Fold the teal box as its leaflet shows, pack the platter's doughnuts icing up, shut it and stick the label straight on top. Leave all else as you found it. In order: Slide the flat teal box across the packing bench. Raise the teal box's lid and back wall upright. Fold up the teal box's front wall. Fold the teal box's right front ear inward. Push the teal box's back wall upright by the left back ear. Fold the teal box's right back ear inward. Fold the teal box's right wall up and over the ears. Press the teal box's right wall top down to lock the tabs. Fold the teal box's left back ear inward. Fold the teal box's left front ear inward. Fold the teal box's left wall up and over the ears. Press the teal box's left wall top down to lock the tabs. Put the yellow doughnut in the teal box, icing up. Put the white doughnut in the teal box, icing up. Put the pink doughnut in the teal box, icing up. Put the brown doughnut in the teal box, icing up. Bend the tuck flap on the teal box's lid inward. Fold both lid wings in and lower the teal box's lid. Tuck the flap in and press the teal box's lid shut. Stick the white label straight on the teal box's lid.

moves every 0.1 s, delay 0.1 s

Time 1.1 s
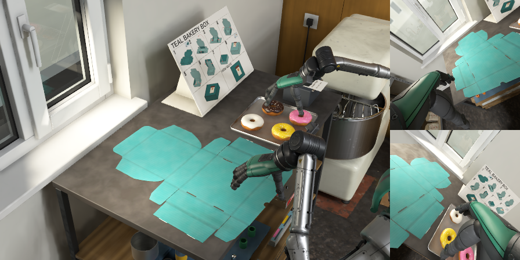C536 R572725587501600500413501549096t515488623i521606624m504606625r487607622l472604602e672704597 L541718483500600500587500451096t515512623i521394624m504394625r488393622l472396602e557719402

hold
B502504499
B509514496
L499500499 B517528491
B524540487
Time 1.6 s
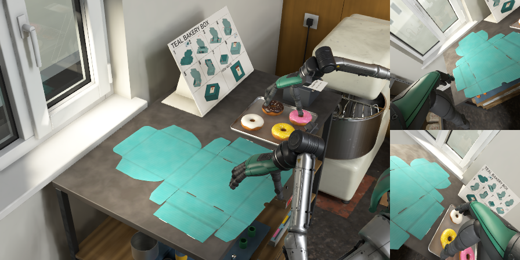C536 R571725586500600499413500550096t515488623i521606624m504606625r487607622l472604602e670704596 L539717483499600499587500450096t515512623i521394624m504394625r488393622l472396602e555719401

B528548485
B530549485
B528545486
B523537488
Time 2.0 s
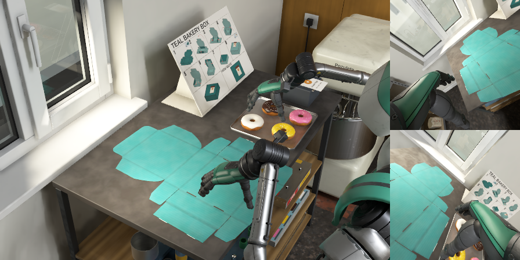C536 R555725578501600500415501553096t515488623i521606624m504606625r487607622l472604602e657704584 L518718476500600500585500447096t515512623i521394624m504394625r488393622l472396602e534719395

B515525492
B506511497
hold
hold
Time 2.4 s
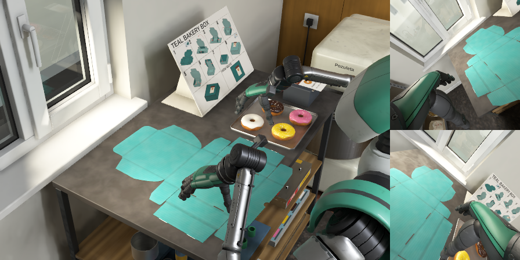C536 R547726574501600500416501555096t515488623i521606624m504606625r487607622l472604602e648704578 L509718473500600500584500445096t515512623i521394624m504394625r488393622l472396602e520719391

hold
hold
hold
R500499499
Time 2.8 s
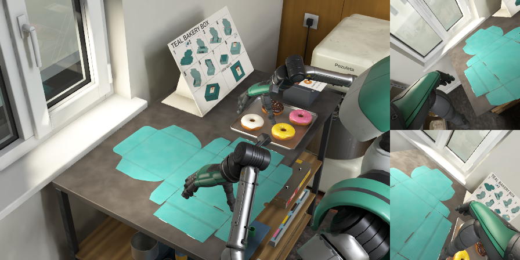C536 R548725575501600500416501555096t515488623i521606624m504606625r487607622l472604602e648704578 L510718474500600500584500445096t515512623i521394624m504394625r488393622l472396602e521719391

hold
hold
L500500500
hold
Lt505497501i500497499m500499500
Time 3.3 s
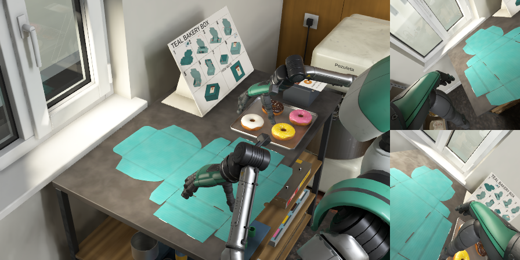C536 R548725575500600500416501555096t515488623i521606624m504606625r487607622l472604602e648704578 L510718474500600500584500445096t515512623i521394624m504394625r488393622l472396602e521719391

Lt534476502i501487494m500492499r500497499
Lt557446489i503478488m500478495r499488496l498496497
Lt554419469i505468477m500465486r497475488l494493495
Lt517411453i505474479m500468483r496472484l491487489
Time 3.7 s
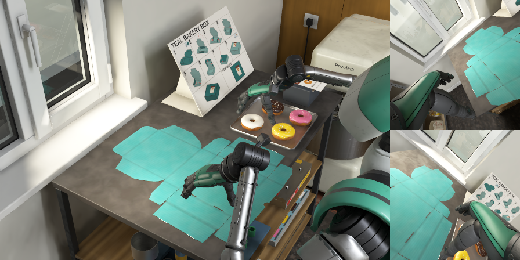C536 R548725575500600500416501555096t515488623i521606624m504606625r487607622l472604602e648704578 L510718474500600500584500445093t547492624i522384620m504385624r487389620l472395602e521719391

Lt486432460m500479486r496480486l490484486
Li501494494m500489491r498489491l493488489
Lt490487491i500497496m501494494r499493493
Lt494495497i500497496m501495495r499494493l499497497
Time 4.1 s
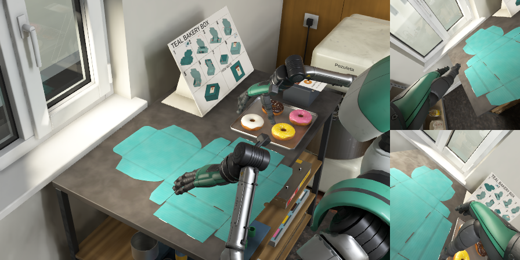C536 R548725575501600500416501555096t515488623i521606624m504606625r487607622l472604602e648704578 L510718474500600500584500445031t563401577i527359601m504352607r483361604l462381591e521719391

Rt505503501i500503499 Lt496498500i500497496l500500499
Rt534524502i501513494m500508499r500503499 Lt495498500i500499498m500498498
Rt557554489i503522488m500522494r499512496l498504497 Lr500499499
Rt554581469i505532477m500536486r497525488l494507495 Ll499496495
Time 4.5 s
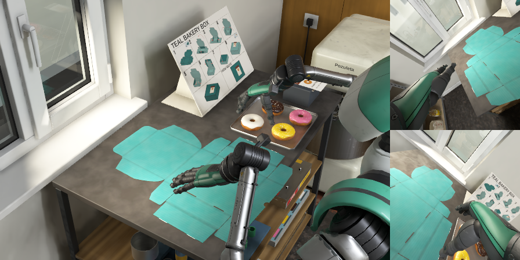C536 R548725575501600500416501555096t524493625i521609623m504608625r487607621l472604602e648704578 L510718474500600500584500445030t556397575i527356597m505347602r482355597l461381590e521719391

Rt517589453i505526479m500533484r496528483l491513489
Rt486568460i503515486m501521486l490516486
Ri501506494m501512489r498510492l493512489
Rt490513491i500504496m500507493r499508492
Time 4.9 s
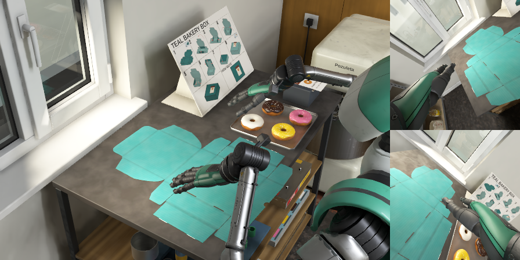C536 R548725575501600500416501555039t571589584i526639603m504646609r484636606l464614595e648704578 L510718474500600500584500445029t555396575i527357597m505347602r482355597l461380589e521719391

Rt493505497r499507493l499503497
R500500499t496502500i500503496l500500499
R500501497498500500500t495502500i500503496
R499504493495499501500t496501500
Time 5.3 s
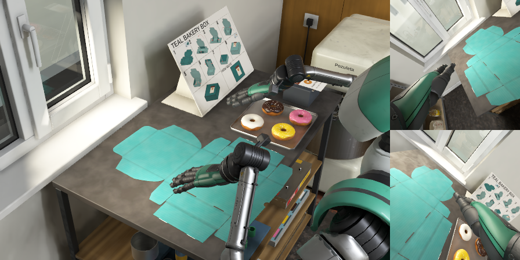C536 R548725575500600500416501555030t558603574i526642600m504653602r483645598l461620589e648704578 L510718474500600500584500445029t555396575i527357597m505347602r482355597l461380588e521719391

R498507488492499502500t500500499l499504495
R497510481488499503500i501503496e506501499
R496511475484499504500t501500500i501503496e507500499
R497511471480500505500e509500499
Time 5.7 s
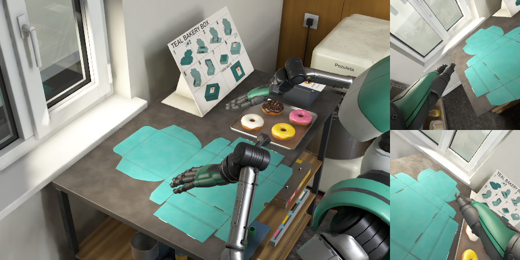C536 R547728570498599489416504553029t555604574i526642599m504653602r482645597l461620589e649705578 L510718474500600500584500445029t555396575i527357597m505347602r482355597l461380588e521719391

R497511466475501505500e510502498
R497509462471502505500i500502498e510502498
R497504459467504505500e511501498
R498500459463507504500i500502497e513502497
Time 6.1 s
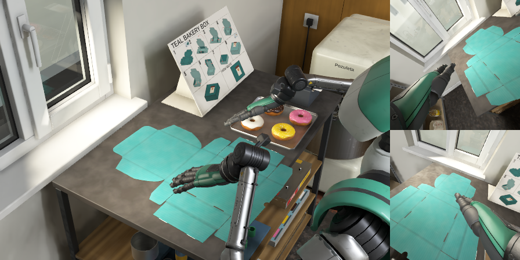C536 R546732554491590456415516551029t555604574i527643598m504653602r482645597l461620588e653705577 L510718474500600500584500445029t555396575i527357597m505347602r482355597l461380588e521719391

R498494461460510503500i500502497e514501497
R498489464456513502500i500501499e515500496
R497485471453516500500i500499501e516499496
R494480482450520499500e516498496
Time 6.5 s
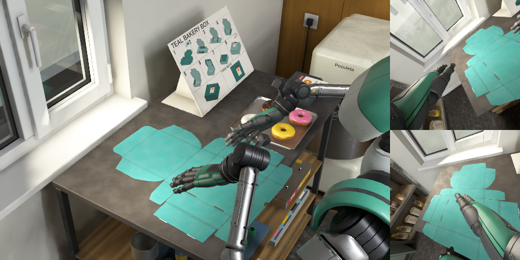C536 R544729536479552417421540546030t555604574i527645595m504653602r482645597l461621588e658706576 L510718474500600500584500445029t555396575i527357597m505347602r482355597l461380588e521719391

R492481494448523496500i500499501e516496497
R490483508446527493500
R488485522445530491500
R483480534441532492500
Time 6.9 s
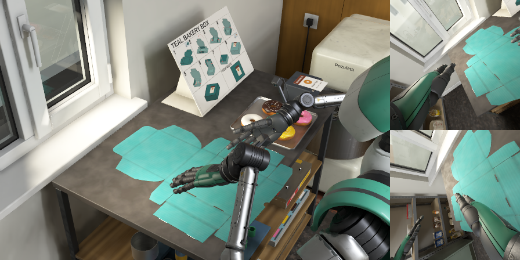C536 R540719533451489414436572527030t555604574i527644597m504653602r482645597l461621588e664705574 L510718474500600500584500445029t555396575i527357597m505347602r482355597l461380588e521719391

R476464542436532496500
R472453548430530499500
R474455551426526501500
R480469551424523501500
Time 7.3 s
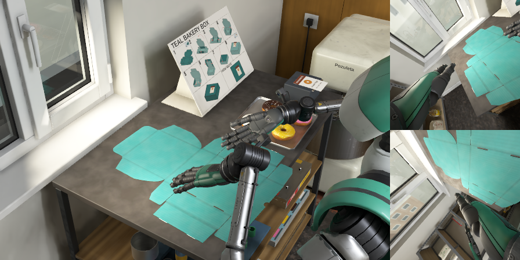C536 R529704552422442479445581479030t555604574i527644596m504653602r482645597l461621588e665708573 L510718474500600500584500445029t555396575i527357597m505347602r482355597l461380588e521719391

R487486546423520500500e481524495
R491501536423516498500e480524494
R494513523424513497500e480523493
R495521509427511496500
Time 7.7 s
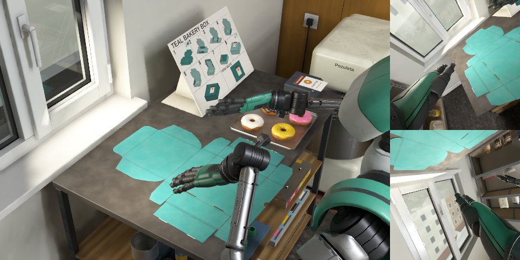C536 R523697574427468560432528432030t555604574i527644596m504653602r482645597l461621588e657717572 L510718474500600500584500445029t555396575i527357597m505347602r482355597l461380588e521719391

R498527498431510493500
R503533498440510489500e483515493
R512541509452512482500e489512493
R522549519464511476500e494511493
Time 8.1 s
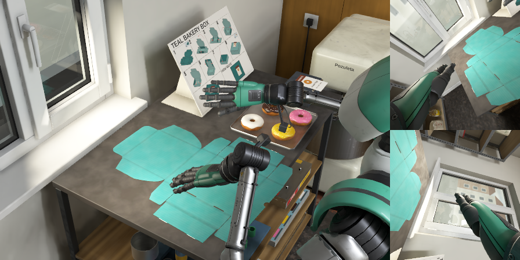C536 R523711576439543567421471446030t555604574i527644596m504653602r482645597l461621588e649724569 L510718474500600500584500445029t555396575i527357597m505347602r482355597l461380588e521719391

R529549520472508474500e498509494
R533546513475504475500e499508494
R533537505477501478500e499507495
R532530499479499481500e499506495
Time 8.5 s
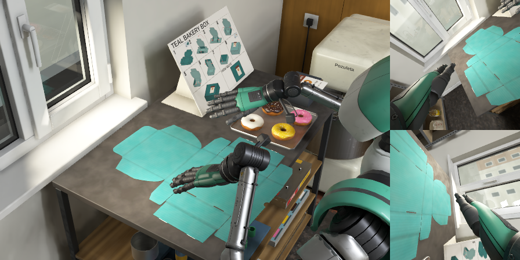C536 R535733582469585543407482468030t555604574i527644596m504653602r482645597l461621588e648729566 L510718474500600500584500445029t555396575i527357597m505347602r482355597l461380588e521719391

R529523495481497483500e499505496
R526516494483496486500e499504497
R523512492485496489500e499504497
R519508493487496492500e499504497
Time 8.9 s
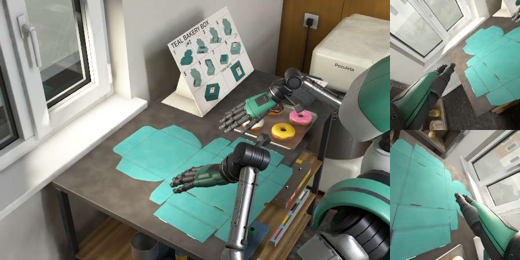C536 R548743580490598516406496467030t555604574i527644596m504653602r482645597l461621588e648731564 L510718474500600500584500445029t555396575i527357597m505347602r482355597l461380588e521719391

R514504495490497494500e499502498
R510503496493498496500e499501499
R506502497497499497500e500501500
R503501499499499499500
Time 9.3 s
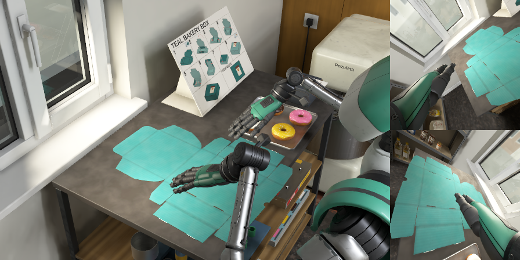C536 R554746577499600501407499463030t555604574i527644596m504653602r482645597l461621588e648732563 L510718474500600500584500445029t555396575i527357597m505347602r482355597l461380588e521719391

hold
R500499500
hold
hold
hold
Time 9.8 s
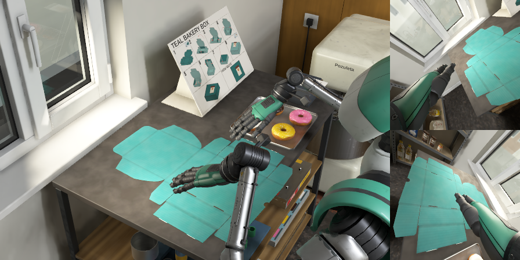C536 R555746577500600500407500462030t555604574i527644596m504653602r482645597l461621588e648732563 L510718474500600500584500445029t555396575i527357597m505347602r482355597l461380588e521719391

R500523501 L497513508500508500500e503498490
R499545501500500499500 L494526515500516500500e507500485
R500552500 L493533518500520500500
R500544501 L493532519500521500500
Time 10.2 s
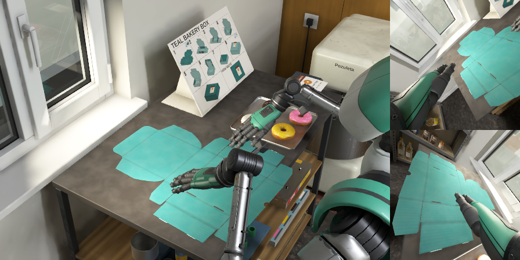C536 R555758577501600500407500462030t555604574i527644596m504653602r482645597l461621588e649734561 L509725478500600499575500434029t555396575i527357597m505347602r482355597l461379588e522719388

R500538501 L493532519501520500500
R500531500 L493533519501520500500
R500518500 L493533519501520500500
L493533520501521500500
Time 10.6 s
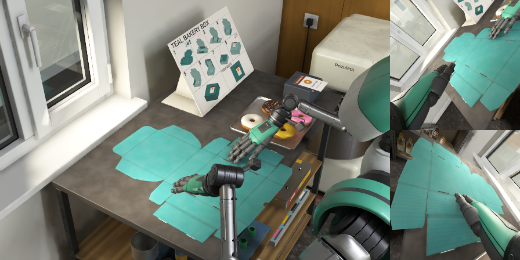C536 R555772577499600500407499463031t555604574i527644596m504657598r482645597l461621588e651738557 L505738486500600499553499415029t555396575i527357597m505347602r482355597l461379588e525722387

Rm500496505r500499501 L493533520501521500500
Rm500495506 L492534520500520500500
Ri500499501m500494506r500498502 L492534520500520500500
Rm500494507 L492533519501520500500
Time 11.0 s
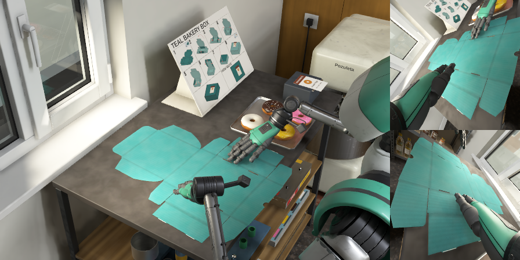C536 R555772577498600500407498463032t555604574i527645596m504657597r482646596l461621588e652739556 L502752494500600499526499404029t555396575i527357597m505347602r482355597l461379588e526726391

Ri500499501m500494507r500498502 L494534516501517500500
Ri500498502m500493508 L495535513501513501500
Rm500494507r500498502 L498534508500507501500
Rm500494507r500498503 L499530503
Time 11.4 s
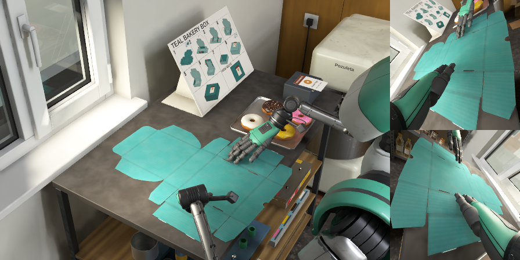C536 R555772577497600500407497463031t555604574i527644596m504656598r482645597l461621588e652739556 L500766500500600500504500400029t555396575i527357597m505347602r482355597l461379588e526729397

Rm500494507r500498503 L500518500
Rm500493508 L500508499500500500500
Rm501493508 Lm499502503
Li500501502r500501501
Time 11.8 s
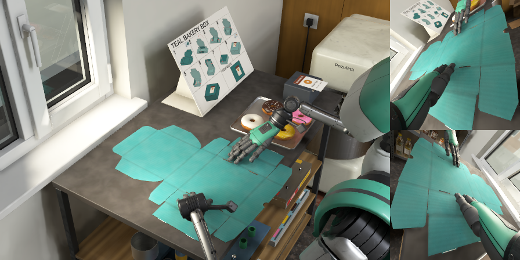C536 R555772577497600500407497463031t555604574i527643597m504656598r482645598l461621588e652739556 L500771500499600503503503400031t555396575i526356596m505344598r482354596l461379588e528731397

R501504499m501493509r500499502 L500504498m499503505
R503504493m501492509 L502504492m499505506r500502502
R504504485m501491510r501499500 L505504484i501501502
R507505476r501497503 L509504474
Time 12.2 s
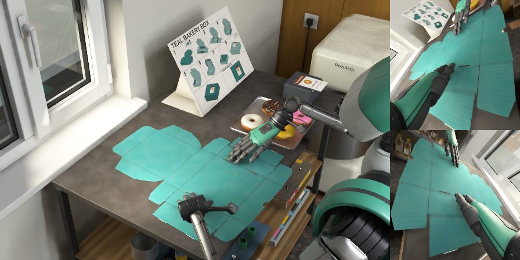C536 R555772576497600500407497463030t555604574i527643597m502656599r481645598l461621588e652739556 L500771499499600503503503400032t555396575i526356596m504343597r482354596l461379588e528731396

R509505468i501499501m504490511r502498502 L512504465i501502502m501507508
R510504462r501499501 L514504458i501504504m501508509r501502503
R511504460m505489511l500499501 L515504454m501508510
R510505461m505489511r501500500 L515504456i501502501m501508510
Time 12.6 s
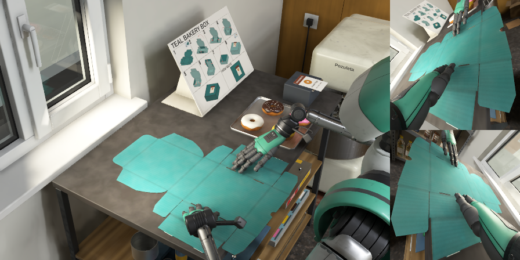C536 R558772563497600500407497464029t555604574i527642598m502655600r482644599l461621588e658740552 L505771485499600503503503400031t555396575i527356597m504343598r482355597l461379588e531728383

R510505465i500500501m505489511l499502497 L514504460496500498500i500501501m501509510
R508505472m506489511l499504495 L511504467m501508509
R506505478i500501500r500501499e503503493 L509504475i500501502m501509510
R504505487m506489512e499503496 L505504485m501511511
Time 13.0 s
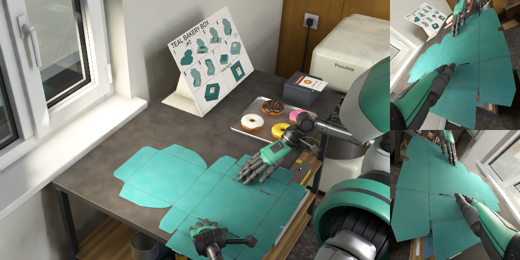C536 R561772551496600500407497464030t555604574i527643598m503654600r483644598l460620589e664741548 L510771471499600503503503400031t555396575i527356596m504343598r482355597l461379588e535716368

Ri500501499m506488512 Lm501511512r500501501
Ri500502497r499500500 Lm502512513
Ri499501499l500499500
R501502499i500502497m506488512 L501501497i499501501m502513513r501501501
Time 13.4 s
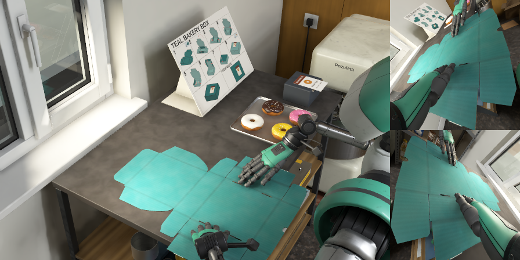C536 R561772549496600499407496464030t555604574i527643597m504654601r483645597l460621588e665742546 L511771469499600503503503400031t555396575i527357597m504344599r482355598l461379588e536713365

R499485502501498496500i500502497l500502497 L502486499m501513513
R495469508502497497500i500502497m505488512 L505470504m501513513r500501501
R485470522504496500500m502491508 L513469518497502500500i500499499m500509509r499500499
R476483535504494503500i500502498m497505495 L522478532499504500500m500496496r499499499
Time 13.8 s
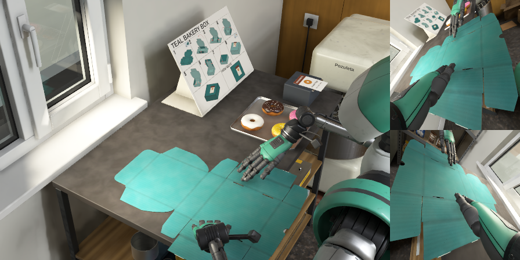C536 R560764551498600501408498461024t555604574i527643598m509643612r482645598l461620589e662741549 L512763470500600501503501400024t555396575i526358598m505357612r483356599l461379588e535711365

R471494542504493504500m496510490 L527489540499504500500m499492492
R470498544505493505500i500502497m496509491 L529493542500504500500m499491492l500501501
R470499543505493506500m497506494 L529494541500504500500m499494494l499498497
R470498543505492507500i500499500 L529494540500504500500
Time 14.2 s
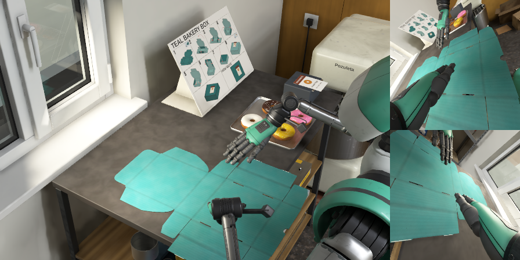C536 R548762568491599507412496452029t555604574i527645596m505651604r482645598l461620589e650738557 L524759487500600500497500400029t555396575i527357597m504348604r482355597l461380589e531724378

R470498543505492507500i500499501 L529494541501504500500l499497496
R471499543505493506500 L529495541501505500500m500501500
R471499543505493506500 L528495540500504500500m500497496
R470499544506493507500 L527495538500504500500
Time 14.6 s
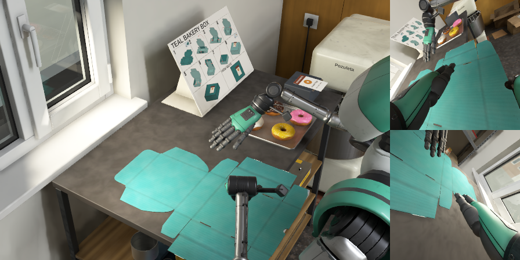C536 R535761587482598511419492443030t555604574i527644596m504653602r482645598l461620589e636734561 L535757503500600500490500400027t555396575i527357597m504351608r482355597l460380589e529733397

R470501544505493507500 L518497524
R472505541505494506500 L507499509501501500500
R480516528504496504500
R489527514503498502500
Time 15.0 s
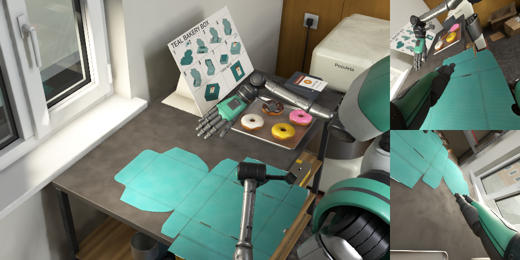C536 R522762604472595515425489434030t555604574i526644596m504653602r482645598l461620589e618725564 L541756512500600500488500401028t555396575i527357597m504350606r482355597l460380589e529736410

R497524505502499501500
hold
hold
hold
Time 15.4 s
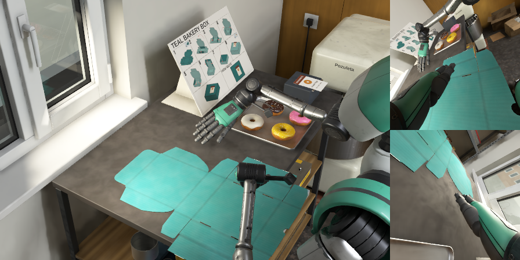C536 R521769607471594517427489433030t555604574i526644596m504653602r482645598l461620589e613723563 L541756512500600500488500401028t555396575i527357597m504350606r482355597l460380589e529736409

R500500500 Lt501500500m500496495l500497497
Lt511508504i499505505m500499498
Lt523532520i497513513m500506505r501506506
Lt514562538i496529523m500526516r503516514l503505505
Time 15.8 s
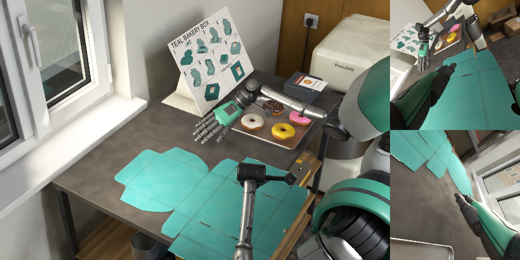C536 R521769607471594517426489433030t555604574i526644596m504653602r482645598l461620589e613723563 L541756512500600500488500401030t561400577i526359600m504350607r482355598l460378586e529736409

Lt481586546i496530521m500538517r504527520l507510511
Lt442588532i497521513r504526516l509512512
Lt445560513i498513506l508511509
Lt468530500m500508500r501513505l505508506
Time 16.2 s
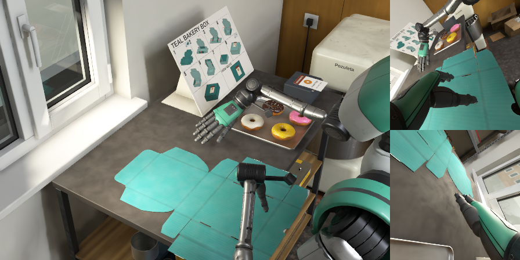C536 R521769607471594517426489433030t555604574i526644596m504653602r482645598l461620589e613723563 L541756512500600500488500401089t539492626i522389622m504388625r487383618l468388597e529736409

Lt492512497
L500501500t494505499
R502500498 L500508499l501501501
R503500496 L499516499
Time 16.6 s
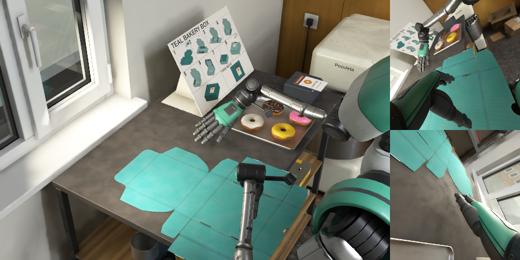C536 R521769607471594517426489433030t555604574i526644596m504653602r482645598l461620589e613723563 L541757512500600500488500401096t518512623i521394624m504394625r487392622l471395602e529736409

R503500496 L499520498
L499519498
L500512499
L501505500501500501500
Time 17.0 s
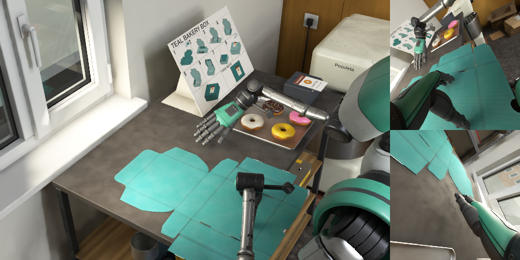C536 R522769605471594517426489433030t555604574i526644596m504653602r482645598l461620589e615725563 L541764511500600501488501401096t515512623i521394624m504394625r487393622l472396602e531737407

L502504499503500506500m499499501
L503503498506500512500
L503502497508500515500
L503502497510500516500t500498501m500499500
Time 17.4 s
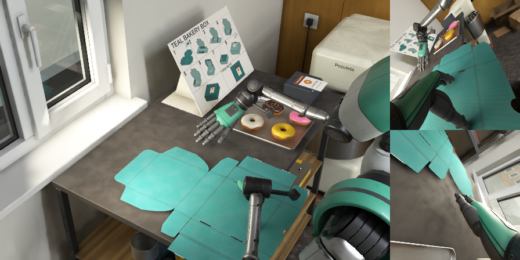C536 R522769605471594517426489433030t555604574i526644596m504653602r482645598l461620589e615724563 L541764511489599507488506401096t515513623i521394624m504394626r487393622l472396602e533738404

L503502497510500516500
R498500498 L502502497510500515500
R491500489 L501502499507500509500
R484500477500499500500
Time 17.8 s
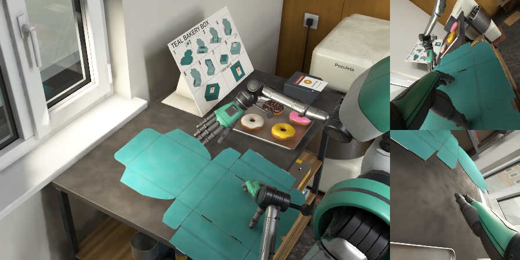C536 R521769605471594517426489433030t555604574i526644596m504653602r482645598l461620589e615725563 L542764511468593520485516402096t515513623i521394624m504393625r487393622l472396602e536740398

R479500471 Lm500501500
R479500471500498500500 Lt500498501
R479500471
R479500470500498500500
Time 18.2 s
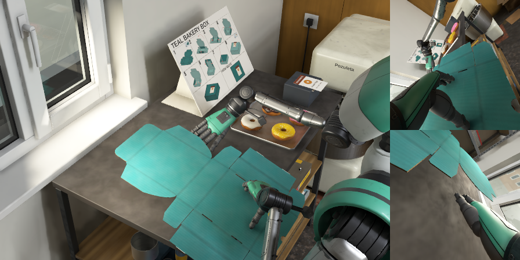C536 R513769593470594516428489432030t555604574i526644596m504653602r482645598l461620589e612727560 L542764511467592520485516402096t515513623i521394624m504393625r487393622l472396602e537740397

R479500470
R479500471500499500500 Lt501497501
R479500471500499500500 Lm500501500
R480499472500498500500 L499502500500501499500
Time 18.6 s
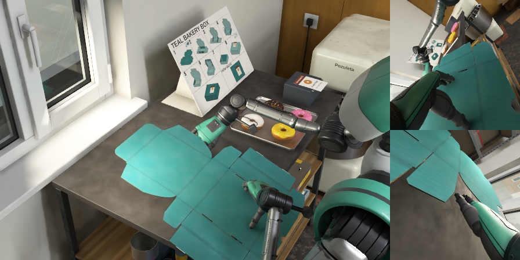C536 R504769581470594516429489431030t555604574i526644596m504653602r482645598l461620589e608729556 L542764511467592520485516402096t515513623i521394624m504393625r487393622l472396602e537740397

R487499482 L497502501496500494500
L496502502492500488500
L495503502490500485500t500497501m501502501
L496504502490500484500t500497501
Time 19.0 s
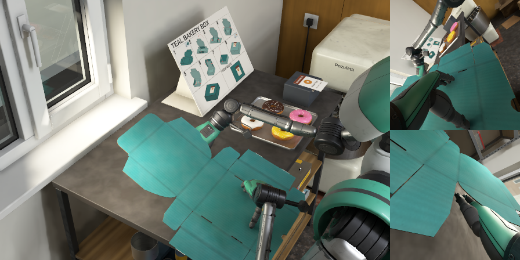C536 R500769574470594516430489429030t555604574i526644596m504653602r482645598l461620589e605729553 L542764511477596514486512402096t515512623i521394624m503393625r487393622l472396602e535739399

L496504502489500484500
L497505502489500485500m501502501
L498505501492500490500m501503501
Lm502503501
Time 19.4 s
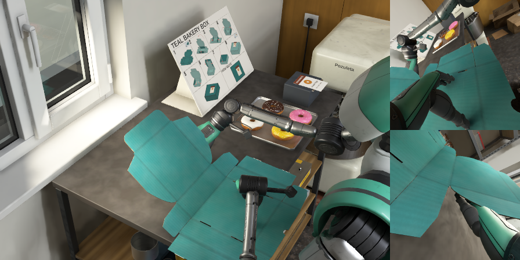C536 R500769575470594515430489429030t555604574i526644596m504653602r482645598l461620589e605729553 L541764511498600503488503401096t515511623i521394624m504393625r487393622l472396602e532738405

hold
Lt500499500
R501498498499499500500 L501504499498501501500
R506491492497494498500 L502503499499501507500
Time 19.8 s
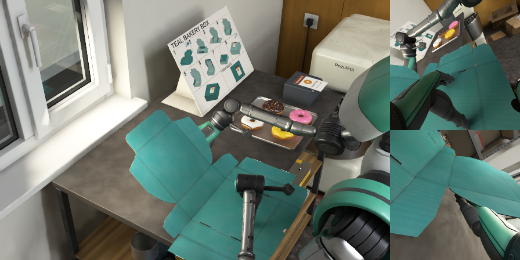C536 R500769575470594515430489429030t555604574i526644596m504653602r482645598l461620589e605729553 L541764511499600502488502401096t515511623i521394624m504393625r487393622l472396602e532738406

R512482485495488495500 L504503499500500515500m501504502
R515478482493485493500 L505503499501500519500t499499500
R517479482493485492500 L504504499501500520500t499500500
R520479481495487493500 L503504499501500520500t500501500
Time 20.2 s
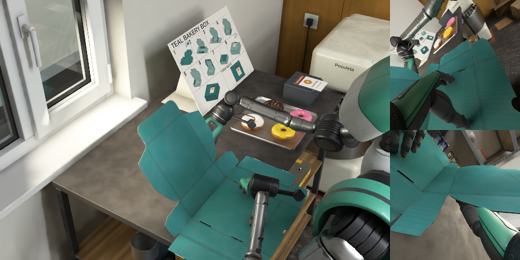C536 R505763568474597503442487419030t555604574i527644596m504653602r482645598l461620589e604727554 L541764512479598505488502401096t515511623i521394624m505394626r487393622l472396602e532738406

R523479481497490496500 L503503499501500520500m500503501
R528483480 L503503498501499520500t500501500
R531488479499498499500t502500499 L502504499501499520500
R532498480 L502504499500499521500m499501500e503504506
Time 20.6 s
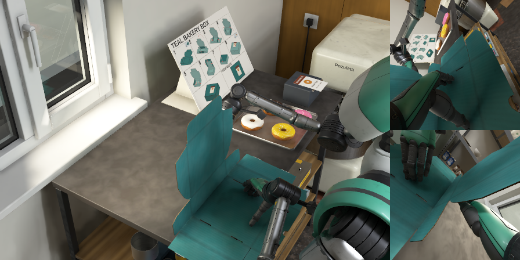C536 R516755560479598497451487414029t554604575i527644596m504653602r482645598l461620589e608728556 L542764511452588508487502401096t515512623i521393624m505396626r487393622l472396602e534740406

R530506482t503499499 L501504500501499521500i501502501m499498499
R526513484t503499499 L501503500501499521500
R521516487 L502502499501499519500m500498499
R515517491 L501502499501500513500i501503501
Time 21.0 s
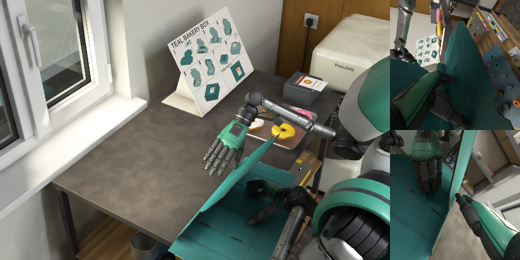C536 R527758552479598497451487414029t555604574i527644596m504653602r482645598l461620588e621736556 L542764511429570510487501401096t515513623i521393624m504395626r487393622l472396602e536742407

R511516494t501500500
R508515495
R507514495 L499501500499499500500i501503501
R505510496t502498501
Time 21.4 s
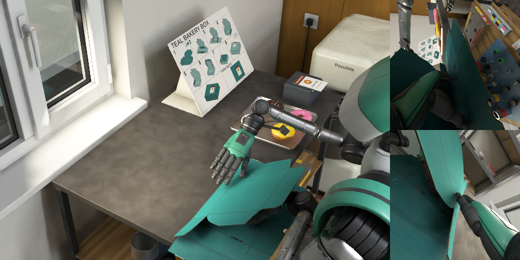C536 R532764550479598496451486414028t554606572i527644596m504653602r482645598l461621588e627740554 L542765511424564511487501401096t515512623i521393624m504394625r487393622l472396602e537743408

R501505499t505497502
R492495504t507496503 Li502503501
R482485510t505497503 L498501500499500498500i502504501
R474480516t506496503 L498500500498500492500
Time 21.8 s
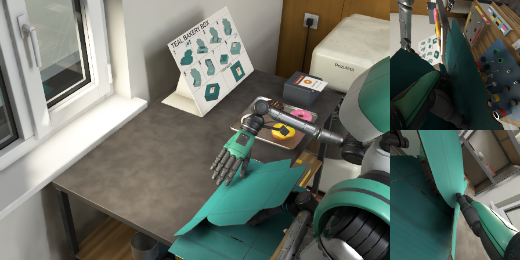C536 R531763550480598495451486414029t555605573i527644596m504653602r482645598l461621588e627740554 L542765511424564511487501401096t515512623i521393624m504394625r487393622l472396602e537743408

R470481518t502498502 L497500500497500485500
R468488520t499500500 L497500500496500481500i502505502
R468496520501502500500 L497500499496500479500i502506502
R472505519500504500500 L497500500496500479500
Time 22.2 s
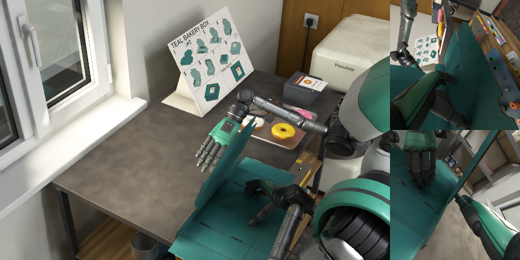C536 R518757558480598496451487414031t557603575i527644596m504653602r482645598l461621588e614732556 L541764511439579509487501401096t515512623i520394624m504394625r487393622l472396602e536741407

R476510516500504501500 L497500500496500481500i503505501
R480512514 L498501499497500488500i503506502
R483512511501501501500 L500502499498500495500i503508502
R485512509 L501502499i502510503
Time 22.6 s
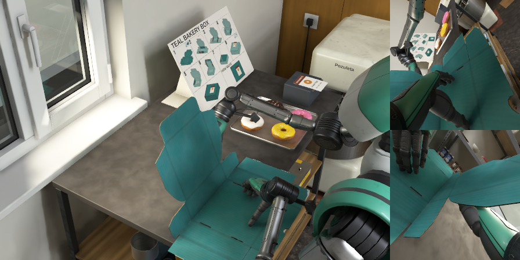C536 R509761565480598497448487416030t555604575i527644596m504653602r482645598l461621588e604726555 L541764511457590506488501401096t515513623i521394624m504394625r487393622l472396602e534740406

R487513509502500502500 Li503511503
R488513508 Lt501499500i502512503
R492512510502500503500 L500501499i502512503
R501509517503503503500 L499492498i502512503
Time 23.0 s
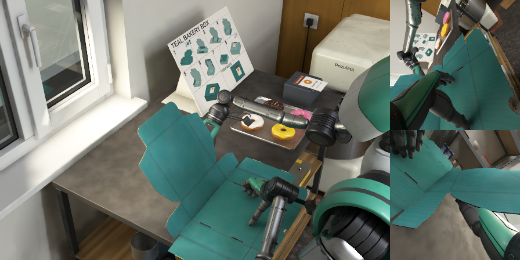C536 R503767568478598498448487415030t555604575i527644596m504653602r482645598l461621588e597721554 L541764512458590507488502401096t515512623i521397625m504394625r487393622l472396602e534740406

R513506527504507504500l500499500 L497481497i502512503
R523503535504511504500 L488475493499499500500t500501500i501502501
R529501538503512504500 L479475489499497500500i499490498
R532499540503513503500l499504495 L471478484499496500500i499487497e486483486
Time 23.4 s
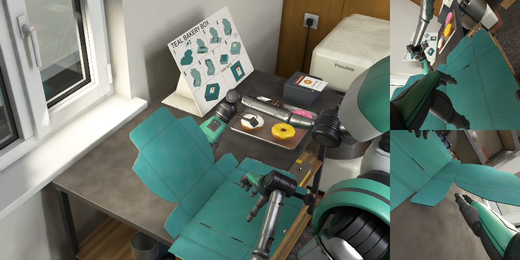C536 R509769581473596506440488421030t555604575i527644596m504653602r482645598l461618591e603724556 L538757509458591505489500401096t515512623i523407628m504394625r487393622l472396602e532738407

R533498539503514503500 L467481481500495500500i498490497
R534497539503514502500 L465482481500495500500i499495498
R537496535502514500500 L468483482500496500500
R540490522499512498500 L480489489
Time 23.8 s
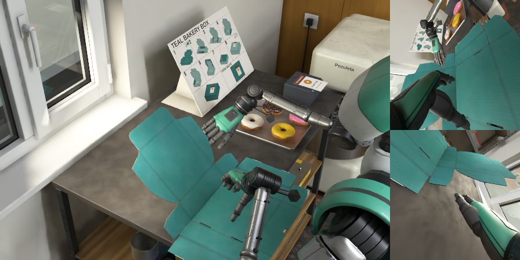C536 R523768597472595515426489434030t555604575i527644596m504653602r482645598l461620589e618729561 L524749502458591502495500400096t515513623i521397625m504394625r487393622l472396602e527731399

R543485506495510495500 L493496496500499500500
R544481495493508493500
R543480488492507493500 L500499500
R541482481492506493500
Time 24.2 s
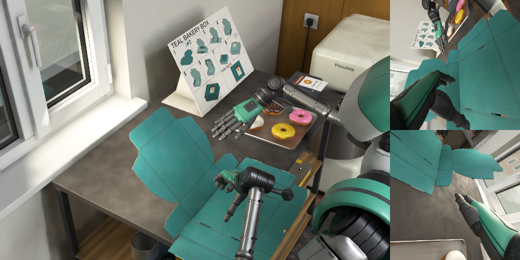C536 R541761599480597513417490446030t556603575i527644596m504653602r482645598l461620588e634732563 L521747500458591502497500400096t515513623i521398626m504394625r487393622l472396602e526729396

R539484475493504493500
R535487468494503494500
R533490463495503495500
R531492460495502496500
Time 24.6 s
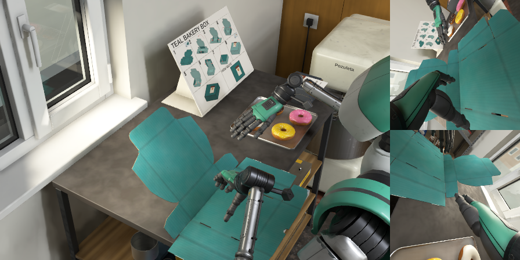C536 R557755588489599505413493452030t556603575i527644596m504653602r482645598l461621588e650732563 L521747500458591502497500400096t515513623i521398626m504394625r487393622l472396602e526729396

R531492460495502496500
R531492461495502496500
R529493464495502496500
R518495476
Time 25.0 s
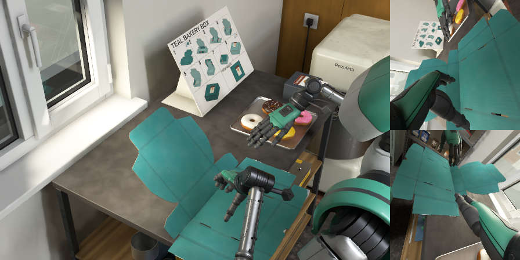C536 R570752572494600500411495455030t556603575i527644596m504653602r482645598l461621588e664733558 L521747500458591502497500400096t515513623i521398626m504394625r487393622l472396602e526729396

hold
hold
hold
R500500500
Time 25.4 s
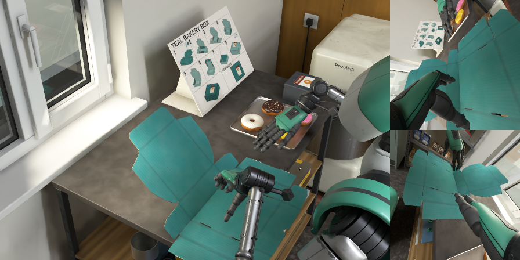C536 R573751567495600498410495456030t556603575i527644596m504653602r482645598l461621588e668733555 L521747500458591502497500400096t515513623i521398626m504394625r487393622l472396602e526729396

B499500500
B491500500
B477501500
B461502500
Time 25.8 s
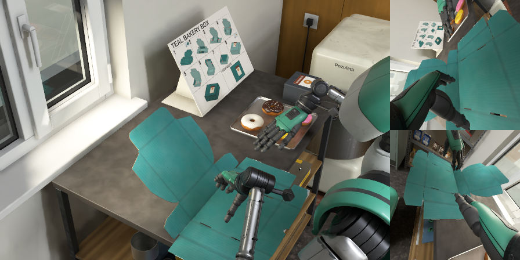C536 R574752567496600497410495456030t556603575i527644596m504653602r482645598l461621588e669733555 L522747499458591501497500400096t515513623i521398626m504394625r487393622l472396602e527729396

B449502500
B442502499
R502499499 B443502499
Rl500499500 B449502499
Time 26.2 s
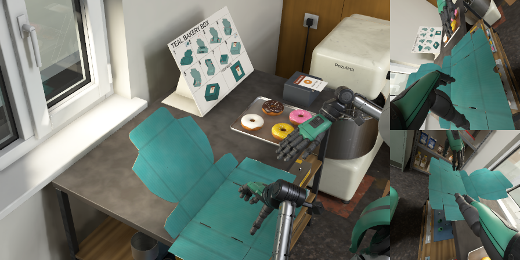C536 R593751554495600498410495456030t556603575i527644596m504653602r482645598l461621588e685733544 L541746486458591502497501400096t515513623i521398626m504394625r487393622l472396602e542729385

B461501500
Rl499502497 B476501500
Rl499504495
hold
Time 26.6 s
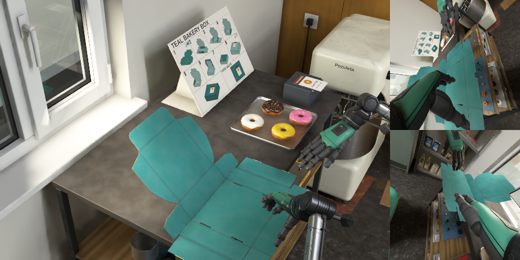C536 R605750545495600498410495456030t556603575i527644596m504653602r482645598l461619590e699733533 L553746478457590502497501400096t515513623i521398626m504394625r487393622l472396602e556729375

hold
hold
hold
hold
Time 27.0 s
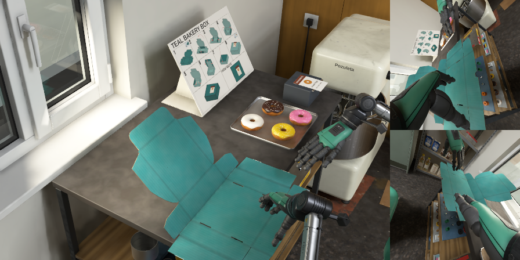C536 R604751546496600498410495456030t556603575i527644596m504653602r482645598l461620588e699733534 L551747479458591502497500400096t515513623i521398626m504394625r487393622l472396602e556729375

hold
hold
hold
hold
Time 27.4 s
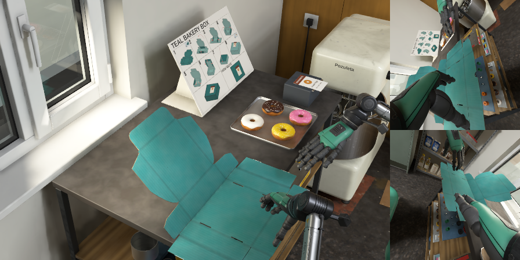C536 R604751546496600498410495456030t556603575i527644596m504653602r482645598l461620588e699733533 L552747478458591502497500400096t515513623i521398626m504394625r487393622l472396602e556729375

R498506480 L485504510
R495513460 L469508521
R493516450 L460510527
R492515450 L460510527
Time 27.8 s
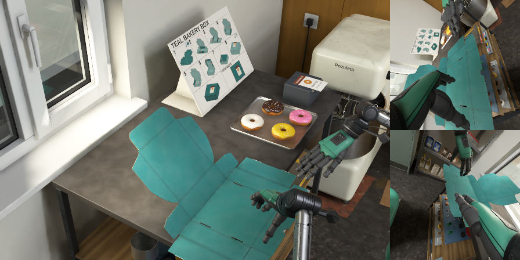C536 R603754535496600498410495456030t556603575i527644596m504653602r482645598l460621588e701735531 L544749484458591502497500400096t515513623i521398626m504394625r487393622l472396602e555729378

R493515450 L461510527500500501500
R494515450 L461510527
R494515450e498513483 L461511526
R493516450e496514482 L463514525500500500500
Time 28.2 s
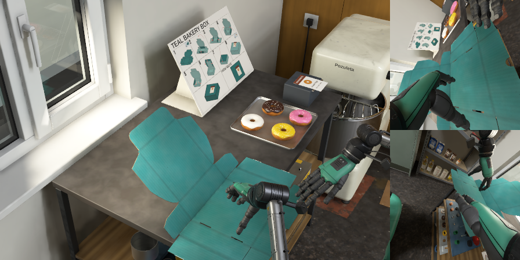C536 R600761515496600498410495456030t556603575i527644596m504653602r482645598l460621588e702739525 L527753495458591501497500400096t515513623i521398626m504394625r487393622l472396602e553728388

R493517451e495514481 L473518518
R494520455 L484521511
R496531469 L494523504
R497541486 L499522501
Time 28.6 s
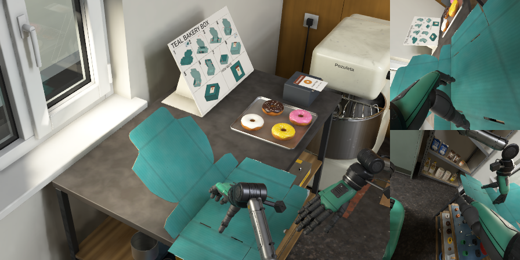C536 R597769495496600498410495456030t556603575i527644596m504653602r482645598l460621588e700744518 L517761502458591501497500400096t515513623i521398626m504394625r487393622l472396602e553728396

R490538502 L500514500
R483524511 L500508499i501496499
R486499510 L499507499498500500500i503495499
R493477504 Li503495498
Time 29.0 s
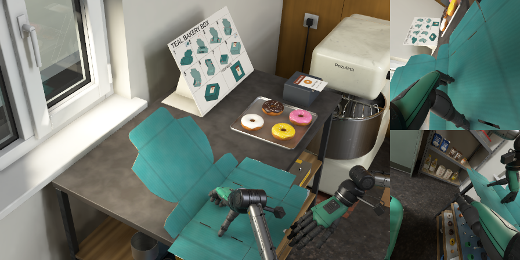C536 R593782496496600498410495456030t556603575i527644596m504653602r482645598l460621588e698747515 L517764502458590503497502400096t515512623i519397625m504394625r487393622l472396602e554730396

R494466504 Li504495498
R489467508e480503508
R481472512l499503496e473504508 Li505495498
R476477515l499503495e468503509
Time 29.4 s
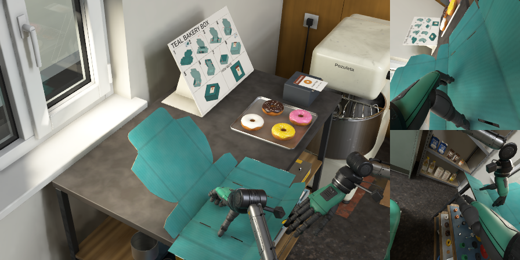C536 R590769498495600498410495456030t556603575i527644596m504653602r482645598l461620589e693747518 L517764502457590503497502400096t515512623i519396625m504394625r487393622l472396602e554730396

R472484517l498504494 Li506494498
R470491519l497504494
R471498517l497504493
R475503515l497504493 Li506495498
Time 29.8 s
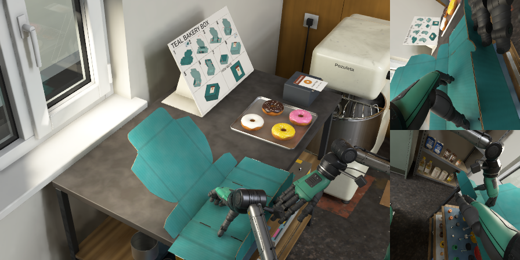C536 R578764505496600498410495456030t556603575i527644596m504653602r482645598l462621588e680748522 L517764502457590503498502400096t515512623i520394624m504394625r487393622l472396602e554730396

R481506512l497503493
R486506509l499500498
R493505505500500500500l500499500
R499501501r497501499l501499502 Li506496498
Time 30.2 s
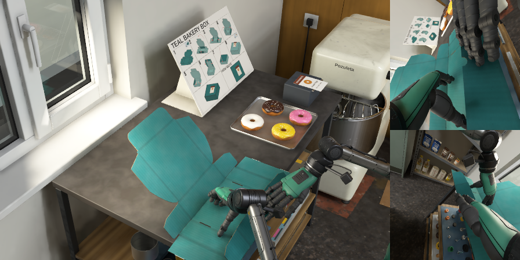C536 R571766509495600498411495456030t556603575i527644596m504653602r485644598l459623584e672748523 L517764502457590502498502400096t515512623i520394624m504394625r487393622l472396602e554730396

R512497493r496501499l501499502
R524493485l501500501
R530495482r497501498
R528500484r499499500
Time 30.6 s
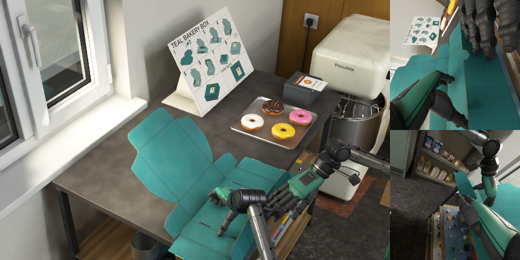C536 R578764505495600498411494456030t556603575i527644596m504653602r481646597l460623585e676748523 L517764502457590503498502400096t515512623i521394624m504394625r487393622l472396602e554730396

R523505487r501499501e523501492 Li506496498
R519506489r502499501
R523505488
R529503491500499500500
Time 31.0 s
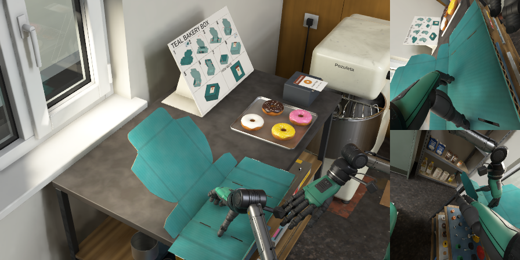C536 R587766500495600498411494456030t556603575i527644596m504653602r482645597l461623585e687748520 L517764502457590503498502400096t515512623i521394624m504394625r487393622l472396602e554730396

R531500511499496501500
R530496533499494501500e535478511
R528494547499492501500e530477512
R527495549499492501500
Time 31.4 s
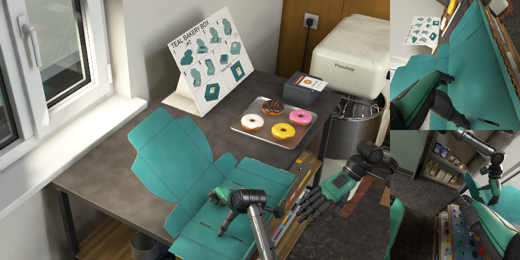C536 R600765506493600497413492451030t556603575i527644596m504653602r482645597l461623585e701742521 L517764502457590503498502400096t515512623i521394624m504394625r487393622l472396602e554730396

R526494550498492501500 Li506495498
R525494547498493501500 Li506495497
R516496531499495501500
Li506494497
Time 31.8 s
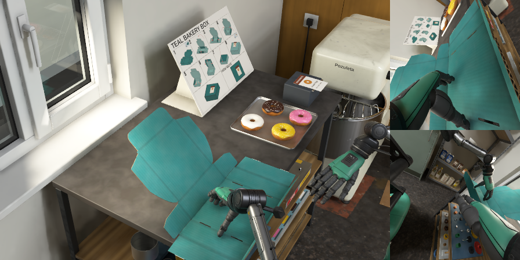C536 R611762525491599494419489442030t556603575i527644596m504653602r482645597l461623585e710734524 L517764502457590503498502400096t515512623i521394624m504394625r487393622l472396602e554730396

hold
hold
Li505494497
hold
R499501502 Li505493497
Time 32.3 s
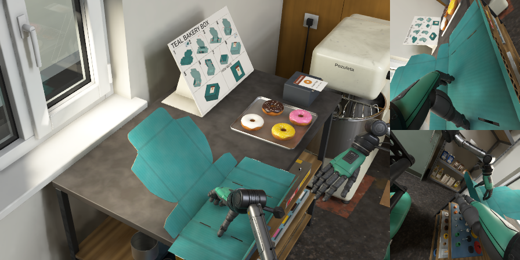C536 R611762526491599494420489441030t556603575i527644596m504653602r482645597l461623585e711733525 L517764502457590503498502400096t515512623i521394624m504394625r487393622l472396602e554730396

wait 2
Li505494497
hold
Ri500499501
Rt511493504i499495506m500498502r500500501
Rt523468520i497486514m500487511r501494506l500499501
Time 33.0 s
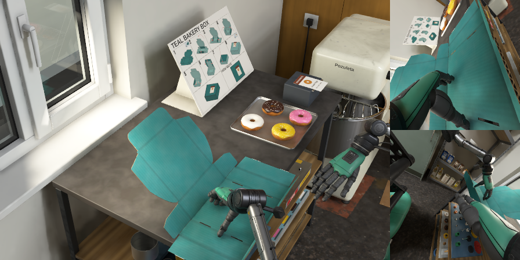C536 R611762527491599494420489441030t556603575i527643597m504653602r482645597l461623585e711733525 L517764502457590502498501400096t515512623i522392623m504394625r487393622l472396602e554730396

Rt514437538i496472523m500471519r503483515l503494507
Rt480414546i496470521m500466519r504476518l507488513
Rt442412531i497479513m500471512r504476515l510485514 Li504495497
Rt449443514i498487506m500481506l508490509
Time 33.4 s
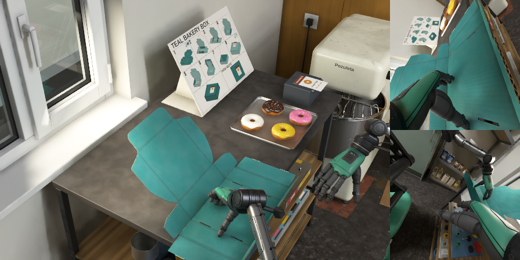C536 R611762527491599494420489441070t564533618i522615620m504622622r486626613l465615594e711733525 L517764502457590502498501400096t515512623i522392623m504394625r487393622l472396602e554730396

Rt464468500m500488502r501485506l504496503
Rt487488497l502496503 L501506500
R497501503t493495498
R484502512 Li504495497
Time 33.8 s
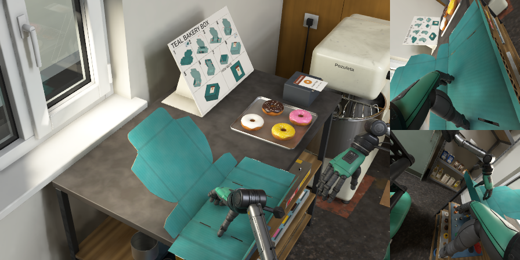C536 R611762527491599494420489441096t517489623i521604625m504607625r487608621l471605602e711733525 L517764502457590502498501400096t515512623i521392623m504394625r487393622l472396602e554730396

R471503521
R464502528500499500500e462505522
R464501529e460506519
R464500528501499500500e458504517 Lt501500500i504495497
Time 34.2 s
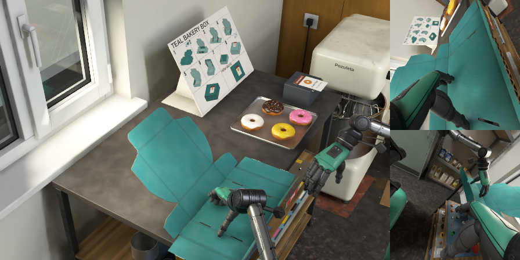C536 R599763535492599493421489440096t515488623i521604625m504606625r487607621l472605602e701734532 L517764502457590502497501400096t515512623i521392623m504394625r487393622l472396602e554730396

R463500526501499499500
R459498521502499498500
R456498515502498498500 Lt501499500
R454497508503498497500
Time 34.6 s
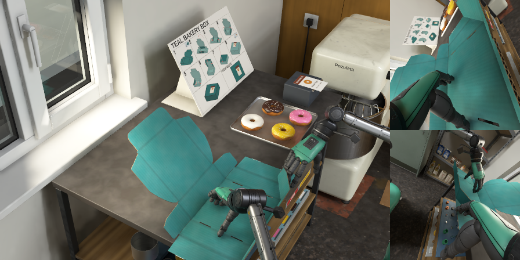C536 R584763545494600495421492439096t515488623i521604625m504606625r487607622l472604602e682735538 L517764502457590502497501400096t515513623i521393623m504394625r487393622l472396602e554730396

R454497503503498497500
R456497493503497498500 Lt502498501
R461498483503496498500 Lt502497501
R470499473502494499500
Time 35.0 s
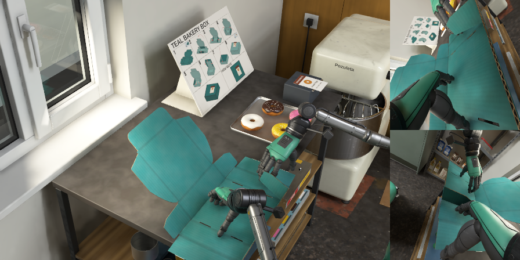C536 R565762545499600498424498435096t515488623i521604625m504606626r487607622l472604602e661733540 L517764502457590502497501400096t515513623i521392623m504394625r487393622l472396602e554730396

R479499467501491499500 Lt502496501
R488500467501490500500
R495500475500493500500t500508502i500497501m500497500r500497500l500498501 Lt502495501
R501501501500501501500t500514502i500492501m500492500r500491500l500494503
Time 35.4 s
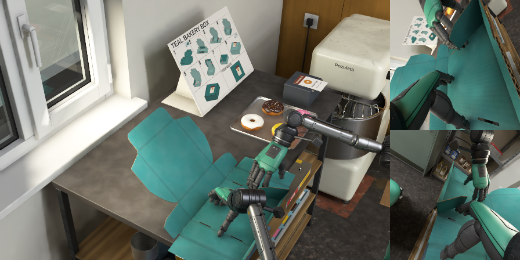C536 R558762532500600501432501426096t515488623i521604625m504606625r487607622l472604602e651733537 L517764502457590502497501400096t515512623i521392623m504394625r487393622l472396602e554730396

R506501527499508501500t500516501i500489500m500488500r500488500l500492504 Lt502495501i504496498
R514501539499510501500t500512500m500488500r500488500 Lt502494501
R518501537499508501500t500510500i501496499m500488500r500488500l500495502 Lt502496501
R504499532503502504500t500511500i501494499m500488500r500488500l500493503 Lt502497500
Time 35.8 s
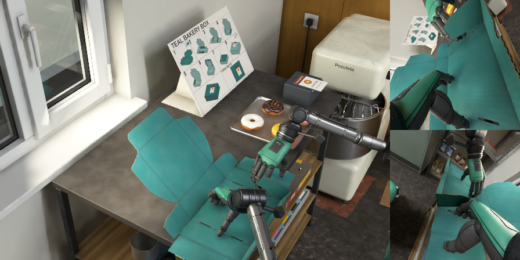C536 R562762541499600500426499433072t515505625i520592626m504593625r487593622l472596606e654733538 L517764501457590502497501400096t515510623i521392623m504394625r487393622l472396602e554730396

R484497526507496507500t500514500i500489500m500488500r500488500l500489503 L501503500t503498500
R467496515510492509500t500511500m500488500r500488500l500485502 L500485500499500499500
R462496504512492509500t500503500i500489500m500489500r500489500l500486501 L497466500500498498500
R467496486512494510500t500502500i500490500m500495500r500495500l500490500 L489459495503494494500t500502500i500499499
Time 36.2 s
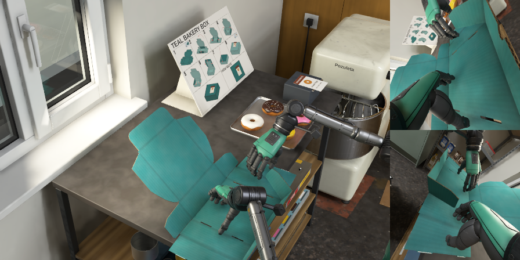C536 R554761551489599509430499429046t515519625i521582626m504578626r487578622l472582610e652730540 L517760502458591501498500400096t517508623i524392623m504394625r487393622l472396602e554729396

R476498469511497510500t500502500i500495500m500496500r500496500l500496500 L484469488505490490500t498504500i497501500
R481500460510498510500i500496500l500498500 L479482484506488487500i497502501
R483502460509498510500t500507498i500496499m500496499 L478490484507487486500i498500500
R487511469507499508500t500501500i500498500m500499500 L478495483507487486500
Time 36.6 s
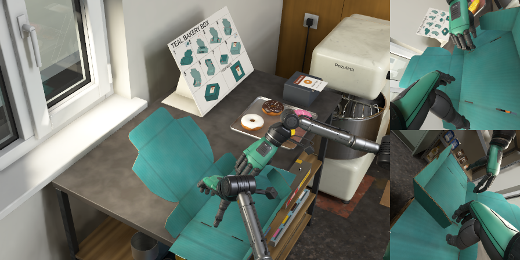C536 R543760539475594523433500425038t515521625i521574626m504573626r487573622l472576610e648732536 L510749497471596503512507401096t516512623i522396625m504394625r487393622l472396602e551726395

R492519480504499505500 L479497483507487487500
R496515490502499503500 L479496484507487487500
L478496484507487487500
R501508500i501507502 L477497484507488487500
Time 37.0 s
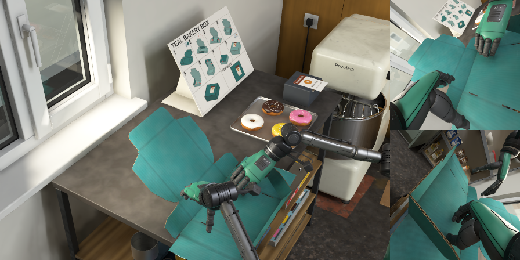C536 R539764532467590528434499425033t515521625i520566624m504572625r487573622l472575610e650736533 L503747490489599510533513406096t515512623i521394624m504394625r487393622l472396602e551726392

Ri502508502 L477498484507488487500
Ri502510502 L478497484507487487500
Ri502511502 L478497484507487486500
Ri502512502 L478497485507487487500
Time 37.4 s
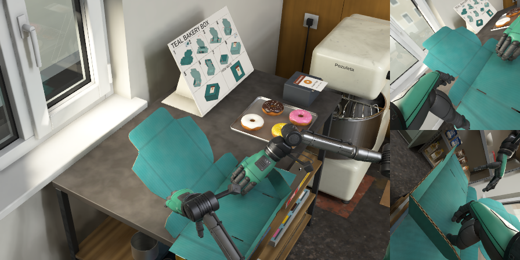C536 R539764532467590528434499425033t515521625i520566624m504572625r487573622l472575610e650737533 L494745484506598520551515415096t515512623i521394624m504394625r487393622l472396602e551726389

Ri502513502 L479498487507487487500e498496496
Ri503514502 L480501492507487488500
Ri503515502 L482504498508487489500
Ri503515502 L485509508509486490500
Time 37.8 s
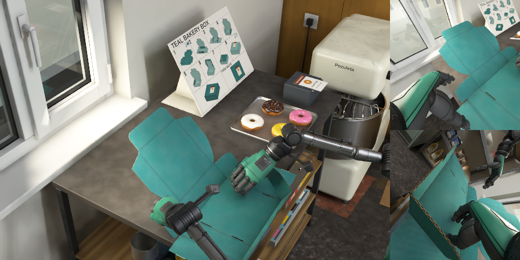C536 R540763532467590528434499425034t515521625i521568624m504572625r487573622l472575610e650736533 L486744480518593533568512428096t515512623i521394624m504394625r487393622l472396602e551725388

Ri503516502 L487512515510485491500
Ri503516502 L491517521510486492500
Ri503517502 L496523523510486492500
L504530523510487493500
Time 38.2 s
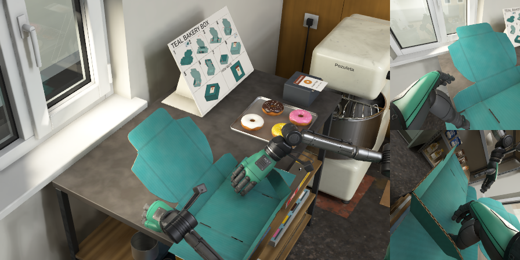C536 R540763532466590528434499425035t515521625i521570625m504572625r487573622l472575610e650736533 L482749487522584550583511445096t515512623i521394624m504394625r487393622l472396602e553728393

Ri503516502 L510533521510489495500
L508523514506493497500
Ri503517502 L503509506
hold
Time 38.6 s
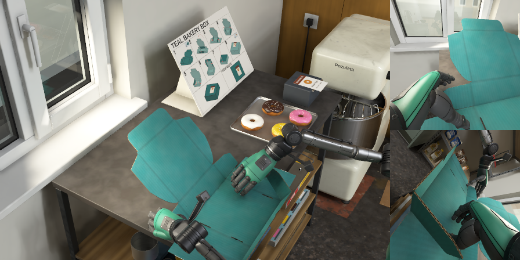C536 R540763532466590528434499425036t515521625i521572625m504572625r487573622l472575610e650736533 L485759494520576561590511458096t515512623i521394624m504394625r487393622l472396602e558735397

Ri502515501 L499502500500500500500
L499501500
L501501502
R500508499 L508501510501500499500
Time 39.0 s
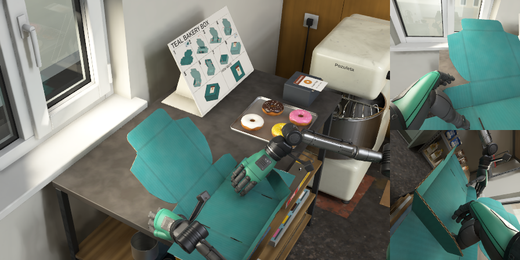C536 R540763532466590528434498425036t515521625i521573626m504572625r487573622l472575610e650736533 L485759494520576562590511458096t515512623i521394624m504394625r487393622l472396602e559735397

R500507499i502513501 L517502518502501499500
L523502518503501500500
R500507500i502509501 L525502511503500501500
Ri502508500 L528500503503497502500
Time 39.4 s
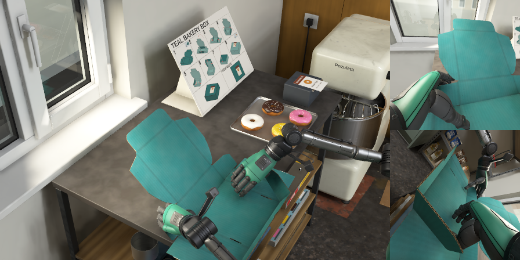C536 R540763532466590527434499425038t515521625i521576626m504572625r487573622l472575610e650736533 L491759500520575564590512458096t515512623i521394624m504394625r487393622l472394601e561737398

Ri502508500 L532502499502494503500
Ri502507500 L530502497502492502500
Ri502507501 L526503497502492501500l500504502
Ri502506501 L520503497501492501500l500504503
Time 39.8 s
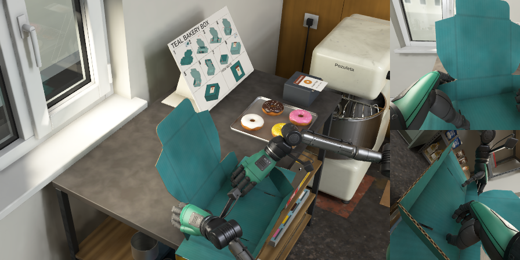C536 R540763532467590528434499424038t515521625i521576626m504572625r487573622l472575610e650736533 L502759499511574567592518466096t515512623i521394624m504394625r487393622l472394601e569744392

Ri502504501 L514500496501492501500
Ri502503501 L507500497l500503502
Ri501502501 L502501499l500499500
Ri501502500
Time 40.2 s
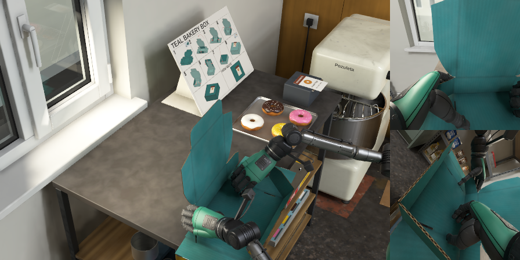C536 R540763532466590527434499424038t515521625i521576626m504572625r487573622l472575610e650736533 L507759497504573568595519474096t515512623i521394624m504394625r487393622l472398604e578749391

Ri501501500 Ll500497499
hold
Ri501501500 Ll500498499
Ri501500500 Ll500498499
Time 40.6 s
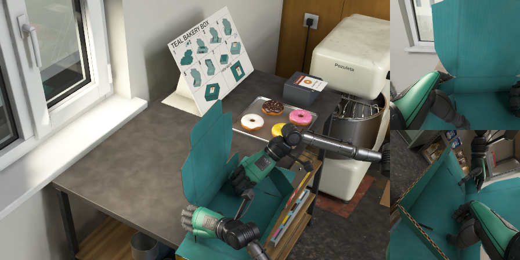C536 R539763532466590527435499424037t515521625i521575626m504572625r487573622l472575610e650736533 L507759497504573568595519474096t515512623i521394624m504394625r487393622l472396602e578749391

L499501501
Ri501499501
Ll500501500
Ri501498501 Ll500501501
Ri501498500
R501507502 Ll499501501
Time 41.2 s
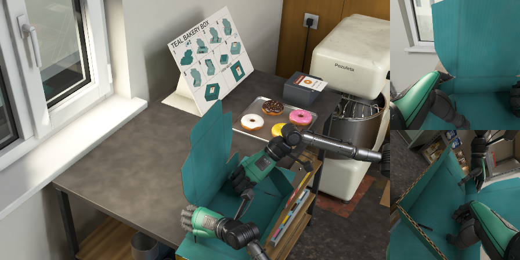C536 R539763531466590527435498424037t515521625i521574626m504572625r487573622l472575610e650736533 L507759498504573568595519474096t515512623i521394624m504394625r487393622l472395602e577749391

L501501500l500502501
Ri501498500 L502501499l500501500
L502502499501500503500
Ri501497500 L500504500502500507500l500499500
L500505501503500509500l500499500
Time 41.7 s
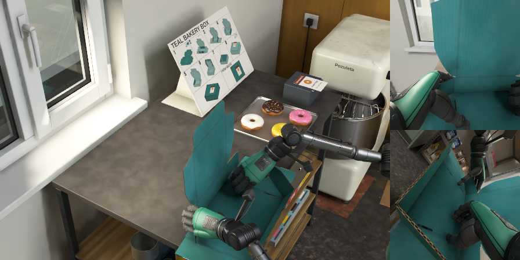C536 R539763531466590527435498424037t515521625i521574626m504572625r487573622l472575610e650736532 L508759497503573569594521474096t515512623i521394624m504394625r487393622l472397602e578749390

R502506503i501497499 L500506501503500509500l499497499
R505498513499500497500 L500506501501500507500l500501500
R509489526498499495500i501496499 Lt497499500l500501500
R512486540496499494500i500498500 Lt495498500
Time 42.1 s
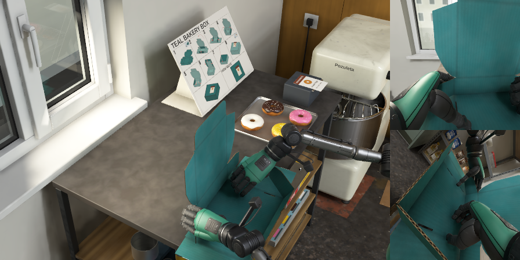C536 R540763533468591527435499424036t515521625i522572625m504572625r487573622l472575610e650736533 L507759497495570571591532475096t519514623i521394624m504394625r487393622l472395602e581751389

R515491548495498493500i499501501 Lt493498500
R517497552494498492500 L500507502500499501500t493497501l500498499
R516498552494498492500 Lt492497501e502501500
R511499552495499493500 Lt492497500l499497498
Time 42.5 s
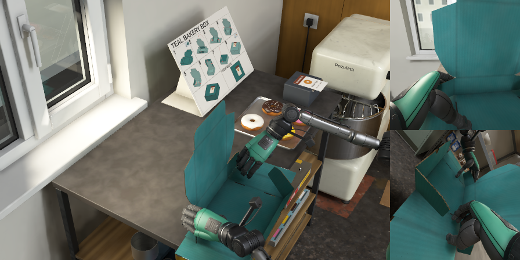C536 R546759551476595520436500423036t515521625i521572626m504572625r487573622l472575610e648729539 L507759497495570571591532474096t519514622i521394624m504394625r487393622l473399604e581751389

R504499551496499495500 L500507501t492496500l499496498
R490500544498500499500 Lt491497500
R478501537501502502500 Lt491497500
R471503521503505502500 Lt490497500l499497498
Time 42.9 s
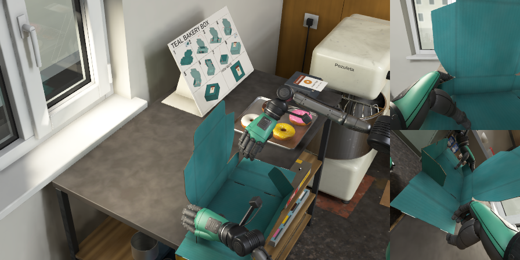C536 R548759571481597514438499422036t515521625i521572626m504572625r487573622l472575610e639718542 L507759498495570571591532475096t518513623i521394624m504394625r487393622l472396602e580750389

R470503499501508499500 Ll500499500
R480505481498506499500 Ll500501500
R500505472495499501500 Lt492497501
R517506469494494503500 Lt493497501i499501500
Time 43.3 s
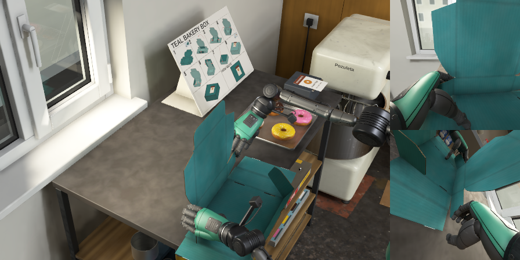C536 R538760573482597515432499427036t515521625i521572626m504572625r487573622l472575610e628710539 L507759497495570571591532475096t518513623i521394624m504394625r487393622l472395602e580750389

R522505465495495505500i500501500 Lt491496501l500502501
R518504461498496506500 Lt487496500
R510503454500495507500i499504500m501504500 Lt487495500i501499500
R500504449503494506500i498504500m502507501
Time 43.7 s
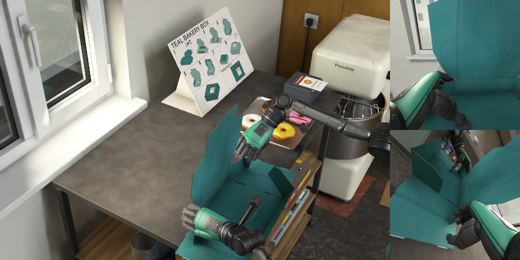C536 R546761560475597508435490424032t515521625i523570625m501567625r487573622l472575610e643725539 L507759497496570571591532474096t517513623i520396624m504394625r487393622l472397602e580750388

R490504446506492505500i496504500m503511502 Li503499500
R482505449510491504500m504516503 Lt488495500l500498500
R477505460513491503500i493487499m504519503
R477505468512491502500i494476499m504522503r501506501
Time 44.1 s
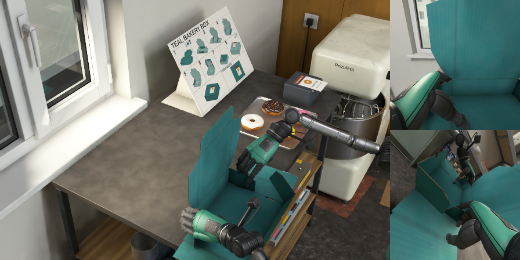C536 R544760542467594511441488420039t515521625i525593625m502558622r487567621l472575610e649733535 L506759496496570571592530476096t515513623i517394624m504394625r487393622l472397603e580750388

R478506472511490500500i497469499m504528505r501511502 Ll501501501
R480507475509491498500i498465499m504533506r500516503 Li509501501
R486509481506492497500i501461498m505537506r500521504l500506500 Ll500501500
R499511491501494496500i504457497m505540506r499525505l499511500 Li511502501l500499499
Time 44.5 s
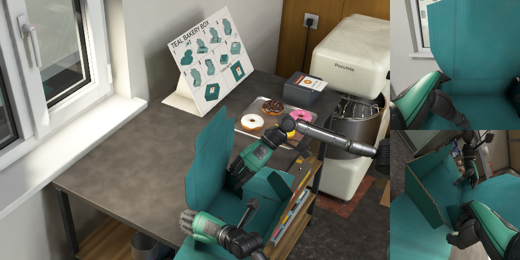C536 R536758536462590521444495417038t515521625i515595623m505553619r489553617l473566609e645733533 L506759495496569572593529477096t516511624i515393623m503394625r487393622l472396603e580750387

R514512503494497495500i505453495m504544506r498528506l499513500 Lt488498499i511503501
R523512516490500493500i505452494m504545506r498531506l499513500 Li511503501l499498499
R523512528490501492500i504452493m502541506r498530505l499511500
R518510537492500491500i502451492m501541504r498529502l500502500 Lt487499499i508499500l499496498
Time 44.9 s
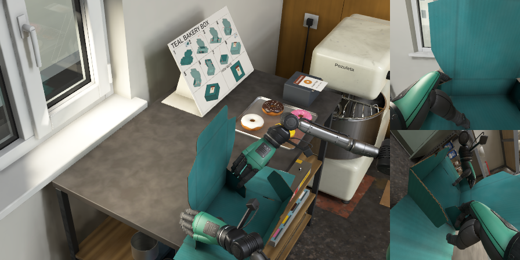C536 R541759539463592514441489420039t515521625i518593624m507558622r488563620l472577609e648734534 L506759495496569573593529477096t516511624i520397625m504394625r487393622l473399604e581750388

R514508543494498491500m500538502r498523500l500497500 Lt485499498i507498499l499497498
R516507545494496492500i499449491m498536501r498514499l500495500 Lt484500498i506498499
R522504543491493493500i499448490r500496500l500496500 Lt483501497i504498499
R528501537489490494500r501487500 Lt483501497i504496498l500500501
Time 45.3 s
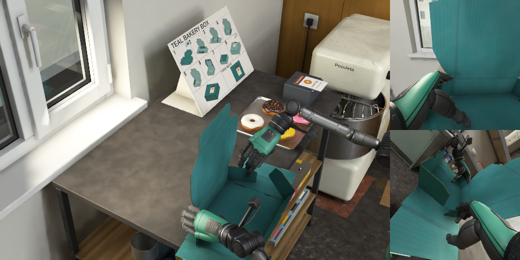C536 R548760554469595501441482421047t515521625i522595625m506572626r486593622l472577609e647729538 L507760497496569572592530476096t518510624i525398625m504394625r487393622l472396602e581751389

R532498526487489497500m500520499r501485500 Lt483500498i502494498l501501501
R532495513485490499500i497481492m501509499r501487499 Li495495498
R533495506484492501500i500506503m500489500 Lt487495500i493497499l500501500
R533497502484493501500i500522509m500478500r500495500 Lt488494500
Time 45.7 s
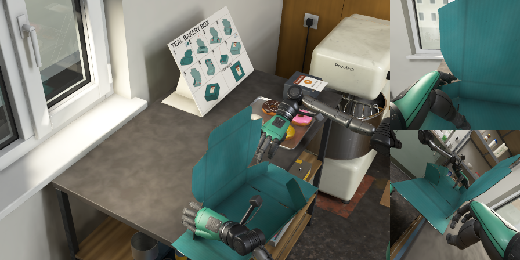C536 R561759564474594478451467419035t515521625i520544615m504599626r487578622l472575609e644722543 L508759498495570571592531475096t515516622i527395624m504394625r487393622l472396602e581751389

R534499500483494501500i501525509m500477499
R527498499486495501500i500519506m500485499 Lt487493500
R514499500492497501500i500510502m500493499 Lt487493501l499498499
Lt487492501l499495497
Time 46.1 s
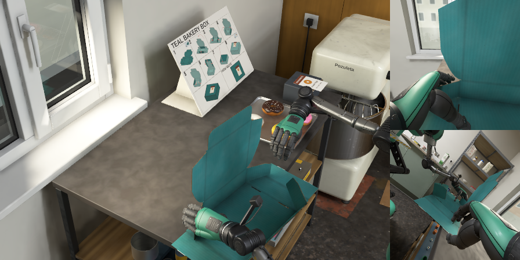C536 R575757564474586455459449425035t515521625i521568625m504575625r487573622l472575609e647722544 L508759498495570571592531475096t516516622i521394624m504394625r487393622l473399604e581751389

Lt488492501l499497498
Lt489491501l499496498
Lt488491501l499496498
Lt488490502
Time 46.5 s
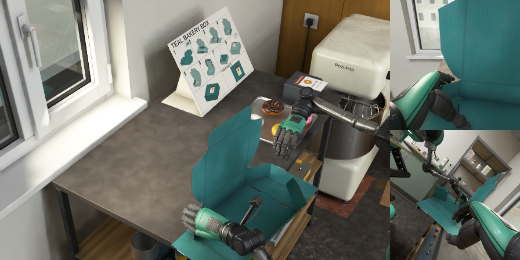C536 R576757564474585453460447425036t515521625i521572625m504573625r487573622l472575609e647721544 L508759498495570571592531475096t516515622i521394624m504394625r487393622l472398603e581751389

R498501500 Ll500499499
Lt489490502l500501501
Lt489490502
R499501500 Lt489489502l500502501
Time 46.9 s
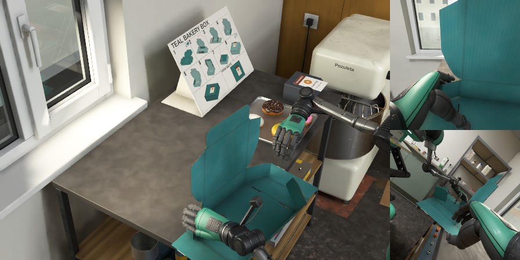C536 R576757564474585453460447425036t515521625i521572625m504573625r487573622l472575609e647721544 L508759498496570571592531475096t516514622i521394624m504394625r487393622l472395601e580750389

Lt488489502
Rt500498500i500502500m500502500r500502500l500502500
R498501495504505499500t500492500i500507500m500507500r500507500l500507500 Lt488489502l500499499
R498500488507511499500t500487500i500513500m500513500r500513500l500513500 Lt488489502l500498499
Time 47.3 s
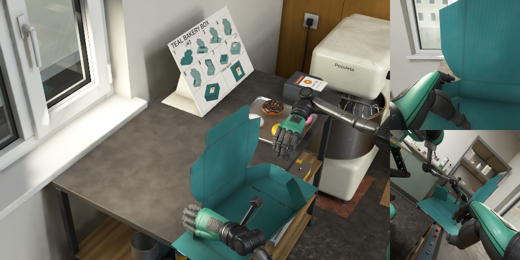C536 R575757563474585454459447425038t515521625i521573625m504574625r487574622l472576609e647721544 L508759498496570571592531475096t516513623i521394624m504394625r487393622l472396602e580750389

R499499483509515499500t500485500i500515500m500514500r500514500l501512500 Lt487488502l500497499
R499497482509515499500m500510500r500511500e544523491 Ll500500501
R498497482509515499500 Ll500501500
R497498482510515499500l500501500 Ll500503502
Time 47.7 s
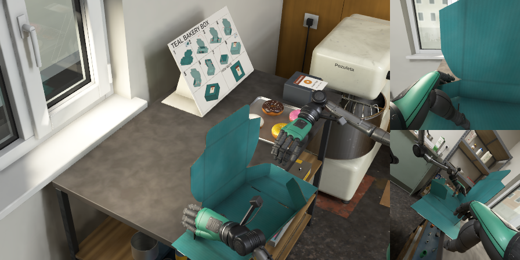C536 R575756557469591472443458429068t515505625i521589625m504588625r487589622l473589609e663732541 L508759498496570571591531475096t516512623i521394624m504394625r487393622l472395602e580750389

R495499481511515499500l500502499
R493499479511513500500 Ll500499500
R488501476513509500500 Ll500501500
R483504473516505499500
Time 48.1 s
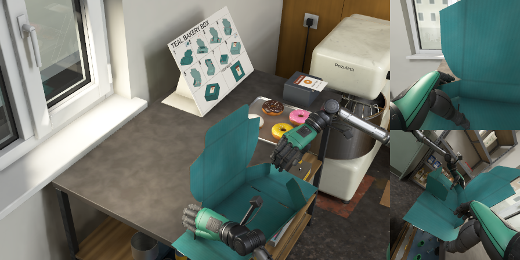C536 R573756550466594493429469436070t515504625i521589625m504589625r487590622l473589609e676737537 L508759498495570571591532475096t516511623i521394624m504394625r487393622l472396602e580750389

R478505472517502499500
R474507471517499499500 Lt487491500l500499499
R469506473515498499500 Ll499497498
R465506475512498500500 Ll499496497
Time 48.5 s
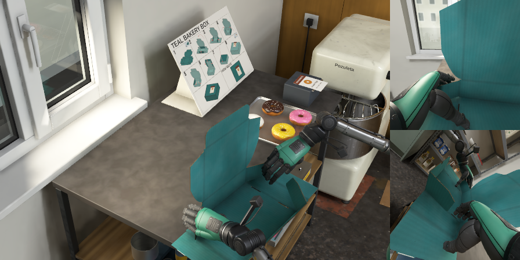C536 R564758539467593517428487432070t515504625i521589625m504589625r487590622l474588609e674739535 L508759498495570571592532475096t515511623i521394624m504394625r487393622l473400604e581750389

R463506478508497500500 Ll499495497
R463508481506497500500 Lt486491500l499495497
R473513487 Ll499496498
R486520494502499500500 Lt486492500l499496498
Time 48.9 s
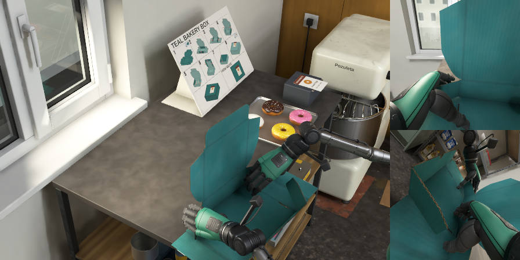C536 R549761530467591526430495429070t515504625i521589625m504589625r487590622l474588609e661740533 L508759498495570571592531475096t515512623i521394624m504394625r487393622l473398603e581750389

R496517499 L498507499499500499500l499496497
R499509501500500500500 L498504499497500495500
Rt502501500 L496502500497500493500
Rt503501500i501500500 L497500500497500492500t490498499
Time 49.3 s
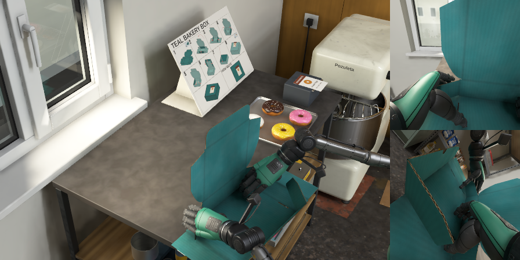C536 R548764529466590528430496428071t513503624i520589625m504589625r487590622l474588609e659740531 L508759497500572570593525474096t509506624i521394624m504394625r487393622l472396602e580750389

R495508504499498499500t503502500i501500500 L498500501498500494500t495500499
R490508508499496499500t504503500 L498500502t499503500
R485508511499494499500 L497501503t509506500l499497499
R482508513499492500500t504504500 L497502504t512506500
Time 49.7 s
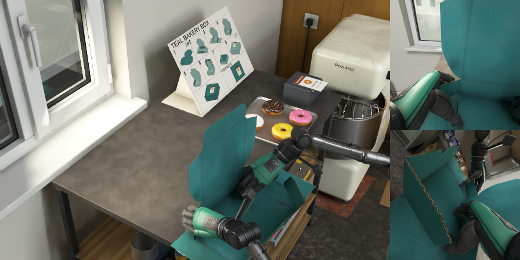C536 R545764530466590526433496426072t514502624i521589625m504589625r487590622l474588609e656740532 L508759497504573568595518474096t503507623i521394624m504394625r487393622l472396602e577749390

R481508514499491500500t503505501 L497502505500499500500
R481508514499491500500t503505501 L497501505500498501500l499498499
R482508513499492500500i501500501 L497501505t502501500l499497498
R485508511499493500500t503505501 L498502506l500498499
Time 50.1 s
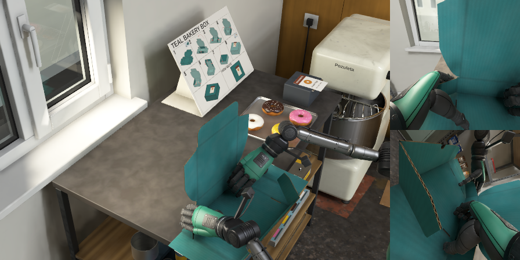C536 R537764535463590522442496419071t515503624i521589625m504589625r487590622l474588609e648735533 L507759499503573568595520476096t514512623i521394624m504394625r487393622l471392600e577749392

R490508507t502505501 Ll501502501
R496509504499498500500l499502499 Ll501503502
Ri500499500 L500501501
R500509502t500504500i500501500l498504499
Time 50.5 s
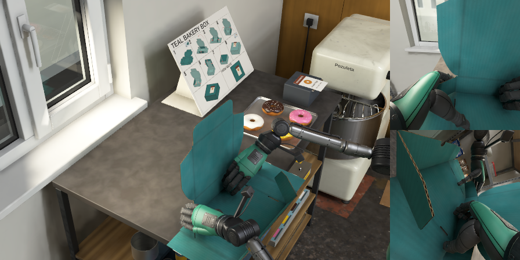C536 R534764537462590521446496416071t516504625i522590626m504589625r487590622l474587610e642732533 L507759500502573569595520476096t515512623i521394624m504394625r487393622l472394601e577749393

Rt500508500i500499500m500498500
Rt500513500i499496500m500497500
Ri500495500 L499501501500502500500
Rt501508500m500499500 L500501499500506500500
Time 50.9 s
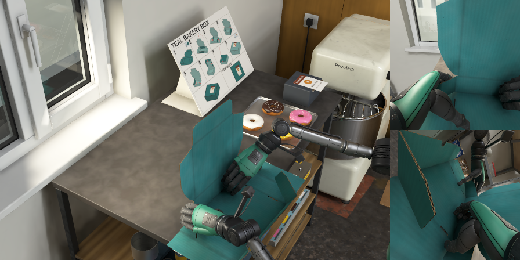C536 R534764537462590520446496416066t513508624i521591626m504587625r487590622l473591609e642732533 L507759500503573569595520476096t515512623i521394624m504394625r487393622l472395602e577749393

Rt502503500m500501500 L501502498500510499500
Rt503500500i500496500 L503502499499512499500
Rt503499500i500497500m500502500 L502502499500511501500
Rt503498500i500498500 L501504500502506506500i499502501
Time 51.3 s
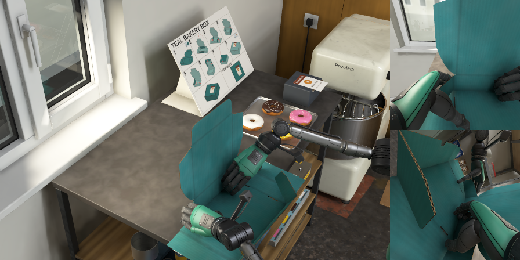C536 R534764537461590520446496416064t512509624i521589625m504587625r487590622l473591609e642733533 L508759499512573567591519463096t515512623i521393624m504394625r487393622l472395602e573746389

L500506501504502509500i500502501
Rt503498500 L500507501505500510500
Ri501500500 L500508501504500509500
Rt503497500 L501509502t496498500i502502501
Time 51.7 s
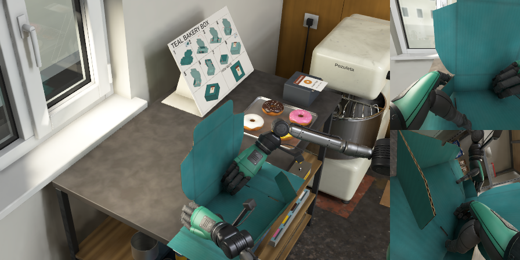C536 R534764537461590520447496416065t512508624i520588625m504588625r487590622l473591608e642733532 L507760499506570571587532461096t520514623i520394624m504394625r487393622l472395602e573746386

R503503503499501498500t503507500i501496500m500495500r500492500l499492501 Lt493498500
R509492504499502497500t504521498i500489500m500491499 Lt491497500
R519482506498505496500t504535493i500482499m500487498r500492500 Lt489497500
R532480509497509494500t504538489i500478497m500486498r500493500l500495500 Lt487496501
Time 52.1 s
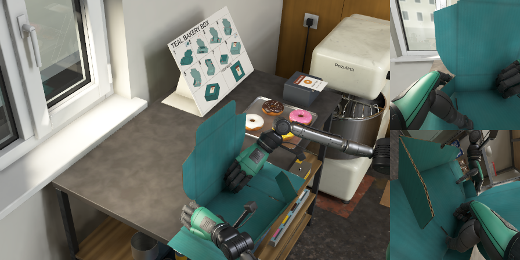C536 R536762538463591520445496417047t515520623i521582625m504582625r487583622l473584610e643733533 L507760499506570571586533461096t523515622i521395624m504394625r487393622l472395602e573746385

R543486514497511492500t503530489i500480496m500485498r500490500l500491500 Lt486495501
R545492521497511491500t499482506i501502501m500502502r500499500l500499500 Lt484495500i501500500
R542496528496510492500i500508503m500501502r500496500l500498500 Lt484495500
R536501536495507494500r500497500l500497500 Lt483495500
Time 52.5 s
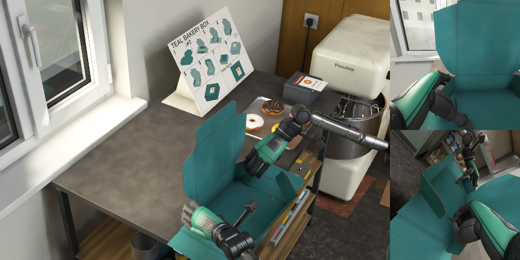C536 R554756544476595521433500426014t517540620i521566624m504572624r487577622l473579610e655733538 L508759499506570572586533461096t521514623i521395624m504394625r487393622l472395602e573746386

R527504536496504496500t499489502
R513504522498502497500 Lt482495499
Lt481494499
Lt480494499
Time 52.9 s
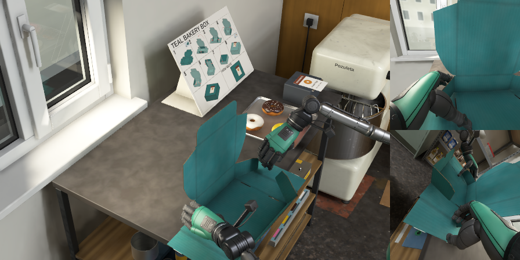C536 R563757555482597518429500430036t515521625i521572626m504572625r487573622l473575610e663731542 L508759499506569572587532462096t520513623i521395624m504394625r487393622l472395602e573746386

R499501500500500500500 L499501500500500500500t481494499i502499500
hold
Lt481495498
Lt488496499
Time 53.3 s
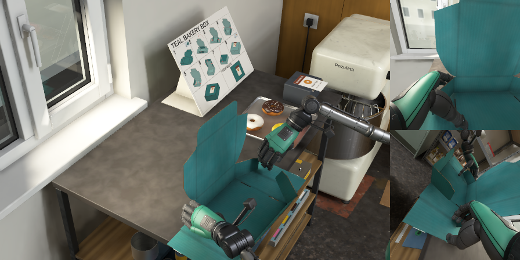C536 R563757555482597518429500430036t515521625i521572626m504572625r487573622l473575610e663731542 L508759499507569572587530462096t512511623i521394624m504394625r487393622l472395602e573746386

Lt489496499
R501501503 L499506500t491497499
R509503519498502498500 L498511500499501505500t492497499
R515504535497503497500 L499517500499501507500t493497499
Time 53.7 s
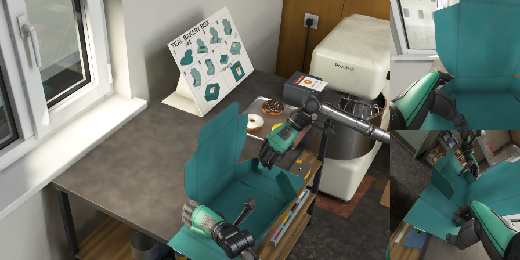C536 R564757556482597518429500430036t515521625i521572626m504572625r487573622l473575610e663731542 L508758499507569572587531462096t512511623i522394624m504394625r487393622l472395602e573746386

R499505542498504498500 L500518500499500507500t493496499
R476506537500503500500 Lt495497500
R461505523501502500500 Lt492498499i499502500
R460504508501502500500 Lt493498500i499502501
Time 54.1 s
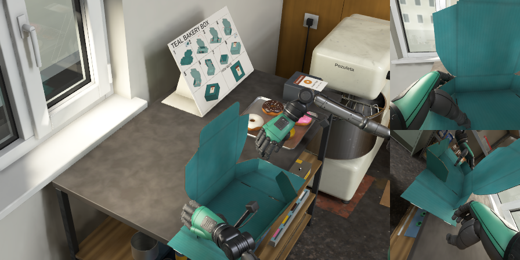C536 R561759571485597517426500433036t515521625i521572626m504572625r487573622l473575610e658727544 L507759498504570571585535461096t519511623i523393624m504394625r487393622l472395602e573746385

R469504490500501501500 Lt492498499
R479505478498500502500 Lt492498499
R491505473496500504500
R501504474495500505500 Li499502501
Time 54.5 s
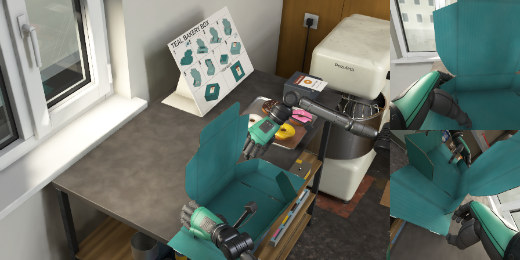C536 R550760566483597515425497434036t515521625i521572626m504572625r487573622l473575610e647725542 L507759498505570571585534461096t521511622i522393624m504394625r487393622l472395602e573746385

R506503476497499505500
R507502479499499504500 Lt492497500
R504502487
Ri501500500 Lt492496501i500503501
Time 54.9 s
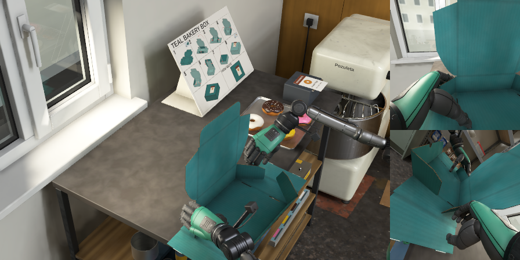C536 R552761556477597512425490434036t515521625i520572626m504572625r487573622l473575610e654731539 L507759499504570571585535461096t521512622i521393624m504394625r487393622l472395602e573746385

R499502499500499500500
hold
hold
R500502490500499501500i502501499 Li499502501
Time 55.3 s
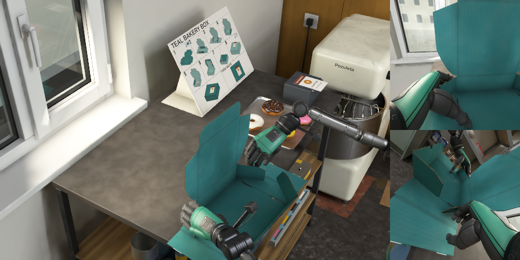C536 R553761556476596511426489434035t515521625i520571626m504572625r487573622l473575610e655732539 L507759499504570571585535460096t521512622i521394624m504394625r487393622l472395602e573746385

R501503477501499502500i502502499
R499503469502499503500
R492502468503498503500
R486502468505497503500i499500501m500501500
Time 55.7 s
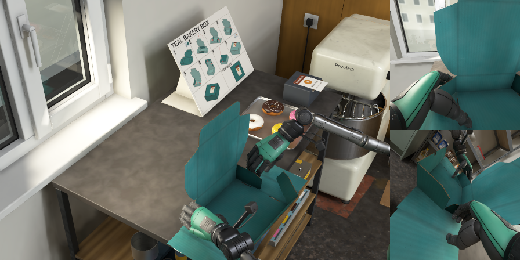C536 R553761546473595513427488433036t515521625i522573625m504572625r487573622l473575610e658735537 L507759498505570571585535460096t522511622i521396625m504394625r487393622l472395602e573746385

R481501470507496502500
R479501476509495501500
R478500482509495501500 Li500499500
R479501488508495500500i500499500
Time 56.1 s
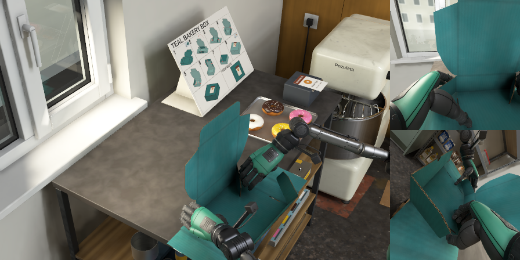C536 R545761535469593521431494428036t515521625i521573626m504572625r487572622l473574610e655737534 L507759498505570571585535460096t522511623i521396625m504394625r487393622l472395602e573746385

R480500491507495500500 L501514504
R485501496505497500500l500501499
R493501499 Li501499500
R498501501l500501500
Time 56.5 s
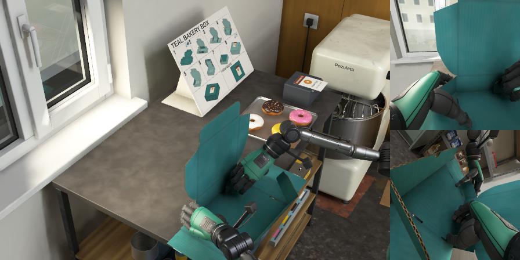C536 R538761532468590528435500424036t515521625i521572626m504573625r487572622l473574609e648735533 L507759498505570571585535460096t522511622i521395625m504394625r487393622l472395602e573746385

hold
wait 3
R499502502
hold
hold
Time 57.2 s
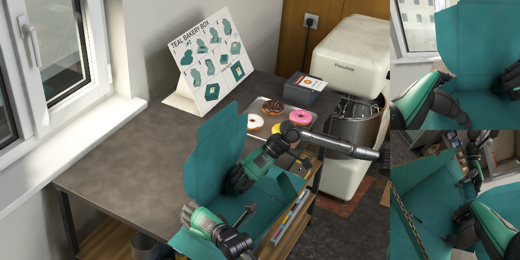C536 R538761532467590528435500424036t515521625i521572626m504573625r487572622l473575609e648735533 L507759498505570571585534460096t522511622i521394624m504394625r487393622l472395602e573746385

R515502510494503500500 Li500501500
R530502520488507500500
R534502532486508499500
R528502538488506497500
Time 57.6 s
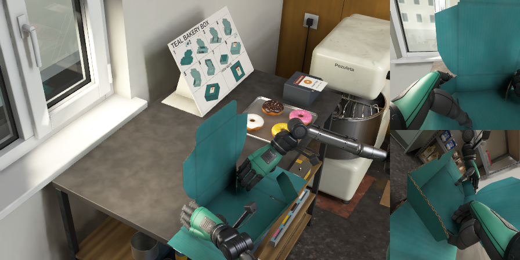C536 R546761536469593520431492428036t515521625i521572626m504573625r487572622l473575609e654737534 L507759498505570571585534460096t522511622i521395624m504394625r487393622l472395602e573746385

R523501542490503496500
R522500542490500496500 Li499502500
R527497539488495498500 Li499503501
R533496533486491500500
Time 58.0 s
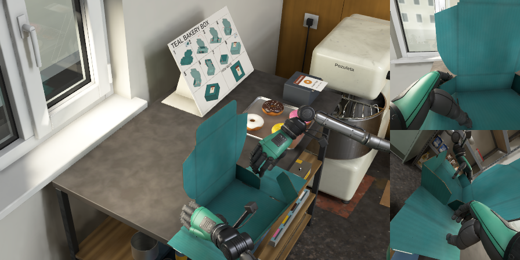C536 R557761552473596506428485432036t515521625i521572626m504573625r487572622l473575609e660734538 L507759498505570571585534460096t522511622i521396624m504394625r487393622l472395602e573746385

R537498520484491502500 Li500504501
R538501507483492503500 Li500505501
R539503496483493504500 Li500507502
R539504491483493505500 Li500506502
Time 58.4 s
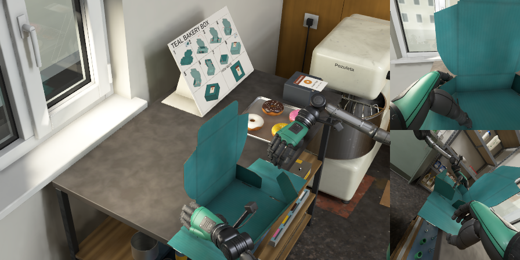C536 R573759558470594481438466429036t515521625i521572626m504573625r487572622l473575609e666733541 L507759498505570571585535460096t521511622i520399625m504394625r487393622l472395602e573746385

R540505488482493506500 Li500506502
R537505489483494506500
R523504493489496503500 Li501503500
R508503497 Li501501500
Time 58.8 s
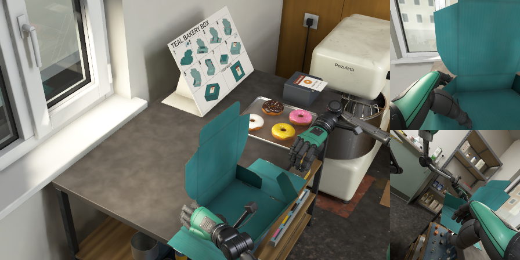C536 R589760552464583458448445435036t515521625i521572626m504573625r487572622l473575609e676737537 L507759498504570571585535461096t521511622i520403627m504394625r487393622l472395602e573746385

Li501501500
hold
hold
hold
R499512490497500502500
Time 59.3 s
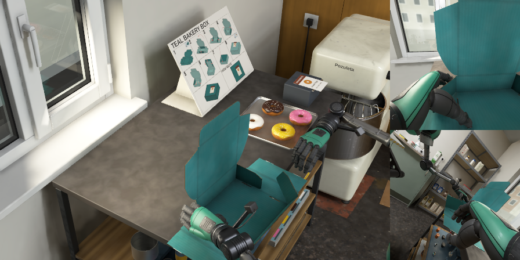C536 R589760552465583456448444435036t515521625i521572626m504573625r487572622l473575609e677737536 L507760498505570571585534461096t522511622i521402626m504394625r487393622l472395602e573746385

R499521479494500504500
R492517474
R484503476498500501500
R482488482
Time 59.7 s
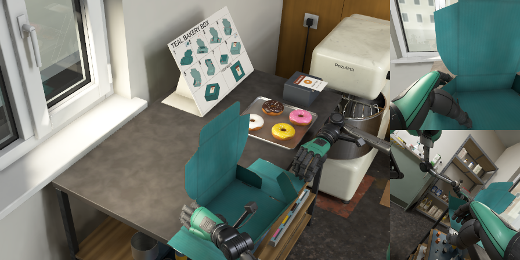C536 R588765544462579452451439438036t515521625i521572626m504573625r487572622l473575609e678741532 L507760498505570571585534460096t522511622i521402626m504394625r487393622l472395602e573746385

R484477488
R484470494 Li501502500
R482469498
R479471499500500500500 Li500503501
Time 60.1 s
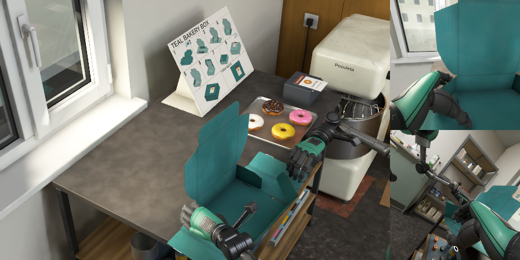C536 R582757538462579452451439438037t515520625i521572626m504573625r487572622l473575609e675742531 L507760498505570571585534461096t522511622i521402626m504394625r487393622l472395602e573746385

R475474498501500499500
R472476496502500498500t499502499 Li500504501
R470479494503500498500 Li500505501
R468482493503500498500
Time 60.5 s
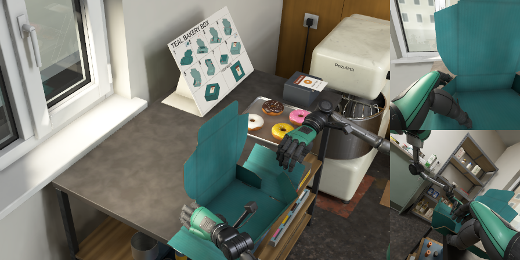C536 R572746537463580453450441437037t516520625i521572626m504573625r487572622l473575609e667739535 L507760498505570571585534461096t522511622i521402626m504394625r487393622l472395602e573746385

R467485492503500497500t499502500
R466488489504500497500t499502500
R467492485505501497500 Li501503501
R469495480505501496500t499502500
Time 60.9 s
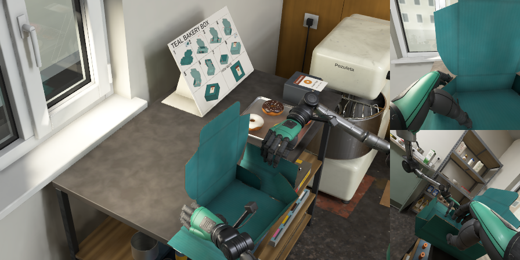C536 R559739533467584457448446434036t515521624i521572626m504573625r487572622l473575609e656735537 L507759498504570571585535461096t522511622i520403626m504394625r487393622l472395602e573746385

R474498481505500496500t499499500i500503500m500503500r500503500l500503500
R493499498502500498500t499492500i500508500m500508500r500508500l500508500
R512500519499500501500t499491500 Li500502500
R522505530498500502500t500492500 Li500501500
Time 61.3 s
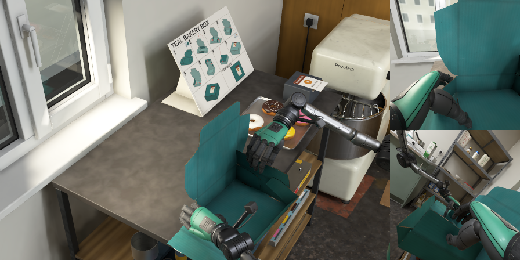C536 R551737527471588463445453431041t515519624i521575626m504576625r487575622l473578610e648732536 L507760498504570571585535461096t522512622i521403627m504394625r487393622l472395602e573746385

R521509529t500494500
R518512525499500500500t500497500 Li500503501
R517512525t501501500 Li500503501
R522506531501500499500t501503500 Li500502500
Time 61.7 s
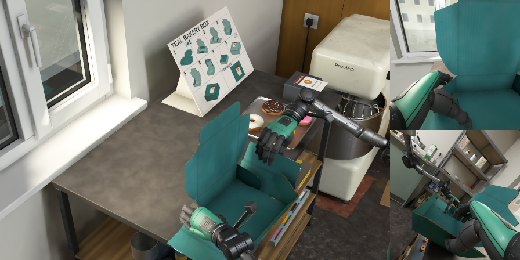C536 R559740538469587461446450432055t514510624i521580626m504580625r487580622l473583609e654732538 L507760498504570571585534461096t522511622i521403626m504394625r487393622l472395602e573746385

R528499538502500498500 Li501500499
R532498542502500498500 Li501499499
R531505540 Li501501501
R520522527499500500500 Li500503501
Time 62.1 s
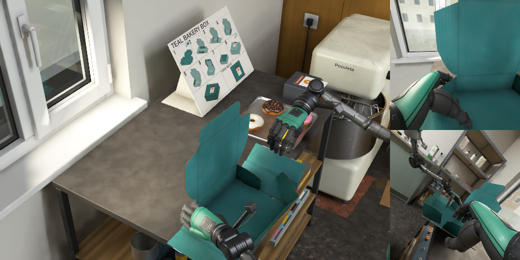C536 R571740552470588463445453431052t515513624i521580626m504581625r487580622l473583609e660729543 L507760498505570571585534461096t522511622i521402626m504394625r487393622l472395602e573746385

R508536513497500502500e505503498
R501530503e502504497 Li500501500
Re500502499 Li500502500
Li500503501
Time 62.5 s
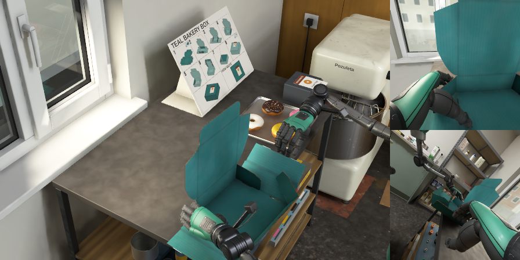C536 R576750559469586461446450432052t515513624i521580626m504580625r487580622l473583609e662729543 L507760499504570571585535461096t522512622i521403626m504394625r487393622l472395602e573746385

Li500503501
hold
Li500501500
Li500500499
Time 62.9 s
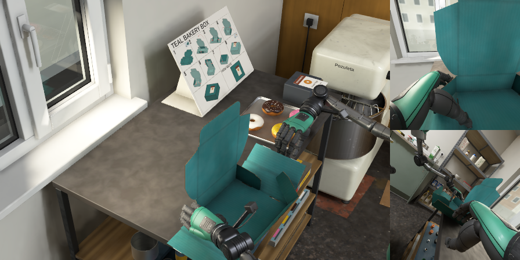C536 R576751559469587461446450432052t515513624i521580626m504580625r487580622l473583609e662730543 L507760498504570571585535461096t522511622i521402626m504394625r487393622l472395602e573746385

R497502500
R491504493
R485503485
R481495479501500499500 Li501501501
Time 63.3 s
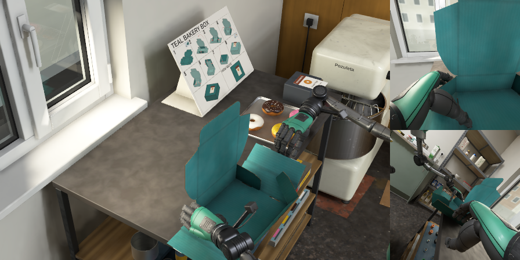C536 R575751558469587461446450432052t515513624i521580626m504580625r487580622l473583609e662730542 L507760498505570571585534460096t522511622i521402625m504394625r487393622l472395602e573746385

R478490475502499497500 Li501503501
R477484474504499496500m500502501 Li501504501
R478483474505500495500 Li500504501
R478486474506500495500 Li500504501
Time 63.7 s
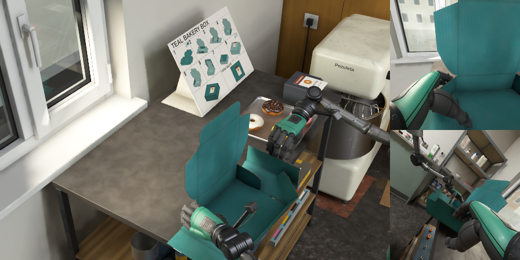C536 R568746548470588463446453431052t515513624i521580626m504581625r487580622l473583609e659731541 L507760498505570571585534461096t522511622i521402626m504394625r487393622l472395602e573746385

R477490473507500494500 Li500504501
R475496472509500492500 Li500505501
R475503472512500491500m501499500
R477513474513500490500
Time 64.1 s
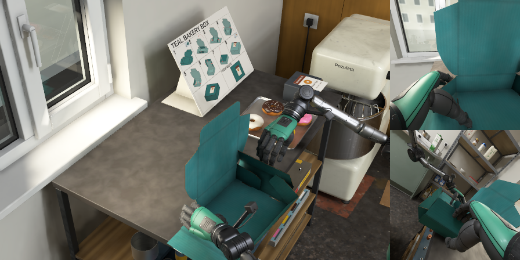C536 R559741537479594473442465426053t515513624i521580626m504581626r487580622l473583609e653729540 L507759498504570571585535461096t522511622i521403626m504394625r487393622l472395602e573746385

R482520479513501489500
R487524486512501490500
R492523493510500492500i500503500
R496516498506500495500m499501500 Li500505501
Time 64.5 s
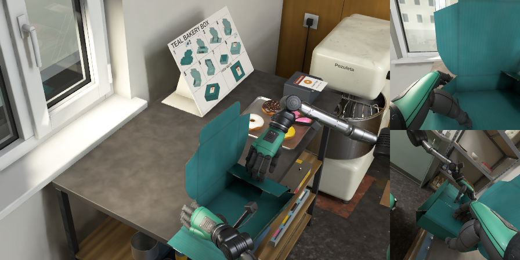C536 R552748529493599491438488422051t515513624i521578625m505579625r487580622l473583609e645727539 L507759499504570571585535461096t522511622i521403626m504394625r487393622l472395602e573746385

hold
Rm499503501
R499507502i500502500m499504502
R499505502
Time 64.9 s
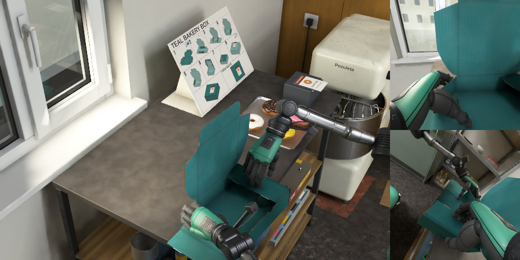C536 R552750528496600496438494422051t515513624i521579625m504578624r487580622l473583609e643727538 L507759498504570571585535461096t522511622i521403626m504394625r487393622l472395602e573746385

R501496504498500501500i500503500
R501487505496500502500i500501500m499505502
R501488504497500502500i500499500
R500496502
R499507501501500499500
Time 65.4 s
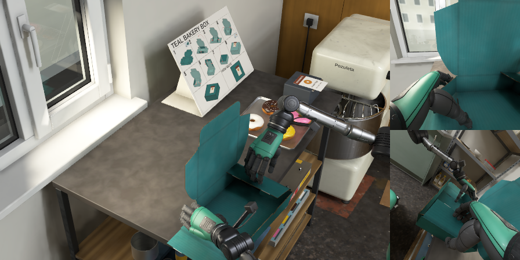C536 R552746528494599492438490422054t515513624i521581625m503582626r487580622l473583609e644727539 L507759499504570571585535461096t522512622i521404626m504394625r487393622l472395602e573746385

R497512500502500498500
R497515500503500497500m501500500
R497514500
R498510500m501500500
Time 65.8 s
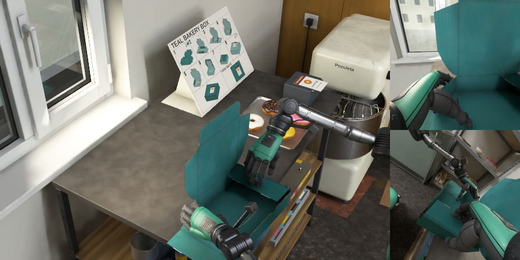C536 R552749528496600495438493422053t515513624i521580625m503582626r487580622l473583609e644727538 L507759499504570571585535461096t522512622i521404626m504394625r487393622l472395602e573746385

R499505501501500499500
Rm500499500 Li501504501
hold
R499503501
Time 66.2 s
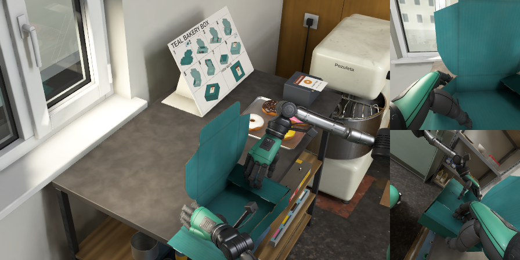C536 R552751528497600496438495422053t515513624i521580625m504582626r487580622l473583609e644727538 L507759499504570571585535461096t522512622i521404626m504394625r487393622l472395602e573746385

R499509502m500499500
R500514502501500499500m500499500
R500511502
Li500504501
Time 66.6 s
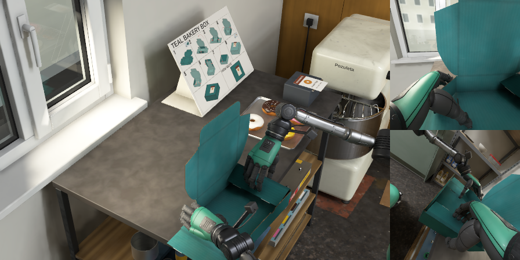C536 R552754528497600497438496422053t515513624i521580625m504581625r487580622l473583609e644728538 L507759498504570571585535461096t522512622i521403627m504394625r487393622l472395602e573746385

Rm500499500
R499502501 Li500503500
hold
Li500503501
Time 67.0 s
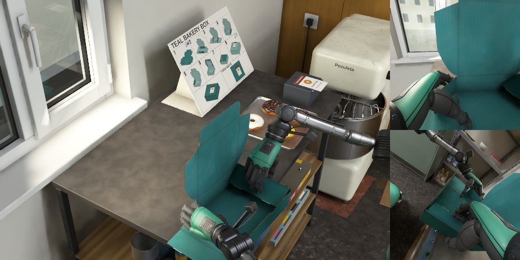C536 R552755528497600497438496422052t515513624i521580625m504581625r487580622l473583609e644728538 L507759498504570571585535461096t522512622i521404627m504394625r487393622l472395602e573746385

Li500504501
Li500505501
R501507503501500498500 Li500502500
R503514506502500497500 Li500503500
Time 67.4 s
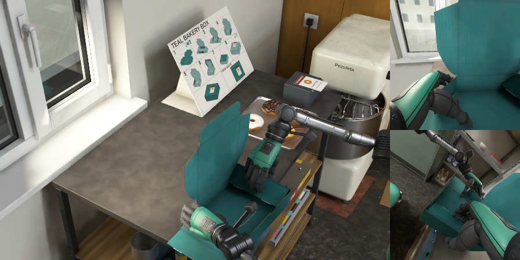C536 R552755528497600497438496422052t515513624i521580625m504580625r487580622l473583609e644728538 L507759498504570571585535461096t522511622i521404627m504394625r487393622l472395602e573746385

R505519509502500498500 Li500503501
R506519511501500499500t500501500i500499500r500499500
R505515508501498499500t500503500r500495500l500494500
R501510504500497499500t500508500i500496500m500498500 Li501501500
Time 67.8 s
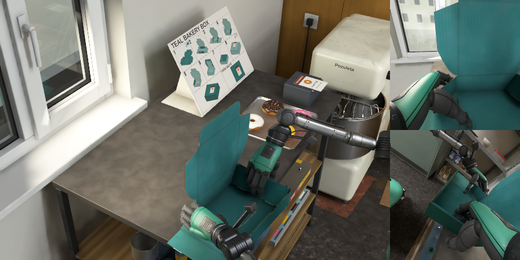C536 R554761531500600500438500422052t515513624i521581625m504580625r487580622l473583609e646729538 L507760498504570571585535461096t522511622i520403627m504394625r487393622l472395602e573746385

R498506500500496500500t500508500 Li501500500
R497503500500495500500t500509499i500494500m500497500l500497500
R498501500500495500500t501508498i500493499m500495499r500498499l500496500
R498501500500495500500t501508498i500492499m500495499r500498499l500496500 Li501500500
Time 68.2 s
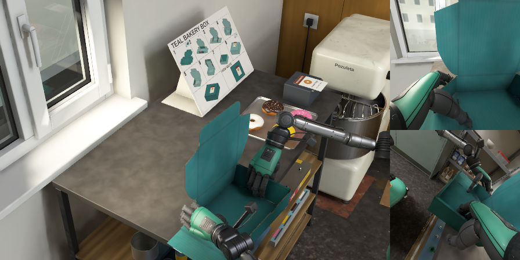C536 R554763531500600500442500418042t515521624i521578625m504578625r487576622l473577609e645729537 L507760498504570571585534461096t522511622i521402626m504394625r487393622l472395602e573746385

R498501500t501508498i500492499m500495499l499496500 Li500499499
R498501499t500507499i500493499m500496500r500499500
R498501499t500507499i500492499m500496500l500497500 Li500501500
R498501499t500506499i500492499m500496500r500499500l500497500 Li500502501
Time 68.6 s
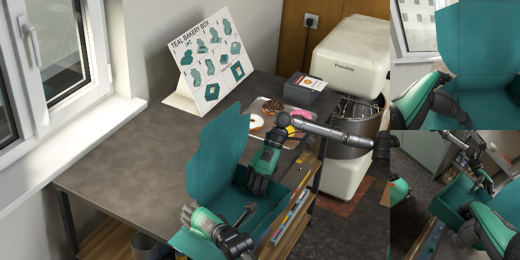C536 R554763531500600500446500416027t516531622i521573625m504572624r487574621l472572609e644728537 L507760499505570571585534461096t523511623i521402626m504394625r487393622l472395602e573746385

Rt500507499i500491499m500496500r500499500l500497500 Li500503501
Rt500507498i500491498m500495499r500498500l500496500 Li500503501
Rt500508498i500490498m500495499
Rt501510497i499489498m500495499r500498500l500497500
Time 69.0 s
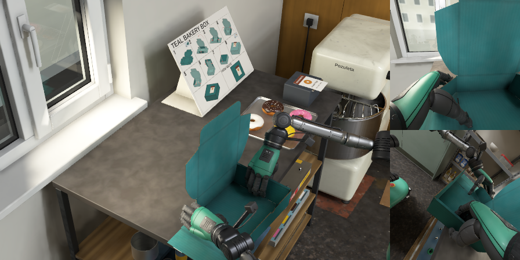C536 R553763530500600500446500416018t516535622i521569625m504568625r487573621l472569609e643728537 L507760499505570571585535461096t522511623i521403626m504394625r487393622l472395602e573746385

Rt501511497i499489498r500498500l500498500 Li500501500
Rt501513496i499488497m500495499l500498500
R500501502500499499500t501514495i500487497m500494499r500498500l500498500 Li500499499
R500502503t501516494i500486496r500498500l500498500
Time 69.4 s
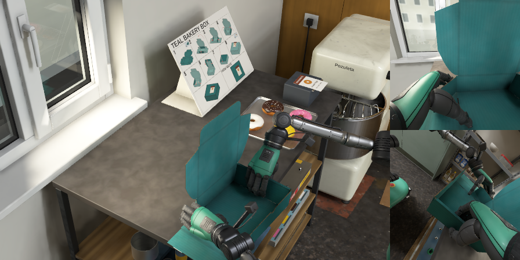C536 R553763530500600500446500416016t516536622i521568625m504567625r487570621l473566609e643728537 L507760499504570571585535461096t522511623i521403626m504394625r487393622l472395602e573746385

Rt502517494i500485496m500493498r500498500l500498500 Li500499500
Rt502518493i500484496m500493498r500498500l500498500 Li500500501
Rt502519492i499484495r500497500 Li500502501
Rt502520492i499484495m500493498l500498500
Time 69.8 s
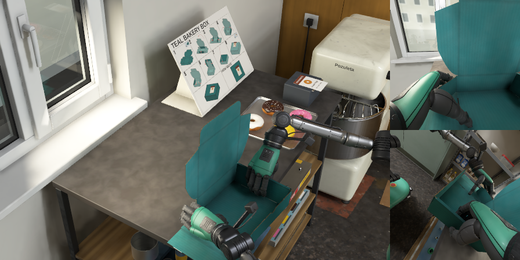C536 R554763531500600500447500415012t516538622i521565625m504564625r487568621l473563609e643728537 L507760499505570571585535461096t523511623i521400626m504394625r487393622l472395602e573746385

Rt502520491i499485495m500494498r500497500
R498501500501500500500t502521490i500485495m501494498r500497499l500498500
R497502499502500499500t503521490i500486496m501495499l500498500
R497503498503500498500t503521490i499487496r500497500l500498500
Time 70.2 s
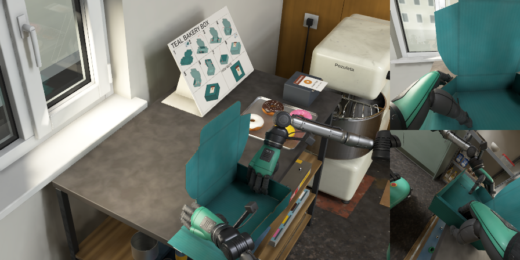C536 R554764531501600501446501416002t516542621i521559624m504559623r487564621l473561609e644728537 L507760499505570571585535461096t522511623i521402626m504394625r487393622l472395602e573746385

R497503498504500497500t503523489i499486495m500496499l500498500
Rt503525487i499485494m500495498l500498500
Rt503526486i499484493m500494498r500497499l500498500
Rt503527485i499483493
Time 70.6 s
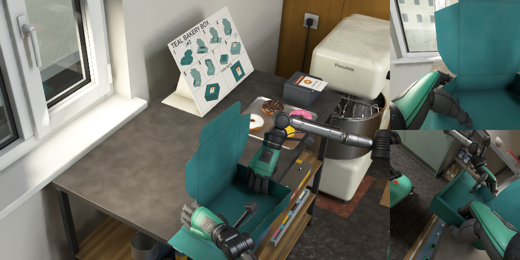C536 R554764531503600505446506416001t516542621i521559624m504558624r487562621l473559609e642727537 L507760499504570571585535461096t523511623i521402626m504394625r487393622l472395602e573746385

Rt504528485r501497499
Rm500494498
Rt504529484i498483493 Li500501500
R498504498t503526487i498484494m500495498 Li501500500
Rt501512495i499493498m500498499
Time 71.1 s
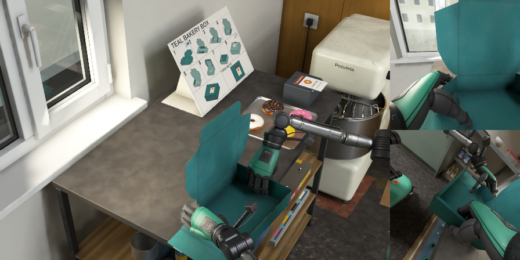C536 R554763531503600505446506416000t517542621i522558624m504557624r488558620l473557609e642727537 L507760499504570571585535461096t522511623i521402626m504394625r487393622l472395602e573746385

Rt500499500i501500500m500501500r500501500 Li500501500
Ri500501500r500502500l500501500
Rt500499500i500502500m500502500r500503500l500502500
Rt500500499i500503500m500503500r500503500l500504500 Li500501501
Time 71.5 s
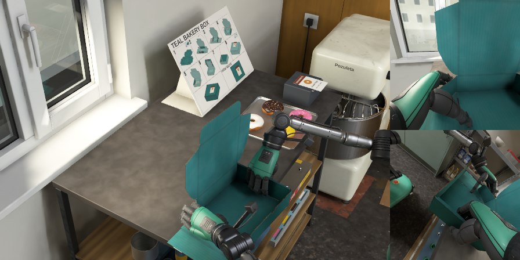C536 R554764531503600505446506416005t516539622i522559625m504558624r488559620l473558609e642727537 L507760499505570571585534461096t523511623i521402626m504394625r487393622l472395602e573746385

Rt500498499i501505500m500505500r500504500l500505500
Rt500487501i500513501m500510501r499511501l500512500
Rt499478502i500521501m500514501r499513502l498516500 Li500500499
Rt499481502i500523501r499511501l500513500 Li501498499
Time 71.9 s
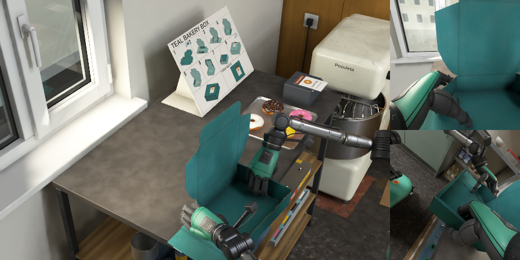C536 R554764531503600505446506416018t516532622i522564624m504565624r488567620l473567610e642728537 L507760499504570571585535461096t523511623i521402627m504394625r487393622l472395602e573746385

Rt499490501i498521500m500509501l500508500 Li501496498
R498504501501500499500t500498500i498515499m500504500r500502500 Li501494498
R498503501i497511499m500501500 Li501493497
R499494501t500501500i498506500 Li501492497
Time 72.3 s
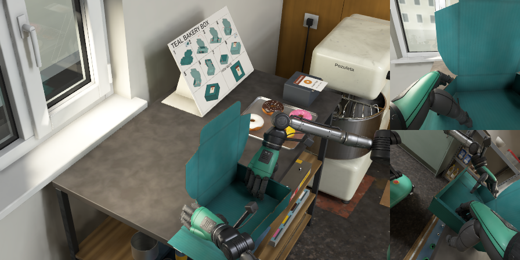C536 R554764531504600506447507416046t515518624i521583624m504575625r487576621l473578610e642727537 L507760499504570571585535461096t523511623i521401626m504394625r487393622l472395602e573746385

R499482501i499503501 Li501492497
R499469501i501493502 Li501492497
R499465501i502488501 Li500492497
R495469499496501502500
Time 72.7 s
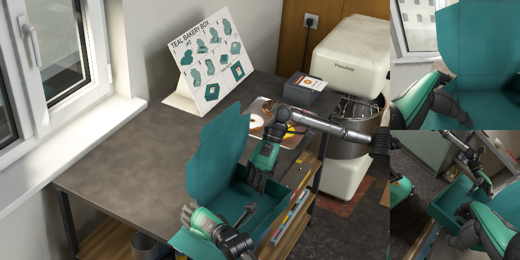C536 R554755530504600506446507416047t515518624i520585625m504575625r487576621l473578610e641725538 L507760499505570571585534461096t523511623i521397625m504394625r487393622l472395602e573746385

R489478495491503505500i501493500e498496502 Li500494497
R486486492489505507500
R485490492488506508500
R489496494491504506500 L499508504498499498500
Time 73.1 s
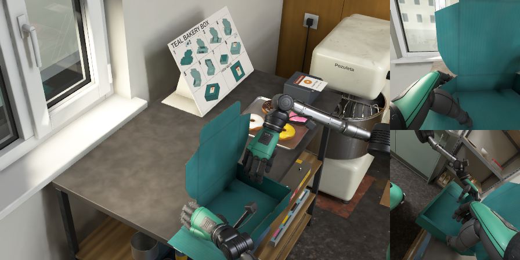C536 R550745527496600495442494419042t515518624i521575626m504575625r487576621l473578610e640723539 L507760499505570571585535461096t523511623i521393624m504394625r487393622l472395602e573746385

R495505498 L497501505495498492500
R498509501499500501500 L491494501491498492500
R500510501 L484486492488501496500i500497499
R500508499 L481483483486504500500t500502501i500499500
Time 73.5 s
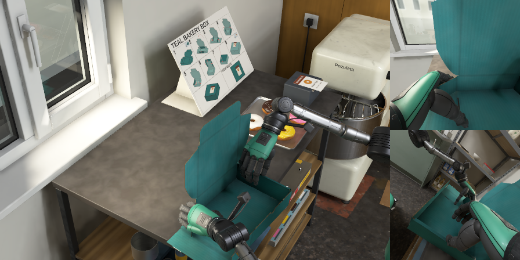C536 R547747527492599489441486421042t515518624i521575626m504575625r487576621l473578610e641726538 L505759499512576564588521458096t514508623i521394624m504394625r487393622l472395602e570745389

R501510499 L479485479485506503500t503504500i500501500
R500510499t500499501 L484492484489505503500t501504500
R500510500 L492497493495503502500t501502499
Lt500501500
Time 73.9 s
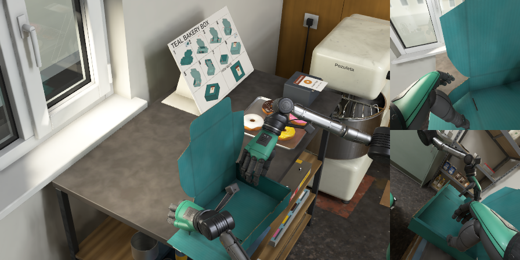C536 R547747526491599490441487420041t514519624i521575626m504575625r487576621l473578610e641726538 L499754491514586549585516449096t515512623i521394624m504394625r487393622l472395602e561737388

Rt501499501 L499501501
hold
R500511500 L496501500499503501500t500490501i500510501m500505500r500505500l500504502
R500512500 L489500498496509504500t500488501i500516501m500511500r500511500l500508504
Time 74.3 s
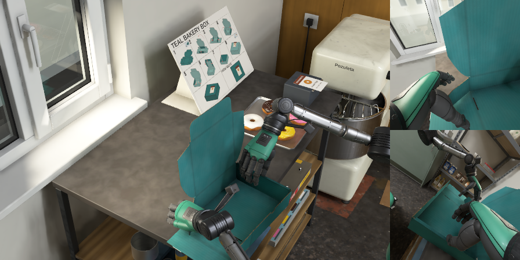C536 R547747526492599490441487420041t515519624i521575626m504575625r487576621l473578610e641726538 L498754491513586549584516449096t515512623i521395624m504394625r487393622l472395602e560736387

Rt501498501 L483499496494514507500t500487501i500516501m500512500r500511500l500508504
R500513499 L481499495493515508500t500488500i500513500m500512500r500511500
R498508498499500500500t501492501i500505500m500505500r500505500l500505500 L482499495493516507500t500487500i500514500m500512500r500512500l500505502
R493497495502500501500t502484501i500511500m500511501r500511500l500511500 L482499496494516507500t500487500i500513500m500512500r500512500l501509503
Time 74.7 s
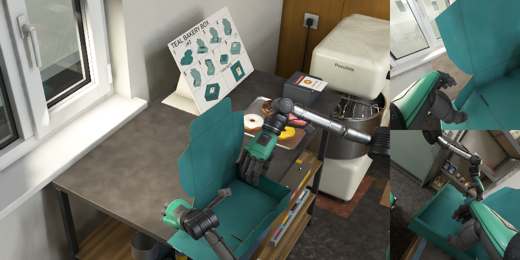C536 R547747526492599491441487420041t515519624i521575626m504575625r487576621l473578610e641726538 L492753489513591539571519432070t515496624i521414625m504408625r487407622l472404606e556731389

R490492496506501503500t502479500i500513500m500513500r500514500l500513499 L482498496494516508500t500487500i500511500m500512500r500511500l500513503
R492494504511502506500r500510500 L483498495494516508500t500489500i500505500m500512500r500512500l500516502
R496500510514502507500t499497499 L484496494494516508500t500499500i500501500m500501500r500510500l500512500
R497505513516502507500t499503500 L485497495493516508500t501489498i500508499m500503499r500508500l500508500
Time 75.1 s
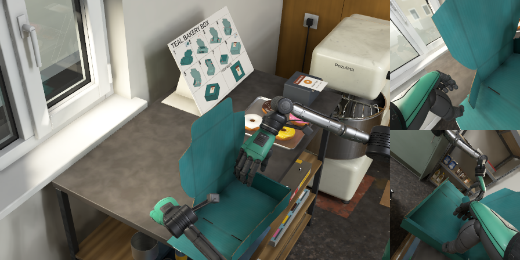C536 R544745527487599502440494420074t516499625i521588626m504588625r487589621l473591609e640725538 L485753486511595528552519416041t515481624i521426625m504423625r487422622l472420609e551725393

R497508514516502507500t499505500 L486499496493516509500t500499500i500502500m500504500r500502500l500501500
R497512512515501506500 L488501496494516509500t500498500m500505500r500502500l500502500
R498516509511501504500 L490502496495515509500t499502501i500497501m500504501
R498520504 L493502498495515509500t500489498i500505499m500501499
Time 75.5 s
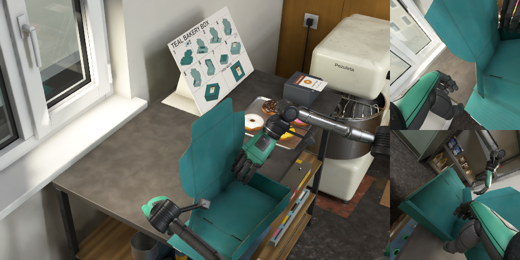C536 R542749533478595524438506422070t515504625i521589626m504589625r487590621l473592608e644726539 L479752484504598518529516406036t516478624i521429625m504426625r487427622l472424609e547718400

R500523501 L495504499495516510500t499500500i500499500m500501500
R500524500 L496505499496516510500t500502500
R500524500 L497505499496516510500
R500525500 L498506499496515510500
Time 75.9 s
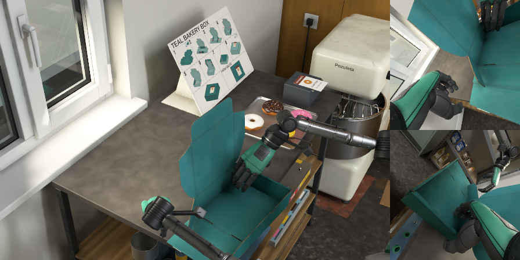C536 R542758534478594526438507422070t515504625i521589626m504589625r487590621l473592608e646728538 L476754484494599512505512401034t515477624i521428625m504427625r487427622l473425609e546714405

R501521500 L499506500496515510500
R501512499 L500507501496516509500
R501510500501500499500i500502500 L500507502496516509500
R500509501i502502500 L500508504496515508500
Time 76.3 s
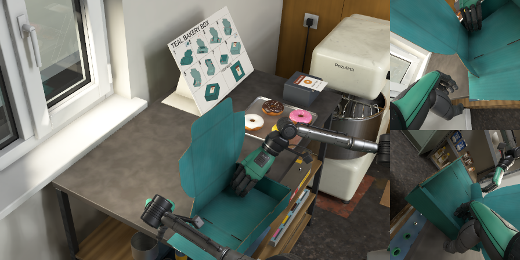C536 R542763533476594525438505422069t515504625i519587625m504589625r487590621l473592608e647730537 L476756483482598509482505402036t515479624i521428625m504428625r487427622l473425609e545711409

Ri502503500 L503509507497511506500
L509508513498506502500
Ri503504501 L511508515498502500500
L506505509
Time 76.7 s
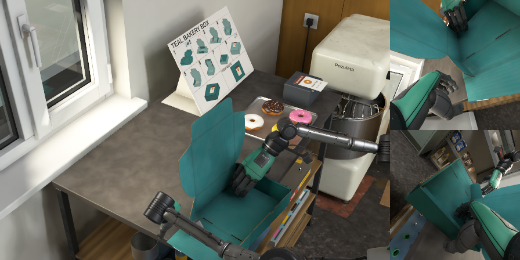C536 R542763533476594525438505422069t515504625i520587625m504589625r487590621l473592608e647731537 L478759487476597508468500405036t515479624i521428625m504428625r487427622l473425609e546710413

hold
Ri503505500
hold
Ri504506500
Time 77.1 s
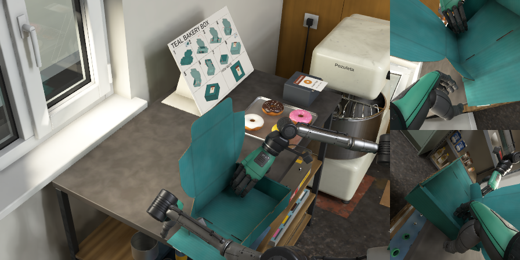C536 R542763534476594525438505422069t515504625i520587626m504589625r487590621l473592608e647731537 L479760488476597507469499405036t515479624i521428625m504428625r487427622l473425609e546711414

hold
L499500502
L500500503
Ri503506500 L506501500502504498500
L513503494503508497500
Ri503507500 L516504491504511497500
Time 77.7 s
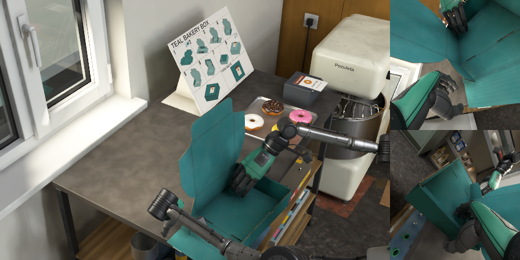C536 R542763534476594525438505422069t515504625i521588626m504589625r487590621l473592608e647731537 L480760489477597508467500406036t515479624i521428625m504428625r487427622l473425609e547711414

L518503491504511497500
Ri504507499 L526503494505509498500
L535504497506505500500e509528463
Ri504507499 L541504504506504502500
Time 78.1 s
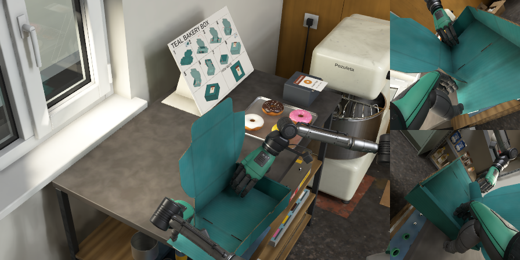C536 R542763534476594525438505422070t515504625i521588626m504589625r487590621l473592608e647731537 L489761486482597517454507412036t515479624i521428625m504428625r487427622l473425609e548718406

L541503511505503503500
Ri503507500 L538501521503504505500
Ri503508500 L533501526502505507500
L526501529500506509500
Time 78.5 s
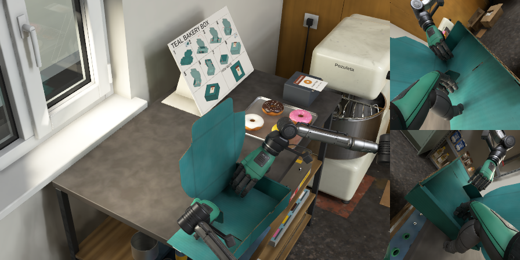C536 R542763534476594525437505422070t515504625i521589625m504589625r487590621l473592608e647731537 L506762490477594524449510415036t515479624i521428625m504428625r487427622l473425609e552727395

L518501528499506510500
L510500527499505509500
L505500523498504507500
L502500514498503504500l500499500
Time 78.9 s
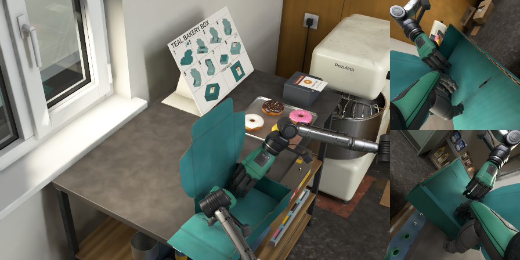C536 R542763534476594525438505422070t515504625i521589625m504589625r487590621l473592608e647731537 L514762502467591526441502419037t515479624i521428625m504428625r487428622l473426609e554729400

L499500504500501501500
L493501484502497495500
L486502467503493488500
L476502461502492486500
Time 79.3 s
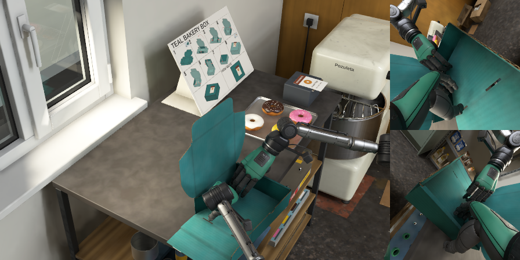C536 R542763534476594525438505422070t515504625i521589625m504589625r487590621l473592608e647731537 L514761503466590526441501420036t515479624i521428625m504428625r487428622l473425609e554728402

L469501465500494488500
L465498468499497489500
L465496468499500489500
Ri503508500 L470492466501504487500
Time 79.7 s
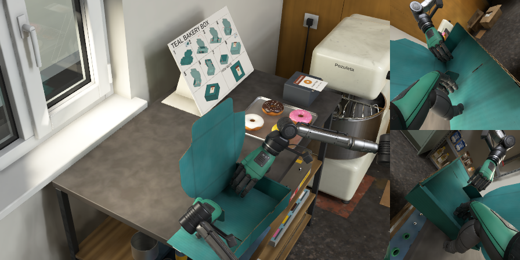C536 R542763534476594525438505422070t515504625i521589625m504589625r487590621l473592608e647731537 L503761488480595525449512415036t515479624i521428625m504428625r487428622l473425609e552727396

L479488466503508485500
L491487468506509483500
L502488471507509483500
Ri503509499 L515491475508508484500
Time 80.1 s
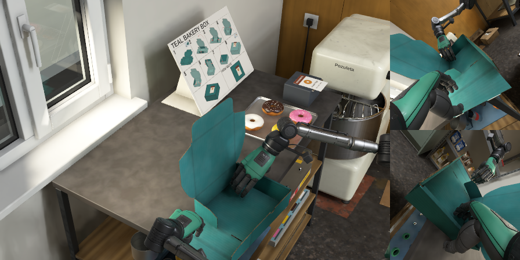C536 R542763534476594525438505422070t515504625i521589626m504589625r487590621l473592608e647731537 L496756474503595531445527421036t515479624i521428625m504428625r487428622l473425609e548720398

L525492479509507485500
L532494479509507485500
L534495480509506485500
Ri504509499 L523498487506504490500e510513482
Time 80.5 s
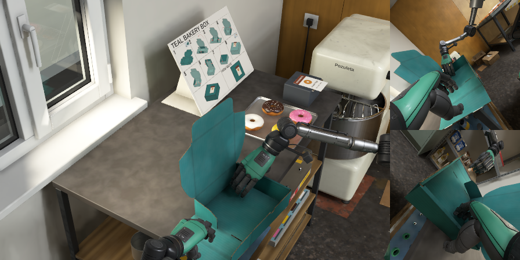C536 R542763534476594525438505422070t515504625i521589626m504589625r487590621l473592608e647731537 L506752465526587542445549432036t515479624i521428625m504428625r487428622l473425609e550723393

L510500495
hold
hold
hold
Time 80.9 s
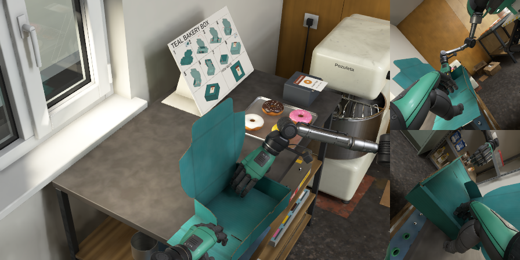C536 R542763534476594525438505422070t515504625i521589625m504589625r487590621l473592608e647731537 L512751461534582545447557437036t515479624i521428625m504428625r487428622l473425609e552727388

hold
L515503492501500498500
L532504487503500497500
Ri503509499 L539504496
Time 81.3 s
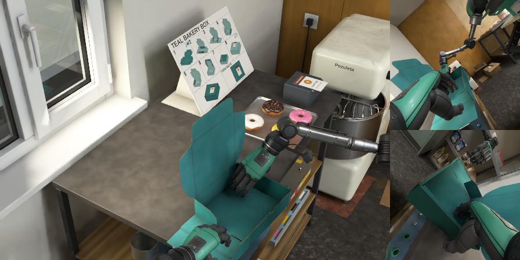C536 R542763534476594525438504422070t515504625i521589625m504589625r487590621l473592608e647731537 L517751459536581546448558438036t515479624i521428625m504428625r487428622l473425609e554728386

L533502514
L510501528
L488501535
L479501540
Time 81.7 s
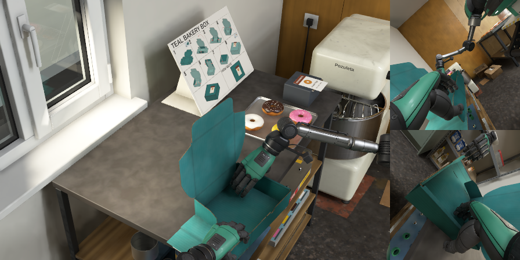C536 R542763534476594525437505422070t515504625i521590625m504589625r487590621l473592608e647731537 L526752465537580547448560439036t515479624i521428625m504428625r487428622l473425609e560735380

L482501543
L492501545
L503501545
L516501542
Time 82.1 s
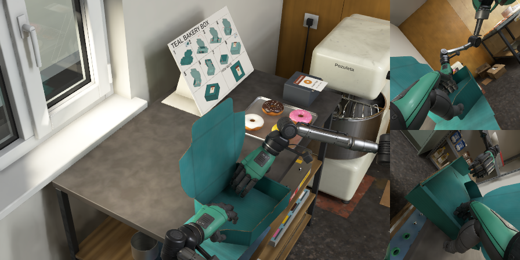C536 R542763534476594525438505422070t515504625i521589625m504589625r487590621l473592608e647731537 L521752483537580547449560439037t515479624i521428625m504428625r487428622l473425609e554730398

L525501536501500500500e507507511
L533501526501500500500t499499500e511513499
L536501517
L532501508
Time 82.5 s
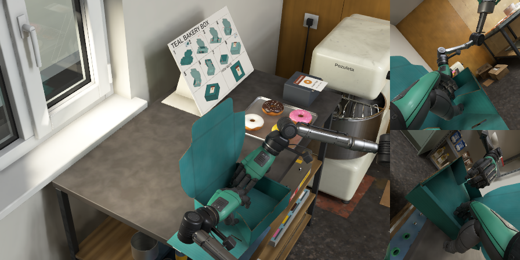C536 R542763534476594525438505422070t515504625i521589625m504589625r487590621l473592608e647731537 L532752497537580547448560439037t515479624i521428625m504428625r487428622l473425609e557732404

L526501501
L522501497
L521501497
L513501498t501500500
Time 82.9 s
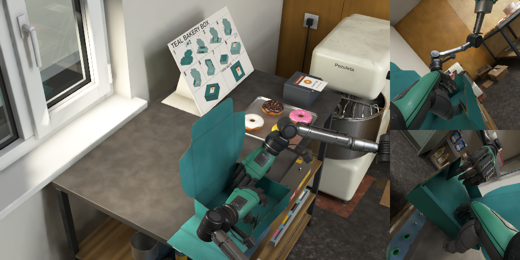C536 R542763534476594525438505422070t515504625i521589625m504589625r487590621l473592608e647731537 L544752497537580547448560439036t514479624i521428625m504428625r487428622l473425609e562738399

L501501499
L481501502
L465500504
L457500499
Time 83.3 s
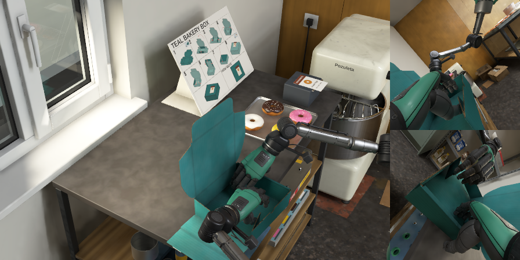C536 R542763534476594525437505422070t515504625i521590625m504589625r487590621l473592608e647731537 L541752497537580547448560439036t515479624i521428625m504428625r487428622l473425609e562738399

Ri503508500 L458500491
L461500480
L465500472
L468502465
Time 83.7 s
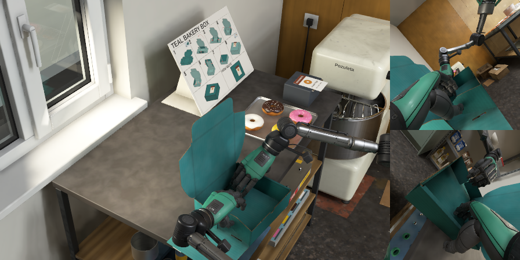C536 R542763534476594525438505422070t515504625i521589626m504589625r487590621l473592608e647731537 L525752492537579548449561439036t515479624i521428625m504428625r487428622l473425609e556730405

L469503462
L469505459499500500500
L471506457
L478510454
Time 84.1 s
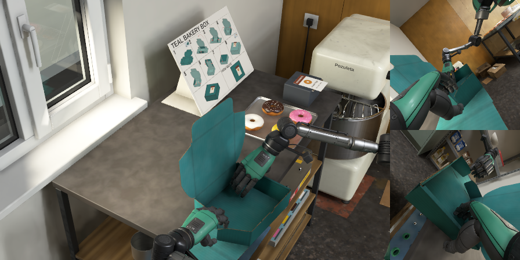C536 R542763534476594525438505422070t515504625i521589626m504589625r487590621l473592608e647731537 L513753476537580548449561439036t515479624i521427625m504428625r487428622l473425609e552725401

L486515453
L491518452
L493518455
Ri503509499 L496512471e499498485
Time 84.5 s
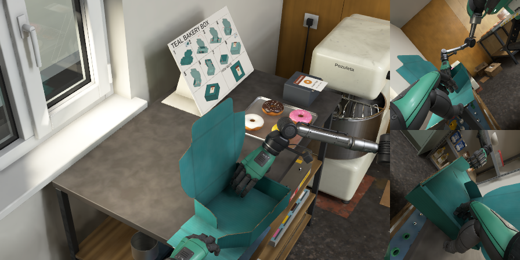C536 R542763534476594525438505422070t515504625i521589626m504589625r487590621l473592608e647731537 L507758456537580548449560439036t515479624i521427625m504428625r487428622l473425609e550724394

Le498497493
L499501500
hold
hold
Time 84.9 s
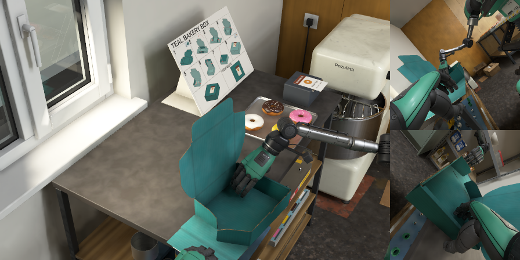C536 R542763534476594525438505422070t515504625i521589626m504589625r487590621l473592608e647730537 L507760451537580548449560439036t515479624i521427625m504428625r487428622l473425609e550723390

L506488518500500499500
Ri504509498 L514476536500500498500
L519475545500500498500
L519482545500500498500
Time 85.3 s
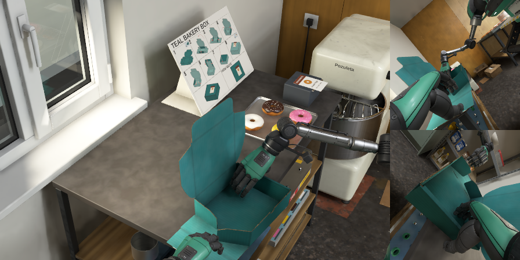C536 R542763534476594525438505422070t515504625i521590625m504589625r487590621l473592608e647730537 L511754460538579547449561439036t515479624i521427625m504428625r487428622l473425609e551725390

L518491545
Ri503508500 L517498544
L516502545
L515501545
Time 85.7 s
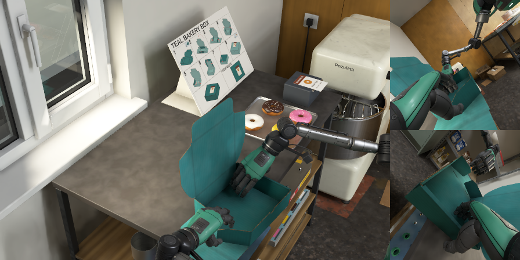C536 R542763534476594525437505422070t515504625i521590624m504589625r487590621l473592608e647731537 L519751478540579547450561439036t515479624i521427625m504428625r487428622l473425609e553728397

Ri503508500 L519501542
L526501536e508509509
Ri503508500 L534500527e512516497
L537500517501499500500e514519490
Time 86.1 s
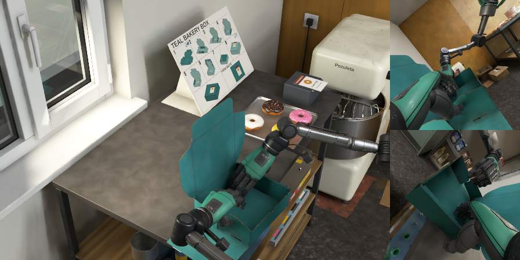C536 R542763534476594525438505422070t515504625i521589625m504589625r487590621l473592608e647731537 L528751495540579547450561439036t515479624i521427625m504428625r487428622l473425609e555729405

L532500507
L526500500
L523501497
L521501497
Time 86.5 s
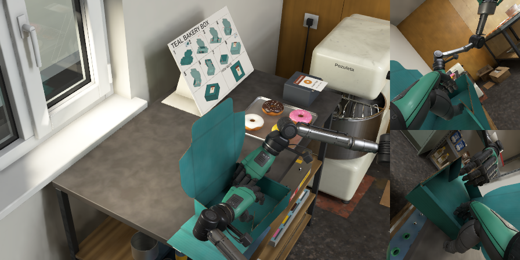C536 R542763534476594525438505422070t515504625i521589625m504589625r487590621l473592608e647731537 L542751498539579547450561439036t515479624i521427625m504428625r487428622l473425609e561736401

L512501498
hold
L499500500
hold
L497501501
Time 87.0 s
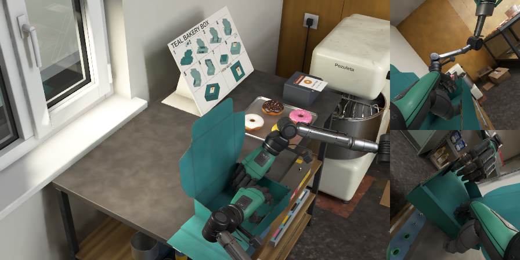C536 R542763534476594525438505422070t515504625i521589625m504589625r487590621l473592608e647731537 L546751497539579548450561439036t515479624i521427625m504428625r487428622l473425609e563739397

L483501503
L469501504
Ri504508500 L463501501
L464501496
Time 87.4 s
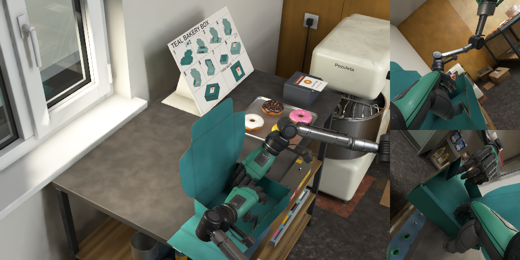C536 R542763534476594525438505422070t515504625i521589625m504589625r487590621l473592608e647731537 L540751498539579548450562439036t515479624i521427625m504428625r487428622l473425609e561737401

L467501490
L471501486
L477501483499500500500
Ri503508499 L480501481
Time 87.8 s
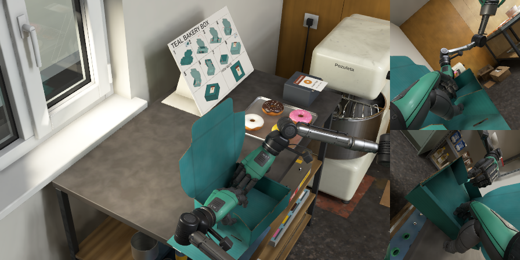C536 R542763534476594525438505422070t515504625i521589626m504589625r487590621l473592608e647731537 L527751494539578548450562439036t515479624i521427625m504428625r487428622l473425609e556730405

L480501478
L477501476499500501500
L470501472
L466502469498500502500
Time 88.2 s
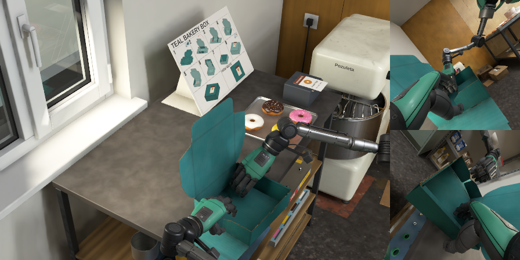C536 R542763534476594525438505422070t515504625i521589626m504589625r487590621l473592608e647731537 L519751485539579547450561439036t515479624i521427625m504428625r487428622l473425609e553727403

L466503473496499505500
L470506482494497508500
L478508495492494511500
L485510506491493514500
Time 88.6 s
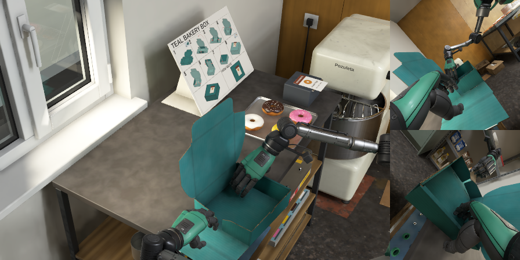C536 R542763534476594525438505422070t515504625i521589626m504589625r487590621l473592608e647731537 L506752474533583545448555435036t515479624i521427625m504428625r487428622l473425609e548718404

L489511511491492516500e501507486
L489512512492492516500e502506487
Ri503508499 L490512512492492516500e502506490
L492512514492492515500e502506493
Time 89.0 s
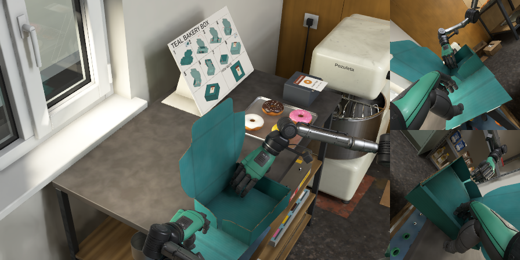C536 R542763534476594525438505422070t515504625i521589626m504589625r487590621l473592608e647730537 L499756477510593535446535423036t515479624i521427625m504428625r487428622l473425609e548720399

L500510519492492514500
L509507523494493513500
L521503525498497510500
L528501524501500507500
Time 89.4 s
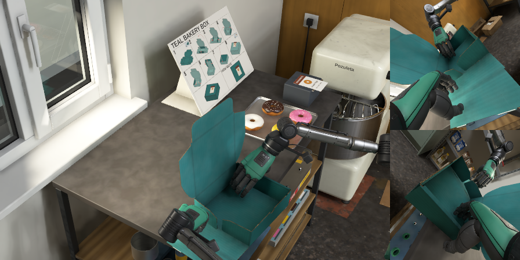C536 R542763534476594525438505422070t515504625i521589625m504589625r487590621l473592608e647731537 L499760484487596524450515415036t515479624i521427625m504428625r487428622l473425609e550723397

L530501525502503507500
L528501526501504508500
L521500527500505509500
L514500526499506509500
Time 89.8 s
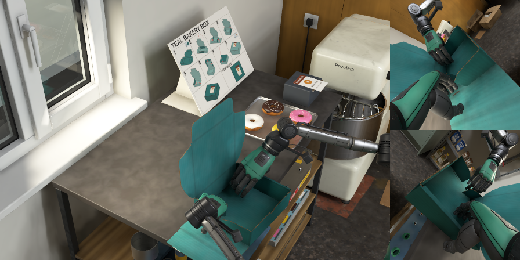C536 R542763534476594525438505422070t515504625i521589625m504589625r487590621l473592608e647731537 L510760494477594525447509416036t515479624i521427625m504428625r487428622l473425609e552727396

L506500526499505508500
L502500523498504506500
L500501514499503504500
L499500505
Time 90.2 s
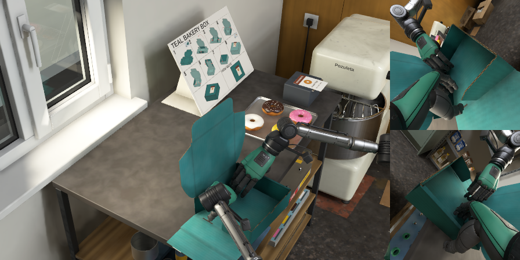C536 R542763534476594525438505422070t515504625i521589625m504589625r487590621l473592608e647731537 L514760504468591525440501420036t515479624i521427625m504428625r487428622l473425609e553726403

hold
hold
hold
hold
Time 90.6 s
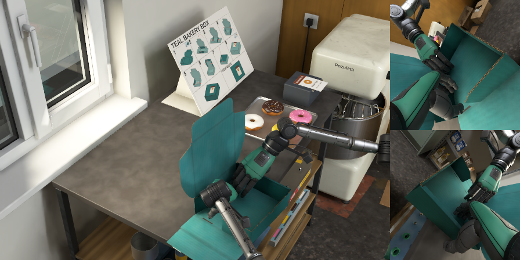C536 R542763534476594525438505422070t515504625i521589625m504589625r487590621l473592608e647731537 L514760506466591526439500421036t515479624i521427625m504428625r487428622l473425609e553726404

hold
L498502500
hold
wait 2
L496501487501497495500
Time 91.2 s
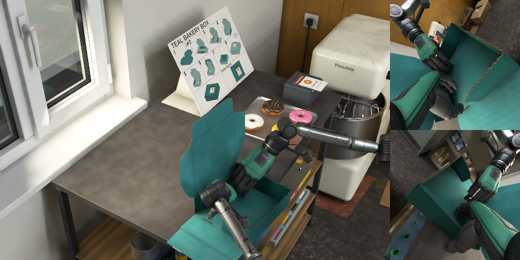C536 R542763534476594525438505422070t515504625i521589625m504589625r487590621l473592608e647731537 L514760505466591526439500421036t515479624i521427625m504428625r487428622l473425609e553726404

Ri503508500 L493501473502494490500
L486502468502494489500
L482502472501495490500
L478502477499495492500
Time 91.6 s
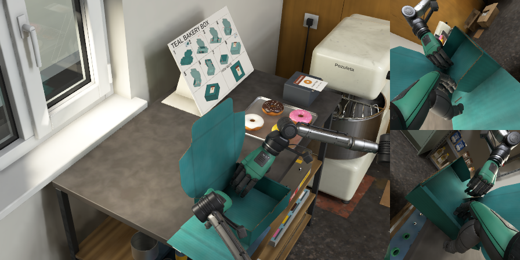C536 R542763534476594525438505422070t515504625i521589626m504589625r487590621l473592608e647731537 L511760495476593526445509417036t515479624i521427625m504428625r487428622l473425609e553728398

L478502481498496493500
L478501483499498495500
L479501483499500495500
Ri504508499 L478499477500502492500
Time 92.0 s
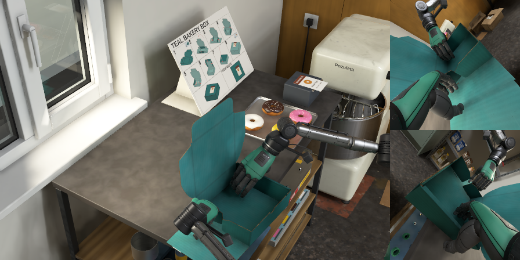C536 R542763534476594525438505422070t515504625i521589626m504589625r487590621l473592608e647731537 L502761487483595525450513415036t515479624i521427625m504428625r487428622l473425609e551726396

L479497471502505488500
L481496467504508485500
L486497467505509485500
L497498467507508485500
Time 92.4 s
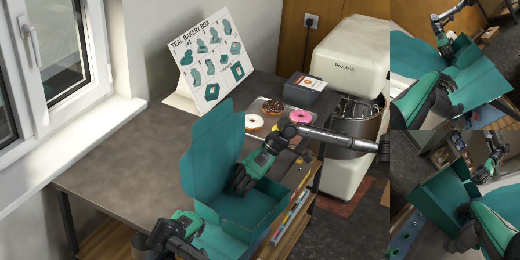C536 R542763534476594525438505422070t515504625i521589625m504589625r487590621l473592608e647731537 L495759475502596529446526420036t515479624i521427625m504428625r487428622l473425609e548720398

L508501466508507485500
L514503464509506485500
L517504464509505486500
L519505464510505486500
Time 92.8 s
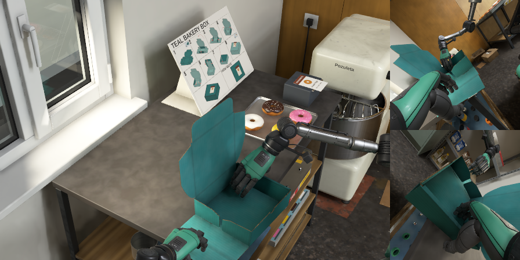C536 R542763534476594525438505422070t515504625i521589625m504589625r487590621l473592608e647731537 L500758461524588540446547430036t515479624i521427625m504428625r487428622l473425609e547719397

Ri503508500 L518504466509505486500
L511503479506504491500
L504502493502502496500
Ri503508499
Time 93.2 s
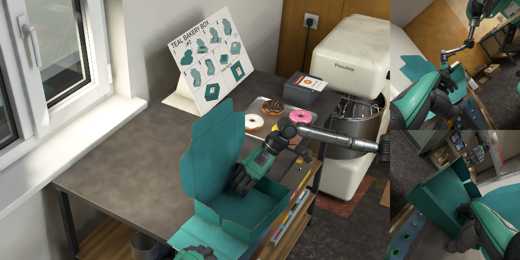C536 R542763534476594525438505422070t515504625i521589626m504589625r487590621l473592608e647731537 L507759450539579548450562439036t515479624i521427625m504428625r487428622l473425609e550723391

L499501501
L500502501
L509511504e506509491
L518519509e512517487
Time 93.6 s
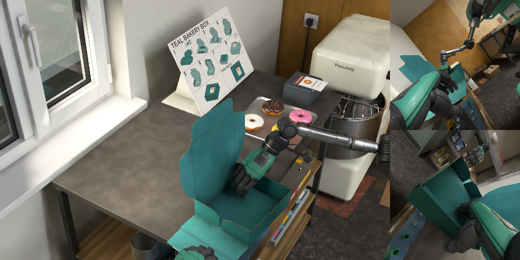C536 R542763534476594525438505422070t515504625i521589625m504589625r487590621l473592608e647731537 L507760450539579547450562439036t515479624i521427625m504428625r487428622l473425609e550723391

L522515516e514519489
L520502522e512515493
L514487521e508508495
L508476518e503502496
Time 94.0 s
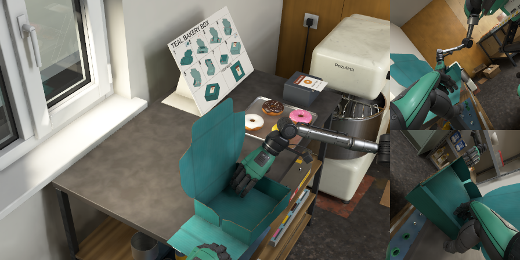C536 R542763534476594525438505422070t515504625i521589625m504589625r487590621l473592608e647731537 L516763457539579547450561439036t515479624i521427625m504428625r487428622l473425609e555730387

L501470517
L498469518
L496471521500500500500
L497473525499499501500t499499500
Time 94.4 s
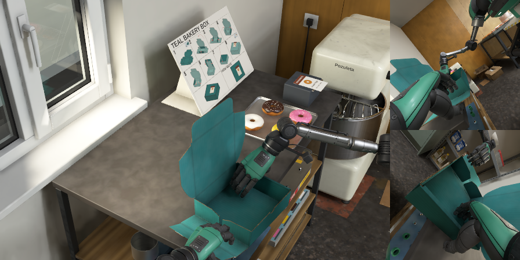C536 R542763534476594525438505422070t515504625i521589625m504589625r487590621l473592608e647731537 L517751464540579547450561439037t516479624i521427625m504428625r487428622l473425609e554729387

L498476528498499502500
L499479530498500502500
L500482533497500503500t499498500
L501485535496500503500
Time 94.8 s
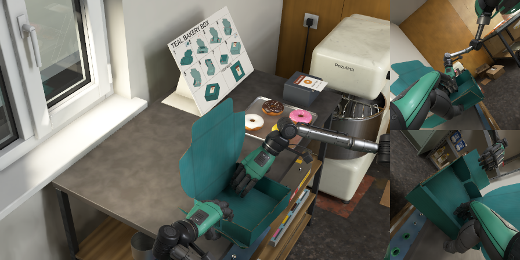C536 R542763534476594525438505422070t515504625i521589625m504589625r487590621l473592608e647731537 L517741476537581545449558437038t515480624i521427625m504428625r487428622l473425609e551726394

L504488535496500504500t499497500
L508491534496500504500
L513495533495500504500
L514497529496500504500t499501500i500497500m500497500r500497500l500497500
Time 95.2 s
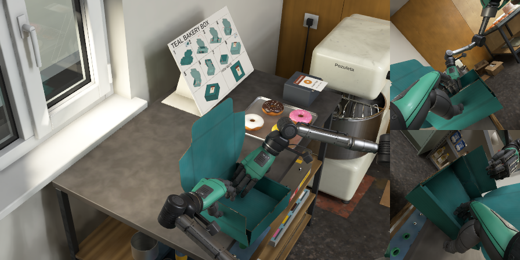C536 R542763534476594525438505422070t515504625i521589625m504589625r487590621l473592608e647731537 L519736490533586539446551434036t515478625i521427625m504428625r487428622l473425609e549722403

L500499507t499508500i500492500m500492500r500491500l500492500
L484500484501500499500t499510500r500492500l500494500
L476505472t500509499l500496500
L477509473501500498500t500506499
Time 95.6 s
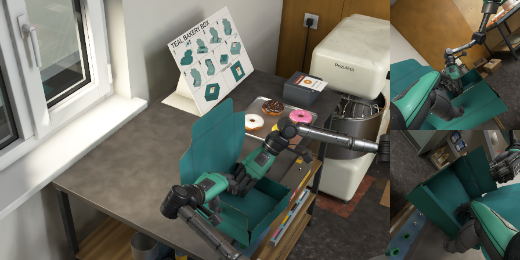C536 R542763534476594525438505422070t515504625i521590625m504589625r487590621l473592608e647731537 L518736490531587538445549433051t514486625i521420625m504421625r487420622l473418609e549720406

L479512476l500499500e495493492
L480511477500500500500t501499500e495491493
L475506472499500501500t501497501e493487494
L469499465498500502500
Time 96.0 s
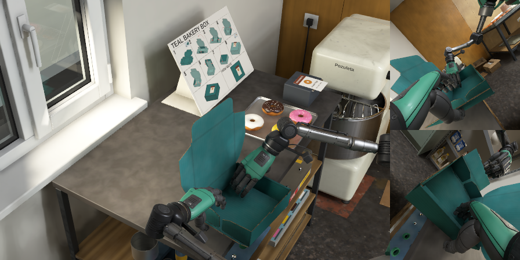C536 R542763534476594525438505422070t515504625i521590625m504589625r487590621l473592608e647731537 L510740480532587538445550433055t514489624i521420625m504420625r487419622l473417609e547718403

L466499460497499502500
L467505460498497501500t500499500
L478522473501494499500
L491535488502492498500
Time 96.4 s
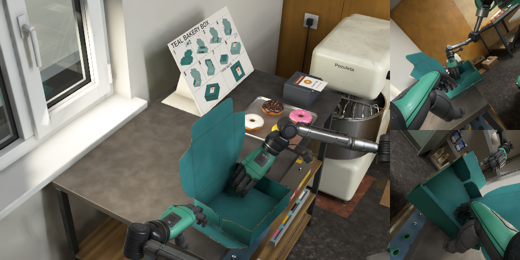C536 R542763534476594525438505422070t515504625i521589625m504589625r487590621l473592608e647731537 L497741464529588538447548430052t515487625i521420625m504420625r487419622l473417609e543710401

L498529497501495498500
L499512500
hold
hold
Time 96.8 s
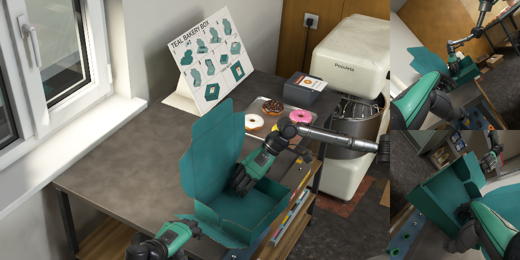C536 R542763534476594525438505422070t515504625i521589625m504589625r487590621l473592608e647731537 L496749462528587541452550428052t515487625i521420625m504420625r487419622l473417609e544712400

L503504505500501500500
L508505511500504500500
Ri504507500 L515499519499506500500
L520493527498507501500
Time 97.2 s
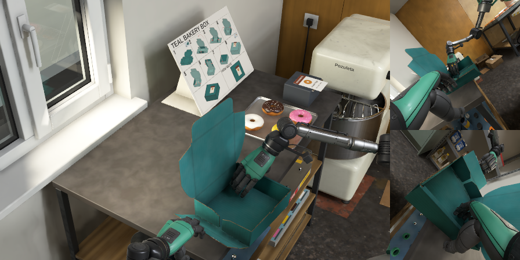C536 R542763534476594525438505422070t515504625i521589625m504589625r487590621l473592608e647731537 L498749464529586541450551430051t515487625i521420625m504423624r487419622l473417609e544713401

L522485529496505502500m500496501
Ri504509499 L521480528496503503500
L522482527495501504500m500499501e503507495
L523486529494500505500
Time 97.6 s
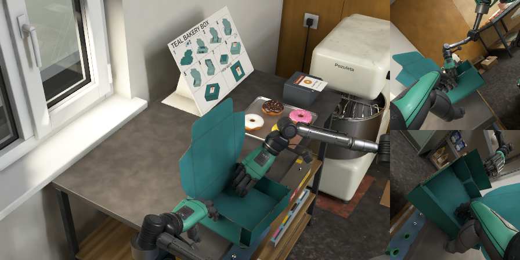C536 R542763534476594525438505422070t515504625i521590625m504589625r487590621l473592608e647731537 L507743475529589535444546431053t515487625i521420625m504418625r487419622l473417609e546716402

L524491531491500507500m501500500
L525498532489500509500
L523508529487500511500m501500500
Ri503507499 L520518525486500512500
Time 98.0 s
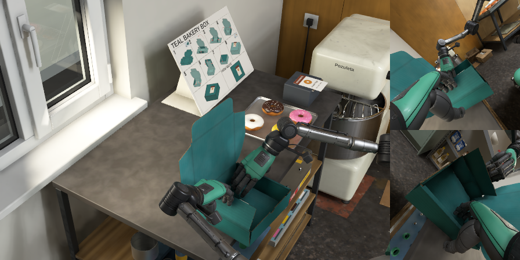C536 R542763534476594525437505422070t515504625i521590625m504589625r487590621l473592608e647731537 L517740487518596522440529426052t515487625i521420625m504419625r487419622l473417609e547717403

L513524518487500511500
Ri503507500 L508524511489500509500m500499500
L503516505494500505500m499498500
hold
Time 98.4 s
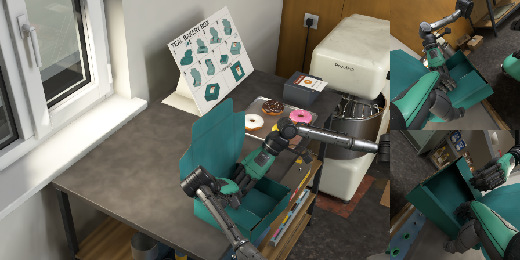C536 R542763534476594525438505422070t515504625i521590625m504589625r487590621l473592608e647731537 L522749493504600504437506422052t515487625i521420625m505420625r487419622l473417609e548718408

hold
L498501500500500500500
L498503500
L498508500499500501500
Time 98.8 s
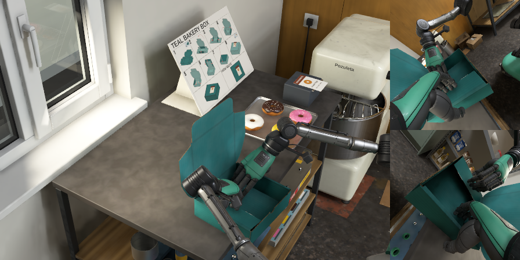C536 R542763534476594525438505422070t515504625i521589626m504589625r487590621l473592608e647731537 L522750493504600504437506422052t515487625i521420625m504419625r487419622l473417609e548718408

L498514499498500501500
L498511500
L499506500
hold
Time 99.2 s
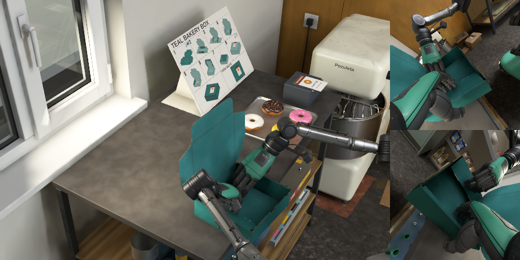C536 R542763534476594525438505422070t515504625i521589626m504589625r487590621l473592608e647731537 L521753493503600503437504422053t515487625i521420625m504419625r487419622l473417609e549719408

hold
L498502500m500501501
L496508498498500501500
L495515495497500502500
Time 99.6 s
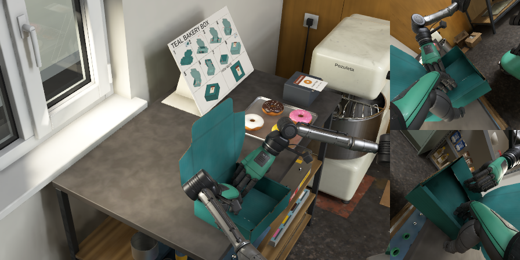C536 R542763534476594525438505422070t515504625i521589626m504589625r487590621l473592608e647731537 L521754493502600503437503422053t515487625i521420625m504419626r487419622l473417609e549719408

L493519492m500501500
Ri503507499 L492519491499501501500t500497500i500503500r500503500l500503500
L494514494499502500500t500493499m500503499r500506500l500506500
L498509499500504500500t500492499i500504500
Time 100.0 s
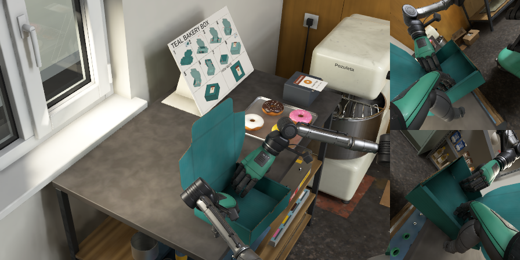C536 R542763534476594525438505422070t515504625i521589625m504589625r487590621l473592608e647731537 L519761490500600500436500423051t515486625i521420625m504419626r487421622l473419609e549720407

L500504502500505500500t500493499i500504500m500504499r500505500l500504500
L500502502500505500500t500494500i500505500m500504500r500502500l500503500
L500501502500505500500t500494500i500506500m500504500r500502500l500503500
L500501501500504500500t501493499i500507499m500504500r500502499l500504500
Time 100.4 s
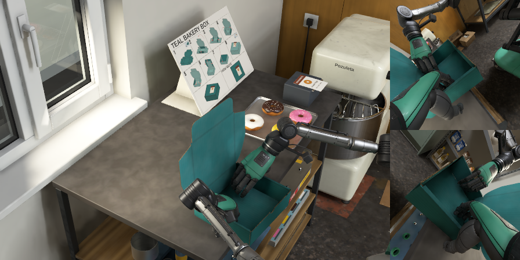C536 R542763534476594525438505422070t515504625i521590625m504589625r487590621l473592608e647731537 L519762490500600500432500427038t515477624i521424625m504424625r487426622l473424609e549720409

Ri503506500 L500501502499503500500t501492498i500508499m500505499l500504500
R500506499 L500501502t501491498i500508499m500505499r500502500l500504500
R500492499 L500500502t500492498i500508499m500505499l500503500
R500474498t500497500i503508500m500503500r500503500l500502499 L500500501t500493499i500508499m500504500l499503500
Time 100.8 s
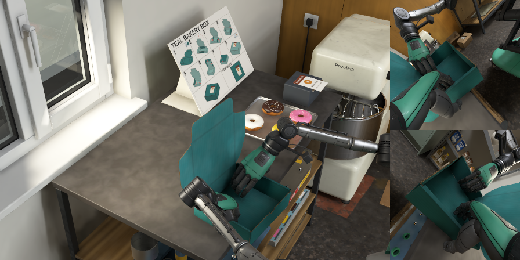C536 R542763534476594525438505422071t515504625i521592625m504589625r487590621l473592608e647731537 L520762491500600499429500430023t516468622i521430625m504430624r487428621l473429609e549719411

R499455499t500492500i501509499m500509500r500508500l500507497 Lt500493499i500507499m500504500r500502500l499503500
R502449500500501500500t500488499i498507500m500513500r500512500l499510495 Lt501491498i500507499m500504500r500502499l500504500
R509453506498504499500i497504500r500509500 Lt501489497i500509498m500504499r500503499l500504500
R516461513496507498500t500494500r500505500 Lt501487496i500510498m500505499
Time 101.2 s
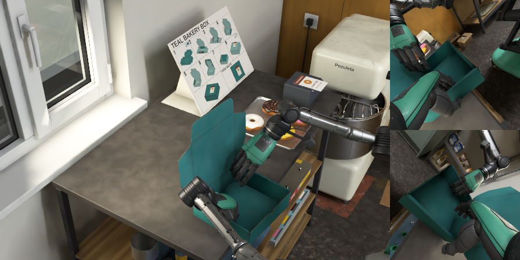C536 R542746534477594526437506423091t515495624i523603625m504599625r487600622l472599605e644726540 L519762491500600499429500430018t516466622i521433625m504433624r487430621l472433609e549719411

R524475521493510497500r500502500l501500500 L500501499t501486495i500511497l500503500
R531488526490512496500 L499500499t501485495i499512497m500505499
R535495529489514496500 Lt501484494i499512497m501506499r500501500
R535496529489515496500 Lt502483494i499513497
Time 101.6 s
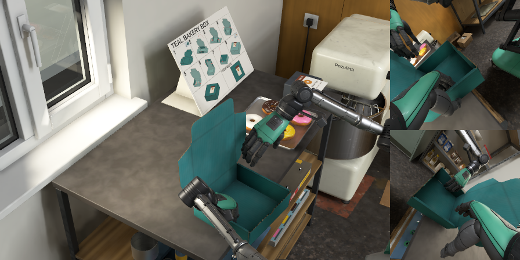C536 R553737543485597518426501433096t515491624i521603625m504602625r487603622l473601604e650723544 L519762491500600500429500430016t516465622i521434625m504435625r487432621l473436609e549719411

R535497528489515496500 L501501500499500501500t502481493i500514496m501506498l500501500
R535497528489514496500 L501502500498500503500t502479492i500514496m500507498r501502500
R535497529489514496500 L501503500497500504500t502478492i500514496m500507498l500502500
R533497527490513496500l499500500 L501504501496500503500t502478491i499514496
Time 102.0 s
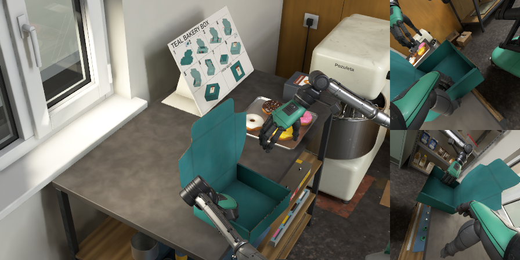C536 R568735554492600505414496450096t515491624i521603625m504602625r487603622l473600604e662723547 L519762491498600498429497430012t516463622i521436625m504437624r488433621l473437609e549719411

R521498517494508497500 L501504501497500502500t503477490i499514495m500506498r500502500l500502500
R508500507498503499500 Lt503477489i499515495m500506498l500502500
hold
L500502499t504480490i499514495m500506498r500502500l500502500
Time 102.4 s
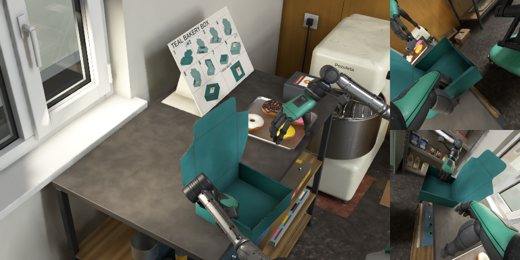C536 R576734560495600498409495459096t515491624i521603625m504602625r487603622l472600604e670722549 L519763491495600495429493430002t516457621i521440624m504441623r488435621l473440609e549718412

Lt504479490i499515495m500507498r500502500
Lt504478489i499516494r500502500
Lt504476488i499517494m501508497r500502500l500501500
Lt505474486i499518493m501509496r500503500l500502500
R500499499
Lt505473485i500519492m500510496r500503499
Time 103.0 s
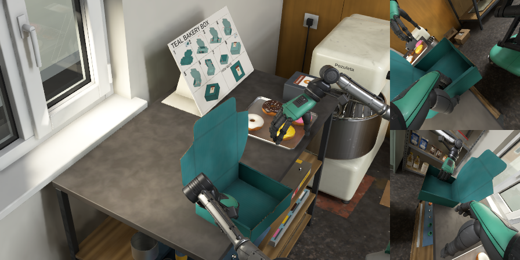C536 R576734560495600498409495459096t515491624i521603625m504602625r487603622l472600604e670722549 L519762491496600495429493430001t515457621i520441624m505442624r488439621l473442609e549718412

R500499499
hold
hold
hold
B502498500
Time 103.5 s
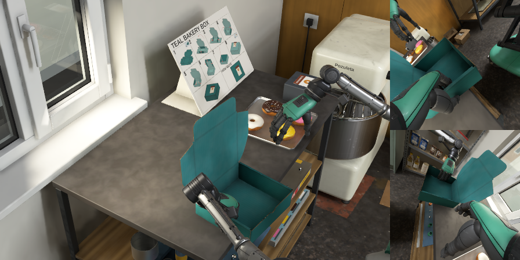C536 R576734559495600498409495459096t515491624i521603625m504602625r487603622l472600604e670722549 L520762491496600495429493430000t515457621i519441624m504442624r488441620l473443609e549718412

B507491500
B514480500
B522469500
B529461499
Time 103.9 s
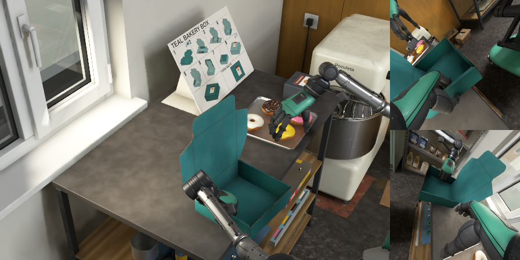C536 R575733564495600499409495459096t515491624i521603625m504602625r487603622l472600604e669722553 L519762496496600496429494430000t515457621i519441624m504442624r488441620l473443609e549718416

B533456499
B534454499
B533455500
B530460500
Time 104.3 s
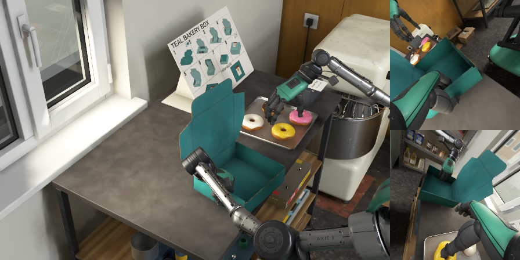C536 R574734589495600498409495459096t515491624i521603625m504602625r487603622l472600604e669722575 L518762520496600495429493430000t515457621i519442624m504442624r488441620l473443609e548718438

B525467500
B518476499
R500498497500500500500 B509487500
hold
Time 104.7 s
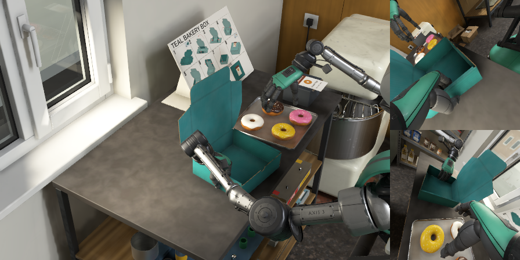C536 R573735605495600498409495459096t515491624i521603625m504602625r487603622l472600604e667722593 L517762537496600495429493430000t515457621i519442624m504442624r488441620l473443609e546718456

hold
hold
hold
hold
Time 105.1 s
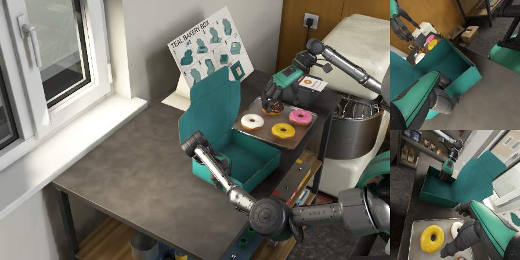C536 R574734604495600498409495459096t515491624i521603625m504602625r487603622l472600604e668722594 L517762536496600495429493430000t515457621i519441624m504442624r488441620l473443609e547718457

hold
hold
L500500500
L499500501500496500500
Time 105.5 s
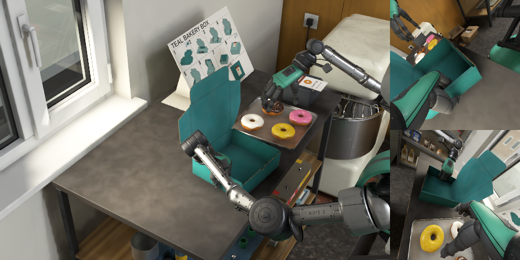C536 R574734604495600498409495459096t515491624i521603625m504602625r487603622l472600604e668722594 L517762536496600495429493430000t515457621i519442624m504442624r488441620l473443609e547718457

L498500501500493500500
L497500501500491500500i501518493m501510495r500501500
L498500502500492500500t504479490i501514495m500508496
L498500501500494500500t501493498i500505499m500503499r500501500
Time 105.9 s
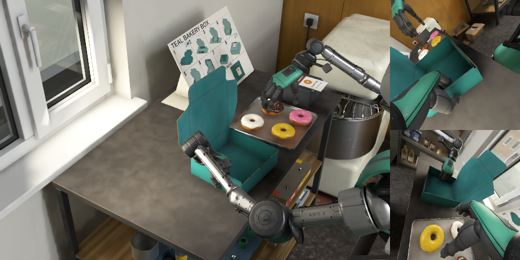C536 R574734605495600498409495459096t515491624i521603625m504602625r487603622l472600604e668722594 L516762537496600495436494424001t515457621i520442625m504442624r488441620l473443609e547719456

Lt500501500i499499500m499500500r500499500
Li499498500m500499500r500498500l500499500
Lt500501499i499498499m500498499r500497500l500497500
Lt500501500i499497500m500497500r500497500l500497500
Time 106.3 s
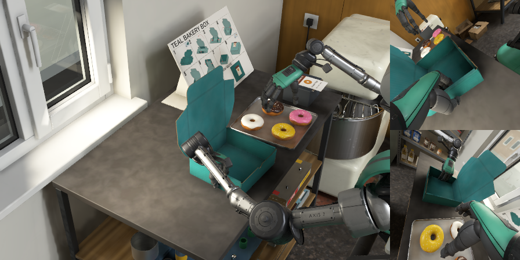C536 R574734605495600498409495459096t515491624i521603625m504602625r487603622l472600604e668722594 L516762537497600494439494421005t515460622i520440625m503441625r488440620l473442609e547719455

Lt500507500i499493500m500494500r500494500l500493500
Lt500517502i500485501m500488501r500488501l500488500
Lt500519502i501479500m501487500r500487501l498484500
Li502479500m501490501r500490501l500487500
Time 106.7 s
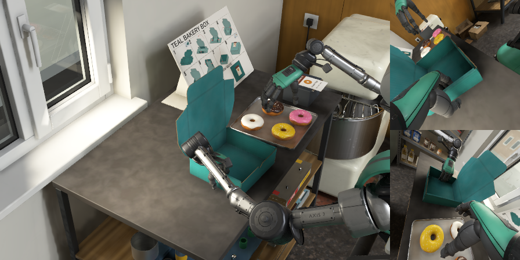C536 R573734604495600498409495459096t515491624i521603625m504602625r487603622l472600604e667722594 L516762537497600495439494421023t515470623i519432625m503432625r488431621l473433609e547719455

Lt500508501i503484500r500496501
Li503489500
L501499500i502494500l500499500
L501489500i501498500m499498500
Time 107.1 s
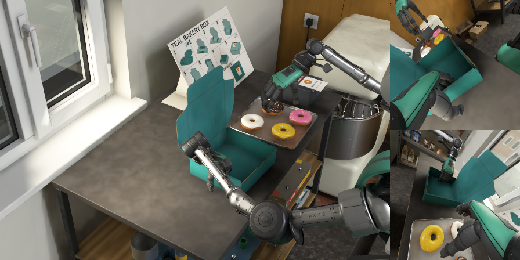C536 R573734604495600498409495459096t515491624i521603625m504602625r487603622l472600604e667722594 L516762537497600495439494421047t514482624i522414624m504426625r488424622l473422609e547719455

L500476500i500505501
L499466500i499510501
L501464501501500500500i499511501m500501500
L504471506504499497500
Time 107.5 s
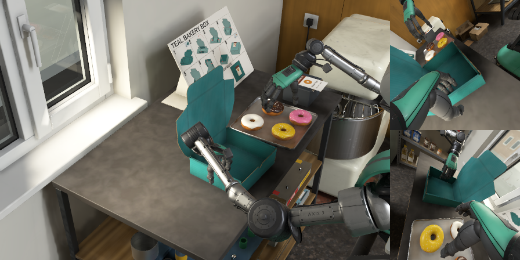C536 R573734605495600498409495459096t515491624i521603625m504602625r487603622l472600604e668722594 L516752537496600495439494421045t515482624i522419625m503424625r488425622l473422609e545717455

L507478511508497494500
L509486514511496492500
L509490514512496492500
L507498509508498494500
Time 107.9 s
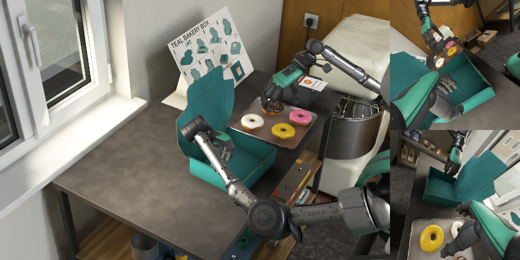C536 R573734605495600498409495459096t515491624i521603625m504602625r487603622l472600604e668722594 L519744542505600507442508419042t515482624i521425626m504425625r488425622l473422609e545717455

R501501500501501500500t500499500i500501500m500502500r500502500l500501500 L503506504
R505509499503504500500t500497499i500503499m500504500r500504500l500502499 L501509501
R509518497506508499500l500503498 L501509500
R512523496508510499500l500503498 L501508500
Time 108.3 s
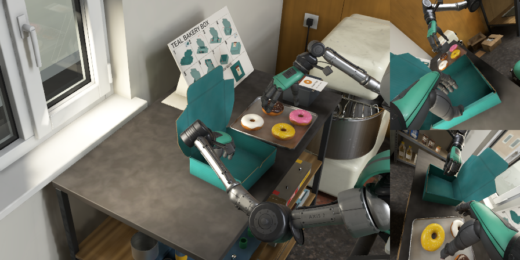C536 R575737604495600501407496463096t515489623i521604625m504605625r487606622l472601604e669723594 L520745544508599512443515419042t515482624i521425626m504425625r488425622l473422609e547719455

R512522497509509499500 L500509499
R507514498506506500500 L500510500t501501500
R501506500502502500500
hold
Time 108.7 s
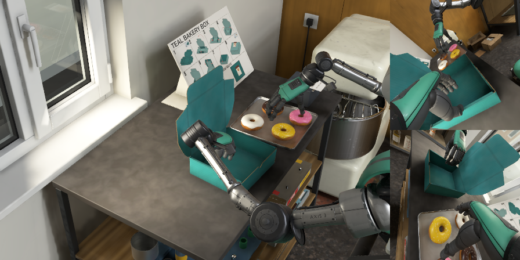C536 R579744603497599511404500473096t515488623i521605624m504606625r487607622l472602603e679725592 L520746544507599512443514419041t514481624i521425626m504425625r488425622l473422609e547719455

Lt501501501
R499499500 Lt501502501
Lt501502502
hold
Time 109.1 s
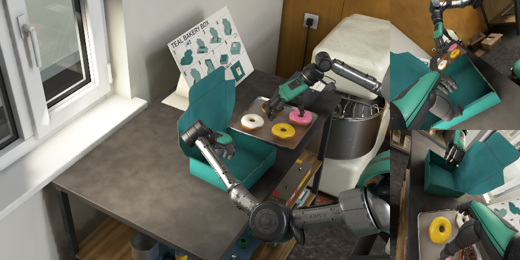C536 R579744603497599511404500472096t515488623i521606624m504606625r487607622l472602603e679725592 L520746544507599511443513419041t515481624i521425626m504425625r488425622l473422609e547719455

R499499501
hold
Lt502503501
hold
Lt502503500
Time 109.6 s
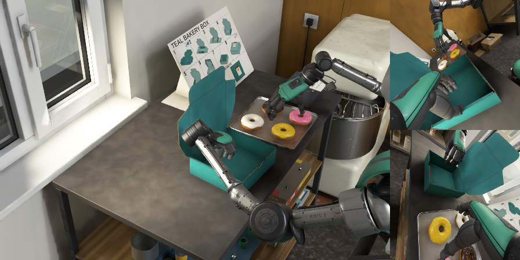C536 R579743604497599511404500472096t515488623i521606624m504606625r487607622l472603603e679725592 L520745544507599511443513419041t515481625i521425626m504425625r488425622l473422609e547719455

hold
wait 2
Lt502503501
hold
hold
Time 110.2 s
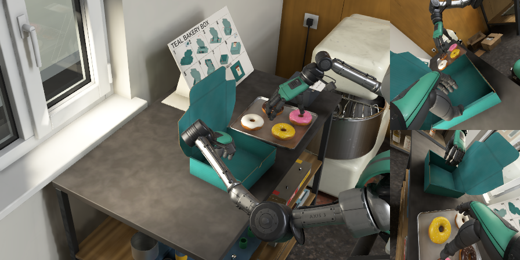C536 R579743604497599511404500472096t515488623i521606624m504606625r487607622l472603603e679725592 L520745544507599511443513419041t515481624i521425626m504425625r488425622l473422609e547719455

hold
Lt502504501
hold
hold
hold
hold
Lt502504500
hold
hold
hold
hold
Lt502504501
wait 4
Lt502504502
R499506499500501500500 L500507499
R498521497500504500500 L500498499
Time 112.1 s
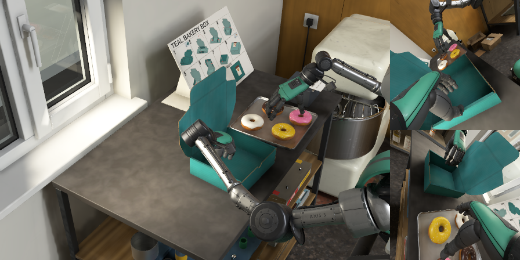C536 R579743604497599511404500472096t515488623i521606624m504606625r487607622l472604603e679725592 L520745544507599511443514419042t515482624i521425626m504425625r488425622l473422609e547719455

R497534496500506500500 L500489499
R498535497500505500500 L499480500t501501500
R500528498 L500478499t499497499
R501525500500501500500 L501486499
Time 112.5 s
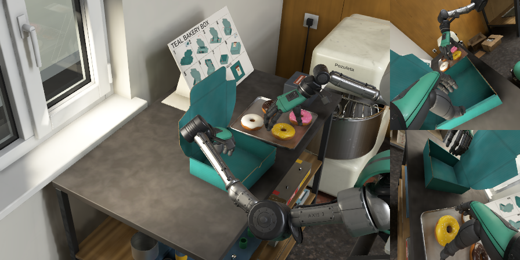C536 R578756602497599511402500479096t515488623i521606624m504606625r487607622l472604603e681728589 L520740544508599512443514419045t517485626i521425626m504425625r488425622l473422609e546718455

R500522500
R500513500 Lt499499499
hold
R500500500 L500500500
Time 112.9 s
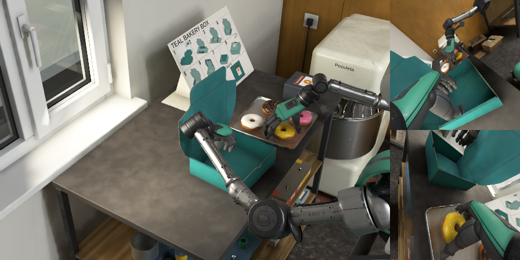C536 R578763602498599511402500479096t515488623i521606624m504606625r487607622l472604603e682730587 L520738544508599512443514419042t515482625i521425626m504425625r488425622l473422609e545717455

Rt500507501i500491501m500495500r500496500l500497502
Rt500513501i500486501m500490500r500490500l500492504
Rt500515501i500485501m500487500r500488500l500490505
Ri500487500m500487500r500488500l500490504
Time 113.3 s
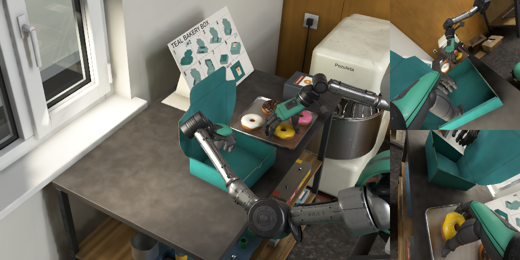C536 R578763602498599511402500479087t515495624i521595625m504599625r487600622l472598606e682730587 L520738544508599512443514419042t515482624i521425626m504425625r488425622l473422609e545717455

Ri500494500m500488500r500488500l500489502
Rt500502499i500494500m500489500r500488500l500496501
Rt500502498i500495500m500495500r500495500l500496500
Rt500508499m500496500r500496500
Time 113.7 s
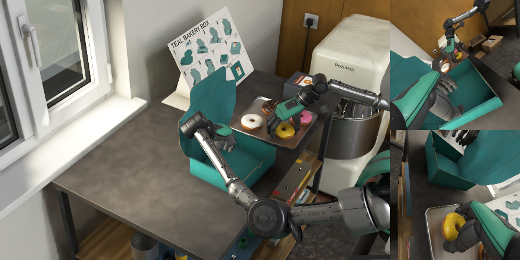C536 R578763602498599511402500479067t515503625i521586625m504586625r487585622l472587609e682730587 L520738544508599512443514419042t515482624i521425626m504425625r488425622l473422609e545717455

Rt500502500i500498500m500499500r500495500l500494500
Rt500501500i500498500m500498500r500493500l500494500
Rt500501500i500497500m500497500r500493500l500494500
hold
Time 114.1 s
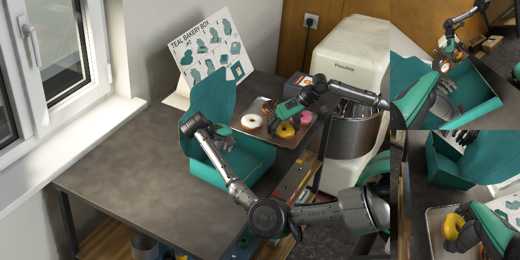C536 R578763602498599511402500479063t515505624i521583625m504584625r487580622l473581609e682730587 L520738544508599512443514419042t515482624i521425626m504425625r488425622l473422609e545717455

R500496500 L497499495t500497500i500505500m500504500r500504500l500503500
R500487500i500498500m500498500r500498500l500499500 L486496481500501500500t500496500i500506500m500505500r500505500l500504500
R500477500l500499500 L476493468500502500500t500496500r500505500l500504500e492491484
R500470499t499503500i500498500r500498500 L471492461500503500500t500496500m500503500l500504500
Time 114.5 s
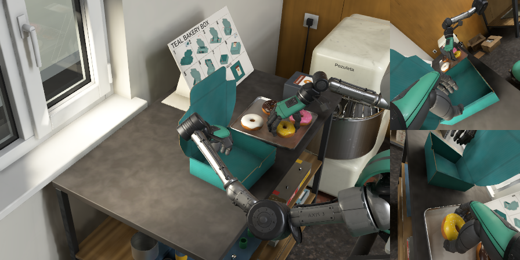C536 R578760603497599511402500479060t516506624i521581625m504582625r487577622l473578609e682730587 L517737539508599512442514420035t515479624i521429626m504429625r488428622l473425609e545716454

R499466498500499500500i500498500l500498500 L471492461499504500500t500499500i500502500m501500500
R496463495501497500500m500498500r500498500 L471493461499503500500t500501500i499500500m501500500l499500500
R490464490502494501500t500503500i500498500 L475493467500503500500t500499500i500501500l500501500
R482472480504489503500 L486496480m500501500
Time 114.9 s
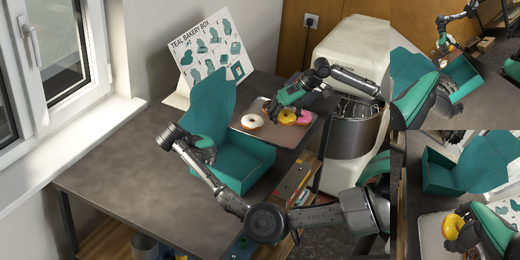C536 R576746601497599512403500477058t515507624i521579625m504581625r487575622l473577609e679726590 L505734523508599511439514422032t515478624i521431626m505430625r488430622l472427609e542712447

R475480473505485504500i500498500r500498500l500499500 L495499493i500499500l500501500
R472486471505484504500m500499500 Li500499500
R476489475505486504500l500499500
R486494485503491502500m500498500l500499500
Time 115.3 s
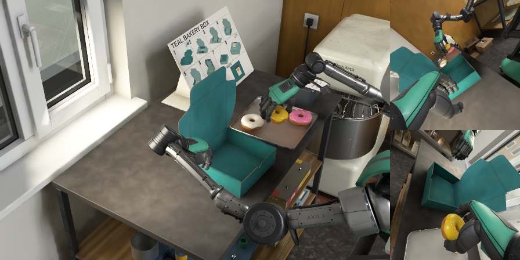C536 R566738591489598517410497457056t515508624i521578625m504580625r487574622l473576609e669726592 L502733520509599511438515423031t515476624i521431626m504431625r488430622l473428609e541710446

Rr500498500 L501499500
hold
Rl500499500
Rt500503500i500499500
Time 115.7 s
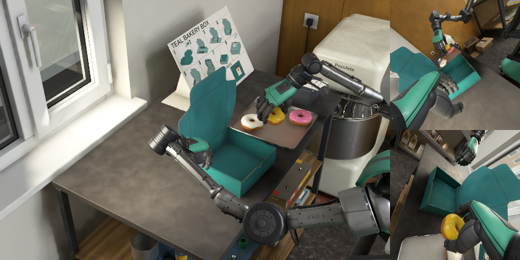C536 R564737588487597518412497453055t515508624i521578625m504579625r487573622l473575609e665726591 L503733520509599511438514423031t515476624i521431626m504431625r488430622l473428609e541710446

hold
R501500500 L501499499
Ri500498500m500499500
hold
R500500500r500499500l500499500
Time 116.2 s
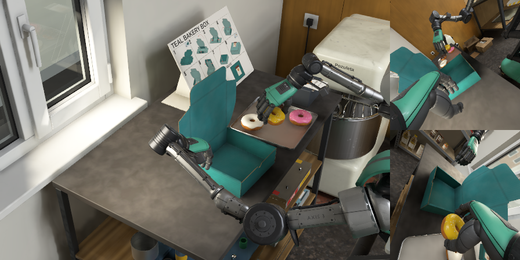C536 R564737589487597518412497453054t515509624i521577625m504578626r487573622l473574609e665726591 L503733519509599511438514423031t515476624i521431626m504431625r488430622l473428609e541710446

Rm500499500
R499500499r500498500
R488501492
R472503483t500503500
R461505476m500499500
R458505474i500499500
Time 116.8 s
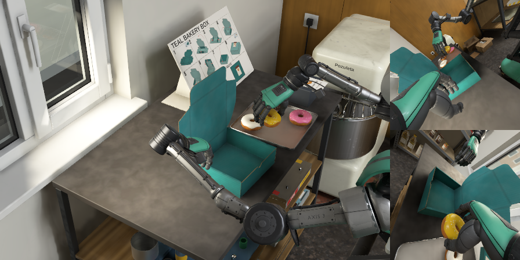C536 R559738585487597518412497453053t515509624i521577625m504578626r487572622l473574609e660727590 L503733519509599511438514423031t515476624i521431626m504431625r488430622l473428609e541710446

R459506474l499499500
R460507475i500498500
R466514480500501501500
R474523487m500499500
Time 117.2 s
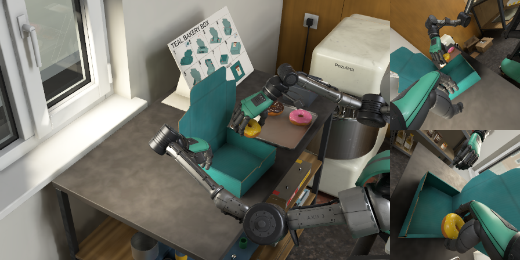C536 R542740575487598518412497453052t515510624i521576625m504577626r487571622l472573609e644727585 L503733519509599511438514423031t515476624i521431626m504431625r488430622l473428609e541710446

R484529495
R492531501
R497529502t500503500m500499499r500499500
R498526502l500499500
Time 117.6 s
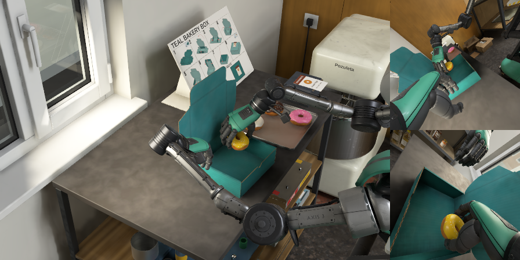C536 R534751572487597518412497453051t515510624i521576625m504577626r487571622l472573609e639729580 L503733519509599511438514423031t515476624i521431626m504431625r488430622l473428609e541710446

R498522501
R499521501m500499500
R500515501t499500500i500502500m500502500r500503500l500503501
R500507501t499494501i500511501m500510501r500513501l500511501
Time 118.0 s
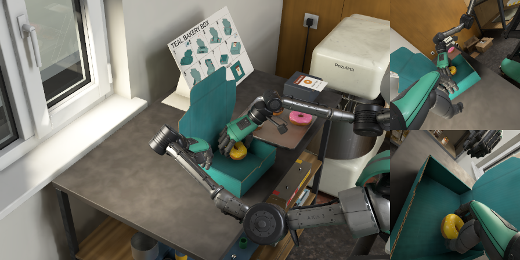C536 R533762572487597518412497453050t516511624i521576625m504577625r487571622l472572609e641732578 L503733519509599511438514423031t515476624i521431626m504431625r488430622l473428609e541710446

Rt499488500i500518500m500518500r501519501l500520499
Rt500488500i500517500m500517500r500522499l500520497
Ri500511499m500511499
Rm500504500l500506497
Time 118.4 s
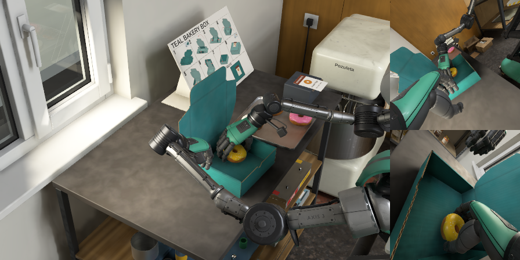C536 R533763573487597518412497453076t515501625i521592626m504592626r488589623l472591609e641733578 L503733519509599511438514423031t515476624i521431626m504431625r488430622l473428609e541710446

hold
R501499500
R501490499
R502478498
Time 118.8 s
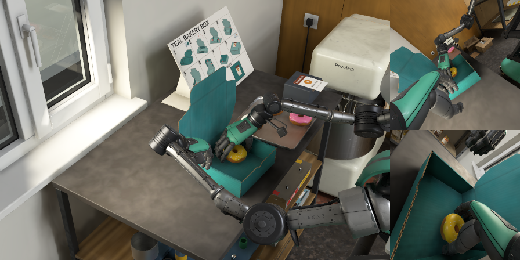C536 R533763573487597518412497453084t515497624i521596625m504597625r487597622l473594607e641733578 L503733519509599511438514423031t515476624i521431626m504431625r488430622l473428609e541710446

R505466496
R510459493t500499500i500501500m500501500r500501500l500504498
R518458497t500494500i500506500m500507500r500507500l499508496
R527463505t500491499m500510500l499509496
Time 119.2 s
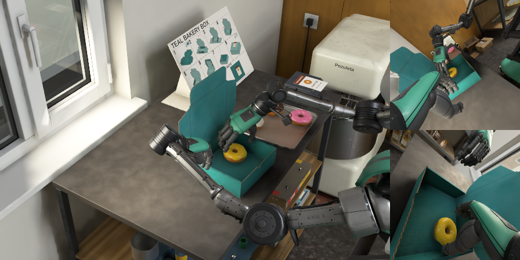C536 R536749571486597518412496453086t515496624i521597625m504597626r487598622l473594607e641730580 L503733519509599511438514423031t515476624i521431626m504431625r488430622l473428609e541710446

R535475517i500506499r500507500l499509496
R541489526i500504499r500504500l499506497
R544497532l500503498
R544499534
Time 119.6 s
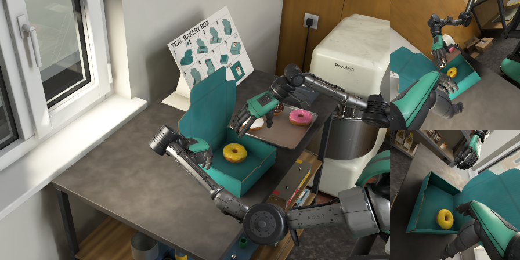C536 R550740578486597518412496453096t515488623i521605624m504606626r487606622l472604603e650728586 L503733519509599511438514423031t515476624i521431626m504431625r488430622l473428609e541710446

R531501539498503499500
R514503546496507497500
R498505551495511496500
R487506552495513496500
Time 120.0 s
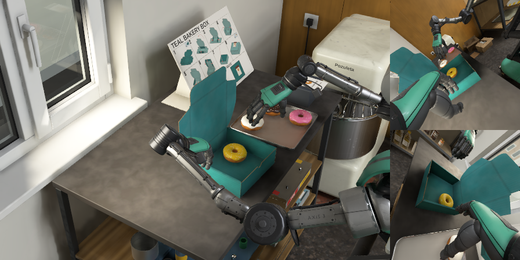C536 R561741595489598516409497459096t515488623i521605624m504606626r487606622l473601604e663726591 L503733519509599511438514423031t515476624i521431626m504431625r488430622l473428609e541710446

R482506552495513496500
R481506551495513496500
R486504536496510497500
R494502516
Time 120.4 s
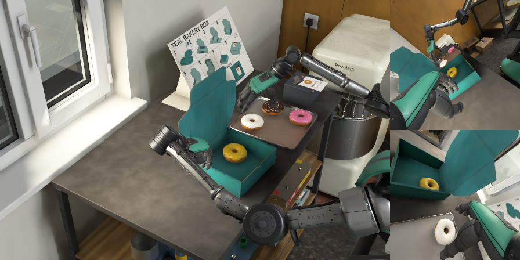C536 R554743616498600509403500477096t515488623i521605624m504606626r487606622l473601604e653722592 L503733519509599511438514423031t515476624i521431626m504431625r488430622l473428609e541710446

hold
hold
R498517498
R496533497
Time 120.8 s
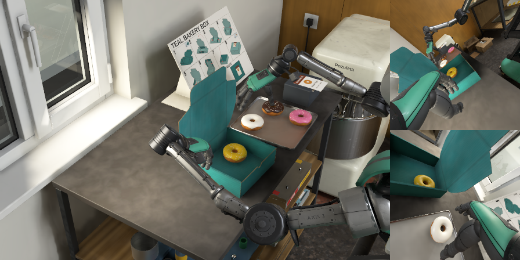C536 R553744618498600508402500479096t515488623i521605624m504606626r487607622l473601604e651720592 L503733519509599511438514423031t515476624i521431626m504431625r488430622l473428609e541710446

R496537497
R498530499
R500526499
R500523499
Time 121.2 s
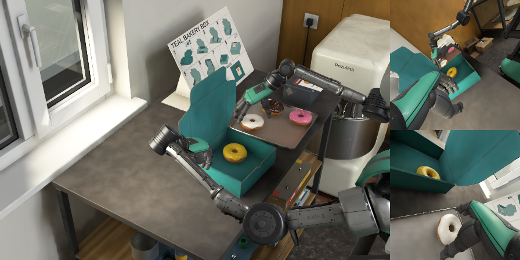C536 R552758617499600508402500479096t515488623i521605624m504606626r487606622l473601604e651725589 L503733519509599511438514423031t515476624i521431626m504431625r488430622l473428609e541710446

R500514500
hold
hold
Rt500507501i500497501m500497500r501497500l499497502
Rt500513501i500491501m500492500r501492500l499492504
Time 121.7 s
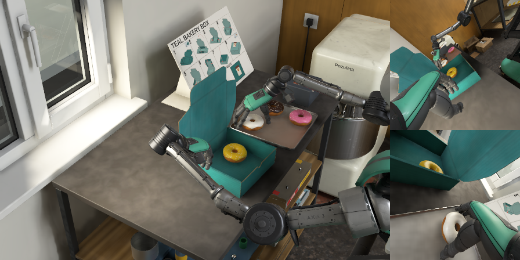C536 R552763617498600508402500479096t515488623i521605624m504606626r487606622l473601604e651727588 L503733519509599511438514423031t515476624i521431626m504431625r488430622l473428609e541710446

Rt500516501i500488501m500488500r500488500l500489505
Rt500513500i500489500m500488500r500488500l500490504
Rt500506500i500491499m500488500r500488500l500495502
Rt500503500i500495500m500493500r500494500l500497501
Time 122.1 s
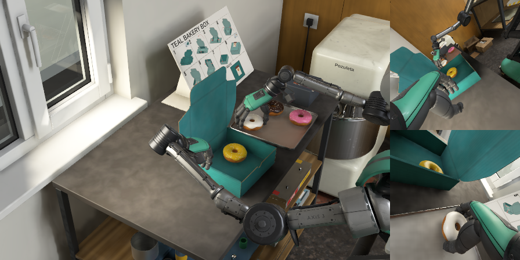C536 R552763617498600508402500479073t515505624i521592626m504594625r488593622l472590609e651727588 L503733519509599511438514423031t515476624i521431626m504431625r488430622l473428609e541710446

Rt500506500i501500500m500499500r500495500l500499500
Rt500507500i500501500r500497500l500499500
R500498500i500501500
R500490499
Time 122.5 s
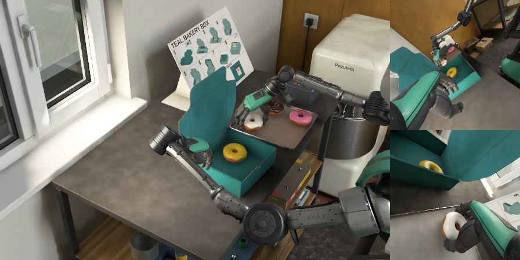C536 R552763617498600508402500479067t516509624i521590625m504591626r488587622l473588609e651727588 L503733519509599511438514423031t515476624i521431626m504431625r488430622l473428609e541710446

R500480499
R500471500
R501468499
R502464495
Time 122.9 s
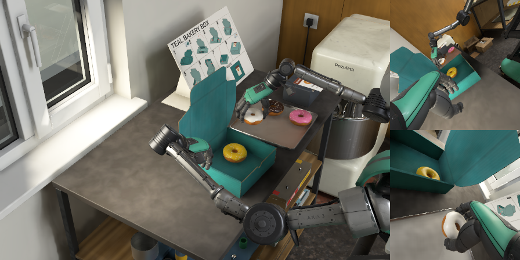C536 R552755617498600509402500479066t516510624i521590625m504591625r488587622l472588609e651725589 L503733519509599511438514423031t515476624i521431626m504431625r488430622l473428609e541710446

R505464489501498501500
R510471478501495503500
R516480466501492504500
R519487459502491505500
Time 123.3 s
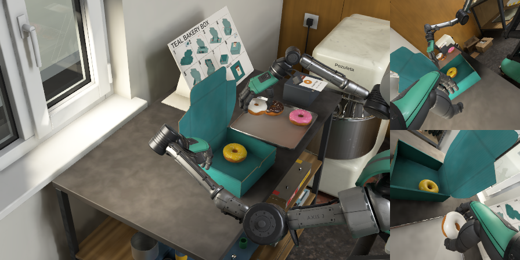C536 R555742610495599510403497474066t516510624i521590625m504591625r488587622l472588609e653722591 L503733519509599511438514423031t515476624i521431626m504431625r488430622l473428609e541710446

R519491457502490505500
R519493457501490505500
R517493459501491505500
R511495473501494503500
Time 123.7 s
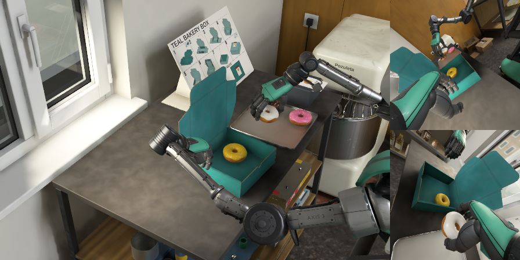C536 R562738593486598511408491461066t516510624i521590626m504591625r488587622l472588609e664727591 L503733519509599511438514423031t515476624i521431626m504431625r488430622l473428609e541710446

hold
hold
R500501500499500500500
hold
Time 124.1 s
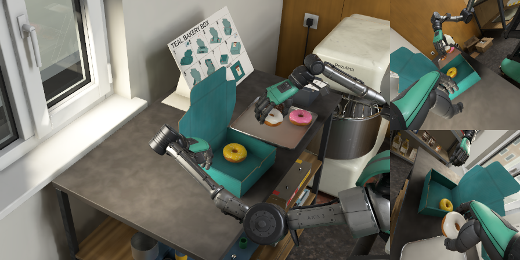C536 R564737588484598512410490458065t516510624i521590626m504591625r488586622l472588609e667728590 L503733519509599511438514423031t515476624i521431626m504431625r488430622l473428609e541710446

hold
R485500488
R470502477
R462503470
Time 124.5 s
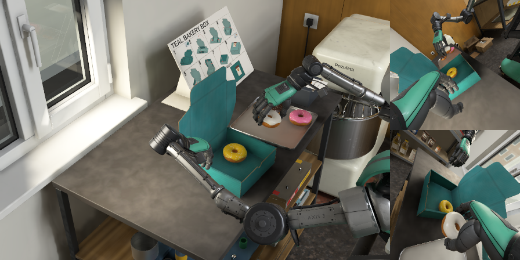C536 R560737585484598511410490458065t516510624i521590626m504591625r488586622l472588609e665728590 L503733519509599511438514423031t515476624i521431626m504431625r488430622l473428609e541710446

R463503470
R464503469
R464503470
R463503470
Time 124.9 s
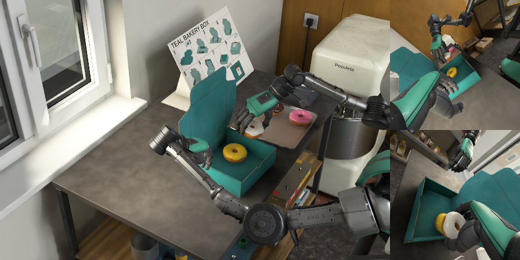C536 R545739573484598511410490458065t516510624i521590626m504591625r488586622l472588609e650729586 L503733519509599511438514423031t515476624i521431626m504431625r488430622l473428609e541710446

R463503470
R463503470
R465505471
R471514478
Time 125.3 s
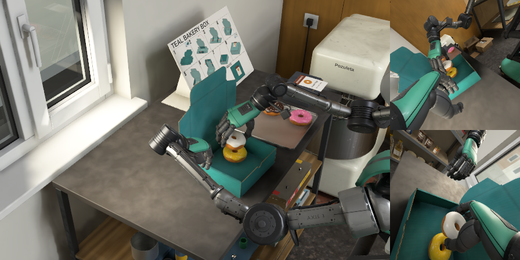C536 R529740561484598511410490458065t516510624i521590626m504591625r488586622l472588609e635728579 L503733519509599511438514423031t515476624i521431626m504431625r488430622l473428609e541710446

R478522487
R487529495
R493530500
R497528503
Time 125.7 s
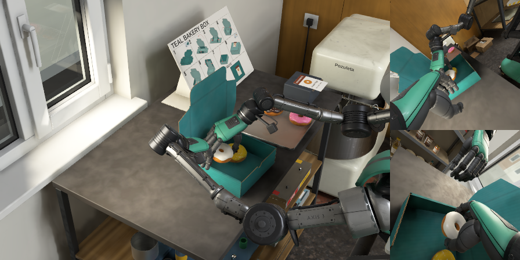C536 R521750555484598511410490458065t516510624i521590626m504591625r488586622l472588609e629729573 L503733519509599511438514423031t515476624i521431626m504431625r488430622l473428609e541710446

R498523503
R499521501
R499520501
R500512501t499498500i500501500m500501500r500502500l500502499
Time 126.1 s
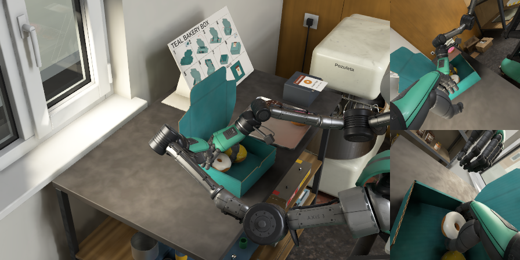C536 R520760556484598511410490458065t516510624i521590626m504591625r488586622l472588609e630731571 L503733519509599511438514423031t515476624i521431626m504431625r488430622l473428609e541710446

Rt499492501i500504500m500503500r500507500l500506498
Rt499488500i500506500m500505500r500510500l500507498
Rt500489500
R500500500l500504498
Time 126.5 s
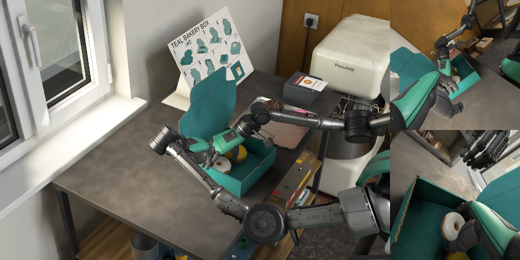C536 R520762557484598511410490458078t515502625i521595626m504595626r488594622l472595607e631732570 L503733519509599511438514423031t515476624i521431626m504431625r488430622l473428609e541710446

R500498500t500497500
R502488498l500502499
R503476497
R507465495
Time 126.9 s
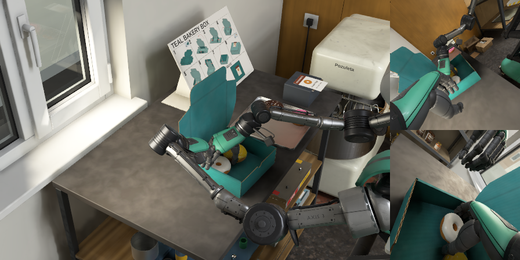C536 R520759556483598511410490458084t515497625i521596626m504596625r488596622l473595607e631732571 L503733519509599511438514423031t515476624i521431626m504431625r488430622l473428609e541710446

R511460494t500497500i500504500m500504500r500504500l499505498
R519461500t500491499i500507500m500510500r500508500l499507497
R526467509l499507496
R533480521i500506499r500507500l500506497
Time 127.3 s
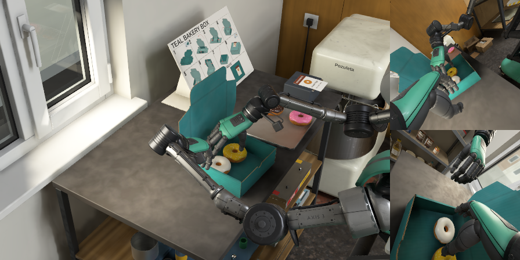C536 R526744555483598511410489458095t515492624i521602625m504603626r488602622l472600605e631730574 L503733519509599511438514423031t515476624i521431626m504431625r488430622l473428609e541710446

R537492530
R539499535
R539500535
R539500535
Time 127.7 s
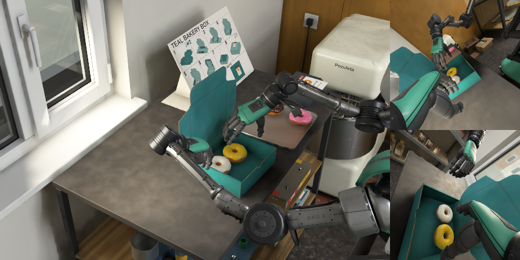C536 R541740567483598511410489458096t515488623i521604625m504606626r488607622l472604603e643730582 L503733519509599511438514423031t515476624i521431626m504431625r488430622l473428609e541710446

R539500535
R538500535
R538500535
R537500536499501498500
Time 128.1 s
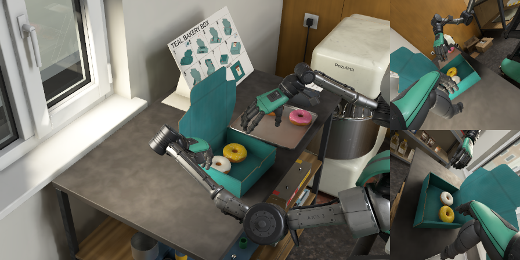C536 R557740582483598511410489458096t515488623i521604625m504606626r488607622l472604603e660730588 L503733519509599511438514423031t515476624i521431626m504431625r488430622l473428609e541710446

R537501537499502497500
R536503537498503496500
R535504537498504496500
R534503537497505495500
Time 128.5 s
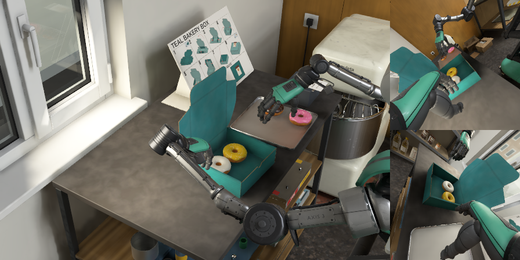C536 R572741597487599510408492461096t515488623i521604625m504606626r488607622l472604603e674726591 L503733519509599511438514423031t515476624i521431626m504431625r488430622l473428609e541710446

R534503537497505495500
R534503538498505495500
R534504538498505495500
R535504538498504495500
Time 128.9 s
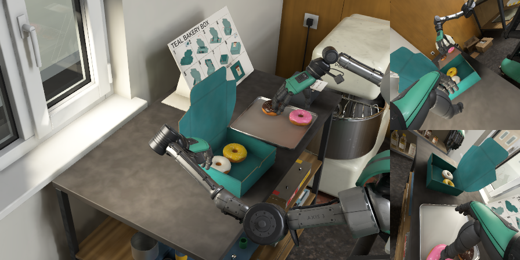C536 R587742613494600507405496468096t515488623i521604625m504606626r488607622l472604603e685722592 L503733519509599511438514423031t515476624i521431626m504431625r488430622l473428609e541710446

R533504535498504496500
R521502522
R508500508499501499500
R500499500500500499500
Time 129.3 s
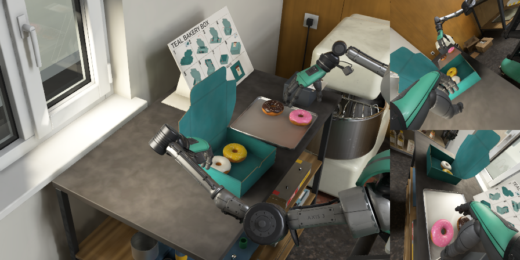C536 R598744624498600504404499472096t515488623i521604625m504606626r488607622l472604603e691718593 L503733520509599511438514423031t515476624i521431626m504431625r488430622l473428609e541710446

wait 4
R500500500
hold
hold
hold
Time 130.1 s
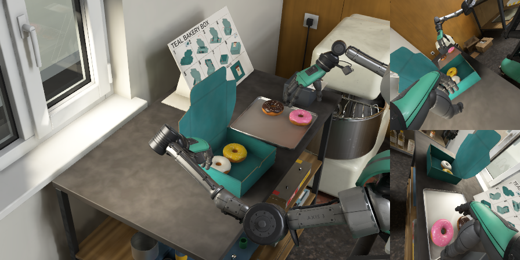C536 R597744624499600504404500472096t515488623i521604625m504606626r488607622l472604603e690718593 L503733519509599511438514423031t515476624i521431626m504431625r488430622l473428609e541710446

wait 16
R500503500
R500517500
R500532500
R500535500
R500530500
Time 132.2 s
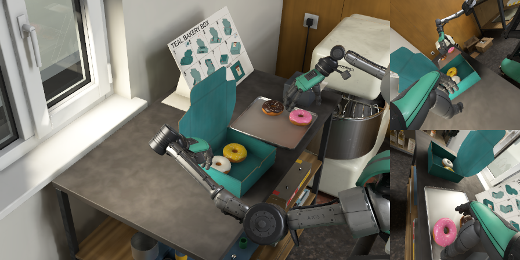C536 R597750624499600504404500472096t515488623i521604625m504606626r488607622l472604603e691720592 L503733519509599511438514423031t515476624i521431626m504431625r488430622l473428609e541710446

R500525500
R500522500
R500514500
hold
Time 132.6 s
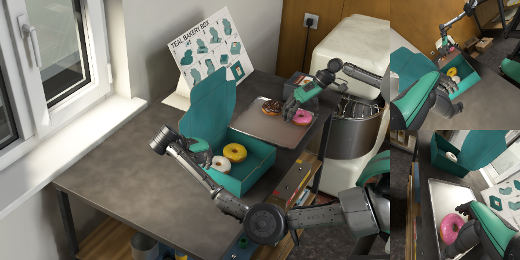C536 R597762624499600504404500472096t515488623i521604625m504606626r488607622l472604603e691723589 L503733519509599511438514423031t515476624i521431626m504431625r488430622l473428609e541710446

R500501499
Rt500509502i500497501m500498500r500497500l500498501
Rt501515502i500491501m500492500r500491500l500493504
Rt501518502i500488501m500489500r500488500l500490505
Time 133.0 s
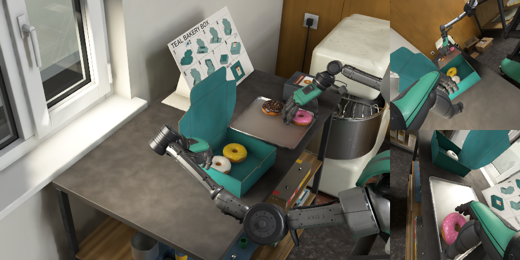C536 R597763624499600505404500472096t514488623i521604625m504606626r488607622l473603603e691724589 L503733519509599511438514423031t515476624i521431626m504431625r488430622l473428609e541710446

Rt501517502i500490500m500489500r500489500l500490504
Rt501515501i500491499m500488500r500489500l500490503
Rt501513501i500491500m500488500r500489500l500496501
Rt501505501i500501500m500501500r500495500
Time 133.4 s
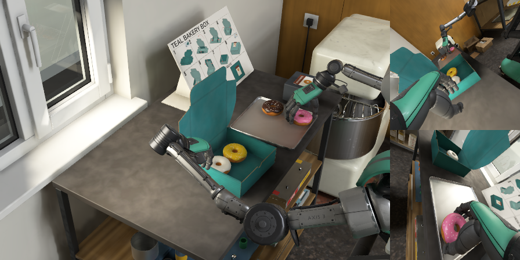C536 R598762624500600505404501472078t514498624i521590626m504593626r488593622l473590609e691723589 L503733519509599511438514423031t515476624i521431626m504431625r488430622l473428609e541710446

Rt501507501i500501500m500501500r500496500l500498500
Rt500503500i500501500m500501500r500497500l500496501
hold
R500497500
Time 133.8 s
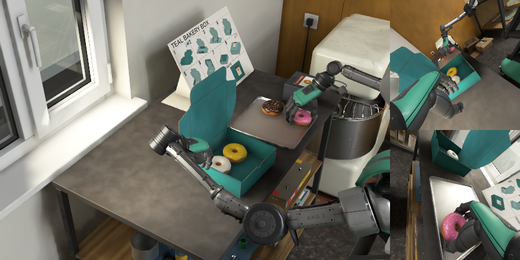C536 R597763624499600504404500472070t515504625i521589626m504590626r488586622l473587609e691724589 L503733520509599511438514423031t515476624i521431626m504431625r488430622l473428609e541710446

R500488500
R500477500
R500468500
R499463498
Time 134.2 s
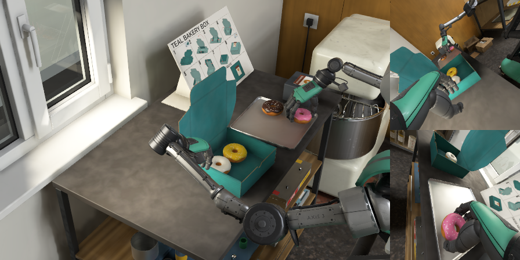C536 R597759624499600504404500472068t515505625i521588626m504589626r488584622l473585610e691722590 L503733519509599511438514423031t515476624i521431626m504431625r488430622l473428609e541710446

R493461492500499500500
R485465484500498501500
R476476474500496502500
R469486466500495502500
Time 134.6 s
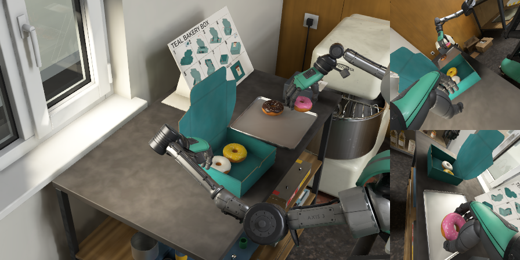C536 R594744621498600505404500471068t515505625i521588626m504589626r488584622l473585610e689719593 L503733519509599511438514423031t515476624i521431626m504431625r488430622l473428609e541710446

R465492462500495502500
R465494461500495503500
R465494461500495503500
R465494462501495503500
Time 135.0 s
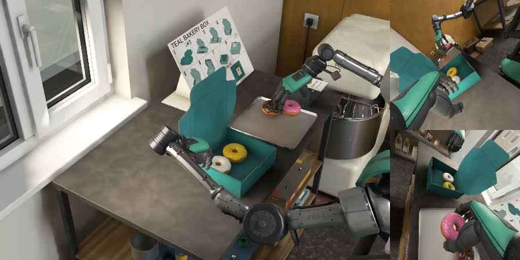C536 R580739606495600505407497464068t515506625i521588626m504589626r488584622l473585610e679722594 L503733519509599511438514423031t515476624i521431626m504431625r488430622l473428609e541710446

R465493462501495503500
R467494464500495503500
R479496477500496502500
R493499491
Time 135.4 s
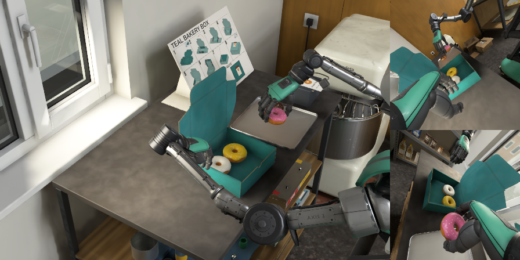C536 R566737591491599505410494458068t515506625i521588626m504589626r488584622l473585610e666725592 L503733519509599511438514423031t515476624i521431626m504431625r488430622l473428609e541710446

hold
hold
hold
hold
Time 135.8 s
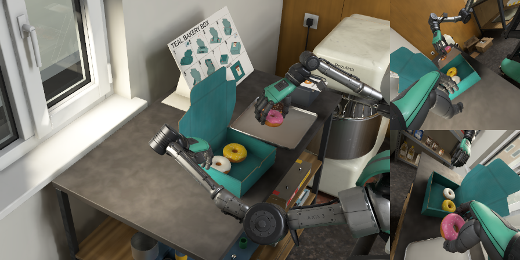C536 R564737588490599505410493456068t515506625i521588626m504589626r488584622l473585610e664725592 L503733520509599511438514423031t515476624i521431626m504431625r488430622l473428609e541710446

R491502484
R482504468
R477505458
R478505458
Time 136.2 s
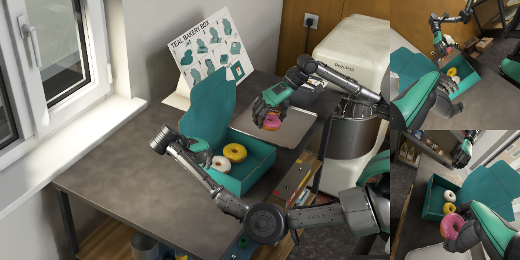C536 R561738582490599505410493456068t515506625i521588626m504589626r488584622l473585610e661726590 L503733520509599511438514423031t515476624i521431626m504431625r488430622l473428609e541710446

R479506459
R480509462
R484517471
R490526481
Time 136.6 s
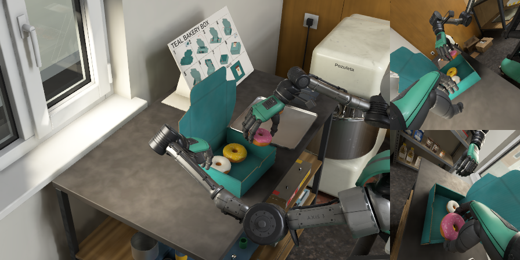C536 R552741565490599505410493456068t515506625i521588626m504589626r488584622l473585610e651730586 L503733519509599511438514423031t515476624i521431626m504431625r488430622l473428609e541710446

R496530492
R500529498
R501526500
R500523500
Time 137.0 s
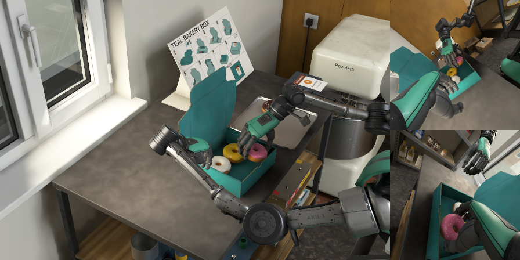C536 R549752561490599505410493456068t515506625i521588626m504589626r488584622l473585610e652734582 L503733519509599511438514423031t515476624i521431626m504431625r488430622l473428609e541710446

R500521500
R500519500
R501512500t500499500i500502500m500502500r500503500l500503499
Rt500495500i500506500m500505500r500509500l500508498
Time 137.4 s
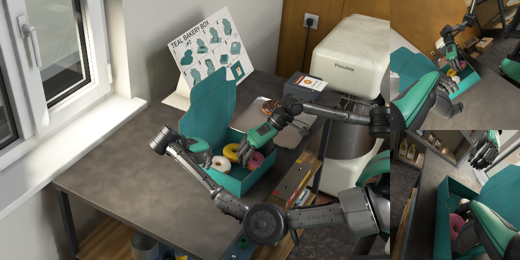C536 R549761560490599505410493456068t515506625i521588626m504589626r488584622l473585610e654736581 L503733519509599511438514423031t515476624i521431626m504431625r488430622l473428609e541710446

Rt500492500i500508500m500507500r500512500l500511497
Rt500493500
Rl500504498
R500498500 L500499500500499499500
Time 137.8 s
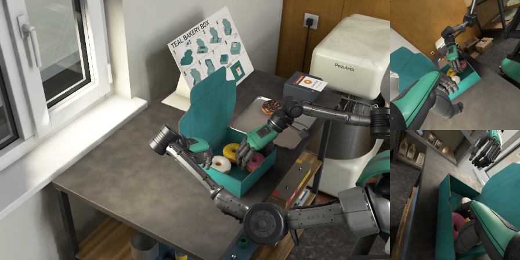C536 R549762561490599505410493456082t515499625i521595626m504595626r488595622l473596607e655736580 L503733519509599511438514423031t515476624i521431626m504431625r488430622l473428609e541710446

R500488500 L496497499501494495500
R500475500 L491495499503488490500
R500462500l500499501 L488495498504485487500
R501457501t500497500i500504500m500504500r500504500l500501500 L488495498504485487500
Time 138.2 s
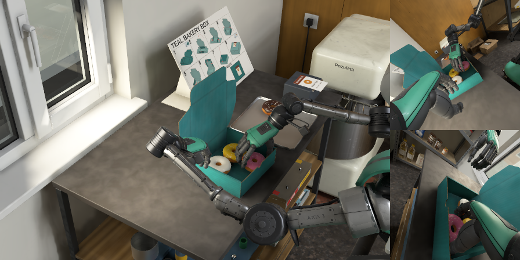C536 R549758561490599505410493456084t515497625i521596626m504596626r488596622l473597606e654735581 L501732519515598514446520418030t515476624i521431626m504431625r488430622l473428609e541710446

R507459512t500491499i500509499m500510500r500510500l500506497 L488495498504486487500
R514468525i500509498r500510500l499508496 L489495498505485487500
R520481538 L489496498504485487500
R524492544e524494511 L489496498504485487500
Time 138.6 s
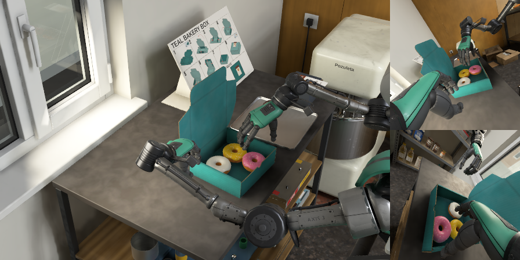C536 R552742565490599505410493456096t515490624i521604625m504604626r488605622l473601604e652730586 L497730519529592525469534411030t515476624i521431626m504431625r488430622l473428609e541711445

R525498547 L489495498504485487500
R524500547500501499500t500499500 L489495498505485487500
R520500549500503499500 L489495498505485487500
R516502550499505498500 L490496498504486488500
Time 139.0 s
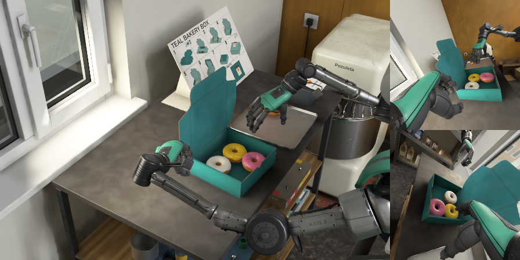C536 R561740584490599505410493456096t515488623i521606624m504606626r488607622l472605602e662727590 L492727519540584538496543410030t515476624i521431626m504431625r488430622l473428609e542713442

R513502551499506498500 L494498498502492493500
R511503552499506497500 L498499499501497497500
R510503552499507497500
R509504552499507498500
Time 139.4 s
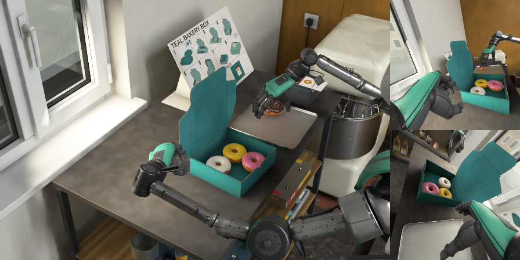C536 R567741606493600504407495463096t515488623i521606624m504606626r488607622l472605602e666723593 L490726518544577546512546412030t515476624i521431626m504431625r488430622l473428609e543716440

R510503551499507498500 L500500500
R510503551499507497500
R510503552500507497500
R509504548500507497500
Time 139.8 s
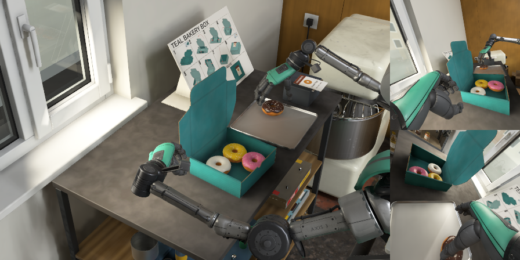C536 R571742627497600502404498473096t515488623i521606624m504606626r488607622l472605602e663719595 L490726518544577547513546412030t515476624i521431626m504431625r488430622l473428609e543716440

R506502530
R502500511
hold
hold
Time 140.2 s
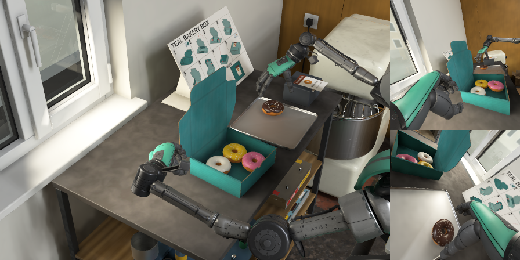C536 R574744641500600501402500479096t515488623i521606624m504606626r488607622l472605602e659715597 L490726518544577547512546412030t515476624i521431626m504431625r488430622l473428609e543716440

R499517499
R498533499
R498538499
R499530500
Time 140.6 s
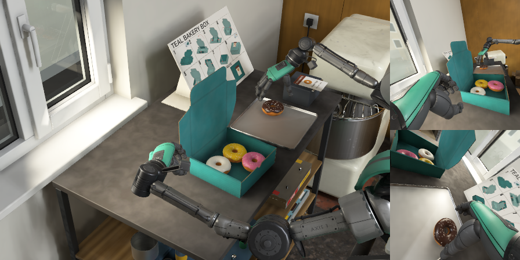C536 R574750640500600502402500479096t515488623i521606624m504606626r488607622l472605602e659717596 L490726518544577547512546412030t515476624i521431626m504431625r488430622l473428609e543716440

R500525499
R501522499
R500513500
R500505500
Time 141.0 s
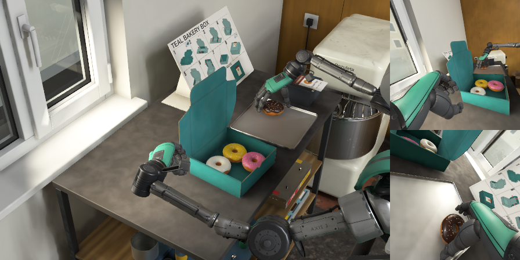C536 R573762640500600502402500479096t515488623i521606624m504606626r488607622l472605602e659721594 L490726518544577547512546412030t515476624i521431626m504431625r488430622l473428609e543716440

hold
Rt500504501i500492501m500498499r500497500l500498501
Rt500510502i500487502m500492500r500491500l501494503
Rt500513501i500484501m500489500r500488500l501492504
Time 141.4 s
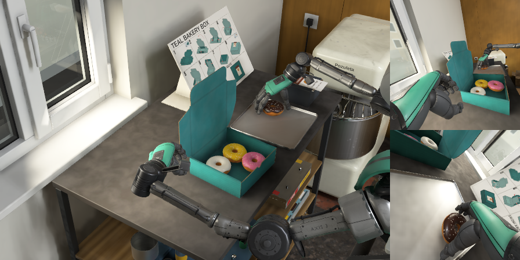C536 R573763640500600502402500479096t515488623i521604624m504605626r488606622l472604602e659721594 L490726518544577547512546412030t515476624i521431626m504431625r488430622l473428609e543716440

Rt500513500i500487500m500488500r500489499
Rt500508500i500490500m500488500r500489500l500495502
Ri500495500m500489500r500489500l500494503
Rt500503498i500497500m500495500r500495500l500490503
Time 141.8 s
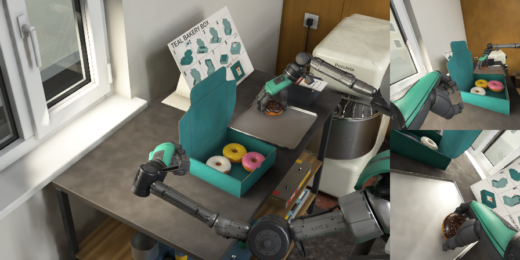C536 R573763640500600502402500479071t515503626i521587625m504592625r488592621l473596606e659721594 L490726518544577547512546412030t515476624i521431626m504431625r488430622l473428609e543716440

Rt500503500m500496500r500496500
Rt500505500
Rt500505500m500497500
hold
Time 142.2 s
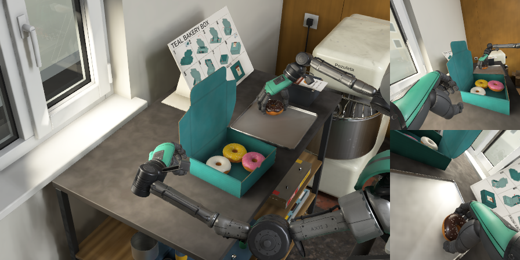C536 R573763640500600502402500479066t515505624i521584625m504586626r488586622l473586609e659721594 L490726518544577547512546412030t515476624i521431626m504431625r488430622l473428609e543716440

Rt500502500i500498500m500499500r500496500l500497500
Ri500497500m500499500r500493500l500494500
Rt500501500m500498500
R500498500
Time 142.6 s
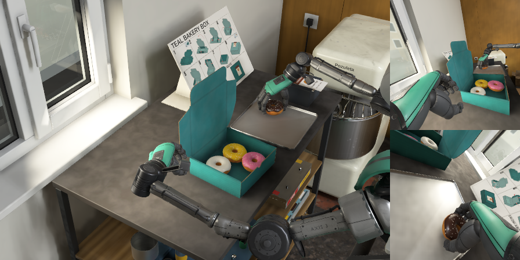C536 R573763640500600502402500479062t516507624i521583625m504585626r488582622l473583609e659721594 L490726518544577547512546412030t515476624i521431626m504431625r488430622l473428609e543716440

R500488500t500502500r500497500l500499500
R500476500i500499500
R500465500t499503500l500499500
R500460497i500498500
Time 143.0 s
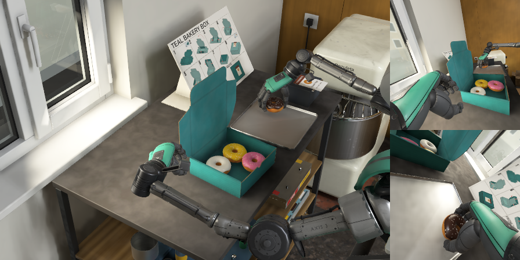C536 R573758640500600502402500479061t516507624i521582625m504584626r488578622l473580609e659720594 L490726518544577547512546412030t515476624i521431626m504431625r488430622l473428609e543716440

R498461487500498501500m500499499
R496466473499496502500r500498500l499499500
R493478459499495502500t500502500m500498500
R492488451499494503500
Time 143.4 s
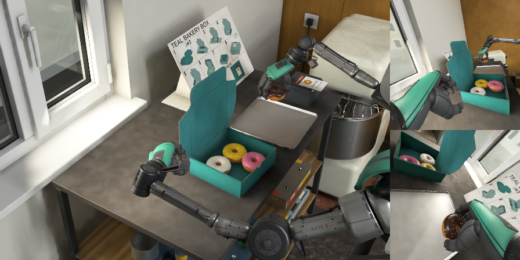C536 R572743635498600502403499476059t515508624i521581625m504583625r488578622l473579609e661717596 L490726518544577547512546412030t515476624i521431626m504431625r488430622l473428609e543716440

R491494447499493503500l500499500
R491494446499492503500
R490494446499492503500r500498500e505509496
R491494446499493503500i500499500 Le499499497
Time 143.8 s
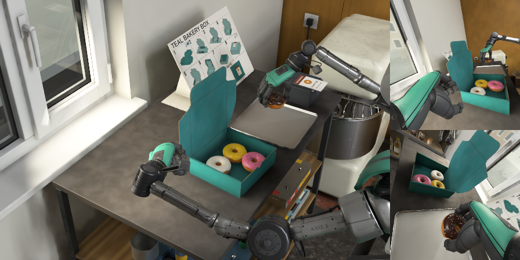C536 R569739614494600501406495467058t515508624i521581625m504582626r488577622l472578609e664722594 L490726518544577547512546412030t515476624i521431626m504431625r488430622l473428609e543716440

R491494447499493503500
R491494450499493503500
R495496468499495502500t500502500l500499500
R498499487
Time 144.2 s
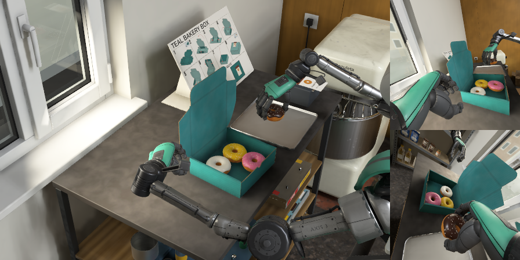C536 R564737592490599500410491458058t515508624i521580625m504582626r488576622l472578609e664725592 L490726518544577547512546412030t515476624i521431626m504431625r488430622l473428609e543715439

R500500499
Rm500499500
hold
Ri500499500
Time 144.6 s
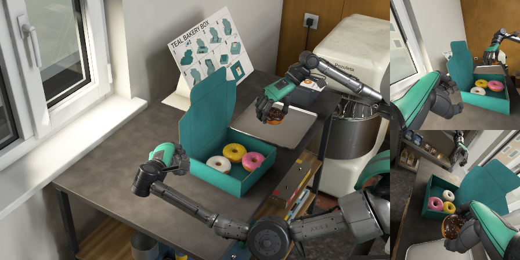C536 R564737588489599499411490456058t515508624i521580625m504582626r488576622l472577609e664726591 L490726518544577547512546412030t515476624i521431626m504431625r488430622l473428609e543716439

R494500491
R484502473
R476503459t500502500
R473503454
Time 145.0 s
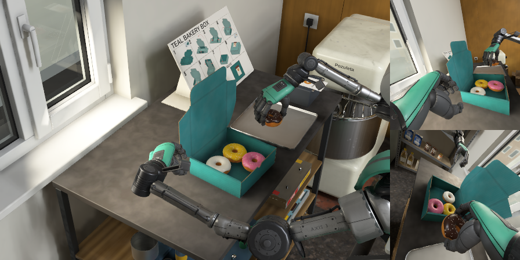C536 R561737584489599498411490456057t515508624i521580625m504581626r488576622l472577609e661727590 L490726518544577547512546412030t515476624i521431626m504431625r488430622l473428609e543716439

R473503454
R473503454
R474503454i500499500r500499499
R474503455
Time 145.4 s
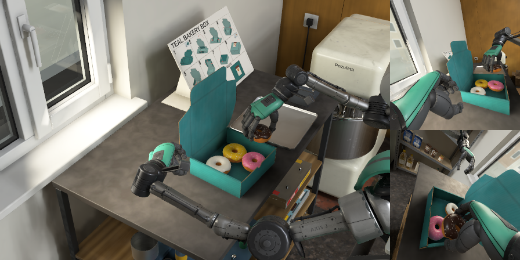C536 R550739565490599498411490456057t515509624i521580625m504581626r488576622l472577609e650730585 L490726518544577547512546412030t515476624i521431626m504431625r488430622l473428609e543716439

R475507457m500499500
R477512460t500502500r500499500
R483522471l500499500
R491530485
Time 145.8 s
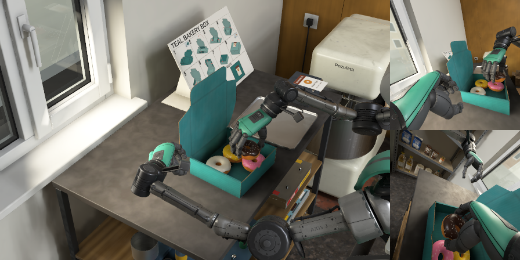C536 R539742547490599498411490456056t515509624i521579625m504581626r488576621l472577609e639731578 L490726518544577547512546412030t515476624i521431626m504431625r488430622l473428609e543716439

R498533496
R500530499t500502500
R500526500
R500524500i500499500
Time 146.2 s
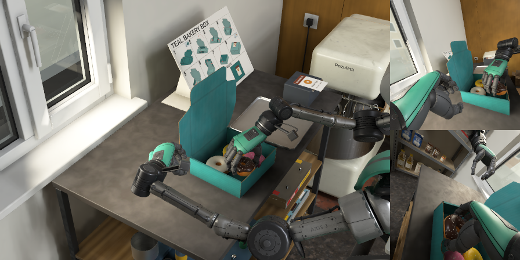C536 R537755543489599498411490456056t515509624i521579625m504581626r488575622l472576609e640735575 L490726518544577547512546412030t515476624i521431626m504431625r488430622l473428609e543716439

R501519500t500501500i500501500m500501500r500501500l500502500
Rt500496501i500507501m500506500r500509501l500510500
Rt500490500i500514500m500513500r500517501l500518498
Rt500489500i500515500m500514500r500518500l500518497
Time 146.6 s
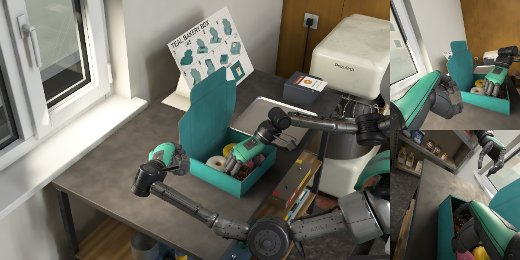C536 R537762543489599498411490456059t515508624i521581626m504583626r487578622l472579609e642738573 L490726518544577547512546412030t515476624i521431626m504431625r488430622l473428609e543716439

Rm500510499r500513499
R500500500
Rt500498500
hold
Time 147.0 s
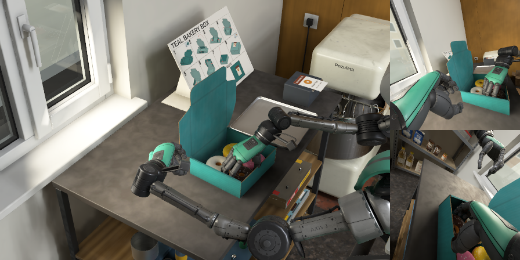C536 R537762543489599498411489456084t515497624i521596626m504597625r487596622l473596607e642738573 L490726518544577547512546412030t515476624i521431626m504431625r488430622l473428609e543716439

R501493500 L499498501501497498500
R501481500 L496497501502491493500
R500467500 L493495501504487488500
R500456500 L492495501504485487500
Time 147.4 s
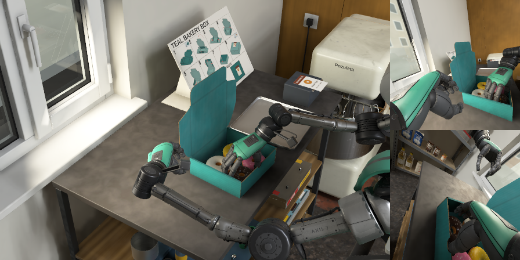C536 R537757543489599498411489456085t515497624i521596626m504597625r487597622l473596607e641737574 L489725519545573551522546414030t515476624i521431626m504431625r488430622l473428609e543717438

R502451502500503501500t500505500i500496500m500494501r500495500l500495502 L492495501504485487500
R506450507499509504500t500511500i500490500m500488501r500489500l500489502 L493495501504485487500
R509455512498514506500t500511500i500489500m500488500r500488500l500488502 L493495502505486487500
R512461514498516507500t500511500i500490500m500488500r500488500l500489500 L493494502505486487500
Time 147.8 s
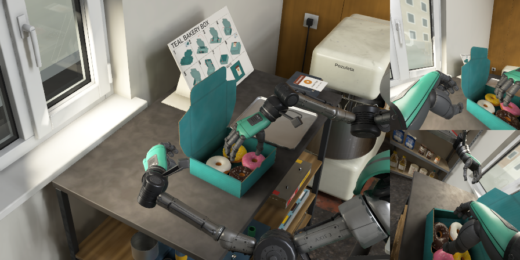C536 R538737545485599498408485464071t515504625i521589626m504589626r487589622l473587609e638732577 L485723520545561565548545425030t515476624i521431626m504431625r488430622l473428609e546722434

R512467515498518508500t500511500i500490500m500488500r500488500l500489500 L493494502504485487500
R512469515498518508500t500510500i500489500m500488500r500488500l500495500 L493495502504485487500
R512468515498518508500t500510500i500489500m500495500r500495500l500494500 L494495502504485488500
R512468515498518508500t500509500i500494500m500494500r500495500 L494495502504485488500
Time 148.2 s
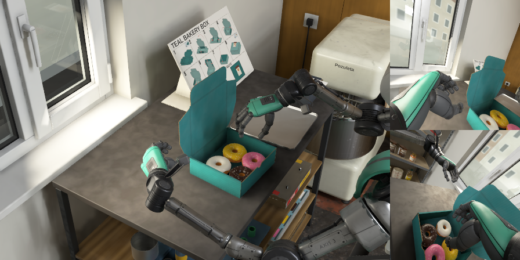C536 R543723551474597501404474488044t515516625i521576626m504574626r487575622l473576609e642732580 L482720521541548578570538440030t515476624i521431626m504431625r488430622l473428609e550727431

R510467515498518508500t500503500i500496500r500497500 L494494502505486487500e507505487
R507465515499518509500m500499500 L494494502505486487500
R501461515500517509500t500501499i500497499m500499499 L493494502504485487500
R494456517502517509500t500502500i500499500 L494495502504485487500
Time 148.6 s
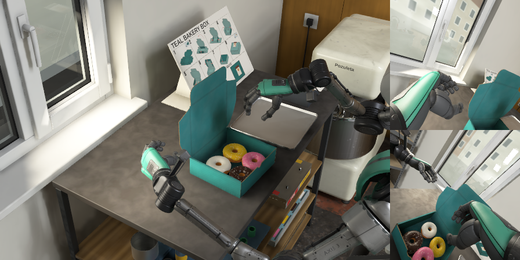C536 R546709558463593506409462514035t515521625i521571626m504571626r487571622l473573609e642731581 L479717522532536588587526458030t515476624i521431626m504431625r488430622l473428609e552729426

R488453518503517509500m500499500 L494494502504486487500
R486452517503516509500 L494495502504486487500
R483455518504516509500 L494494502505485487500
R479461520504517509500 L495494503505485487500
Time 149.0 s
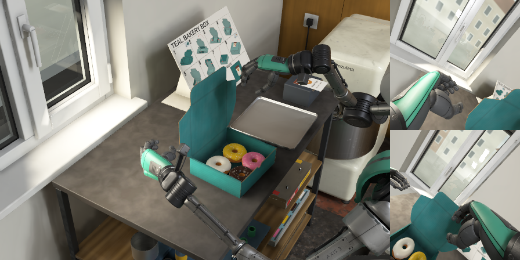C536 R541689566454587519420450533033t515523625i521570626m504571625r487571622l473573609e632723581 L476715523518526595597511478030t515476624i521431626m504431625r488430622l473428609e554729421

R473472523504516508500 L496495502503489490500
R468485525504515508500 L497498501502494495500
R472495521504511506500
R485500511503506503500 L500500500
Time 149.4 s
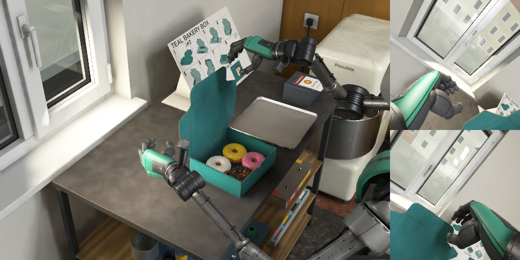C536 R529679576451580535435440547032t515523625i521570626m504571625r487571622l473573609e623715579 L474713524508520598600500492030t515476624i521431626m504431625r488430622l473428609e554729420

R496500503
hold
hold
hold
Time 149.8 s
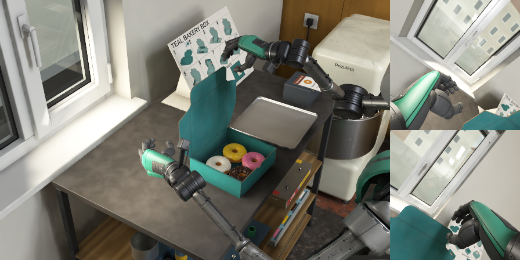C536 R527679578451579537437438547032t515523625i521570626m504571625r487571622l473573609e621714578 L474713524508520598600500492030t515476624i521431626m504431625r488430622l473428609e554729420

R493509504
R487518508499500499500
R485523511
R486522511499499499500
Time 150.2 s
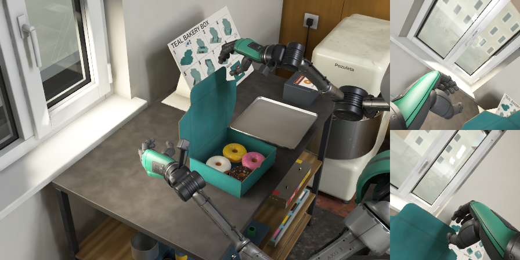C536 R523684580452579537437439548032t515523625i521570626m504571625r487571622l473573609e622715578 L474713524508520598600500492030t515476624i521431626m504431625r488430622l473428609e554729420

R486521510499500499500
R488519509499500499500
R492512505499500499500
hold
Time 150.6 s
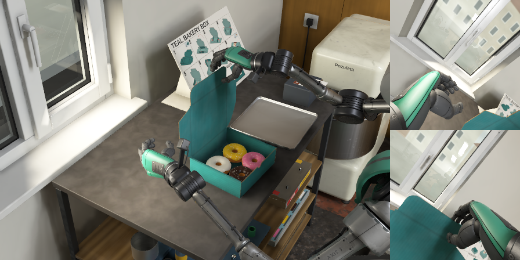C536 R518693584453581536435441549032t515523625i521570626m504571625r487571622l473573609e623717577 L474713524508520598600500492030t515476624i521431626m504431625r488430622l473428609e554729420

R500499500
Rt500503500i500496500m500497500r500497500l500497500
Rt500506500i500494500m500495500r500495500l500495500
Ri500493500m500495500r500495500
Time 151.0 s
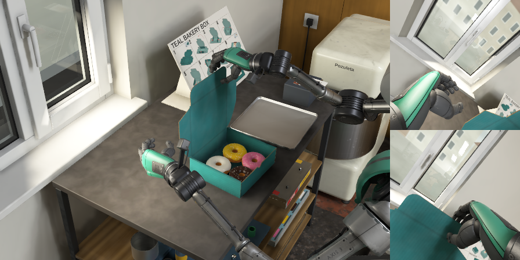C536 R518693584453581535435441549030t515524625i521568626m504569625r487570622l473572609e623718576 L474713524508520598600500492030t515476624i521431626m504431625r488430622l473428609e554729420

Rt500505500i500493500m500495500r500495500l500495500
Rt500505500i500493500m500495500r500495500l500495500
Rt500505500i500493500m500495500r500495500
Rt500505500i500493500m500495500r500495500l500496500
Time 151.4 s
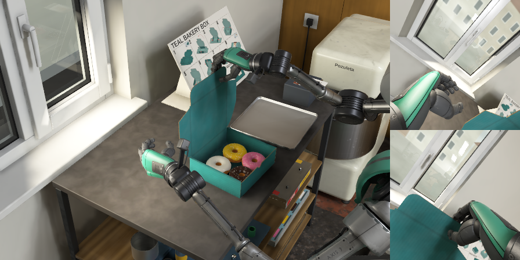C536 R518693584453581535435441549015t515531625i521560626m504563625r487563622l473566609e623718576 L474713524508520598600500492030t515476624i521431626m504431625r488430622l473428609e554729420

Rt500505500i500493500m500495500r500495500l500496500
Rt500505500i500493499m500495500r500495500l500496500
Rt500500499i500497499m500495500r500495500l500496500
Rm500494500r500494500l500496500
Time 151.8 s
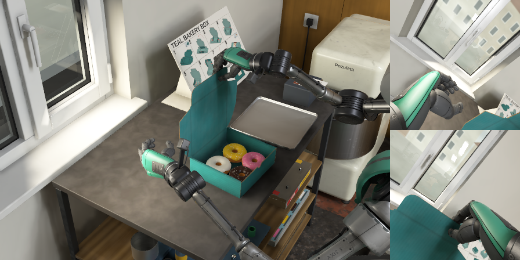C536 R518693584453581535435441549007t515534625i521554627m504557626r487557622l473561609e623718576 L474713524508520598600500492030t515476624i521431626m504431625r488430622l473428609e554729420

Rm500494500r500494500l499496500
Rt500507499i500496499m500500499r500493500l500492500
Rt501512498i500494499m500501499l500492500
Rt501515496i499492497m500501498r500497499
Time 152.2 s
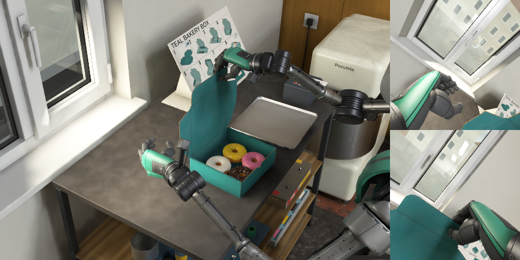C536 R518693584453581535435441549004t515534624i521553626m504552625r487551623l472555609e623718576 L474713524508520598600500492030t515476624i521431626m504431625r488430622l473428609e554729420

R500502500r501496498l501499500
R501503500501500501500r501496498l501499500
R507504496504500506500i500496498
R513505491508500511500l502498499e521518506
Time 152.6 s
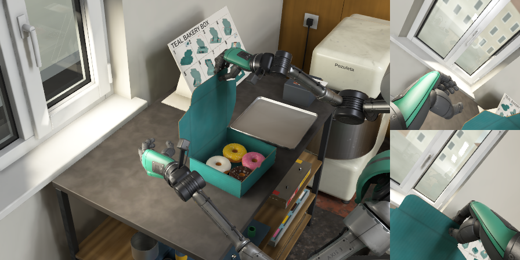C536 R518693584452580536436440548001t515536624i521550625m504553624r487551623l471553610e623718577 L474713524508520598600500492030t515476624i521431626m504431625r488430622l473428609e554729420

R517506488510500514500e526522506
R516507488511500515500e526522504
R513508490511500515500e525521501
R510510493510500515500e523519500
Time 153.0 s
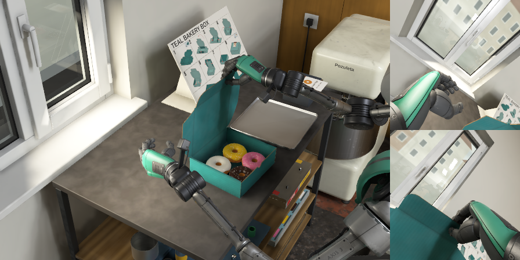C536 R524694579438563547449422537001t515536624i521551625m504553624r487551623l472552609e632725579 L474713524508520598600500491030t515476624i521431626m504431625r488430622l473428609e554729420

R507512495510500515500e522517499
R505515497510500515500t500511497r501494497
R504517498511500515500
R502519499510500515500m500499500l503499499
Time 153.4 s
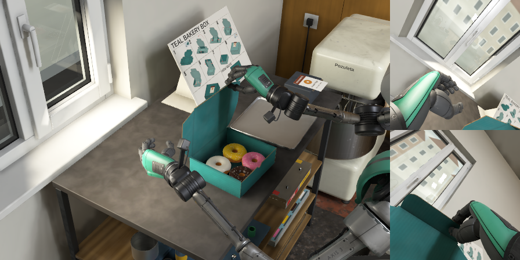C536 R527697577427541555467409524000t516538624i521551625m504553624r487551623l472552609e641732579 L474713524508520598600500492030t515476624i521431626m504431625r488430622l473428609e554729420

R500519500510500515500
R498520502511500515500
R495521504511500515500i499495499l499502500
R494519505509500513500
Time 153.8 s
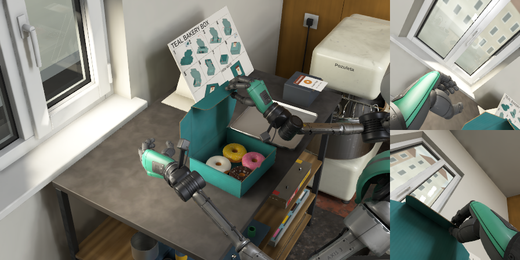C536 R526703578421516560486401509000t516538624i521551625m504552624r487550622l474551608e646737576 L474713524508520598600500492030t515476624i521431626m504431625r488430622l473428609e554729420

R498508501502500504500t499510497r501496498
R503497498494500493500
R506490496490500488500e503500501
R506489496489500486500
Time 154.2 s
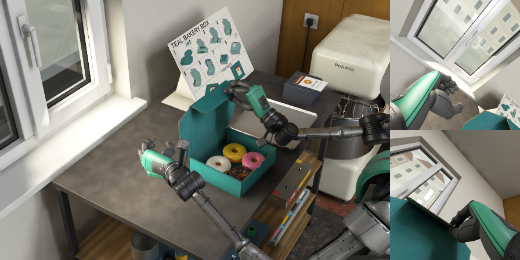C536 R526705578421516560487401510000t515538625i521551626m504552624r487550622l472553609e646738575 L474713524508520598600500492030t515476624i521431626m504431625r488430622l473428609e554729420

R505488497490500486500
R505488497490500486500
R504487497489500487500
R504487496490500488500t500508497i500496498r501497499
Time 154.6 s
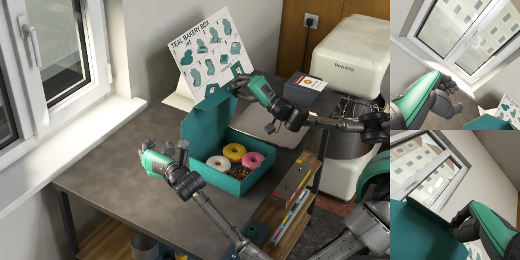C536 R528701576427539556469408523000t515538625i520550625m504552624r487550622l472553609e645737575 L474713524508520598600500492030t515476624i521431626m504431625r488430622l473428609e554729420

R503491497494500492500t500503499i500499500r500499500
Rt500499500i500501500m500501500r500501500
Rt500499500i500502500m500502500l500502500
Rt500498500i500504501m500503500r500502499l500503500
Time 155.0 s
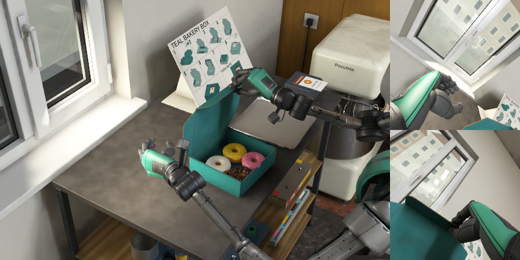C536 R529698575431550552460413530000t515536625i521551626m504552624r487551622l472553609e641735575 L474713524508520598600500492030t515476624i521431626m504431625r488430622l473428609e554729420

Rt500498500i500505500m500503500r500503500l500504500
Rt500495500i500510500m500506501r500508500l500507500
Rt500491500i500514500m500511501r500513500l500512500
R500500500t500493500i500514500l500509501
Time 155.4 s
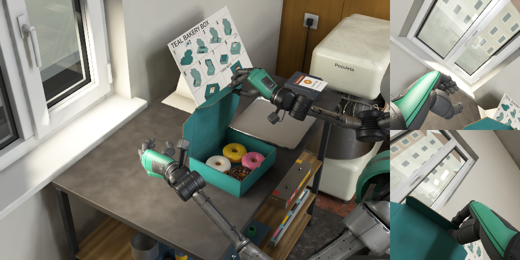C536 R529699575431550552460413530009t515532625i520555626m504557624r487556622l472559609e641736575 L474713524508520598600500492030t515476624i521431626m504431625r488430622l473428609e554729420

Rt500496500i500509500r500509500l500507500
Rl500503500
Ri501500499
hold
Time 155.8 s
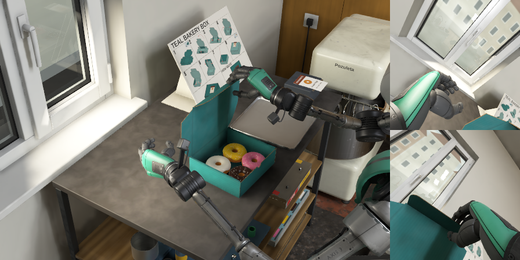C536 R529699575431550552460413530024t515527625i521566626m504566625r487567622l472569609e641736575 L474713524508520598600500492030t515476624i521431626m504431625r488430622l473428609e554729420

Rm500501501
R503498499
R514491493497499500500
R525484489494499501500t500498500i500502500m500502500r500502500l500502500e507501503
R527485496489498504500i500503500m500503500r500503500l500503500e511502504
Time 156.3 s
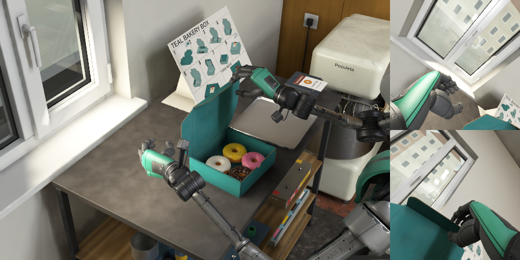C536 R533697573430551550460414532025t515527625i521566625m504567626r487567622l472569609e642736575 L474713524508520598600500492030t515476624i521431626m504431625r488430622l473428609e554729420

R521492508484497505500
R515499516481496505500
R512500519481497506500
R511501519481497506500
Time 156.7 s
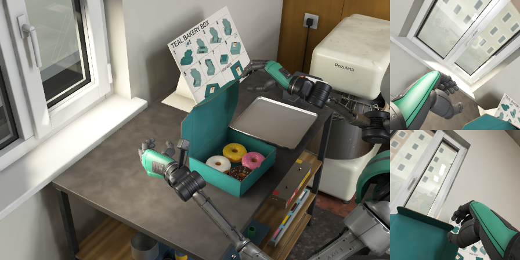C536 R541694576425556535464421549029t515525625i521569625m504570626r487570622l472571609e648737577 L474713524508520598600500491030t515476624i521431626m504431625r488430622l473428609e554729420

R511502519481497506500
R511502519481497506500e517504502
R511502520482497506500
R510501520482497506500
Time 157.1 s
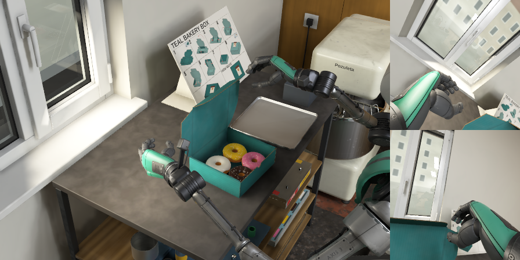C536 R545695584419556516468434568030t515525625i521569625m504570626r487570622l472571609e654740577 L474713524508520598600500492030t515476624i521431626m504431625r488430622l473428609e554729420

R510502520481497506500
R511503520481497506500
R511503520481497506500
R511503520481496506500
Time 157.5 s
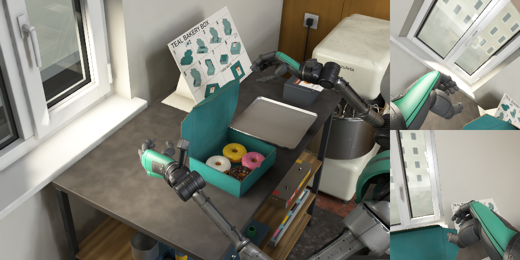C536 R549695591414550497469452582030t515525625i521569625m504570626r487570622l472571609e660741576 L474713524508520598600500492030t515476624i521431626m504431625r488430622l473428609e554729420

R510503519481496506500
R510503519481497506500e512502499
R510503519481497506500e511501499
R510504519482497506500e510502499
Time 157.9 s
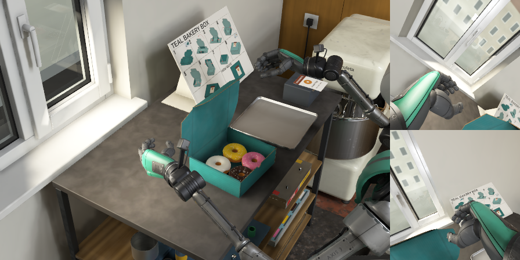C536 R553696599410539480468473591030t515525625i521569625m504570626r487570622l472571609e665743575 L474713524508520598600500492030t515476624i521431626m504431625r488430622l473428609e554729420

R508506520482497506500e507503497 L501500502
R501512520482497506500e503503496 L507500512
R492517520484497505500 L514499523
R481525516489498503500 L519499529
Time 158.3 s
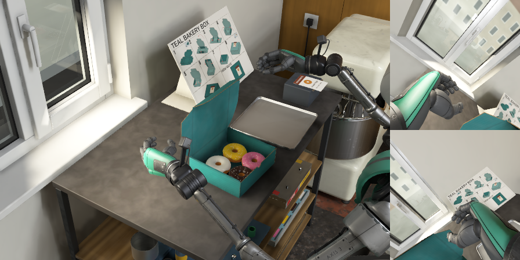C536 R555699606409525467465495594030t515525625i521569625m504570626r487570622l472571609e669744574 L476713527508520598600500491030t515476624i521431626m504431625r488430622l473428609e554730421

R472530512 L518499528
R467532509 L511500518
R468530507 L504500507
R479519503
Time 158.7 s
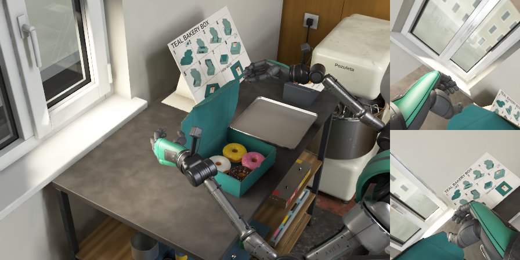C536 R543712611409521464464500593030t515525625i521569625m504570626r487570622l472571609e663744573 L481713537508520598600500492030t515476624i521431626m504431625r488430622l473428609e555733428

hold
R500500500
hold
R500500498 L502500501
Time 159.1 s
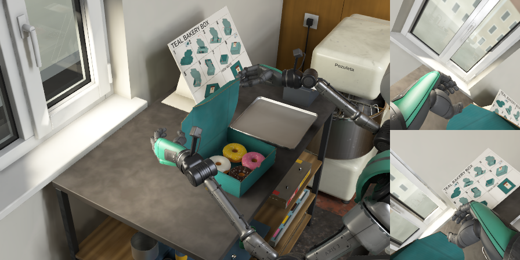C536 R540715612409521465464500593030t515525625i521569625m504570626r487570622l472571609e660744572 L481713537508520598600500491030t515476624i521431626m504431625r488430622l473428609e555733428

R498499489500501500500 L510500507
R497499479 L519500513500501500500e504506505
R493499476500501500500 L522499518e505507509
R489499479 L519498519
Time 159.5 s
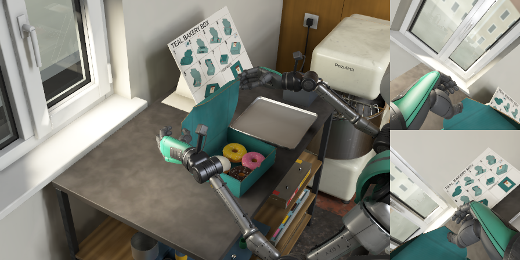C536 R539715607408521466465500594030t515525625i521569625m504570626r487570622l472571609e659746569 L486714540509521597600500491030t515476624i521431626m504431625r488430622l473428609e557735429

R490499487 L510499513
R496500495 L503500505
hold
Rt500505500i500497500m500496500r500497500l500497500 Lt500498500i500504500m500502500r500503500l500503500
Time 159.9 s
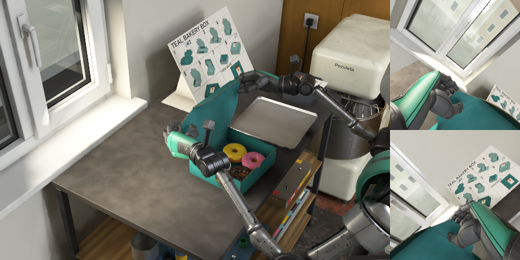C536 R536715602408521466465500594030t515525625i521569625m504570626r487570622l472571609e656748565 L490713545509521597600500491030t515476624i521431626m504431625r488430622l473428609e558737433

Rt500507500i500495500m500494500r500495500l500495500 Lt500496500i500506500m500505500r500505500l500505500
Rt500507500r500495500l500495500 Li500506500r500505500l500505500
Rt500506500i500495500m500494500r500495500l501495500 Lt500496500i500506500m500505500r500505500l500505500
Rt500506500i500495500m500494500r500495500l501495500 Lt499496500i500506500m500505500r500505500l500505500
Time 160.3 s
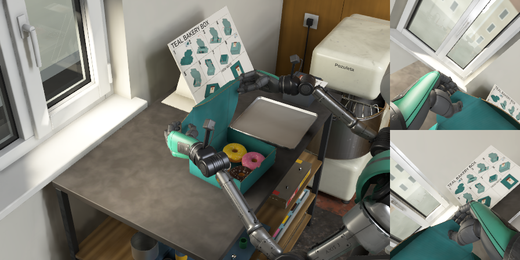C536 R536715602408521466465500594018t515531625i521565625m504564626r487565622l472567609e656748565 L490713545509521597600500491022t516473624i521436626m504435625r488435622l473433609e558737433

Rt500506500i500495500m500494500r500495500l500495500 Li500506500m500505500r500505500l500505500
Rt500506500i500495500m500494500r500494500l500496500 Lt500496500i500506499m500505500r500505500l500505500
Rt500506500i500495500m500494500r500494500l500496500 Lt500496500i500506499m500505500r500505500l500506500
Rt500501499i500495500m500494499r501500500l500496500 Lt500496500i500506500m500505500r500505500l500506500
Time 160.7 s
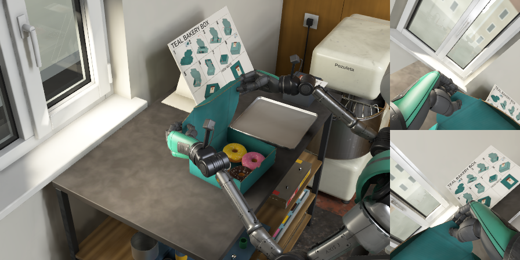C536 R536715602408521466465500594006t515537625i521559626m504557626r487560622l472561609e656748566 L490713545509521597600500491011t515468624i521444625m504441625r488441622l473439609e558737433

Ri500494500m500494499l500496500 Lt500496500m500505500r500506500l500506500
Ri500494500m500499499l500496500 Lt500496500i500504500m500505500r500500499l500505500
Rt501507498i499499499m500498499r500498499l500493500 Lt500499500i500501500m499500500r500502499l500504500
Rt501512497i499498498r500498499 Lt500495498i500503498m500500499r500502499l500504500
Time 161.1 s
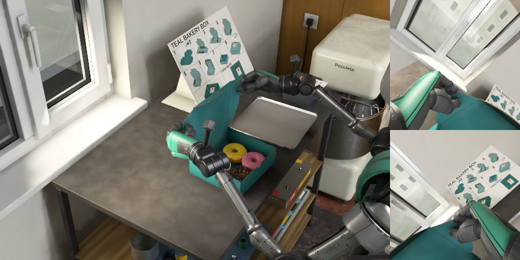C536 R536715602408521466465500594002t515536625i522553626m504554626r488561622l472556609e656748566 L490713545509521597600500491003t515466625i521448626m504447625r488443622l472446609e558737433

Rt501513497m500497499 Lt501491497i499505498m500500499r500502499
R500500500500501500500m500496498 L501500500500499500500i499504498r500502499
R502500497500508500500t501509498i500497499 L504500499500492500500m500502500r500502499l500502500
R504500494500516500500m501495497e492512471 L507500498500485500500i500504499
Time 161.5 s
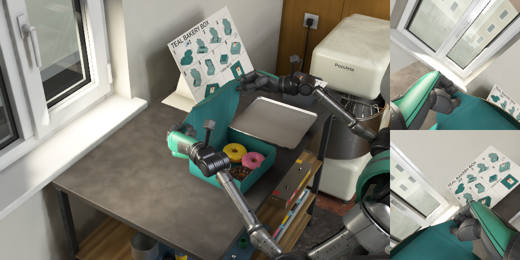C536 R535715602408521467466500594000t515540625i521554625m504555626r488560622l472551609e656748565 L490713545508521598600500492001t515464624i521450625m504446625r488444622l472449610e558737433

R506501492500520500500e493511469 L509499496500480500500
R508501490500520500500e496509472 L512500495500479500500
R513503483500520500500e500509472 L519501492500479499500m500501499e535520518
R517505476500520500500e505509472 L527503489500480499500e529516506
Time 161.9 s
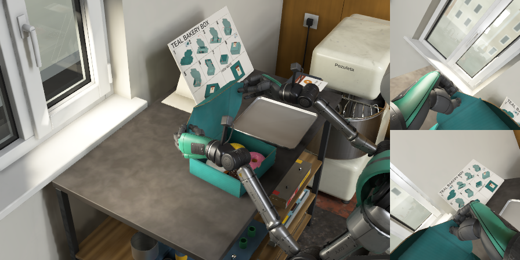C536 R538715599402521493493500600000t515540625i521554625m505555626r488561622l472551609e653752554 L494714543482521596598500518001t515464624i521450625m504447625r487444622l472451610e571747442

R514506471500519500500e504507477 L532504492500481500500e524512503
R507506469500517499500e499503484 L533503500501483500500e518508506
R498505467499515499500e490500491 L533503511501484500500e509503512
R493506466500514500500e486497497 L532504516500486500500m500503499r501503499e503499515
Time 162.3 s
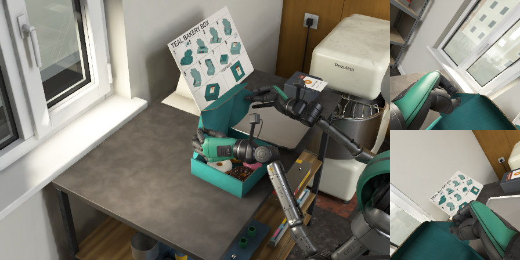C536 R543717588404521518519500598000t516541625i521554625m505555626r488559621l472551609e655755544 L505716541458521588590500543000t515462623i521450625m504447625r487444622l472451610e581752445

R499511470502510499500e497498508 L530510509499490502500t500495499i499506498r500501500e506502505
R510517475505505498500t498507497i500496499e513501510 L528515497498495504500i499506498
R517523479507500497500e526504507 L526521489496499506500m500500499
R518527482508498497500e532505503 L522525487495501507500m500499500
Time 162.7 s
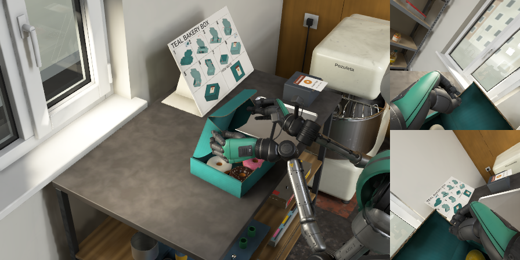C536 R546721578407520532532495595001t516540625i522557626m505555626r488559621l472551609e654754546 L516720542446520582584504554001t515464624i521447627m504449624r488446621l472451610e584753446

R517529486508497496500e533503504 L518528487494503508500
R516531489509497495500m500497499e533501506 L515530487494503508500
R515532492510497495500e531499508 L513531488494503508500
R513532494509497496500e527498509 L511531490494503508500
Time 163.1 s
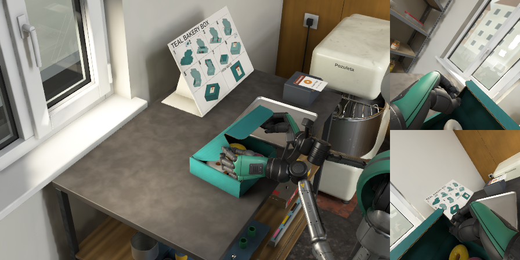C536 R554732573408520532529482594000t515540624i522558626m505553625r488559621l472551609e667756547 L523731535445520581583518552002t515464624i521446627m504448624r487446621l472451610e588754433

R507522496506497497500e517498506 L506521494496503505500
R502510499 L503509499
hold
hold
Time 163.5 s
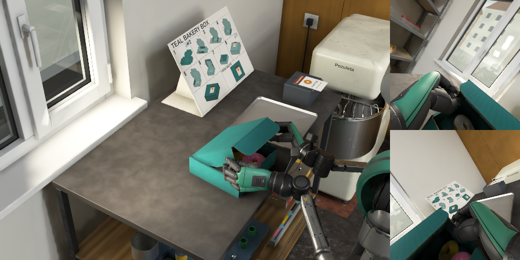C536 R557739571407520532527475593000t514540624i522558626m505553625r488559621l472551609e675755549 L525738533446520582583525549002t515464624i521446627m504448624r487446621l472451610e590754426

hold
Lt500496499i499506498m500501500
Lt500499500i500502500m500501500
Rt501507498i499493497m500499500 Lt500501500i500499500m500499500r500499500l500499500
Lt500501500i500499500m500498500r500498500l500498500
L500501501t500502500i500497500m500497500r500497500l500497500
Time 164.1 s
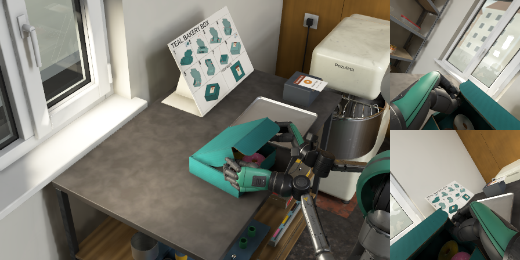C536 R557739572407520532526475593000t514540624i522557626m504553625r488559621l472551609e675755549 L525738533446520582583525549004t515466625i521446627m504448624r487446621l473450610e590754426

Lt500502499i500493501m500496500r500497500l500497500
Lt500505499i500491499m500494500r500494500l500494500
Ri499492498 Li500492498m500494501l500492500
R499501500 Lt500501500i500489497l498490500
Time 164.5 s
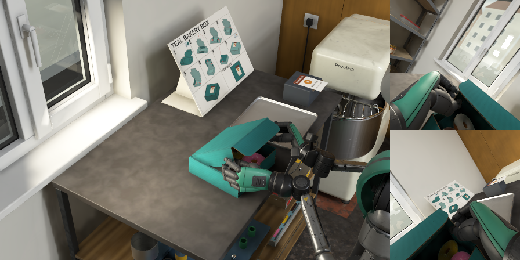C536 R556739571407520531526474593000t515541624i521557626m504553625r488559621l472551609e675755549 L525738533446520582584525549013t515469624i521441627m504442624r487441621l473446609e590754426

Lt500498501i501493497l500492500
L502500498t500501500i500493498m500495500r500495500l500493500
L509501491500501500500t500508500i500494500m500489500r500490500l501489500
L513500482499503499500t500514500i500491502m500485500r500486500l499486500
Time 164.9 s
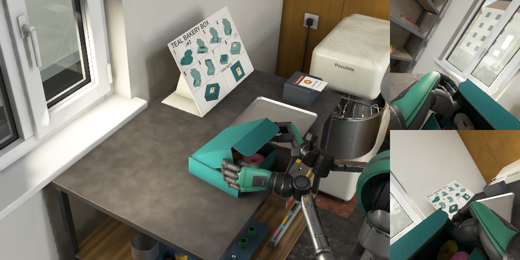C536 R556740571407520531526474593000t515540624i521557626m504553625r488559621l472551609e675755549 L526738532446521582584525549021t515470624i521431623m504438625r487436621l473435610e590754425

L505495473497507497500t500517500i500487502m500484500r500485500l500485500
Ri500491497 L491491467495511495500t500518500i500485501m500483500r500483500l500481499e482477451
L479487467494514493500t500519500i500483500m500481500r500483501l501484498e469465447
L473484473493515492500t500519500i500484500m500481500r500483500l500485496e461456452
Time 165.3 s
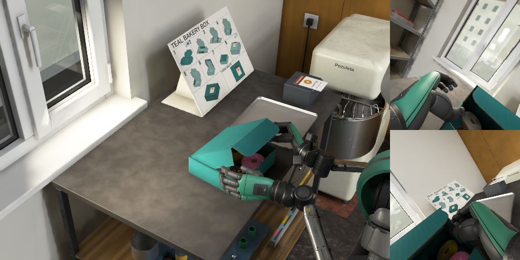C536 R556740571407520531526474593000t515540625i521557626m504553625r488559621l472551609e674755549 L526736521458527586590523537058t515489625i521416626m504417625r487417622l472414610e588749411

Ri499493498 L473483488493516492500i500488500r500487500l500491496e457455467
L475484501493516491500i500493500m500493500r500492499l500493497
L476484510492516491500l500497499
Ri499492497 L477484515492516491500
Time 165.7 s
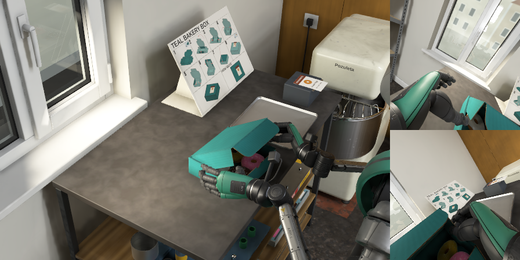C536 R556740571407521531526474593000t515540625i521557626m504553625r488559621l472551609e674755549 L516730517482540590598514514090t515506624i521401626m504401625r487401622l472401605e571731397

L477485517492515491500l499500500
L476485517492515492500
L477486518492516492500l500499500
L479488519492516491500
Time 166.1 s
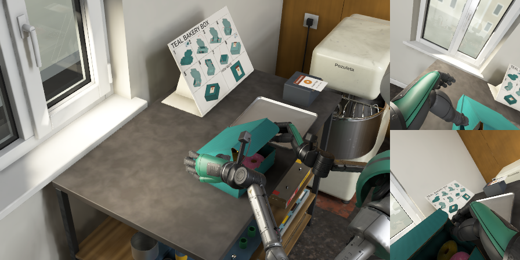C536 R556740571407521531526474593000t515540625i521556626m505553625r488559621l472551609e674755549 L508723524506550586600503491090t515506624i521401626m504401625r487400621l472402606e557718400

L484492520492515491500
L489496522492515492500
L495501524492516492500
L499505526492516492500
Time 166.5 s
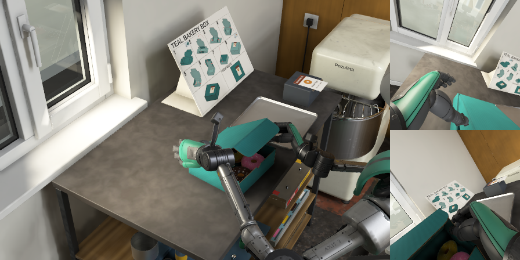C536 R556740571407521531526474593000t515540625i521556626m505553625r488559621l472551609e674755549 L502720532531556577595489470090t515506624i521401626m504401625r487400621l472400605e547712411

L501507526492516491500
L501507526492515492500
L501507526492515492500
L501508526493515492500
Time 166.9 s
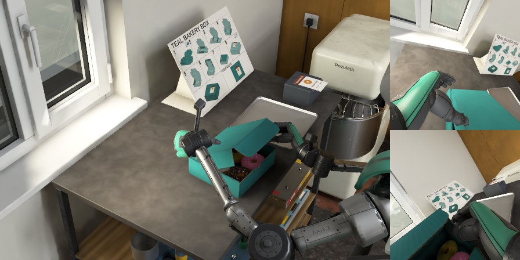C536 R556740571407521531526474593000t515540625i521556626m505553625r488559621l472551609e674755549 L503723542554559560583473452090t515506624i521401626m504401625r487400621l472400605e542711428

L501508526493515492500
L501508526492515492500
L501508525492513493500
Rt499508498m499500500 L501510523493510493500
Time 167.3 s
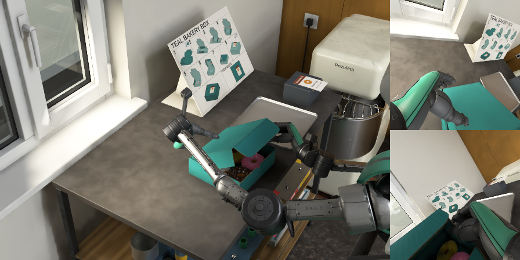C536 R556740571407521531526474593000t515540625i521556626m505553625r488559621l472551609e674755549 L504726552573556540566458438090t515506624i521401626m504401625r487400621l472400605e540706451

L501515518494503494500
Rt499507498m500498499 L502521513496495495500
L500526506497493497500
L500527501499496499500
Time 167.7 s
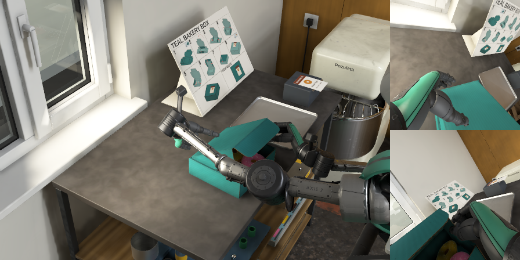C536 R556740572407521531526475593000t515540625i521556626m504552625r488559621l472551609e674755549 L506733559578552535561448440090t515506624i521401626m504401625r487400621l472400605e544700468

L501524499501500502500
Rt500506498i500494497 L503519498502503504500
Rt500502499i500498499m500499500 L502511498501504503500
Rt501500500i500501500m500501500
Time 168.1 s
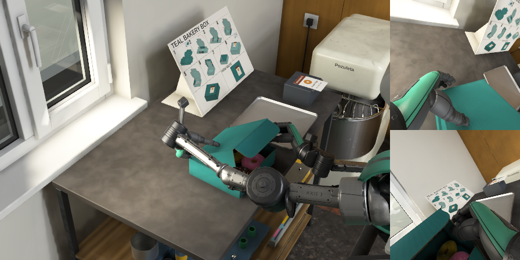C536 R556740572407521531526474593000t514540625i521556626m504552625r488559621l472551609e675755549 L506741559577554535562451439092t518508624i521401626m504401625r487400621l472400605e545705467

Rt500499500i500501500m500502500r500502500l500502500 L501503500t496497500
Rt500498500i500502500m500503500r500503500l500503500 Lt494497501
Rt500498500i500503500m500503500r500504500l500504500 Lt494496501
Rt500495500i500505500m500505500r500505500l499506500 Lt494495501
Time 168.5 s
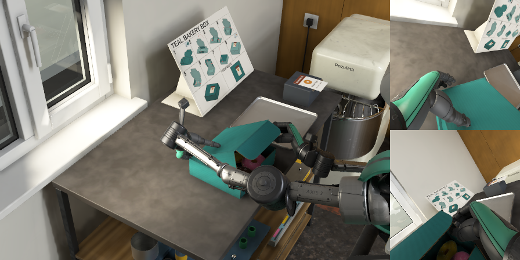C536 R556740571407521531526474593004t514538625i521558626m504554625r488561621l472553609e675755549 L506742559578554533561451438092t518508624i521401626m504401625r487400621l472400605e545704469

Rt501494500i500505500m500506500r500505500l500508500 Lt495496500
Ri500502500r500503500l500507500 L500500500
Rt501498500r500500501l500506500 Lt496497500
R501500499i500499500r500498500l501503500
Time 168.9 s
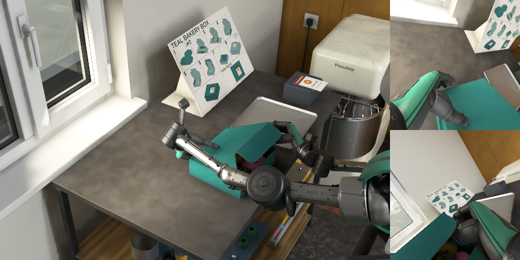C536 R556740571407521531526474593015t515532625i521563626m504560625r488566621l472561609e675755549 L506742559577554533561451438090t514505624i521401626m504401625r487400621l472400605e545704468

R507500494500501500500m500501500r500496500
R514499488
R519495489498500498500 Lt498498500
R521492496496499496500
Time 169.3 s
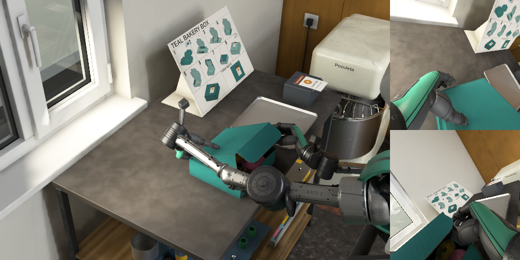C536 R560739568408521532526475593015t515532625i521562626m504561625r488562621l473563609e677755548 L506742559577554533561451438089t514505625i521401626m504401625r487400621l472400605e545705468

R519486510493498493500t500500499e516495508 Lt498499500
R515481521490496490500e510494515
R509470521490495490500i500499500e497496515
R505462513491495491500e482500511 Lt499500500
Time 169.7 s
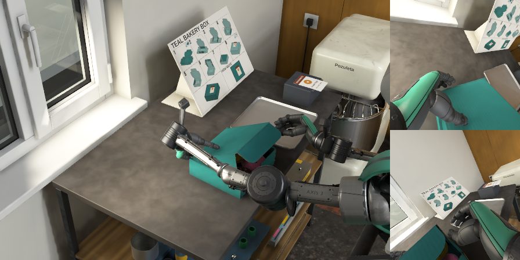C536 R567733573410535525520483596014t515532624i521562626m504561625r488562621l473563609e683754551 L506742559577554533561451438089t514505624i521401626m504401625r487400621l472400605e545704468

R501455503492496492500e466501508 L500500500501500500500
R498455498494496493500e455501506
R497469497496497495500e466500503 Lt499500500
Lt500501500
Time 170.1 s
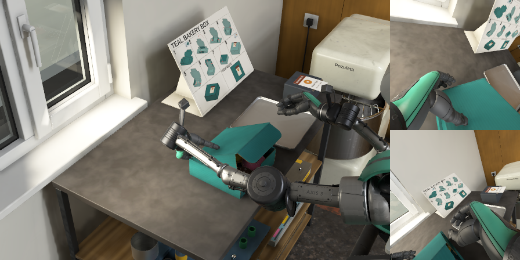C536 R568716574413546515513491599014t515532624i521561626m504561625r488562621l473563609e671754554 L506742559577554534561451438089t514505624i521401626m504401625r487400621l472400605e545704468

R500498500
Lt501500500
Lt501500500
hold
R497501492
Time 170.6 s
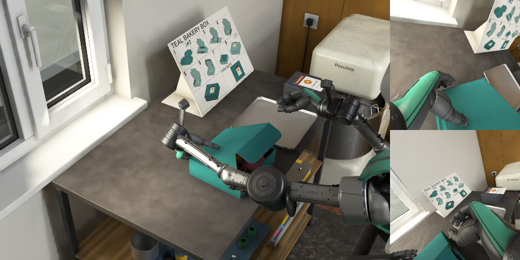C536 R567715574413547514512492599014t515532624i521561626m504561625r488562621l473563609e667754555 L506742559577554534561451438090t515505624i521401626m504401625r487400621l472400605e545705468

R491503476499499498500
R486503461497497496500e474502486
R483501454496497495500e468501483
R482500452497497495500e466499480
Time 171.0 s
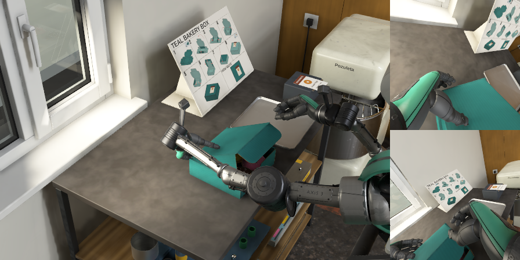C536 R563716563414551511509494599014t515532624i521561626m504562625r488562621l473563609e661754551 L506742559577554534561451438090t515505624i521401626m504401625r487400621l472400605e545705468

R482499452497497496500e467498477
R483500453497496496500e469497476
R483501453496496495500e470493483
R486507462497497496500e478492495 L500499498500502501500
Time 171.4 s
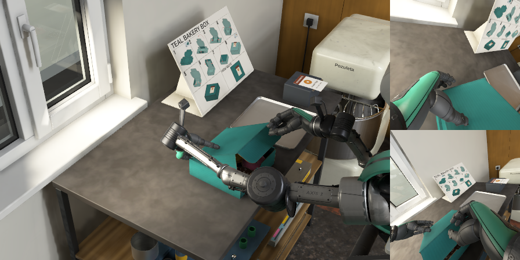C536 R556717543417556505505498600014t515532624i521561626m504561625r488562621l473563609e648754542 L506742559577554534561451438090t515505624i521401626m504401625r487400621l472400605e545705468

R491519479498498497500e497498503 L501499494502506503500
R496528494499499497500e511504504 L501500493503507504500
R497527502500500496500e512504503 L501500495
R496523503500500495500e508503501
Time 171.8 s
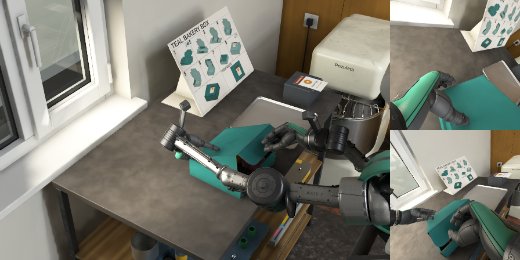C536 R553725535420560502503500600014t515532624i521561626m504561625r488562621l473563609e644752541 L506742557577556530559455432090t517505625i521401626m504401625r487400621l472400605e545705467

R496523503500500494500e506502500 L501501498499500499500t497501500
R495522503499500494500e504502500
R493520506499500494500 L501500500500501500500
R491517507500500495500 L501501500501501501500t500499500
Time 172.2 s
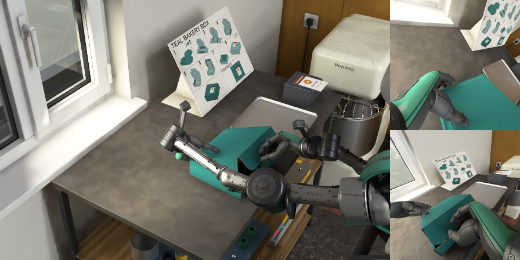C536 R551735536425567502503500600014t515532624i521561626m504561625r488562621l473563609e647753541 L507743556578556529558454433091t514506625i521401626m504401625r487400621l472400605e545705467

R490513507i500501500 L501502500502501502500
R491509507500500499500 L501503499502501502500
R491506507i500503500 L501503499501501502500t501500500r500501501
R493507505i500504501 L501503499501500502500
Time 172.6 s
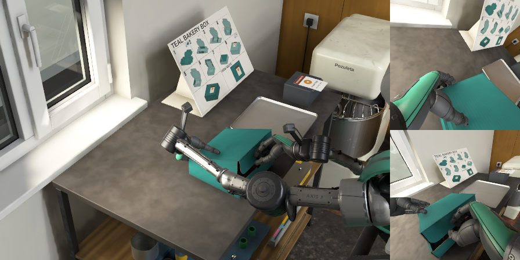C536 R547740539428569502503500600013t515532624i521558625m504561625r488562621l473563609e647753542 L507743556577557529558458431090t514505625i521401626m504400625r488399621l472400605e545706466

R497510501i500505501 L502505499502500503500
R501512499i500506502 L503505498504500504500
R504513497i500507502 L504505498505500506500e497512479
R505513496 L504505498506500507500t499500500m500502500r500502500
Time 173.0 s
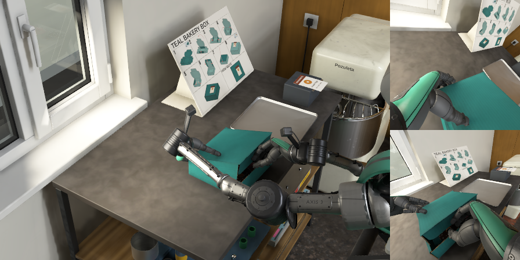C536 R547744540428569502503500600013t515532624i521559625m504561625r488562621l473563609e648753542 L507745555573560532561464429091t516506625i521401626m504400625r488399622l472400605e544710462

R506511496 L504505498506500507500
R508508495i501505501 L504505498505500507500t497500500
R510503494i501504501e507501502 L502506500505500507500
R512498491i501503501 L501506500505500507500t496499500r500499500
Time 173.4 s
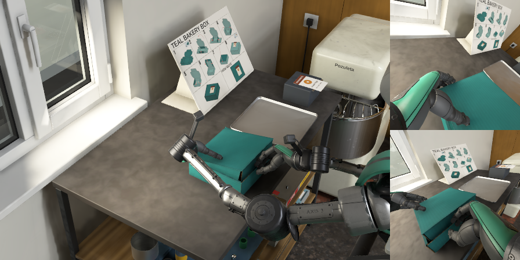C536 R550748537428569502503500600015t515532624i521563626m504561625r488562621l473563609e652755541 L508746555567565537564475427091t518506625i521401626m504401625r488401622l472400605e544714454

R515492488i501500500 L500505501506500507500t495499499
R518489485i500497499 L500504500506500507500
R520486485i500496499e507503489 L500504500505500507500t495497500m500499500
R516489488e506502490 L500504500504500505500t495496500
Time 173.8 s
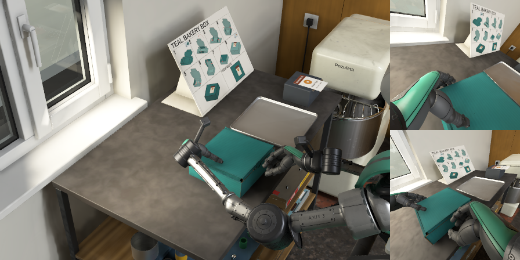C536 R556745532428569502503500600015t515532624i522564626m504561625r488562621l473563609e654755540 L508748555561568541565487425092t516508624i521401626m504402625r488400622l472400605e545717450

R508494494e503501494 Lt495496501
L499501500501500501500t496495501
hold
Lt496495501
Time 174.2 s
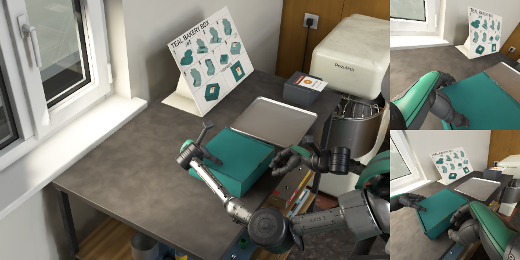C536 R559742530428569502503500600014t515532624i521562625m504561625r488562621l473563609e656756538 L508749555558569543566491425092t515508624i521401626m504401625r488400622l472400605e545719448

Rt500499501i500502501 Lt496494501
Rt499491502i499511502m500493494r500497498
R500500500t499476503i497527502m501482478r501484486l503490495
Rt500464500i496537499m502482462r502478468l506479481
Rt501465497i495533496m502491463r502482452l507475463 Lt496494501
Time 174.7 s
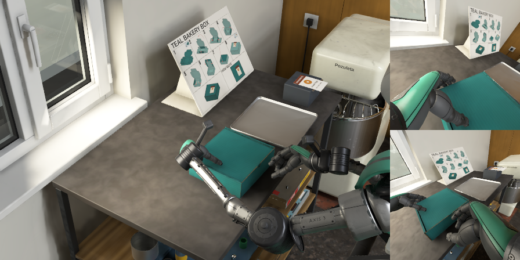C536 R559742530428569502503500600031t514518627i520580628m505548611r488551613l475558606e656756538 L508749555558569543566491425091t515507624i521401626m504401625r488400622l472400605e545719448

Rt501477496m501499473r501494461l503487460
Rm500501486r500501478l500497474
Rm500500493r500501495l499501486
Rr500500498l500500495
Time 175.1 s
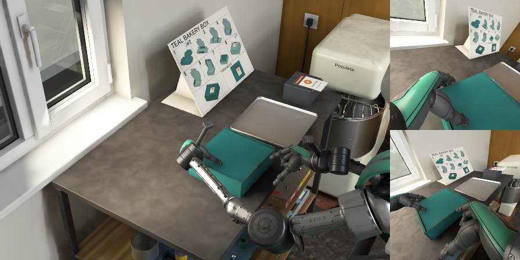C536 R559742530428569502503500600071t515489623i516606624m506544576r490540568l478539564e656756538 L508749555558569543566491425090t515506624i521401626m504401625r488400622l472400605e545719448

R497495509501499499500t500504501i500495501r500500498l501500496 L499496500501500501500
R491486527504498499500t500510501i500490502r500501498 L497485500501501503500
R486479542507497499500t500511501i500489501 L493476502502503506500
R486477547508497499500t499513500i499488500e488493527 L489474503504506509500t502502500
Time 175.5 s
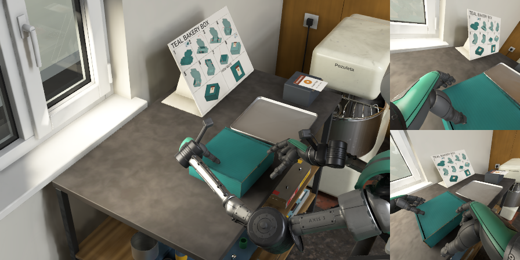C536 R557739537429570503501496600061t515495625i516598625m506543574r490540566l479539560e654755540 L507745555557570543565493424086t511501625i521401626m504401625r488400622l472400605e545718448

R489478549508496499500t499511500i499488500e493492531 L487478503505508512500t503504499
R495482551509496498500t500512500i500488500e503492533 L486481503506508514500t503504499
R504487552511495498500t500513500i500487500e516493534 L485482503506508514500t502503499
R513494552513495498500t500512500i500488500e530493535 L485483503506508514500
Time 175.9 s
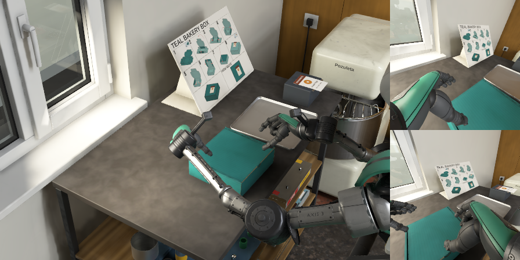C536 R553731558430571508495484599039t515509625i515583625m506543574r490540566l479539560e652752552 L501737556548576543556510418089t514505624i521401626m504401625r488400622l472400605e543714450

R519499551513495498500t500510500i500488500e540492535 L488487502504507511500
R522500550513495498500t500509500i500495500e546487534 L494493501502503506500
R522501550513495498500t500503500i500495500e549483533 L499498500
R522502550513495498500t501506498i501491498m500500499r500500499l500500499e549479530
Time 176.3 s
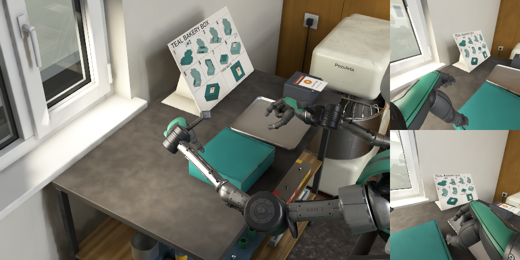C536 R561730580431571516487466593021t515522625i515572625m506543574r490540566l479539560e667748566 L497732557542580543548521415090t515506624i521401626m504401625r488400622l472400605e543711454

R522502550513495498500t501500500i500498500m500501500r500500501l499500500e549475527 L500500500500500500500
R522501551513494498500t500505499i500495499m500500499r500500499l499500500e548470524
R524501550514494498500t501515497i501487497m500500498r500500498l500500498e548466520
R528503547514495498500t500499500i500501500m500500501r499500500l501500500e549462515
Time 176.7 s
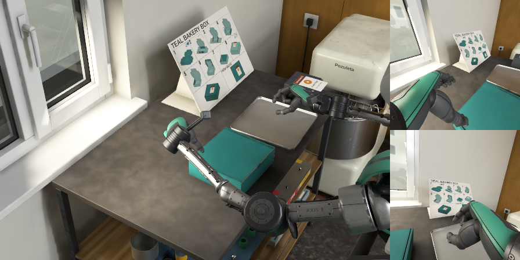C536 R570731601432569523478450584015t515525624i516566625m506544574r490540566l478539559e687738578 L497732557541580543548521415090t515506624i521401626m504401625r488400622l472400605e543711454

R534504541514495498500t499496501i499506501m500500501r500500501e550460507
R540505532514494498500t499492502e550469492
R545507524513494498500e547486473
R548508522513495498500e543497460
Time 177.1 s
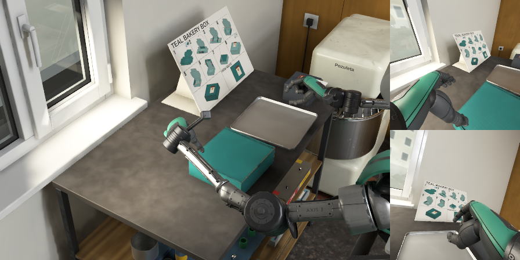C536 R584733617432566531469435570016t515525624i515569625m506544574r490540566l479539559e708723581 L497732557541580543548521415090t515506624i521401626m504401625r488400622l472400605e543711454

R550507522514495498500
R552508522514495497500
R552510523514495497500
R550510524514495498500
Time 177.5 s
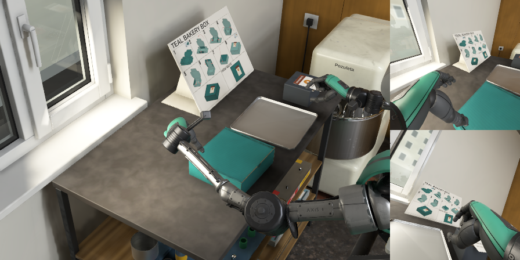C536 R605736626431562538462425553017t515524624i515569625m506544574r490540566l479539559e724722563 L497732557541580543548521415090t515506624i521401626m504401625r488400622l472400605e543711454

R545511525512495498500
R537510525509496498500
R528510527507496499500
R522511528506497499500
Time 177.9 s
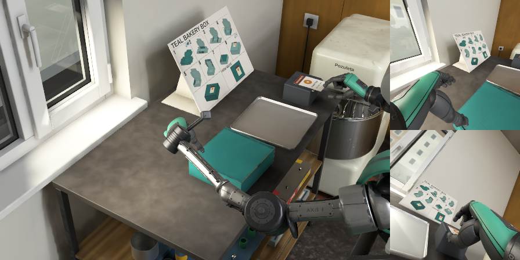C536 R623740637430557543456419538017t515524624i515569625m506544574r490540566l479539559e725729548 L497732557541580543548521415090t515506624i521401626m504401625r488400622l472400605e543711454

R519511529505498499500
R518510530505498499500
R516508526e486510510
R509505514502500500500e491507505
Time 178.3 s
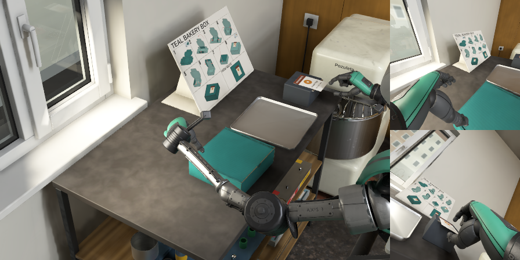C536 R631744649429555545454416530017t515524624i515569625m506544574r490540566l479539559e720734550 L497732557541580543548521415090t515506624i521401626m504401625r488400622l472400605e543711454

Re497503501
hold
hold
R500499500 Lt503499501i500499499
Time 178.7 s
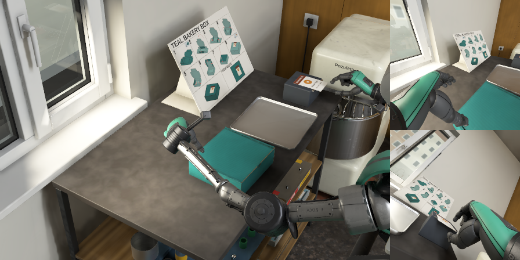C536 R632745651429554545454416529017t515524624i515569625m506544574r490540566l479539559e717736551 L497732557541580543548521415090t515506624i521401626m504401625r488400622l472400605e543711454

Lt527483502i501493498m500493500r500498500
Lt553455491i503474488m500476496r499488497l498496498
Lt556428472i504464479m500459487r497471489l494490494
Lt527415455i504466476m500461484r496464482l491484488
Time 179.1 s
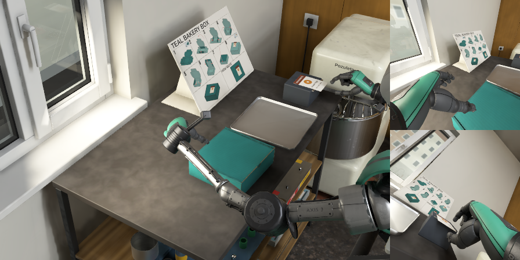C536 R632745651429554545454416529017t515524624i515569625m506544574r490540566l479539559e717736551 L497732557541580543548521415081t554481623i523385620m504385624r487393620l471398604e543711454

Lt490428457i503480483m500471483r496474485l490481483
Lt481459475m500486488r498488491
Lt483484491i501497496m500493492r498491491
Lt491495498m500497496r499493493l499498497
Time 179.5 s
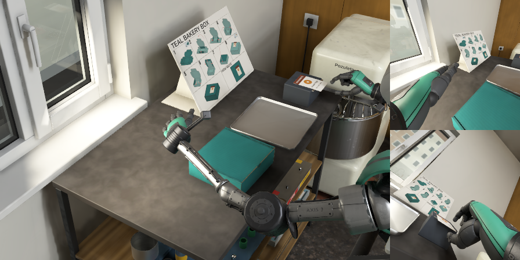C536 R632745651429554545454416529017t515524624i515569625m506544574r490540566l479539559e717736551 L497732557541580543548521415031t562400576i526358599m504349605r483361604l461378587e543711454

R496502502 Lm500497496
R488506507
R480508511 Lt499499499
R478507513
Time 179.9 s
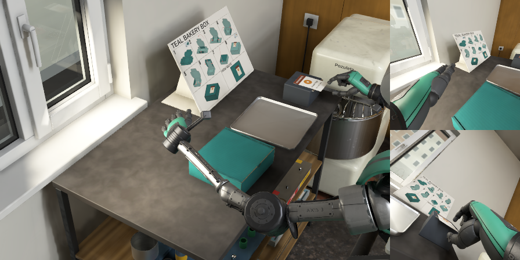C536 R629747653429554545454416529017t515524624i515569625m506544574r490540566l479539559e716737553 L497732557541580543548521415028t555397575i527357597m504350606r482355597l460377585e543711454

R482504511
R491502506
hold
R501499500
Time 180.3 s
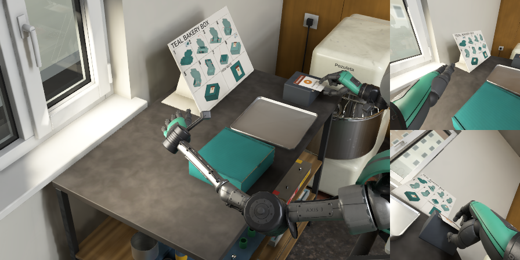C536 R623749657429554545454416529017t515524624i515569625m506544574r490540566l479539559e711738558 L497732557541580543548521415028t555396574i527357597m504350606r482355597l460377585e543711454

Rt500505500i500496500
Rt500506500
Rt500506500i500496500
Rt500505500i500495500
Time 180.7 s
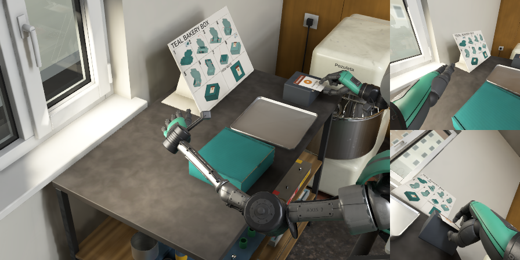C536 R623748657429554545454416529011t515529624i515566625m506544574r490540566l479539559e711738559 L497732557541580543548521415028t555396574i527357597m504350606r482355597l460377585e543711454

Rt500504500
Rt500504500i500495500
Rt500504500i501495500
Rt500504500i501495500
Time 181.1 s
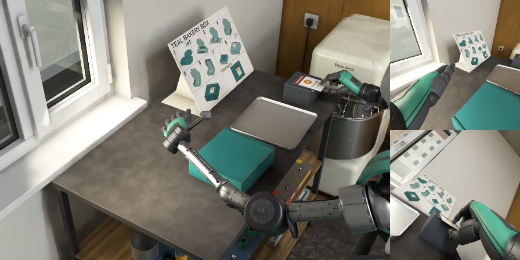C536 R623748657429554545454416529004t515534624i515561625m506544574r490540566l479539559e711738559 L497732557541580543548521415028t555396574i527357597m504350606r482355597l460377585e543711454

Rt500504500i501495500
Rt500505500i500495500
Rt500505500i500495500
Rt500505500i500495500
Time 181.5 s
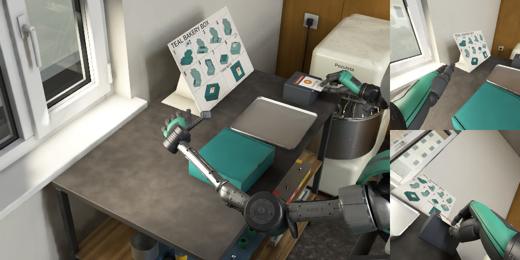C536 R623748657429554545454416529000t515538625i516556626m506544574r490540566l479539559e711738559 L497732557541580543548521415028t555396574i527357597m504350606r482355597l460377585e543711454

Rt500503499i500497499
Rt500507497i501493497m500500499r500500498l500500499
Rt501511495i502489495m500500497r500500497l500500497
Rt502513495l501500497
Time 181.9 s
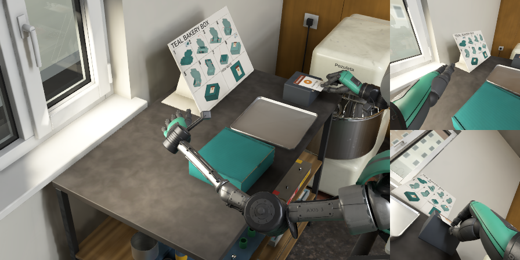C536 R623748657429554546454416529000t515538625i516553626m506544574r490540565l479539559e711738558 L497732557541580543548521415028t555396574i527357597m504350606r482355597l460377585e543711454

R500497500m500500497r500500497
R499487499t501511496m500500497r500500497l501501498
R496475498i502489496m500500497l501500498
R491466496m500500497r500500497l500500498
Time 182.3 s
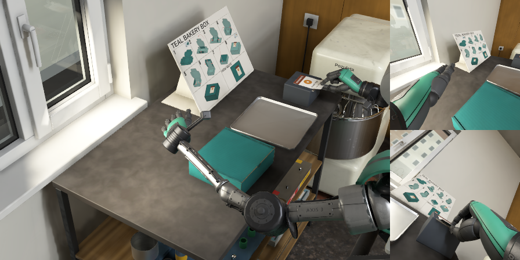C536 R622745657430554546454416530000t515542623i516554625m506544570r490540562l479540556e712737559 L497732557541580543548521415028t555396574i527357597m504350606r482355597l460377585e543711454

R485461492t502508498i502489496m500500497r500500497l500500498
R478460488m500500497l500500498
R471465482
R465475473m500500497r500501498l500501498
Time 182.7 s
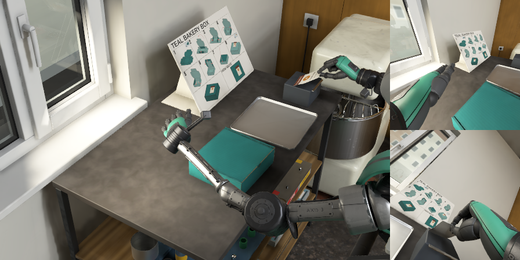C536 R615730653430555545454416530000t515542624i517553625m506544566r490540559l479540553e718728565 L497732557541580543548521415028t555396574i527357597m504350606r482355597l460377585e543711454

R462485466
R461491463500501500500
R460494462m500501499r499501499l500501499e494490517
R460496461e489490521
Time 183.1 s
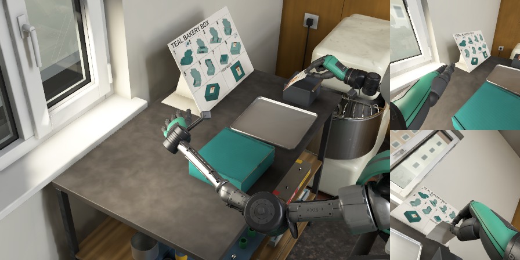C536 R599724639430555546454416530000t515543624i517553625m507544564r490541557l479541551e719721571 L497732557541580543548521415028t555396574i527357597m504350606r482355597l460377585e543711454

R460496461e484491523
R460495462500501500500t502507497r500502499l500501500e479493525
R461495461e473496525
R462497461e469504522
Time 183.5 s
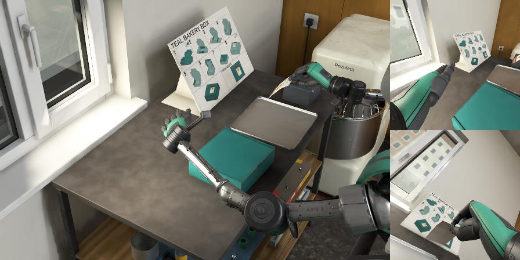C536 R583722623431555547455416531000t515543623i517553625m507545563r490542556l478542551e713717580 L497732557541580543548521415028t555396574i527357597m504350606r482355597l460377585e543711454

R463498462500500500500e465516514
R465500463500500500500e464526504
R468500463500500500500e463530497
R470500462e463531492
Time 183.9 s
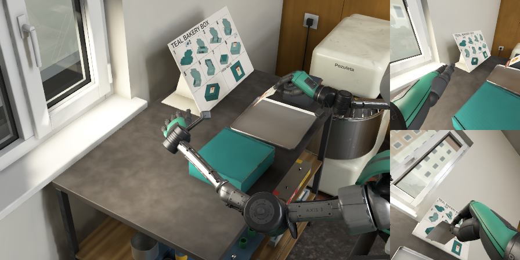C536 R568722608431555547455416531000t515542623i517553625m507545563r490543556l478542551e699723586 L496732557541580543548521415028t555396574i527357597m504350606r482355597l460377585e542711454

R471501463e462530489
R471501464500500500500e462527487
R471502464e461525485
R471501464e461522483
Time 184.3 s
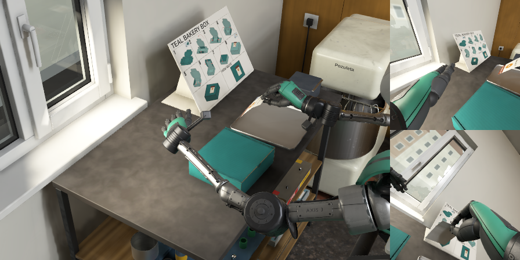C536 R556722593431555548455416531000t515542623i517553625m507545563r490543556l478542551e683735582 L497732557541580543548521415028t555396574i527357597m504350606r482355597l460377585e543711454

R471501464500500500500e461519481
R471501464e462516479
R471501464e462513478
R471501464e463510477
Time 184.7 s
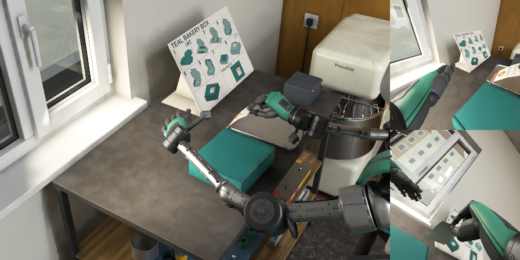C536 R544723578432555548455416531000t515542623i517553625m507545563r490543556l478542551e667744574 L497732557541580543548521415028t555396574i527357597m504350606r482355597l460377585e542711454

R472501464500500500500e464507477
R472501464500501500500e465505476
R476501469e471503479
R486500482
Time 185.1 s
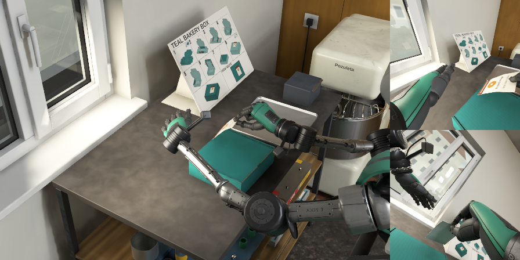C536 R532723563432555549456416532000t515542623i517553625m507545563r490543556l478542551e652747564 L497732557541580543548521415028t555396574i527357597m504350606r482355597l460377585e543711454

hold
hold
hold
hold
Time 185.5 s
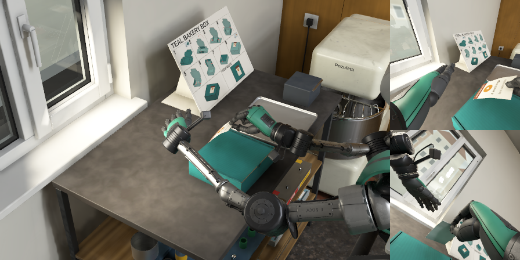C536 R530723560432555549456416532000t515542623i517553625m507545563r490543556l478542551e647747561 L497732557541580543548521415028t555396574i527357597m504350606r482355597l460377585e543711454

R504504496497502502500 L501502492500507504500
R507508493495504504500 L502505486499513508500
R508510490493505505500 L503507482498516511500
R508509491494505505500e502503493 L504506482498516511500
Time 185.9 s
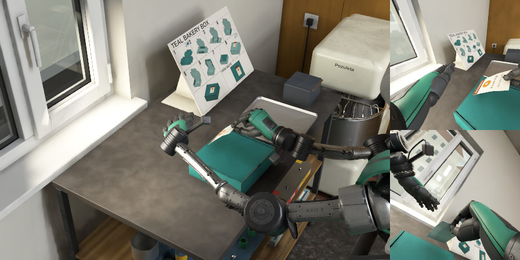C536 R531726559432554549460416537000t515542623i517553625m507545563r490543556l478542551e648749559 L497734553540584538536523410028t555396574i527357597m504350606r482355597l460377585e542711453

R505506494496503503500e501500499 L503507482498516511500
R503504498e500500502 L503507483498516510500
R503509499t503507498e504502500 L503507483498516510500
R505516497e508503499 L503507483498516511500
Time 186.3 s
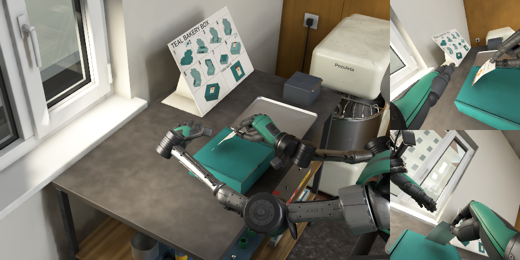C536 R533728556432554549464417543000t515542623i517553625m507545563r490543556l478542551e649750557 L498737546533590527511525404028t555396574i527357597m504350606r482355597l460377585e542710452

R508519494 L503505482498516511500
R511520492 L504506482498516510500
R511520493 L504506482498515510500
R510520493 L504507483498515510500
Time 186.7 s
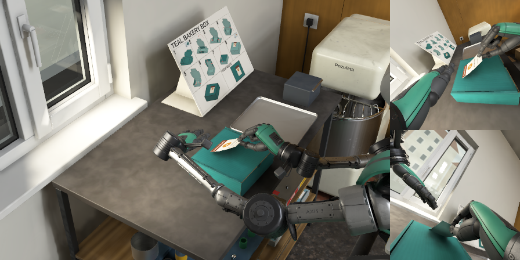C536 R537736554432554549464417543000t516542624i517553625m507545563r490543556l478542551e653751556 L499740538524595518485522404028t555396574i527357597m504350606r482355597l460377585e541710451

R508520494 L503507482498516511500
R507519495 L504507482498516511500
R504512497 L504507482498516510500
R502505499 L504507483498515509500
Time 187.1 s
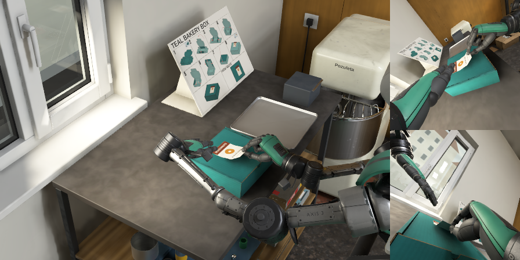C536 R540744552432554549464417543000t516542624i517553625m507545563r490543556l478542551e658753555 L500743530511599511461515409028t555396574i527357597m504349606r482355597l460377585e541710447

L502504490499510506500
L501502496
hold
hold
L500499500
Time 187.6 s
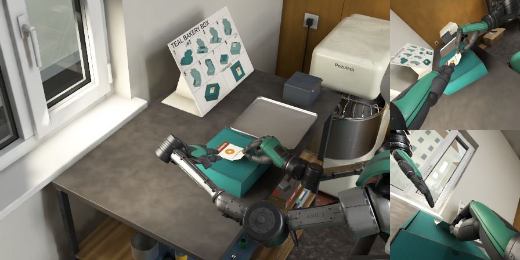C536 R540745552432555549464417543000t516542624i517553625m507545563r490543556l478542551e658753555 L501745527505599509450510414028t555396574i527357597m504349606r482355597l460377585e541710445

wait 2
L501498501
hold
L500499500
hold
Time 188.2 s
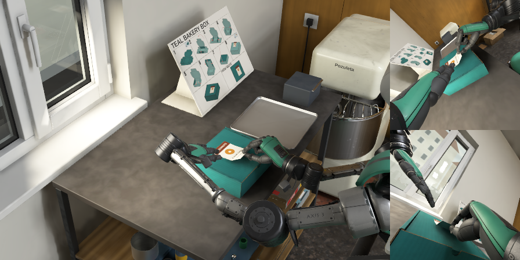C536 R540745552432555549464417543000t516542624i517553625m507545563r490543556l478542551e658753555 L501745527505599509450511414028t555396574i527357597m504349606r482355597l460377585e541710445

hold
Rt503516493i503481491m500500501r500500501l501499501 L513505512
Rt505528485i506470482 L524511522e503508503
Rt506533482i507466478 L528515526e504509504
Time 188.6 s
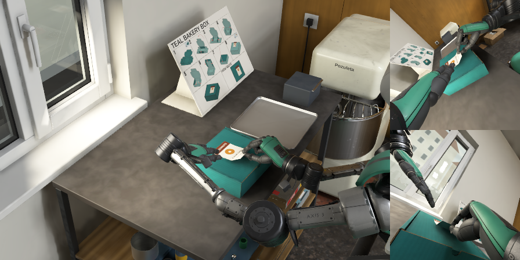C536 R540745552432555549464417543000t516542624i517552625m507545563r490543556l478542551e658753555 L502746528505599509450511414028t555396574i527357597m504349606r482355597l460377585e541711446

Rt504525488i504473485 L524515522
Rt501508497i501491496 L518518514
R499499500t501499500i501501500 L511519507
Rt501498500i501502500 L507520504
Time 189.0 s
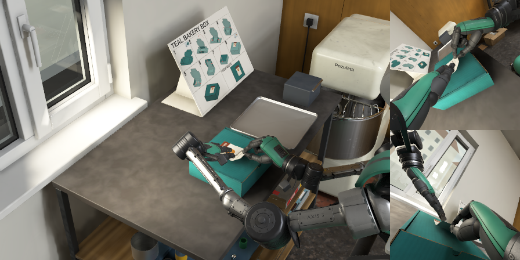C536 R540745552432555549464417543000t516543623i517552625m507545564r490543557l479541552e658753555 L512752537505599509450510414028t555396574i527357597m504349606r482355597l460377585e543715448

R499499500t501497500i501502500 L506519504
R499500500t501497500i500502500 L505515502m501500499
R498499501t500494500i499506500m500500501r500499501l500500501 L503511501498501501500
Rt500492500i498507500m500499505r500498504l500498502 Lm501504504
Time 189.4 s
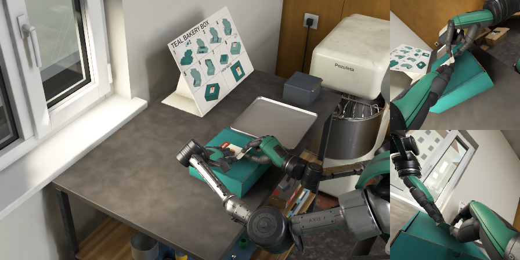C536 R540745552432555549464417543000t515538624i518555625m507545564r490543557l479541552e658753555 L514757539506599512451514414031t555396574i527356596m503344599r482354596l460377585e544718447

Rt501492500m500500506r500500504l500498505 Lm502505504
R500500500t501493501m500499507r500499504 L502507500r501502502
Rt502495501m500500505 Lm502504503
R503500498m500499504r500500502l501500502 Li500502502m502503502
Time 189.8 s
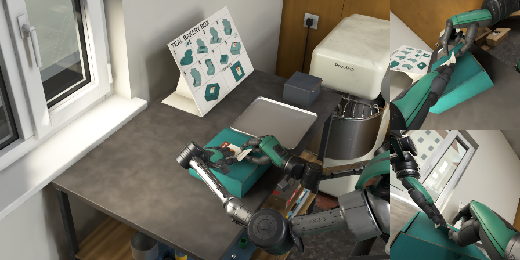C536 R539744552432554549464417543007t514530624i516561625m507544570r490542561l478539556e658753555 L514758539506599514450515414031t555396574i527356596m503344598r482354596l460377585e545718447

R506500496i499501501r500500502 Lr501503503
R508500494l500500502 Lm502504504
R508499494t502502500r500500502l500500502 Li499503503m501505506
Rt501503500r500500502 Li498503504m500505507r498503504
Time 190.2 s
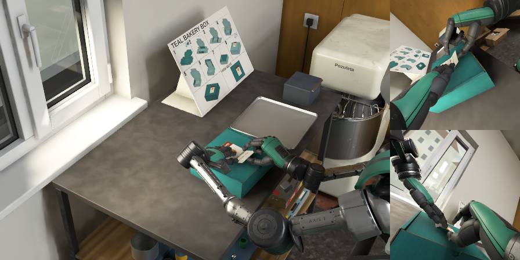C536 R541745551432555549464417543012t515526625i515563626m507543574r490541564l479539558e659753555 L515758539506599513449514415032t555396574i528355595m506344596r484353595l460377585e545718447

Rt500504499 Lm498506508
Rt500504499r500499501 Lr497504505
Li498504505m497506508r497505506
R500500501t499501500 Li498504505m497507508r497505506
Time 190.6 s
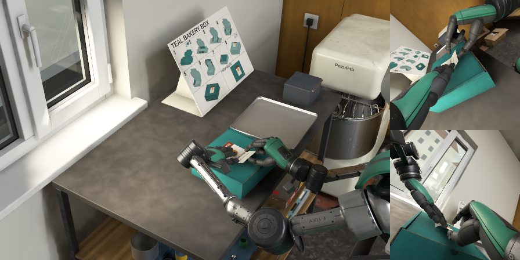C536 R543744549432554549464417543008t516530624i515563626m507543574r490541565l479539559e660753554 L515758539506599513449514415031t555396574i528355595m506344597r484353595l460377585e545718447

R501501500e500499503 L498509499m497507508
R503501498 L498511499i498503504m497507508r497505506
R504500497 Li498504504m498507509r497505505
R504500498 Lm497508510r497504504
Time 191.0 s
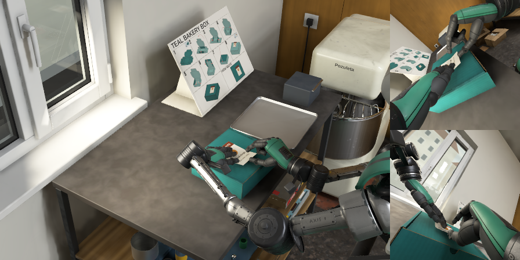C536 R544744549432554549464417543007t515531624i515563626m507543574r490540566l479539559e660753555 L515758539506599514449515416031t555396574i527356596m505344598r483354596l460377585e545718447

R504501498 Li499505505
R504501498 Li499504504m497510512r498506506
R507499495 Lm497511513
R511496493 Li499504504m497511512
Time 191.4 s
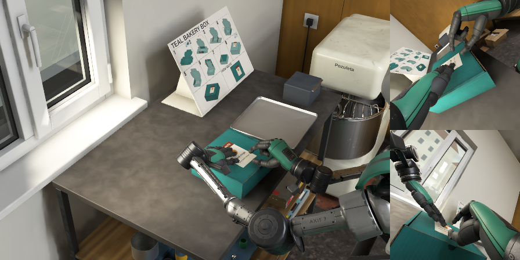C536 R546744547432554549464417543007t515531624i515563626m507543574r490540566l479539559e662753555 L515758539507599515448516416031t555396574i526356596m505344599r482354596l460377585e545719447

R512491492 Lm497513513
R509488494 Lm497515514
R504491496 Li499503503m497515514
R500497499 Li500502502m497510510
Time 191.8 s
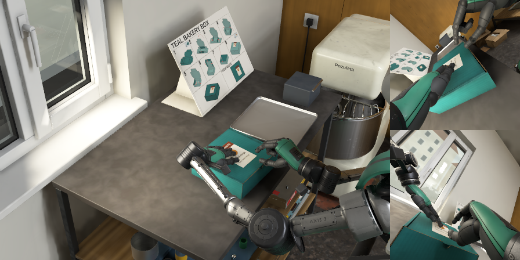C536 R551741544432554549464417543007t515531624i515563626m507543574r490540566l479539559e664754554 L515758540507599515449517416029t555396574i526358598m505346602r481357599l460377585e545719447

Lm497510509r500503503
Li500500501m497510508
Lm496510508
Lm496514511r500502503
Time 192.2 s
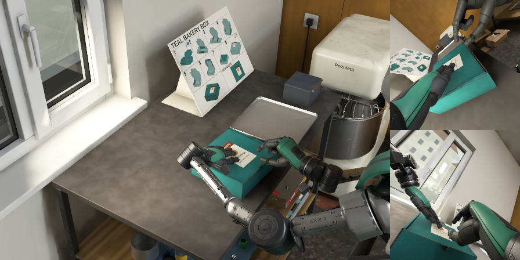C536 R551740544432554549464417543007t515531624i515563626m507543574r490540566l479539559e664754553 L515758540507599516449517416029t555396574i526358598m505346602r481357599l460377585e545719447

Li500501501m496511510
R498501501 Li500501501m496509509r501503504
Lr501502503
Lr501503504
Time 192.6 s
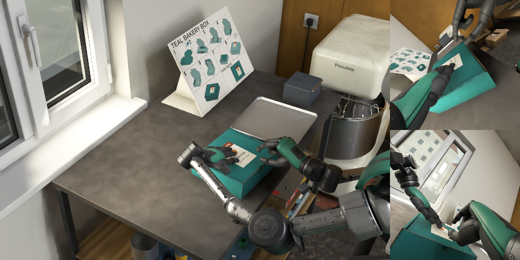C536 R551740544432554549464417543007t515531624i515563626m507543574r490540566l479539559e664754553 L515758539507599515449516416030t555396574i526357597m505345599r482355598l460377585e545719447

Li500502502r501504504
Lm495510511r501507507
R492501507 Lm495511511r500504504
R481500518 Lr500503503
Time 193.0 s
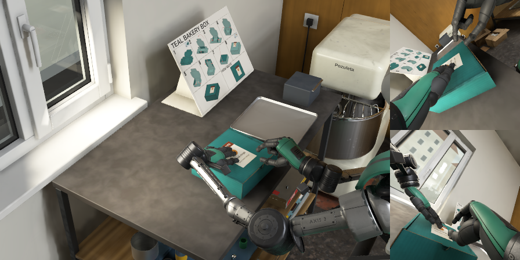C536 R551740544432554549464417543007t515531624i515563626m507543574r490540566l479539559e664754553 L515758539506599515449516416030t555396574i527356597m505345599r482355598l460377585e545719447

R475503523e485495509 Lm495511512r500502501
R479510520 Lm495513513r501502501
R486517513 Lm495513514r501503501
R492522507 Lm495514514
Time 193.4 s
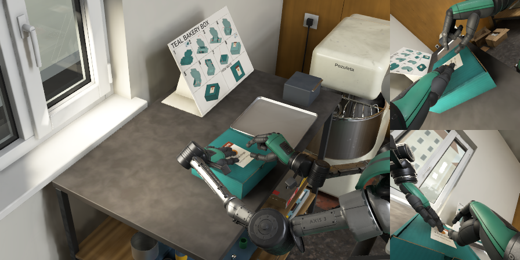C536 R543741551432554549464417543007t515531624i515563626m507543574r490540566l479539559e660753556 L515758540506599515449516416030t555396574i527357597m505345600r482356599l460377585e545719447

R495518504 Lr500503501
R498511502 Lr500504502
R499498502 L498503499i501501501m495515515r500500499
R499484502t499493502 L497490499m496516515r500499499
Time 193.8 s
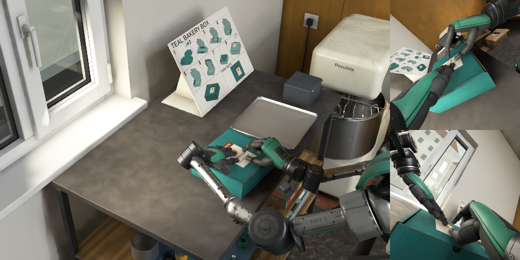C536 R541747553431554549465417543001t516536623i515563626m507543574r490540566l479539559e660753556 L515758539506599515449516416030t555396574i526357597m504345600r482356597l460377585e545719447

R503474509t499488501i500504499 L494478495i501501501r500497497
R511473521t500488500i500510499e509494517 L488470487i500499499r500499501
R519479533500499499500t500485500i500515500e520490527 L480470477m500509507
R523483540500498498500t500484500i500518500e528486532 L472473468m503493495
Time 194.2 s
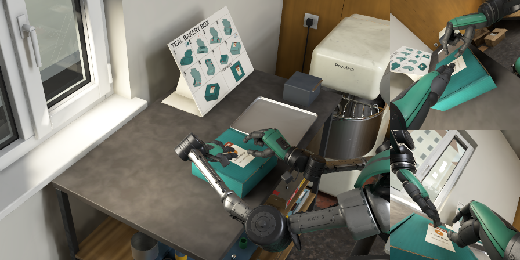C536 R543739557432555548464417543014t515525624i515566625m507543574r490540566l479539559e661752559 L513750537506599511449512415022t555396574i527358598m500360614r482354595l460377585e543715446

R524486545500496496500t500483500i500518500e534481536 L468479462m504490492
R524486547501494494500e537473541 L466480460m503489490
R524485547501492493500e539465543 L465481460m502493493
R523484547501491492500e539456542 L465480461m500495494
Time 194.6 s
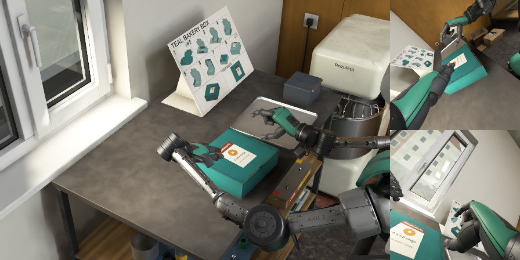C536 R552733575432558545457419540043t515507625i515587625m507543574r490540566l479539559e674744574 L501741522505599510449511415027t555396574i527357597m504352608r482355597l460377585e540709441

R523484548500491492500e539448539 L474485470499500499500
R524484548500492493500e539441534 L487492484m500498498
R519488537500494494500 L497499496499500500500
R510493519
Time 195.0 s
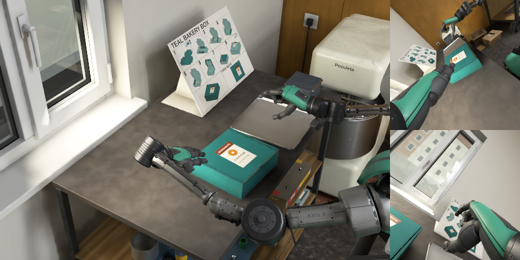C536 R562727594434565537444424533047t515504624i515589625m507543574r490540566l479539559e690723590 L490734510506599510449512415029t555396574i527357597m504347602r482355597l460377585e538703440

hold
hold
hold
hold
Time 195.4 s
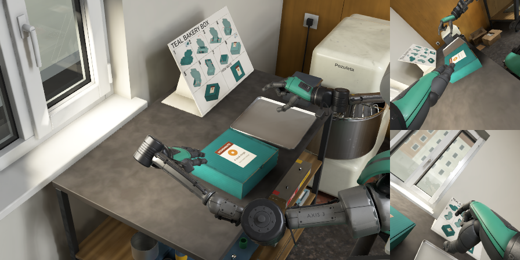C536 R564725599435567535441426532047t515504624i515589625m507543574r490540566l479539559e694716593 L490734510506599509449511414029t555396574i527357597m504346602r482355597l460377585e538703440

hold
R501500499 L500501500
L500501500
hold
R501499500
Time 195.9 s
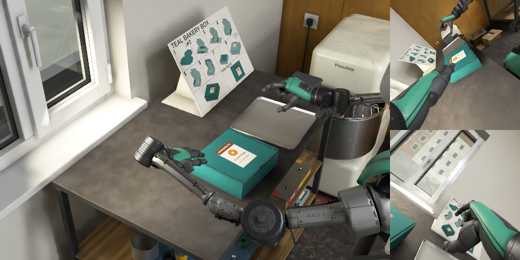C536 R565725599435567535441426532047t515504624i515589625m507543574r490540566l479539559e694716593 L490735510505599509449511414029t555396574i527357597m504346602r482355597l460377585e538703440

hold
hold
hold
hold
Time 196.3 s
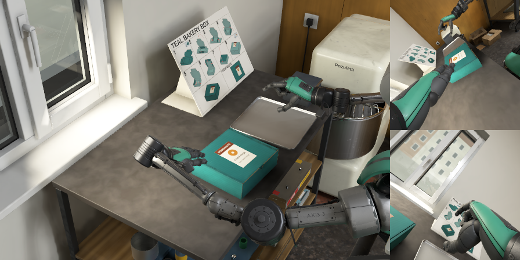C536 R565725599435567535441426532047t515504624i515589625m507543574r490540566l479539559e694716593 L490735510505599509449511414029t555396574i527357597m504346602r482355597l460377585e538703440

hold
hold
hold
hold
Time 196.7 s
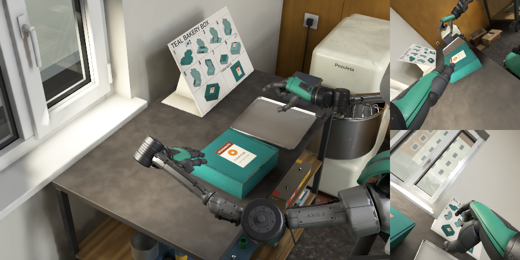C536 R565725599435567535441426532047t515504624i515589625m507543574r490540566l479539559e694716593 L490735510505599509449511414029t555396574i527357597m504346602r482355597l460377585e538703440

hold
hold
hold
hold
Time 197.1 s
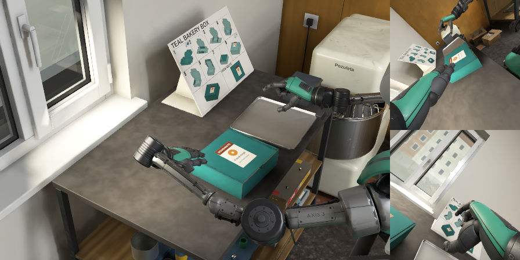C536 R565725599435567535441426532047t515504624i515589625m507543574r490540566l479539559e694716593 L490735510505599509449511414029t555396574i527357597m504346602r482355597l460377585e538703440

done
